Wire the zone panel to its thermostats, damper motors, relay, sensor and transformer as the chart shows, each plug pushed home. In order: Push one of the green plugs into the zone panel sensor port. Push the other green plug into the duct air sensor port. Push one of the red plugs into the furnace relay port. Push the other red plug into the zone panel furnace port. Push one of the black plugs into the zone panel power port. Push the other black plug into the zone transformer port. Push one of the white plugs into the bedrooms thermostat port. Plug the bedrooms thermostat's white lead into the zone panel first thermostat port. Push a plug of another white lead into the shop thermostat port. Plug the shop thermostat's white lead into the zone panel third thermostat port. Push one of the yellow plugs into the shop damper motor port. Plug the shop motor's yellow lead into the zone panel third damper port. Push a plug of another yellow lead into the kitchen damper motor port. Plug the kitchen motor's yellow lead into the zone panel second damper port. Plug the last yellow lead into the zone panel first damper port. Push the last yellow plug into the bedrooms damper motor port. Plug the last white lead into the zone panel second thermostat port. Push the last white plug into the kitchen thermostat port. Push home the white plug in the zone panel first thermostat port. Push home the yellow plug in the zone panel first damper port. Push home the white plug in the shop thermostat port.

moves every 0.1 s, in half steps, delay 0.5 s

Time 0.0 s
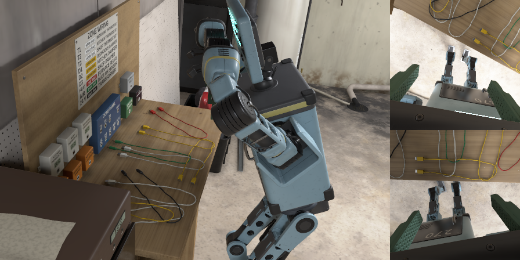C529 R525682652500600499495501600110e524643728 L526672588500600499494501600110e535636514

hold
R495504516500500502500 L497508480500500502500
R486510539500500506500 L493520450500500506500
R478516565499500510500 L491532419499500510500
R471520584499500512500e544550577 L490542399499500512500e549556411
R469524594501500512500e556558579 L488546389499500512500e561566407
R468524598501498514500e562562576 L486546387499500514500e571576412
R469524592501498514500e562564566 L486544391499500514500e574578424
R471520582501500512500e559556553 L490540399497500512500e578572438
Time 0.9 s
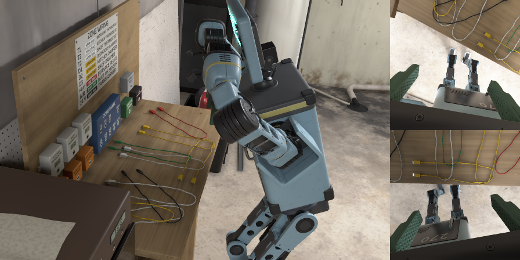C529 R523683658497600499495501600110e525645732 L525675580497600499494500600110e536639509

R476516567502500508500 L491534413497500510500
R483512551500500508500 L492524433498500508500
R488506531 L494516460
R495502514502500502500
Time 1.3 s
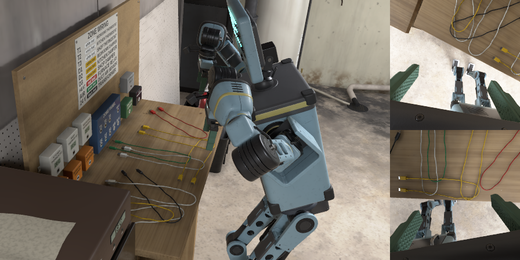C529 R516688679487599499494501600110e536658749 L522685556487599500494499600110e549654489

hold
hold
R500500498
B500498494
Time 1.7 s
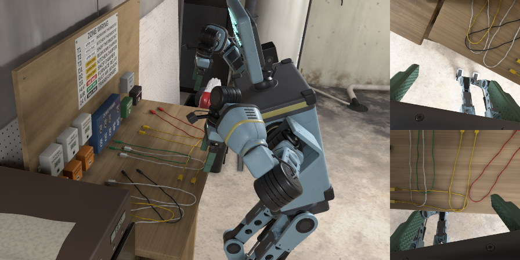C529 R512692692481598498494501600110e548669758 L520692539480598499495500600110e564668478

B502494480
B503490463
B504486449
B504483442
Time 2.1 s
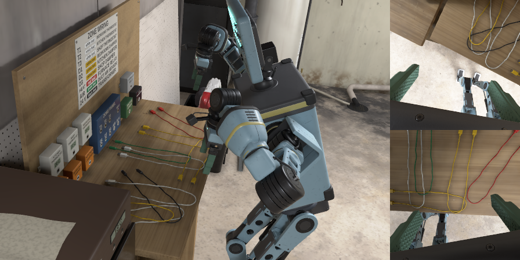C529 R511692693480598499494500600110e549670759 L520692538480598499495500600110e566669477

B504483442
B504485449
B503489462
B501494480
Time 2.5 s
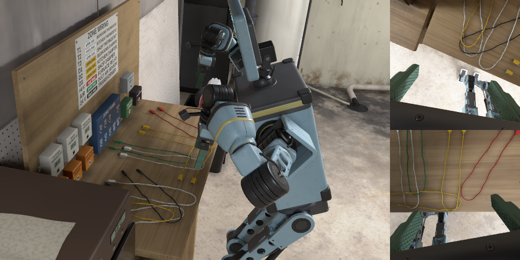C529 R516692702480598501502500600110e556670763 L513692547480598500502500600110e556669481

hold
hold
hold
hold
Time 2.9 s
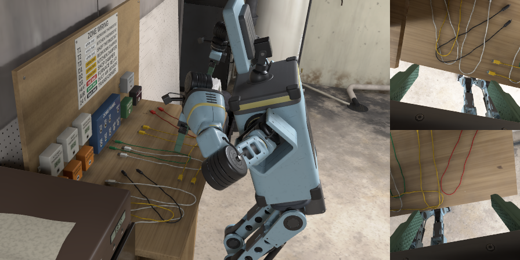C529 R529692721480598504519500598110e579670775 L500692569481598503519501598110e531669497

hold
hold
hold
L500500498
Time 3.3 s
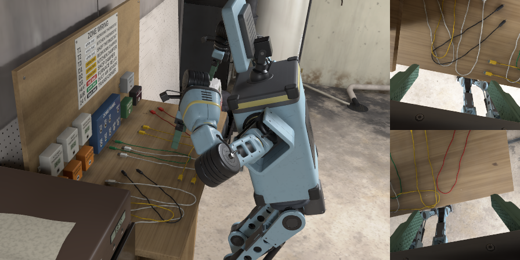C529 R531692723481598504521500598110e584670777 L499692571481598504521500598110e527669501

hold
hold
E500510
E500535
E500565
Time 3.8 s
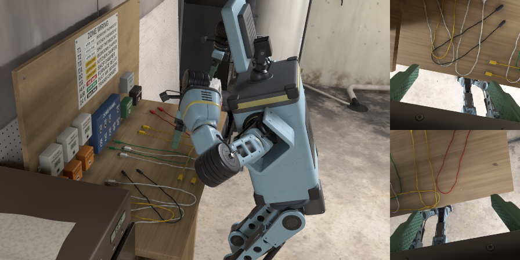C529 R531692723481598504521500598110e584670777 L499692571481598504521500598110e527669501

E500586
E500587
E500565
hold
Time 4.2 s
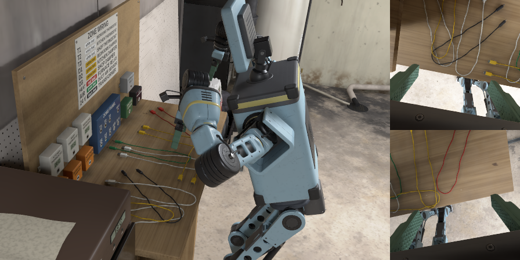C529 R531692723481598504521500598110e584670777 L499692571481598504521500598110e527669501

hold
hold
hold
hold
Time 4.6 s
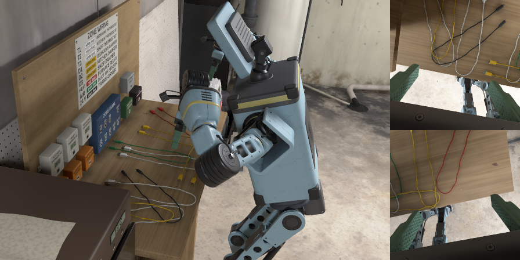C529 R531692723481598504521500598110e584670777 L499692571481598504521500598110e527669501

hold
R495502497500500500494
R472514483500500502500
R446526468501500506487
R423536455502500508500
R411542445502500508490
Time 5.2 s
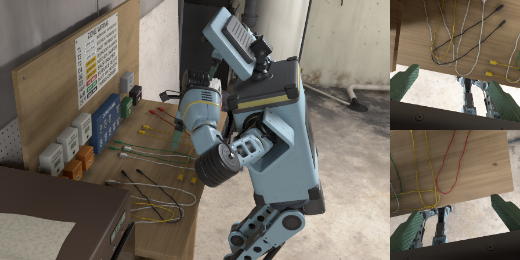C529 R531692723481598504521500598110e584670777 L499692571481598504521500598110e527669501

R406544442502500510500e410488470
R404546443500500510491e412488461
R404544443500500510500
R404544443502500510491
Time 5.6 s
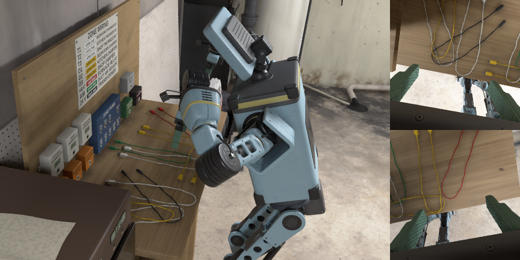C529 R523696718478597505521500598095e579668776 L499692571481598504521501598110e527669501

R404546443502502512500
R406546442501502512490
R406544442500500510500
R404544443502500510491
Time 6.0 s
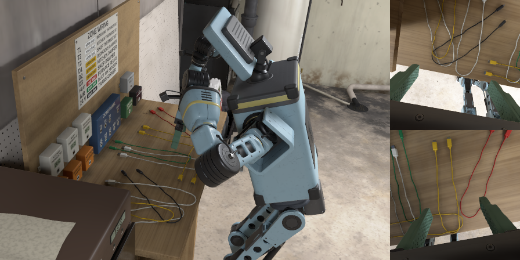C529 R502706706472596506521500598076e559665769 L499692571481598504521501598110e527669501

R404544443502500512500e435516432
R404544443502500512491e440516429
R404544443500500510500
R404546443500500510491
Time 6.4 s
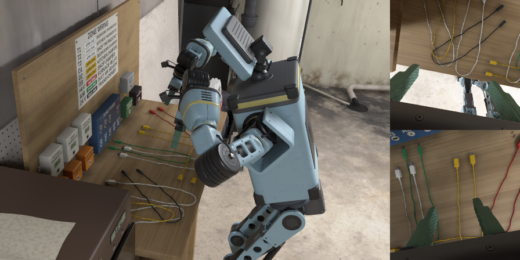C529 R481716693466594508522500598057e540668758 L499692571481598504521501598110e527669501

R404546445502500510500
R407548446502500510494
R421554453502500510500
R439560464502500508500
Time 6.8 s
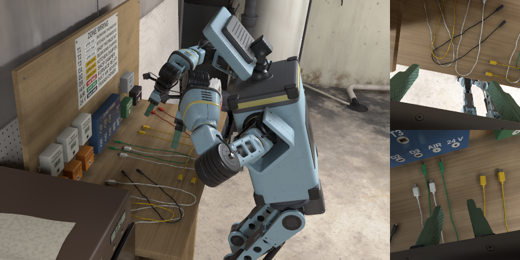C529 R460726680460591510522499598039e525672742 L499692571481598504521501598110e527669501

R465558481
R487546495499500504500
R496526501
hold
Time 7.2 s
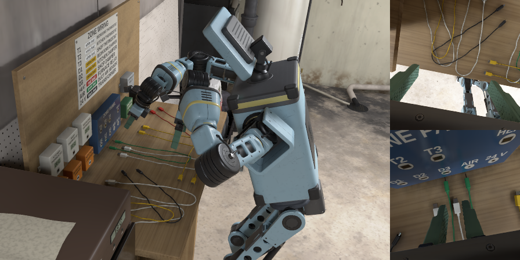C529 R440737668454588511522500598024e514679724 L499692571481598504521501598110e527669501

hold
hold
R487520505500502500500
R474542512
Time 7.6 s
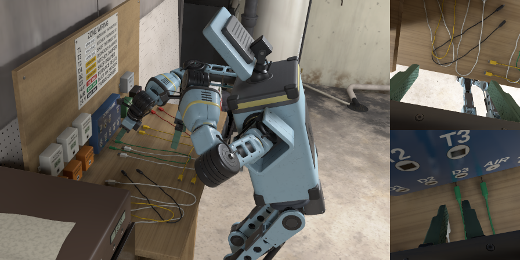C529 R434748664451587511522500598024e511687715 L499692571481598504521500598110e527669501

R472552512500502498500
R475550509500502500500
R487542505
R496528501
R500512500
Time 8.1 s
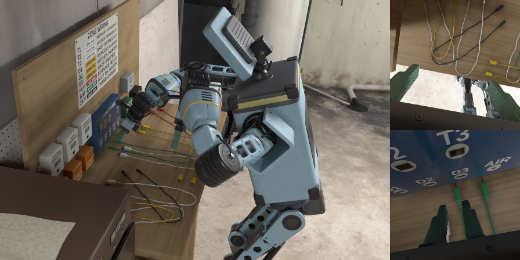C529 R433750664451586511523500597024e511688714 L499692571481598504521500598110e527669501

R500506500
hold
R500500500500500500477
hold
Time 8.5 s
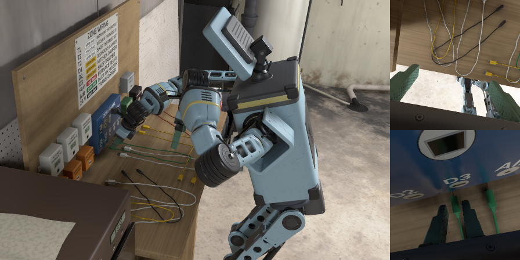C529 R428761666452587512524500597024e510695710 L499692571481598504521500598110e527669501

hold
hold
hold
hold
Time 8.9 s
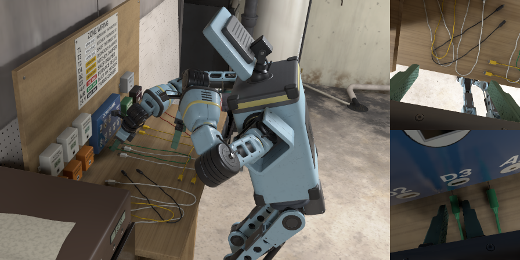C529 R428763666451587512524500597024e510696710 L499692571481598504521500598110e527669501

R506470499
R512440498
R518422498
R527420502
R554430513500498500500
R584454529500496498500
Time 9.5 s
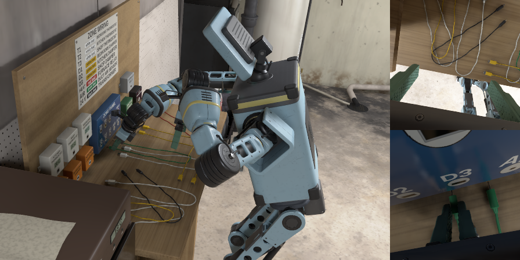C529 R428763666451587512524500597011e510696710 L499692571481598504521500598110e527669501

R589474545500494498500
R570490551500494500500
R511516543
R455534528502498498500
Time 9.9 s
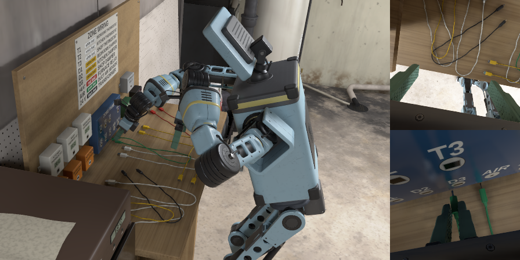C529 R432747666451586512524500597011e511687715 L499692571481598504521500598110e527669501

R440538517
R453526510500500500500
R475512505
hold
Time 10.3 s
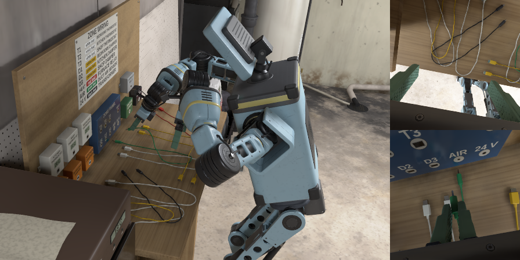C529 R449740675450586510520500598011e518681733 L499692571481598504521500598110e527669501

hold
hold
R497500503502500510500
R495500505504500518500
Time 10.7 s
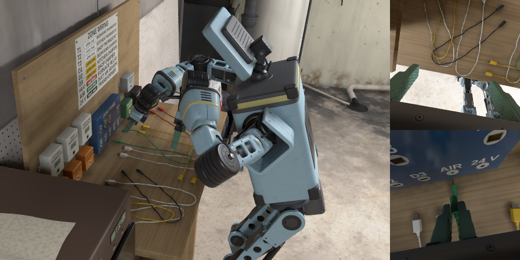C529 R439747679452587510519500598011e516685731 L499692571481598504521500598110e527669501

R495500505503500522500
R495498505503500522500
R493498506505500522500
R493498504505500523500
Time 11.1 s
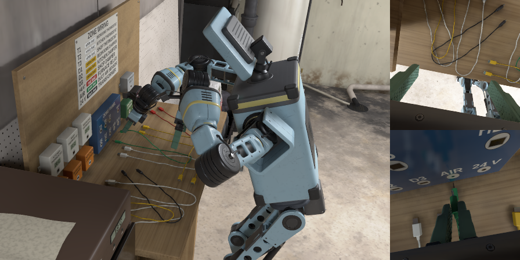C529 R438747679451587510519500598011e516686730 L499692571481598504521500598110e527669501

R495500505505500523500
R495498505504500520500
R495498503502500512500
R495500503
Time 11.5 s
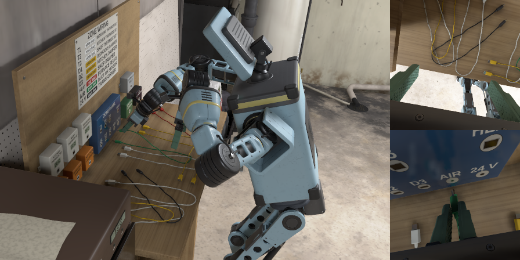C529 R437747681439578512519500598011e518687733 L499692571481598504521500598110e527669501

hold
hold
hold
R494500501
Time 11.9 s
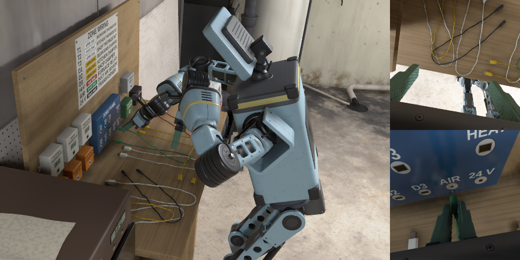C529 R435747682427567514519500598011e518689735 L499692571481598504521500598110e527669501

R488500502
R486500501
R488500502
R486500503
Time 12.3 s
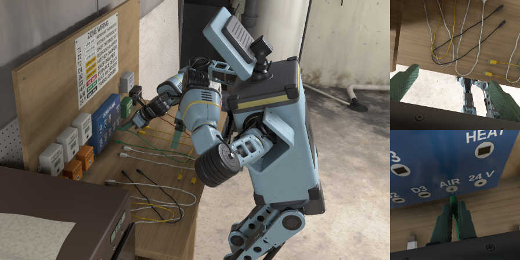C529 R435747682426565515519500598011e518689735 L499692571481598504521500598110e527669501

R482500504
R484500503
R482500504
R478500505
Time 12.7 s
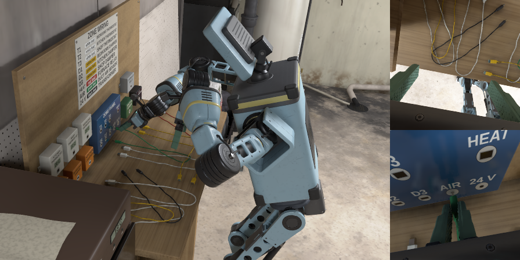C529 R433747682426565515519500598011e518689734 L499692571481598504521500598110e527669501

R475500505
hold
hold
hold
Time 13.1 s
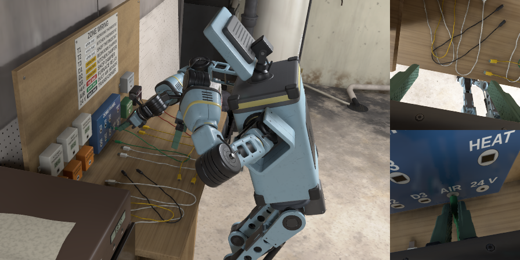C529 R432747682426566515519500598011e518689733 L499692571481598504521500598110e527669501

R488498502
R493500504
R496500501
R498500500
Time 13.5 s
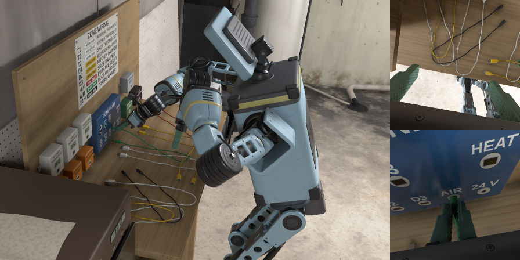C529 R430747683427566515519500598011e517689732 L499692571481598504521500598110e527669501

R500500500
hold
hold
hold
R502498500
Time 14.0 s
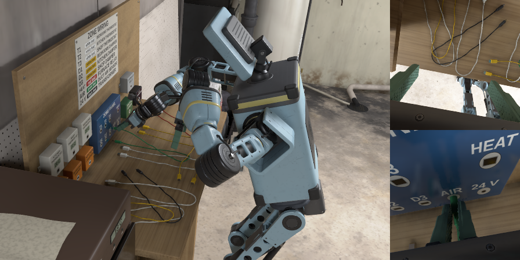C529 R430747683426566514519500598011e517689733 L499692571481598504521500598110e527669501

hold
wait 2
R502498500500500502512
hold
hold
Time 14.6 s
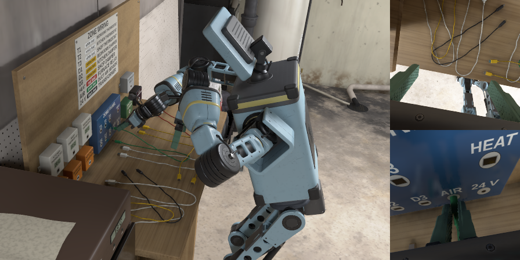C529 R430747683426565514519500598011e518689733 L499692571481598504521500598110e527669501

hold
R508490498
R522466497e504472509
R543446493
R565438488
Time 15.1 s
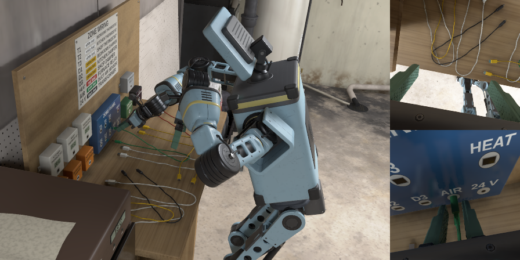C529 R431746683425565515519500598023e518689733 L499692571481598504521500598110e527669501

R570468483499502494500
R561528479497504486500
R533576481496506482500
R496596491497504484500
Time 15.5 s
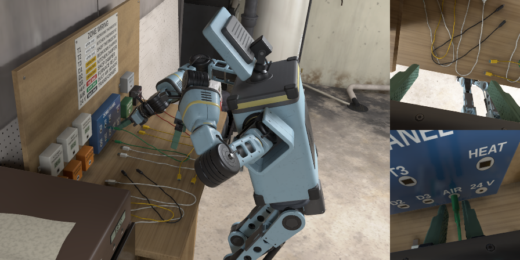C529 R434741682425564515519500598023e518687734 L499692571481598504521500598110e527669501

R471584498498502490500
R464556504
R471526506500500498500
R486510503
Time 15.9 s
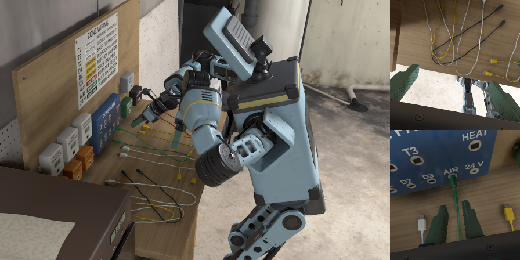C529 R448741678430569515521500598023e520682738 L499692571481598504521500598110e527669501

hold
hold
hold
R500496502
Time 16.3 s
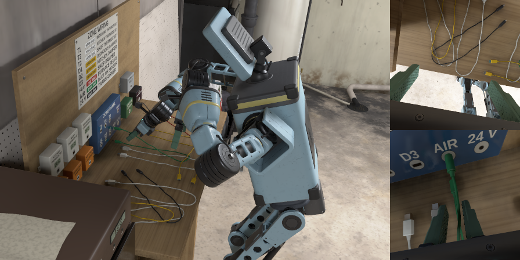C529 R442756678434574515523500597023e517691732 L499692571481598504521500598110e527669501

R500492502
R500488500
R500488500
R500490500
R500490500
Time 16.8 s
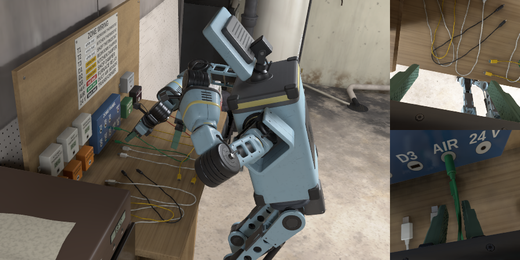C529 R441757678435574515522500597023e517692732 L499692571481598504521500598110e527669501

R500490500
R500488500
R500488500
R500488500
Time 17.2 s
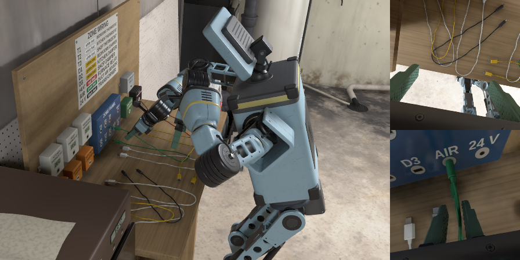C529 R441754678434574515522500597023e517691732 L499692571481598504521500598110e527669501

R500490500
R500490500
R500490502
R501490506
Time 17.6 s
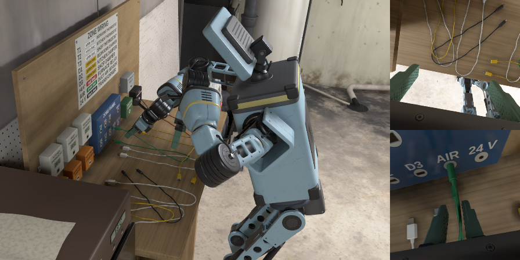C529 R441752678435574515522500597023e517690733 L499692571481598504521500598110e527669501

R500492508
R500492508
R500492508
R500494510
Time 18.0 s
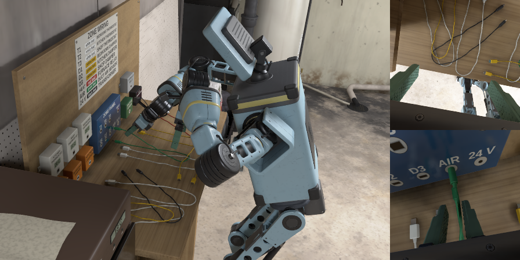C529 R441749678435574515522500597023e517688733 L499692571481598504521500598110e527669501

R500494510
R500492508
R502492508
R502494508
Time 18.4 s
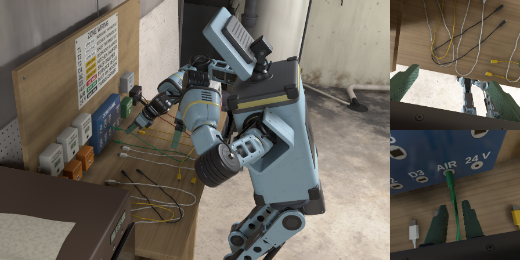C529 R441747680435574515522500597023e518687734 L499692571481598504521500598110e527669501

R500494510
R500494510
R500494508
R499498506
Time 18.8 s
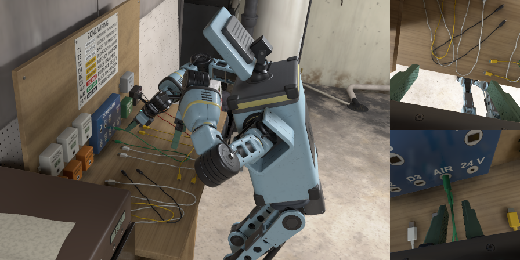C529 R441746682434574515522500597023e519686736 L499692571481598504521500598110e527669501

R495502505
R493508506
R493508506
R493508506
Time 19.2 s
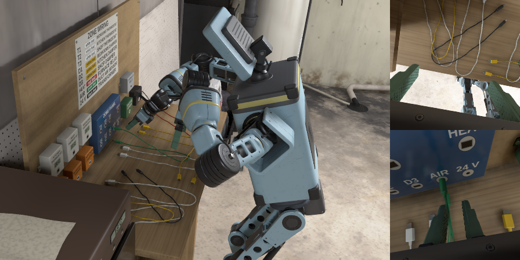C529 R441744684435574515522500597023e520685738 L499692571481598504521500598110e527669501

R493508506
R495508503500502500500
R493508504
R493508506
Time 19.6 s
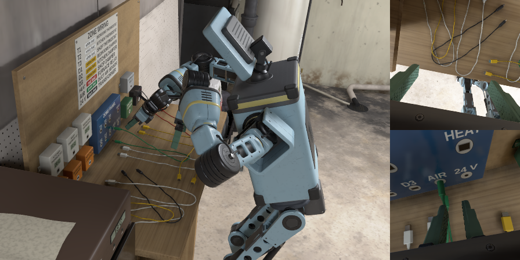C529 R440745685435574515522500597023e520685738 L499692571481598504521500598110e527669501

R493506506
R491506506
R491508506
R491508506
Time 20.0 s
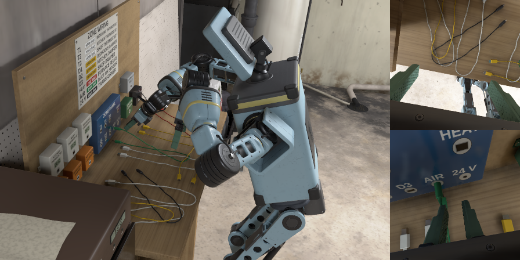C529 R439747686435574516523500597023e520686738 L499692571481598504521500598110e527669501

R490508508
R490510508
R500500500500500500500
hold
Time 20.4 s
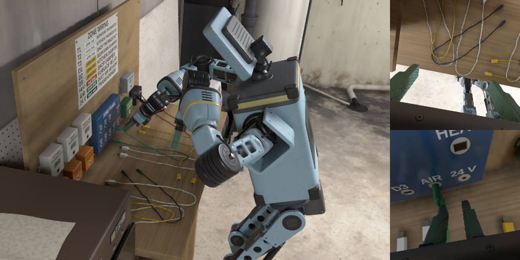C529 R438748687435574515523500597023e520687738 L499692571481598504521500598110e527669501

hold
hold
hold
hold
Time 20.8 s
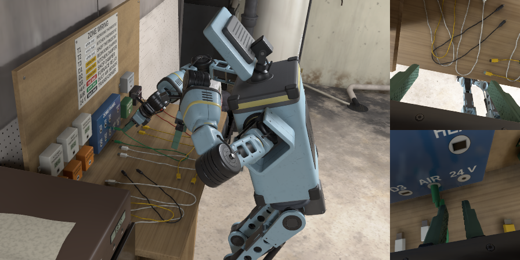C529 R437749688435574515523500597023e520688738 L499692571481598504521500598110e527669501

R501504496
R508518478
R514532458500502500500
R516538452
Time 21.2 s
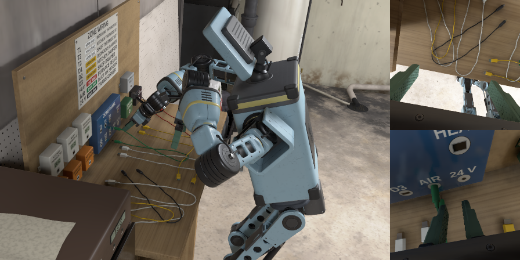C529 R437749688435574515523500597023e520688738 L499692571481598504521500598110e527669501

R518540451
R519536457
hold
hold
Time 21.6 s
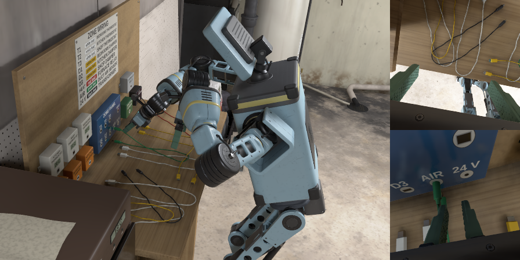C529 R438751685434574516524500597022e519689737 L499692571481598504521501598110e527669501

hold
hold
hold
R519528465499488488500
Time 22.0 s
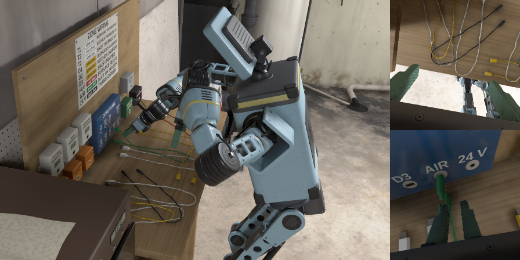C529 R438753683432571519528501596019e517692732 L499692572481598503521501598110e526669501

hold
hold
hold
hold
hold
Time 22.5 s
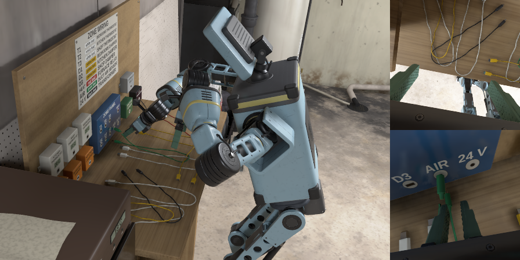C529 R438753682432571520529501596019e517692732 L499692572481598503521501598110e527669501

R515522472
R510516481
R507512486
R506510491
R506510489
hold
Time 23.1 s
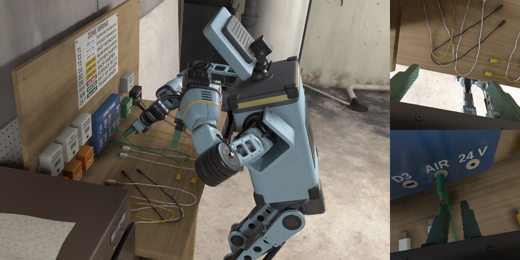C529 R438753682432571520529500596019e517692732 L499692572481598503521501598110e527669501

hold
R503506495
R501500504
R500498510
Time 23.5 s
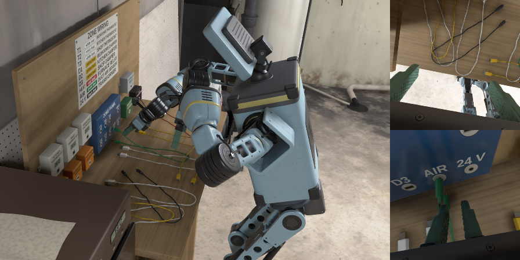C529 R437752684433572518527500596021e518691733 L499692571481598504521501598110e527669501

R499498513
R498500509
hold
hold
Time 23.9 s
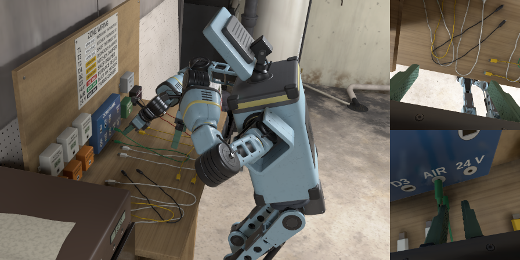C529 R437752685434573517525500597022e518690734 L499692571481598504521501598110e527669501

hold
hold
R498500502
R499498504
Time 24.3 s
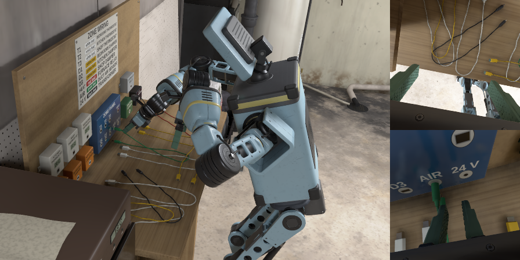C529 R437751687435574516524500597023e519689736 L499692571481598504521500598110e527669501

R501494506
R501492506
R502492508
R502494508
R502494508
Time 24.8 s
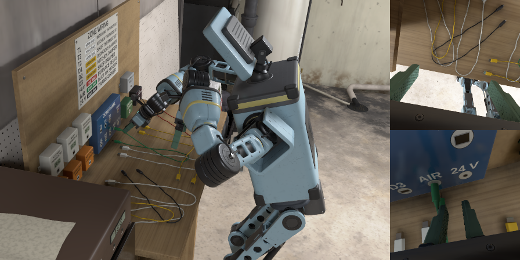C529 R437751687435574516524500597023e519689737 L499692571481598504521500598110e527669501

R502494508
R502494508
R501496506
hold
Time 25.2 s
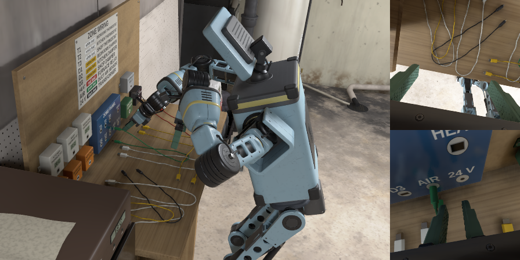C529 R437749688435574516524500597023e520688738 L499692571481598504521500598110e527669501

R500500500
hold
hold
R504508499500486502503
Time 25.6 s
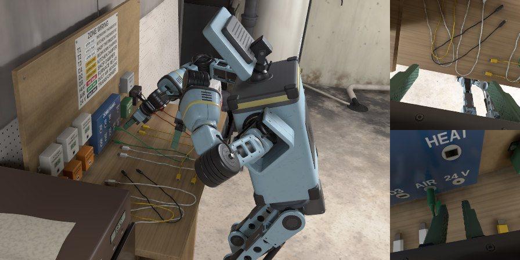C529 R438747690435574516524500597023e521687739 L499692571481598504521500598110e527669501

R509518496501470504507
R516526497499458506500
R517530494500452508500
R516530488499456506500
R508526482499464504500
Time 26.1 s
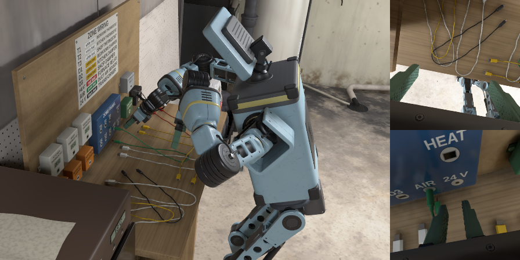C529 R438747690435574515522500598023e521687740 L499692571481598504521500598110e527669501

R499522474498478502500
R492516473498492500503
R492508481
hold
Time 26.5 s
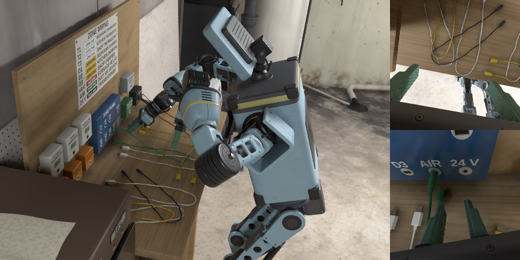C529 R441753689430571494491500600030e527689748 L499692571481598504521500598110e527669501

hold
hold
R500500500
hold
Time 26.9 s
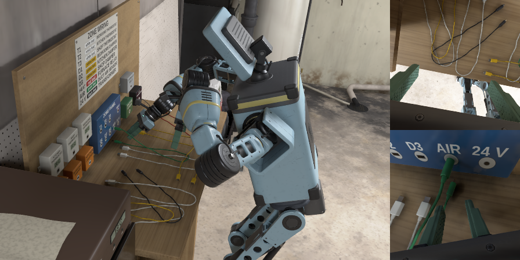C529 R441757684430570483477500597033e528692748 L499692571481598504521500598110e527669501

hold
R476514491502502500500
R454528483
R454530483500502500500
R465522491
R483510495
hold
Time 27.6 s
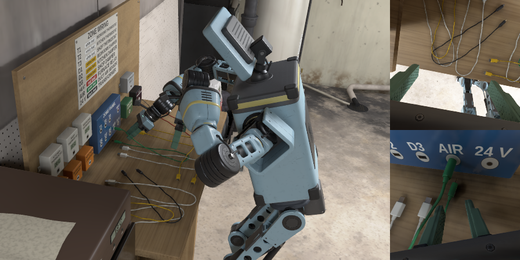C529 R440757684430570483477500597033e527692748 L499692571481598504521500598110e527669501

hold
R500500500500500500467
hold
hold
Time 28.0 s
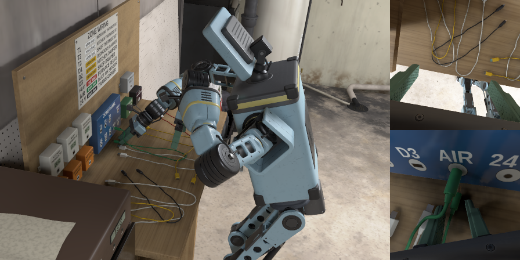C529 R431762681430570485479500598033e522696740 L499692571481598504521500598110e527669501

hold
hold
hold
R519494510e507488515
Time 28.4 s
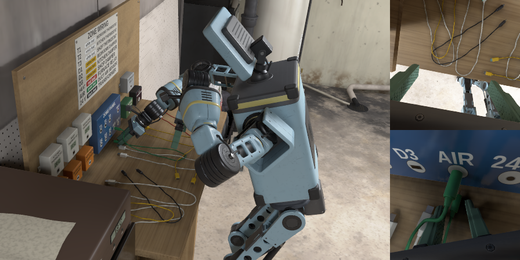C529 R431763681430570485478500598028e521696739 L499692571481598504521500598110e527669501

R539486518502500498500
R556478521505500485500
R567472518506500470500
R576466519508502461500
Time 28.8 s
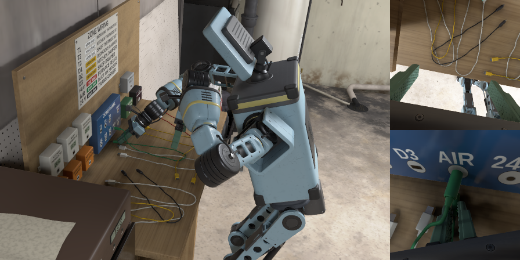C529 R431763681430570485478500598011e521696739 L499692571481598504521500598110e527669501

R579464524510504461500
R568460551504512479500
R553456579500520500500
R543456597497526515500
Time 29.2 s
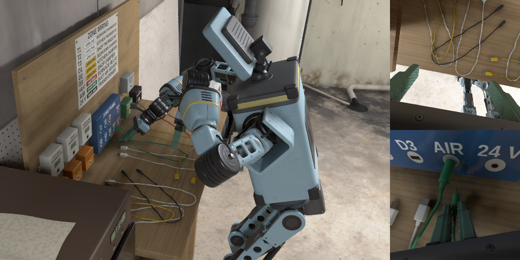C529 R438760684433573486479499598011e524691744 L499692571481598504521500598110e527669501

R536458603499530523500
R530462604500532527500e582498558
R518470603501530526500e573506546
R488498590502524520500
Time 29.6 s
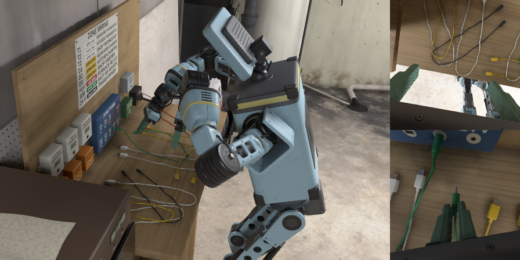C529 R454752691451587492483499599011e530679750 L499692571481598504521500598110e527669501

R460526574503518514500
R443542549502510508500
R438546525501504504500
R447540511
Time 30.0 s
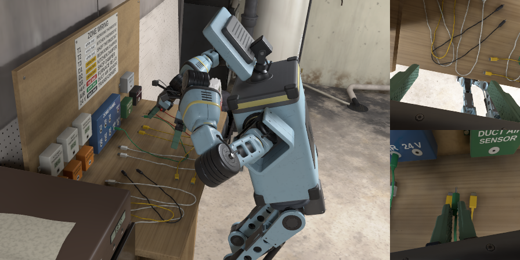C529 R463742713437578503505500600011e548678766 L499692571481598504521500598110e527669501

R462530506
R480516504
hold
R500500500
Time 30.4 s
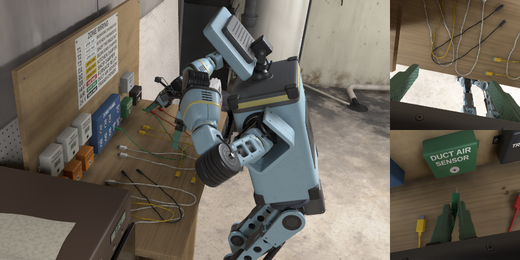C529 R456746729430570514519500598011e551683768 L499692571481598504521500598110e527669501

hold
R504500499
R525490495
R549480490500504500500e526486517
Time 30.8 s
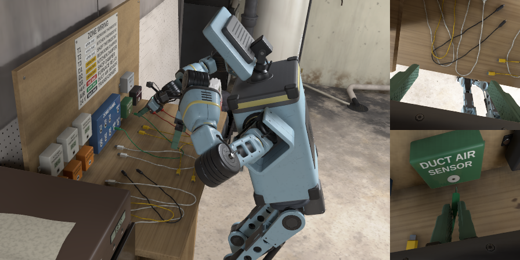C529 R447753731430570514519500598011e546687765 L499692571481598504521500598110e527669501

R557478488500518500500
R551484489500532500500
R529492492500544500500
R509502494500552500500
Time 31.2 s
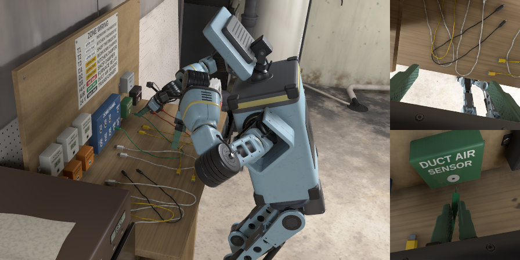C529 R448753731430570514519500598011e546687765 L499692571481598504521500598110e527669501

R501506496500556500500
R503508495502556500500
R505506493502556500500
R507506492500556500500e446508446
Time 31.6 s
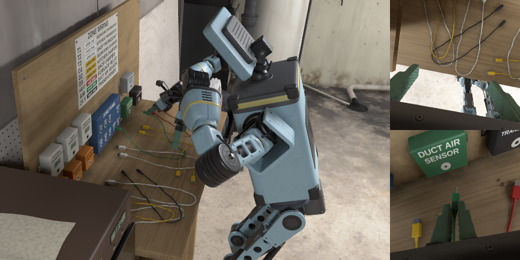C529 R460748729433569526535500593011e549685767 L499692571481598504521500598110e527669501

R507504492500556500500
R507506492500554498500
R508506490500554498500
R509506492500554500500e462500445
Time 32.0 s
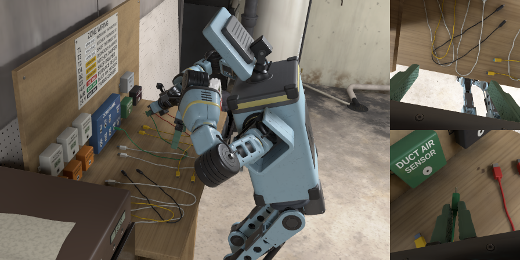C529 R460750728449569551571500571011e537687758 L499692571481598504521501598110e527669501

R508516498500550500500e464488446
R506524509500544500500e472488455
R505534522500528500500e487496476
R500534529e500504498
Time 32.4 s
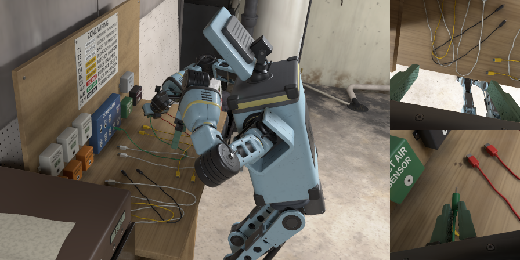C529 R462751726475570567594500535011e526690746 L499692571481598504521500598110e527669501

R502534528500502500500
R501528524500500500512
R499514515
hold
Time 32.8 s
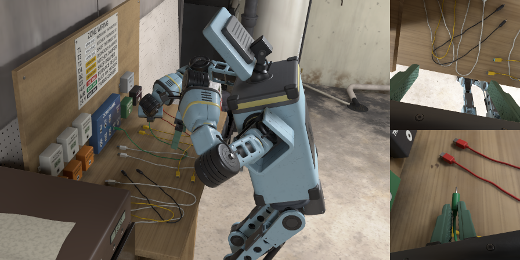C529 R463755727500570572600500500011e519689735 L499692571481598504521500598110e527669501

hold
R500498500498500500500
R500488500490500500500
R500474500480500500500
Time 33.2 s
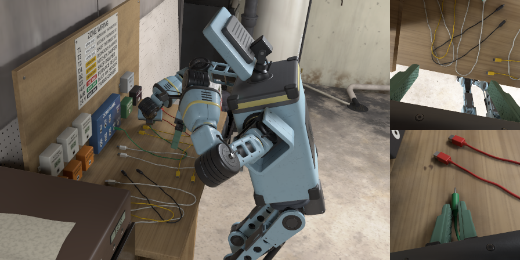C529 R464762733502570572600500498019e519691735 L499692571481598504521500598110e527669501

R500466500472500502500
R500464500470500502500
R500470500476500501500
R500478500482500500500
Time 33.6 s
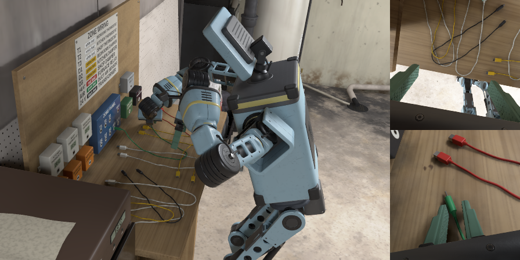C529 R464761733502571571600500498023e519692736 L499692571481598504521500598110e527669501

R500488500
hold
hold
hold
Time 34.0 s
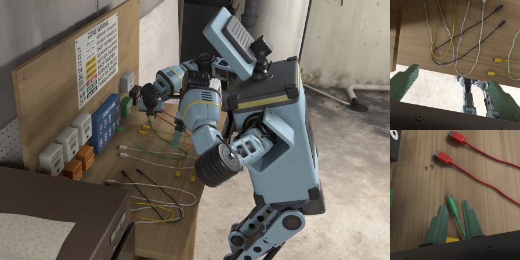C529 R464754733500583555600501498023e524687744 L499692571481598504521500598110e527669501

R497500503500486500500
R491500506500472500500
R491500508500472500500
R493500508500478498500
R497500503500486500500
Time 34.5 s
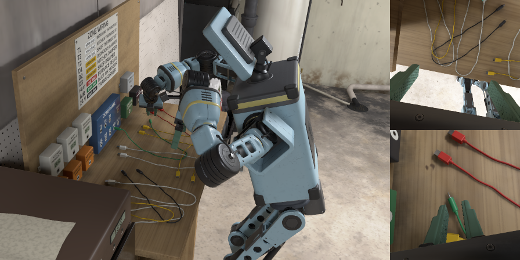C529 R464752733501587550600500498023e526685746 L499692571481598504521500598110e527669501

R498500500
hold
hold
R500528500500502498500
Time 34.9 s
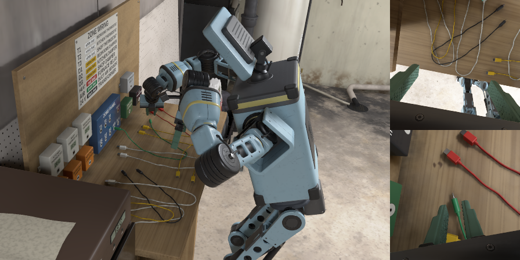C529 R462752734493586550599500513023e528684749 L499692571481598504521500598110e527669501

R500554502
R502556502
R500538500
R500520498
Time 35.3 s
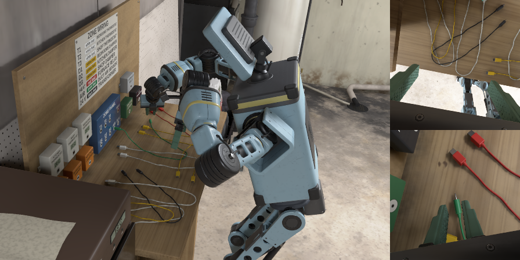C529 R462752734490586549598500520023e529684750 L499692571481598504521500598110e527669501

hold
hold
R500500500498500500477
hold
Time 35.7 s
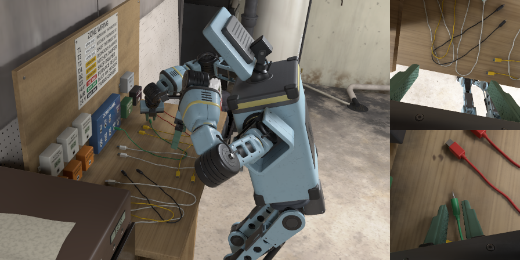C529 R462760735491587549598499519023e528689749 L499692571481598504521500598110e527669501

hold
hold
hold
hold
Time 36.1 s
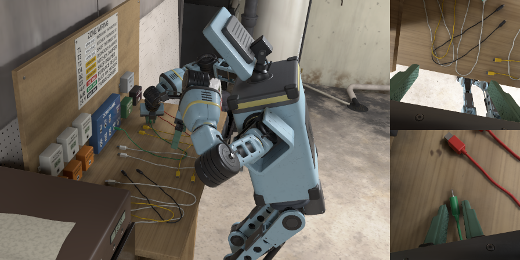C529 R462763734491587549598499519023e527690748 L499692571481598504521500598110e527669501

R502472498485500497500
R503442493470498494500
R504420489461490492500
R508418488463478489500
R508438490482462494500
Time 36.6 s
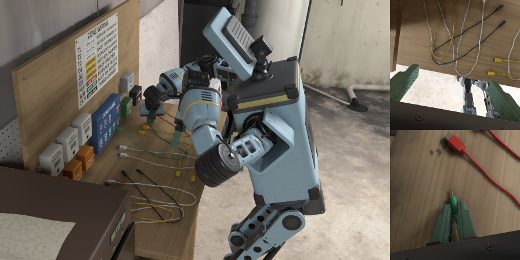C529 R462763734491587549598500519011e528690748 L499692571481598504521500598110e527669501

R510466492502450502500
R511482494511444506500
R509484496512442510500e530486524
R509486494513442512500e534486526
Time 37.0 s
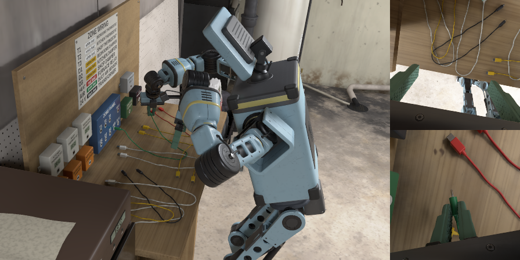C529 R462750733493596528597500524011e532686753 L499692571481598504521500598110e527669501

R511486492511442512500e536494527
R508488490509444512500e541496528
R502494491509444514500
R477506497507446515500
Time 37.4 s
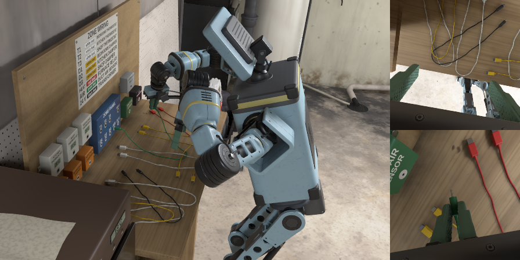C529 R465742731482595524581500559011e538681759 L499692571481598504521500598110e527669501

R453530502505454513500
R434542508502472510500
R427546511499488504500
R437540511
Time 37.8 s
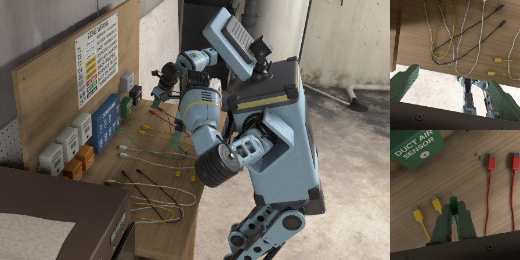C529 R466739729463591520547500588011e546680765 L499692571481598504521500598110e527669501

R455530508
R477516505500500502500
hold
R500500500500500500500
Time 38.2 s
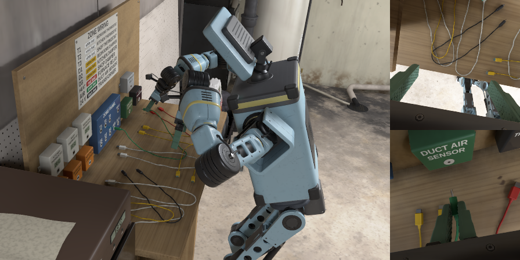C529 R456746730452587511521500598011e547683766 L499692571481598504521500598110e527669501

hold
R498500500
R491498508501500504500
R484496514502500508500
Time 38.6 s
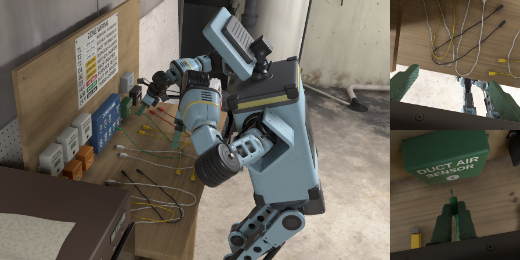C529 R447752731451587510519500598011e541687761 L499692571481598504521500598110e527669501

R484496514502500508500
R489498506
hold
hold
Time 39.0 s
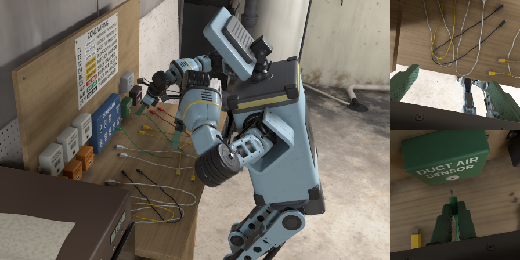C529 R447752732451586510519500598011e541687761 L499692571481598504521500598110e527669501

hold
R494502501
R490502500
R488500501
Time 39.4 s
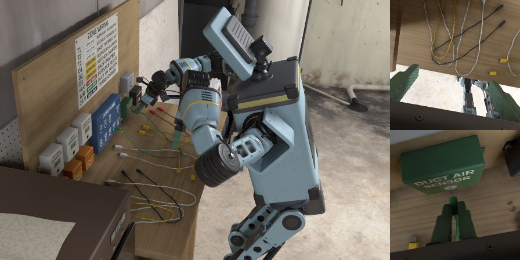C529 R444751734447584511519500598011e541688761 L499692571481598504521500598110e527669501

R488500502
R486502503
R484502503
R486502503
R482502504
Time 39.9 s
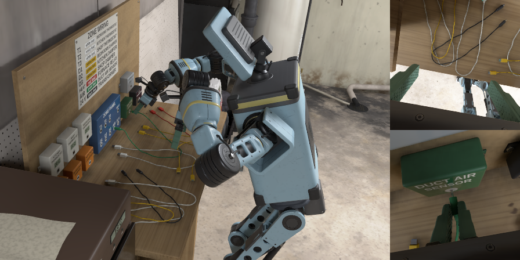C529 R443751734447584511520500598011e540688761 L499692571481598504521500598110e527669501

R480502504
R478502505
R484502503
hold
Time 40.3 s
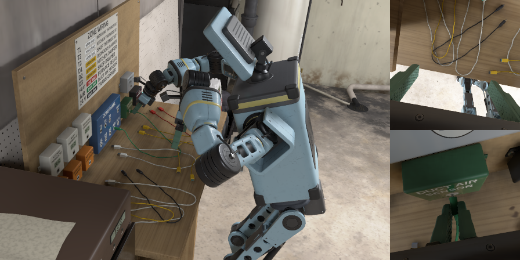C529 R441751734448585511520500598011e539688760 L499692571481598504521500598110e527669501

hold
hold
R490502502
R494502501
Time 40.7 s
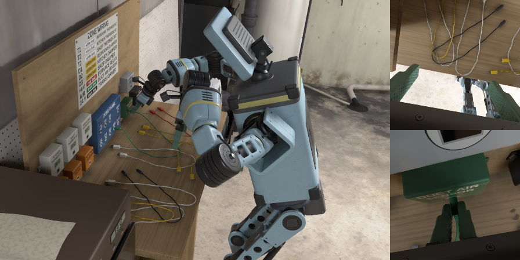C529 R440751734448585511520500598011e538688759 L499692571481598504521500598110e527669501

R498502500
R500500500
hold
R500500498
Re498492498
hold
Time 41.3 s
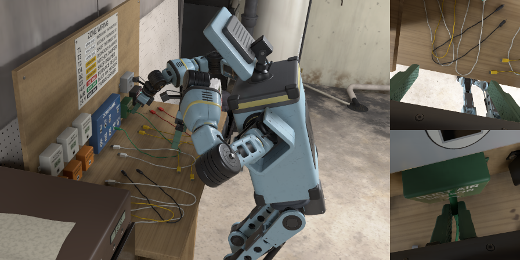C529 R440751734448585511520500598011e538688759 L499692571481598504521500598110e527669501

hold
R502500500
hold
hold
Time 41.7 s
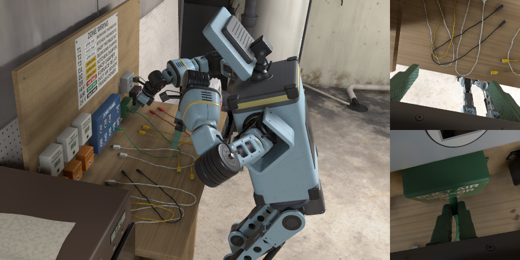C529 R440751734447584511520500598011e538688759 L499692571481598504521500598110e527669501

R504500499500500500512
hold
R502500500
hold
R506490499
R520470496
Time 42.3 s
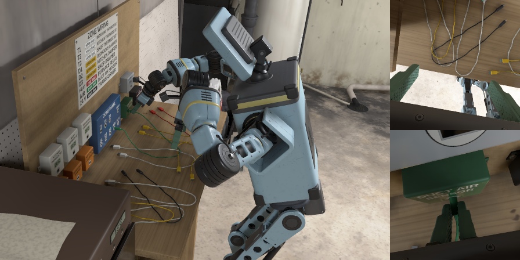C529 R440751734447584511520500598011e538687759 L499692571481598504521500598110e527669501

R536450495
R553442491
R568446502500508498500
R580458528500520498500
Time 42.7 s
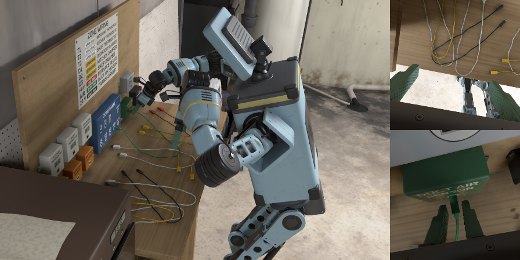C529 R441751734447584511520500598023e538687759 L499692571481598504521500598110e527669501

R574480562499532496503
R560504592499544496500
R547520609499552496500e541504520
R542526612497554495500e534504515
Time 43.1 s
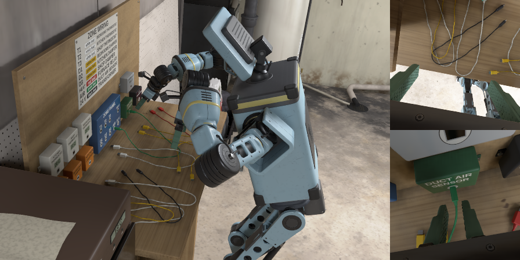C529 R448742733447584511520500598023e544683764 L499692571481598504521500598110e527669501

R536532601497548497500e522510510
R532546583500540498500
R522552557500528498500
R510550527
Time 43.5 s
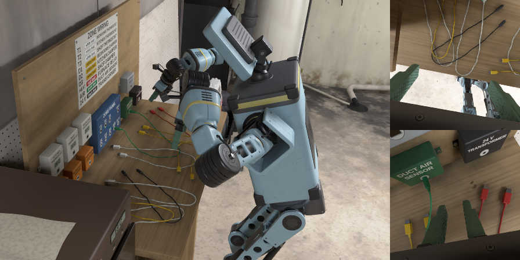C529 R464737745452585522542500591026e557681771 L499692571481598504521500598110e527669501

R502534508500504500500
R500516500
hold
hold
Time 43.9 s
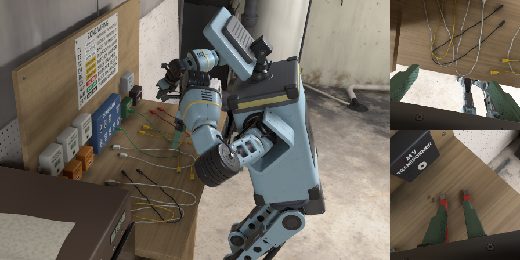C529 R472744767465586536571500570026e563684773 L499692571481598504521500598110e527669501

hold
R498528502
R497556503
R498558502
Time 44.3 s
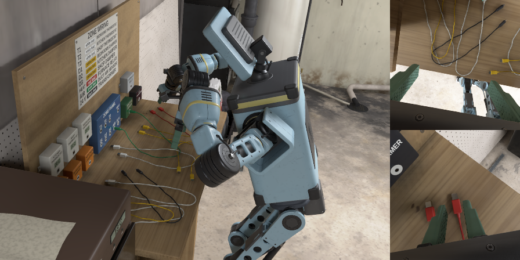C529 R473752771467587538575500566026e563686773 L499692571481598504521500598110e527669501

R500538500
R500520500
hold
hold
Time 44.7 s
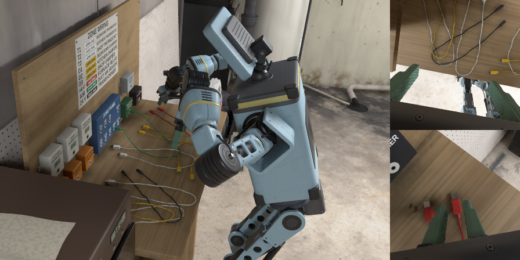C529 R473756771468587538575500566026e562687773 L499692571481598504521500598110e527669501

R500502500500500500474
hold
hold
hold
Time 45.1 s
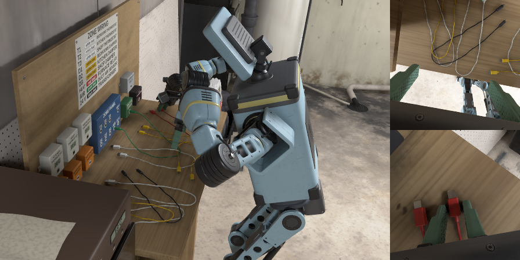C529 R473763771467587538575500566026e561691773 L499692571481598504521500598110e527669501

hold
hold
R504476499490500490500
R505448495479500480500
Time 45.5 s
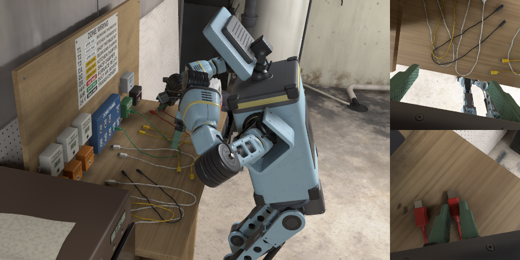C529 R473763771467587538575500566015e560691773 L499692571481598504521500598110e527669501

R503426487475496477500
R503418475475492477500e489462494
R500414459485482485500
R494414444495472495500
R491416430506464507500
R489418420512458516500
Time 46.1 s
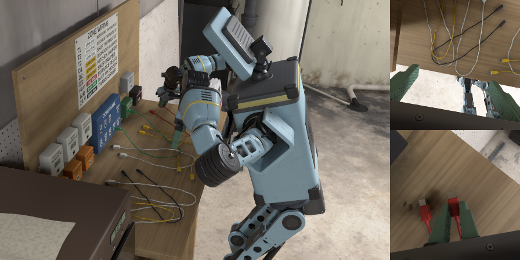C529 R474756770475593529575500566015e560688773 L499692571481598504521500598110e527669501

R486422415512456520500
R478426417510456520500
R458438425506458519500e481476488
R436458440504464518500e465482481
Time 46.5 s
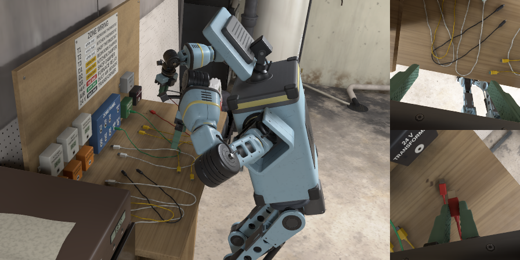C529 R473737760479596517563500578015e559681772 L499692571481598504521500598110e527669501

R424490467502476512500e454494475
R421514494501490506500
R434518506501496504500
R455520508
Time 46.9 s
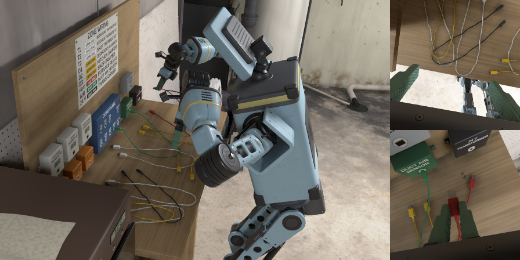C529 R469720741460590515534500594015e559676771 L499692571481598504521500598110e527669501

R477510507
hold
hold
hold
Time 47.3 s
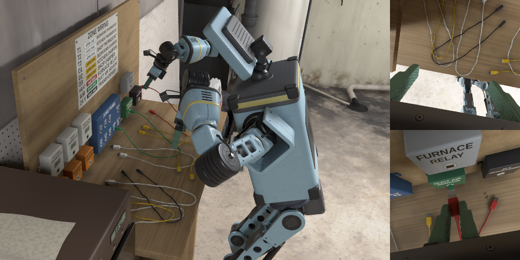C529 R453719736452587509519500598015e549674766 L499692571481598504521500598110e527669501

R490498508
R481496514500502502500
R484496510
R489498504
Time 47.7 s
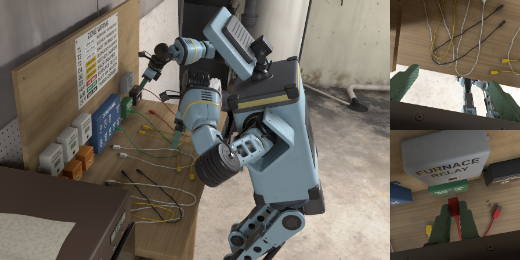C529 R448720737451587510519500598015e545675763 L499692571481598504521500598110e527669501

R490500502
R490502502
R490500502
R490500502
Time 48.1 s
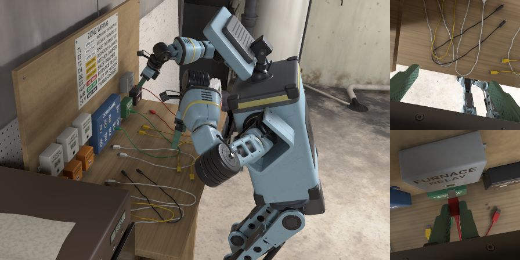C529 R446720739451586510520500598015e544675763 L499692571481598504521500598110e527669501

R488500502
R486500503
R484500503
R484500503
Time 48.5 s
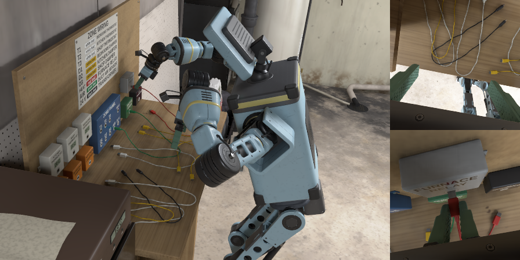C529 R444720739451586510520500598015e543675762 L499692571481598504521500598110e527669501

R480500504
R478500505
R482500504
hold
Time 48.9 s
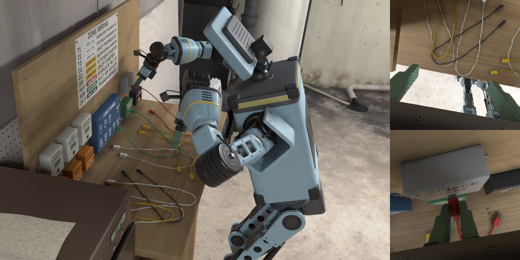C529 R442720739451587510520500598015e541675761 L499692571481598504521500598110e527669501

hold
hold
R489500504
R493500504
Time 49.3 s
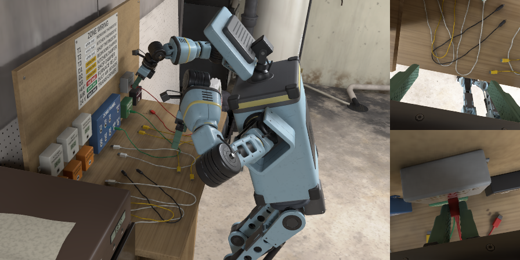C529 R441720739452587510520500598015e540675759 L499692571481598504521500598110e527669501

R496500501
R498500500
hold
hold
R500500500
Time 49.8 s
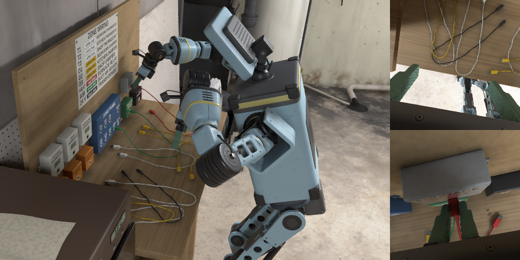C529 R441720739452587510520500598015e540676759 L499692571481598504521500598110e527669501

R502500500
hold
hold
hold
R504500499500500498512
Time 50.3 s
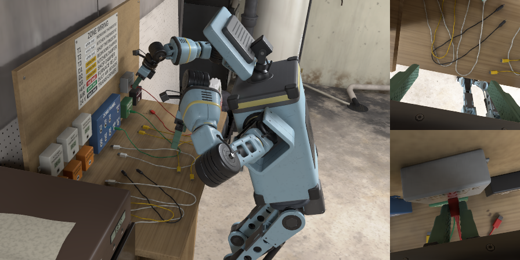C529 R441720739451586510520500598015e540676760 L499692571481598504521500598110e527669501

hold
hold
hold
R504492499
R518470498
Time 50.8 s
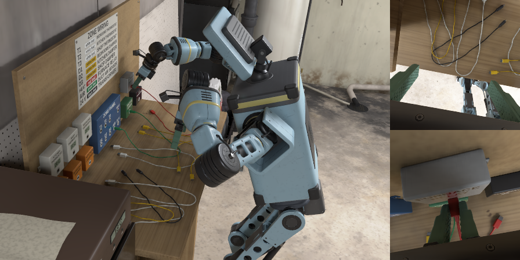C529 R441720739450586510520500598015e541676760 L499692571481598504521500598110e527669501

R536450495
R557440488
R569454496500508500500
R568500520500526500500e549492528
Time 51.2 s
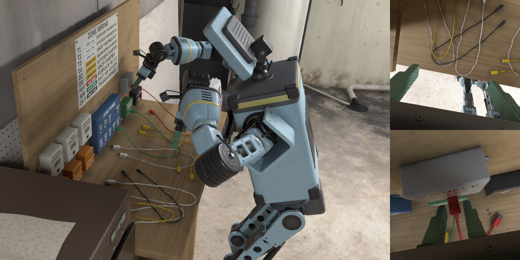C529 R442720739451587510520500598027e541676760 L499692571481598504521500598110e527669501

R556550543500544498500
R533584558500554498500
R514600565500558500500
R510608565500558498500
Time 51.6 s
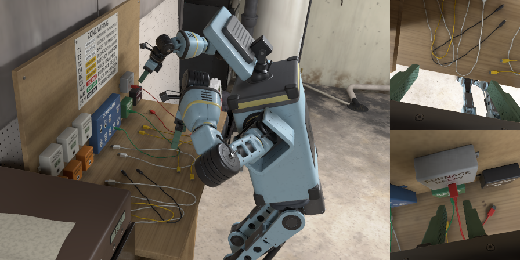C529 R451709738451586511521500598027e546672764 L499692571481598504521500598110e527669501

R510604557500552498500
R508598545500540500500
R505588532500528500500e484528493
R503570516500516500500
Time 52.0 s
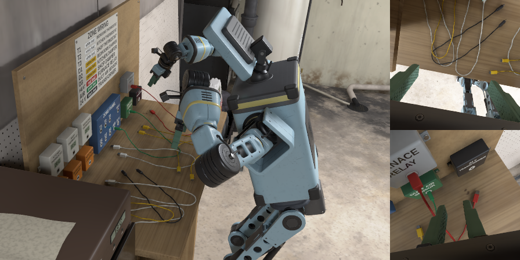C529 R461721748457587526552500585027e554674768 L499692571481598504521500598110e527669501

R503546503
R502522500
R500506500
hold
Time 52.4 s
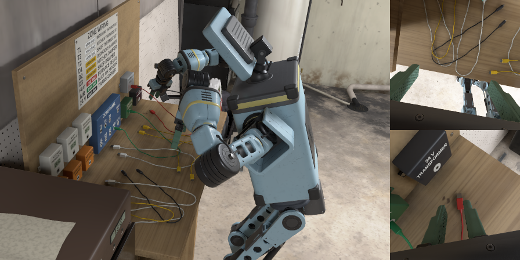C529 R463744759470587539579500562027e550682768 L499692571481598504521500598110e527669501

hold
R496528501500502502500
R494554501500504502500
R496556501
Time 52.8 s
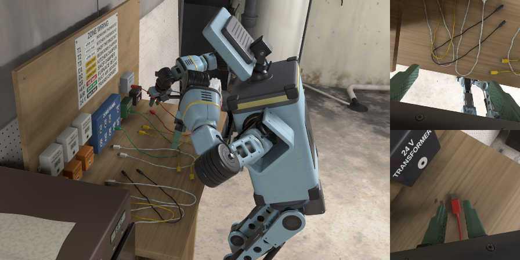C529 R463752761472587540581500558027e549686767 L499692571481598504521500598110e527669501

R498538500
R500520500
R500506500
hold
R500500500500500500473
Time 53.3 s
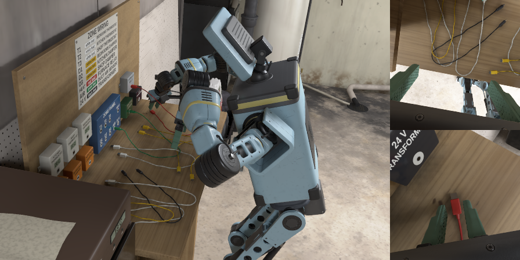C529 R463758761472587541582500557027e547689766 L499692571481598504521500598110e527669501

hold
hold
hold
hold
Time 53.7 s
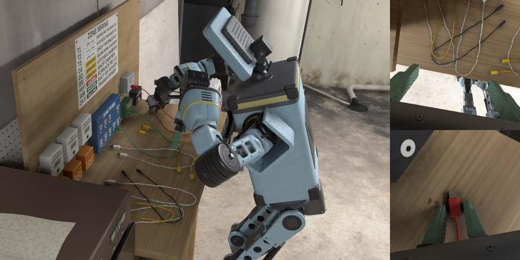C529 R462763761471587541582500557027e546691765 L499692571481598504521500598110e527669501

hold
R500472500
R502440498
R508422488500498500500
R517420472500492500500
R530432447500486500500e523464512
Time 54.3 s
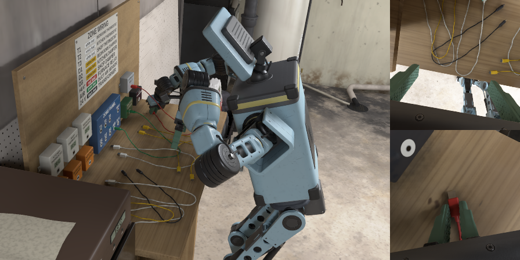C529 R462763761471587541582500557015e546691765 L499692571481598504521500598110e527669501

R539448422500478500500
R533460403500472500500
R518466392500468498500
R501468387500466498500
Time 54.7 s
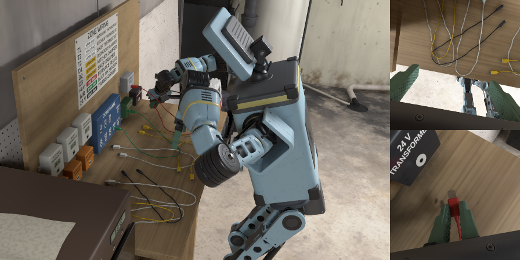C529 R463753760471587541582500557015e548687767 L499692571481598504521500598110e527669501

R488468386500464500500
R480466386500464500500e449476462
R474466387500464500500e445472454
R470466388500464500500
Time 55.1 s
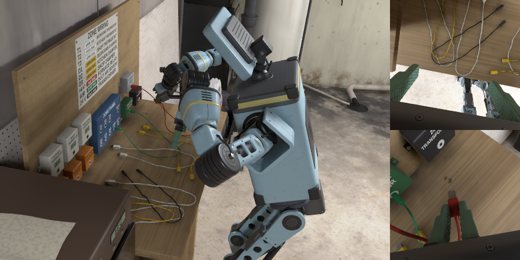C529 R470740744464586536572501570015e552681768 L499692571481598504521500598110e527669501

R463470393500464500500
R446484409500468500500
R428498429498474500500
R420514462498484500500
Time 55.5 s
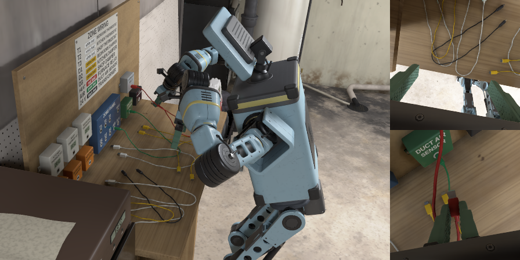C529 R468732719457586526551500586015e543677762 L499692571481598504521501598110e527669501

R421522492498492500500
R434524506
R453520510500500502500
R475510507
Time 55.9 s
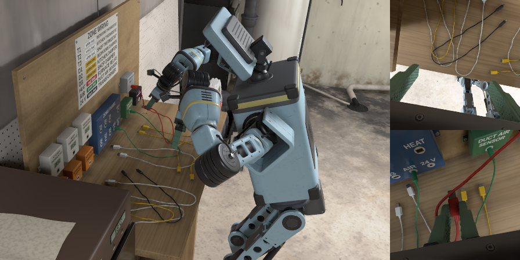C529 R459726696452586514527499596015e531673751 L499692571481598504521501598110e527669501

hold
hold
hold
R486500509
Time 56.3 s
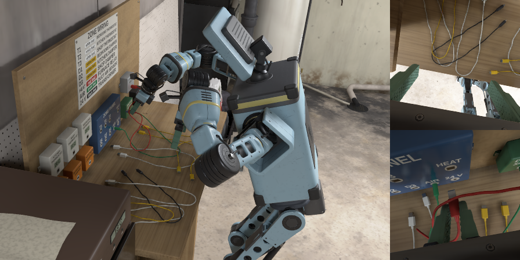C529 R443730691451587509519500598015e523677742 L499692571481598504521501598110e527669501

R473498516
R476498513
R485498505
R490498502
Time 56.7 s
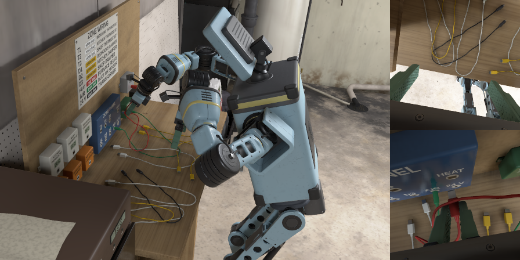C529 R440732692451586510519500598015e522678741 L499692571481598504521500598110e527669501

R490500502
R488500502
R487502505
R487502505
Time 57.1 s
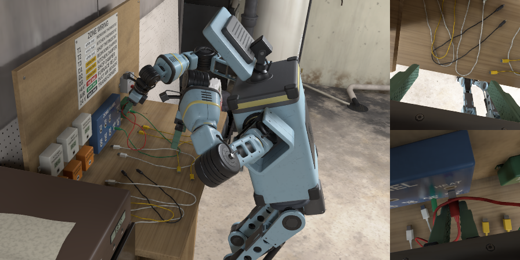C529 R436731695451587510519500598015e522678740 L499692571481598504521500598110e527669501

R487502505
R483502506
R481502506
R479502507
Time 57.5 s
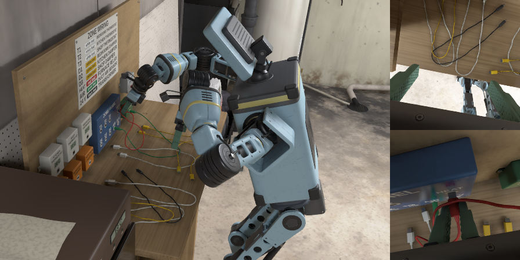C529 R434731695451587509519500598015e521679738 L499692571481598504521500598110e527669501

R481502506
hold
R481502506
hold
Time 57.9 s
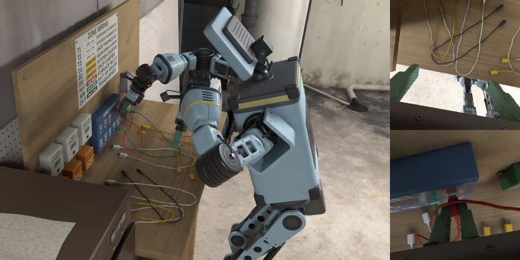C529 R433731695452587509519500598015e520679737 L499692571481598504521500598110e527669501

hold
R487502505
R491502504
R495502503
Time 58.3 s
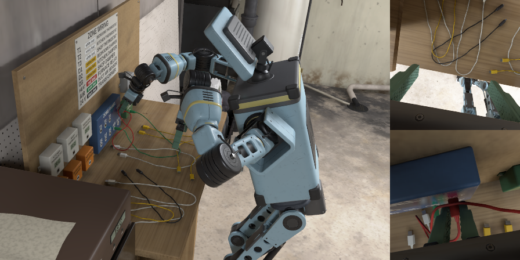C529 R432731695452587509519500598015e520679736 L500692571480598504521500598110e527669501

R498502502
hold
hold
hold
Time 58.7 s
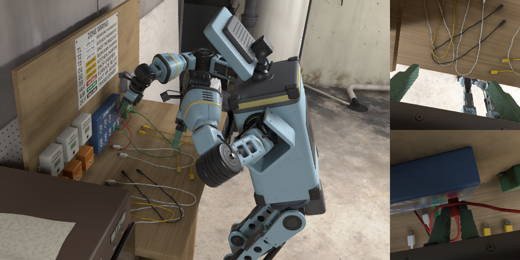C529 R432731695452587510519500598015e520679736 L499692571481598504521500598110e527669501

R500502502
R502502502
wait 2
R502502502500500498512
hold
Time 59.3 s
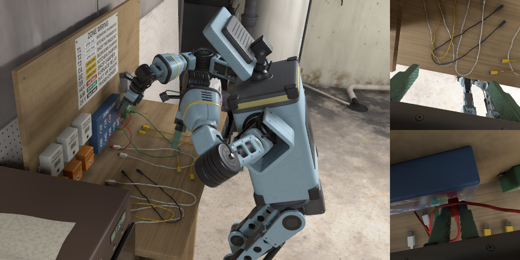C529 R432731695451587510519500598015e520679737 L499692571481598504521500598110e527669501

R502500500
hold
R502496498
R514480497
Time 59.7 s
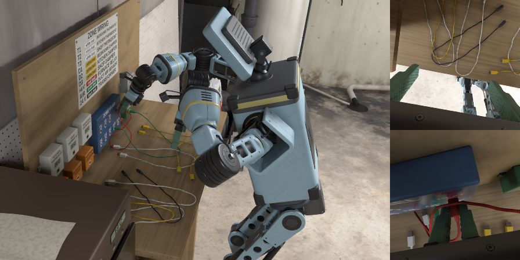C529 R432731695450586509519500598015e520679737 L499692571481598504521500598110e527669501

R527460494
R543446493
R557446488500502500500e523460524
R570456471503508503500
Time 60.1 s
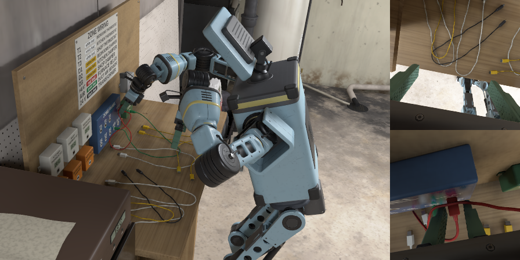C529 R432731695451587509519500598027e521679738 L499692571481598504521500598110e527669501

R578474453503518505500
R570502434504528507500
R557528421504538511497
R547542414507542513500
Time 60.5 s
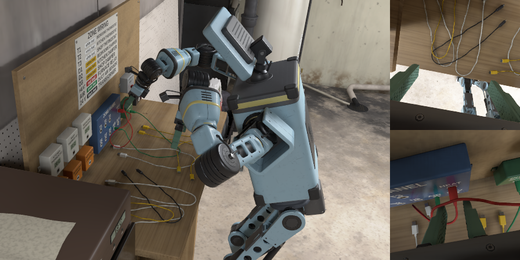C529 R440722694451586509519501598027e523675741 L499692571481598504521500598110e527669501

R543544415507542513500
R541540422506538511500
R538536431508534509500
R530528447508526507500e479502412
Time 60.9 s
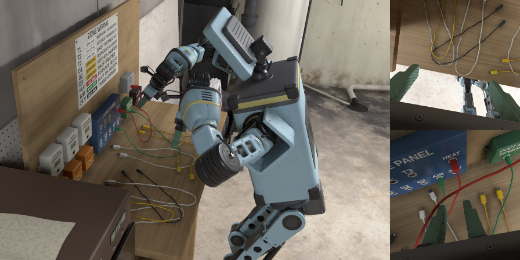C529 R455719682448583520535500594027e524668740 L499692571481598504521500598110e527669501

R520522461505518505500e491486430
R510510481500510502500
R505502495500504500500
hold
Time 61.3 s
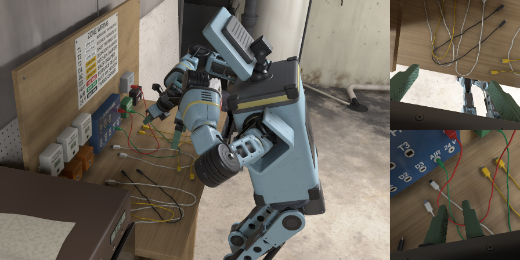C529 R465728664450577539562500579024e514671719 L499692571481598504521500598110e527669501

hold
hold
B500501500
B500505500
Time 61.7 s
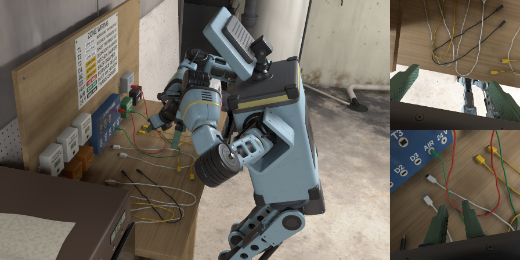C529 R469732657453574548571499571024e511670704 L499692571481598504521500598110e527669501

B500512500
B499519500
R499500494500500500500 B499524501
R499500496 B499528501
B500531500
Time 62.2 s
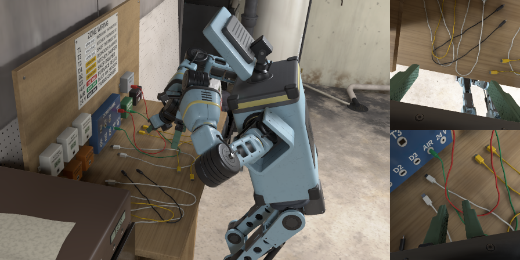C529 R469732657453574548571499571024e511670704 L499692571481598504521501598110e527669501

B500533500
B499533501
B499532501
B499529500
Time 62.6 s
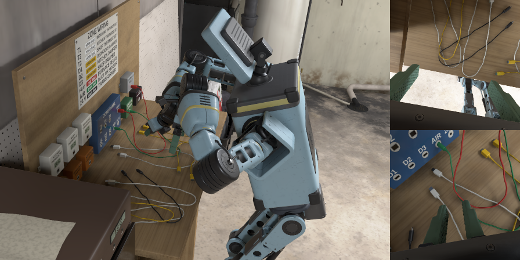C529 R467732648453574547571499571024e509670696 L497692562481598504521500598110e525669493

B499524500
B500519500
B500513500
B500506500
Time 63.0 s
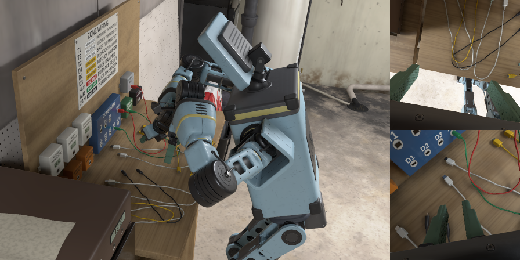C529 R464732634453574547571499571024e507670682 L494692548481598504521500598110e523669479

hold
hold
hold
hold
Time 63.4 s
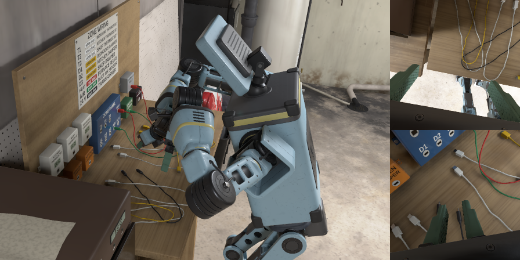C529 R462732624453574548571499571024e505670671 L493692537481598504521500598110e521669468

hold
hold
hold
R500526502
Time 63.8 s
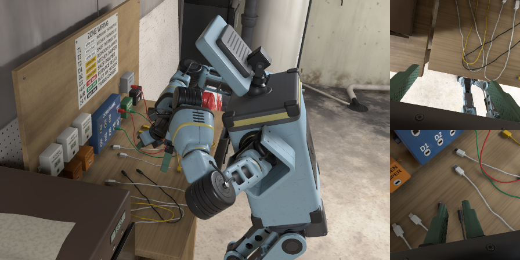C529 R462732624453574547571499571024e504670670 L493692537481598504521500598110e521669467

R500554500
R498570500
R498572500
R500562502
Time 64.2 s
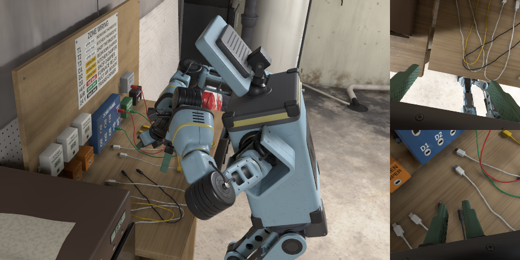C529 R462732623453574547571499571024e504670670 L493692537481598504521500598110e521669467

R500544500
R500522500
hold
hold
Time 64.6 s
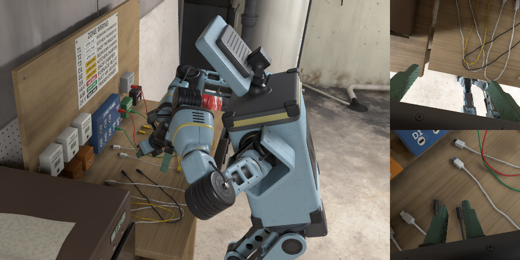C529 R462744623453574548571499571024e503676669 L493692537481598504521500598110e521669467

R496520503501500504500
R493538506504500507500
R493544506505500505500
R495542503503500504500
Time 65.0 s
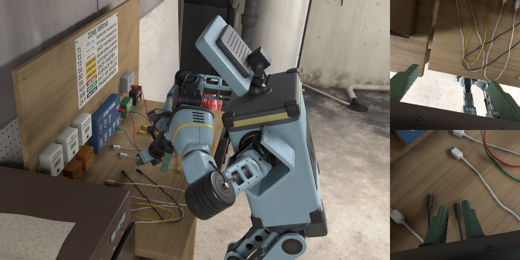C529 R462752623453574548571499571024e503682667 L493692537481598504521500598110e521669467

R496534501
R498522500500500502500
R500510500
R502508500
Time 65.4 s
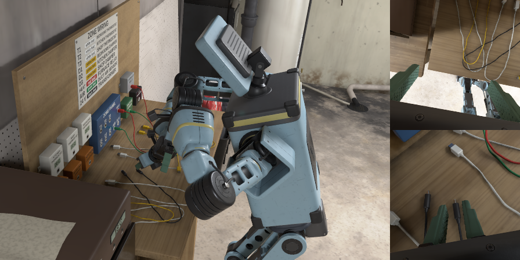C529 R461757624451572549571500571024e502684667 L493692537481598504521500598110e521669467

hold
R502508500500500498476
hold
hold
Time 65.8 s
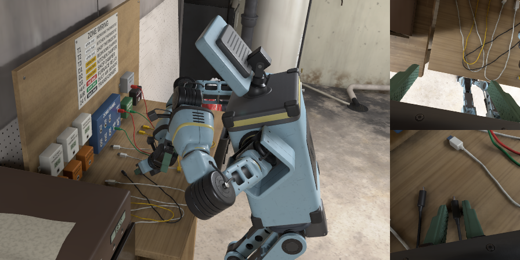C529 R460763625449570550571501571024e502689665 L493692537481598504521500598110e521669467

hold
hold
hold
hold
hold
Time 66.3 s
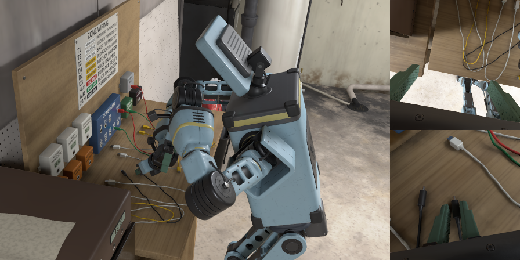C529 R460763624449570550571501571012e502689664 L493692537481598504521500598110e521669467

R502482500487500486500
R504452501476498474500
R503426514474496473500
R504424530474492475500
R501440565485482485500
R500460596497474496500
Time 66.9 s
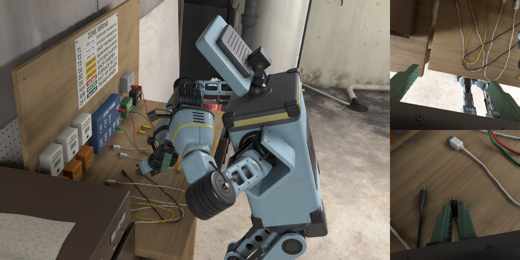C529 R460763624449570550571501571011e502689664 L493692537481598504521500598110e521669467

R497476615505470505500
R496482619508470511500
R496484619509470512500
R494484618507470513500
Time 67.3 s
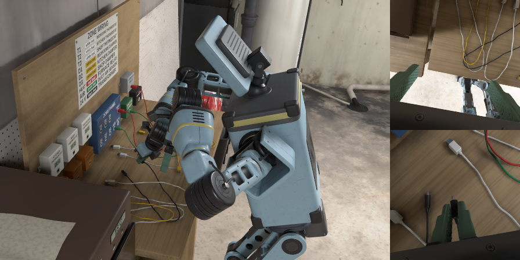C529 R461750627463586534568501573011e504680679 L493692537481598504521500598110e521669467

R491488616505470513500
R485492613505470513500
R468506601504476511500e574512562
R446522583502482510500e539516531
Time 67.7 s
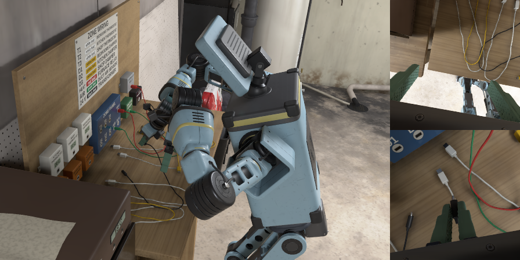C529 R461743651454585526551501586011e515674705 L493692537481598504521500598110e521669466

R430534555501488506500e501520504
R427540534501494504500e474522485
R438538517
R455528507
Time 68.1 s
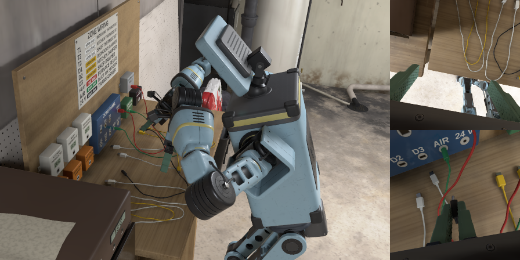C529 R458740677441579518529501596011e535675727 L493692537481598504521500598110e521669466

R476516501
R492504500
hold
hold
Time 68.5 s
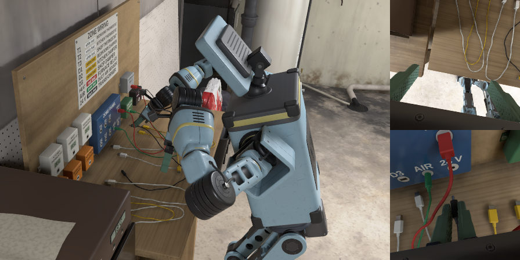C529 R445747691435575512519501598011e537679729 L493692537481598504521500598110e521669466

R493494506500500502500
R486486511501500506500
R482482514502500508500
R484484511502500508500
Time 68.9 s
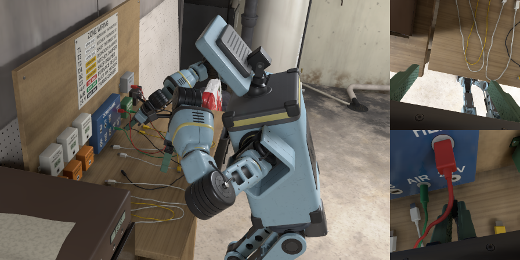C529 R438751692435575512519501598011e533681726 L493692537481598504521500598110e521669466

R487490507
R491496504
hold
hold
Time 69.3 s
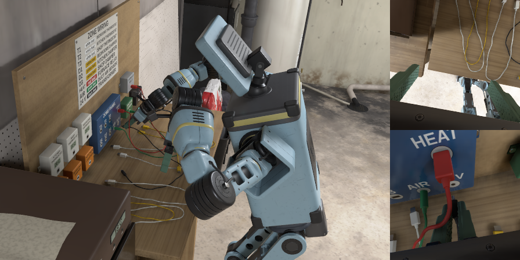C529 R437749693433573513519500598011e534681726 L493692537481598504521500598110e521669466

hold
R494500501
R488500502
R488500502
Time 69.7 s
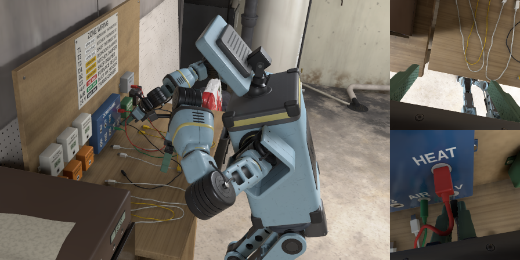C529 R434747695431571513519500598011e533681726 L493692537481598504521500598110e521669466

R486502503
R484502503
R480502504
R478502504
R477502505
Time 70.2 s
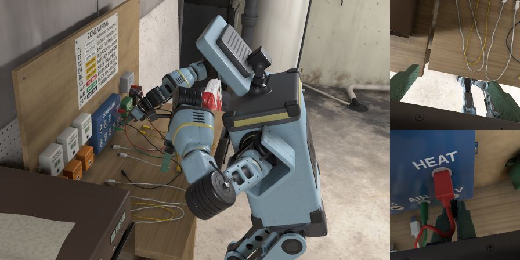C529 R433747695431571513519500598011e533681726 L493692537481598504521500598110e521669466

hold
hold
hold
hold
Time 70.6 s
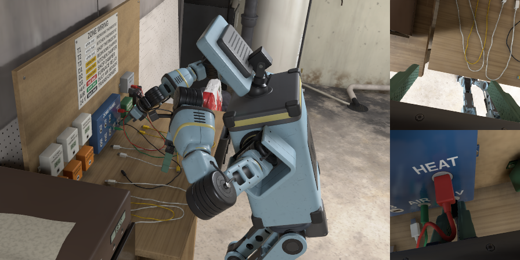C529 R432747695431572513519500598011e532681725 L493692537481598504521500598110e521669466

R488500502
R494500501
R498500500
R500500500
R502500500
hold
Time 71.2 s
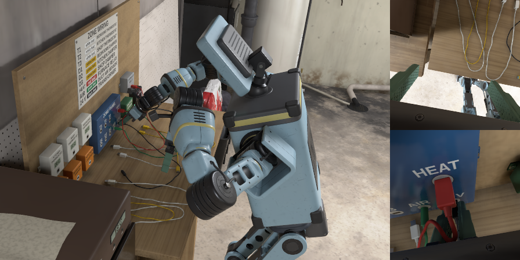C529 R431747695432572514520500598011e531681724 L493692537481598504521500598110e521669466

hold
R502500500500500500512
hold
hold
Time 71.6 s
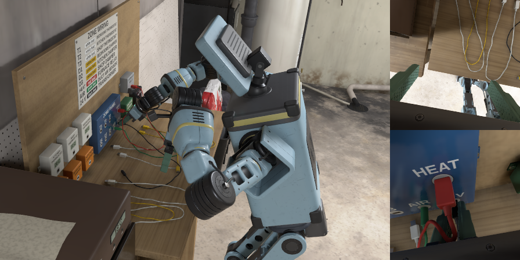C529 R431747695431571513519500598011e532681725 L493692537481598504521500598110e521669466

hold
R506490499
R522466496
R541446491e531466520
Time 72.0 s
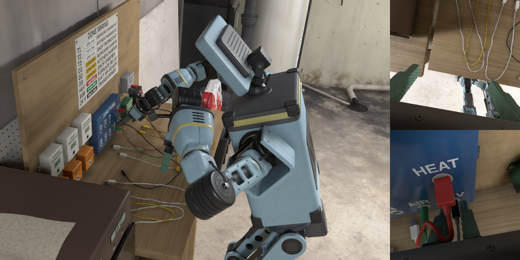C529 R431747695431571514519500598023e532681725 L493692537481598504521500598110e521669466

R561436489e545462528
R567446468499506496500e530470516
R558462433496518493500e489470486
R537486404498530490500
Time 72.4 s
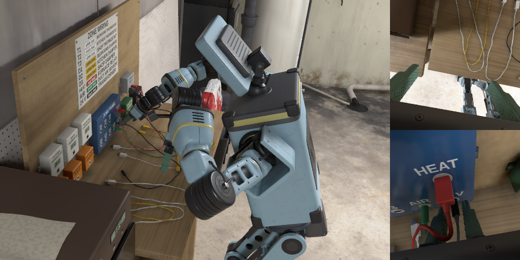C529 R433745695431571514519500598023e533681726 L493692537481598504521500598110e521669466

R512506389498538488500
R498518382496540489500
R494520381496540489500
R494522381494540489500
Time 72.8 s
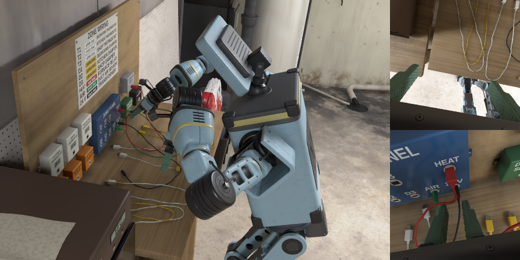C529 R446733690432572515523501597023e540674730 L493692537481598504521500598110e521669467

R494520381492540489500e430512371
R494520381492540489500
R494520381492540491500
R495530389492536493500
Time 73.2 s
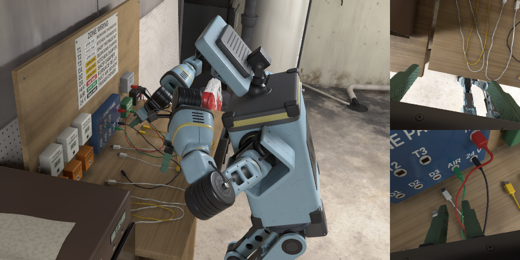C529 R448734666445578531549501587023e523671714 L493692537481598504521501598110e521669467

R496542401493530495500
R498550431493522497500
R499552467496510499500
R499538494
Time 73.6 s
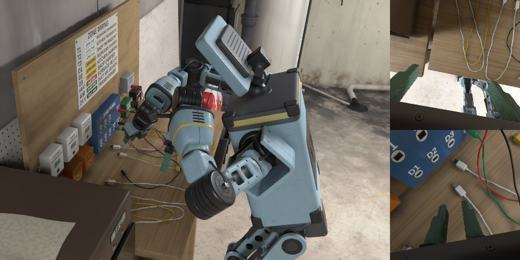C529 R447739639463584540574500568023e507674686 L493692537481598504521501598110e521669467

R498518500500500500500
hold
hold
hold
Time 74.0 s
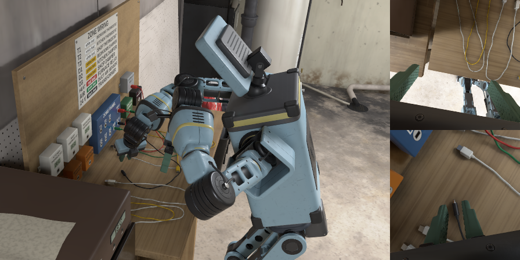C529 R446748620475587543586500551023e502683661 L493692537481598504521500598110e521669467

R496518503505498505500
R495538503512498508500
R494548501511498506500
R496544501509498504500
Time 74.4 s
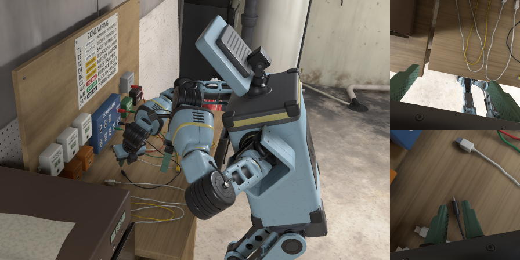C529 R446752620475587543586500551023e502686659 L493692537481598504521500598110e521669467

R498534500
R500524500
R500512500
hold
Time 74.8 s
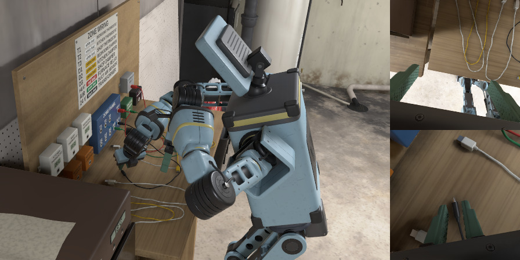C529 R445757620472584547586500551023e502689657 L493692537481598504521500598110e521669467

R500508500500500500477
hold
hold
hold
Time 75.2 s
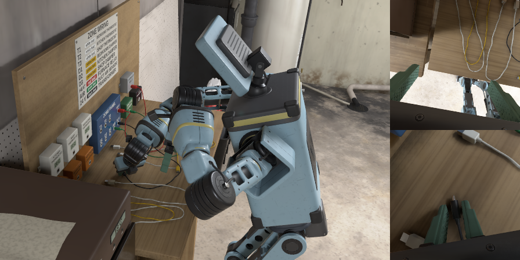C529 R445763621470582549585500552023e503693654 L493692537481598504521500598110e521669467

hold
hold
R502482500486500491500
R504456499474500483500
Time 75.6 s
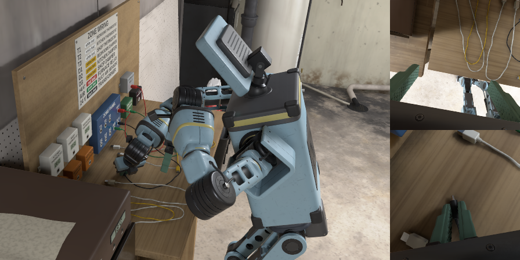C529 R445763620469581550585501552011e503693654 L493692537481598504521500598110e521669467

R506430509467498480500
R513426522467494478500
R518440556476486484500
R522462587490482492500
R526480607498480498500
R528488613502478502500
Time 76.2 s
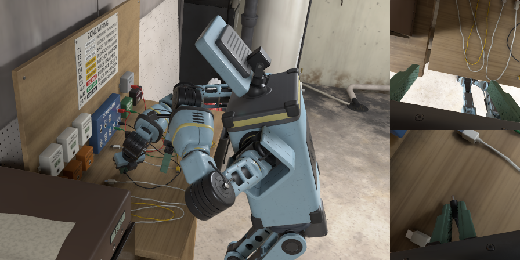C529 R445759620474587541585500552011e502690658 L493692537481598504521500598110e521669467

R528494613505478503500
R528494613507478505500
R528492613507478505500
R528492613505478503500
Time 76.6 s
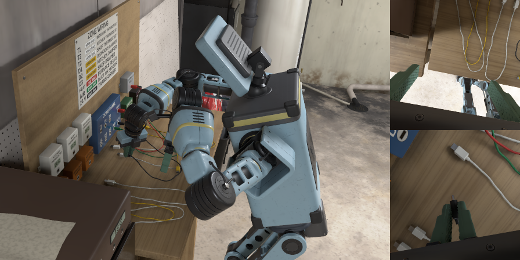C529 R449746632482595524580500560011e504683680 L493692537481598504521500598110e521669466

R526494613503478504500
R526494613503478505500
R527494611505478505500
R527492611505478505500e593498566
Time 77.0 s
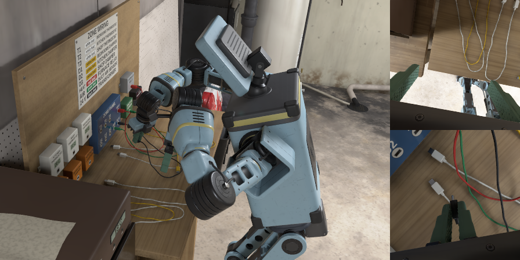C529 R455744657475594523569501572011e515680705 L493692537481598504521500598110e521669466

R525492609503478505500e598500559
R525492611501478506500e598508551
R527494611503478505500e599512543
R527494609504478507500e595512533
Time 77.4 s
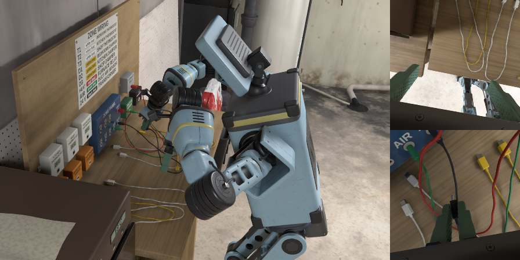C529 R460742682468592521555501583011e532680725 L493692537481598504521500598110e521669466

R524492603502478508500
R524496595501480506500
R518494576503484504500
R512494557503488504500
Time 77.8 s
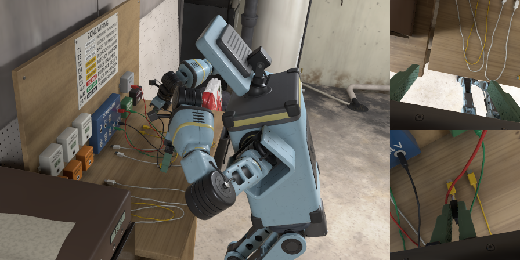C529 R466741706460590517540501592011e553680738 L493692537481598504521500598110e521669466

R506498529
R502500510
hold
hold
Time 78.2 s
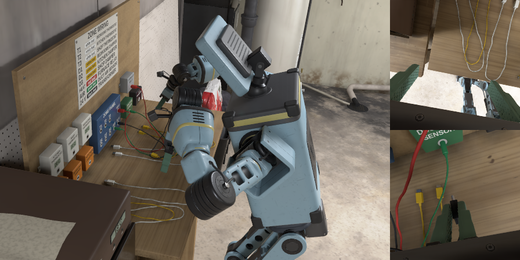C529 R472739729453588511525501597011e572683744 L493692537481598504521500598110e521669466

hold
B500499500
B500494500
B500487500
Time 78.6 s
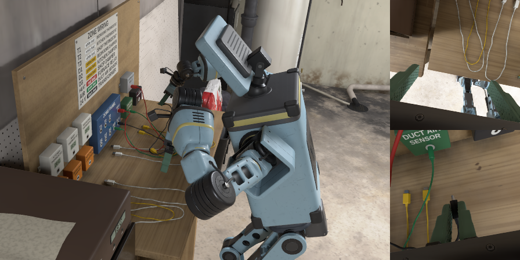C529 R474739737451587510519500598011e577684744 L493692537481598504521500598110e521669466

B501479500
R501504506498498500500 B501474500
R501502504 B501470500
B501468500
B501469500
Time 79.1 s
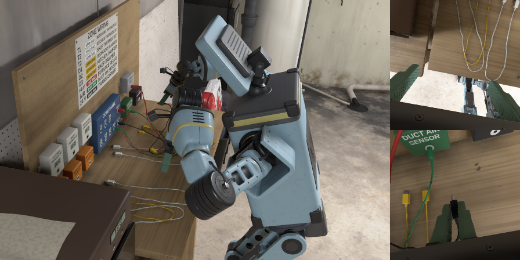C529 R474738738452587510520500598011e577684745 L493692537481598504521500598110e521669467

B501472500
B501477501
B500482501
B500489500
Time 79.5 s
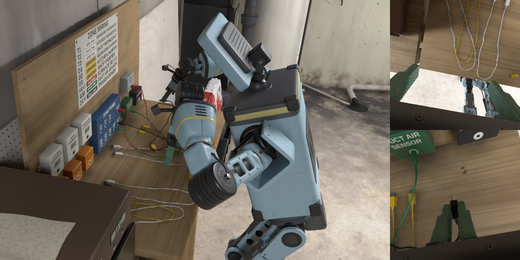C529 R476739749451587509519500598011e579684756 L495692549481598504521500598110e523669478

hold
hold
hold
hold
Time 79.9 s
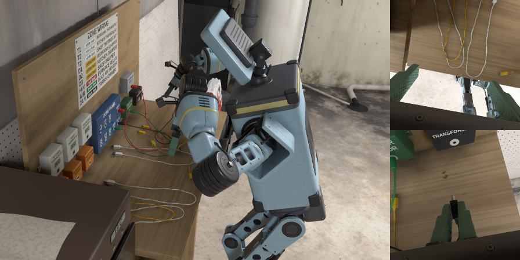C529 R478739761451587509519501598011e581684768 L497692561481598503521501598110e525669490

hold
hold
hold
hold
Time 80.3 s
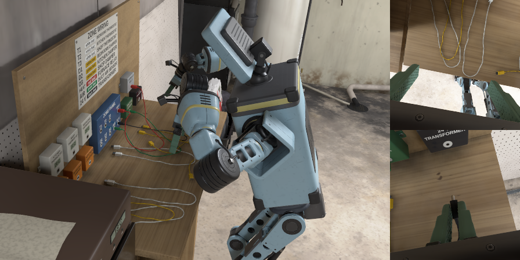C529 R478739764451587509519501598011e581684771 L498692564481598503521501598110e526669493

hold
R480516504
R459532509
R439542511
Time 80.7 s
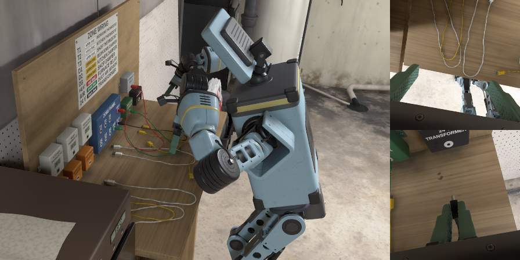C529 R478739764451587509519501598011e581684771 L498692564481598504521500598110e526669493

R427544513
R425538513502502502500
R431526514
R445516511500500502500
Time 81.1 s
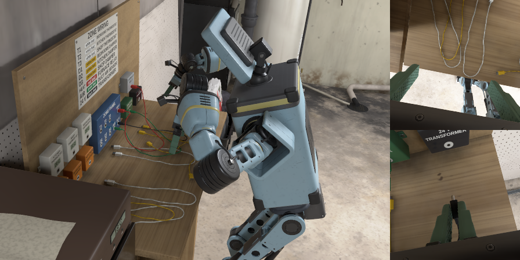C529 R477740764451587509519501598011e580684771 L498692564481598504521500598110e526669493

R461510508
R480504504
R494500501
hold
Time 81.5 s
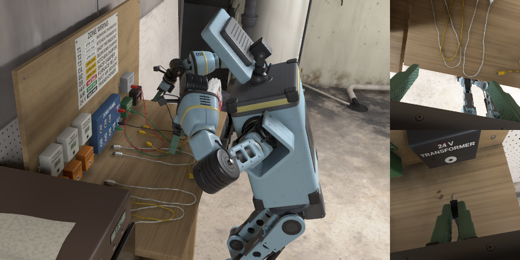C529 R462749767452587509519500598011e564686768 L497692564481598504521500598110e526669493

hold
hold
hold
hold
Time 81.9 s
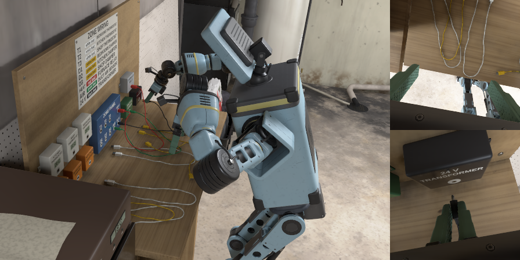C529 R453752769451587509519500598011e556688764 L497692564481598504521500598110e526669493

R488498511502500510500
R475498519504500518500
R480500514503500514500
R489498504
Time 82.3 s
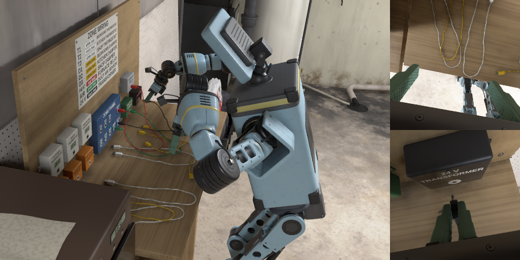C529 R453752768451587509519500598011e556688764 L497692564481598504521500598110e526669493

R494498501
R498500500e496492499
hold
hold
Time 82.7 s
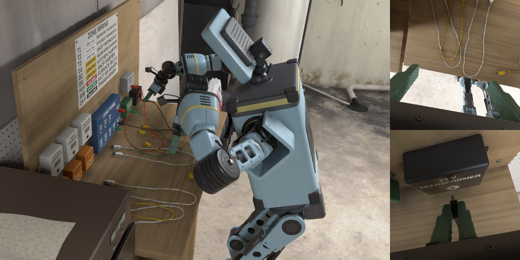C529 R451751771445583510519500598011e556689764 L498692564481598504521500598110e526669493

R496498501
R490498500
R486500503
R484500503498500500500
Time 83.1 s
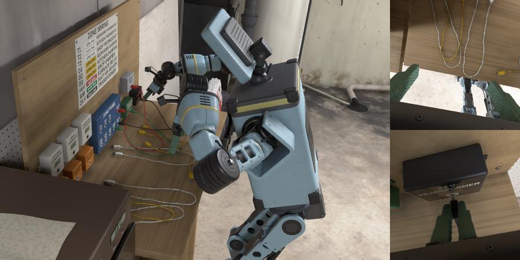C529 R449751771443582511519500598011e555689764 L497692564481598504521500598110e526669493

R484502503
R480502504
R478502504
R478502504
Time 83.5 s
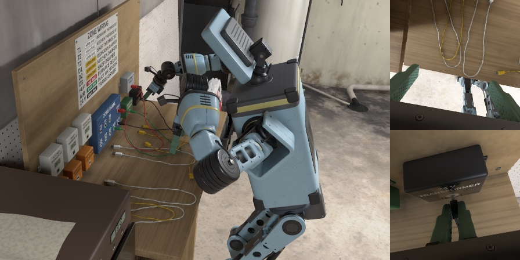C529 R448751771444582511519500598011e555688764 L498692564481598504521500598110e526669493

hold
R482502504
hold
hold
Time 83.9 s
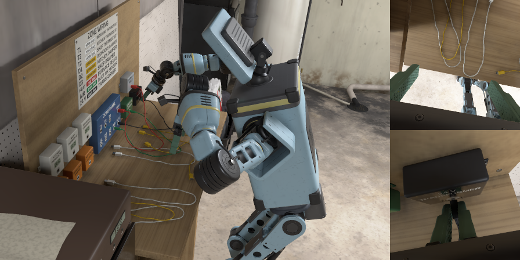C529 R447751772444582510519501598011e553689763 L498692563481598504521500598110e526669493

R486502503
R492502502
R496502501
R500502500
hold
R500502498
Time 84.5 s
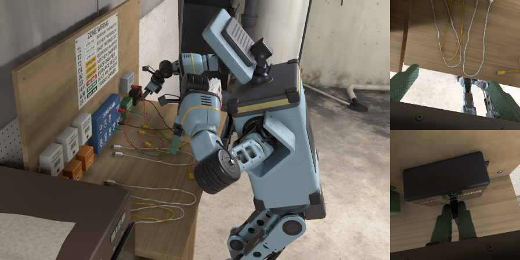C529 R446751772445583510519501598011e552689762 L498692563481598504521500598110e526669493

hold
hold
hold
R502502500
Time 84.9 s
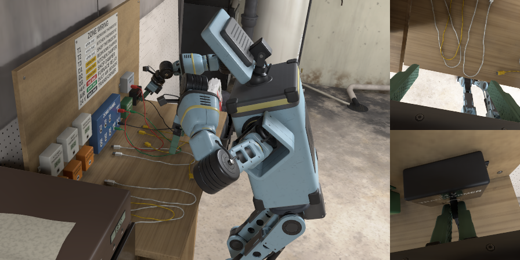C529 R446751772444582510519501598011e553689763 L498692564481598504520500598110e526669493

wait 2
R502502500500500500512 L483514526500500502494
R506498499 L464530554501498506485
R516478497 L448540574502496508500
R528454496 L442544586502496508491
R549440492 L439548590502496510500e430482566
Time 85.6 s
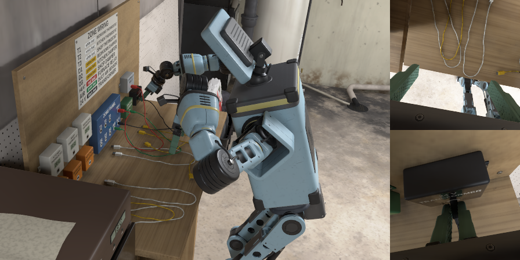C529 R446751772443582510519501598011e553689763 L497692564481598504521500598110e526669493

R569436486500500498500 L439548592502496510491e432488567
R583436475499500496500 L439548592504496509500e434498575
R590438459498498492500 L439550590504498509491e437504578
R587436445498498488500 L437548591502498512500e443506581
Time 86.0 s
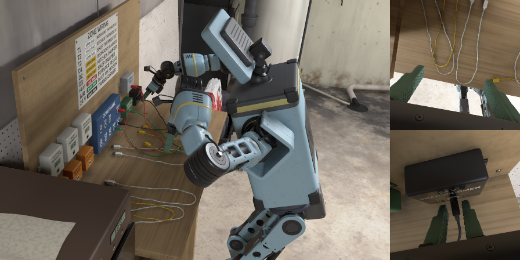C529 R448749771443582511519501598023e555688764 L491698574477597504519501598095e517667499

R585440435497500484500 L437550591502496512491e448506586
R583444430496500482500 L437550591502496510500e453516587
R583440430499500484500 L439546590502496510491e459522586
R583442430498498482500 L439548590502496512500e465522589
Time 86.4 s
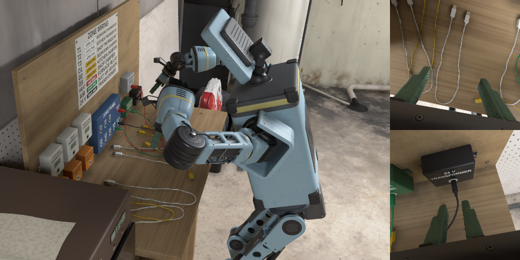C529 R462736768444582511519501598023e570684769 L477708593472596504516501599077e502665515

R583442428496498482500 L437548591502496512491e472524590
R581442428496500482500 L437548591502498510500e477530595
R581442428496500482500 L439548590502498510492e483530597
R583440428496500482500 L439550590502496512500
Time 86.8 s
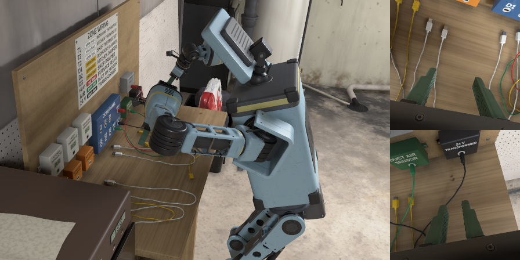C529 R481722754452587509519501598023e582681771 L464719613465593504514501599059e490667534

R582440430496500482500 L440550586504496511494
R578444433496498482500 L449558572502498510500
R571448436497498484500 L460564555502498508500
R557458449497500486500 L478560531
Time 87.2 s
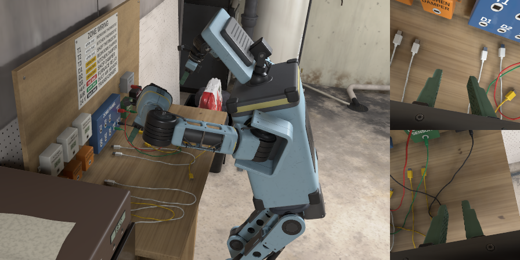C529 R499709739462592507519500598023e586678771 L450730633458591504511501599041e483672555

R541470463498500490500e490470492 L490548510
R522484479499500494500 L496526503
hold
L500502500
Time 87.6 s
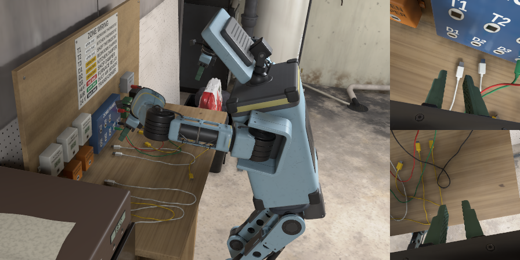C529 R517696724474596505518500598023e584672770 L438742651452588504509500600027e482680575

R500500500
hold
hold
R500500498
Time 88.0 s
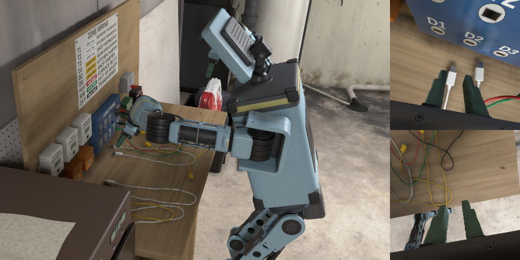C529 R527689715480598504519499598023e582666769 L435752655450587504508500600027e483687581

R500500498
hold
hold
L504530497
L505556497
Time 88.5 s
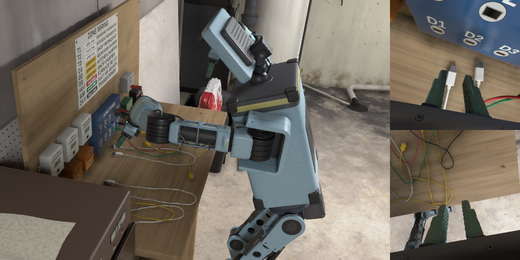C529 R527689715480598504519500598023e582666769 L435752655450587504508500600027e483687581

L504556497498500500500
L500538500
L500522500
hold
hold
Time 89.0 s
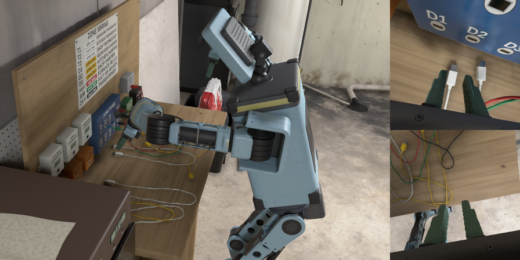C529 R527689715480598504518500598023e582666769 L436756655450587504508500600027e483688581

L500498500500500500473
hold
hold
hold
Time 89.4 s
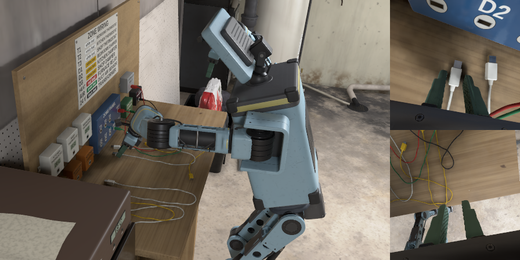C529 R527689715480598504518500598023e581666769 L436764655450587504508501600027e483693582

hold
hold
L504474497499500484500
L507444496497500468500
L510422490499502464500
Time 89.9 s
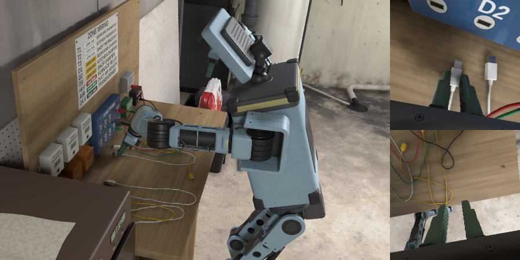C529 R527689715480598504518500598023e581666769 L436763655450587504508501600015e483693582

L514416479497502466500
L515414454498504480500
L515418434499506496500
L515422415502506510500
L515426405502506518500
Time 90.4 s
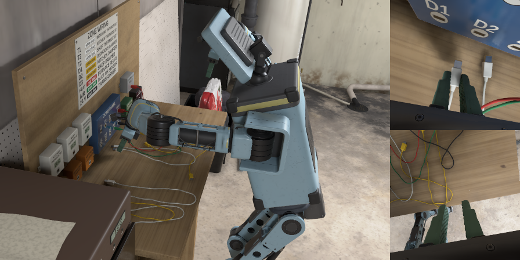C529 R527689715480598504518500598023e581666769 L437755654464593503508500600015e483690582

L515428403503506522500
L511430404503506522500
L493438407502506520500
L469452419504506520500
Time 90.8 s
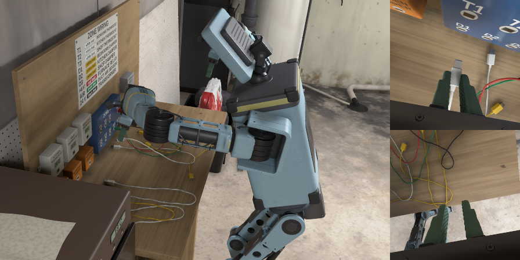C529 R527689715480598504518500598023e582666769 L440737643473596503512500599015e482680572

L441482451503504514500
L423512485502502508500
L429524504
L449520509
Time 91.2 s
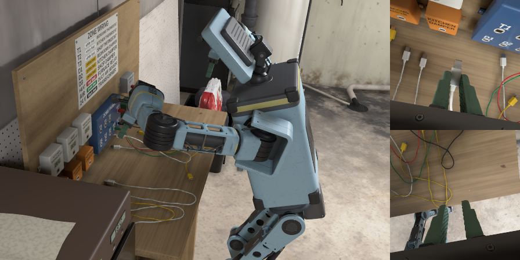C529 R527689715480598504518500598023e582666769 L443721622459591507517500599015e485672546

L474510503
L492502500
hold
hold
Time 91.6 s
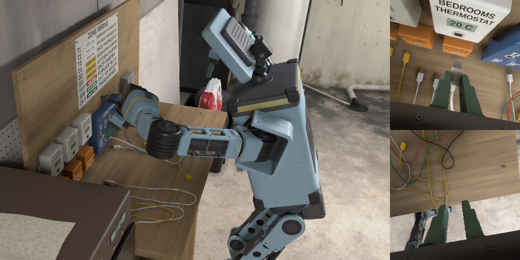C529 R527689715480598504519500598023e582666769 L429719613452587510520500598015e488672537

hold
hold
hold
hold
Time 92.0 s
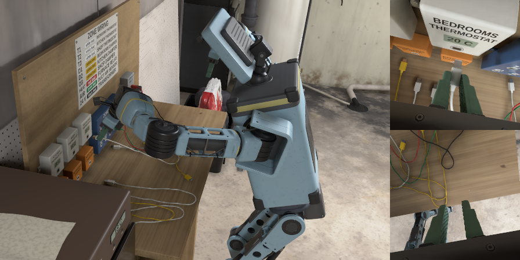C529 R527689715480598504518500598023e581666769 L424721614451587510520500598015e486674540

hold
L494500499501500506500
L487498497503500514500e504496489
L485498495503500516500
L485496495503500516500
L485498499
L488500502
L491500504
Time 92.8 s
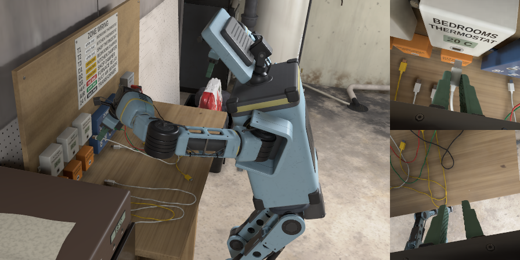C529 R527689715480598504518500598023e581666769 L424721614449586510520500598015e486674539

L490500502
L488500500
L486498503
L482494504
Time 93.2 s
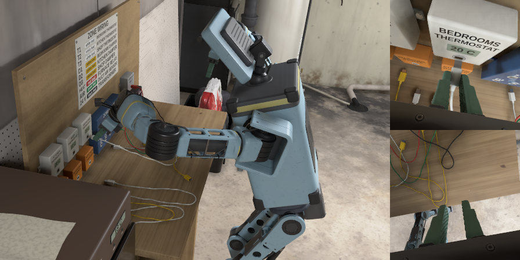C529 R527689715480598504518500598023e581666769 L421721613441580512520500598015e487674537

R498500500 L484494503
L482496504
L478496504
L475496505
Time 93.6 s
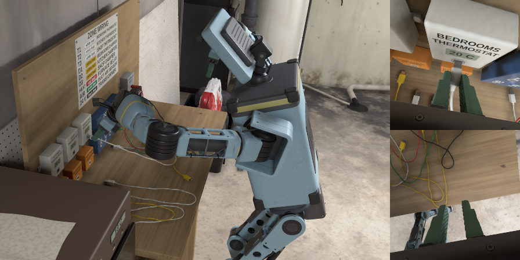C529 R527689715480598504518500598023e581666769 L419721614442581512520500598015e486675539

L471496506
L473498506502500508500
hold
hold
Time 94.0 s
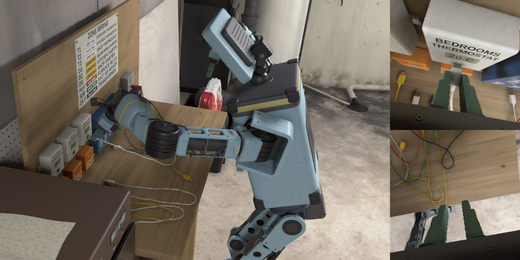C529 R527689715480598504518500598023e581666768 L418721614443581511520500598015e486675540

hold
L486498503
L492498502
L496498501
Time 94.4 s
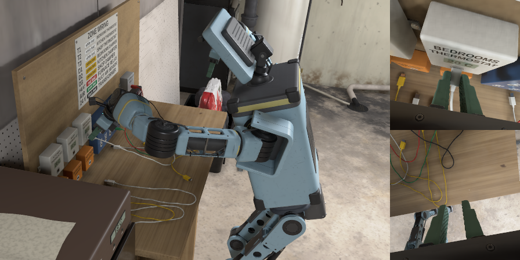C529 R527689715480598504518500598023e581666768 L417721614443581511519500598015e486675541

L498498500
L500498500
hold
hold
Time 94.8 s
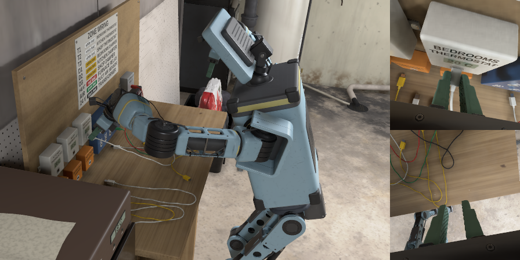C529 R527689715480598504518500598023e581666768 L417721614443581511520500598015e486675541

hold
L502498500
hold
hold
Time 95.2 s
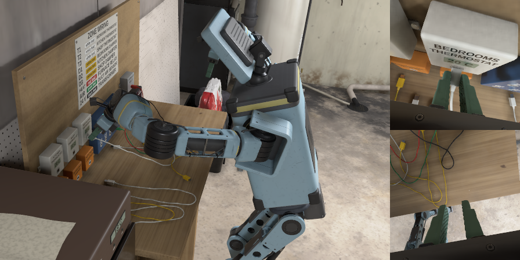C529 R526689715480598504519500598023e581666769 L417721614441580512520500598015e486675540

hold
R475514487500498502500 L502498500500498500512
R446530474501496504500 L504494499
R423542465501494506500 L516478497
R412548459500492510500e435490481 L529458494
R407552456500492510500e430492478 L549442492
R407552454500492510500e425498475 L569438486
R407552454500494512500e422502467 L586444472499500496500
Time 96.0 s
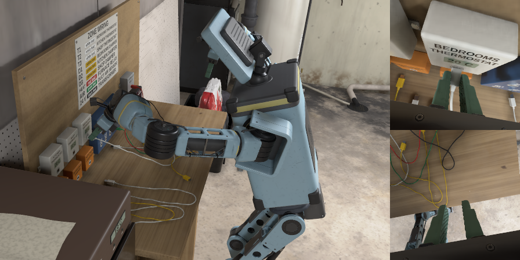C529 R524690714480598504518500598023e580666768 L417721614441580512519500598020e486675540

R405550454500494512500e426506466 L597452457498500492500
R405552454500492510500e427510464 L600466442497500486500
R405552454500492510503 L600476430496500480500
R405550454500492512500 L599476426496500478500
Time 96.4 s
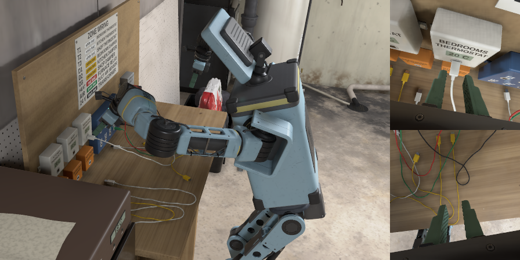C529 R506701705475597503513500599023e565664764 L423712613441580511519500598027e488671536

R405552456500492512500 L599480424496500478500e552490436
R405552456500492510500 L599480424496500478500
R405550454498492511500 L601480424496500478500
R405552454498494511500 L599482424496500478500
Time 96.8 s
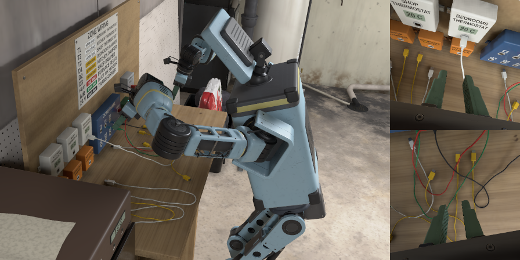C529 R485713695468595503507500600023e548665757 L444702604445583511519500598027e495665525

R405552456500494512500 L597480425496500478500
R407552456500492512500 L593480428496500478500
R411554457500492510500e454534436 L587482435496500480500e557512458
R425562464500494508500e464536442 L569486449497500484500
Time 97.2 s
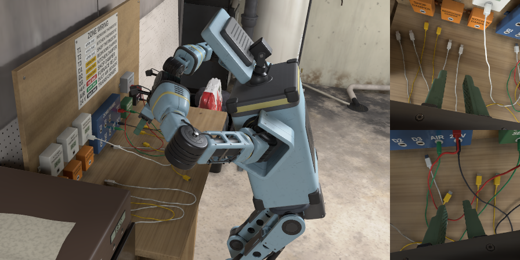C529 R465724686461592501501500600026e533670746 L465697588458590508519500598027e506663510

R444564475499496506500 L550490463497500486500
R467556486499498506500 L527494480
R487546497
R496526501
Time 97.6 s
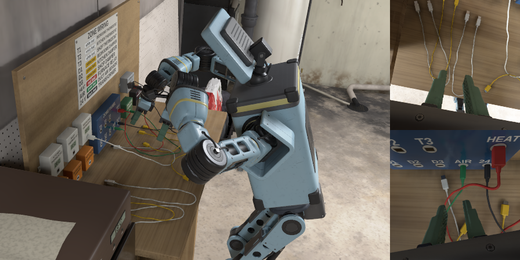C529 R444736676455589498496500600026e521678734 L486692572471596506519500598027e519667498

hold
hold
hold
hold
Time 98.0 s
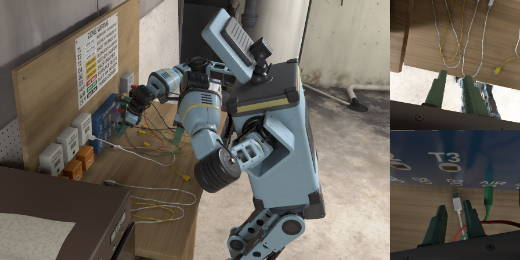C529 R432749669451587496492500600026e515686723 L498690563480598504519500598027e526668493

R500500502
hold
R500500502
hold
hold
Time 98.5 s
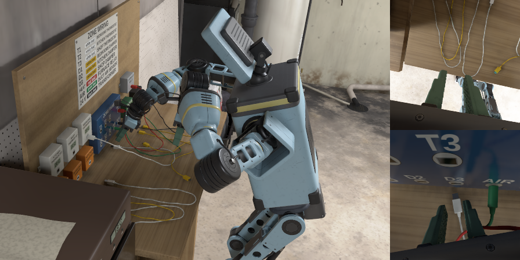C529 R432752669450587496492500600026e514688723 L498690563480598504519500598027e526668493

hold
R498528498500502500500
R497552496500504500500
R500554498
R498536500
R500520500
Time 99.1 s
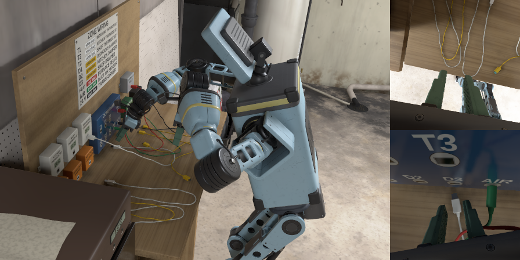C529 R432752670450587496492500600026e515688723 L498690563480598504519500598027e526668493

hold
hold
R500500500498500498474
hold
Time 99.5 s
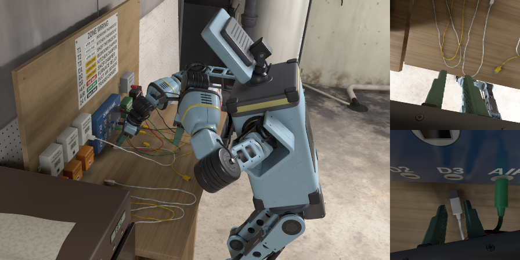C529 R431761669450587497494500600026e514692721 L498690563480598504519500598027e526668493

R500500500500500500500
R500500500
hold
hold
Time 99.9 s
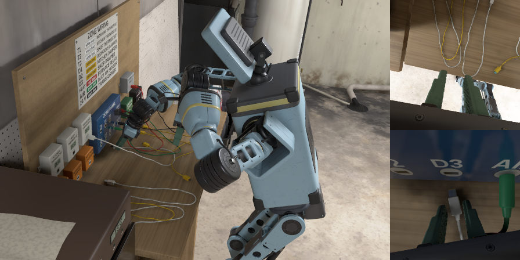C529 R431763669450587497494500600026e514694721 L498690563480598504519500598027e526668493

R498494482
R496486462
R497478454
R497468458
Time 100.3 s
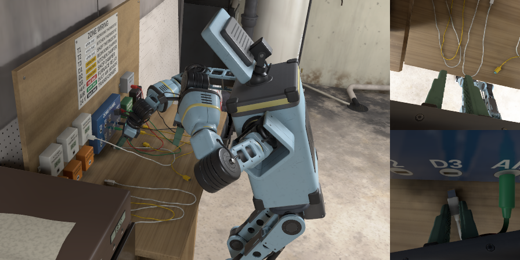C529 R431763669451587497494500600015e514694721 L498690563480598504519500598027e526668493

R499446474
R502426489
R516420487500506500500
R531422471500512500500
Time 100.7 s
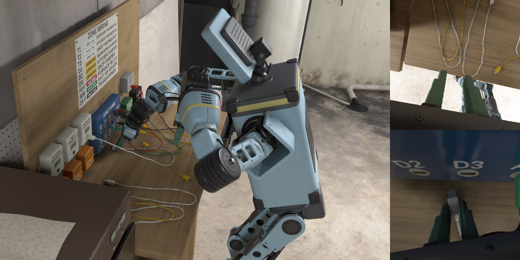C529 R431761664451587497494500600015e513693718 L498690563480598504519500598027e526668493

R545426452500516500500
R555432442502520500500
R542440438502524500500
R516452441500526500500
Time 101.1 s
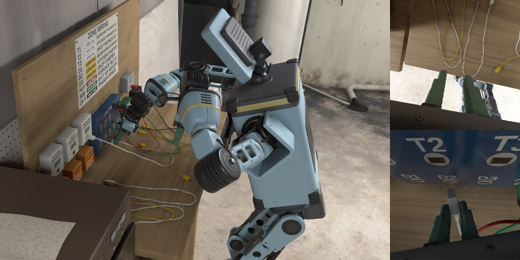C529 R431748659450587497495500600015e511688715 L498690563480598504519500598027e526668493

R475484466500518500500
R442512494
R440524508
R455518509
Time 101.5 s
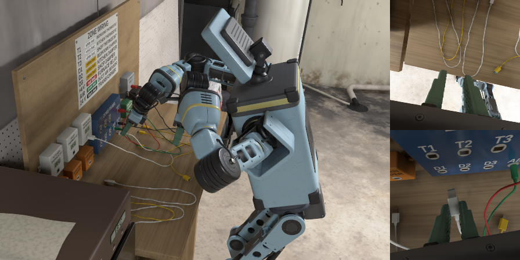C529 R441732648450586504508500600015e511677712 L498690563480598504519500598027e526668493

R476508505
R492502502
hold
hold
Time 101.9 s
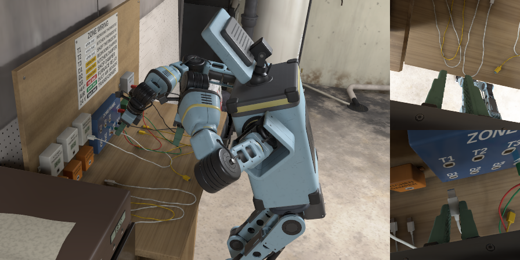C529 R435730642451587510519500598015e508676699 L498690563480598504519500598027e526668493

R500500500
R500500500500502500500
R494498501
R481496508
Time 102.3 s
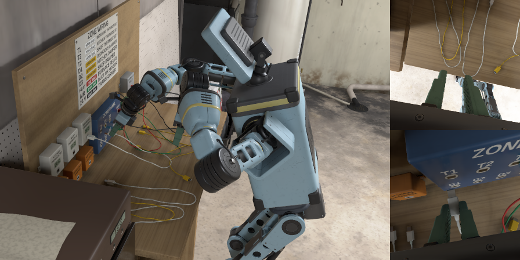C529 R430732643451586509519500598015e508678697 L498690563480598504519500598027e526668493

R474496512
R479500508
R486500503
R490500502
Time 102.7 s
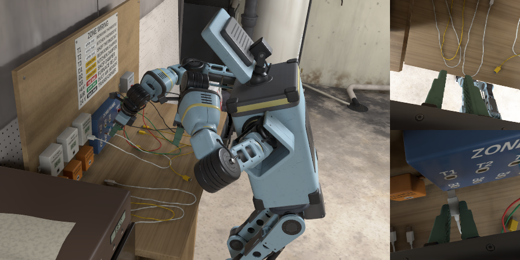C529 R430732644451586510520500598015e508678697 L498690563480598504519500598027e526668493

R488500502
R486502503
R484502503
R485502505
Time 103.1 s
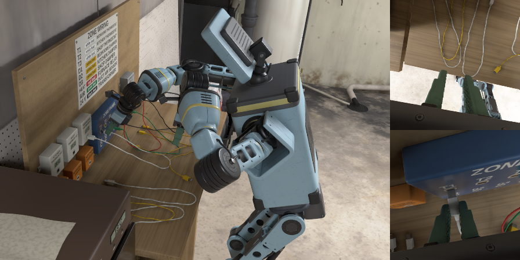C529 R426732646451587510520500598015e507679695 L498690563480598504519500598027e526668493

R483502506
R479502506
R477502507
R475502507
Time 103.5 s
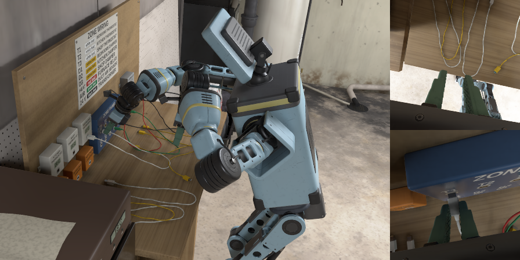C529 R424731646451587510520500598015e507679693 L498690563480598504519500598027e526668493

R477502507
hold
hold
R485502505
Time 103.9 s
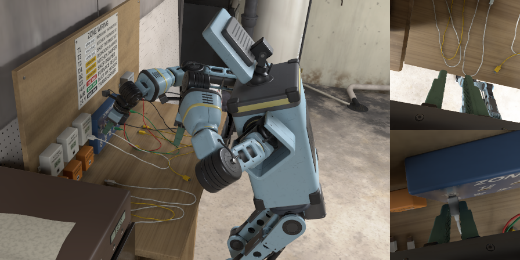C529 R423731646452587510519500598015e507680691 L498690563480598504519500598027e526668493

R491502504
R495502503
R498502502
hold
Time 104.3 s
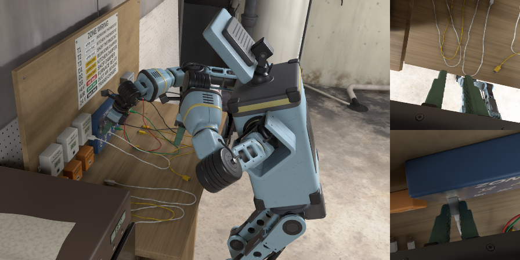C529 R423731646453588510520500598015e507680690 L499690563480598504519500598027e526668493

hold
R500502502
R502502502
hold
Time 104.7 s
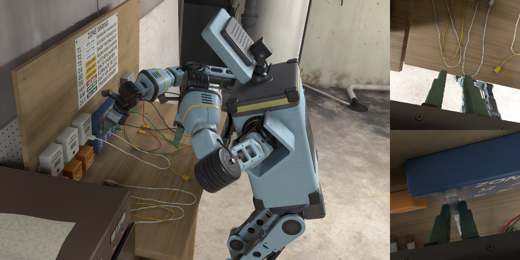C529 R423731646451587510520500598015e507680691 L498690563480598504519500598027e526668493

hold
hold
R500500500500500500500
hold
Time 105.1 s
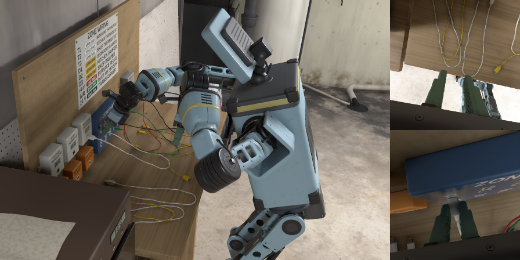C529 R423731646450586510519500598015e507680692 L498690563480598504519500598027e526668493

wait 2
R500500500500500500512 L477518509501500504500
R504496499 L451538520501500506500
R516480499 L432554528502500508500
R530458496 L421562533502500512500
R547446492 L417566534503498514500
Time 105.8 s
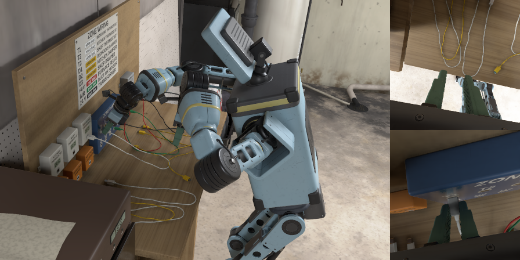C529 R423731646450586510519500598015e507680693 L498690563480598504519500598027e526668493

R563440491 L415566534503498514500e466508523
R580442504501500496500 L414566536503500514500
R594448521501500494500 L414566536502500512500
R597460545498500492500 L416566536502500512500
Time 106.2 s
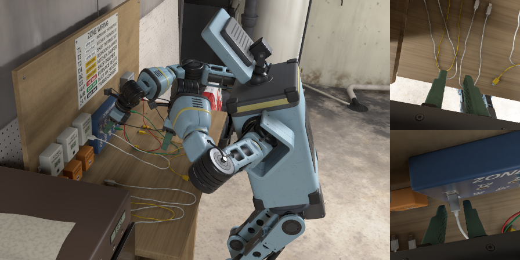C529 R425728646450586510519500598027e507678694 L486699568476597505519500598027e522670495

R593468563498500490500 L414566536503500514500
R591474573498502488500 L413566534503500514500
R589474575498502488500 L415566534503500514500e459518541
R589476575500500488500 L417566534503500514500
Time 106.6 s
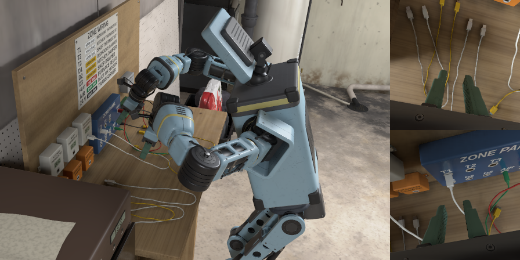C529 R440715645451587510519500598027e510669702 L468714575467594506518500598027e514672500

R589476575500500488500 L423566532502500512500
R590476577498500488500 L436570526502500510500
R590476577498500488500 L453570518502500508500
R589476575500500488500 L473560510501500506500
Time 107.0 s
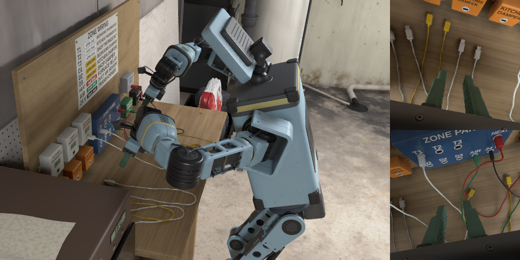C529 R461708659456590508519501598027e518663721 L449729583459591508518500598027e505677508

R589474575500500488500e579496565 L491544504
R589474575500500488500e584500562 L498524500
R589476575498500488500e590508559 L500508500e498498502
R589476575498500488500
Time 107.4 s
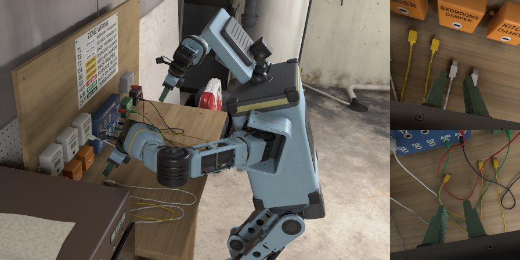C529 R480703676463593507519501598027e530661740 L434744589453588509518500598027e497683517

R587474576498500488500
R582478571500500488500
R577478564500500490500
R562482553498500492500
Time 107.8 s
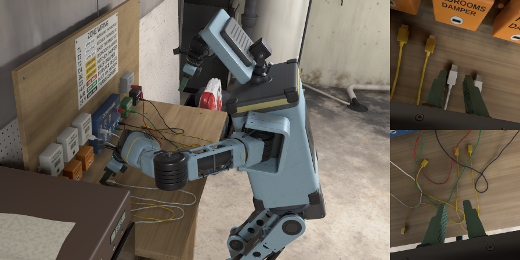C529 R500697692470595506519500598027e547661755 L432752590451587509518500598027e495688519

R545486540498500492500
R525492521
hold
hold
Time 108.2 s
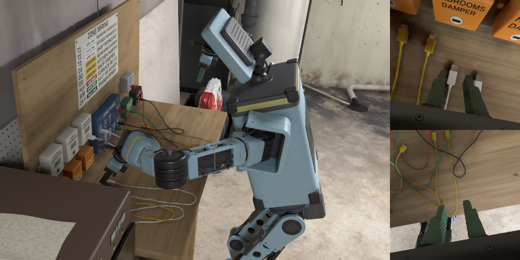C529 R518692708477597505519500598027e568665766 L432752590451587509518500598027e495687519

hold
L502530500500502500500
L502556500
L502558498
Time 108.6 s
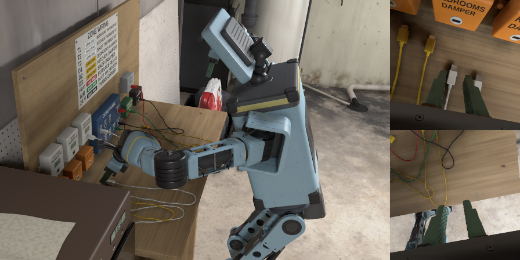C529 R527689715481598504519500598027e579669769 L432752590451587509518500598027e495687519

L500540498
R500500500 L502522500
hold
hold
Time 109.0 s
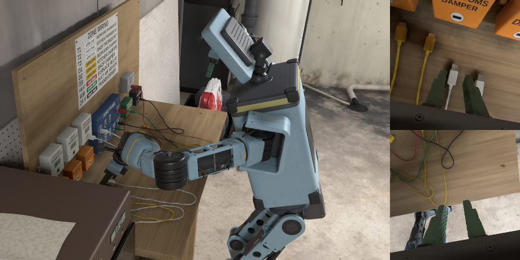C529 R527689715481598504519500598027e578669769 L432756590451587510519500598027e495688519

L500500500500502500473
hold
hold
hold
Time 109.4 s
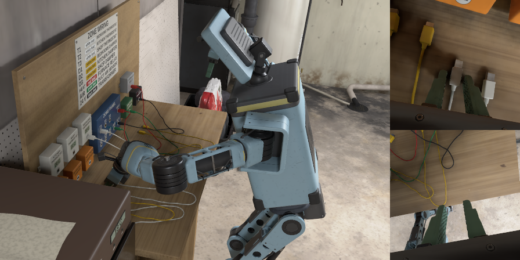C529 R527689715481598504519500598027e578669769 L432764590451587510519500598027e494693520

hold
hold
L502476500497498486500
L506450499494500473500
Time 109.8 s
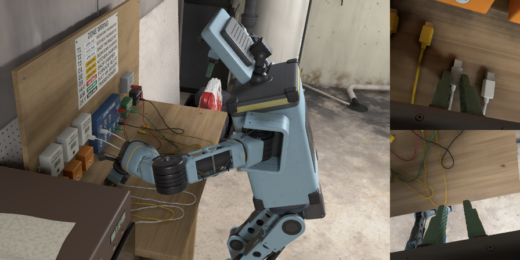C529 R527689715481598504519500598027e578669769 L432764590451587510520500598015e495693520

L510428498494500469500
L511420496494500469500
L512410491496500480500
L514404487
L516398478502500512500e526456466
L511396475505500524500
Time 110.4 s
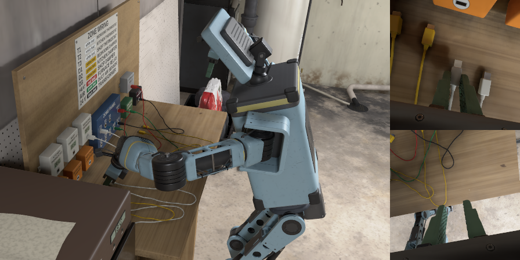C529 R527689715481598504519500598027e578669769 L432758590460591508520500598015e493689521

L487408478504498530500
L458426486504498530500
L436466499504500520500
L426504509502500508500
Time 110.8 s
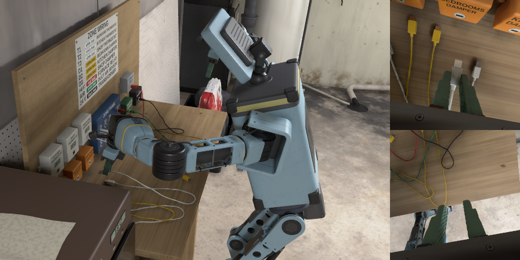C529 R526689715481598504519500598027e578669769 L435739588473596505519500598015e494680521

L437520511
L455518509
L478510504
L494504501
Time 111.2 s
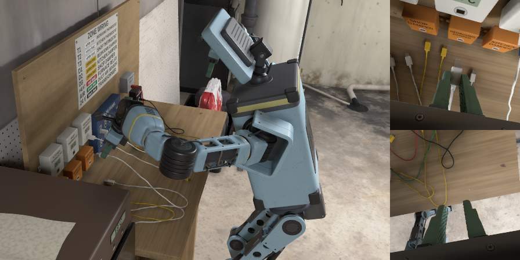C529 R527689715481598504519500598027e578669769 L432719583454588508519500598015e499674514

hold
hold
hold
L489498494
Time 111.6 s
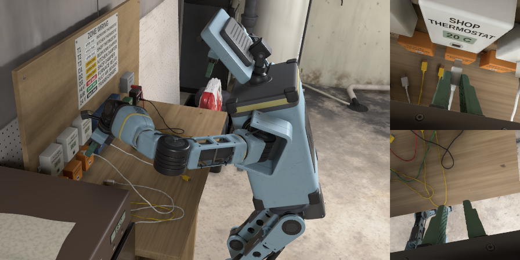C529 R526689715481598504519500598027e578669769 L419721585451587509519500598015e495676521

L479496488500500502500
L482498493
L487498499
L490498502
L490500502
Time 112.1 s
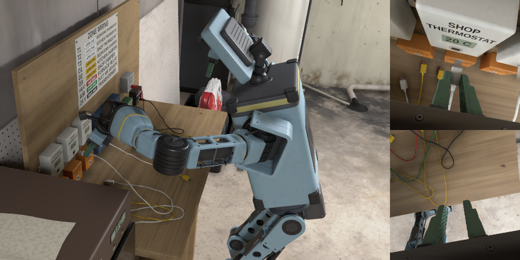C529 R527689715481598504519500598027e578669769 L418721585451587509519500598015e494676521

L490500502
L488500502e494492511
L486500503
L486500503
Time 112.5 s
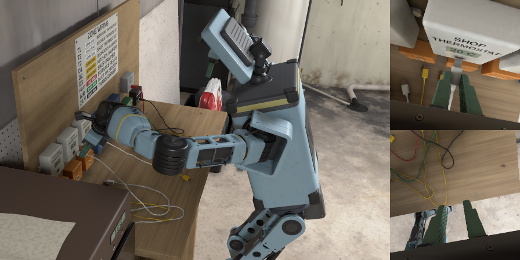C529 R527689715481598504519500598027e578669769 L414721584450586509519500598015e494676522

L486500503
L482500502
L478500502
L478502504
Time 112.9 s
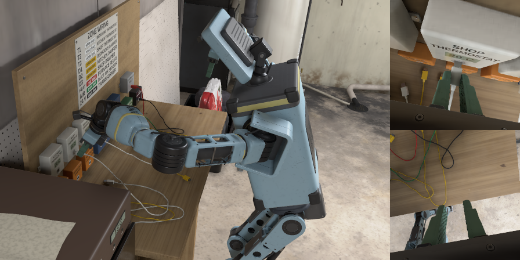C529 R527689715481598504519500598027e578669769 L413721584451587509519500598015e493676524

L482500504
hold
hold
L488502502
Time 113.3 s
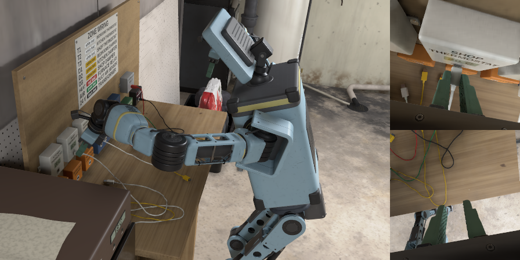C529 R527689715481598504519500598027e578669769 L412721585452587509519500598015e492675525

L494502501
L498502500
L500500500
hold
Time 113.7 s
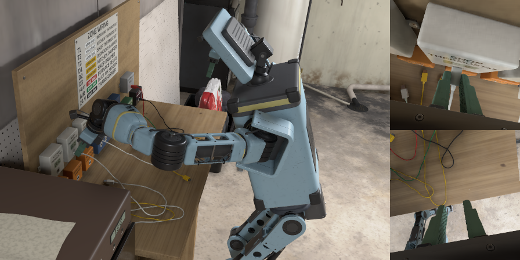C529 R527689715481598504519500598027e578669769 L411721585452587509519501598015e492675526

hold
L502500502
L504500499
hold
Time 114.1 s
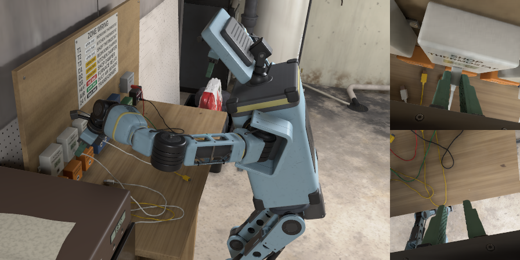C529 R527689715481598504519500598027e578669769 L411721585451586509519500598015e492675525

hold
L504500499500500498512
hold
hold
hold
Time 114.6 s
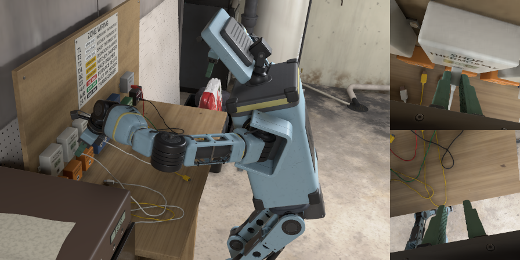C529 R526689715481598504519500598027e578669769 L411721585450586509519500598015e492676524

L502498500
L514478497
L530456496
L551442491
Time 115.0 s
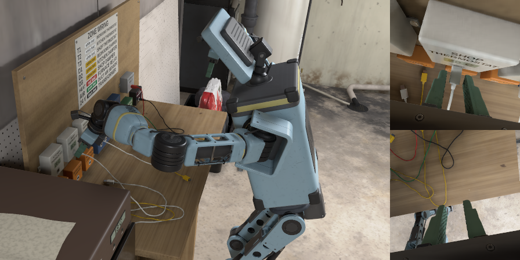C529 R527689715481598504519500598027e578669769 L412721585451586509519500598027e493675524

L567444490
L571482508500496500500
L568532533500492500500
L549574549500490498500
L528596557500488498500e472522534
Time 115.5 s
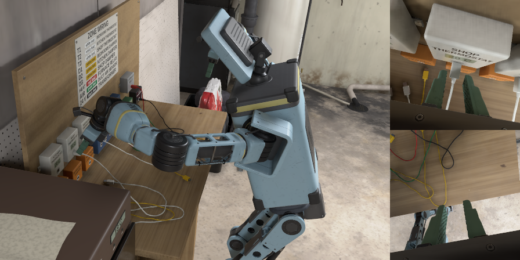C529 R526689715481598504519500598027e578669769 L415716584451586509519500598027e494674522

L516604560502490498500e468526543
L516602556502490498500
L514598546500492500500
L511594534500494500500
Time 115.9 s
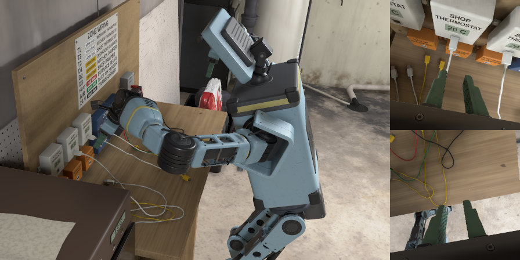C529 R527689715481598504519500598027e578669769 L430712586450586508516500599027e498672517

L506574519
L504554507
L500528502
L500508500
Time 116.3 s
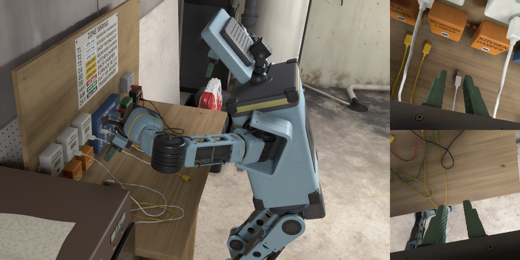C529 R527689715481598504519500598027e578669769 L435734599451587504507500600027e491678526

hold
hold
L500528498
L497556496
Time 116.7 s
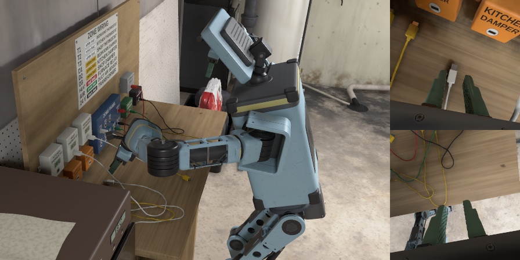C529 R526689715481598504519500598027e578669769 L436751604450587503505500600027e488686531

L498558498
L498540500
L502520500
L502506500
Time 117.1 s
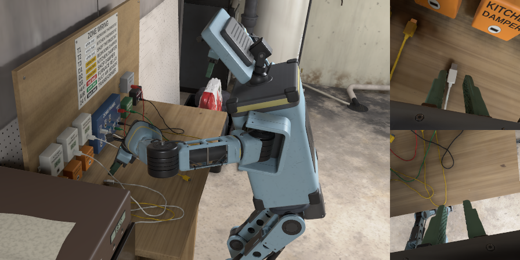C529 R527689715481598504519500598027e578669769 L436752604450587503505499600027e488687531

L500500500
L500500500498500500473
hold
hold
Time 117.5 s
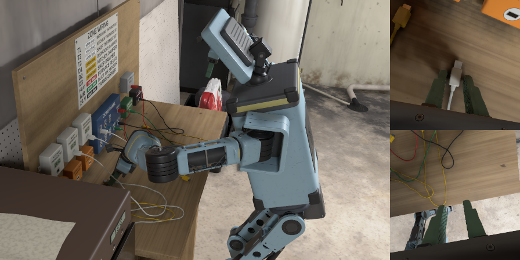C529 R526689715481598504519500598027e578669769 L436763603451587503505500600027e488692532

hold
hold
hold
L502472500499500484500
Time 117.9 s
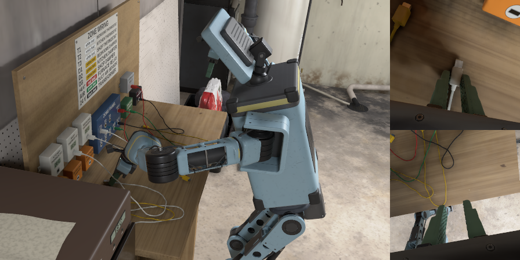C529 R527689715481598504519500598027e578669769 L436763603450587502505500600016e488693533

L507444503499500467500
L513424514498502462500
L521420530499504465500e488454533
L525424562500504480500e484456552
L528438588499504496500
L530454604500506508500
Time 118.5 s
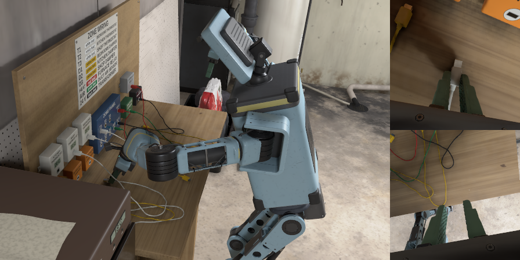C529 R527689715481598504519500598027e578669769 L436759603457590502505500600015e488691533

L529460610501508516500
L531462612504508518500
L532460614504508518500
L530460614504508518500
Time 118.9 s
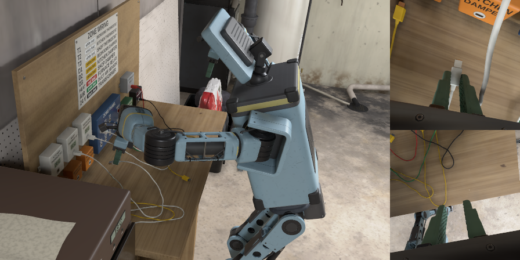C529 R527689715481598504519500598027e578669769 L441743613476597502507500600015e485681540

L525462613504506518500
L506474609504506518500
L480488600503506516500
L450508574502506510500
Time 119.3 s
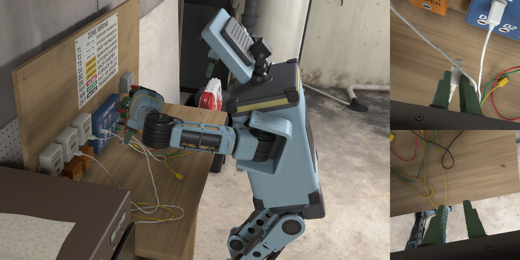C529 R527689715481598504519500598027e578669769 L448734637465594505513500599015e482676557

L430522547
L432526524
L449522511502500502500
L472512502
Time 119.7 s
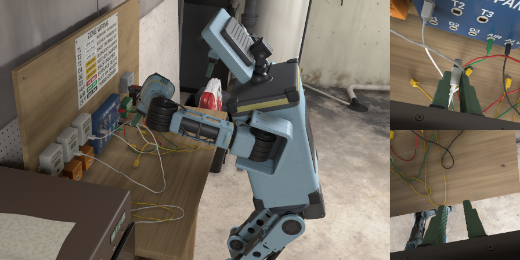C529 R527689715481598504519500598027e578669769 L451727662454588508517500598015e484673578

hold
hold
hold
L487498495
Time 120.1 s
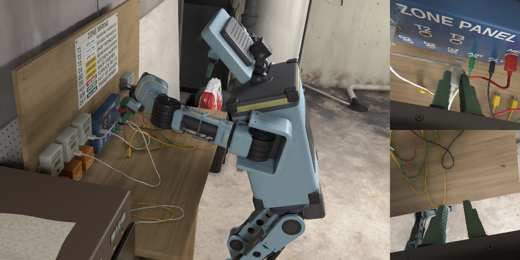C529 R526689715481598504519500598027e578669769 L437731671452587509519500598015e486677592

L477494488
L480496492
L485498499
L490500502
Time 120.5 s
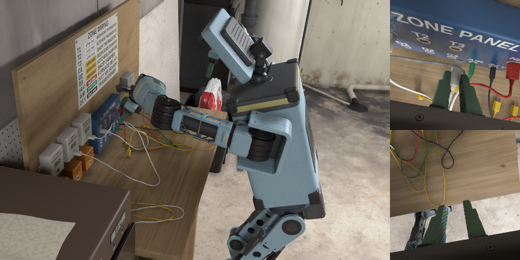C529 R527689715481598504519500598027e578669769 L435732671451587510519500598015e487679593

L490500502500500502500
L488502502
L488502502
L486502503
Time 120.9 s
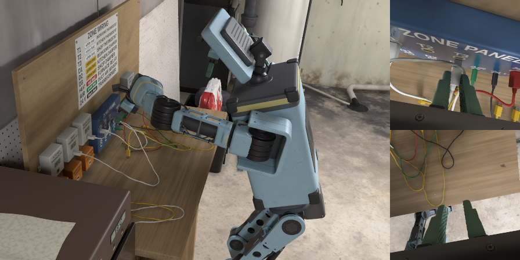C529 R527689715481598504519500598027e578669769 L432731670451587510519500598015e486679592

L486502501
L482502502
L480502502
L476502503
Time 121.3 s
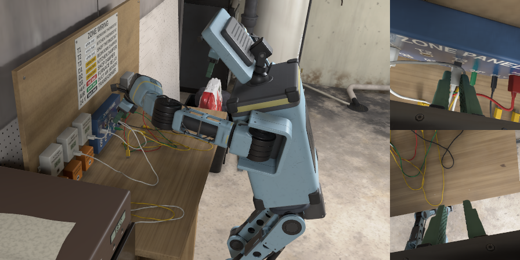C529 R527689715481598504519500598027e578669769 L430731670451586510519500598015e487679594

L478502503
L480502502
hold
hold
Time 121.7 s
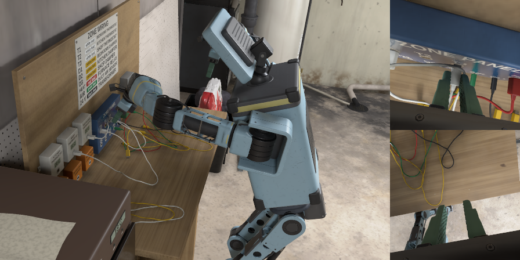C529 R527689715481598504519500598027e578669769 L429731670452587510519500598015e487680595

hold
L486502501
L492502500
L496502501
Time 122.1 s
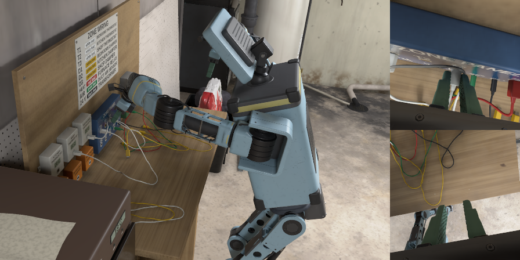C529 R527689715481598504519500598027e578669769 L428731670452587509519500598015e488680596

L498502500
hold
L498502500
hold
hold
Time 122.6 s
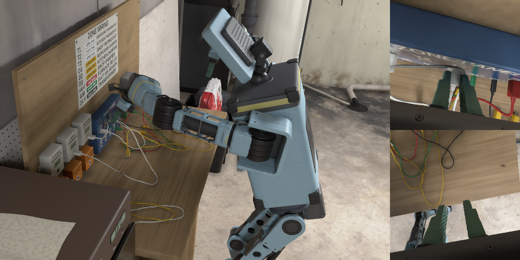C529 R527689715481598504519500598027e578669769 L428731670451587510519500598015e487680595

L500502500
L502502500
hold
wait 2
L502502500500500498512
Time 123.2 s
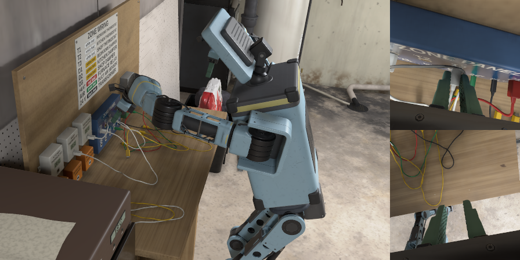C529 R527689715481598504519500598027e578669769 L428731670450586510519500598015e487680595

hold
hold
L500498500
L502496500
L514478497
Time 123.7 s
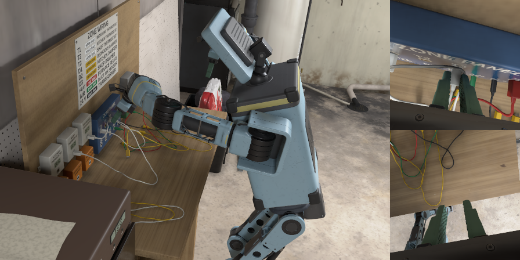C529 R527689715481598504519500598027e578669769 L428731670450586510519500598016e487680594

L527456494
L547442490
L562442483
L558456455
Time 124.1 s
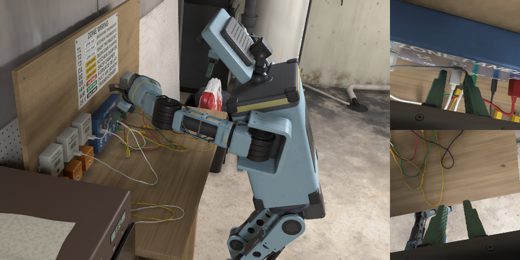C529 R527689715481598504519500598027e578669769 L428731670451587510519500598027e487680594

L543476422500498498500
L514504399500496498500
L489526390500496500500e491498398
L476536386498496498500e495510399
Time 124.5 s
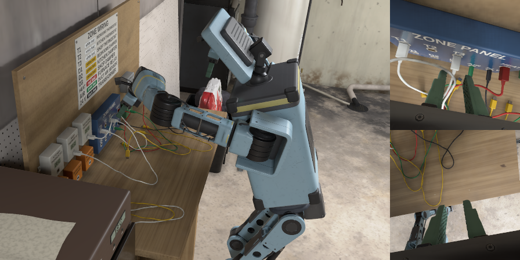C529 R527689715481598504519500598027e578669769 L436722669451586510519500598027e486674590

L475534387498496498500e502518400
L475538387500496498500e508520400
L475534387500496500500
L475538387500496500500
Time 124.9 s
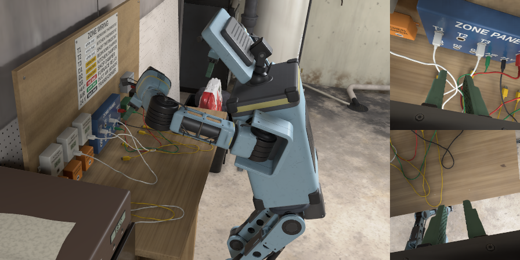C529 R527689715481598504519500598027e578669769 L443719651450586510518499598027e484669573

L475534389500496500500
L475534389498496498500
L475536389498496498500
L475536389500496500500
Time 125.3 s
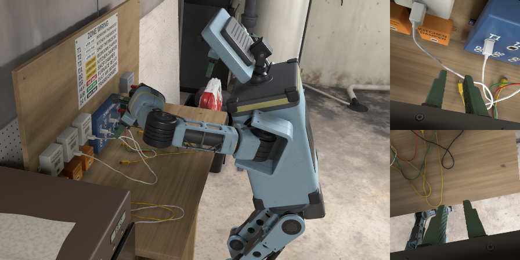C529 R527689715481598504519500598027e579669769 L437726626451587508515500599027e484671550

L475534389500496500500e541516430
L475536389500496500500e540514439
L474538393500496500500e538516447
L471546408500496500500
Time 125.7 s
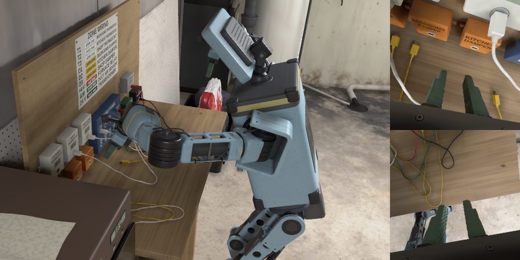C529 R527689715481598504519500598027e579669769 L432734601451587506512500599027e489677530

L465548430500496500500
L467548460
L472540485
L485524497
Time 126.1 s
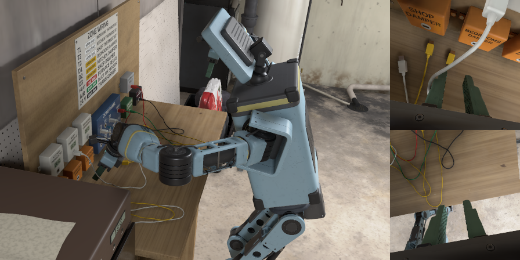C529 R527689715481598504519500598027e579669769 L427742577451587505509500600027e498681515

L496510499
hold
hold
L484526501
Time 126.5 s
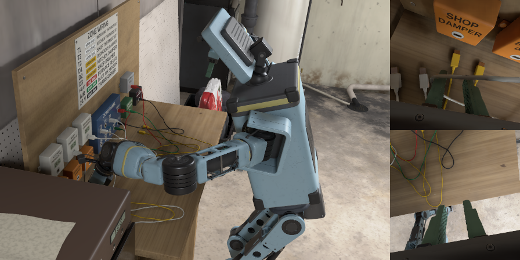C529 R527689715481598504519500598027e579669769 L420752565451587504508500600027e501685510

L468548503500502502500
L465550501
L475538499
L487522497
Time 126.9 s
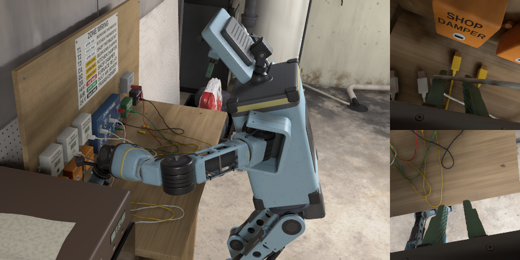C529 R527689715481598504519500598027e578669769 L418754564451587504508500600027e500687512

hold
hold
L499508496500498498474
hold
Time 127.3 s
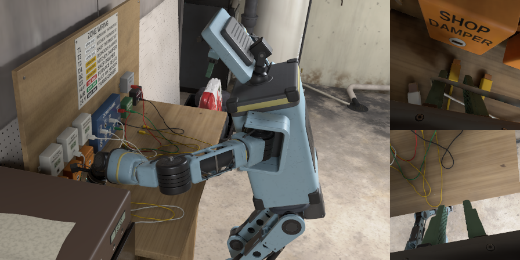C529 R527689715481598504519500598027e578669769 L412762565450587504509500600026e497690516

hold
hold
hold
hold
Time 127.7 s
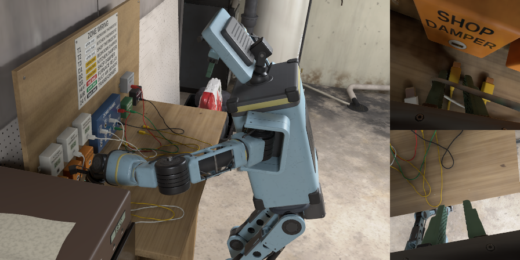C529 R527689715481598504519500598027e578669769 L412763565450586504509500600026e496691517

L516482497
L532458495
L540440496
L546436497502502500500
L553432491502506500500
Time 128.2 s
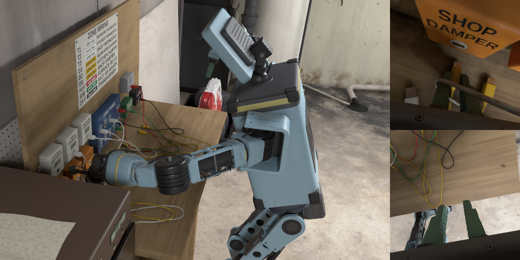C529 R527689715481598504519500598027e578669769 L412763565450587504508501600015e496691518

L554438485500512500500e547472451
L523468485500514500500
L484502493502514500500
L454526503
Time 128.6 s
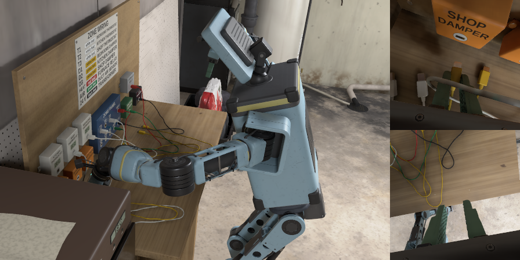C529 R527689715481598504519500598027e578669769 L419754564450587504508500600015e500688512

L441538510
L449536511
L465524507
L480512504
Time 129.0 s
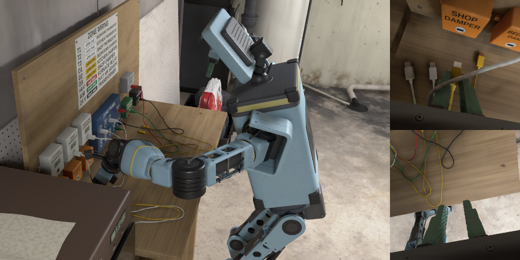C529 R527689715481598504519500598027e578669769 L426744561451586508516500599015e508683504

hold
hold
hold
L487494495
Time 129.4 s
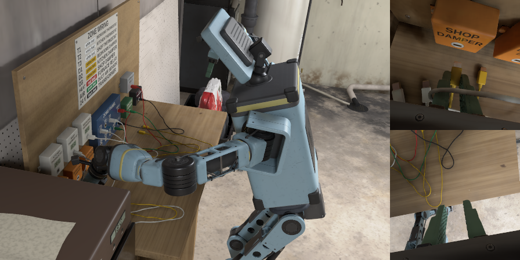C529 R526689715481598504519500598027e578669769 L415752563451587510519499598015e502686510

L474490491
L476494495
L487500499
L490500502
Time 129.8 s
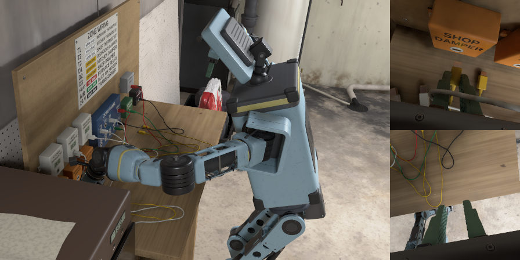C529 R527689715481598504519500598027e578669769 L413753563451586510519499598015e500687512

L490500502
L488500502
L486500503
L484500501
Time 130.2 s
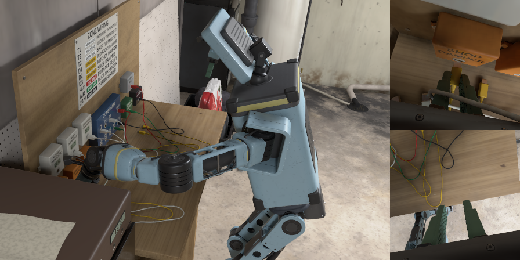C529 R527689715481598504519500598027e578669769 L409751562451587510519499598015e499687514

L482500502
L478500502
L478500502501500504500
L482500502
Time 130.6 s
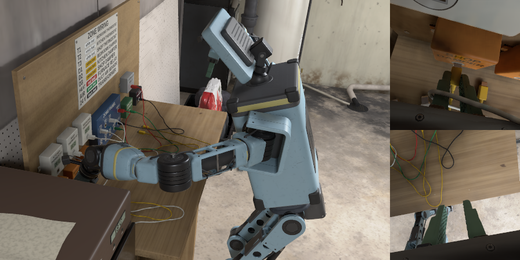C529 R527689715481598504519500598027e578669769 L408751563451587510518499598015e497687515

hold
hold
hold
L488500502
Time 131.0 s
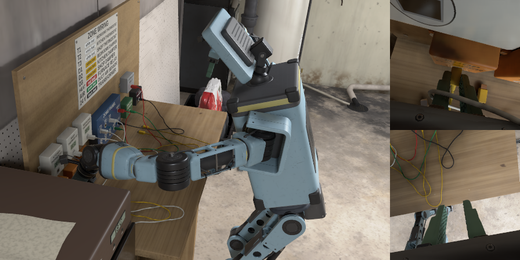C529 R527689715481598504519500598027e578669769 L407751563452587510519499598015e496687517

L494500501
L496500501
L500500500
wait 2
L502500500
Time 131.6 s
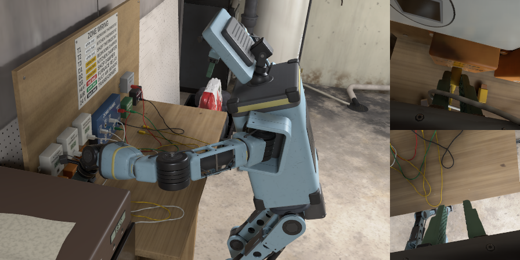C529 R527689715481598504519500598027e578669769 L407751563452587510519500598015e496687517

L504500499
hold
hold
hold
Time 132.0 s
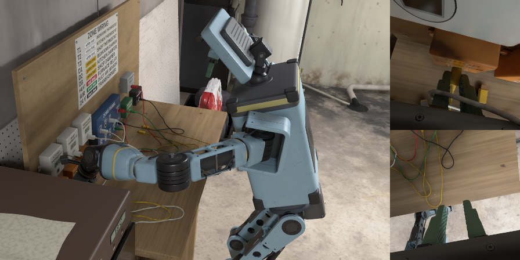C529 R527689715481598504519500598027e578669769 L407751563451586510519499598015e497687516

L502500500500500500500
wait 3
L500500500
hold
hold
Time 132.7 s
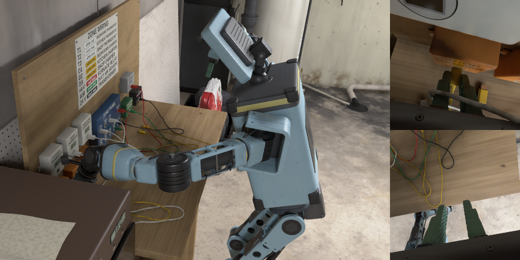C529 R527689715481598504519500598027e578669769 L407752563450586510519499598015e497687516

hold
L500500500500500500510
L500500500500500500509
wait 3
L507490496
L521474492
L529462490
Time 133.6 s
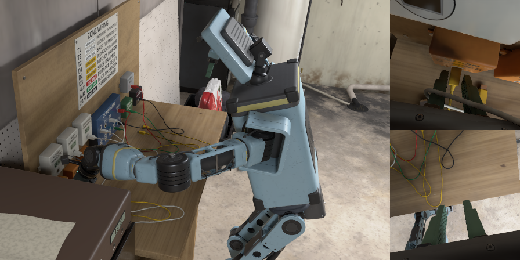C529 R527689715481598504519500598027e578669769 L407751563450586510519500598024e497687516

L529458492
L526454499
L526450505
L528446508500500498500
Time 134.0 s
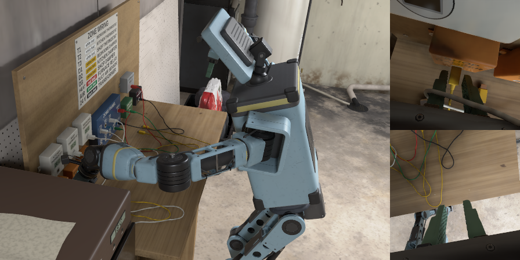C529 R526689715481598504519500598027e578669769 L407751563450586510519500598024e497687515

L530446508
L537444511
L544442515
L548442517
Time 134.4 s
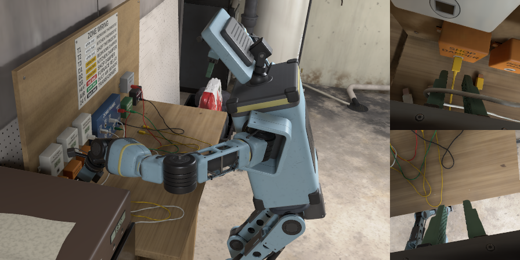C529 R527689715481598504519500598027e578669769 L413742561450586510519500598024e502684510

L549442518e516476489
L542450516e514474491
L533460512e507484496
L522476508e507494494
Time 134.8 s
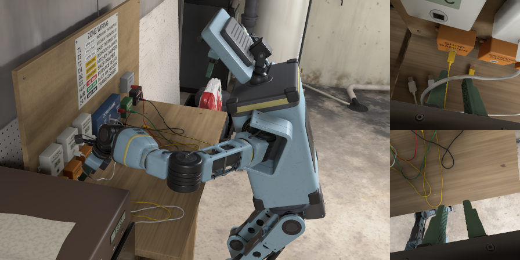C529 R527689715481598504519500598027e578669769 L420729563450586510519500598024e506680506

hold
hold
hold
hold
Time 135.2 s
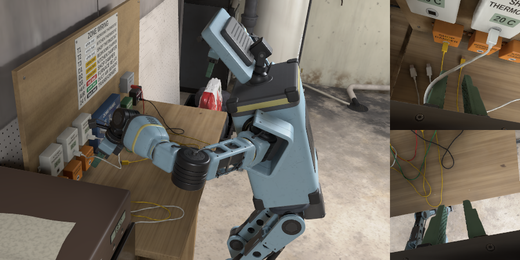C529 R527689715481598504519500598027e578669769 L431717567450586510519500598024e509675504

L509510504497500484500
L517520511493502467500
L524528517492502453500
L528534519491500445500
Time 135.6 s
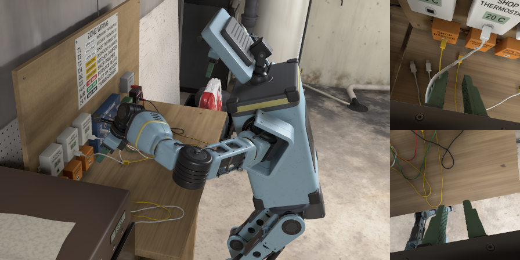C529 R527689715481598504519500598027e578669769 L433714568450586510519500598024e510674503

L528534519488500443500
L528528517489500447500
L521520514491500459500
L514514509494500473500
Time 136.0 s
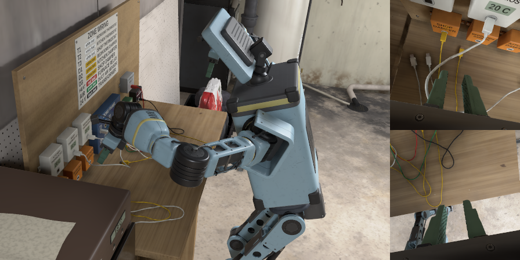C529 R527689715481598504519500598027e578669769 L435716569461592508519500598024e507673506

L509508504497500486500
hold
hold
hold
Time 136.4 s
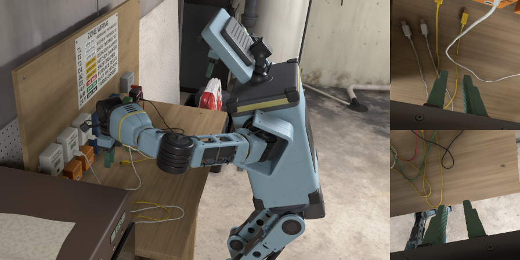C529 R527689715481598504519500598027e578669769 L441723573502600500519499598024e496672519

hold
hold
hold
L521524504502492508500e515500474
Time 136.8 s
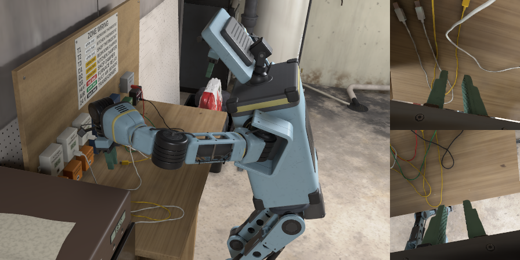C529 R527689715481598504519500598027e578669769 L443725574515599498519500598024e493673524

L544552507502482518497
L563572507501474526500
L569580508502472530500
L558586506503478524500
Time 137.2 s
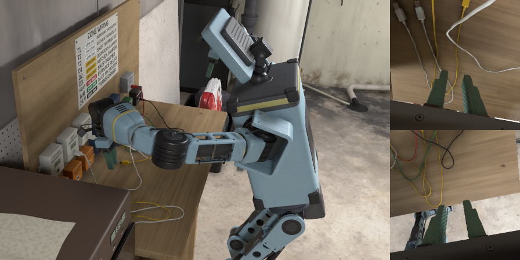C529 R527689715481598504519500598027e578669769 L443725574515599498519500598024e493673524

L542584506501484516500
L521572504500490508500
L506556501
L502530500
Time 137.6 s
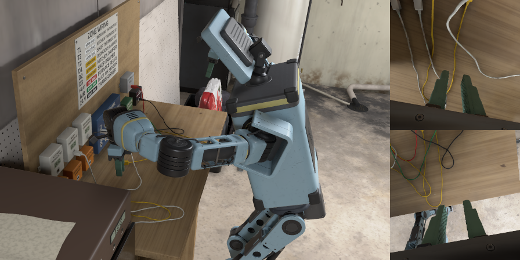C529 R527689715481598504519500598027e578669769 L452735575502600499507501600021e499675515

hold
hold
L500516500e498498502
L500532500500500502500
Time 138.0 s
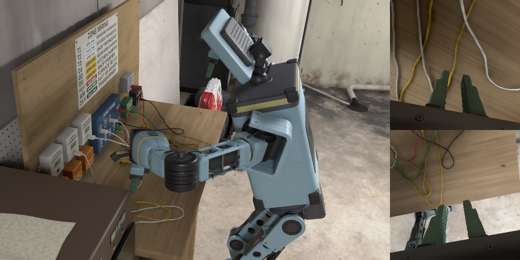C529 R527689715481598504519500598027e578669769 L461753576488599499494500600021e502683509

L500534500
L500528500
L500514500
L500504500
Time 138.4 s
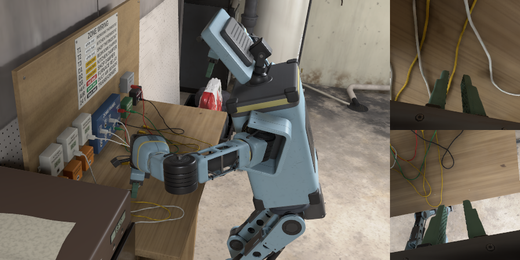C529 R527689715481598504519500598027e578669769 L462756576488599499494500600021e502684510

hold
hold
L500502500
L500506500
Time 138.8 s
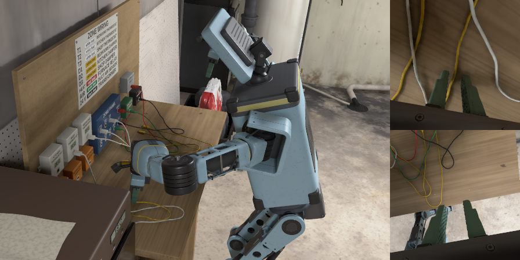C529 R527689715481598504519500598027e578669769 L462763576488599499494500600021e501686510

L500510500
L500512500
L500500500
hold
hold
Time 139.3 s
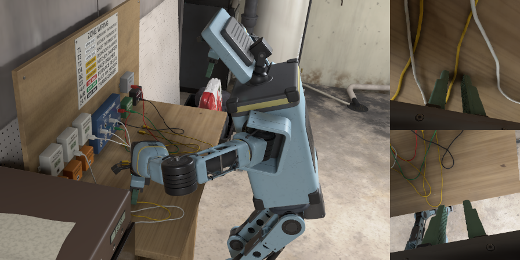C529 R527689715481598504519500598027e578669769 L462764576488599500494500600021e501686510

hold
hold
hold
hold
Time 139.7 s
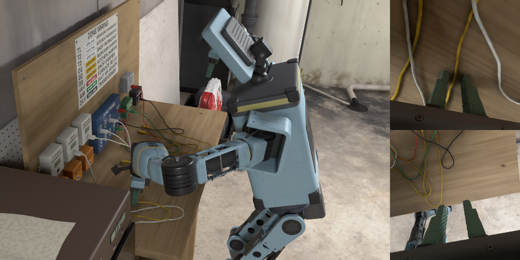C529 R527689715481598504519500598027e578669769 L462765576488599499494500600021e501687511

hold
L500502498500500500479
hold
hold
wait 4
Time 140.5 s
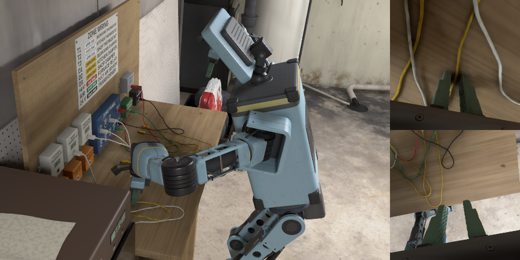C529 R527689715481598504519500598027e578669769 L462765576488599499494500600007e501687510

L515494505
L532486506500500498500
L541484502499500496500
L545488501501500494500
L547494500500500492500
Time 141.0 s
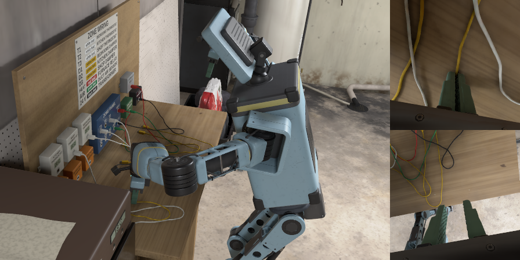C529 R527689715481598504519500598027e578669769 L462765576488599499494500600003e501687510

L551498500500500488500
L553500501501500485500
L555500501501500485500
L555500499501500485500
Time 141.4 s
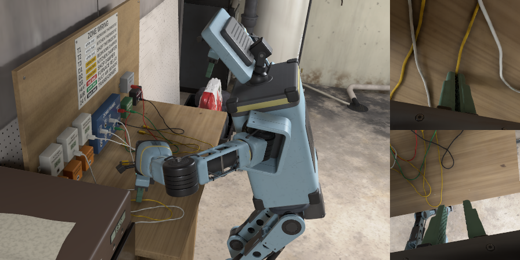C529 R527689715481598504519500598027e578669769 L468762577489599499494500600003e503686509

L553500501501500485500e507496493
L553500501501500487500e505496497
L553500501501500487500
L553500499501500485500
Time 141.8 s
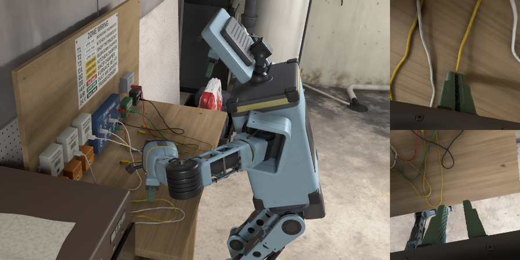C529 R527689715481598504519500598027e578669769 L479761577497600500494500600003e505686506

L553500499501500485500
L551504502500500490500
L547506500499500494500
L541508500499500496500
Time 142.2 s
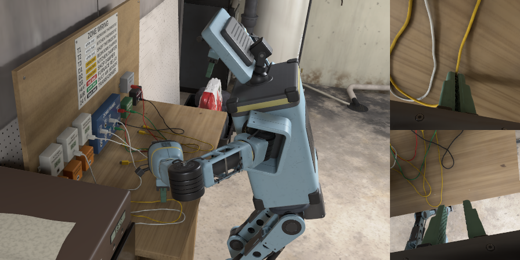C529 R527689715481598504519500598027e578669769 L491761577507600501494500600003e507686505

L535510499
L520506500
L506502501
hold
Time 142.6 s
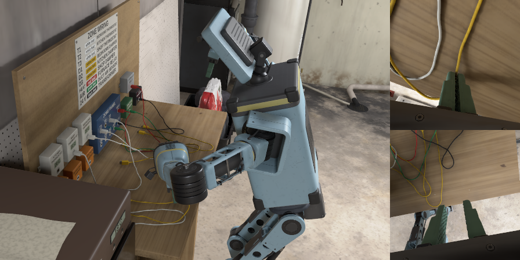C529 R527689715481598504519500598027e578669769 L502762577517599501494500600003e508688503

hold
L500500500502500500519
L502494498
L502470498
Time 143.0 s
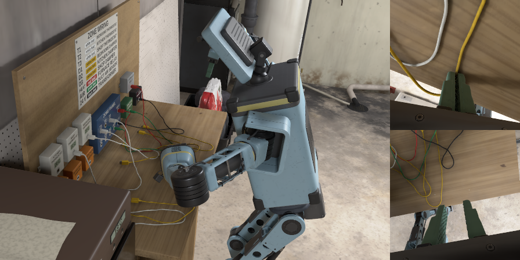C529 R527689715481598504519500598027e578669769 L510763577518598501494500600003e509689502

L498444500500500502500e507472494
L492428500499500504500e507464494
L480424500498502511500e505466497
L445444499499504527500e504474499
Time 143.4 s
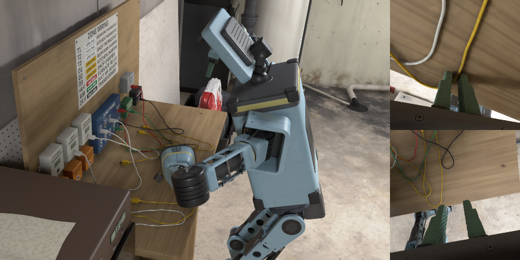C529 R527689715481598504519500598027e578669769 L510763577518598502493500600019e510689502

L410470500498506541503
L392490500496508552500
L386498501497508556503
L394502501500506551500
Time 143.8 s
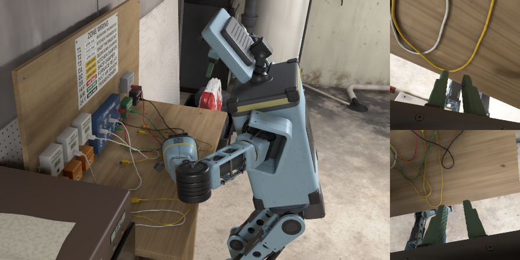C529 R527689715481598504519500598027e578669769 L509750577515599501494499600022e511684501

L406502501501506547500e500506500
L426502499499506537500
L449500500499504527500
L474502501501502514500
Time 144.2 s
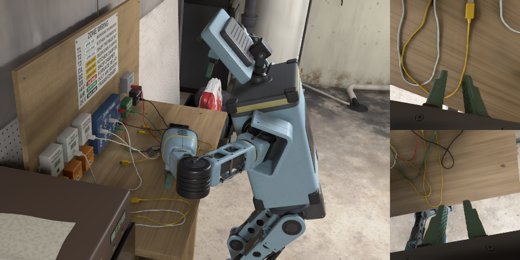C529 R527689715481598504519500598027e578669769 L489744577483599500499500600026e511681501

L492500500501500506500
hold
hold
L494512501500490508500
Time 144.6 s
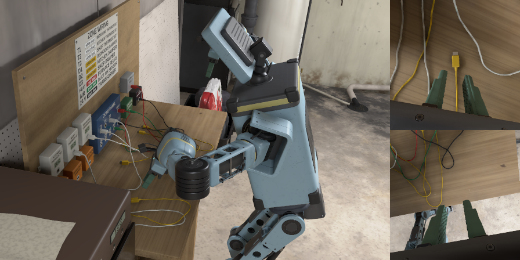C529 R527689715481598504519500598027e578669769 L470745577454589502504500600026e511682501

L486522503499480516500
L483526506498474521500
L480526504498472521500
L484524503498478519500
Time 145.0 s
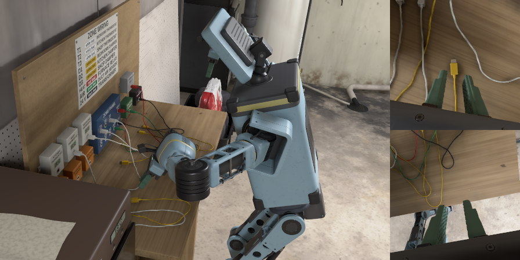C529 R527689715481598504519500598027e578669769 L468745577450587502504500600026e511683501

L490516502497484515500
L496508501
L498504500500498502500
hold
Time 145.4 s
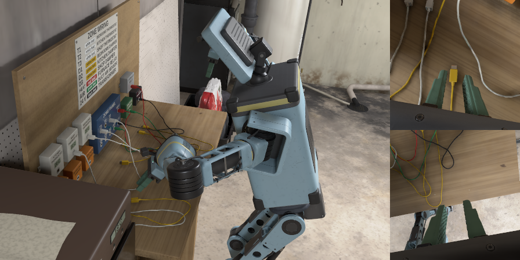C529 R527689715481598504519500598027e578669769 L465749578440580493488500599026e506686506

L500500500
L500504500
L500528500498498500500
L498552498
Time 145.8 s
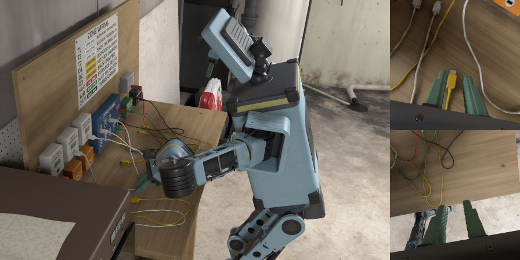C529 R527689715481598504519500598027e578669769 L463752578435574486479500598026e500689512

L498552498
L500538498
L502520500
hold
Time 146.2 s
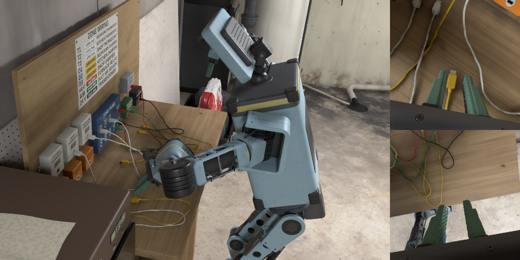C529 R527689715481598504519500598027e578669769 L463753578434574486478500598026e500690512

L500502500500500498500
L500502500500500498474
hold
hold
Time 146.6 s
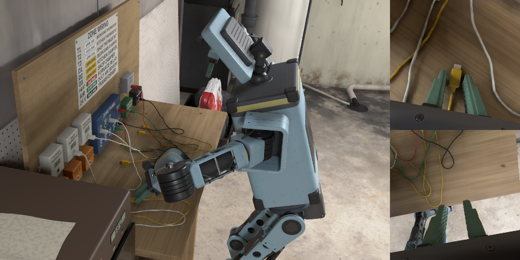C529 R527689715481598504519500598027e578669769 L463763578435574485478500597026e499695514

hold
hold
hold
L502476500503500485500e504472491
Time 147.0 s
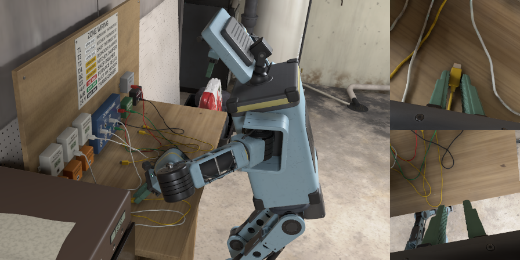C529 R527689715481598504519500598027e578669769 L463763578435574485478500597016e499695514

L506448501506500470500
L506428517509502463500
L506426538509504463500
L500440569505508476500
L492460598503512493500e450472574
L487476613499516504500
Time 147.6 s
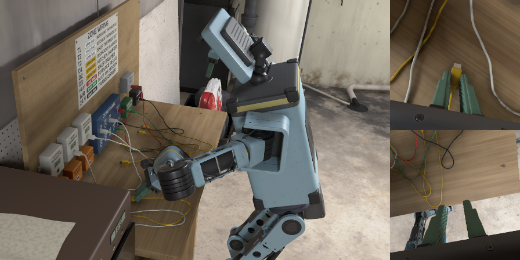C529 R526689715481598504519500598027e578669769 L463760578441579486478501598015e499693513

L486482619499516513500
L486488621501516514500
L486488621501516514500
L486488619501516514500
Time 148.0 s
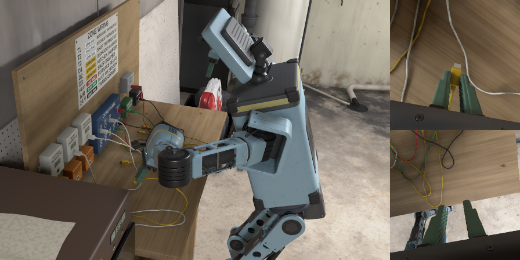C529 R527689715481598504519500598027e578669769 L464746589458590492482500598015e497683516

L486486621501518514500
L488486621501518514500
L486488619501516514500e497492603
L481492616503516514500
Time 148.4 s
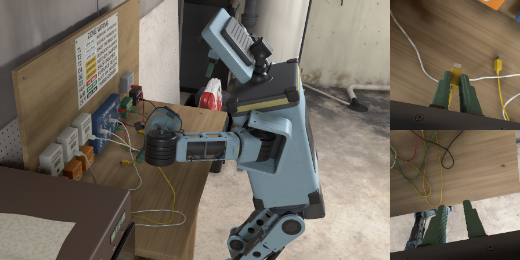C529 R527689715481598504519500598027e578669769 L461742615450587497494500600015e486681538

L472496612503516514500
L454510595502512512500
L440526576502508508500
L429538550503506505500
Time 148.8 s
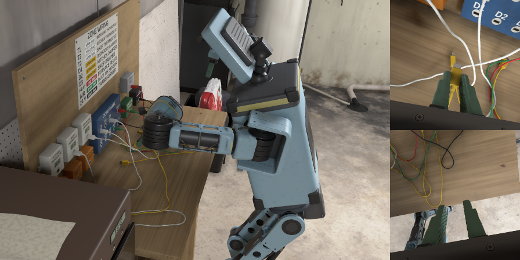C529 R527689715481598504519500598027e578669769 L458740642442581504507501600015e482681562

L426542530
L437538513500502502500
L454528505
L473516499
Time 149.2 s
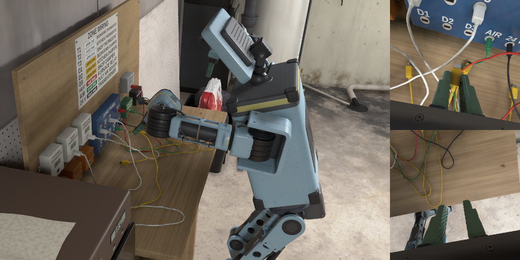C529 R527689715481598504519500598027e578669769 L450741665435576510516501599015e483682582

hold
hold
hold
L500500500
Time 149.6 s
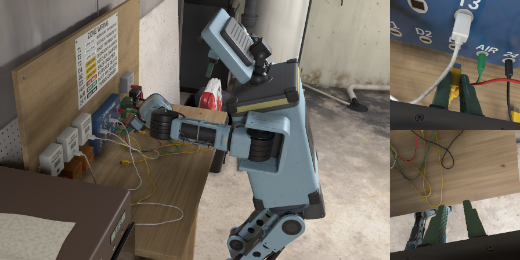C529 R526689715481598504519500598027e578669769 L436749671434574512519500598015e485689591

hold
L495494497
L491490494
L488488492502500500500
L487488495
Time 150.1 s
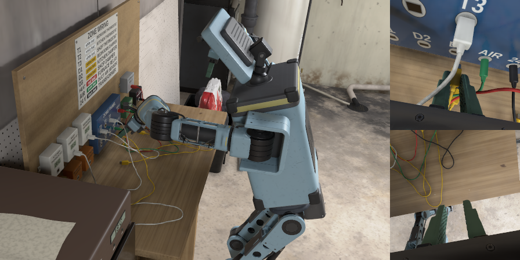C529 R527689715481598504519500598027e578669769 L434750671434574512519500598015e486690591

L487492497
L490498500
L490500502
L490500502
L488500502
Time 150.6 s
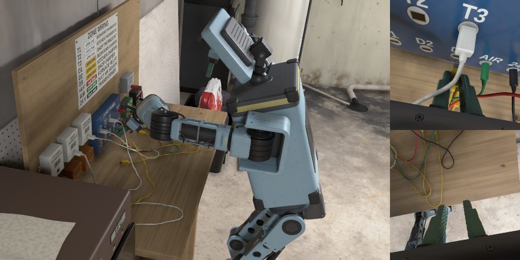C529 R527689715481598504519500598027e578669769 L432748670434574513519500598015e485689590

L486500503
L484500503
L480500504
L478500504
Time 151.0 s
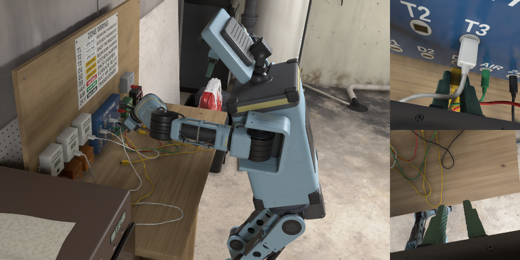C529 R527689715481598504519500598027e578669769 L430747670434574513519499598015e485689590

L476502503
L482500504
hold
hold
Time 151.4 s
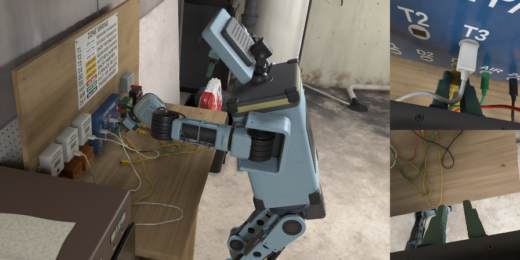C529 R527689715481598504519500598027e578669769 L429747670435575513519500598015e486689591

L488500502
L494502501
L496500501
L500500500
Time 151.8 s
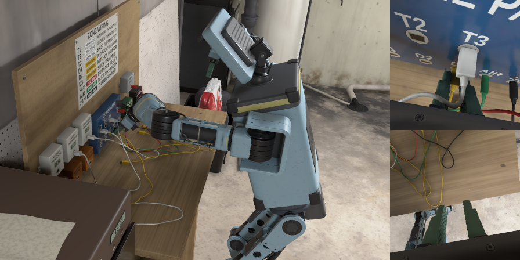C529 R527689715481598504519500598027e578669769 L428747671435575513519500598015e486690592

hold
hold
hold
L502500500
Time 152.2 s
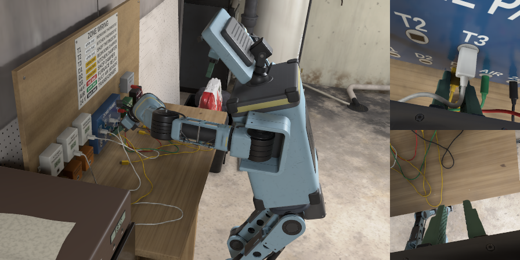C529 R527689715481598504519500598027e578669769 L428747671435575513519500598015e486689592

L504500499
hold
hold
L504500499498500500512
hold
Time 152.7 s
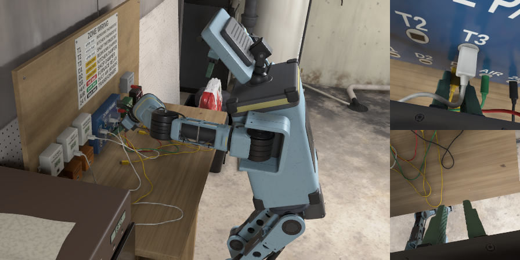C529 R527689715481598504519500598027e578669769 L428747670434574513519499598015e486689591

hold
hold
L502498500
L514478497
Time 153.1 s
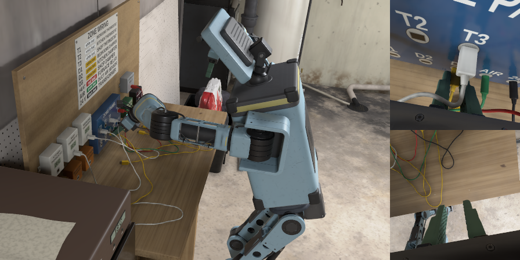C529 R526689715481598504519500598027e578669769 L428747670434574513519499598015e485689591

L527456494
L547442490
L567442486500498498500
L586456482500486488500
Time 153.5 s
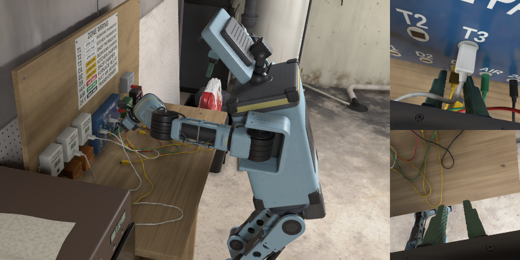C529 R527689715481598504519500598027e578669769 L428747670434574513519500598027e486689591

L599478477497474478497
L594502479498464470500
L583524479499456464500
L576534480502454461500
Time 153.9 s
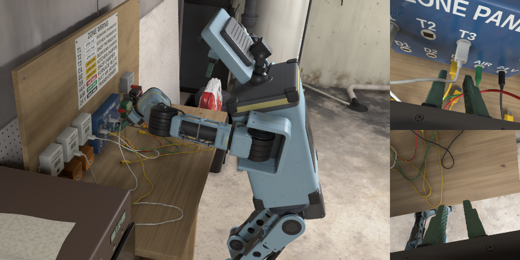C529 R527689715481598504519500598027e578669769 L437737669434574513519500598027e485684588

L574534483504454460495
L574534485508454462500
L573536487511456465500
L563548489512462469500
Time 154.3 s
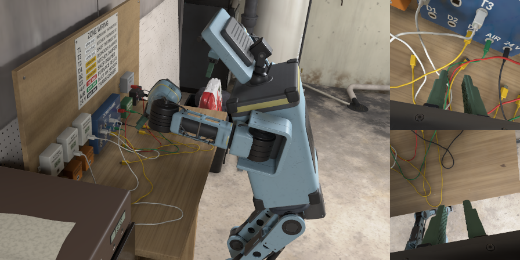C529 R527689715481598504519500598027e578669769 L456734664446584500498499600024e485678587

L549562492510470478500
L525562495505482487500
L508550498
L502528500
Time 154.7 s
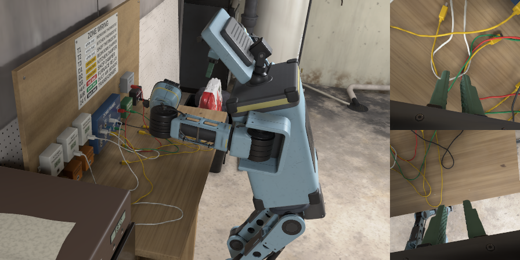C529 R527689715481598504519500598027e578669769 L473742660475596490463500593019e485685589

hold
hold
hold
L497516495
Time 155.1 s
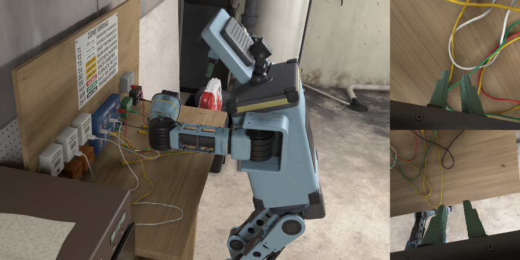C529 R527689715481598504519500598027e578669769 L481754659490599493446501584019e484695586

L496532491502500502500
L496534493
L500526498
L500516500
hold
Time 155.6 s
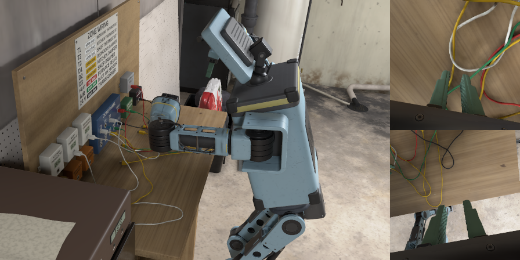C529 R527689715481598504519500598027e578669769 L482756659490599493447501584019e485697586

hold
hold
hold
L500504500
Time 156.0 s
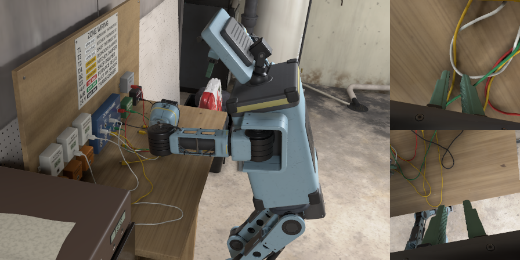C529 R527689715481598504519500598027e578669769 L481763657490599494447500584019e485700584

L502508500
L502512500
L502512500
L500500500
hold
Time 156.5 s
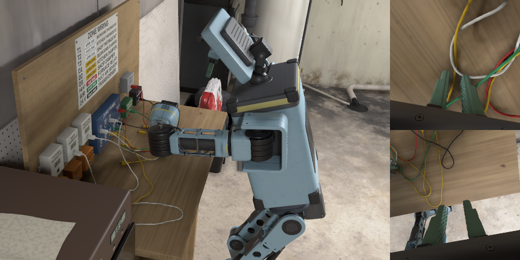C529 R527689715481598504519500598027e578669769 L481763657490599494447500585019e485701584

hold
hold
hold
hold
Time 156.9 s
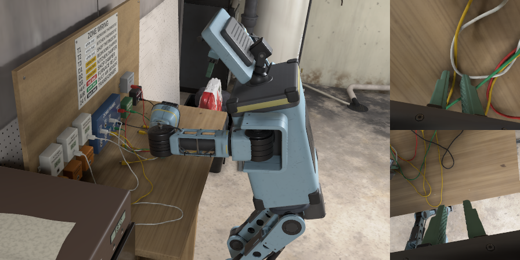C529 R527689715481598504519500598027e578669769 L481764657489599494446499584019e485701584

hold
L500502500500500498481
hold
hold
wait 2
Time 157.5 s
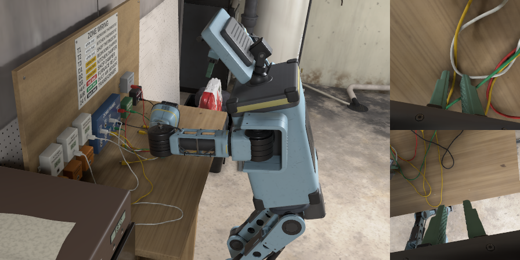C529 R527689715481598504519500598027e578669769 L481764657490599494447500585019e485701584

hold
L517494494
L537488490500502500500
L549488490502512498500
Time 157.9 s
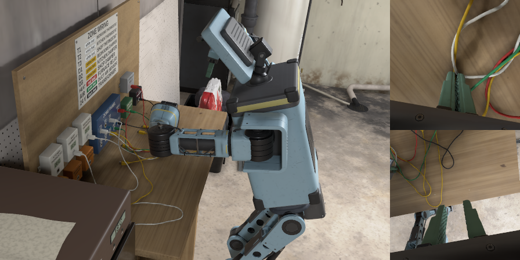C529 R527689715481598504519500598027e578669769 L481764657490599494447500585003e485701584

L555492489503522493500
L557496488504528489500
L559500488504532489500
L561500487504532489500
L561500487503532487500
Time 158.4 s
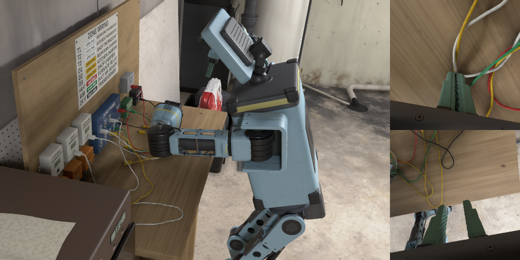C529 R527689715481598504519500598027e578669769 L486763656490599494448500586003e484701583

L565500487503534485500
L573502487501534484500
L560500482500534488500
L552500473500534488500
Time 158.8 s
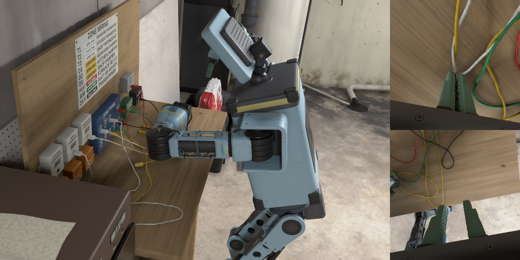C529 R526689715481598504519500598027e578669769 L499762653496600499468500595003e484702579

L539502459500534490500
L529504451500534492500
L520504447499530494500
L513504446497528495500
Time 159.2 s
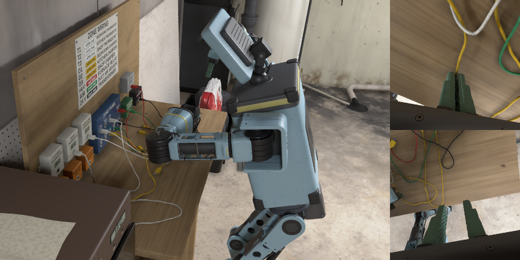C529 R527689715481598504519500598027e578669769 L513761650505600500493500600003e484704577

L507502445497526496500
L505502446499526496500
L505504446499526496500
L507504445497526496500
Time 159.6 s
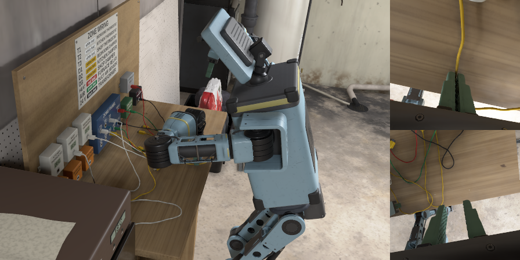C529 R526689715481598504519500598027e578669769 L520762641512599498519500598003e484705572

L506504448498524498500
L505504454498520498500
L503502473498512498500
hold
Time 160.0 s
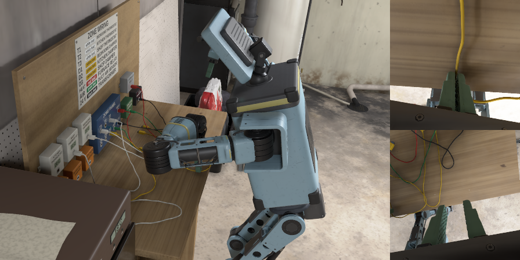C529 R527689715481598504519500598027e578669769 L522762629514599494538500592003e483705563

hold
hold
hold
L500500500502500500519
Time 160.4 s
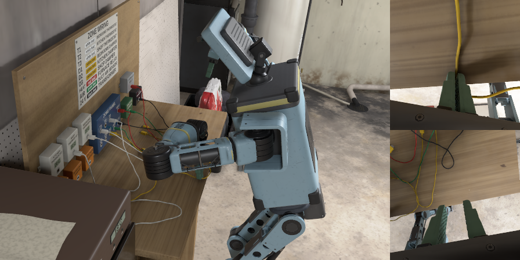C529 R527689715481598504519500598027e578669769 L523763618515598491553500585003e484704554

L500494500
L500472500500500498500
L498446502500500500500
L492430510503500505500
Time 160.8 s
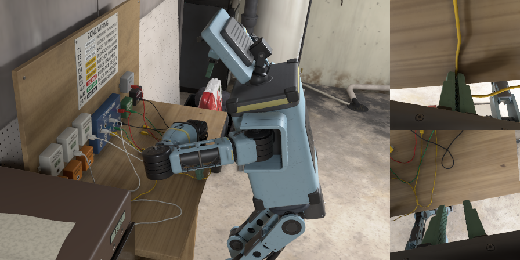C529 R527689715481598504519500598027e578669769 L523763618515598490554501584003e484704553

L477428519507502513500e491444508
L453448538515504525500e492450512
L431470559524504536503e495468513
L420486568529504541500e499484513
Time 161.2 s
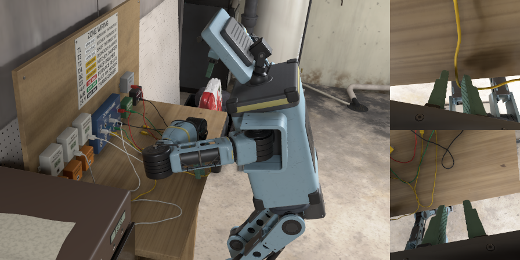C529 R527689715481598504519500598027e578669769 L523759618515598491554500584022e484703553

L416490568530506545500e498490511
L423496563529504541500e500498508
L434494557526504536500
L448494543520504528500
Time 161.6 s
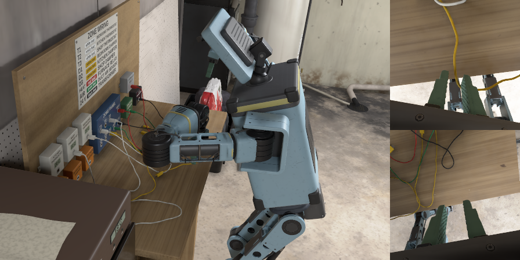C529 R527689715481598504519500598027e578669769 L516746624501600499555500583022e482692555

L464498532514502520503
L481498516508500511500
hold
hold
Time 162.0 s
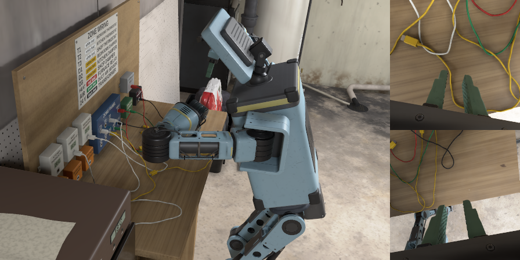C529 R527689715481598504519500598027e578669769 L498744639471593521558500581025e482690557

L500502500
hold
hold
hold
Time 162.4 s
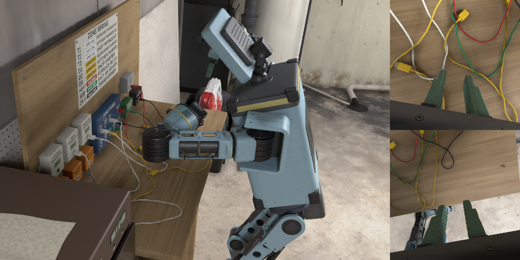C529 R527689715481598504519500598027e578669769 L492743645460587529559500581028e482690559

L492500491502486502500
L482498483503468505500
L477498476503454505500
L474498473504448507500
L473498469502444508500
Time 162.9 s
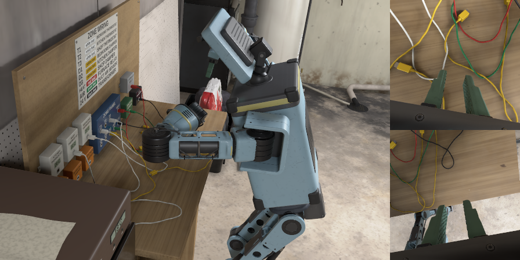C529 R527689715481598504519500598027e578669769 L492743645460587529559500581028e482691558

L473498469500444508500e498476531
L475498468500444508500e497444535
L475496468500442508500e502432538
L477498468500442508500e506432540
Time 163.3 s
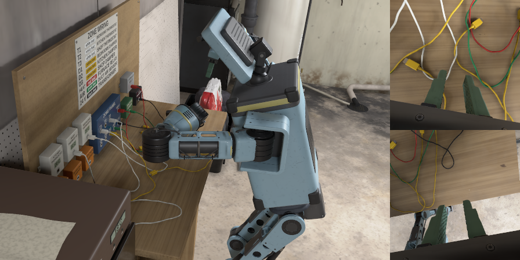C529 R527689715481598504519500598027e578669769 L489743641452585522541500591028e482691560

L477496468498444509500e511430543
L479500468495444507500e513438542
L479502468495444507500e515448542
L482516471497448507500e509478533
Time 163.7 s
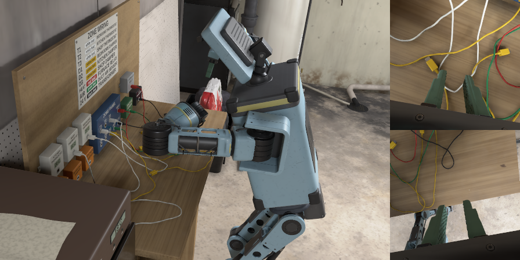C529 R527689715481598504519500598027e578669769 L483743634442582500499500600028e481686566

L486532474497456505500e506496531
L493542485498474502500e503508526
L497540496
L500528498
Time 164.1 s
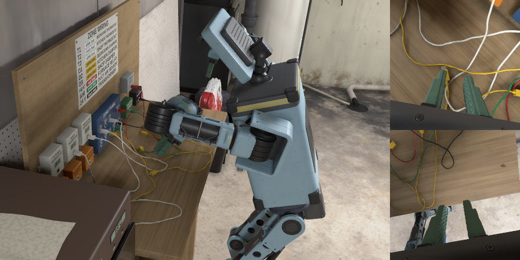C529 R527689715481598504519500598027e578669769 L477742627443577473457500590028e483672575

L500508500500500500500
hold
hold
L506528507500498498500
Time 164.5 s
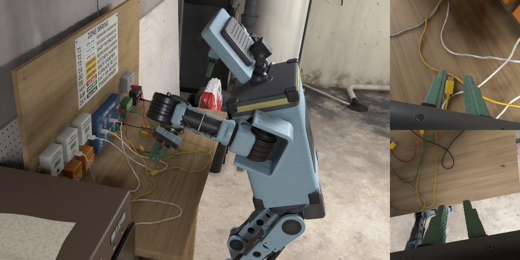C529 R527689715481598504519500598027e578669769 L474748622451574454431499572028e485669582

L508554511498494498500
L507554507
L503538504500498500500
L500522500
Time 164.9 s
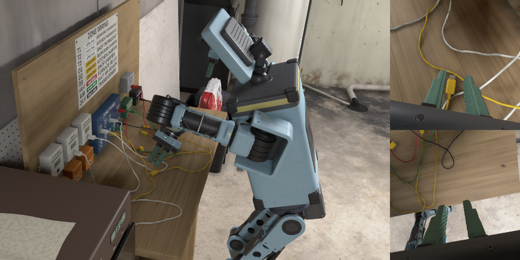C529 R527689715481598504519500598027e578669769 L474752622452574454430499572028e485672583

L500508500
L500506500500500500472
hold
hold
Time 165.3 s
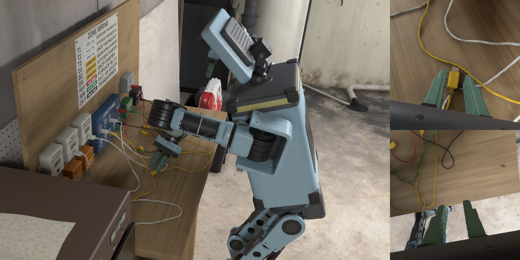C529 R526689715481598504519500598027e578669769 L475760623454574451428501570028e485678587

hold
hold
hold
L504478499509500486500
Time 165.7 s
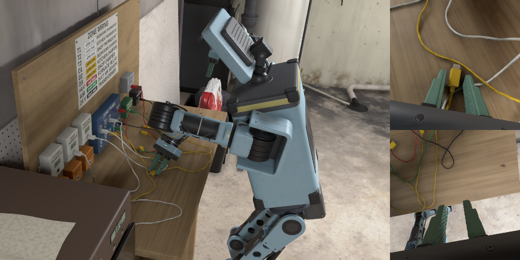C529 R527689715481598504519500598027e578669769 L475762623453574452428500569026e485680587

L504452501521502475500
L496428501527508472500
L487422497525516474500
L465436489513532485500
L447458480500548500500
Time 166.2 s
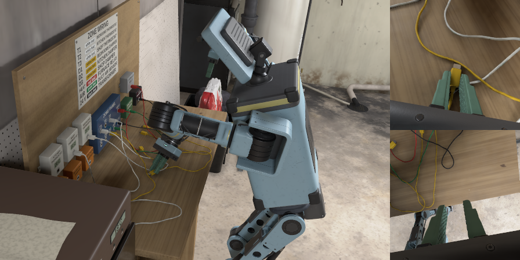C529 R527689715481598504519500598027e578669769 L475763624453574452428499569015e485680588

L438474476494554511500
L438482476493554516500
L438484476493554518500e511480443
L436484478496554519500e514482438
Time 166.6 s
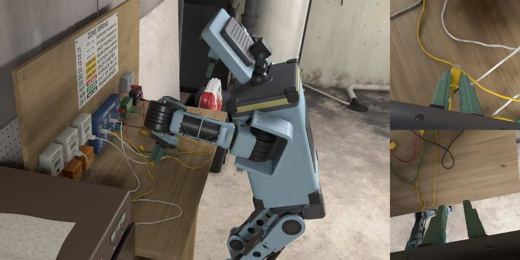C529 R527689715481598504519500598027e578669769 L474749624466589468433500574015e483671570

L431490482498554519500
L423502485500552518500
L417524493501540514500
L415538501502526510500
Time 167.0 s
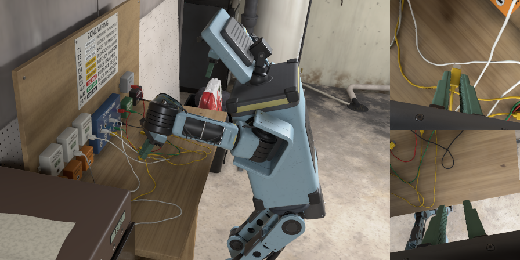C529 R527689715481598504519500598027e578669769 L462742619452586482466500594015e484666557

L420548508501514506500
L431552510
L447544509
L463534508
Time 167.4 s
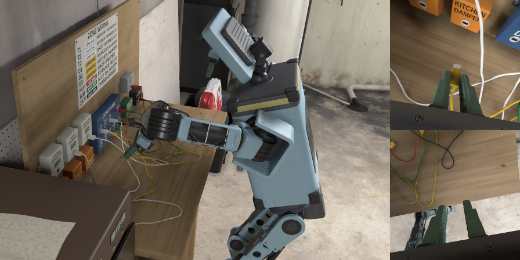C529 R527689715481598504519500598027e579669769 L447740615438578503506500600015e487665543

L480518504
L495506503
hold
hold
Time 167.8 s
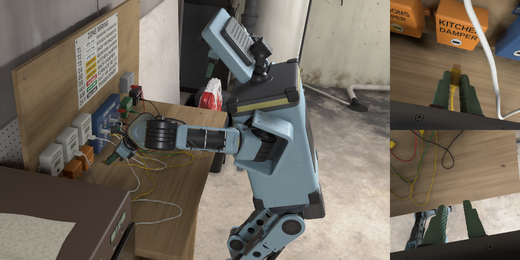C529 R527689715481598504519500598027e578669769 L429750616435575512519501598015e485673544

L493494497500500502500e502492498
L485486495501500504500e502490498
L480482494501500506500e503492493
L482484493501500506500e502498491
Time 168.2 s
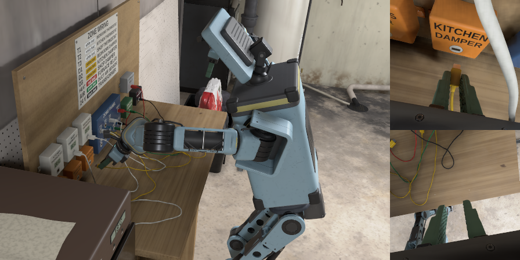C529 R527689715481598504519500598027e578669769 L424755617435575512519500598015e484677547

L485492497e501500496
L490498500e499500504
L490500502e499496506
L490500502
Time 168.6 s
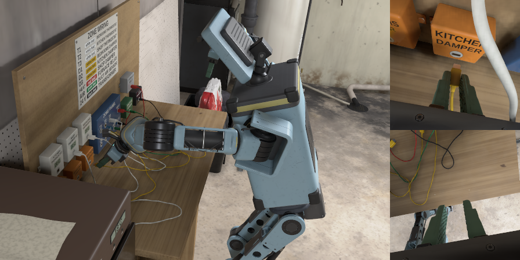C529 R527689715481598504519500598027e578669769 L422753617434574513519500598015e484676547

L488502502
L484502501
L482502502
L476502503
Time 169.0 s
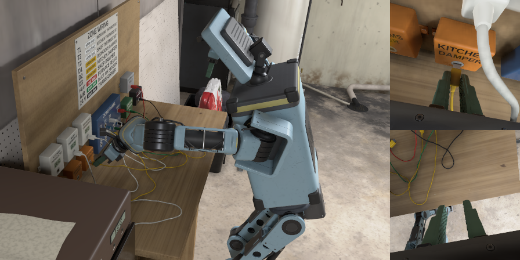C529 R527689715481598504519500598027e578669769 L419751616432572513519500598015e484675546

L476502503
L478502502
L480502502
hold
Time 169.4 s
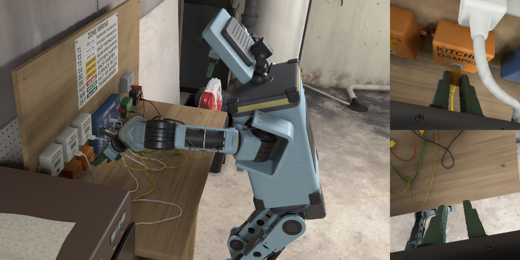C529 R527689715481598504519500598027e578669769 L418751616433573513519500598015e484675547

hold
L486502501503500504500
L492502500
L496502501
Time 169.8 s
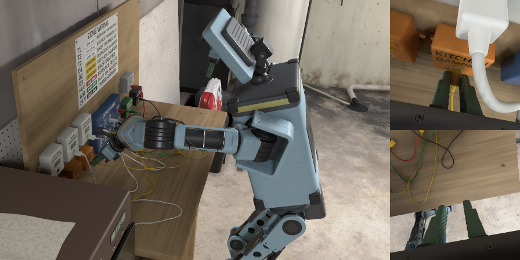C529 R527689715481598504519500598027e578669769 L417751616433573513519500598015e484675548

L500502500
hold
hold
L502502500
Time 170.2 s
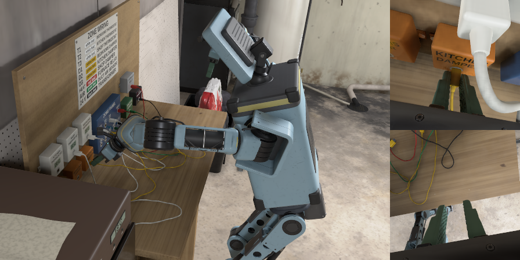C529 R527689715481598504519500598027e578669769 L417751616433573514520500598015e484675548

L504502499
hold
hold
R480518482500506500500 L504500499500500498512
R457536462500512498497 L506498499
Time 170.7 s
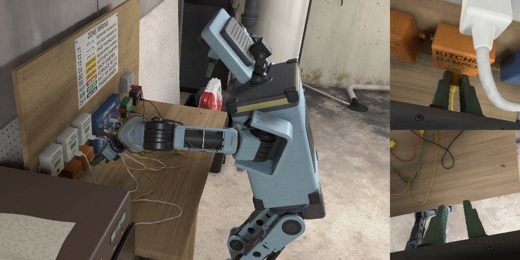C529 R527689715481598504519500598027e578669769 L417751616432572514519499598015e484676547

R440550447500516498500 L518478496
R432558438500518500500 L529456492
R429560435500518498500e409492464 L549442492
R427562433498520498500e407494456 L565438487
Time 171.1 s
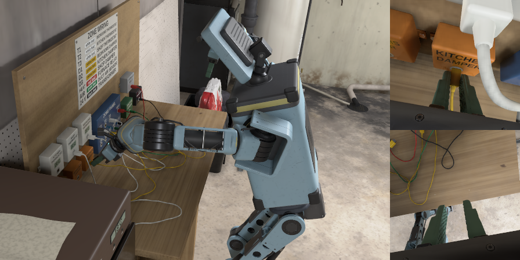C529 R526689715481598504519500598027e578669769 L417751616432572514520499598015e484676547

R427562433498520500500 L579436476497500496500
R427560433498520500497 L588436463496500491500
R427562433498520498500 L589440449497500484500e545450440
R427562433498520498500 L585440439496500480500e553452432
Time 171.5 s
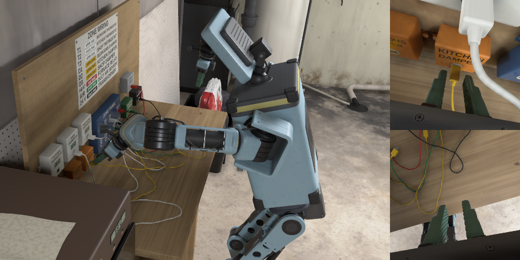C529 R514700704483598506530499595024e562667764 L421746616432572514520499598027e485672544

R427562435498520500500 L584440434496498478500e559462429
R425560434498520500500 L584440434495500476500e558484427
R425562434498518500500 L582442434495500476500e558500425
R425562434500518500497 L582442430495500476500e555516431
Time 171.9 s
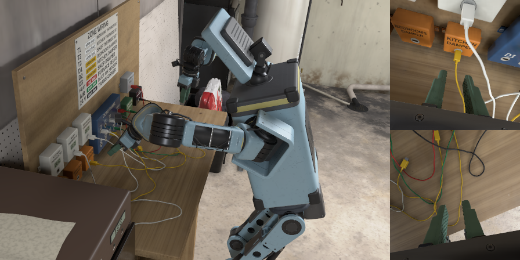C529 R498713690486599507544500590021e542668754 L438732610434574513519500598027e491662534

R427562435498520500500 L584442432495500476500e552528434
R432564438498520500500 L584442432495500476500e547534443
R446568454498514500500 L584440432493500477500e545528452
R463572469498508500500 L584440432493500477500e542526459
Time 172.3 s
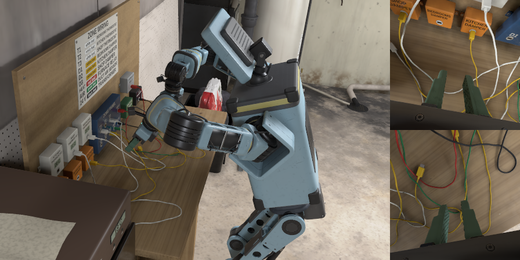C529 R482727675489599508557500582021e525673739 L456719597446584511519500598027e504655518

R481562486 L581442436495498476500e540518467
R493550495500502500500 L574450442496498478500
R498524500 L558458453496500482500
R500508500 L542468467497500486500e512508491
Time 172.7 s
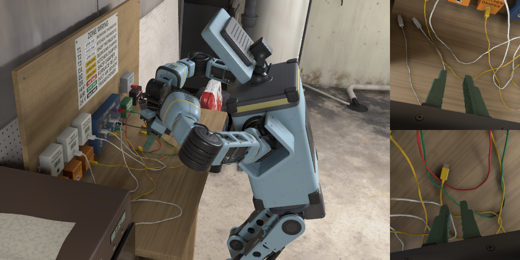C529 R467741661491599509569499573018e514680721 L474706582460591508519500598027e516660503

L521482483e502506498
L505496495
hold
hold
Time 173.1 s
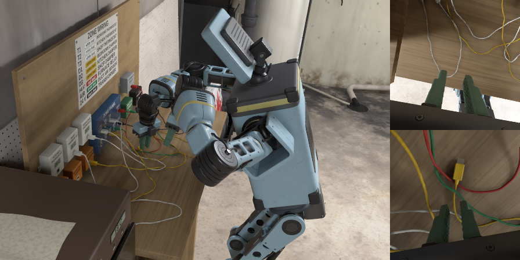C529 R462755656492599509572499570018e511688714 L492693568475597504518500598027e525665495

R498514500
R496530501498500502500
R498534500 L500500500
R498524500
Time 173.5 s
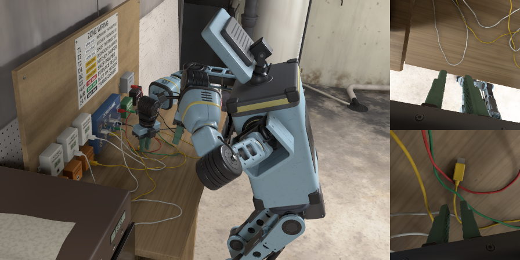C529 R462756656492599509572499570018e511689714 L497689563481598503518500598027e527666493

R500514498
hold
hold
hold
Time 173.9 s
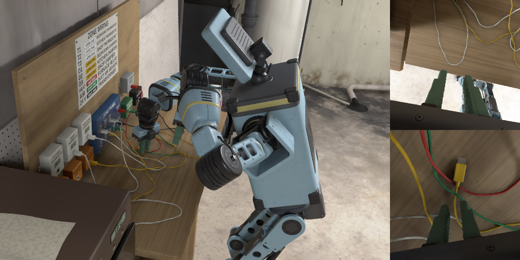C529 R462759656492599509572500570018e511691713 L497689563481598503518500598027e527666493

R500502500
R500506500
R500512500
R500512500502500498500
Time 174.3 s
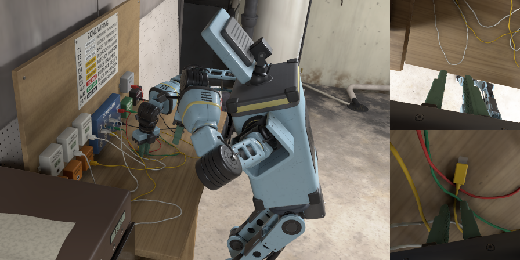C529 R461763656491599508572501570018e511692713 L498689563481598503518500598027e527666493

R500500500500500500500
hold
hold
hold
hold
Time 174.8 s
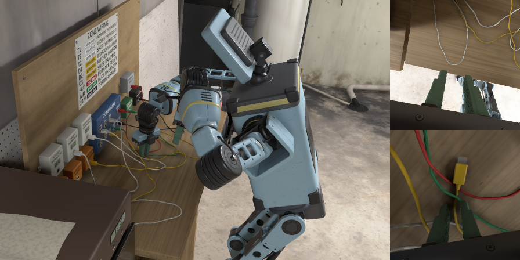C529 R461764656491599508572501570018e511693713 L498689563481598503518500598027e527666493

hold
R500502500500500498500
R500502500500500498482
hold
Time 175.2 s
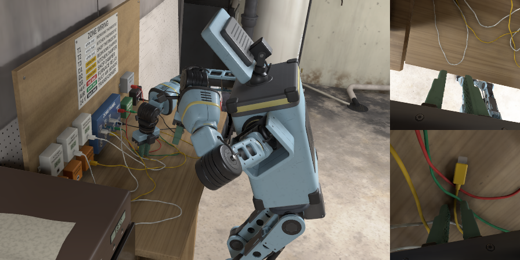C529 R461763656491599508572500570018e511693713 L497689563481598503518500598027e527666493

R500502500
hold
hold
hold
R509490492497500496500
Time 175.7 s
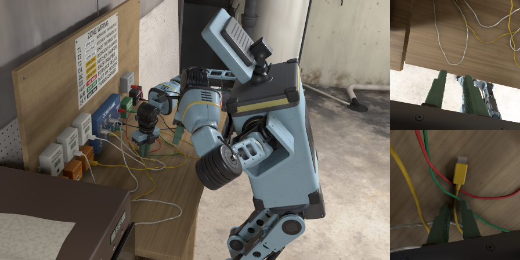C529 R461764656492599508572500570013e511693713 L498689563481598503518500598027e527666493

R521476481490500492500
R535474472478500480500
R546480466469500468500
R550484467469496468500
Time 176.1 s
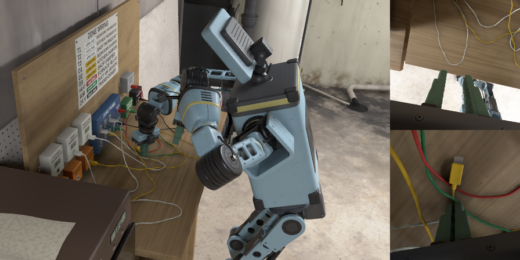C529 R462764656492599508572500570003e511693713 L498689563481598503518500598027e527666493

R553486471474492473500
R557490478481488479500
R558494484489484486500
R557496488492482491500
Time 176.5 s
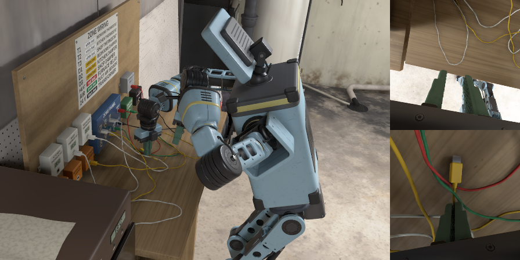C529 R467759652503600497572500570003e511693715 L498689563481598503518500598027e527666493

R555498491494482493500
R555500491497482495500
R555502491499482496500
R554504495500482500500
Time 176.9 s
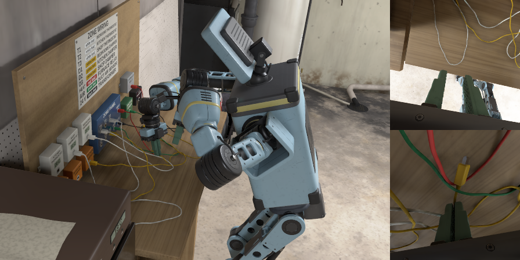C529 R479757646522596481567500575003e513697718 L497689563481598503518500598027e527666493

R553506497501484504500
R549510498503486505500
R547512499506488507500
R547512499506488507500e500494502
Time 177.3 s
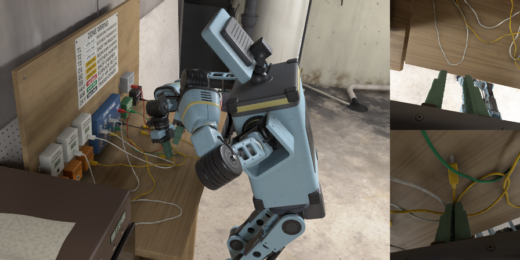C529 R491756644528594481556500583003e515699721 L497689563481598503518500598027e527666493

R546512497504488507500e500492502
R542512497504488507500
R536510499504490507500
R522506499501494504500
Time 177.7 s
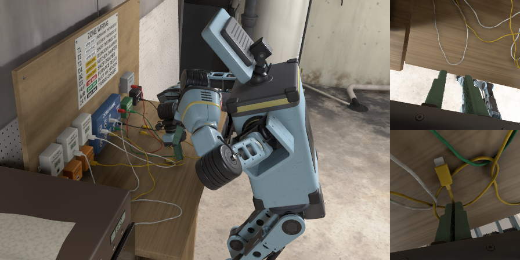C529 R503758643527595486545500589003e515700723 L498689563481598503518500598027e527666493

hold
hold
R500500500500500500500
hold
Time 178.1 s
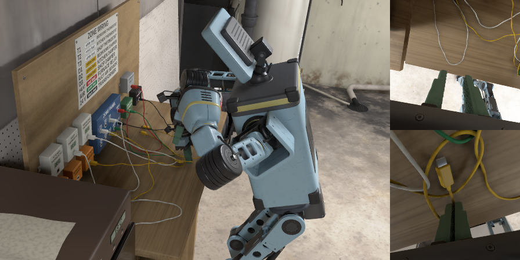C529 R512761643522597492537499593003e516699723 L498689563481598503518500598027e527666493

hold
hold
hold
R500504500
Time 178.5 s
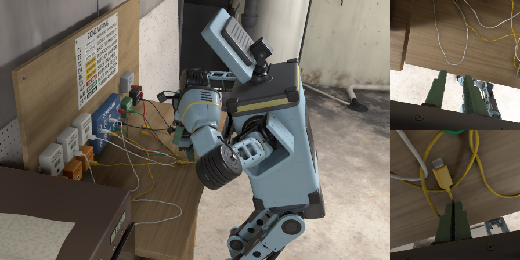C529 R514761643522597492536500593003e516699723 L497689563481598503518500598027e527666493

R500510500500500500521
hold
hold
R500500500
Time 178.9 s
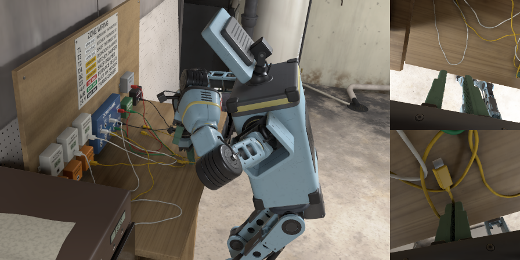C529 R514761643521597492536500593003e516699723 L497689563481598503518500598027e527666493

R500496500
R500474500
R500448500500500502500
R495430503504502509500
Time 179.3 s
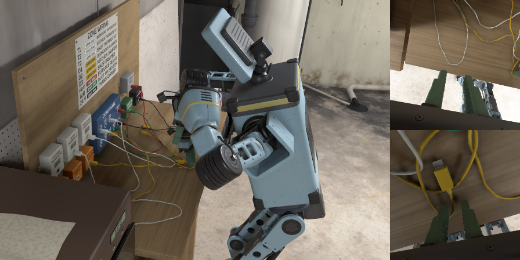C529 R514762643521597492536500593024e516700723 L497689563481598503518500598027e527666493

R489424508508506519503
R481440516513508532500
R473460520519510543500
R473470520521510543500
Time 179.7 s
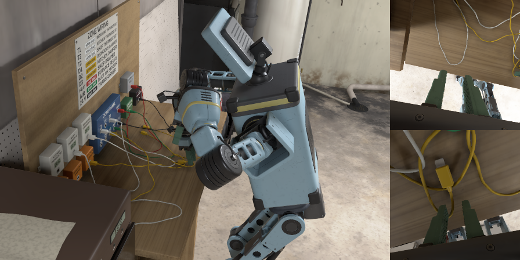C529 R514758643521597492536500593024e515699723 L497689563481598503518500598027e527666493

R475472517518510539500
R481480516514508530500
R488486511510506520500
R493492506506502511500
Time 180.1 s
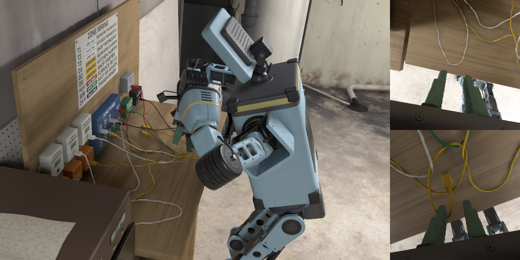C529 R511744645502600499540500592027e515687723 L497689563481598503518500598027e527666493

hold
R500500500500500500500
hold
hold
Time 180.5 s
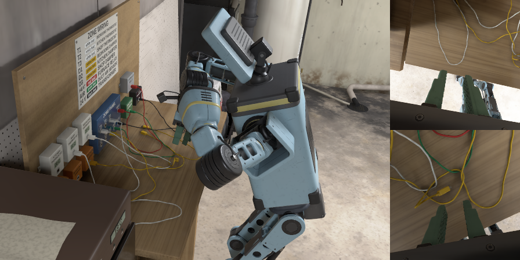C529 R506739649476596512546500589027e513678719 L498689563481598503518500598027e527666493

R494502501500516502500e498490488
R488502500503534504500
R483500497503548504500
R481500498503556504500
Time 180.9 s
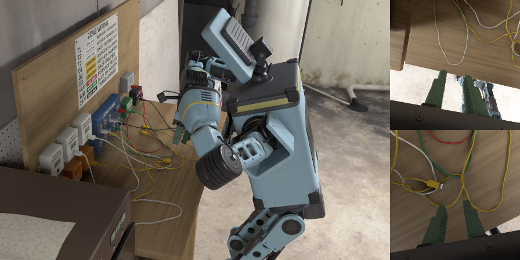C529 R506738649473595514547500588027e513676718 L497689563481598503518500598027e527666493

R482502500505558503500
R482504500507556503500e493480465
R481504498507556503500e494474462
R483500497505558503500e495486466
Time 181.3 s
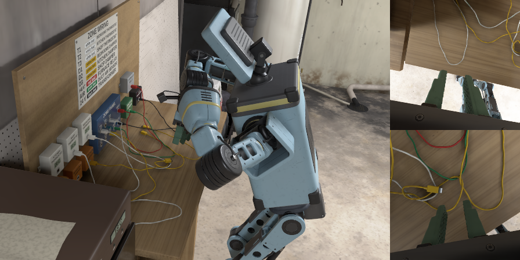C529 R504739649475595520561500579027e512675716 L498689563481598503518500598027e527666493

R485502497505558503500e497480468
R483502497506558501500e499480464
R483502495506558501500
R485502495506556501500
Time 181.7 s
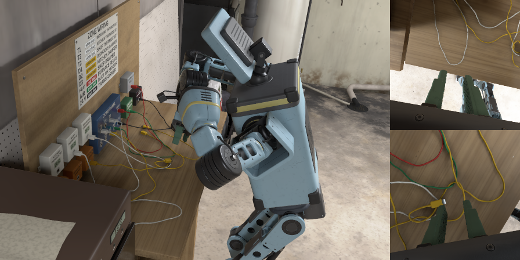C529 R500739649484593533589499545027e510674708 L497689563481598503518500598027e527666493

R485504495506556499500
R485502495506558499500e499492476
R486502493506558499500e499490474
R484500491504556497500e496506482
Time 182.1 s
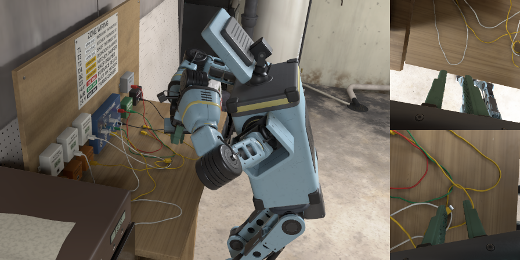C529 R496739648500591540600500501027e510670701 L498689563481598503518500598027e527666493

R484504491504556497500e496516489
R484506493505556497500
R486520493505552495500
R488536490503544495500
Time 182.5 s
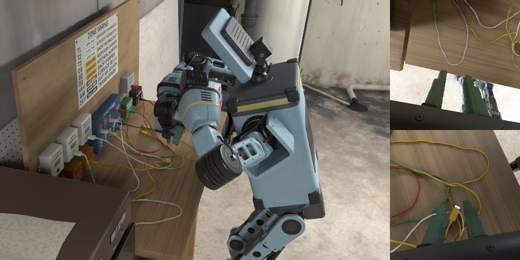C529 R493740647519589541591500458027e509671695 L497689563481598503518500598027e527666493

R493546493502528498500
R498544498
R500528500
hold
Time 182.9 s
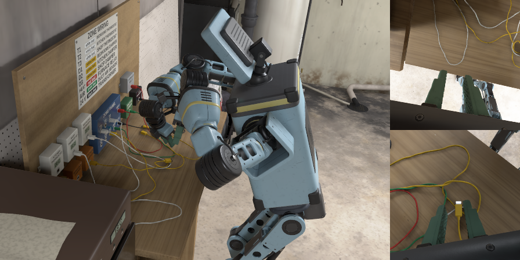C529 R489741645537587531565500424027e508673692 L497689563481598503518500598027e527666493

hold
hold
R500528502496496509500
R500556502491492516500
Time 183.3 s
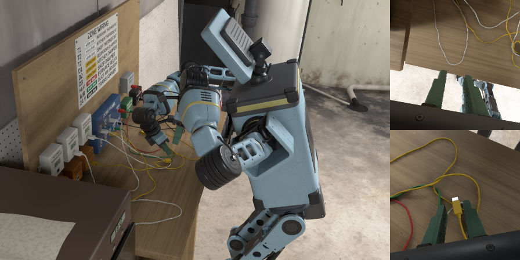C529 R488750644544586525551500414027e507680691 L497689563481598503518500598027e527666493

R500556502492494512500
R498538500
R500520500
hold
R500500500
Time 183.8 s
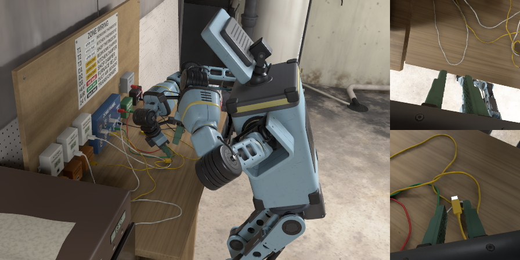C529 R488753644541588525552500415027e507681691 L497689563481598503518500598027e527666493

R500500500500500500490
R500500500500500500490
R500500500500500500480
hold
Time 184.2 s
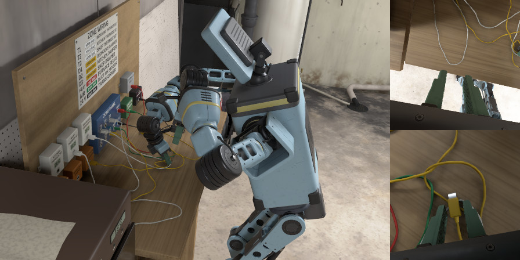C529 R488762644536591523554500416027e507685693 L497689563481598503518500598027e527666493

hold
hold
hold
hold
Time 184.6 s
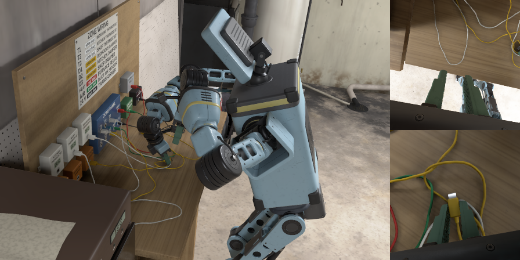C529 R488762645536591523554500416017e507685693 L497689563481598503518500598027e527666493

hold
hold
R495474497490500512500
R493444495483498526500
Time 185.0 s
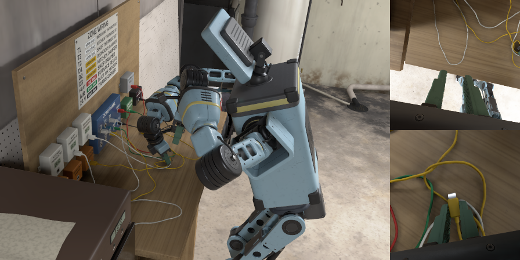C529 R488762645536591523554500416015e507685693 L497689563481598503518500598027e527666493

R487424499478488533500
R482424500477474529500
R476446503487458515500e512464526
R473476508498446500500e503482495
R473490508505442495500e496498478
R473492510509442494500e496502478
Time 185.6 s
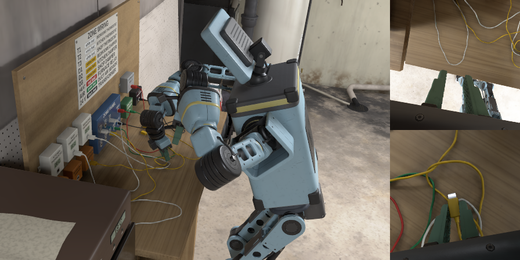C529 R487756644526595517555500416015e508679699 L497689563481598503518500598027e527666493

R474494512509442496500e496502478
R472494512510440498500e498496480
R472494512510440498500
R471494510510440498500
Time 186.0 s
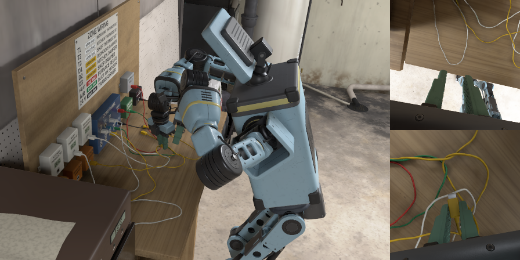C529 R482744645510599512577500436015e510671705 L498689563481598503518500598027e527666493

R469494508510442500500
R469492508511442502500
R469492510511440504500
R469494508509440504500
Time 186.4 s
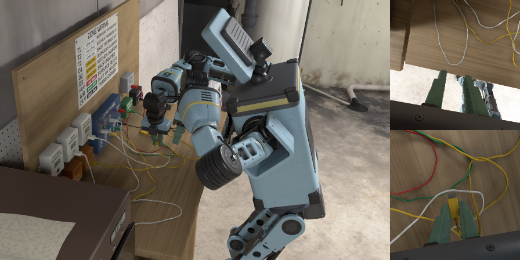C529 R476743647505597523597500476015e509671700 L498689563481598503518500598027e527666493

R469494506509442504500
R469494506509442506500
R469494506507442507500
R470492504506440507500e507486523
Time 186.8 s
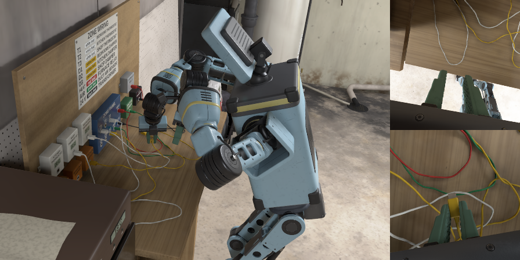C529 R469741649494595530598500521015e509670698 L497689563481598503518500598027e527666493

R468494505506440509500e508488527
R464496503504442509500e508492531
R444508507504446509500
R424520510502454508500
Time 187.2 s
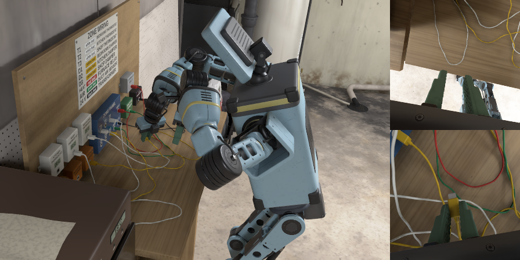C529 R462740651476592531578500562015e510668700 L497689563481598503518500598027e527666493

R417534513501470504500
R417536515500486502500
R433532512
R451524508
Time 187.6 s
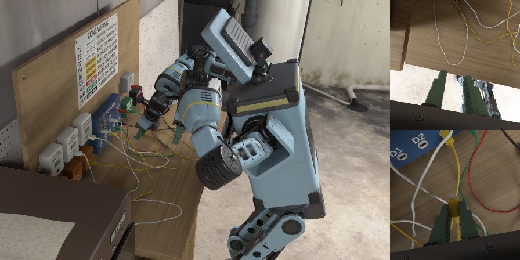C529 R455739652458589520543500590015e512665706 L498689563481598503518500598027e527666493

R474514503498500502500
hold
hold
hold
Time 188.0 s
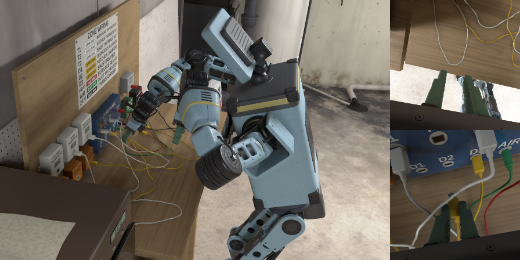C529 R438745655452587510520500598015e510673707 L497689563481598503518500598027e527666493

hold
hold
hold
R498502498
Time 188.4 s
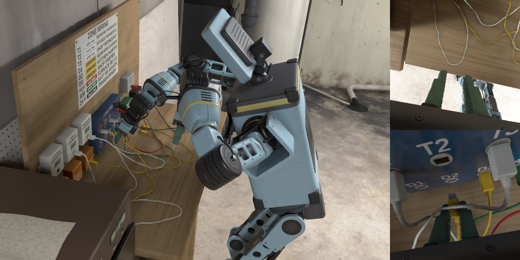C529 R431748656451587509519500598015e509677704 L497689563481598503518500598027e527666493

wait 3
R487500507502500510500
R474498514504500518500
R478498511503500514500
R485500505
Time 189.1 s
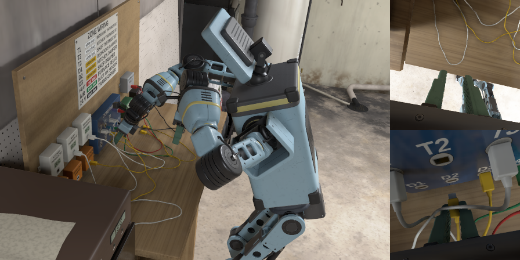C529 R431748656451587509519501598015e509678704 L498689563481598503518500598027e527666493

R488502502
R490500502
R488502502
R486502503
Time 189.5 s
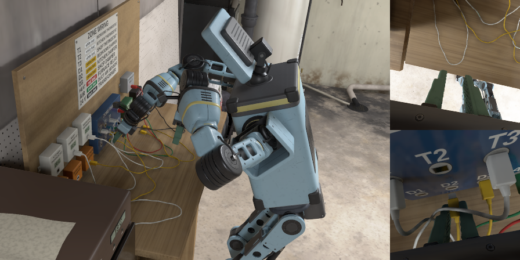C529 R428748657444582511519500598015e509678704 L498689563481598503518500598027e527666493

R484502503
R480502504
R478502504
R476502505
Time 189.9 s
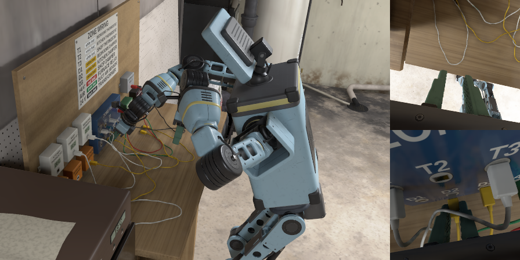C529 R426748658443582511519500598015e509678704 L498689563481598503518500598027e527666493

hold
hold
hold
R488502502
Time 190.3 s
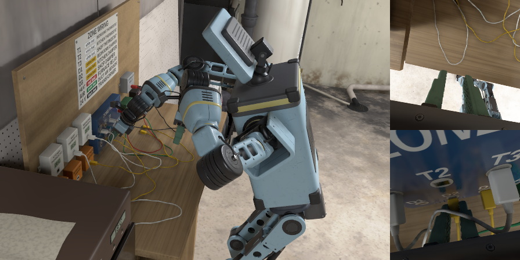C529 R424748658444582511519500598015e509679703 L498689563481598503518500598027e527666493

R492502502
R498502500
R500502500
hold
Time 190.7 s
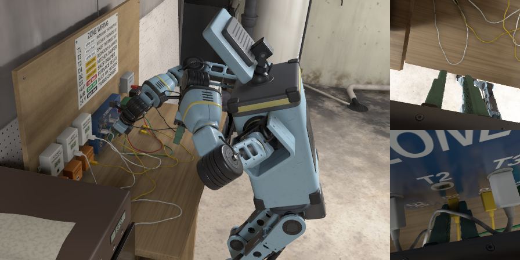C529 R424748658444582511520500598015e508680702 L498689563481598503518500598027e527666493

hold
R502502500
hold
R504502499
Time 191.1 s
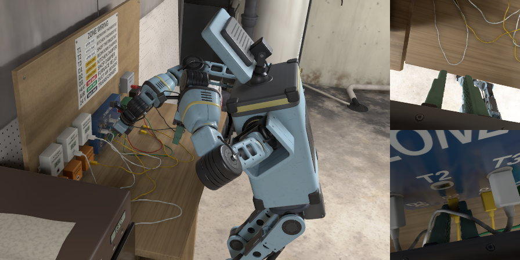C529 R424748658443582511519500598015e508679703 L497689563481598503518500598027e527666493

hold
hold
R500500500500500500500
hold
hold
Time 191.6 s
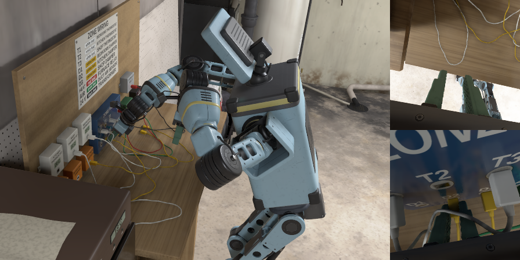C529 R424748658443581511519500598015e509679703 L497689563481598503518500598027e527666493

hold
R500500500500500500512
hold
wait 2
R506492499
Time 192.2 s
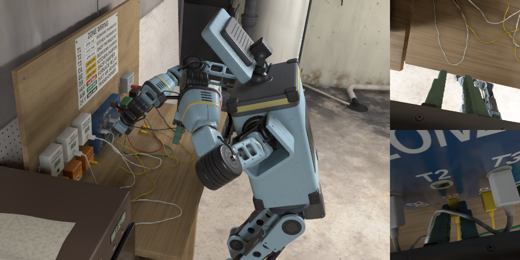C529 R424748658443581511519501598015e509679703 L497689563481598503518500598027e527666493

R520472496502500498500
R535454493
R553444491
R571444498500502498497
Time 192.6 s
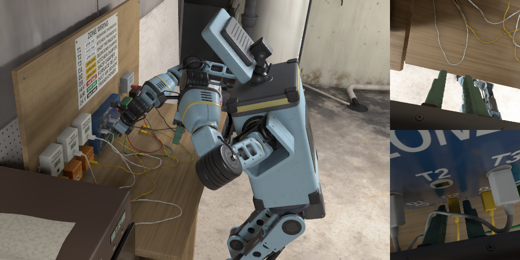C529 R424748658442581511519501598026e509679703 L498689563481598503518500598027e527666493

R587456517498508492496
R594478542497514484500
R589500567494520479500
R583518585493526475500
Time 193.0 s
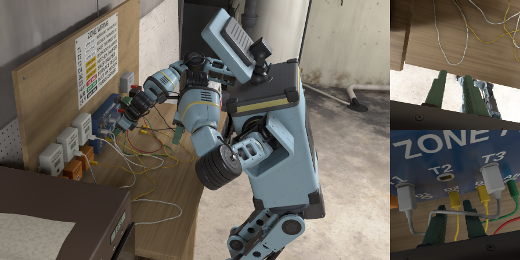C529 R430741657443581511519500598027e510674705 L497689563481598503518500598027e527666493

R580526592492528473500e540496575
R578526592490528473500
R578526592488526474500
R578528592489526476497
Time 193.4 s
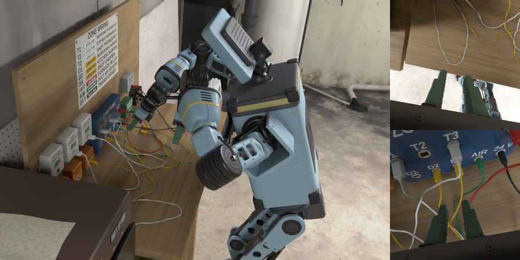C529 R449733663450585513526500597023e515664716 L498689563481598503518500598027e527666493

R578528590487528476500
R570534582487526478500
R556548564489518484500e547524548
R537558541492512489500
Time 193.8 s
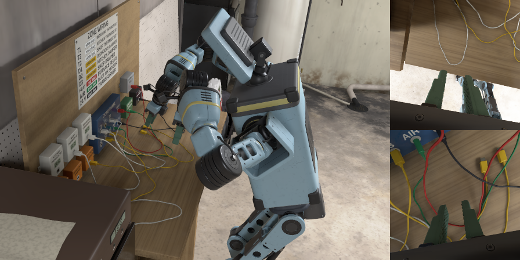C529 R466738682469594515545500589023e524663733 L497689563481598503518500598027e527666493

R516554519497506495500
R505542505
R500520500
R500506500
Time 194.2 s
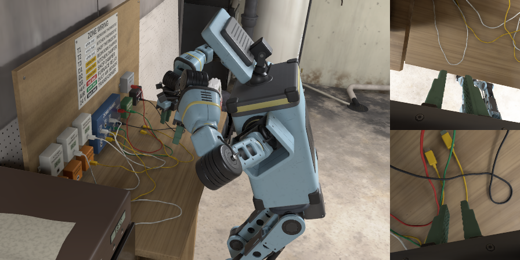C529 R482745701487599510561500579020e537668750 L498689563481598503518500598027e527666493

hold
hold
R496516499500502500500
R491532496
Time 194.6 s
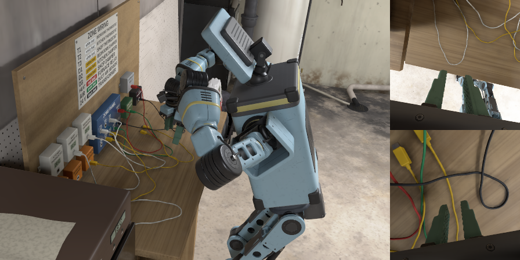C529 R485755705491599508564500577020e540673753 L497689563481598503518500598027e527666493

R493534497
R498526498
R500514500
hold
hold
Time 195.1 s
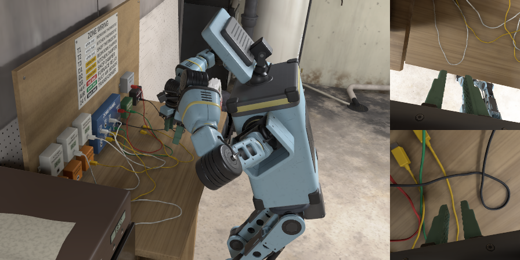C529 R485757705491599508565500576020e539674753 L498689563481598503518500598027e527666493

R500500500
R500504500
R500510500
R500512498498498500500
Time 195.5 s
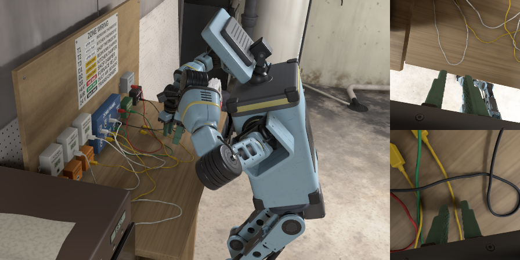C529 R484763704491599508565499576020e537678752 L497689563481598503518500598027e527666493

R498512498
R500512500
R500500500
hold
hold
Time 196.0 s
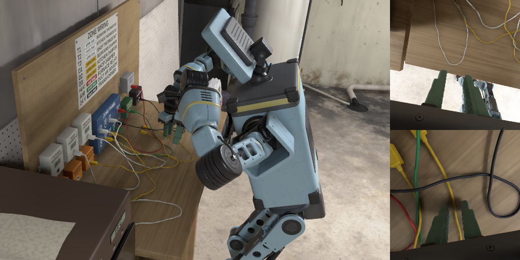C529 R484764705491599508565500576020e537678752 L497689563481598503518500598027e527666493

hold
hold
hold
hold
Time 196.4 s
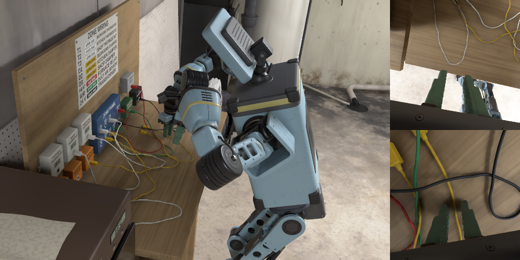C529 R484764704491599507564500577020e537679752 L498689563481598503518500598027e527666493

R500502500500500500480
hold
hold
R498502500
hold
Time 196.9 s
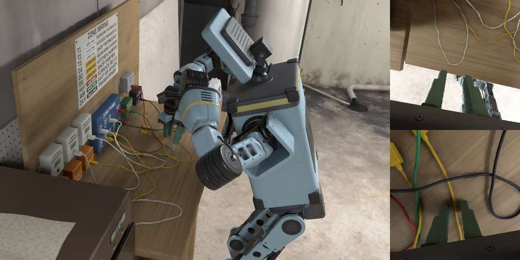C529 R484764704491599507564500577020e537679752 L498689563481598503518500598027e527666493

hold
hold
R512488498500498498500
R527474494497494496500
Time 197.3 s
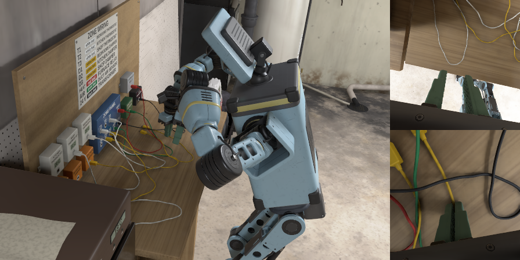C529 R484764704491599507564500577003e538679752 L498689563481598503518500598027e527666493

R545474489491486488500
R558484486486480480500
R560488484485476477500
R560490485487476476500
R561492489490476480500e517498511
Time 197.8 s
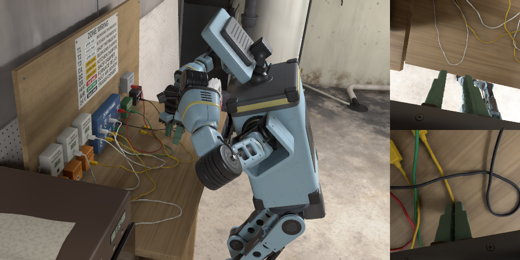C529 R486763704492599507563500578003e538678753 L497689563481598503518500598027e527666493

R560496494492478483500e517498511
R559502498496482489500e521502514
R555506501497482495500e521504512
R554506503499482496500
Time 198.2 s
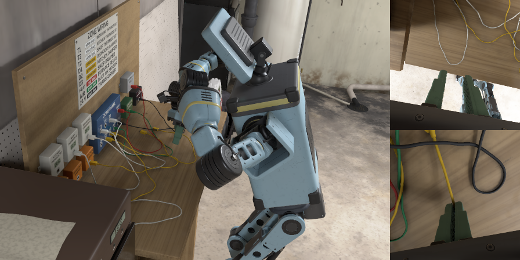C529 R498759701506600497550500587003e543677756 L498689563481598503518500598027e527666493

R554506503499484496500
R554506503500484498500
R554506503500484498500
R554506503499484496500
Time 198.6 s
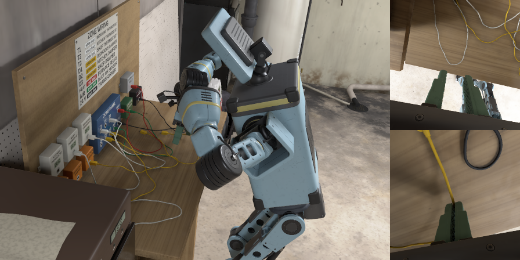C529 R512758700517598494536500593003e547678759 L497689563481598503518500598027e527666493

R554506503499484496500
R552506504500484498500e520502506
R544506503500486498500
R525504501500492498500
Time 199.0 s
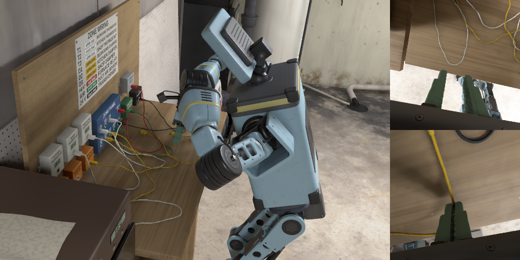C529 R523760700520598495523500597003e553679762 L497689563481598503518500598027e527666493

hold
hold
hold
hold
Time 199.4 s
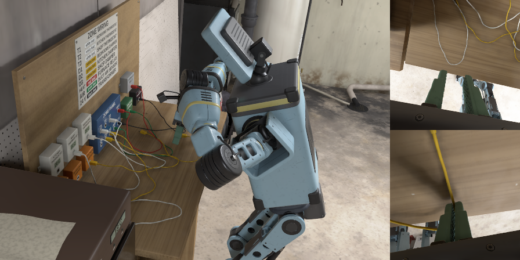C529 R535761701522598498511500599003e558680765 L497689563481598503518500598027e527666493

hold
R500506500
R500510500500500500517
R500508500
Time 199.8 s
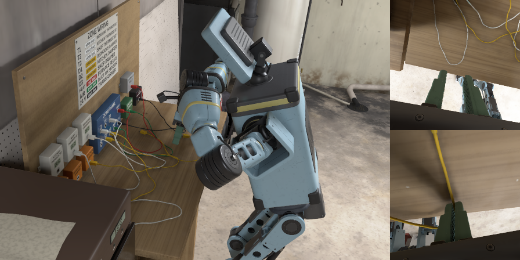C529 R537761701523597498509500600003e560681765 L497689563481598503518500598027e527666493

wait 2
R500494500
R496468501
R490440500500500502500
R476426495501508504500
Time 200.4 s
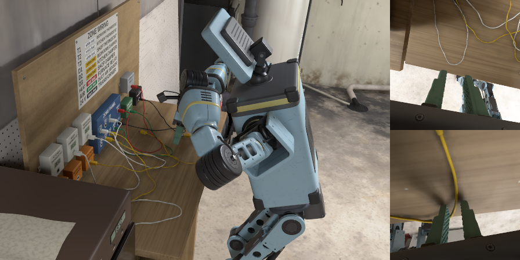C529 R537763701523597498509500600020e559681765 L497689563481598503518500598027e527666493

R460426486501518506500e492460491
R438452468504536509500e461460478
R418482452505550513500
R409498447505556515500
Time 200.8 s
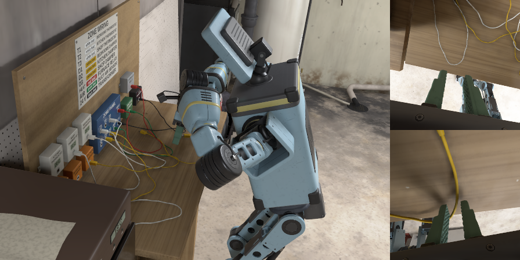C529 R537760701523597498509500600020e560680766 L497689563481598503518500598027e527666493

R408498450508558517500
R410500449510560516500e425480444
R410500449511558516500e425474436
R412498451513558514500
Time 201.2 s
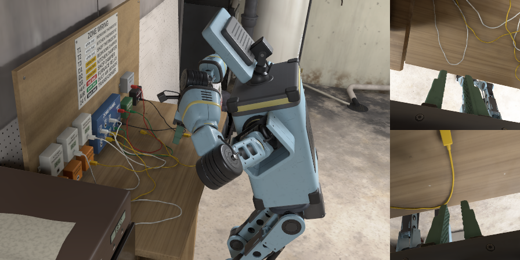C529 R528745697517599496524499597020e557672763 L498689563481598503518500598027e527666493

R413500453513558512500
R422516457512552510500
R435532464512542508500
R463544481507526505500
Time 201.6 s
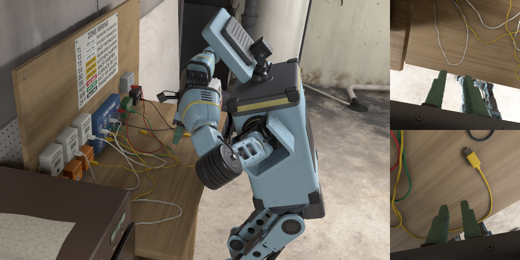C529 R508745686504600498564499577020e541668753 L498689563481598503518501598027e527666493

R487546495
R498530502
hold
hold
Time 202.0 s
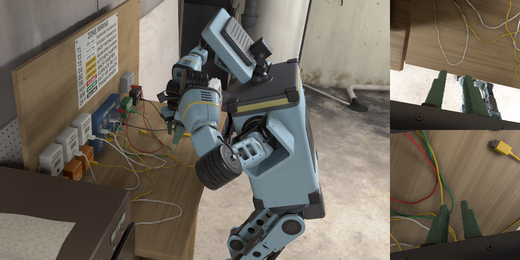C529 R489746675497600508590500544020e525666736 L497689563481598503518500598027e527666493

hold
R501520496502500500500
R502538491e489512486
R501540494
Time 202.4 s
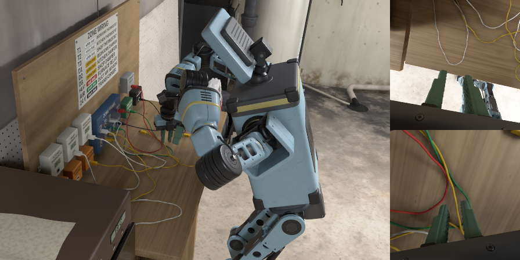C529 R484754673496599511594500533020e520670730 L497689563481598503518500598027e527666493

R500530498
R502518500
hold
hold
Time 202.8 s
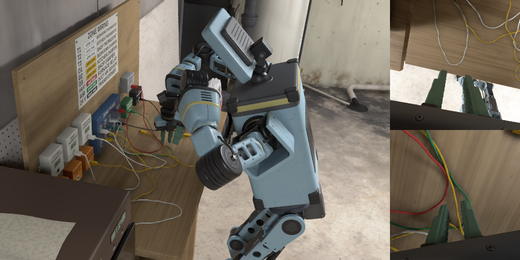C529 R484756673496599512594500533020e520671729 L498689563481598503518500598027e527666493

hold
hold
R498502500
R498506500
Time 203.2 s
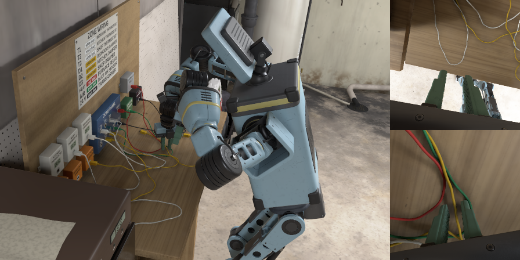C529 R485763672496599512594500533020e518674727 L497689563481598503518500598027e527666493

R500510500
R500512502498500500500
R500512502
R500500500500500500500
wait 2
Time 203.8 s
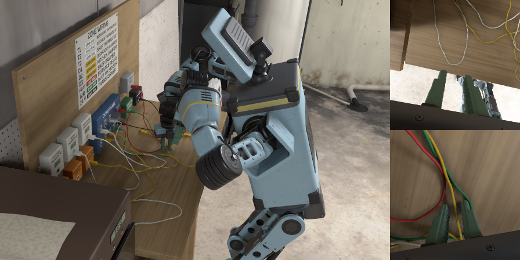C529 R484764672496599512594500533020e518675727 L497689563481598503518500598027e527666493

hold
hold
hold
hold
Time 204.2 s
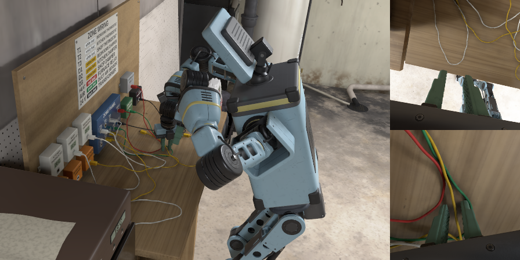C529 R485764672496599512594500533020e518675728 L498689563481598503518500598027e527666493

R500502500500500500480
hold
hold
hold
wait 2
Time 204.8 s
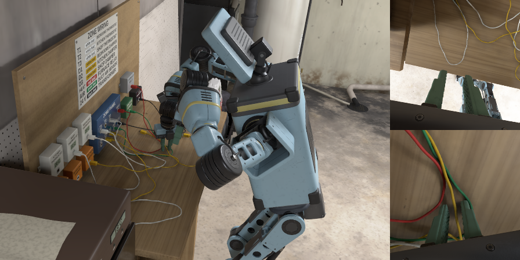C529 R485764672496599512594500533020e518675728 L497689563481598503518500598027e527666493

hold
hold
R502502502
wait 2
R512488510498496498500
R522474520495490497500
R530474526493476495500
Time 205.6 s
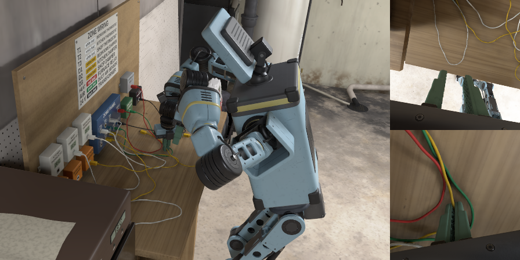C529 R484764672496599512594500533003e518675728 L497689563481598503518500598027e527666493

R541484530489464494500
R545488531486458493500
R545490530488458490500
R552494522490460490500
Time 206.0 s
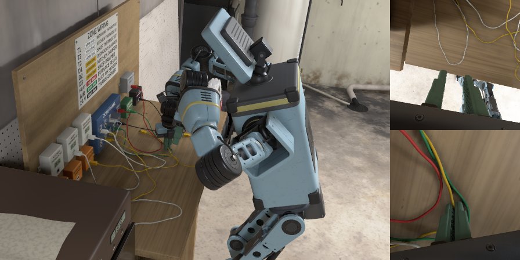C529 R486763673496599510594500535003e519675729 L497689563481598503518500598027e527666493

R558496513490462490500e534500534
R560498504490464490500e528500527
R559500498491468488500e518504517
R560504496493470487500e513506514
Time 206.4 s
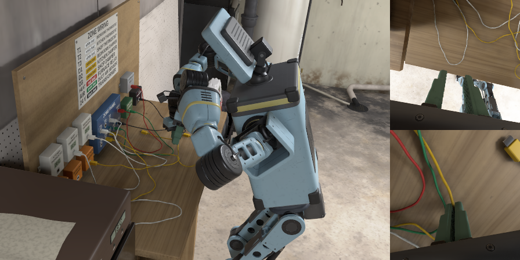C529 R495759680499600501580500559003e527673741 L497689563481598503518500598027e527666493

R560504496494472489500
R560504492494476491500
R557506490496480493500
R555506489498484492500
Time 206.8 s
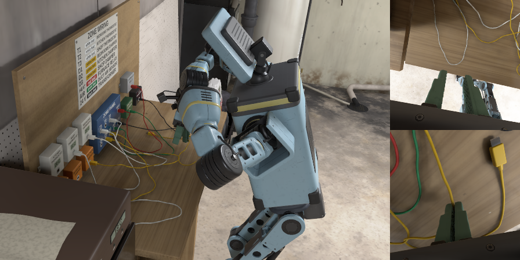C529 R508758682507600494560500580003e535674749 L498689563481598503518500598027e527666493

R552508487498486492500
R549508488497488495500e495502495
R541508490497490496500e495502495
R523504493
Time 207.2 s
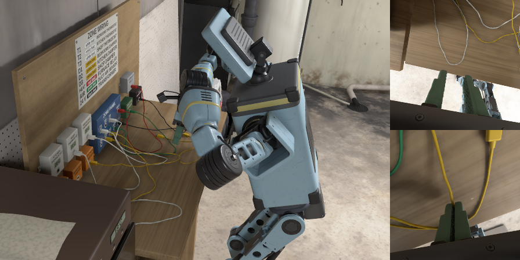C529 R521759681516598492543500590003e538675752 L498689563481598503518500598027e527666493

hold
R502500500
hold
hold
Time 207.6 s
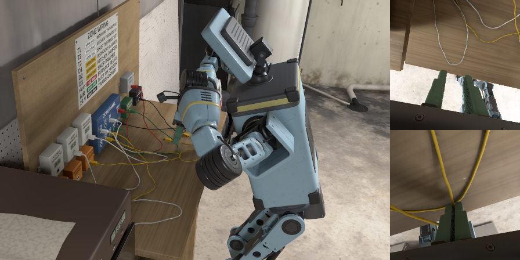C529 R532761678521597492534500594003e537677752 L497689563481598503518500598027e527666493

hold
R489476498499500494500
R481450496498500488500
R476440495495500487500
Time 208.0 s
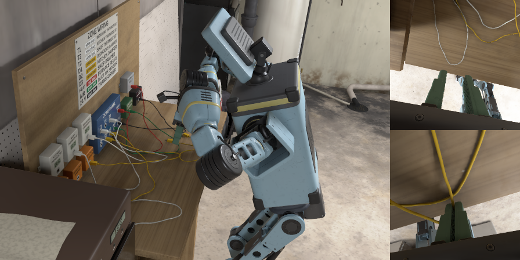C529 R534761677522597492533500595003e537677751 L497689563481598503518500598027e527666493

R476438495495500487500
R478438494495500487500
R478438492495500487500e499474494
R479438488495504487500e496472489
R480438482496510489500
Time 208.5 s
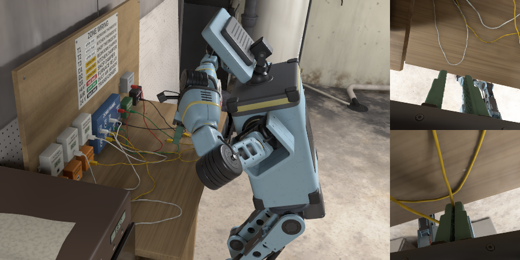C529 R532756677526596491533500594003e537675751 L497689563481598503518500598027e527666493

R483438475496514489500
R488440470496518489500
R490442463496522489500
R492446461496524491500e496478489
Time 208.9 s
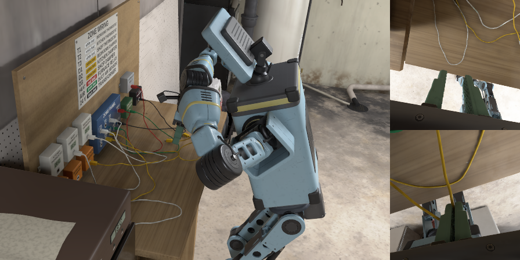C529 R527742676535593487533500594003e538670751 L497689563481598503518500598027e527666493

R492452463496524493500e498476490
R494462469495520495500e498484492
R496478480497512496500e499492496
Re499498496
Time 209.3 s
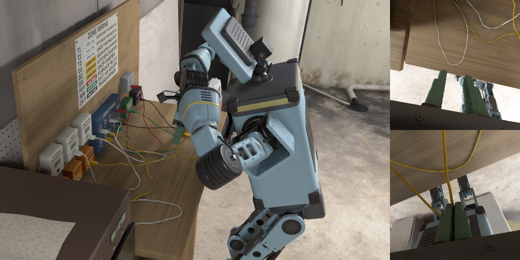C529 R523728670541589480543500590003e536665748 L497689563481598503518500598027e527666493

hold
hold
hold
hold
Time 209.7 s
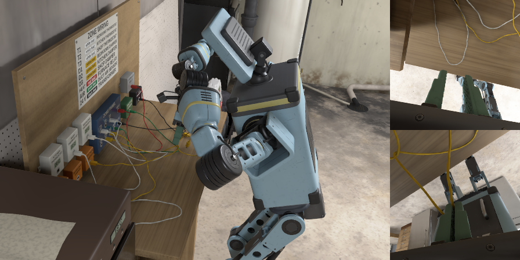C529 R521717662542586470557500582003e536661746 L497689563481598503518500598027e527666493

hold
hold
hold
hold
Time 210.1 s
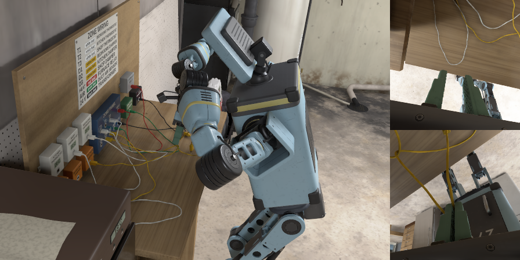C529 R521716661542585469559500581003e535661745 L497689563481598503518500598027e527666493

hold
hold
hold
hold
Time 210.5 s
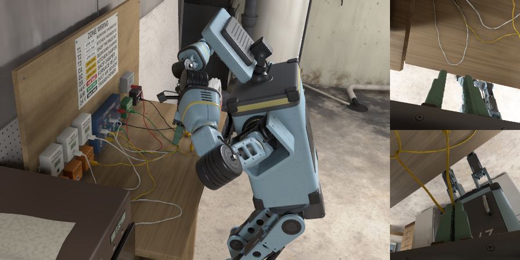C529 R521716662542585470559500581003e535661745 L497689563481598503518500598027e527666493

hold
hold
hold
hold
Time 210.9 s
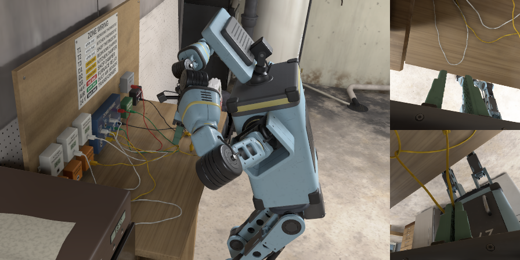C529 R521716662542585470559500581003e535661745 L497689563481598503518500598027e527666493

hold
hold
hold
hold
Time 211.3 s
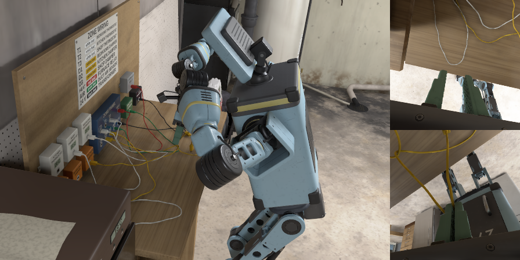C529 R521716662542585470559500581003e535661745 L497689563481598503518500598027e527666493

hold
hold
hold
R491520488500514502500
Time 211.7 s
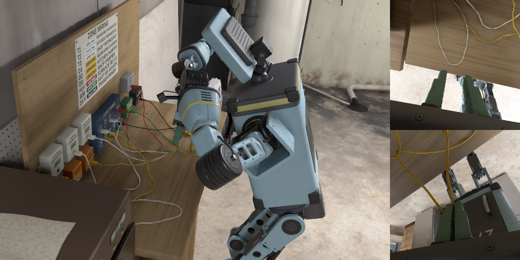C529 R521716662542585470559500581003e535661745 L497689563481598503518500598027e527666493

R485540475503530504500
R483548467505536505500
R484550462506534507500e487492484
R490550461506530507500e480488473
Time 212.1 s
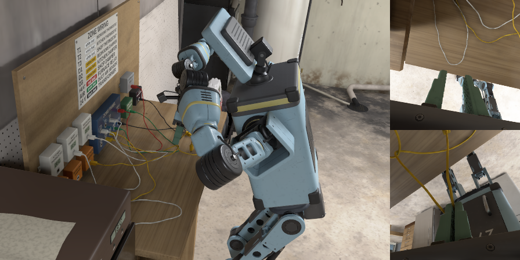C529 R521716662542585470559500581003e535661745 L497689563481598503518500598027e527666493

R492548461507526507500
R496546460509522506500
R500544459509520506500
R502542461509518506500
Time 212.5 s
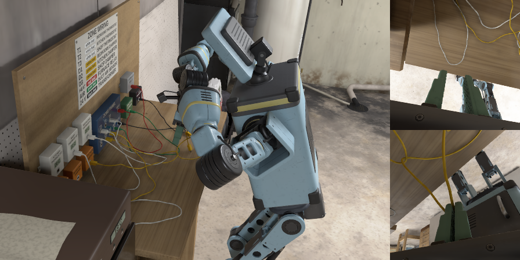C529 R519723657535587465572499569003e534662744 L497689563481598503518500598027e527666493

R502542463509516506500
R502542461509514506500
R502540461509514506500e472478426
R502540461511516506500e475476419
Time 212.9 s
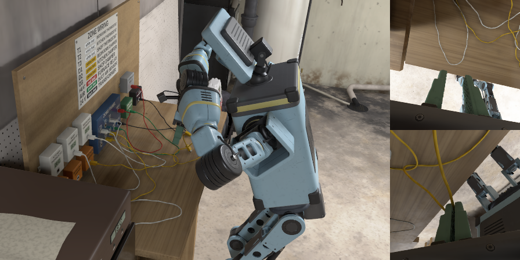C529 R517734648523590464585499553003e528659737 L498689563481598503518500598027e527666493

R502540463511516504500e477486419
R504542462509514504500e481490416
R502540463509514504500
R503538465511514504500
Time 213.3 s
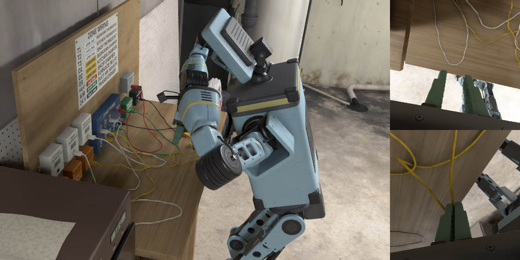C529 R517744639515594469591499542003e521656724 L498689563481598503518500598027e527666493

R502532469509512504500
R500526482505508503500
R501518496500502500521
R500510502
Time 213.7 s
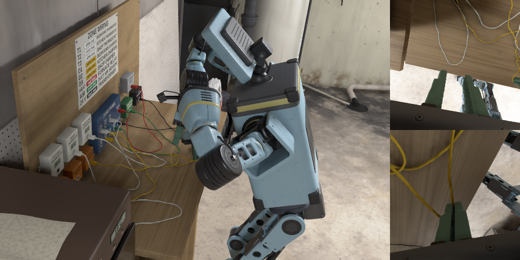C529 R518753631509596475595500532003e516653706 L497689563481598503518500598027e527666493

R500504500500500500500
hold
R500494500
R500470500
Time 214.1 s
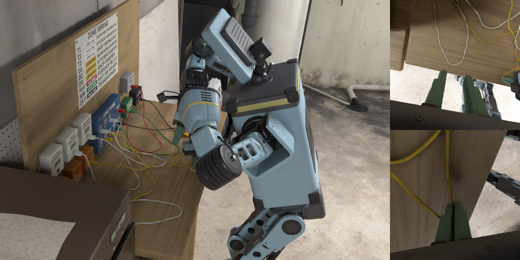C529 R519761624504598481597500523003e514653691 L497689563481598503518500598027e527666493

R499444506502500500500
R495430527511500502500
R493434555524502505503
R488454588538504508503e538438504
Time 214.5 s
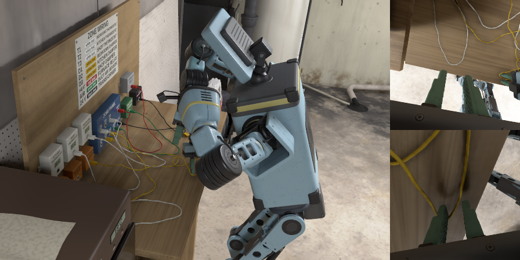C529 R519762624505598480597500523024e514654690 L497689563481598503518500598027e527666493

R483476616551504512500e533446491
R482486620553504511500e518472498
R484488610549504510500e504496509
R487490586538504506500e497508513
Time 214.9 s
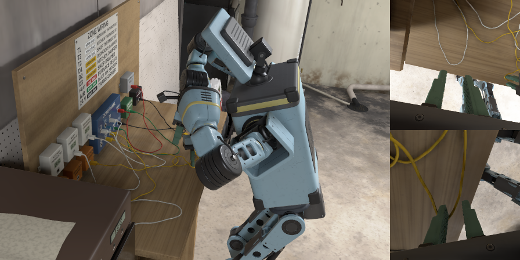C529 R518751627504599484597500523024e517648696 L497689563481598503518500598027e527666493

R490492561527502505500e499502504
R494496532515500503500e501498496
R500500508507500503500e499500494
R500500500e499500496
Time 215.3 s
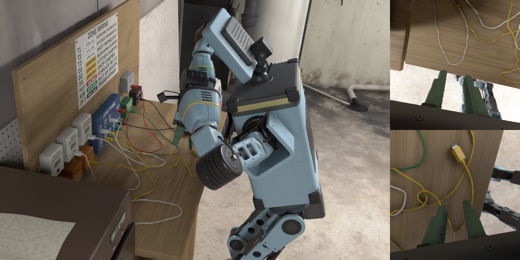C529 R515744649496598517598500520027e523638697 L498689563481598503518500598027e527666493

Re500500498
hold
hold
R505500505508490500500
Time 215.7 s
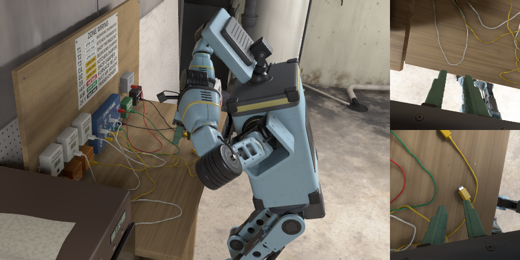C529 R513742663493593537598500518027e523638698 L497689563481598503518500598027e527666493

R511500512519478504500e494504473
R513500516528470508500e490508461
R513502516533464510500e490508443
R513516514531466512500e481526439
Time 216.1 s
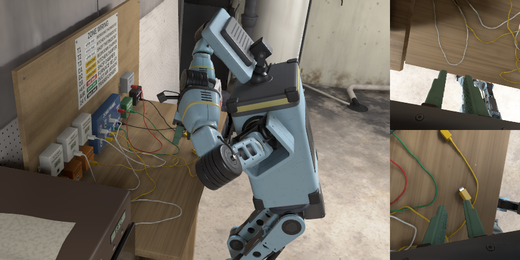C529 R513742663492592538598501518027e523638698 L497689563481598503518500598027e527666493

R511532512525472511500e468556454
R507542507514482507500e463566479
R502538502e469560500
R500524502e483538506
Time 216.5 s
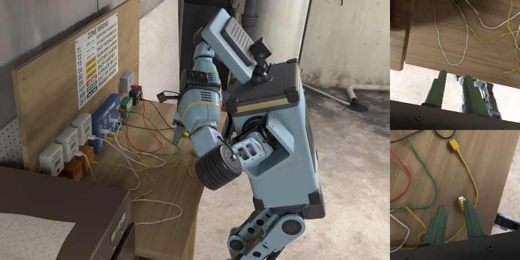C529 R515742666481584550593500535027e522639693 L497689563481598503518500598027e527666493

hold
hold
hold
R502530498e482542504
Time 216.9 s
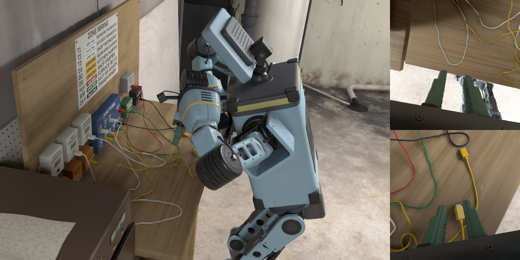C529 R517749668466574557586500552027e516649683 L497689563481598503518500598027e527666493

R502556498e470584512
R502556500e474586514
R500538500e487552507
R502522500
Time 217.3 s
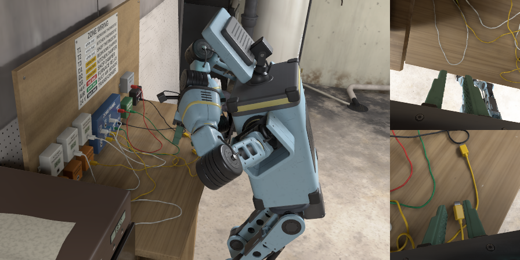C529 R517751668466574557586500551027e514653684 L498689563481598503518500598027e527666493

hold
R500500500
R500500500500498500473
hold
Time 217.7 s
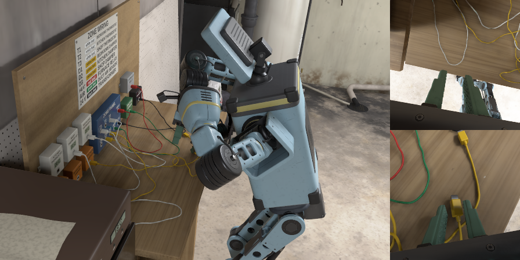C529 R517761668466574557586500551027e509667686 L497689563481598503518500598027e527666493

R500500500500500500500
hold
hold
hold
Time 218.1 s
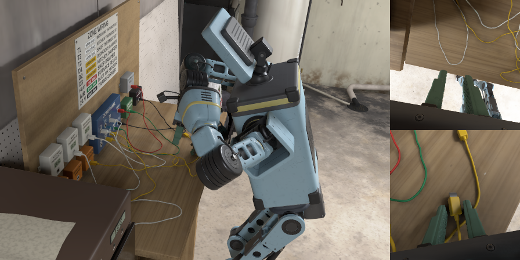C529 R518763668466574557586500551024e509670686 L498689563481598503518500598027e527666493

R500500500500500500510
R500500500500500500509
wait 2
R500486500
R500462500
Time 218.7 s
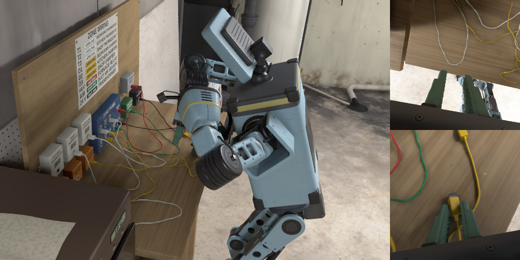C529 R518763668466574557586500552018e509670686 L497689563481598503518500598027e527666493

R500450500
R500452500
R500466500
hold
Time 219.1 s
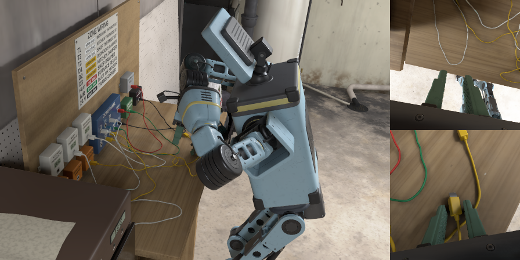C529 R518763668466574557586500552027e509670686 L497689563481598503518500598027e527666493

R498498500
hold
hold
R500510500493500514496
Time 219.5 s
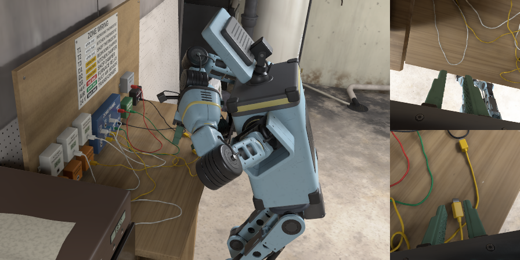C529 R518754668465575557586500552027e511662689 L498689563481598503518500598027e527666493

R500520500483498528500
R500526502480498533500
R500530502480498531500
R500534500488498521500
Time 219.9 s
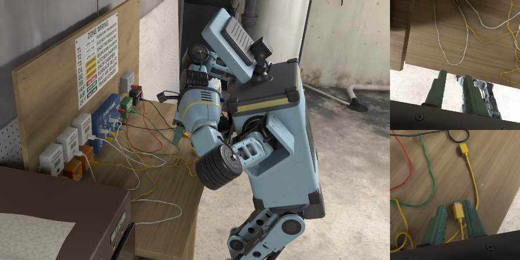C529 R517752668466574557586500552027e511661690 L497689563481598503518500598027e527666493

R500532500496500509477
R500520500
hold
hold
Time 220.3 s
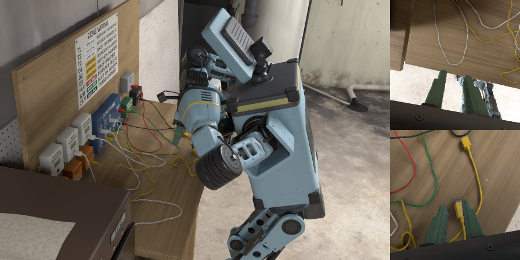C529 R517755668453573550584519551023e510664687 L498689563481598503518500598027e527666493

hold
hold
hold
hold
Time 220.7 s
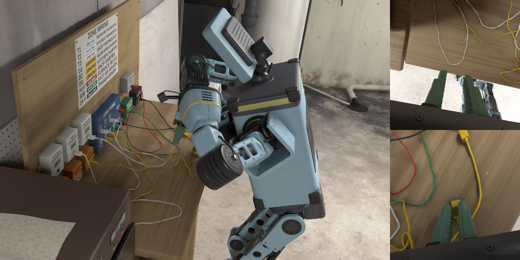C529 R518760668445569546581531551010e509669684 L498689563481598503518500598027e527666493

hold
hold
hold
hold
hold
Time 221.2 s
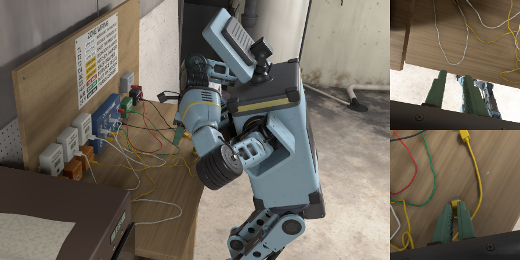C529 R518760668445569546581531551009e509669684 L498689563481598503518500598027e527666493

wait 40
R498500500500500500500
hold
hold
hold
hold
R500502500500500500527
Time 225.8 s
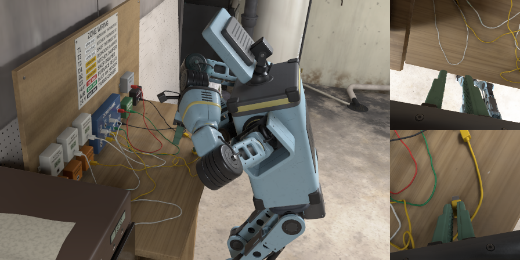C529 R517760668444569546580531551008e509669684 L498689563481598503518500598027e527666493

hold
hold
hold
R500498500500500498500
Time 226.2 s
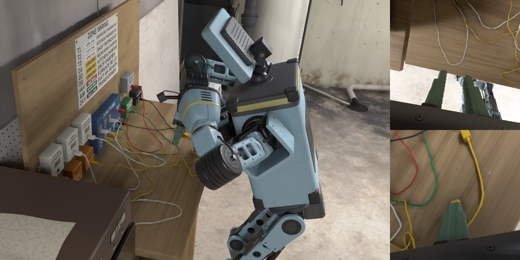C529 R517759668444569546580531551000e509669683 L497689563481598503518500598027e527666493

R500484500497500495500
R500468502
R500460502
R500462500
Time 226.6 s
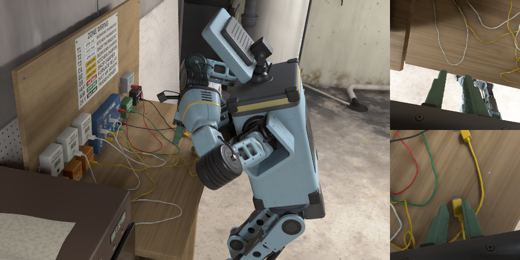C529 R517759668444569546580531551027e509669683 L498689563481598503518500598027e527666493

R500476500
hold
hold
hold
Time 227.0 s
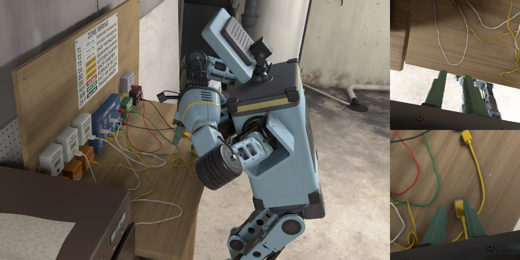C529 R517756668446571545581530550027e510665687 L497689563481598503518500598027e527666493

R502514502500498500500
R505526503500494500500
R505530503500494498500
R507526503500494498500
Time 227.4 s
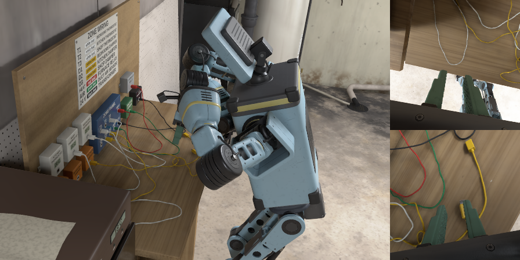C529 R517750668446571545581530550027e511660689 L498689563481598503518500598027e527666493

R505516503
hold
hold
hold
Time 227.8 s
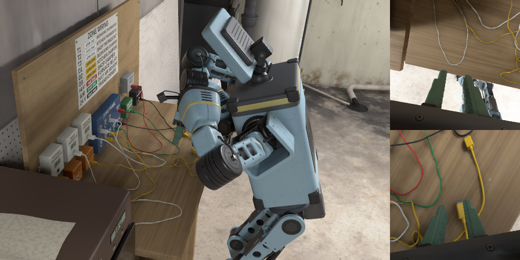C529 R518754669445571544580530552027e510663688 L498689563481598503518500598027e527666493

R495514497
R493526495
R493526495
R495518497
hold
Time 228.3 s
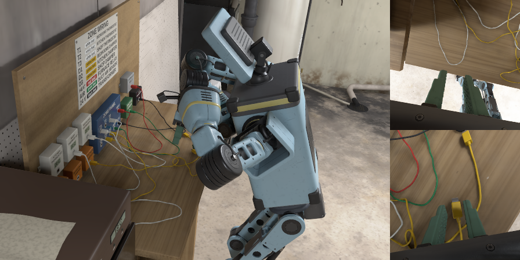C529 R519757669444571543579529554027e510666687 L498689563481598503518500598027e527666493

hold
R502502500500500500473
hold
R500502500
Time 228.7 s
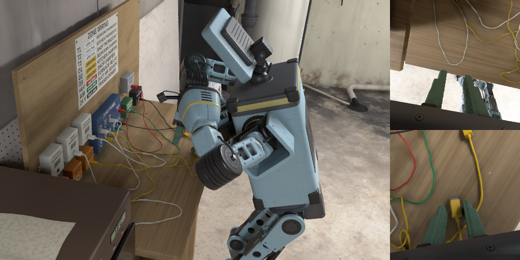C529 R517761668444571543579529554027e509669686 L497689563481598503518500598027e527666493

hold
hold
hold
R509476502488496492500
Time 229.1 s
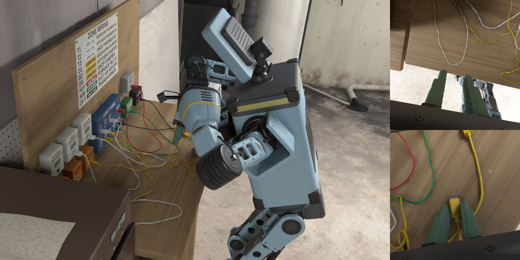C529 R517762668444571543579529554016e509670685 L497689563481598503518500598027e527666493

R511462502481494488500
R506476501488496492500
hold
hold
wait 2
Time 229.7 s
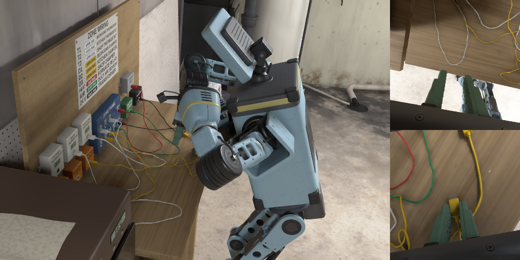C529 R518760668445574540579529554015e509667688 L497689563481598503518500598027e527666493

R478486492502494489500
R455472481506486478500
R439464474507482476500e527438533
R428464468510480478500e522452518
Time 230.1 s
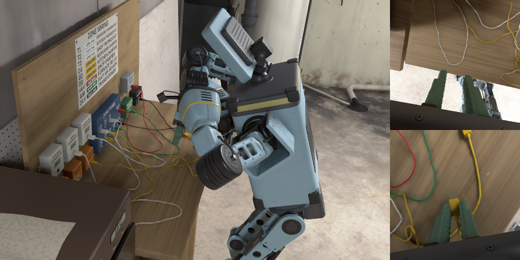C529 R519757668447578535579529554015e510663694 L497689563481598503518500598027e527666493

R413466463511474485500
R401474457511468494500
R395474454511464502500
R394478452509464506500
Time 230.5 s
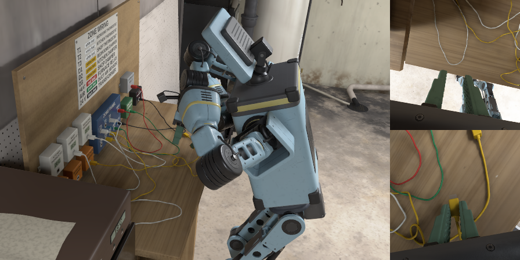C529 R514754666452581534578522558015e513658698 L498689563481598503518500598027e527666493

R392478451509464506500e497498478
R392480451509462506500e496502472
R392480453508462509500
R393484455508464509500
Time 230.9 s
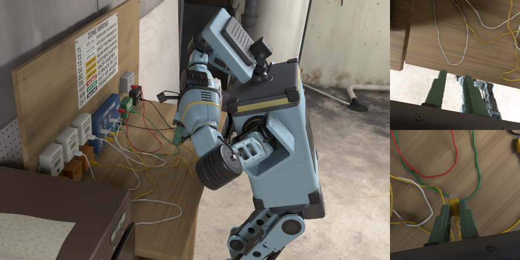C529 R495747658455583532567508573015e516651700 L498689563481598503518500598027e527666493

R397494466506470507500
R404506479503476505500
R413518494503484504500
R423526502503490504500
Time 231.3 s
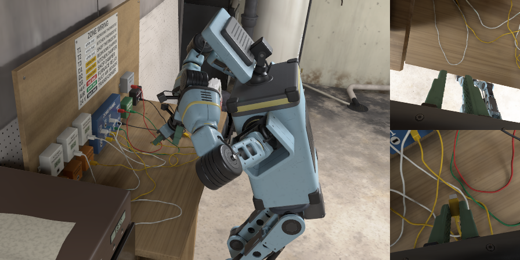C529 R471741648444579525545504589015e515651694 L498689563481598503518500598027e527666493

R434532508e484556499
R446534513e485558505
R454532516
R464526512
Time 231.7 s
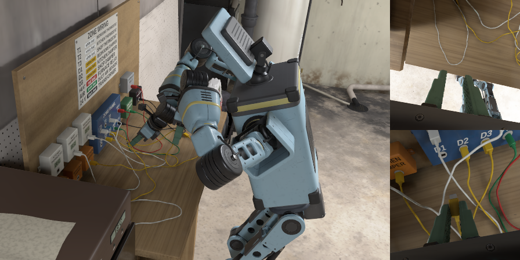C529 R449740640436576515523501597015e513657691 L497689563481598503518500598027e527666493

R478514504
hold
hold
hold
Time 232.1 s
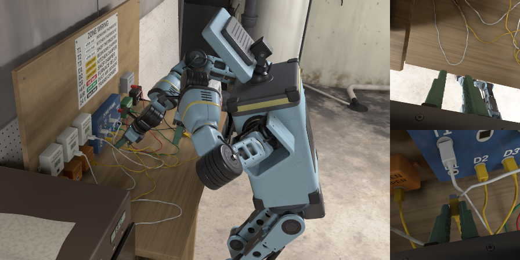C529 R434746642435575513519500598015e509668690 L497689563481598503518500598027e527666493

R495494505
R488488509500500502500
R486486509
R486488509500500502500
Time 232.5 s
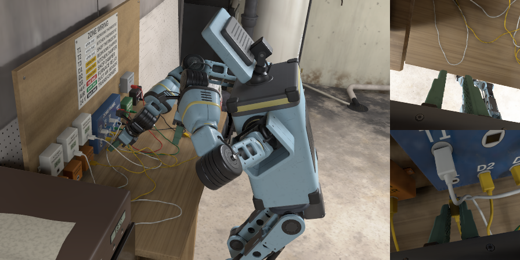C529 R428749643434574513519500598015e508673689 L497689563481598503518500598027e527666493

R487492507
R490496502
R492500500
R490500502
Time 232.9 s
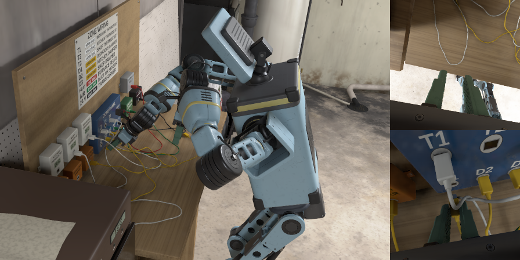C529 R427748644434574513519500598015e508672690 L497689563481598503518500598027e527666493

R488500502
R486500503
R483502506500500502500
R481502506
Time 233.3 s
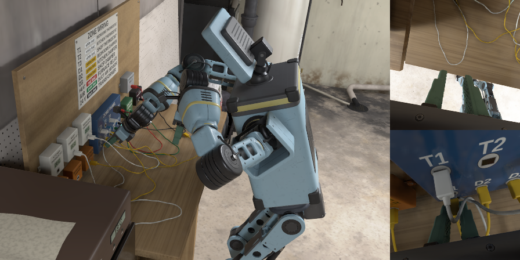C529 R425746646433574513519500598015e508672690 L497689563481598503518500598027e527666493

R479502506
R475502507
hold
hold
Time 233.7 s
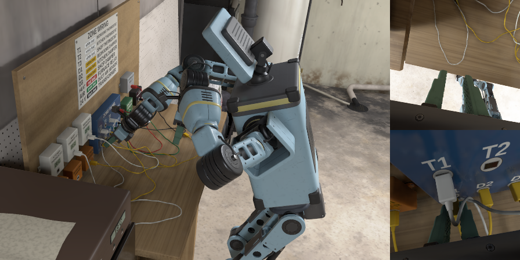C529 R423746646434574513519500598015e508673689 L498689563481598503518500598027e527666493

R487502505
R493502504
R496502503
R498502502
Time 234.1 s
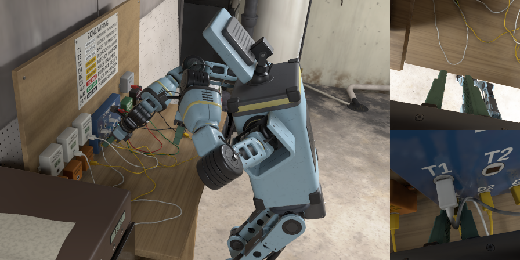C529 R422746646434574513519500598015e508674689 L498689563481598503518500598027e527666493

hold
R498500502
hold
hold
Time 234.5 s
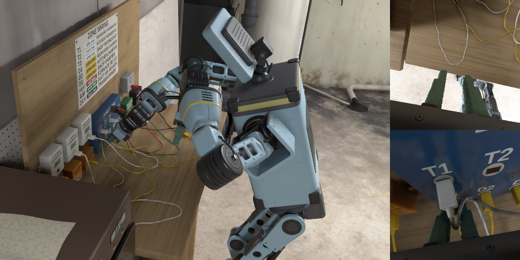C529 R422746646434574513519500598015e508674689 L498689563481598503518500598027e527666493

R500500502
R502500502
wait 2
R502500502500500500512
hold
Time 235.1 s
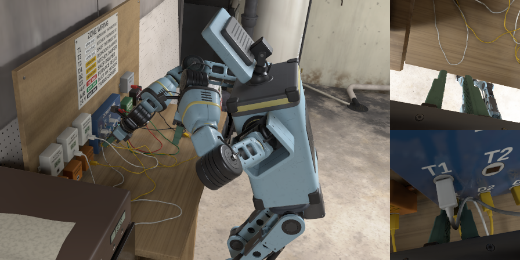C529 R422746646433573513519500598015e508674689 L497689563481598503518500598027e527666493

R500500502
hold
R502498500
R514478497
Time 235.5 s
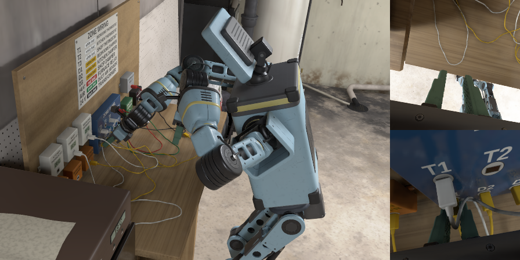C529 R422746646433573513519500598015e508673689 L497689563481598503518500598027e527666493

R529456494
R549442490
R567438490
R585438505499500496500
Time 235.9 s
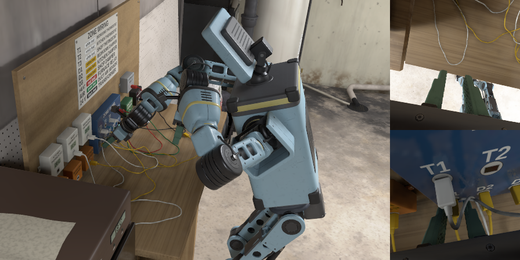C529 R422746646433573513519500598027e508673690 L497689563481598503518500598027e527666493

R595444523500500492500 L501502506
R595450546500500488500e542430565 L501512535501506504500
R593456563497500484500 L502524567502512510500
R591460573496502482500 L501534596503516514500
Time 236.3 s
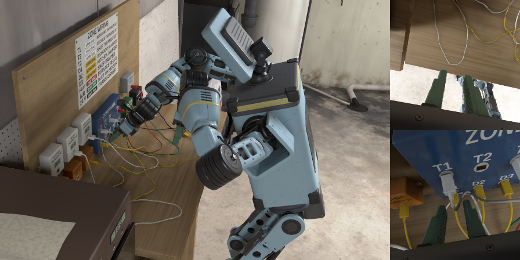C529 R431736645433573513519500598027e510665693 L497689563481598503518500598027e527666493

R589462575496502482500 L503542612505520513500
R587462576496500482500 L504544616505522513500e435458571
R587462576498500482500 L504542616505522515500e435456583
R589460575498500482500e572496593 L504540616507520515500
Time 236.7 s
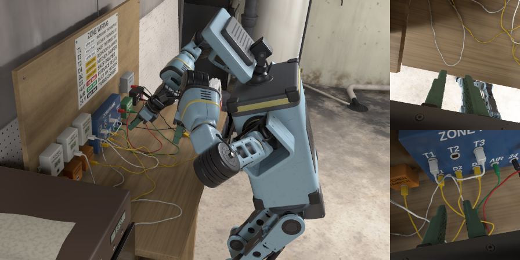C529 R451724651437577512518500598027e517650704 L498691568479598504521500598027e526665494

R589460575496500482500e575514597 L504542618509520514500
R587462576496500482500e575532597 L504544618509522514500
R589462576498500482500e577538586 L504542618509522512500
R589462575498500482500e577546578 L504540618511520512500
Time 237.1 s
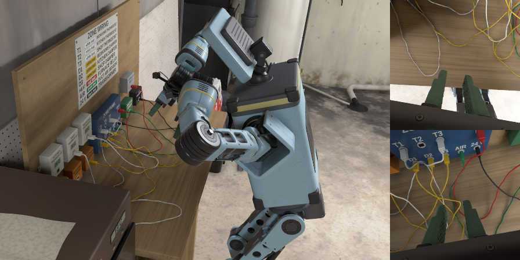C529 R470715668447584510519500598027e530641724 L498700592470595510536501593027e512657507

R589460575498500482500e576556572 L506542617511520514500
R587460576498500482500e580552561 L504542618511522514500
R587462576496500482500e580552549 L504542618511522512500
R584462570496500482500e576548540 L504540618511520512500
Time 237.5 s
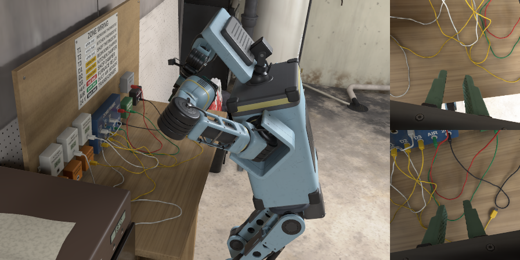C529 R490706684458590508519500598027e547643745 L499709617462590521550501587027e498651530

R577466566499500484500e569538529 L506540617513520512500
R562472553499500486500e555528519 L505540611513520512500
R545478538498500490500e541518510 L503534602512518510500
R525488521 L501528584510514508500
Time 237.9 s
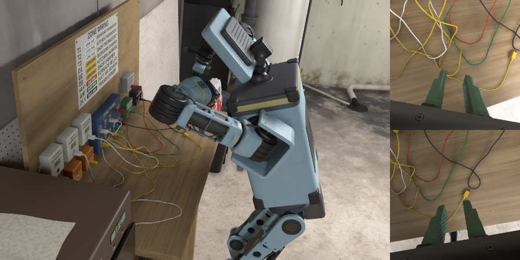C529 R509697700469595506519500598027e565654761 L500719643459585533563500577027e489652555

R507498507501500496500 L500522561507512507500
L499512533
hold
hold
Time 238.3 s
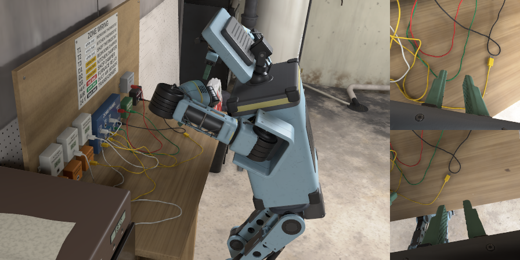C529 R524690713479598504518500598027e580663768 L502728668458578546574500567027e487660578

hold
hold
B500496500
L500500500 B500489500
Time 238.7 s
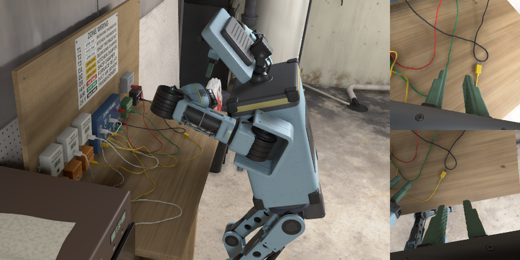C529 R526689715481598504518500598027e583664768 L502732679459575552579500562027e487666588

R501500504 L501500504 B501482500
B501476500
B501471501
B501469501
B501468500
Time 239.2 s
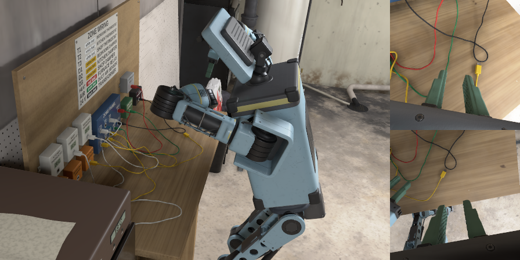C529 R526689715481598504518499598027e583664769 L502732679459574553579500562027e487666588

B501469500
B501473501
B500478501
B500484500
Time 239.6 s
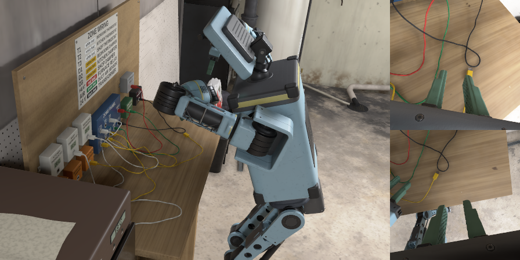C529 R528689725481598504518499598027e584664778 L504732689459574553579500562027e489666598

B500491500
hold
hold
hold
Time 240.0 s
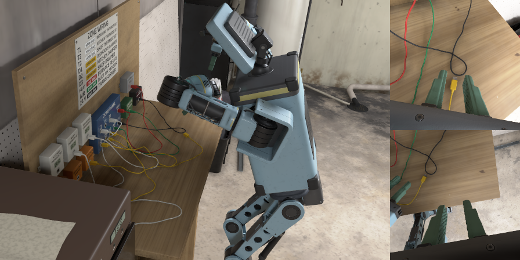C529 R530689739481598504518500598027e586664792 L506732703459574552579500562027e491666611

hold
hold
L500528502
L502554502
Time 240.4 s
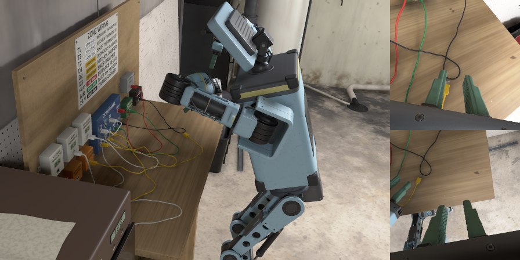C529 R531689744481598504518500598027e587664796 L507732708459574552578500562027e493666616

L503570504
L503572505
L503562504
L502544502
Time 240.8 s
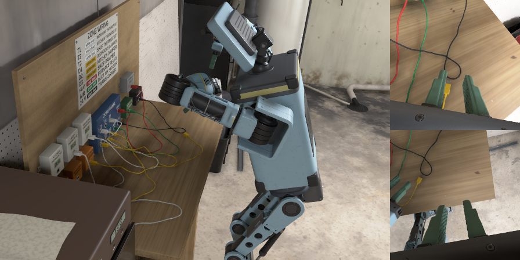C529 R531689743481598504518500598027e587664796 L507732707459574552578500562027e492666615

L500524500
L500508500500502500500
hold
hold
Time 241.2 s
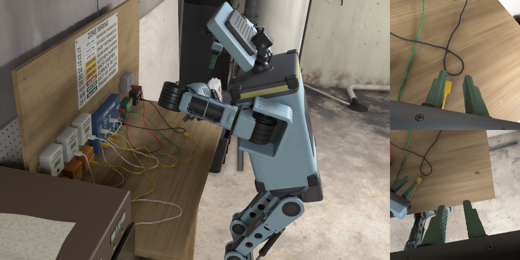C529 R531689743481598504518499598027e587664796 L508746708459574552578500562027e492675619

L498530490
L498556482
L499556486
L499540496
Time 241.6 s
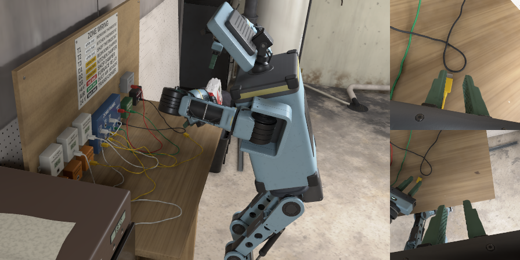C529 R531689743481598504518499598027e587664796 L508752708459574553579500561027e491680620

L500522500500502500500
hold
hold
L500502500500500500473
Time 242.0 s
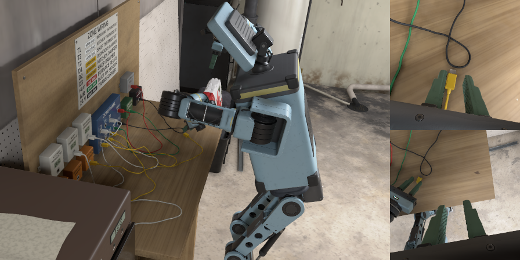C529 R531689743481598504518500598027e587664796 L508758706459575553579500561027e491684619

hold
hold
hold
hold
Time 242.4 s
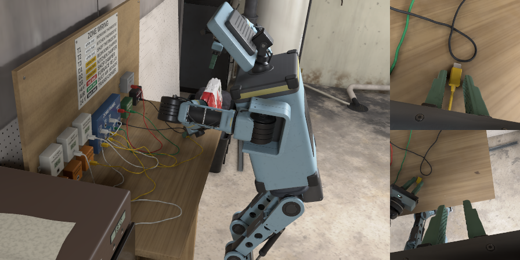C529 R531689743481598504518500598027e587664796 L508763706460574553580500560027e491688619

hold
L502478498488494492500
L501452494478488482500
L497432484472484475500
L492428469470482473500
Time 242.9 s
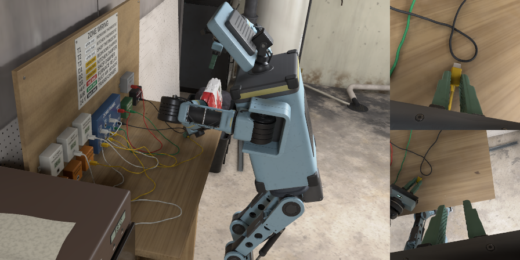C529 R531689743481598504518499598027e587664796 L508763705459574553579500561015e491688619

L474440442480482480500
L457460419492482489500
L444476403500484500500e487472407
L438486398503484505500
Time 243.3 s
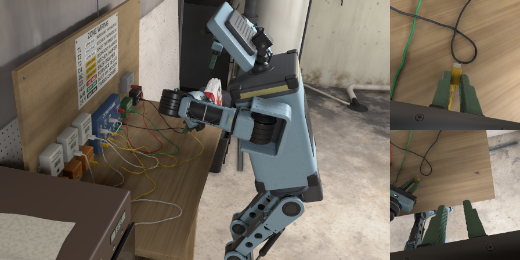C529 R531689743481598504518500598027e587664796 L508757704463583542576500565015e491682620

L438492398504484507500
L438494398504484507500
L438492398506484507500
L438492398506486507500
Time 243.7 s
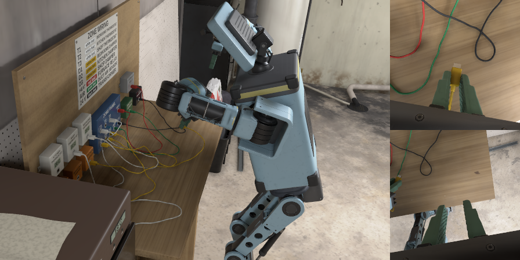C529 R531689743481598504518500598027e587664796 L501745690469591528566500575015e490670611

L438492398504486509500e527496392
L438490398504484509500
L440490398504484507500
L440492398502484508500
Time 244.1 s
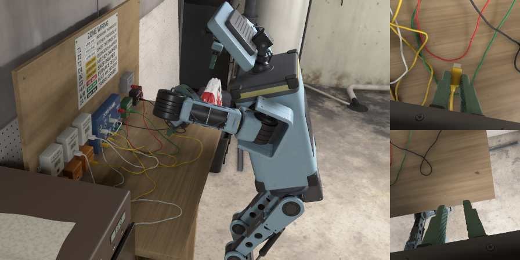C529 R531689743481598504518500598027e587664796 L487743668461588527557500582015e489668587

L438492398502484508500e550512412
L438492396504484507500e555512419
L440492396504484509500e558514425
L440490398502486510500
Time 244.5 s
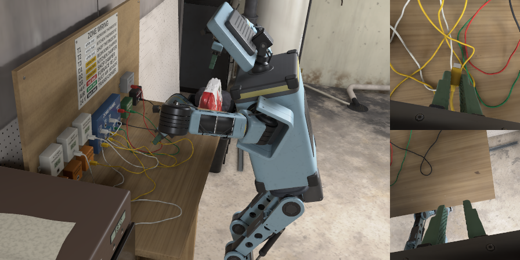C529 R531689743481598504518500598027e587664796 L474741645453585525547500588015e495668562

L438492398502486508500
L438494398502484508500
L434500405502486508500
L426510419502488508500
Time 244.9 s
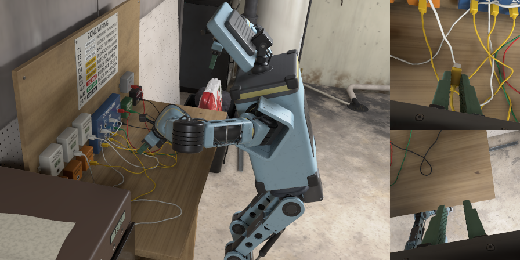C529 R531689743481598504518500598027e587664796 L460739622445581522536500593015e506671541

L421528445501490506500
L420540469501492504500
L425548491
L434550505
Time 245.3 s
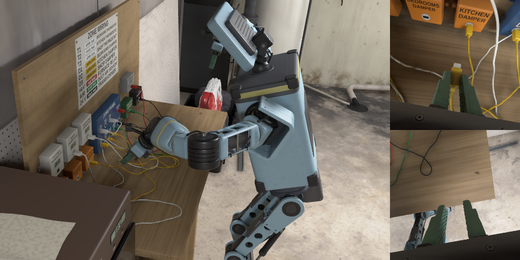C529 R531689743481598504518500598027e587664796 L447738600438577516526500597015e518675528

L447542511
L461530510
L481516506
hold
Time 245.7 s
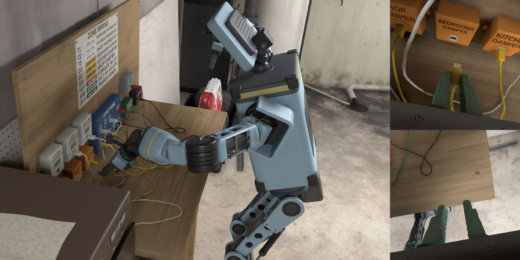C529 R531689743481598504518499598027e587664796 L430745589435575513519500598015e517679529

L500500502
hold
hold
L493496497500500502500
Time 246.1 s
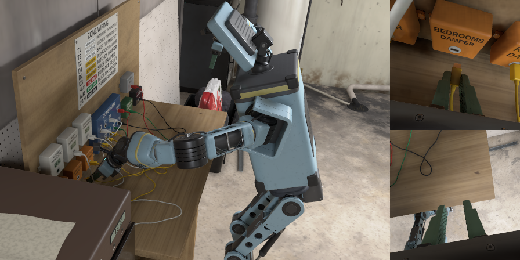C529 R531689743481598504518499598027e587664796 L419753591435575513519500598015e509681536

L487492495
L484490493500500502500
L482492493501500504500
L485496497
L490498500
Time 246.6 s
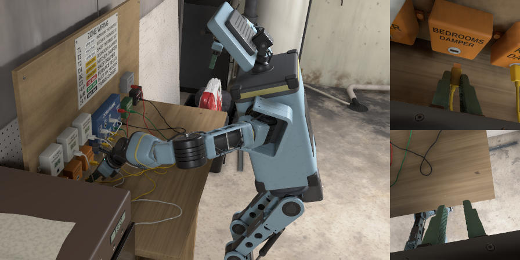C529 R531689743481598504518499598027e587664796 L419753591435575513519500598015e508682537

L492498502
L490500500
L488500502
L486500503
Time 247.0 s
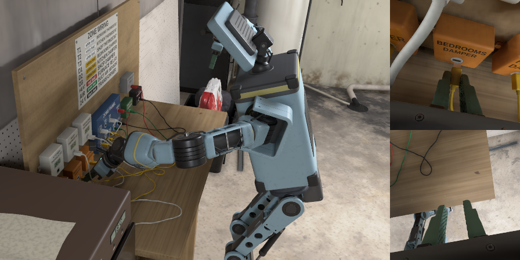C529 R531689743481598504518499598027e587664796 L415751589433573513519500598015e508682538

L482500504
L480500504
L478500504
L480500504
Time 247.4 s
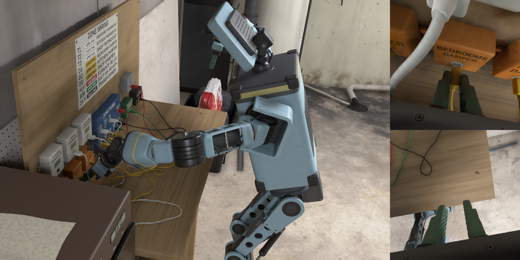C529 R531689743481598504518499598027e587664796 L414751590433573513519500598015e507682539

hold
L482500504
hold
hold
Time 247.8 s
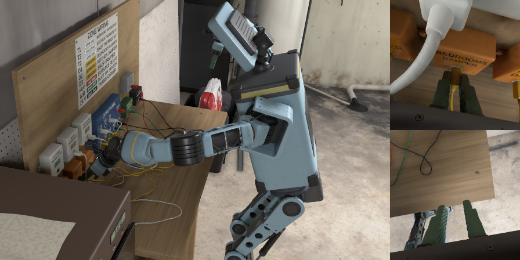C529 R531689743481598504518499598027e587664796 L412751590433574513519500598015e506681540

L488500502
L493500504
L496500503
L500500502
L500500502
hold
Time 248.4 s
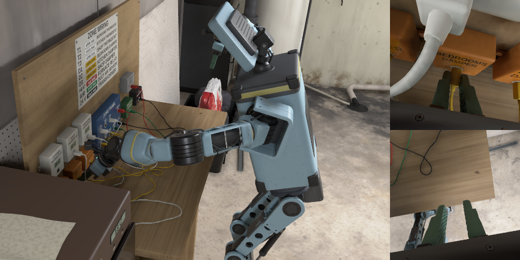C529 R532689743481598504518499598027e587664796 L412751590434574513519500598015e505681541

hold
L502500502
hold
hold
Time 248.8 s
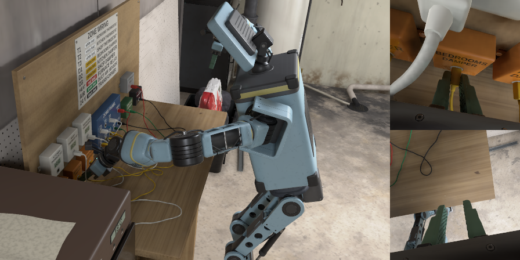C529 R531689743481598504518499598027e587664796 L412751590433573513519500598015e506682540

hold
L504500501500500500512
hold
L502500500
hold
L506490499
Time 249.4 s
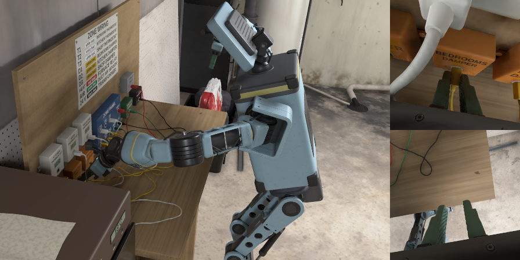C529 R531689743481598504518499598027e587664796 L412751590433573513519500598015e506682540

L520468496
L539454492
L559452488
L578456484
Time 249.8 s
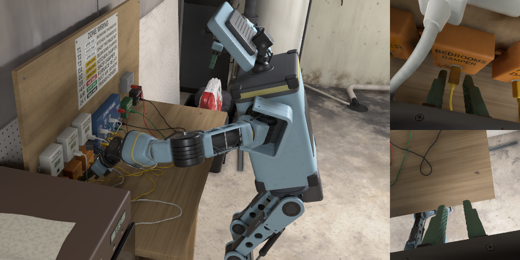C529 R531689743481598504518500598027e587664796 L412751590433573513519500598027e506682539

L594460481e572494441
L600466471500498498500
L598472460499494496500
L563484438498488492500
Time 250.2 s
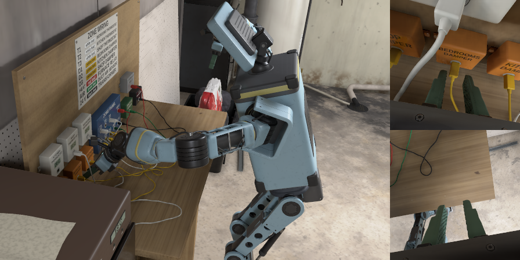C529 R531689743481598504518500598027e587664796 L419744589433573513519500598027e510680535

L507502413500478488500
L467518397499470484500
L450524394498468482500
L449524398501470484500e478486511
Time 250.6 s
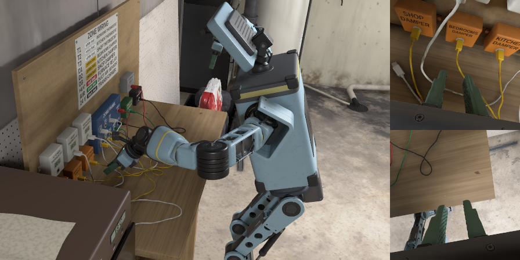C529 R531689743481598504518500598027e587664796 L439736583433573512518500598027e525679523

L451522400501470485500
L455528407502472487500
L462546422502476489500
L473552448500484492500
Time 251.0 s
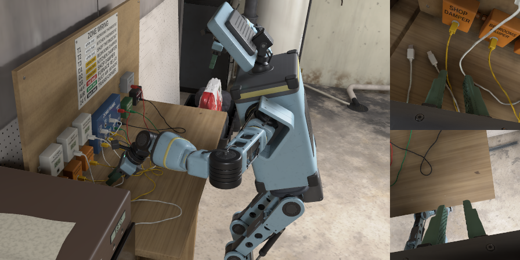C529 R531689743481598504518500598027e587664796 L439737564439579500500500600027e534682517

L487548478
L499534494500498500500
L502516500
hold
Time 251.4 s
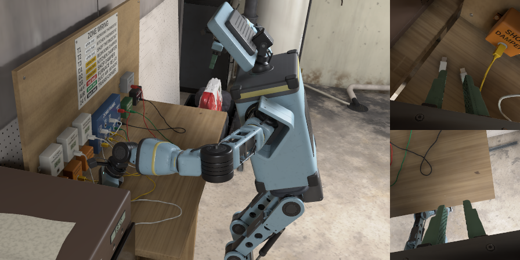C529 R531689743481598504518499598027e587664796 L429743543449585489478500598027e528680521

hold
L496530501
L492558500500502500500
L494558499
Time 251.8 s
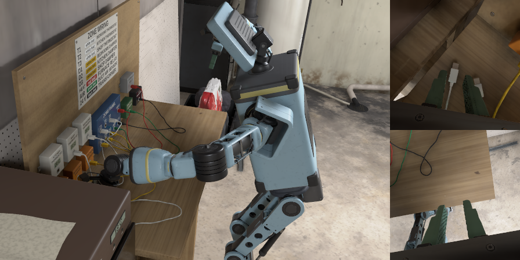C529 R531689743481598504518499598027e587664796 L427752538452587487473500596027e524682524

L498540500
L500520500
hold
hold
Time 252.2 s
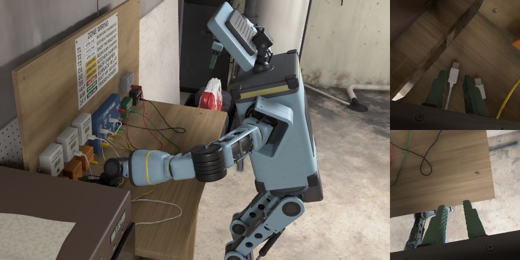C529 R531689743481598504518500598027e587664796 L426756538452587487474500596027e523683524

L500500502500500500473
hold
L500500500
hold
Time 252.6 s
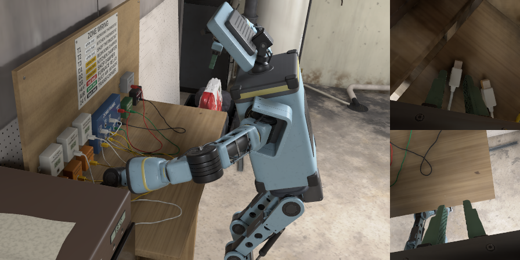C529 R531689743481598504518499598027e587664796 L425764538452587487474500597027e520685526

hold
hold
hold
L515472503502500489500
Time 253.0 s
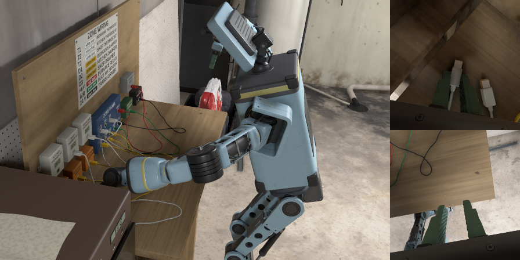C529 R531689743481598504518499598027e587664796 L425764538452587487474500597015e520685526

L532444508506502478500
L550428526506508478500
L564426546503516485500
L572430563501520494500
L569436576500522498500
L556448593500520500500
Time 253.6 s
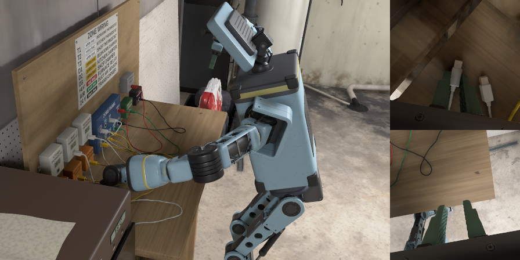C529 R531689743481598504518499598027e587664796 L427760539456589488474500597015e521685525

L541462610500516502500
L528474619499514504500
L521480622499512504500e453474530
L517484623501510504500e445468540
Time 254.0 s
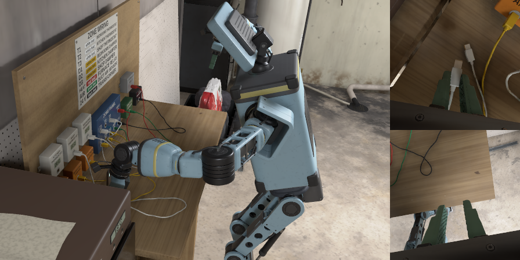C529 R531689743481598504518500598027e587664796 L441744550463593495486500599015e529682520

L517484623501510506500e442468546
L517484623501512506500
L517484623501512506500
L517484623501510506500
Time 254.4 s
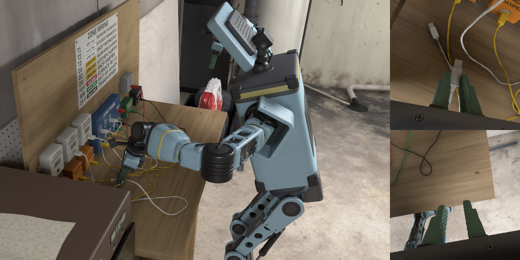C529 R531689743481598504518499598027e587664796 L450737574460592498498501600015e529680521

L516482621501510506500e439470582
L516482621501512506500e444468587
L513484622501510506500e447476592
L497490617501508504500e452486594
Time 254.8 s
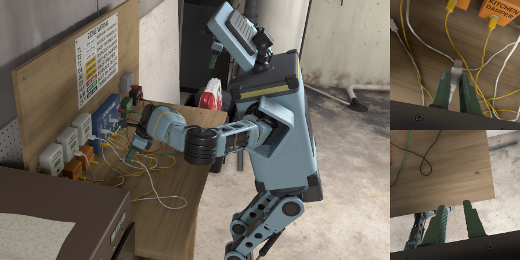C529 R531689743481598504518499598027e587664796 L453733601456590502506501600015e516673531

L478494611503508504500e459492598
L455506591502506502500e468504582
L435510572500504502500e474510575
L425516554
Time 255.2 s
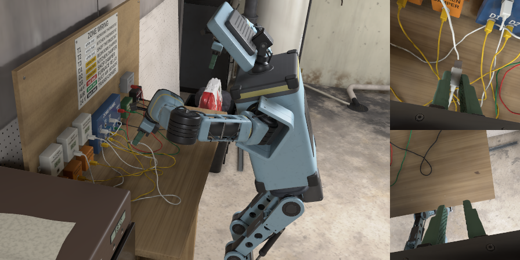C529 R531689743481598504518499598027e587664796 L457729628453588506514501599015e502667548

L422516540500502502500
L433514530
L451512518
L473504508
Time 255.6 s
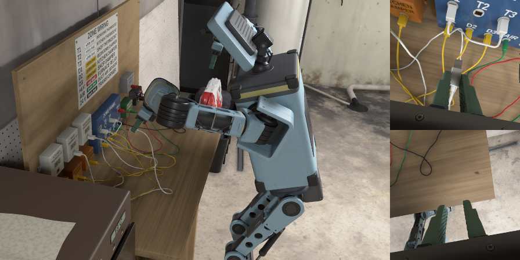C529 R531689743481598504518499598027e587664796 L450729650451587508518501598015e493665569

L490502500
L498500498
hold
hold
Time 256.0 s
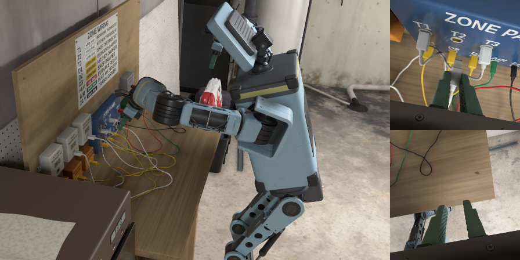C529 R531689743481598504518499598027e587664796 L435733659451587509519501598015e489670582

hold
hold
L500500498
hold
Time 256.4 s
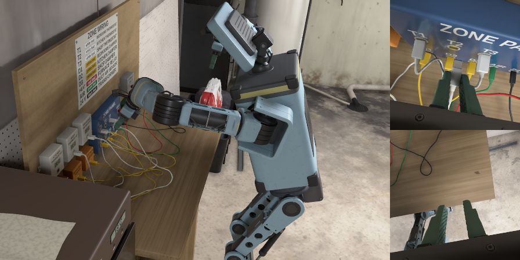C529 R531689743481598504518499598027e587664796 L433733660451587509519501598015e489671584

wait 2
L493496495
L488494490
L485494489502500500500
L484494491
L487496497
L490498500
L490500502
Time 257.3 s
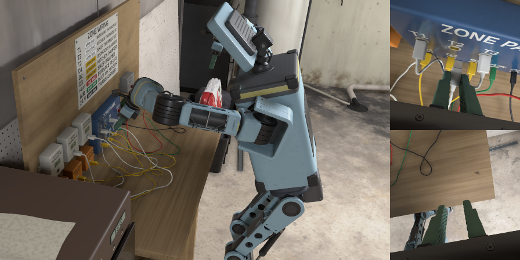C529 R531689743481598504518500598027e587664796 L433733659451587509519501598015e489671584

L490500502
L490500502
L488500502
L486500503
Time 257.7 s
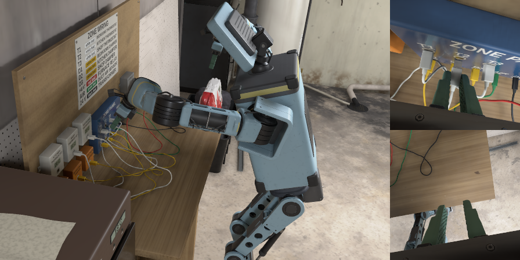C529 R531689743481598504518499598027e587664796 L429732657451587510519500598015e489671583

L484500503
L484500501
L482500502
L478500502
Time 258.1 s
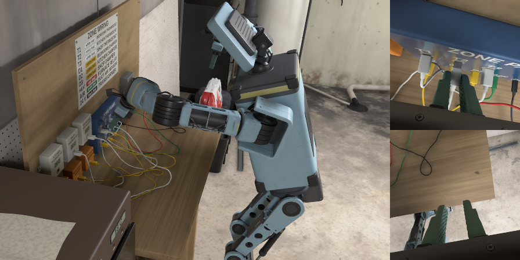C529 R531689743481598504518499598027e587664796 L428732658451587510520500598015e488671584

L478500502
L482500502
hold
hold
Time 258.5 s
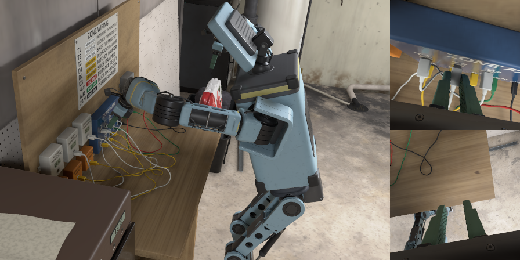C529 R531689743481598504518499598027e587664796 L426731658452587509519500598015e488672585

L488500500
L492500500
L496500499
L498500498
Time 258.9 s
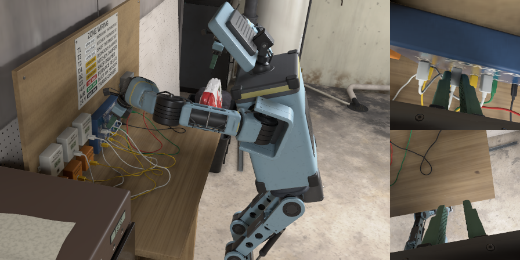C529 R532689743481598504518499598027e587664796 L425731658453588509520500598015e488672586

L500500498
hold
hold
hold
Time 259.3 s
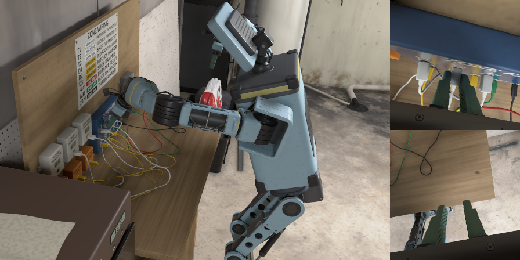C529 R531689743481598504518499598027e587664796 L425731658452587509519500598015e488672586

hold
L502500500
hold
hold
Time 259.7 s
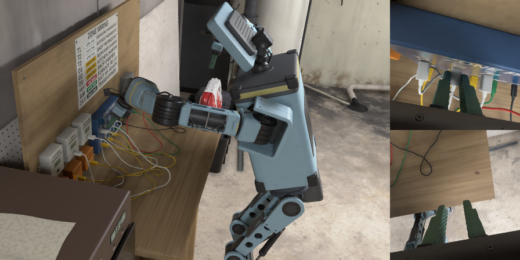C529 R531689743481598504518500598027e587664796 L425732658451587510520500598015e488672585

L502500498500500500512
hold
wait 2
L506488501
L520468498
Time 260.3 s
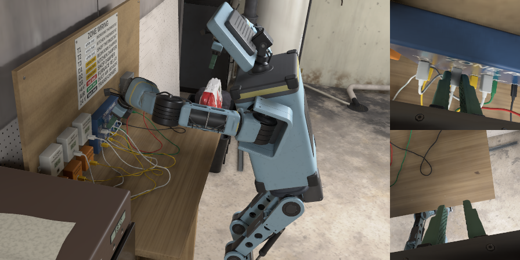C529 R531689743481598504518500598027e587664796 L425732658451586510520500598017e488672585

L540454494
L561450488
L580454484e518456460
L596462482
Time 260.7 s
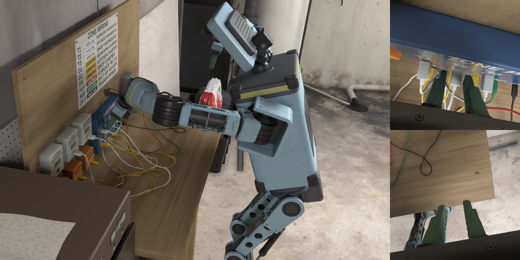C529 R531689743481598504518499598027e587664796 L426731658451587510519500598027e488672585

L605468475498498498500
L602472461498494498500
L573484436500486500500
L528506407500474500500
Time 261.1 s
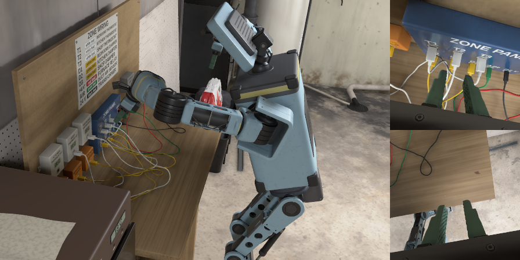C529 R531689743481598504518500598027e587664796 L436722656451586510519500598027e490666580

L493522387500468498500e528512425
L478528384500466498500e528518429
L476526384500464498500e530520435
L476526384500466500500e534520436
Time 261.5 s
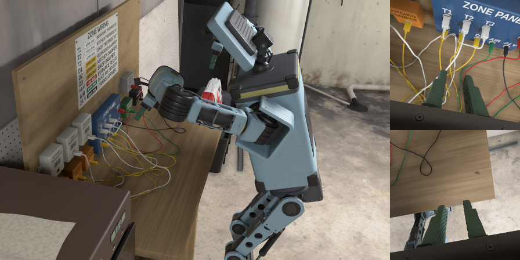C529 R531689743481598504518500598027e587664796 L458715649450586508516501599027e495658570

L476526384500466500500e536526436
L476528384500466500500e534530444
L476526384498466500500
L477524386498466500500
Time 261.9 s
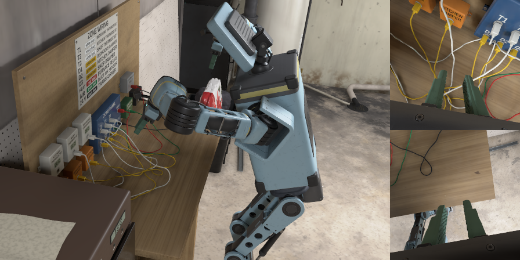C529 R531689743481598504518500598027e587664796 L457719624450586496492500600027e501660554

L480528390500466498500
L479524398500468500500
L482518414500474500500
L488514433500480500500e519508482
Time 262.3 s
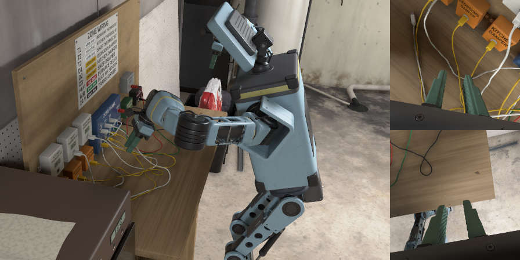C529 R531689743481598504518500598027e587664796 L451725599452586484467500594027e509666540

L494510458498488500500e509502492
L497502484e504500497
hold
hold
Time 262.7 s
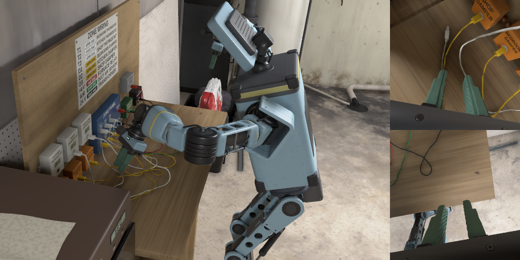C529 R531689743481598504518500598027e587664796 L447730576458587472445500583027e516672531

L500502500
hold
B500501500
B500505500
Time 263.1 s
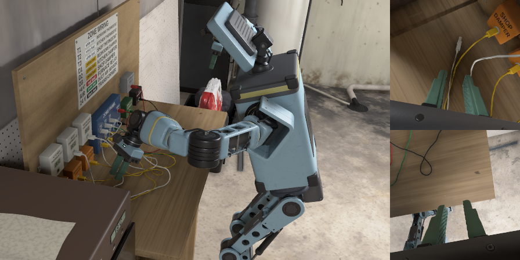C529 R531689743481598504518500598027e587664796 L446732568460586469439500579027e518674528

B499513500
B499521500
B499526500
B499528500
B498527500
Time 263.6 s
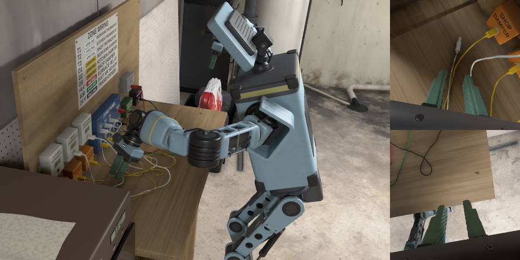C529 R531689743481598504518500598027e587664796 L445732568460586469439501579027e518674528

B499523500
B499515500
B500506499
hold
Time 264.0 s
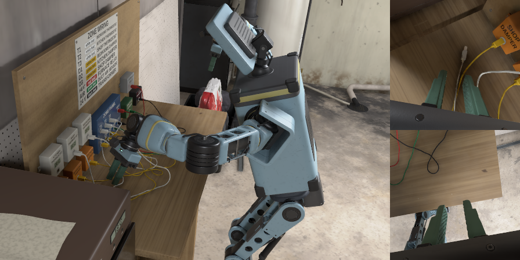C529 R529689733481598504518500598027e586664788 L444732558460586469439501579027e517673520

hold
L500500502
hold
hold
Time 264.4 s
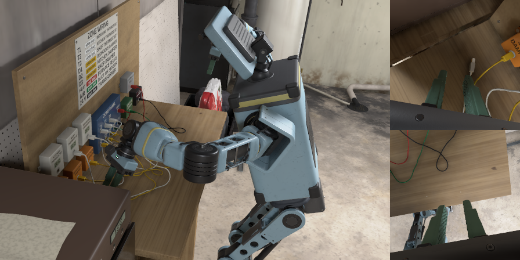C529 R528689724481598504518499598027e584664778 L443732549460586469439500579027e516674510

hold
hold
hold
hold
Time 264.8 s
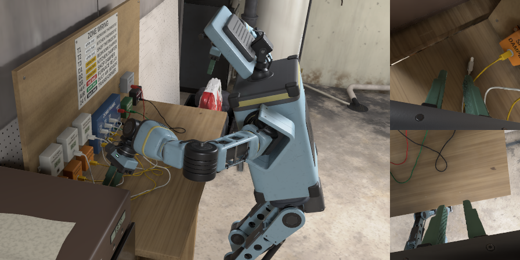C529 R528689725481598504518500598027e585664778 L443732551460586469439501579027e515674511

L484518501
L466538505
L455552509
L451554510
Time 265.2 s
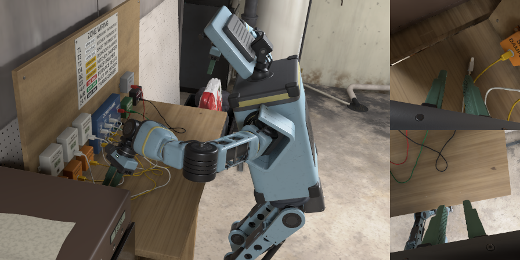C529 R528689725481598504518500598027e585664778 L443732550460586469439501579027e515674510

L453554508
L455552507502500502500
L462542506
L473530506
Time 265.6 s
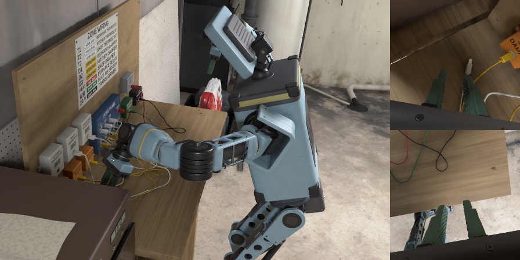C529 R528689725481598504518499598027e585664778 L438737551461586469439501579027e513674513

L486516503500500500500
hold
hold
hold
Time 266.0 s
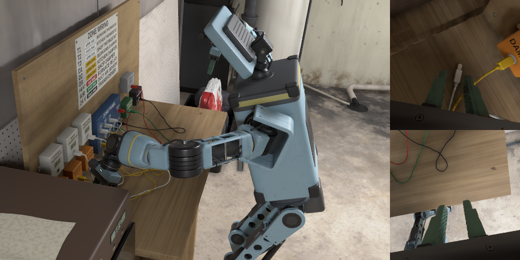C529 R528689725481598504518499598027e585664778 L427749553460587469439500579027e505678520

hold
hold
L500500502
hold
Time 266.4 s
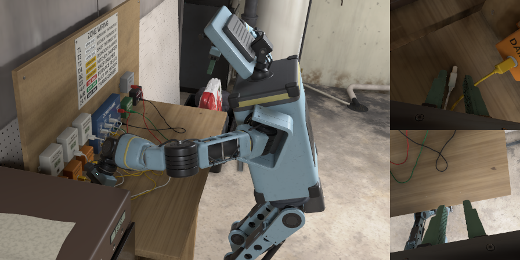C529 R528689725481598504518499598027e585664778 L425752553461587469439500579027e502680523

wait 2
L500512500492500510500
L502526502486500519500
L505538505484500522500e487512515
L503540505484500520500e484514520
L501534504490500512500
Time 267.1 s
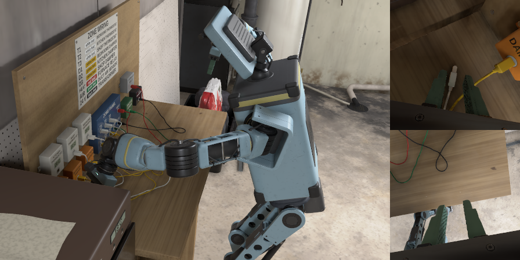C529 R528689725481598504518499598027e585664778 L425752553460587469439500579027e502680523

L500528500
L500516498
hold
hold
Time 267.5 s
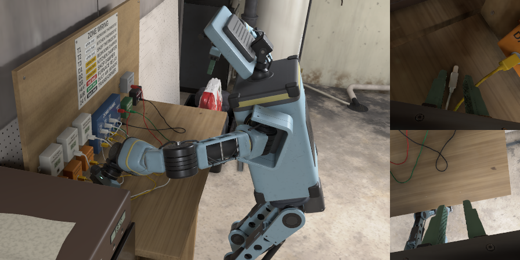C529 R528689725481598504518499598027e585664778 L426757554451579462439500579027e501682524

L502500500500500500473
hold
L500500500
hold
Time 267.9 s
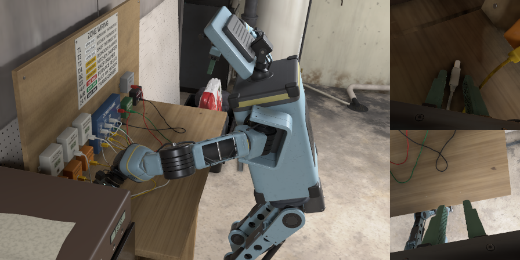C529 R528689725481598504518500598027e585664778 L425763554447574459439500579027e499685526

hold
hold
L502474502510500488500
L505446503517500474500
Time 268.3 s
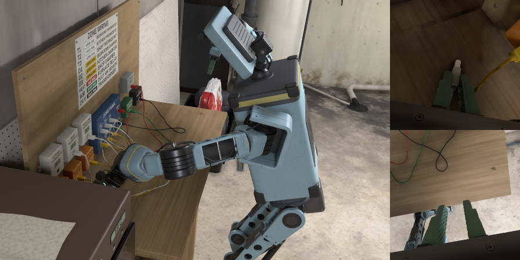C529 R528689725481598504518499598027e585664778 L426763554447574459439500579012e499685526

L511424502517504464500
L520418500510508459500
L527428494488516464500
L534446487465524470500
L534460485453528479500
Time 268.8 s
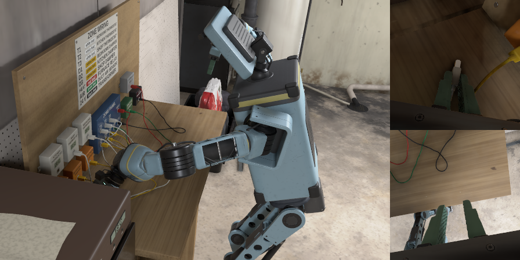C529 R528689725481598504518500598027e585664778 L426761554450577461439500579011e500683525

L531466481450528484500
L527468482449530488500e490472522
L521466483449532492500
L514466487450532494500
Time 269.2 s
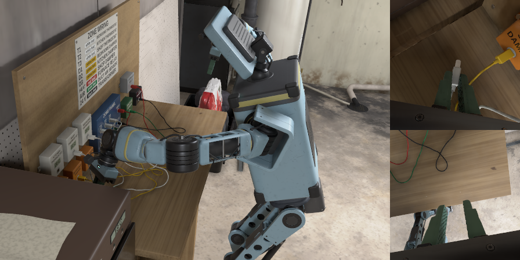C529 R528689725481598504518499598027e585664778 L430745554470589467445513583011e502675523

L510466488450532494500
L502466491450532496500
L497466495451532498500
L491464496451534500500
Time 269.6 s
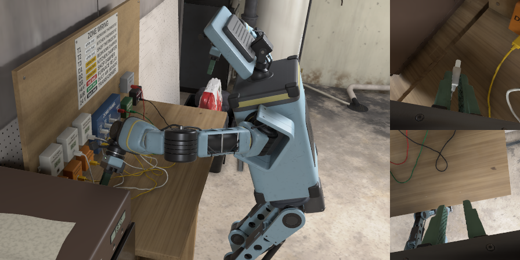C529 R528689725481598504518499598027e585664778 L437737550471576442468549581011e501669527

L487464497453534501500
L484466499454536503500
L478468502454536505500e500502500
L459478508455534507500e494526491
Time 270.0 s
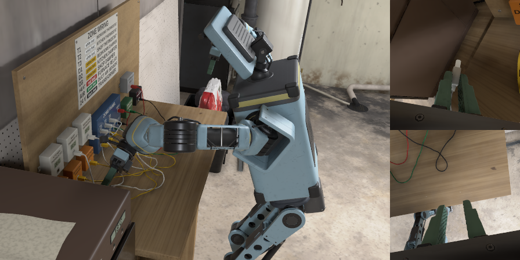C529 R528689725481598504518499598027e585664778 L439729547457552426489578562011e500665530

Re500500500 L437492511458530506500e487538498
L421510514472520504500e478532521
L418522517486512503500
L430524516
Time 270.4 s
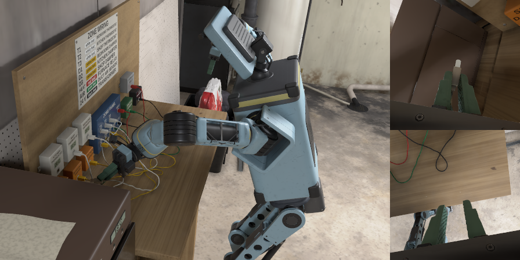C529 R528689725481598504518499598027e585664778 L436721547437524426501595531011e500661533

L451520512
L475512505
hold
hold
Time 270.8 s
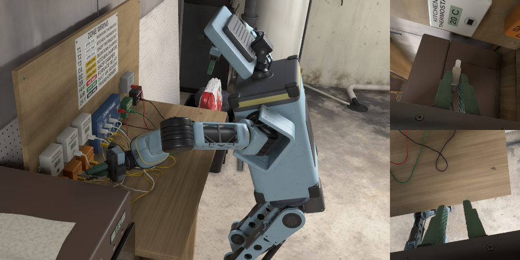C529 R528689725481598504518499598027e585664778 L424719549422502438501600502011e497667534

hold
L495494505
L490488510500502500500
L486486513
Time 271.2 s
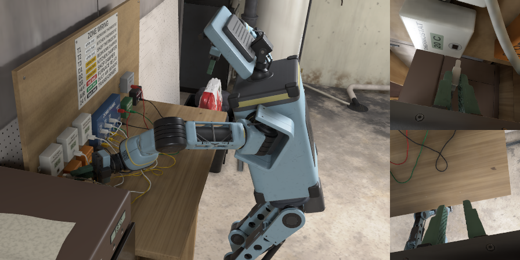C529 R528689725481598504518499598027e585664778 L412723552420500440500600499011e492671541

L486488513
L489494508
L490498502
L490500500
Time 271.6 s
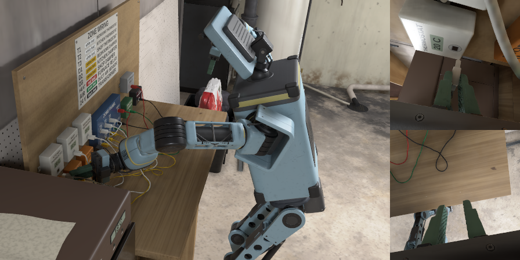C529 R528689725481598504518499598027e585664778 L411722552420500440500600500011e492671541

L490500502
L491500504
L490500502
L488500502
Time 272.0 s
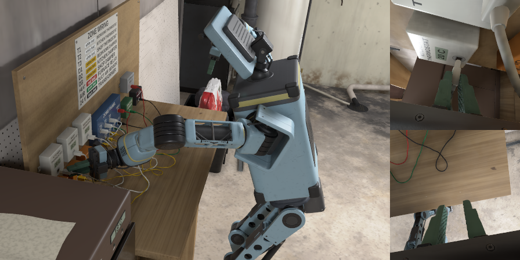C529 R528689725481598504518500598027e585664778 L409720554420500441500600500011e492670543

L486500503500502500500
L484500503
L484500503
L480500504
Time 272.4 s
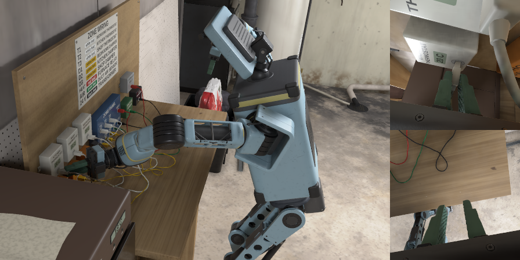C529 R528689725481598504518499598027e585664778 L407720555420500440500600500011e491670544

L478500504
L482500504
hold
hold
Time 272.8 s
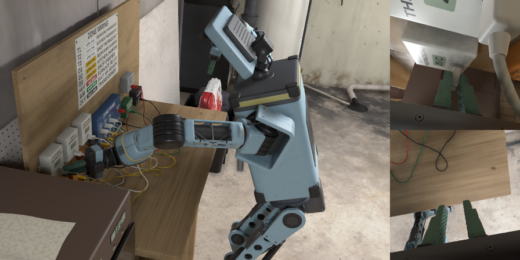C529 R529689725481598504518500598027e585664778 L406720555420500440500600500011e491671546

hold
L490500502
L494500501
L498500500
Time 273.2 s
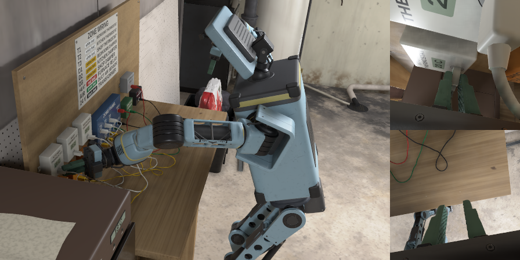C529 R529689725481598504518500598027e585664778 L405720555420500440500600500011e490671546

L500500500
hold
hold
L502500502
hold
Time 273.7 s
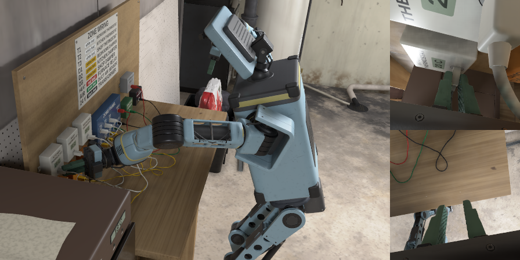C529 R528689725481598504518499598027e585664778 L405720555420500440500600500011e490671546

hold
hold
L504500499500500500516
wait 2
L500500500
L509500506
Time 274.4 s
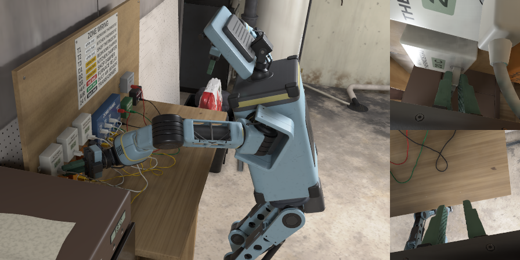C529 R528689725481598504518499598027e585664778 L405720555419500441500600500011e491671545

L526500517
L543494520
L557486519
L566480515
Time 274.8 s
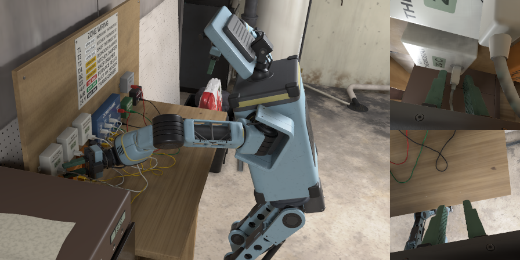C529 R528689725481598504518500598027e585664778 L405720555419500441500600500027e491671545

L574476511
L580472510506496499500
L585468507516492497500
L587468507529490492500
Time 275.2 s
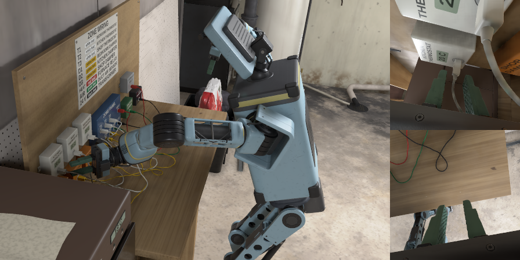C529 R528689725481598504518500598027e585664778 L412719558419500441500600500027e491669545

L585472507541484490500e532486448
L581474508548482486500
L577476509552482483500
L577476509552482483500
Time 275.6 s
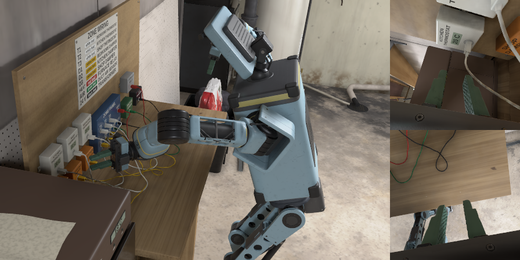C529 R528689725481598504518500598027e585664778 L429714561420503440501600504027e495664540

L580474510549482482500
L580474512551484479500
L578474513550484477500
L579474514550486475500
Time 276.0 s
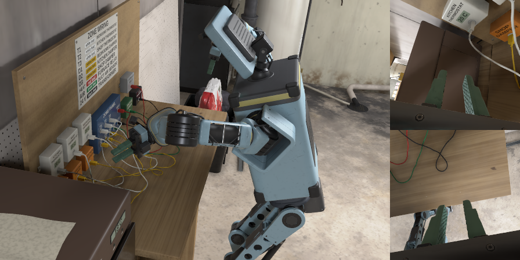C529 R528689725481598504518500598027e585664778 L448708563428530437508593535027e502660530

L581474516550488473500
L581472518550490473500
L581470518550492473500e551508459
L577470519550494473500e551512461
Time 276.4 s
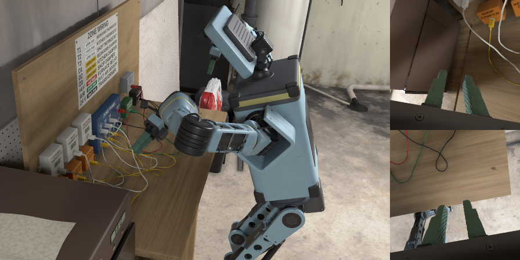C529 R528689725481598504518500598027e585664778 L465702565442562446513572568027e510659521

L571470518546496474500
L560474516538498476500
L548480513531498481500e519524484
L530486508520498488500
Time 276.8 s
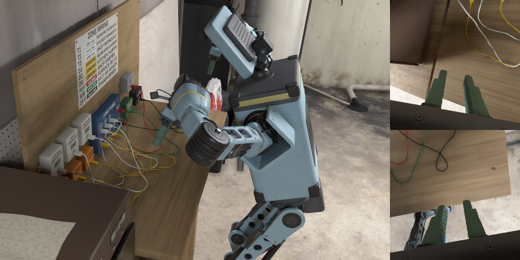C529 R528689725481598504518500598027e585664778 L483696569460587470517539590027e519660512

L513494503
hold
L500500502
hold
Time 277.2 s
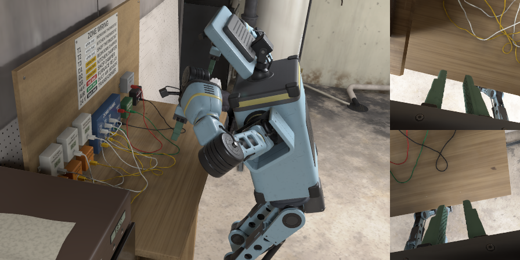C529 R528689725481598504518500598027e585664778 L497690572477597498519507598027e529663504

L490506512501500504500
L470516535502500510500
L453526559503500514500
L438532576504500520500
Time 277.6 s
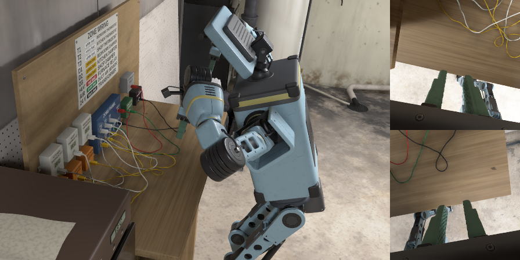C529 R528689725481598504518500598027e585664778 L500689573481598503518500598027e530666503

L432536585505500524500
L430538588505500524500e441478553
L430536588507500523500e443480561
L430536586507502523500e444488565
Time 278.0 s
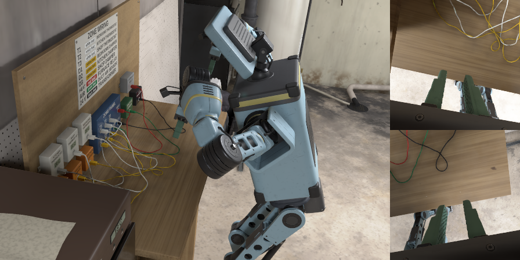C529 R528689725481598504518499598027e585664778 L496692578476597504518500598027e528664504

L430536586505502524500
L430536588505500525500
L430536588507500525500
L430536588507500523500
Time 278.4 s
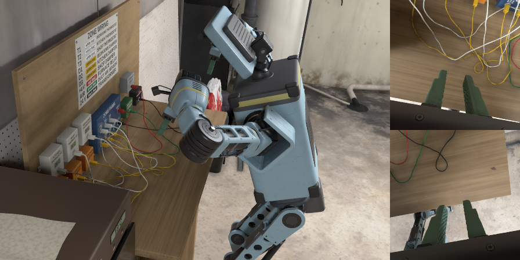C529 R528689725481598504518499598027e585664778 L481700597461592507518501598027e515660515

L430534586505500524500
L430534586505500524500
L430536578504500522500e467522576
L429536562504500518500
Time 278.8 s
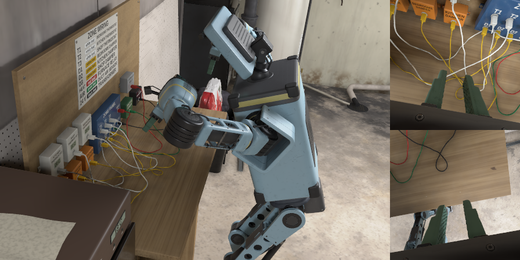C529 R528689725481598504518499598027e584664778 L466708616445583510519500598027e502658531

L431534543502500512500
L434532528
L442528516503500504500
L453522510
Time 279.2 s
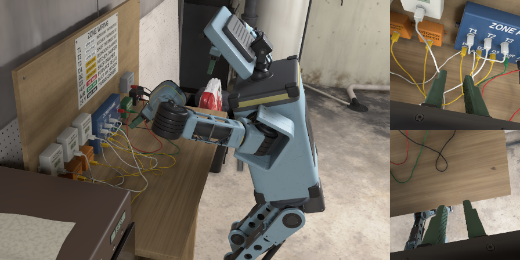C529 R528689725481598504518499598027e584664778 L451716635433573513519500598027e491663549

L466514505500500502500
hold
hold
hold
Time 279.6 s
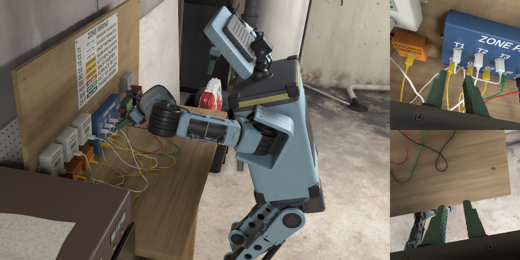C529 R528689725481598504518499598027e584664778 L436723643428568514519500598027e487668561

L496502499
L492504502
L490504502
L490504502
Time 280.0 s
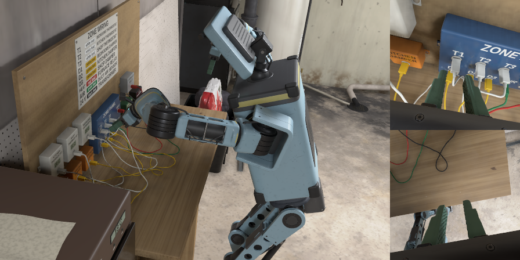C529 R528689725481598504518499598027e584664778 L431726644427567514519500598027e486671563

L490504502
L490506502
L490506502
L490506502
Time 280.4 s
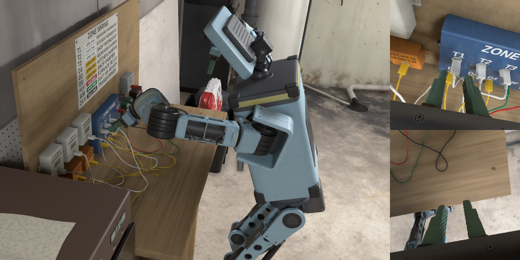C529 R528689725481598504518499598027e585664778 L430726645427567514519500598027e486672563

L492506502
L492506502
L490506502
L490506502
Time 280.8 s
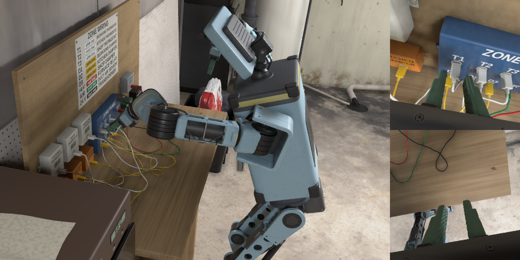C529 R528689725481598504518499598027e585664778 L427727645427567514519500598027e485673564

L492508502
L496510499
L496510499
L496510501
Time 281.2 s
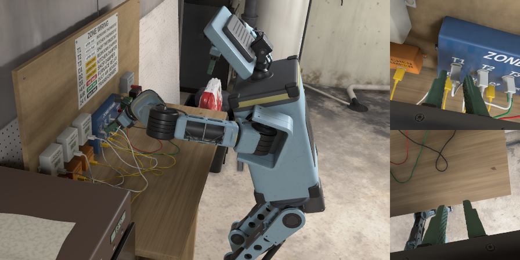C529 R528689725481598504518499598027e584664778 L425729645427567514519500598027e485674565

hold
hold
L500500500
hold
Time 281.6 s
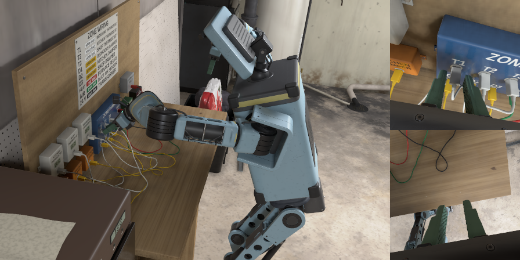C529 R528689725481598504518499598027e584664778 L424730646427567514519500598027e485675566

L500500500500500500473
L500500500
hold
L498500500
L496500499
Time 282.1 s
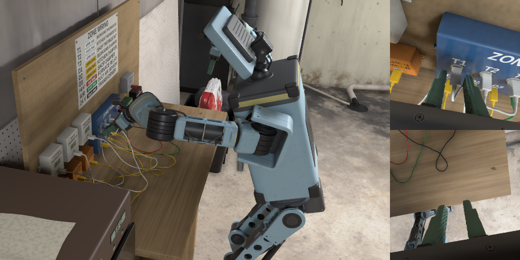C529 R528689725481598504518499598027e584664778 L424732646427567514519500598027e485676566

L492500500
L488500500
L484500501
L484500501
L482500502
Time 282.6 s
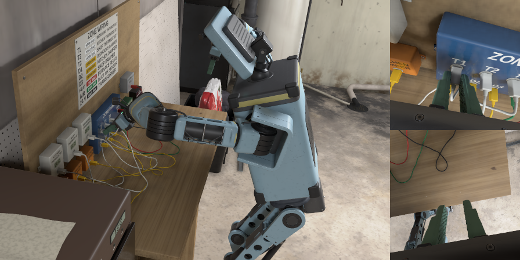C529 R528689725481598504518499598027e584664778 L424732646427567514519500598015e485676566

hold
hold
L488502500
L492502500
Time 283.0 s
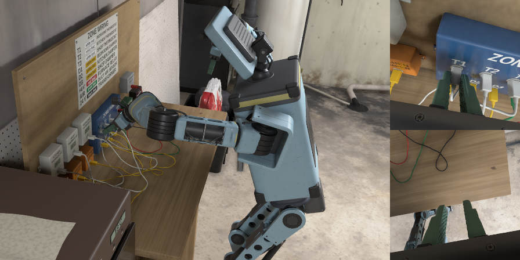C529 R529689725481598504518499598027e585664778 L423731646428568514519500598015e485676566

L496502499
L500502498
hold
hold
L502500500
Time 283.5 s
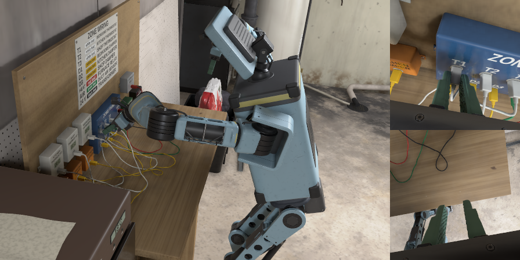C529 R529689725481598504518499598027e585664778 L423731646428568514519500598015e485676566

hold
hold
hold
L504500497498500500512
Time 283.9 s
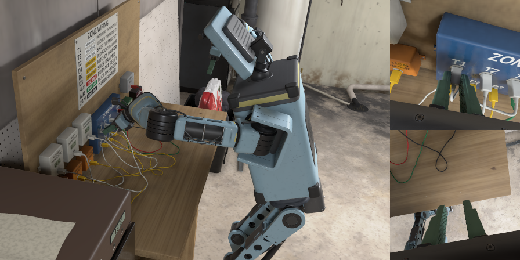C529 R528689725481598504518500598027e584664778 L423732646427567515519500598015e485676566

hold
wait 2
L506488501
L520468498
L539450492
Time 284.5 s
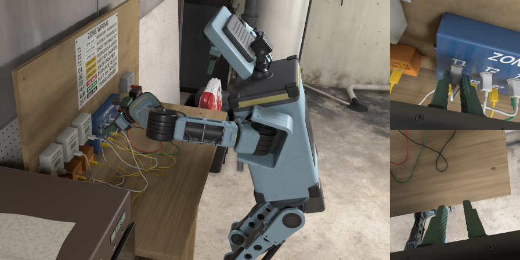C529 R528689725481598504518500598027e584664778 L424732646427567514519500598025e485676566

L557440490e513452475
L569460488
L574506485
L554552487500498498503
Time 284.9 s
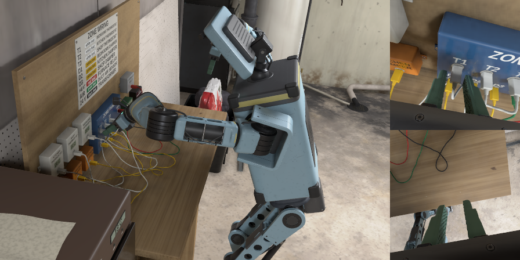C529 R528689725481598504518499598027e584664778 L424731646427567514519501598027e485675566

L515582495
L480586502
L456566507
L449542509
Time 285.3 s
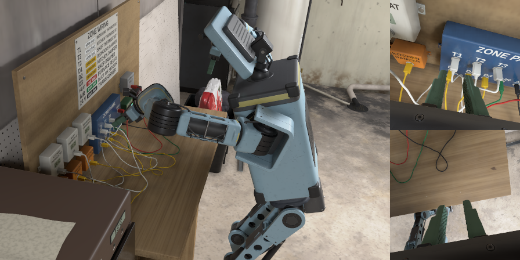C529 R528689725481598504518500598027e585664778 L436720643427566514519500598027e487667561

L453528510
L467518507
L486508503
hold
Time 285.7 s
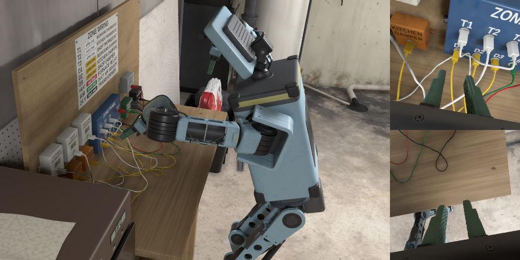C529 R528689725481598504518499598027e585664778 L441735642427567514519500598030e486675561

hold
L498500500
L492502502
L490504502
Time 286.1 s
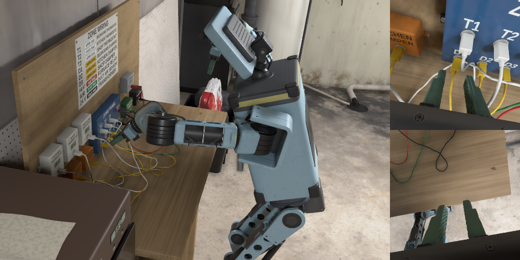C529 R528689725481598504518499598027e585664778 L431742644427567513518500598030e484680565

L490504502
L490504502
L490504502
L490504502500502502500
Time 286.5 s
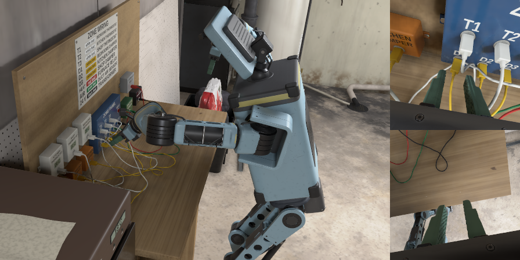C529 R528689725481598504518499598027e585664778 L431742644427567514519500598030e484680565

L490504502
L490506502
L490506502
L490506502
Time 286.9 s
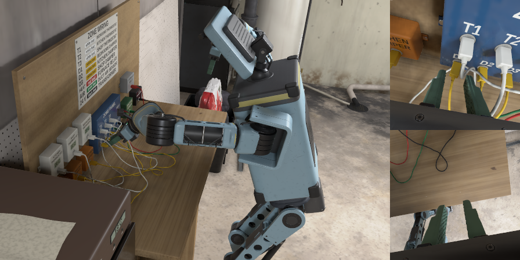C529 R528689725481598504518499598027e585664778 L428743644427567514519500598030e484681566

L490506502
L492508502
L496510501
L496510501
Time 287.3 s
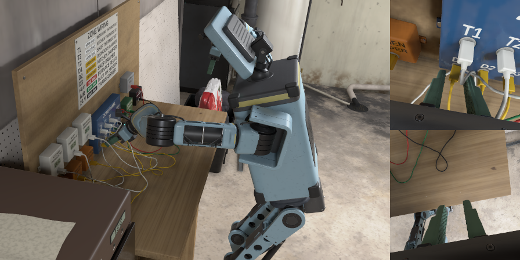C529 R528689725481598504518499598027e585664778 L426744645427566514519500598030e484682566

L496510501
L498508500
hold
hold
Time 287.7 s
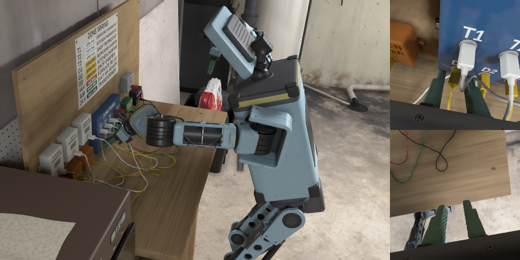C529 R528689725481598504518499598027e585664778 L424745645427567514520500598030e484683567

L498500500500500500470
L498500500500498498500
L496502503
hold
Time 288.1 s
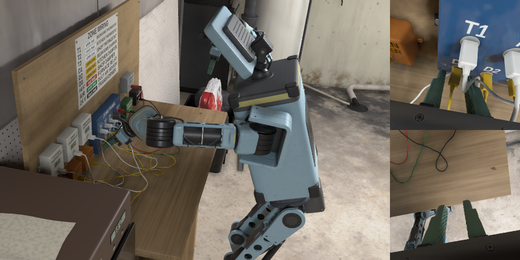C529 R528689725481598504518499598027e585664778 L424747645427567514520500598030e484684568

L490500502
L488500502
L484502501
L480502502
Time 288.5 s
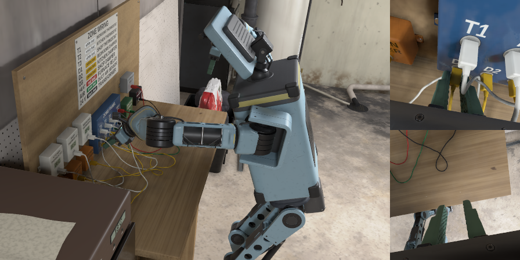C529 R528689725481598504518499598027e585664778 L424748646427567514519500598016e484684568

hold
hold
L488502500
L494502499
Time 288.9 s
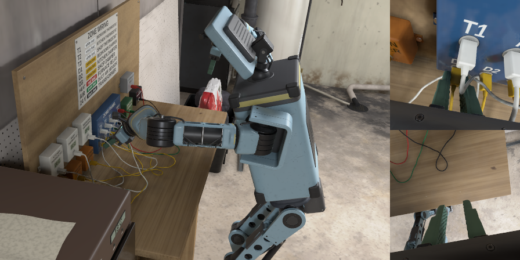C529 R529689725481598504518499598027e585664778 L423748646428568514519500598015e484684569

L496502501
L500502500
hold
hold
hold
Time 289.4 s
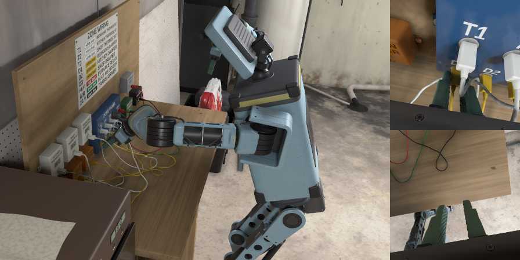C529 R529689725481598504518499598027e585664778 L423748646428568514519500598015e484684569

L502500500
hold
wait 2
L502500500500500500512
hold
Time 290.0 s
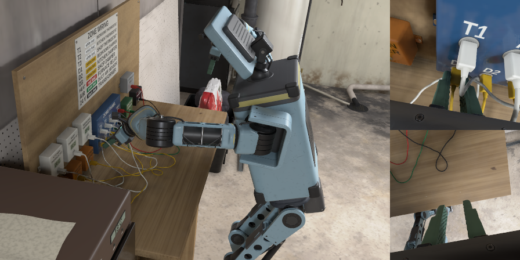C529 R528689725481598504518500598027e585664778 L423748646427567514519500598015e484684569

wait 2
L508488500
L522468498
L541452492
L563450487e507462472
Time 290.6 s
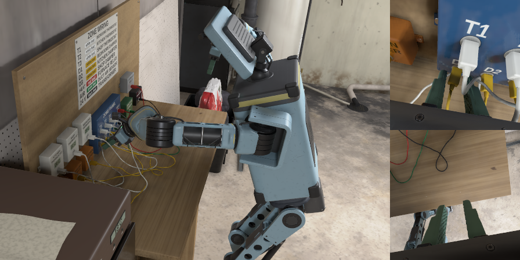C529 R528689725481598504518499598027e585664778 L423748645427567514519500598027e484684568

L584456483e508460470
L602462481
L605466472
L598460459
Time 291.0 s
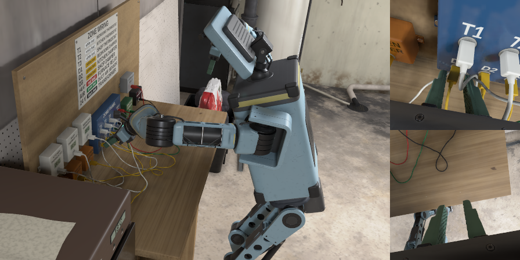C529 R528689725481598504518500598027e585664778 L425745645427567514519500598027e484682567

L567460437
L515458413
L473460399e546482388
L454462395e556488386
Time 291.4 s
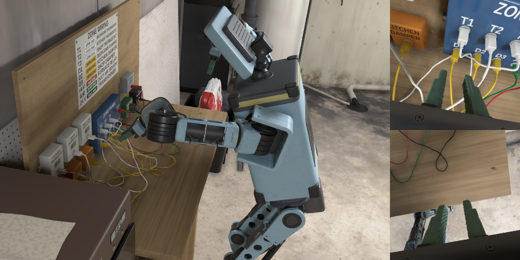C529 R528689725481598504518500598027e585664778 L443735642427567514519500598027e486674561

L450464396e561496398
L448466398500500500500e563502408
L448464398
L448464398
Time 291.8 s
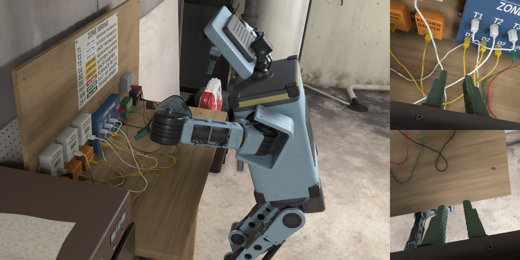C529 R528689725481598504518500598027e585664778 L457725629427567514519500598027e491669546

L446468405500500500503
L440478414
L432492438
L429512474e486500511
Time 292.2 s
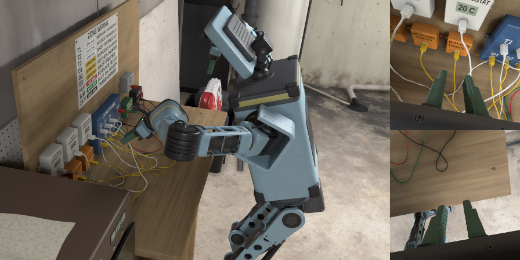C529 R528689725481598504518500598027e585664778 L446717606427567514519500598027e504668524

L436524499e471496526
L449524509e473498526
L467518507
hold
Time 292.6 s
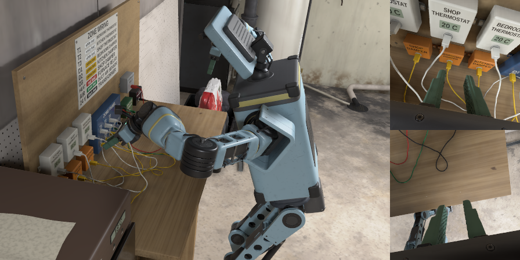C529 R528689725481598504518500598027e585664778 L434711585427567515519500598030e515671512

hold
hold
hold
L496500503
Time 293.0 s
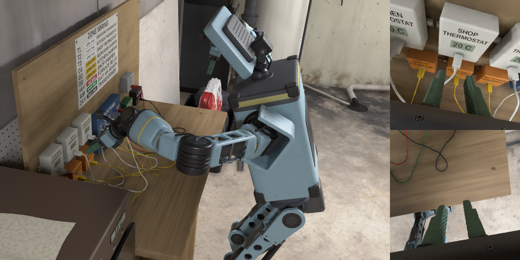C529 R528689725481598504518500598027e585664778 L420715582428568514519500598030e510671516

L493502504
L491504504
L490504502
L490504502
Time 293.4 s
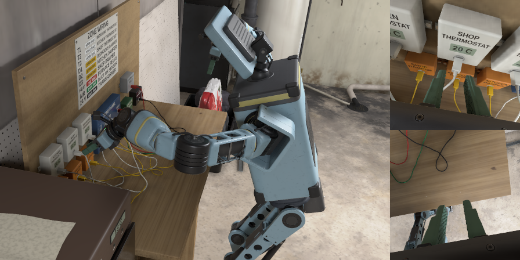C529 R528689725481598504518499598027e585664778 L419715582427567514519500598030e509671517

L491504504
L491504504
L490504502
L490506502
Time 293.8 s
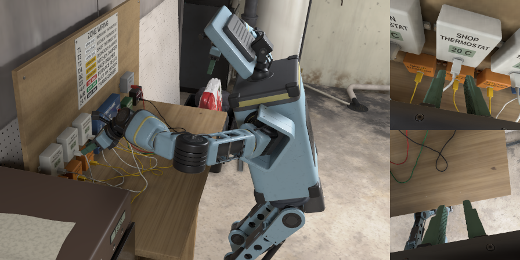C529 R528689725481598504518499598027e585664778 L417716583427567514519500598030e508671518

L491506504
L491506504
L490506502
L492506502
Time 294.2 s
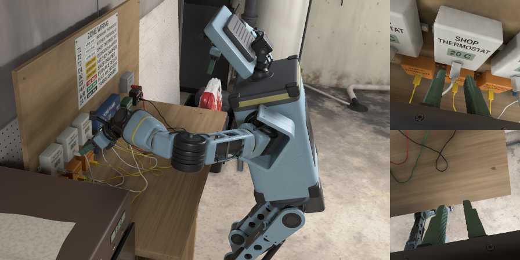C529 R528689725481598504518499598027e585664778 L415717584427567514519500598030e507671519

L494508501
L496510501
L496512501
hold
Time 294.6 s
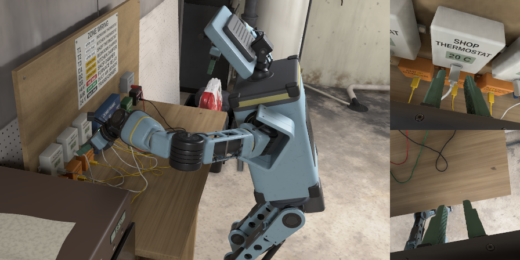C529 R528689725481598504518499598027e585664778 L413718584427567514519500598030e505672520

L500502500
hold
hold
L500500500500498502470
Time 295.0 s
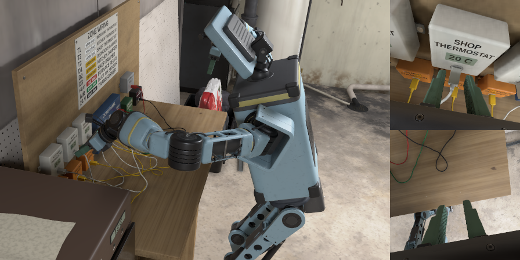C529 R528689725481598504518499598027e585664778 L412720585427567514519500598030e504672521

hold
hold
L498500500
L494500501
L490500502
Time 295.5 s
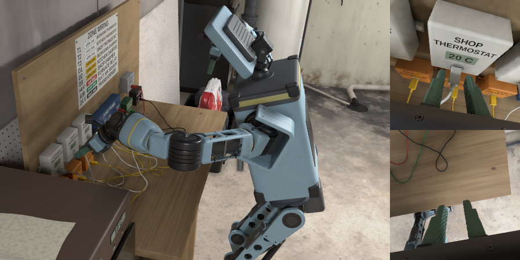C529 R528689725481598504518499598027e585664778 L411721585427567514519500598030e504673522

L488500502
L484502503
hold
hold
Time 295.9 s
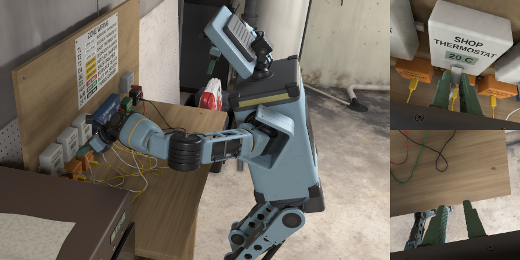C529 R528689725481598504518499598027e585664778 L411721585427567514518500598015e504673522

hold
L490502500
L494502501
L498502500
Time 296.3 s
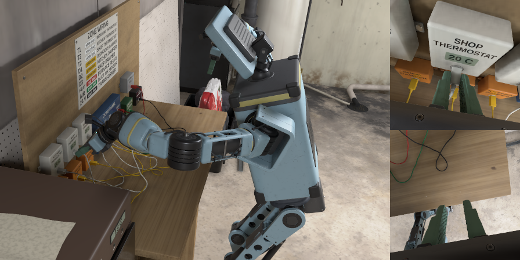C529 R529689725481598504518499598027e585664778 L411721585427567514518500598015e504673522

L500502500
hold
hold
hold
hold
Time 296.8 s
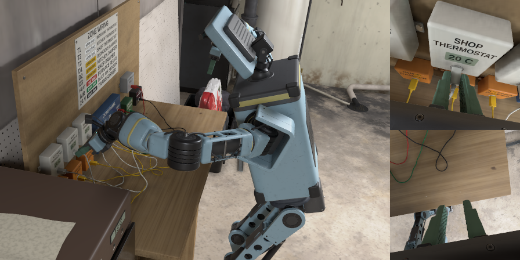C529 R528689725481598504518499598027e585664778 L411721585427567514518500598015e504673522

L500502500
hold
hold
hold
L502502500
hold
hold
L502502500500500498512
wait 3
L502496500
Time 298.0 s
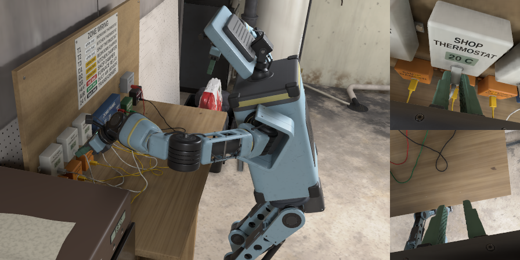C529 R528689725481598504518499598027e585664778 L411721585426566514518500598015e504673522

L512480498
L527460494
L549452490
L569456486e541486461
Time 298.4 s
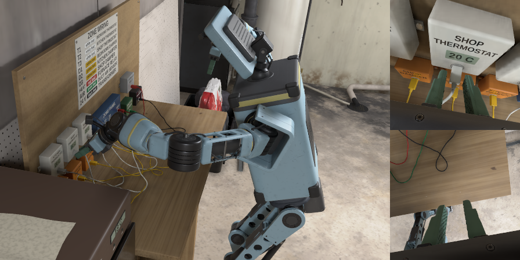C529 R528689725481598504518499598027e585664778 L411721585427567514518500598027e504673522

L587466484e550494453
L602474481e559506451
L608476480499500494500e562510453
L609474482498502488500e557506460
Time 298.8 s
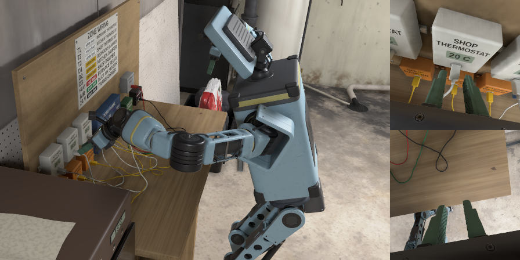C529 R528689725481598504518500598027e585664778 L416715584427567514518500598027e506672520

L611474485496502480500e549500470
L612468487494500473500e535490483
L612468489493500465500e524490487
L614468489492500461500e511492496
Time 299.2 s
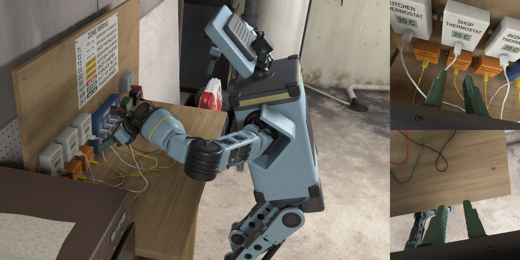C529 R528689725481598504518500598027e585663778 L436708580427567514518500598027e517671510

L614466489492500459500
L614466489492500459500
L606468490492500463500
L594470493493500467500
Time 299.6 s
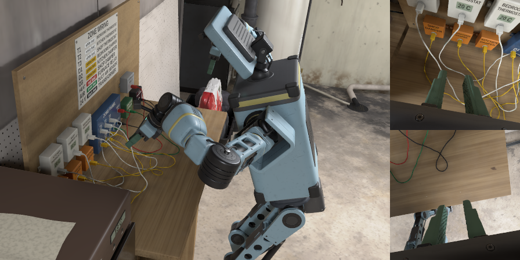C529 R528689725481598504518500598027e585664778 L460702577439578512519500598027e528671503

L574476493494500473500
L554482495498500478500
L528492498
L508498500499500496500
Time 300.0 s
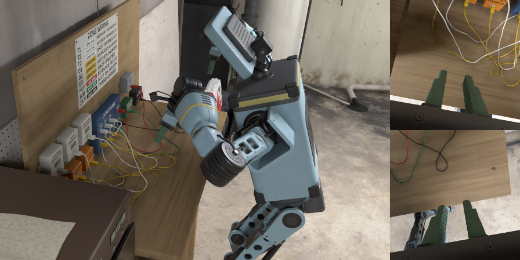C529 R528689725481598504518500598027e585664778 L485694574463593507519500598027e530669502

hold
L500500500
hold
hold
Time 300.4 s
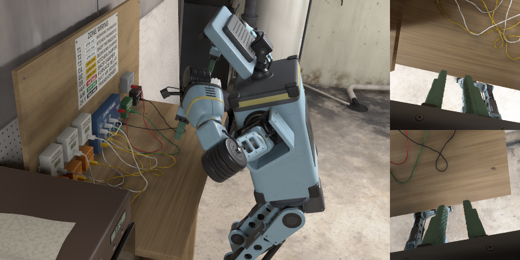C529 R528689725481598504518500598027e585664778 L499689572480598504519500598027e531666502

L500498500
hold
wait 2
L481516524501500506500
L458534552502500512500
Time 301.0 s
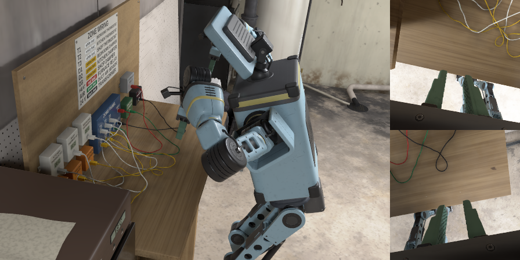C529 R528689725481598504518499598027e585664778 L500689572481598504519500598027e531666502

L443548571504500518500
L435554581504500522500
L432556585505500524500
L432556585505500524500
L432558585505500524500
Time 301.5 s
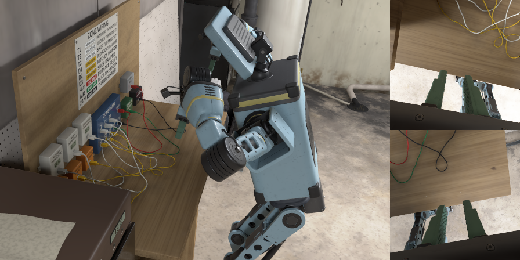C529 R528689725481598504518499598027e585664778 L498690574479598504519500598027e530665503

L432558587505500524500e434498569
L430556588507500523500e437506572
L432554587507502525500e440514578
L432558585505500525500
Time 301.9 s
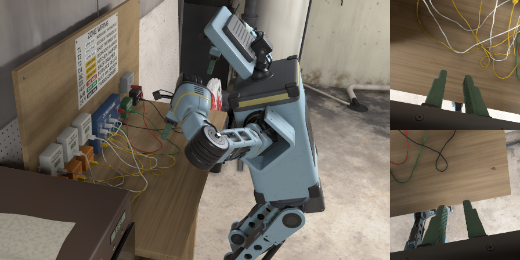C529 R528689725481598504518499598027e585664778 L485702591465594506519501598027e517662513

L432556585505500524500
L432556585505500524500
L431554584505500524500
L431552573506500519500
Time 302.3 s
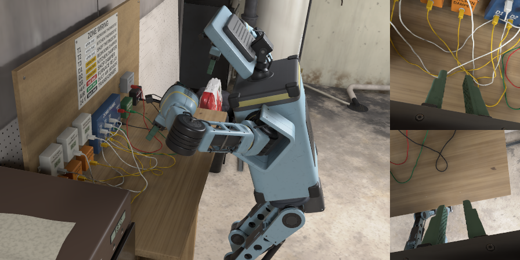C529 R528689725481598504518499598027e585664778 L470714610450586509519500598027e502662528

L430548559505500515500
L430544539502500510500
L433536524501502506500
L444528514
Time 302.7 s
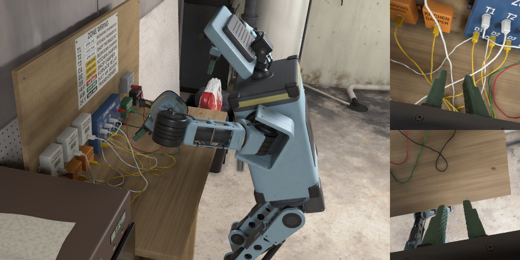C529 R528689725481598504518499598027e585664778 L455727629436576512519501598027e491668547

L456522507500500502500
L474512503
hold
hold
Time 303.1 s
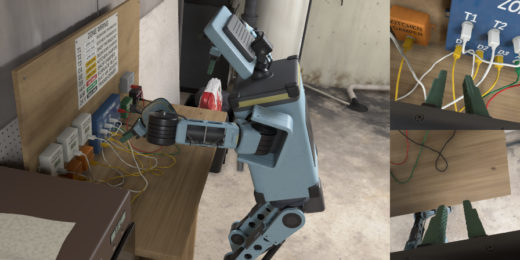C529 R528689725481598504518499598027e585664778 L440737642428568514519500598027e485677561

hold
L498502498
L492504502e501494504
L490504502
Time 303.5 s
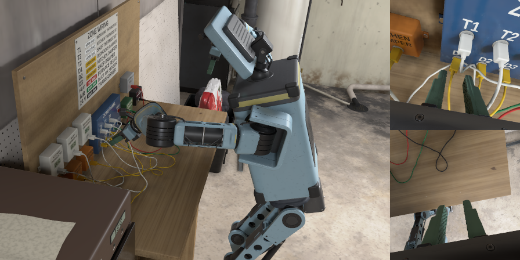C529 R528689725481598504518499598027e585664778 L431742644427567514519500598027e484681564

L490502502
L490506500
L490504500
L490504500
L490506502
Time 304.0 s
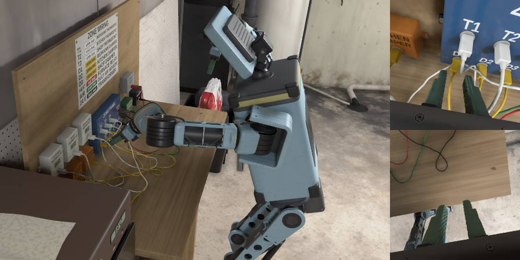C529 R528689725481598504518499598027e585664778 L430743644427567514519500598027e484681565

L490506502
L490506502
L490508500
L492508502
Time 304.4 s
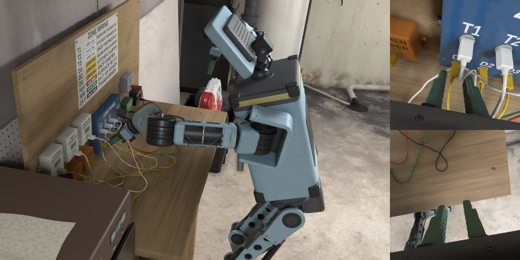C529 R528689725481598504518499598027e585664778 L428743645427567514519500598027e484681566

L494508501
L496510501
L498512500
L498508500
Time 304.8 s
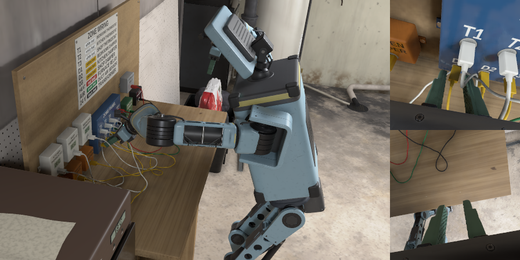C529 R528689725481598504518499598027e585664778 L425745645427567514519500598027e484682567

hold
hold
L498500500500500500473
L498502502
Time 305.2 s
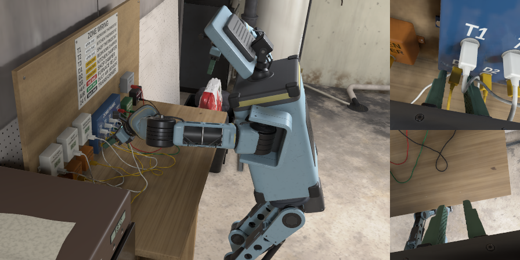C529 R528689725481598504518499598027e585664778 L424747645427567514519500598027e484684568

L500502502
L502500500
L506500499
L510500498
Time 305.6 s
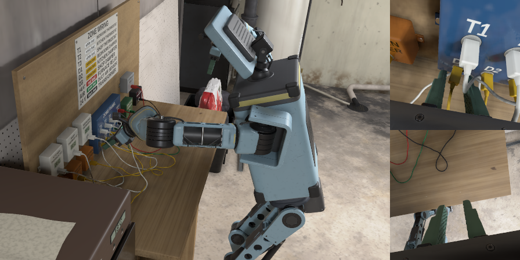C529 R528689725481598504518499598027e585664778 L424748645427567514519500598027e484684568

L516500497
L520500496
L522496496
L514492497
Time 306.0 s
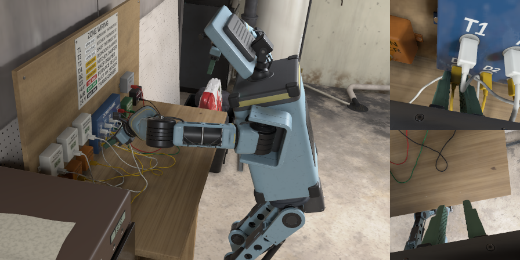C529 R528689725481598504518499598027e585664778 L424748646427567514519500598015e484684568

L506488499
L504486499
hold
hold
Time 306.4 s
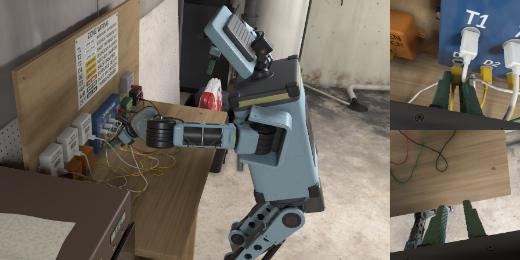C529 R528689725481598504518500598027e585664778 L427748645427567514519500598015e484684567

hold
L500500502
hold
hold
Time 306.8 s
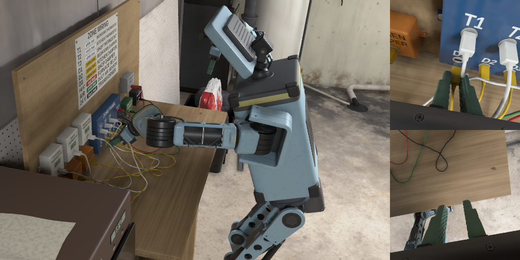C529 R528689725481598504518500598027e585664778 L429745645427567514519500598015e484683566

L498508500
L496514501
L494514501
L492508502
L494504501
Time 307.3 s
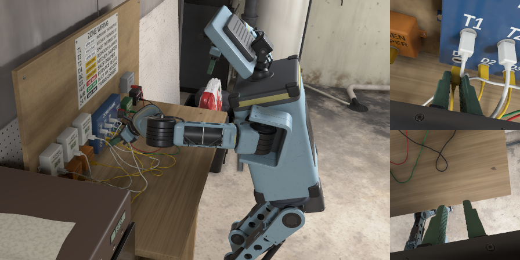C529 R528689725481598504518500598027e585664778 L429745645427567514519500598015e484682566

hold
hold
hold
L494500501
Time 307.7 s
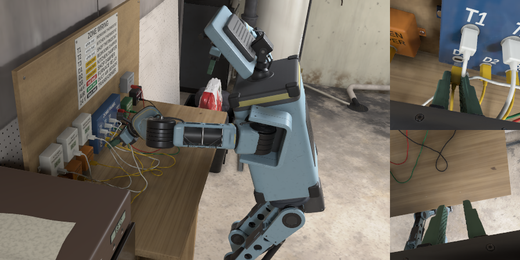C529 R528689725481598504518499598027e585664778 L428747645427567514519500598015e484684566

L490502502500498500500
L488502502
L488500502
L488502500
L486502501
L484502501
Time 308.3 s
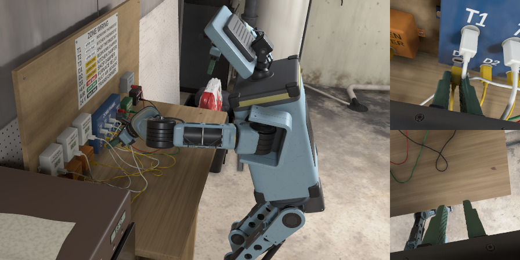C529 R528689725481598504518499598027e585664778 L427748645427567514519500598015e484684567

L482502502
L498502500500500500500
hold
L498502500
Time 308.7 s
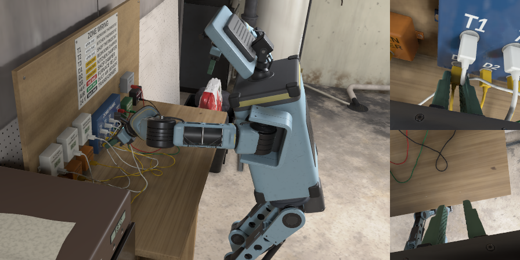C529 R529689725481598504518499598027e585664778 L425748646427567514518500598015e484684568

hold
hold
hold
L496502501501500504500
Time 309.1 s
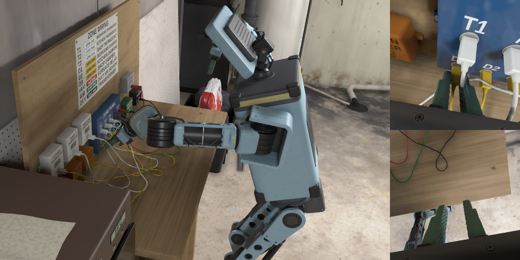C529 R529689725481598504518499598027e585664778 L425748646427568514519500598015e484684568

L494502501502500508500
L490502500504500507500
L486502501501500506500
L482502502501500504500
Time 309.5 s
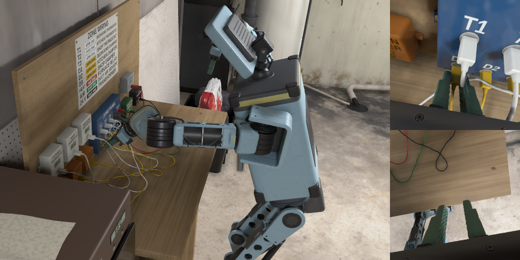C529 R528689725481598504518499598027e585664778 L425748646427567514518500598015e484684568

L480502502
L480502502
hold
hold
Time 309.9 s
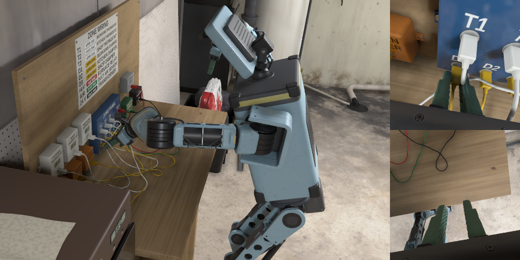C529 R529689725481598504518499598027e585664778 L425748646425564514518500598015e484685568

L490502500
L494502499
L496502499
L498502500
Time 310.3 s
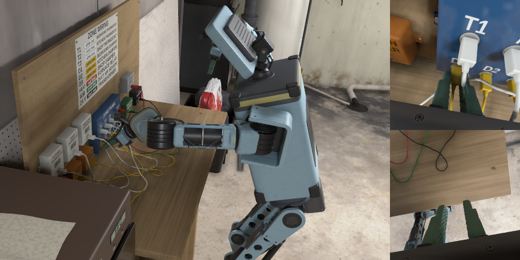C529 R529689725481598504518499598027e585664778 L423748646424564515519499598015e484686568

hold
hold
L500502500
L502500500
hold
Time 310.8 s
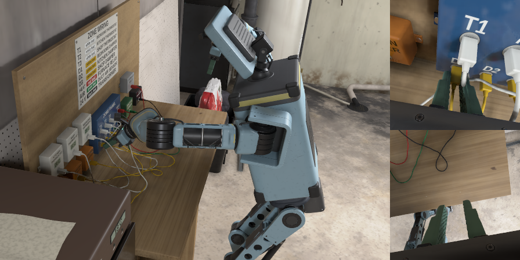C529 R528689725481598504518499598027e585664778 L423748646424563515519499598015e484686568

hold
hold
L502502500500500500512
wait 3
L506488499
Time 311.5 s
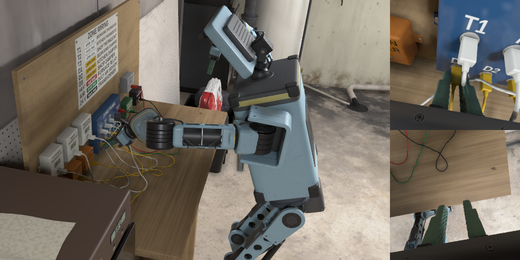C529 R528689725481598504518499598027e585664778 L423748646424563515519499598015e484686568

L520468496
L539452492
L565450489
L585452485
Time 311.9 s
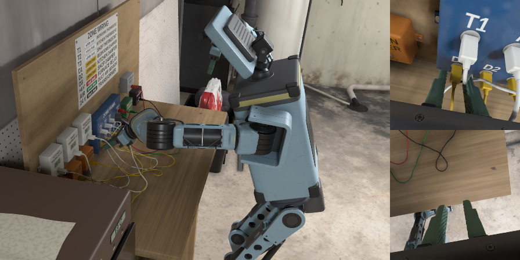C529 R528689725481598504518499598027e585664778 L424748646424563515519499598027e484686568

L600458481
L607462476500500498500
L608460470499500496500e510466478
L599456455498500490500e516460468
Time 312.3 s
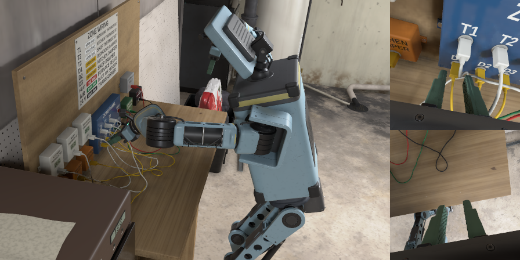C529 R528689725481598504518500598027e585664778 L430741644424563515519499598027e484682565

L585452436494498483500e523458444
L571448420496498478500e536456417
L561448408494500473500
L554446405494500471500
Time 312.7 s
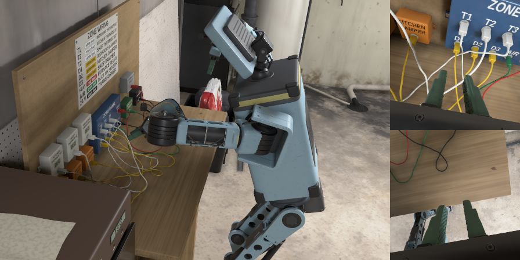C529 R528689725481598504518500598027e585664778 L453731640424563515519499598027e486676558

L552448406494500471500
L552444406494500471500
L554444405494500471500
L556444405494500471500
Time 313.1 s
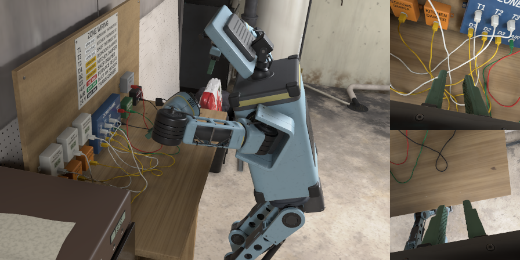C529 R528689725481598504518500598027e585664778 L471720625433573513519499598027e491667546

L554444405494500471500
L552444408494500471500
L549448412494500473500
L542454426495500476500
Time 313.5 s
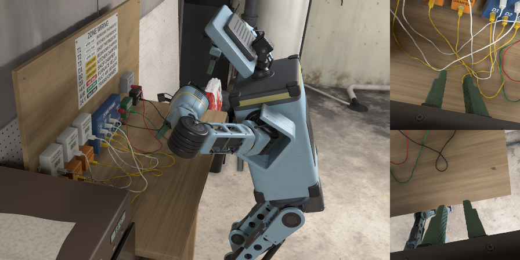C529 R528689725481598504518500598027e585663778 L482708604450586510519500598027e506662524

L533464442496500480500
L521478463497500486500
hold
hold
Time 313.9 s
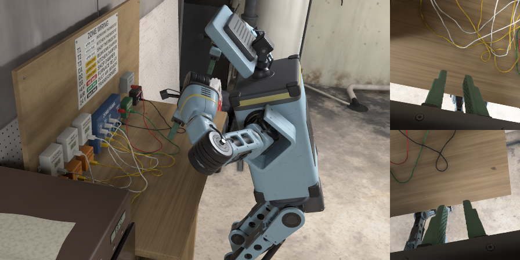C529 R528689725481598504518500598027e585663778 L494696584469595506519500598027e522664508

hold
hold
hold
hold
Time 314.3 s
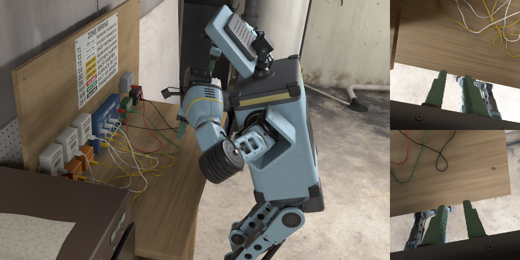C529 R528689725481598504518500598027e585663778 L500690573480598504519499598027e529667503

hold
hold
hold
hold
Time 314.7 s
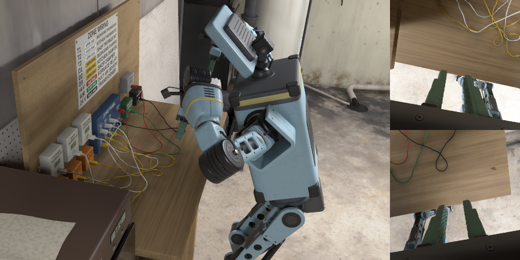C529 R528689725481598504518499598027e585663778 L500690573481598504519500598027e529667503

hold
hold
hold
hold
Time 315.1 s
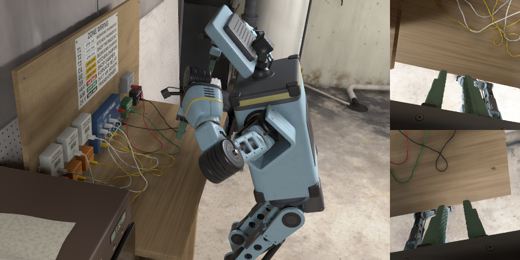C529 R528689725481598504518499598027e585663778 L500690573481598504519500598027e529667503

done
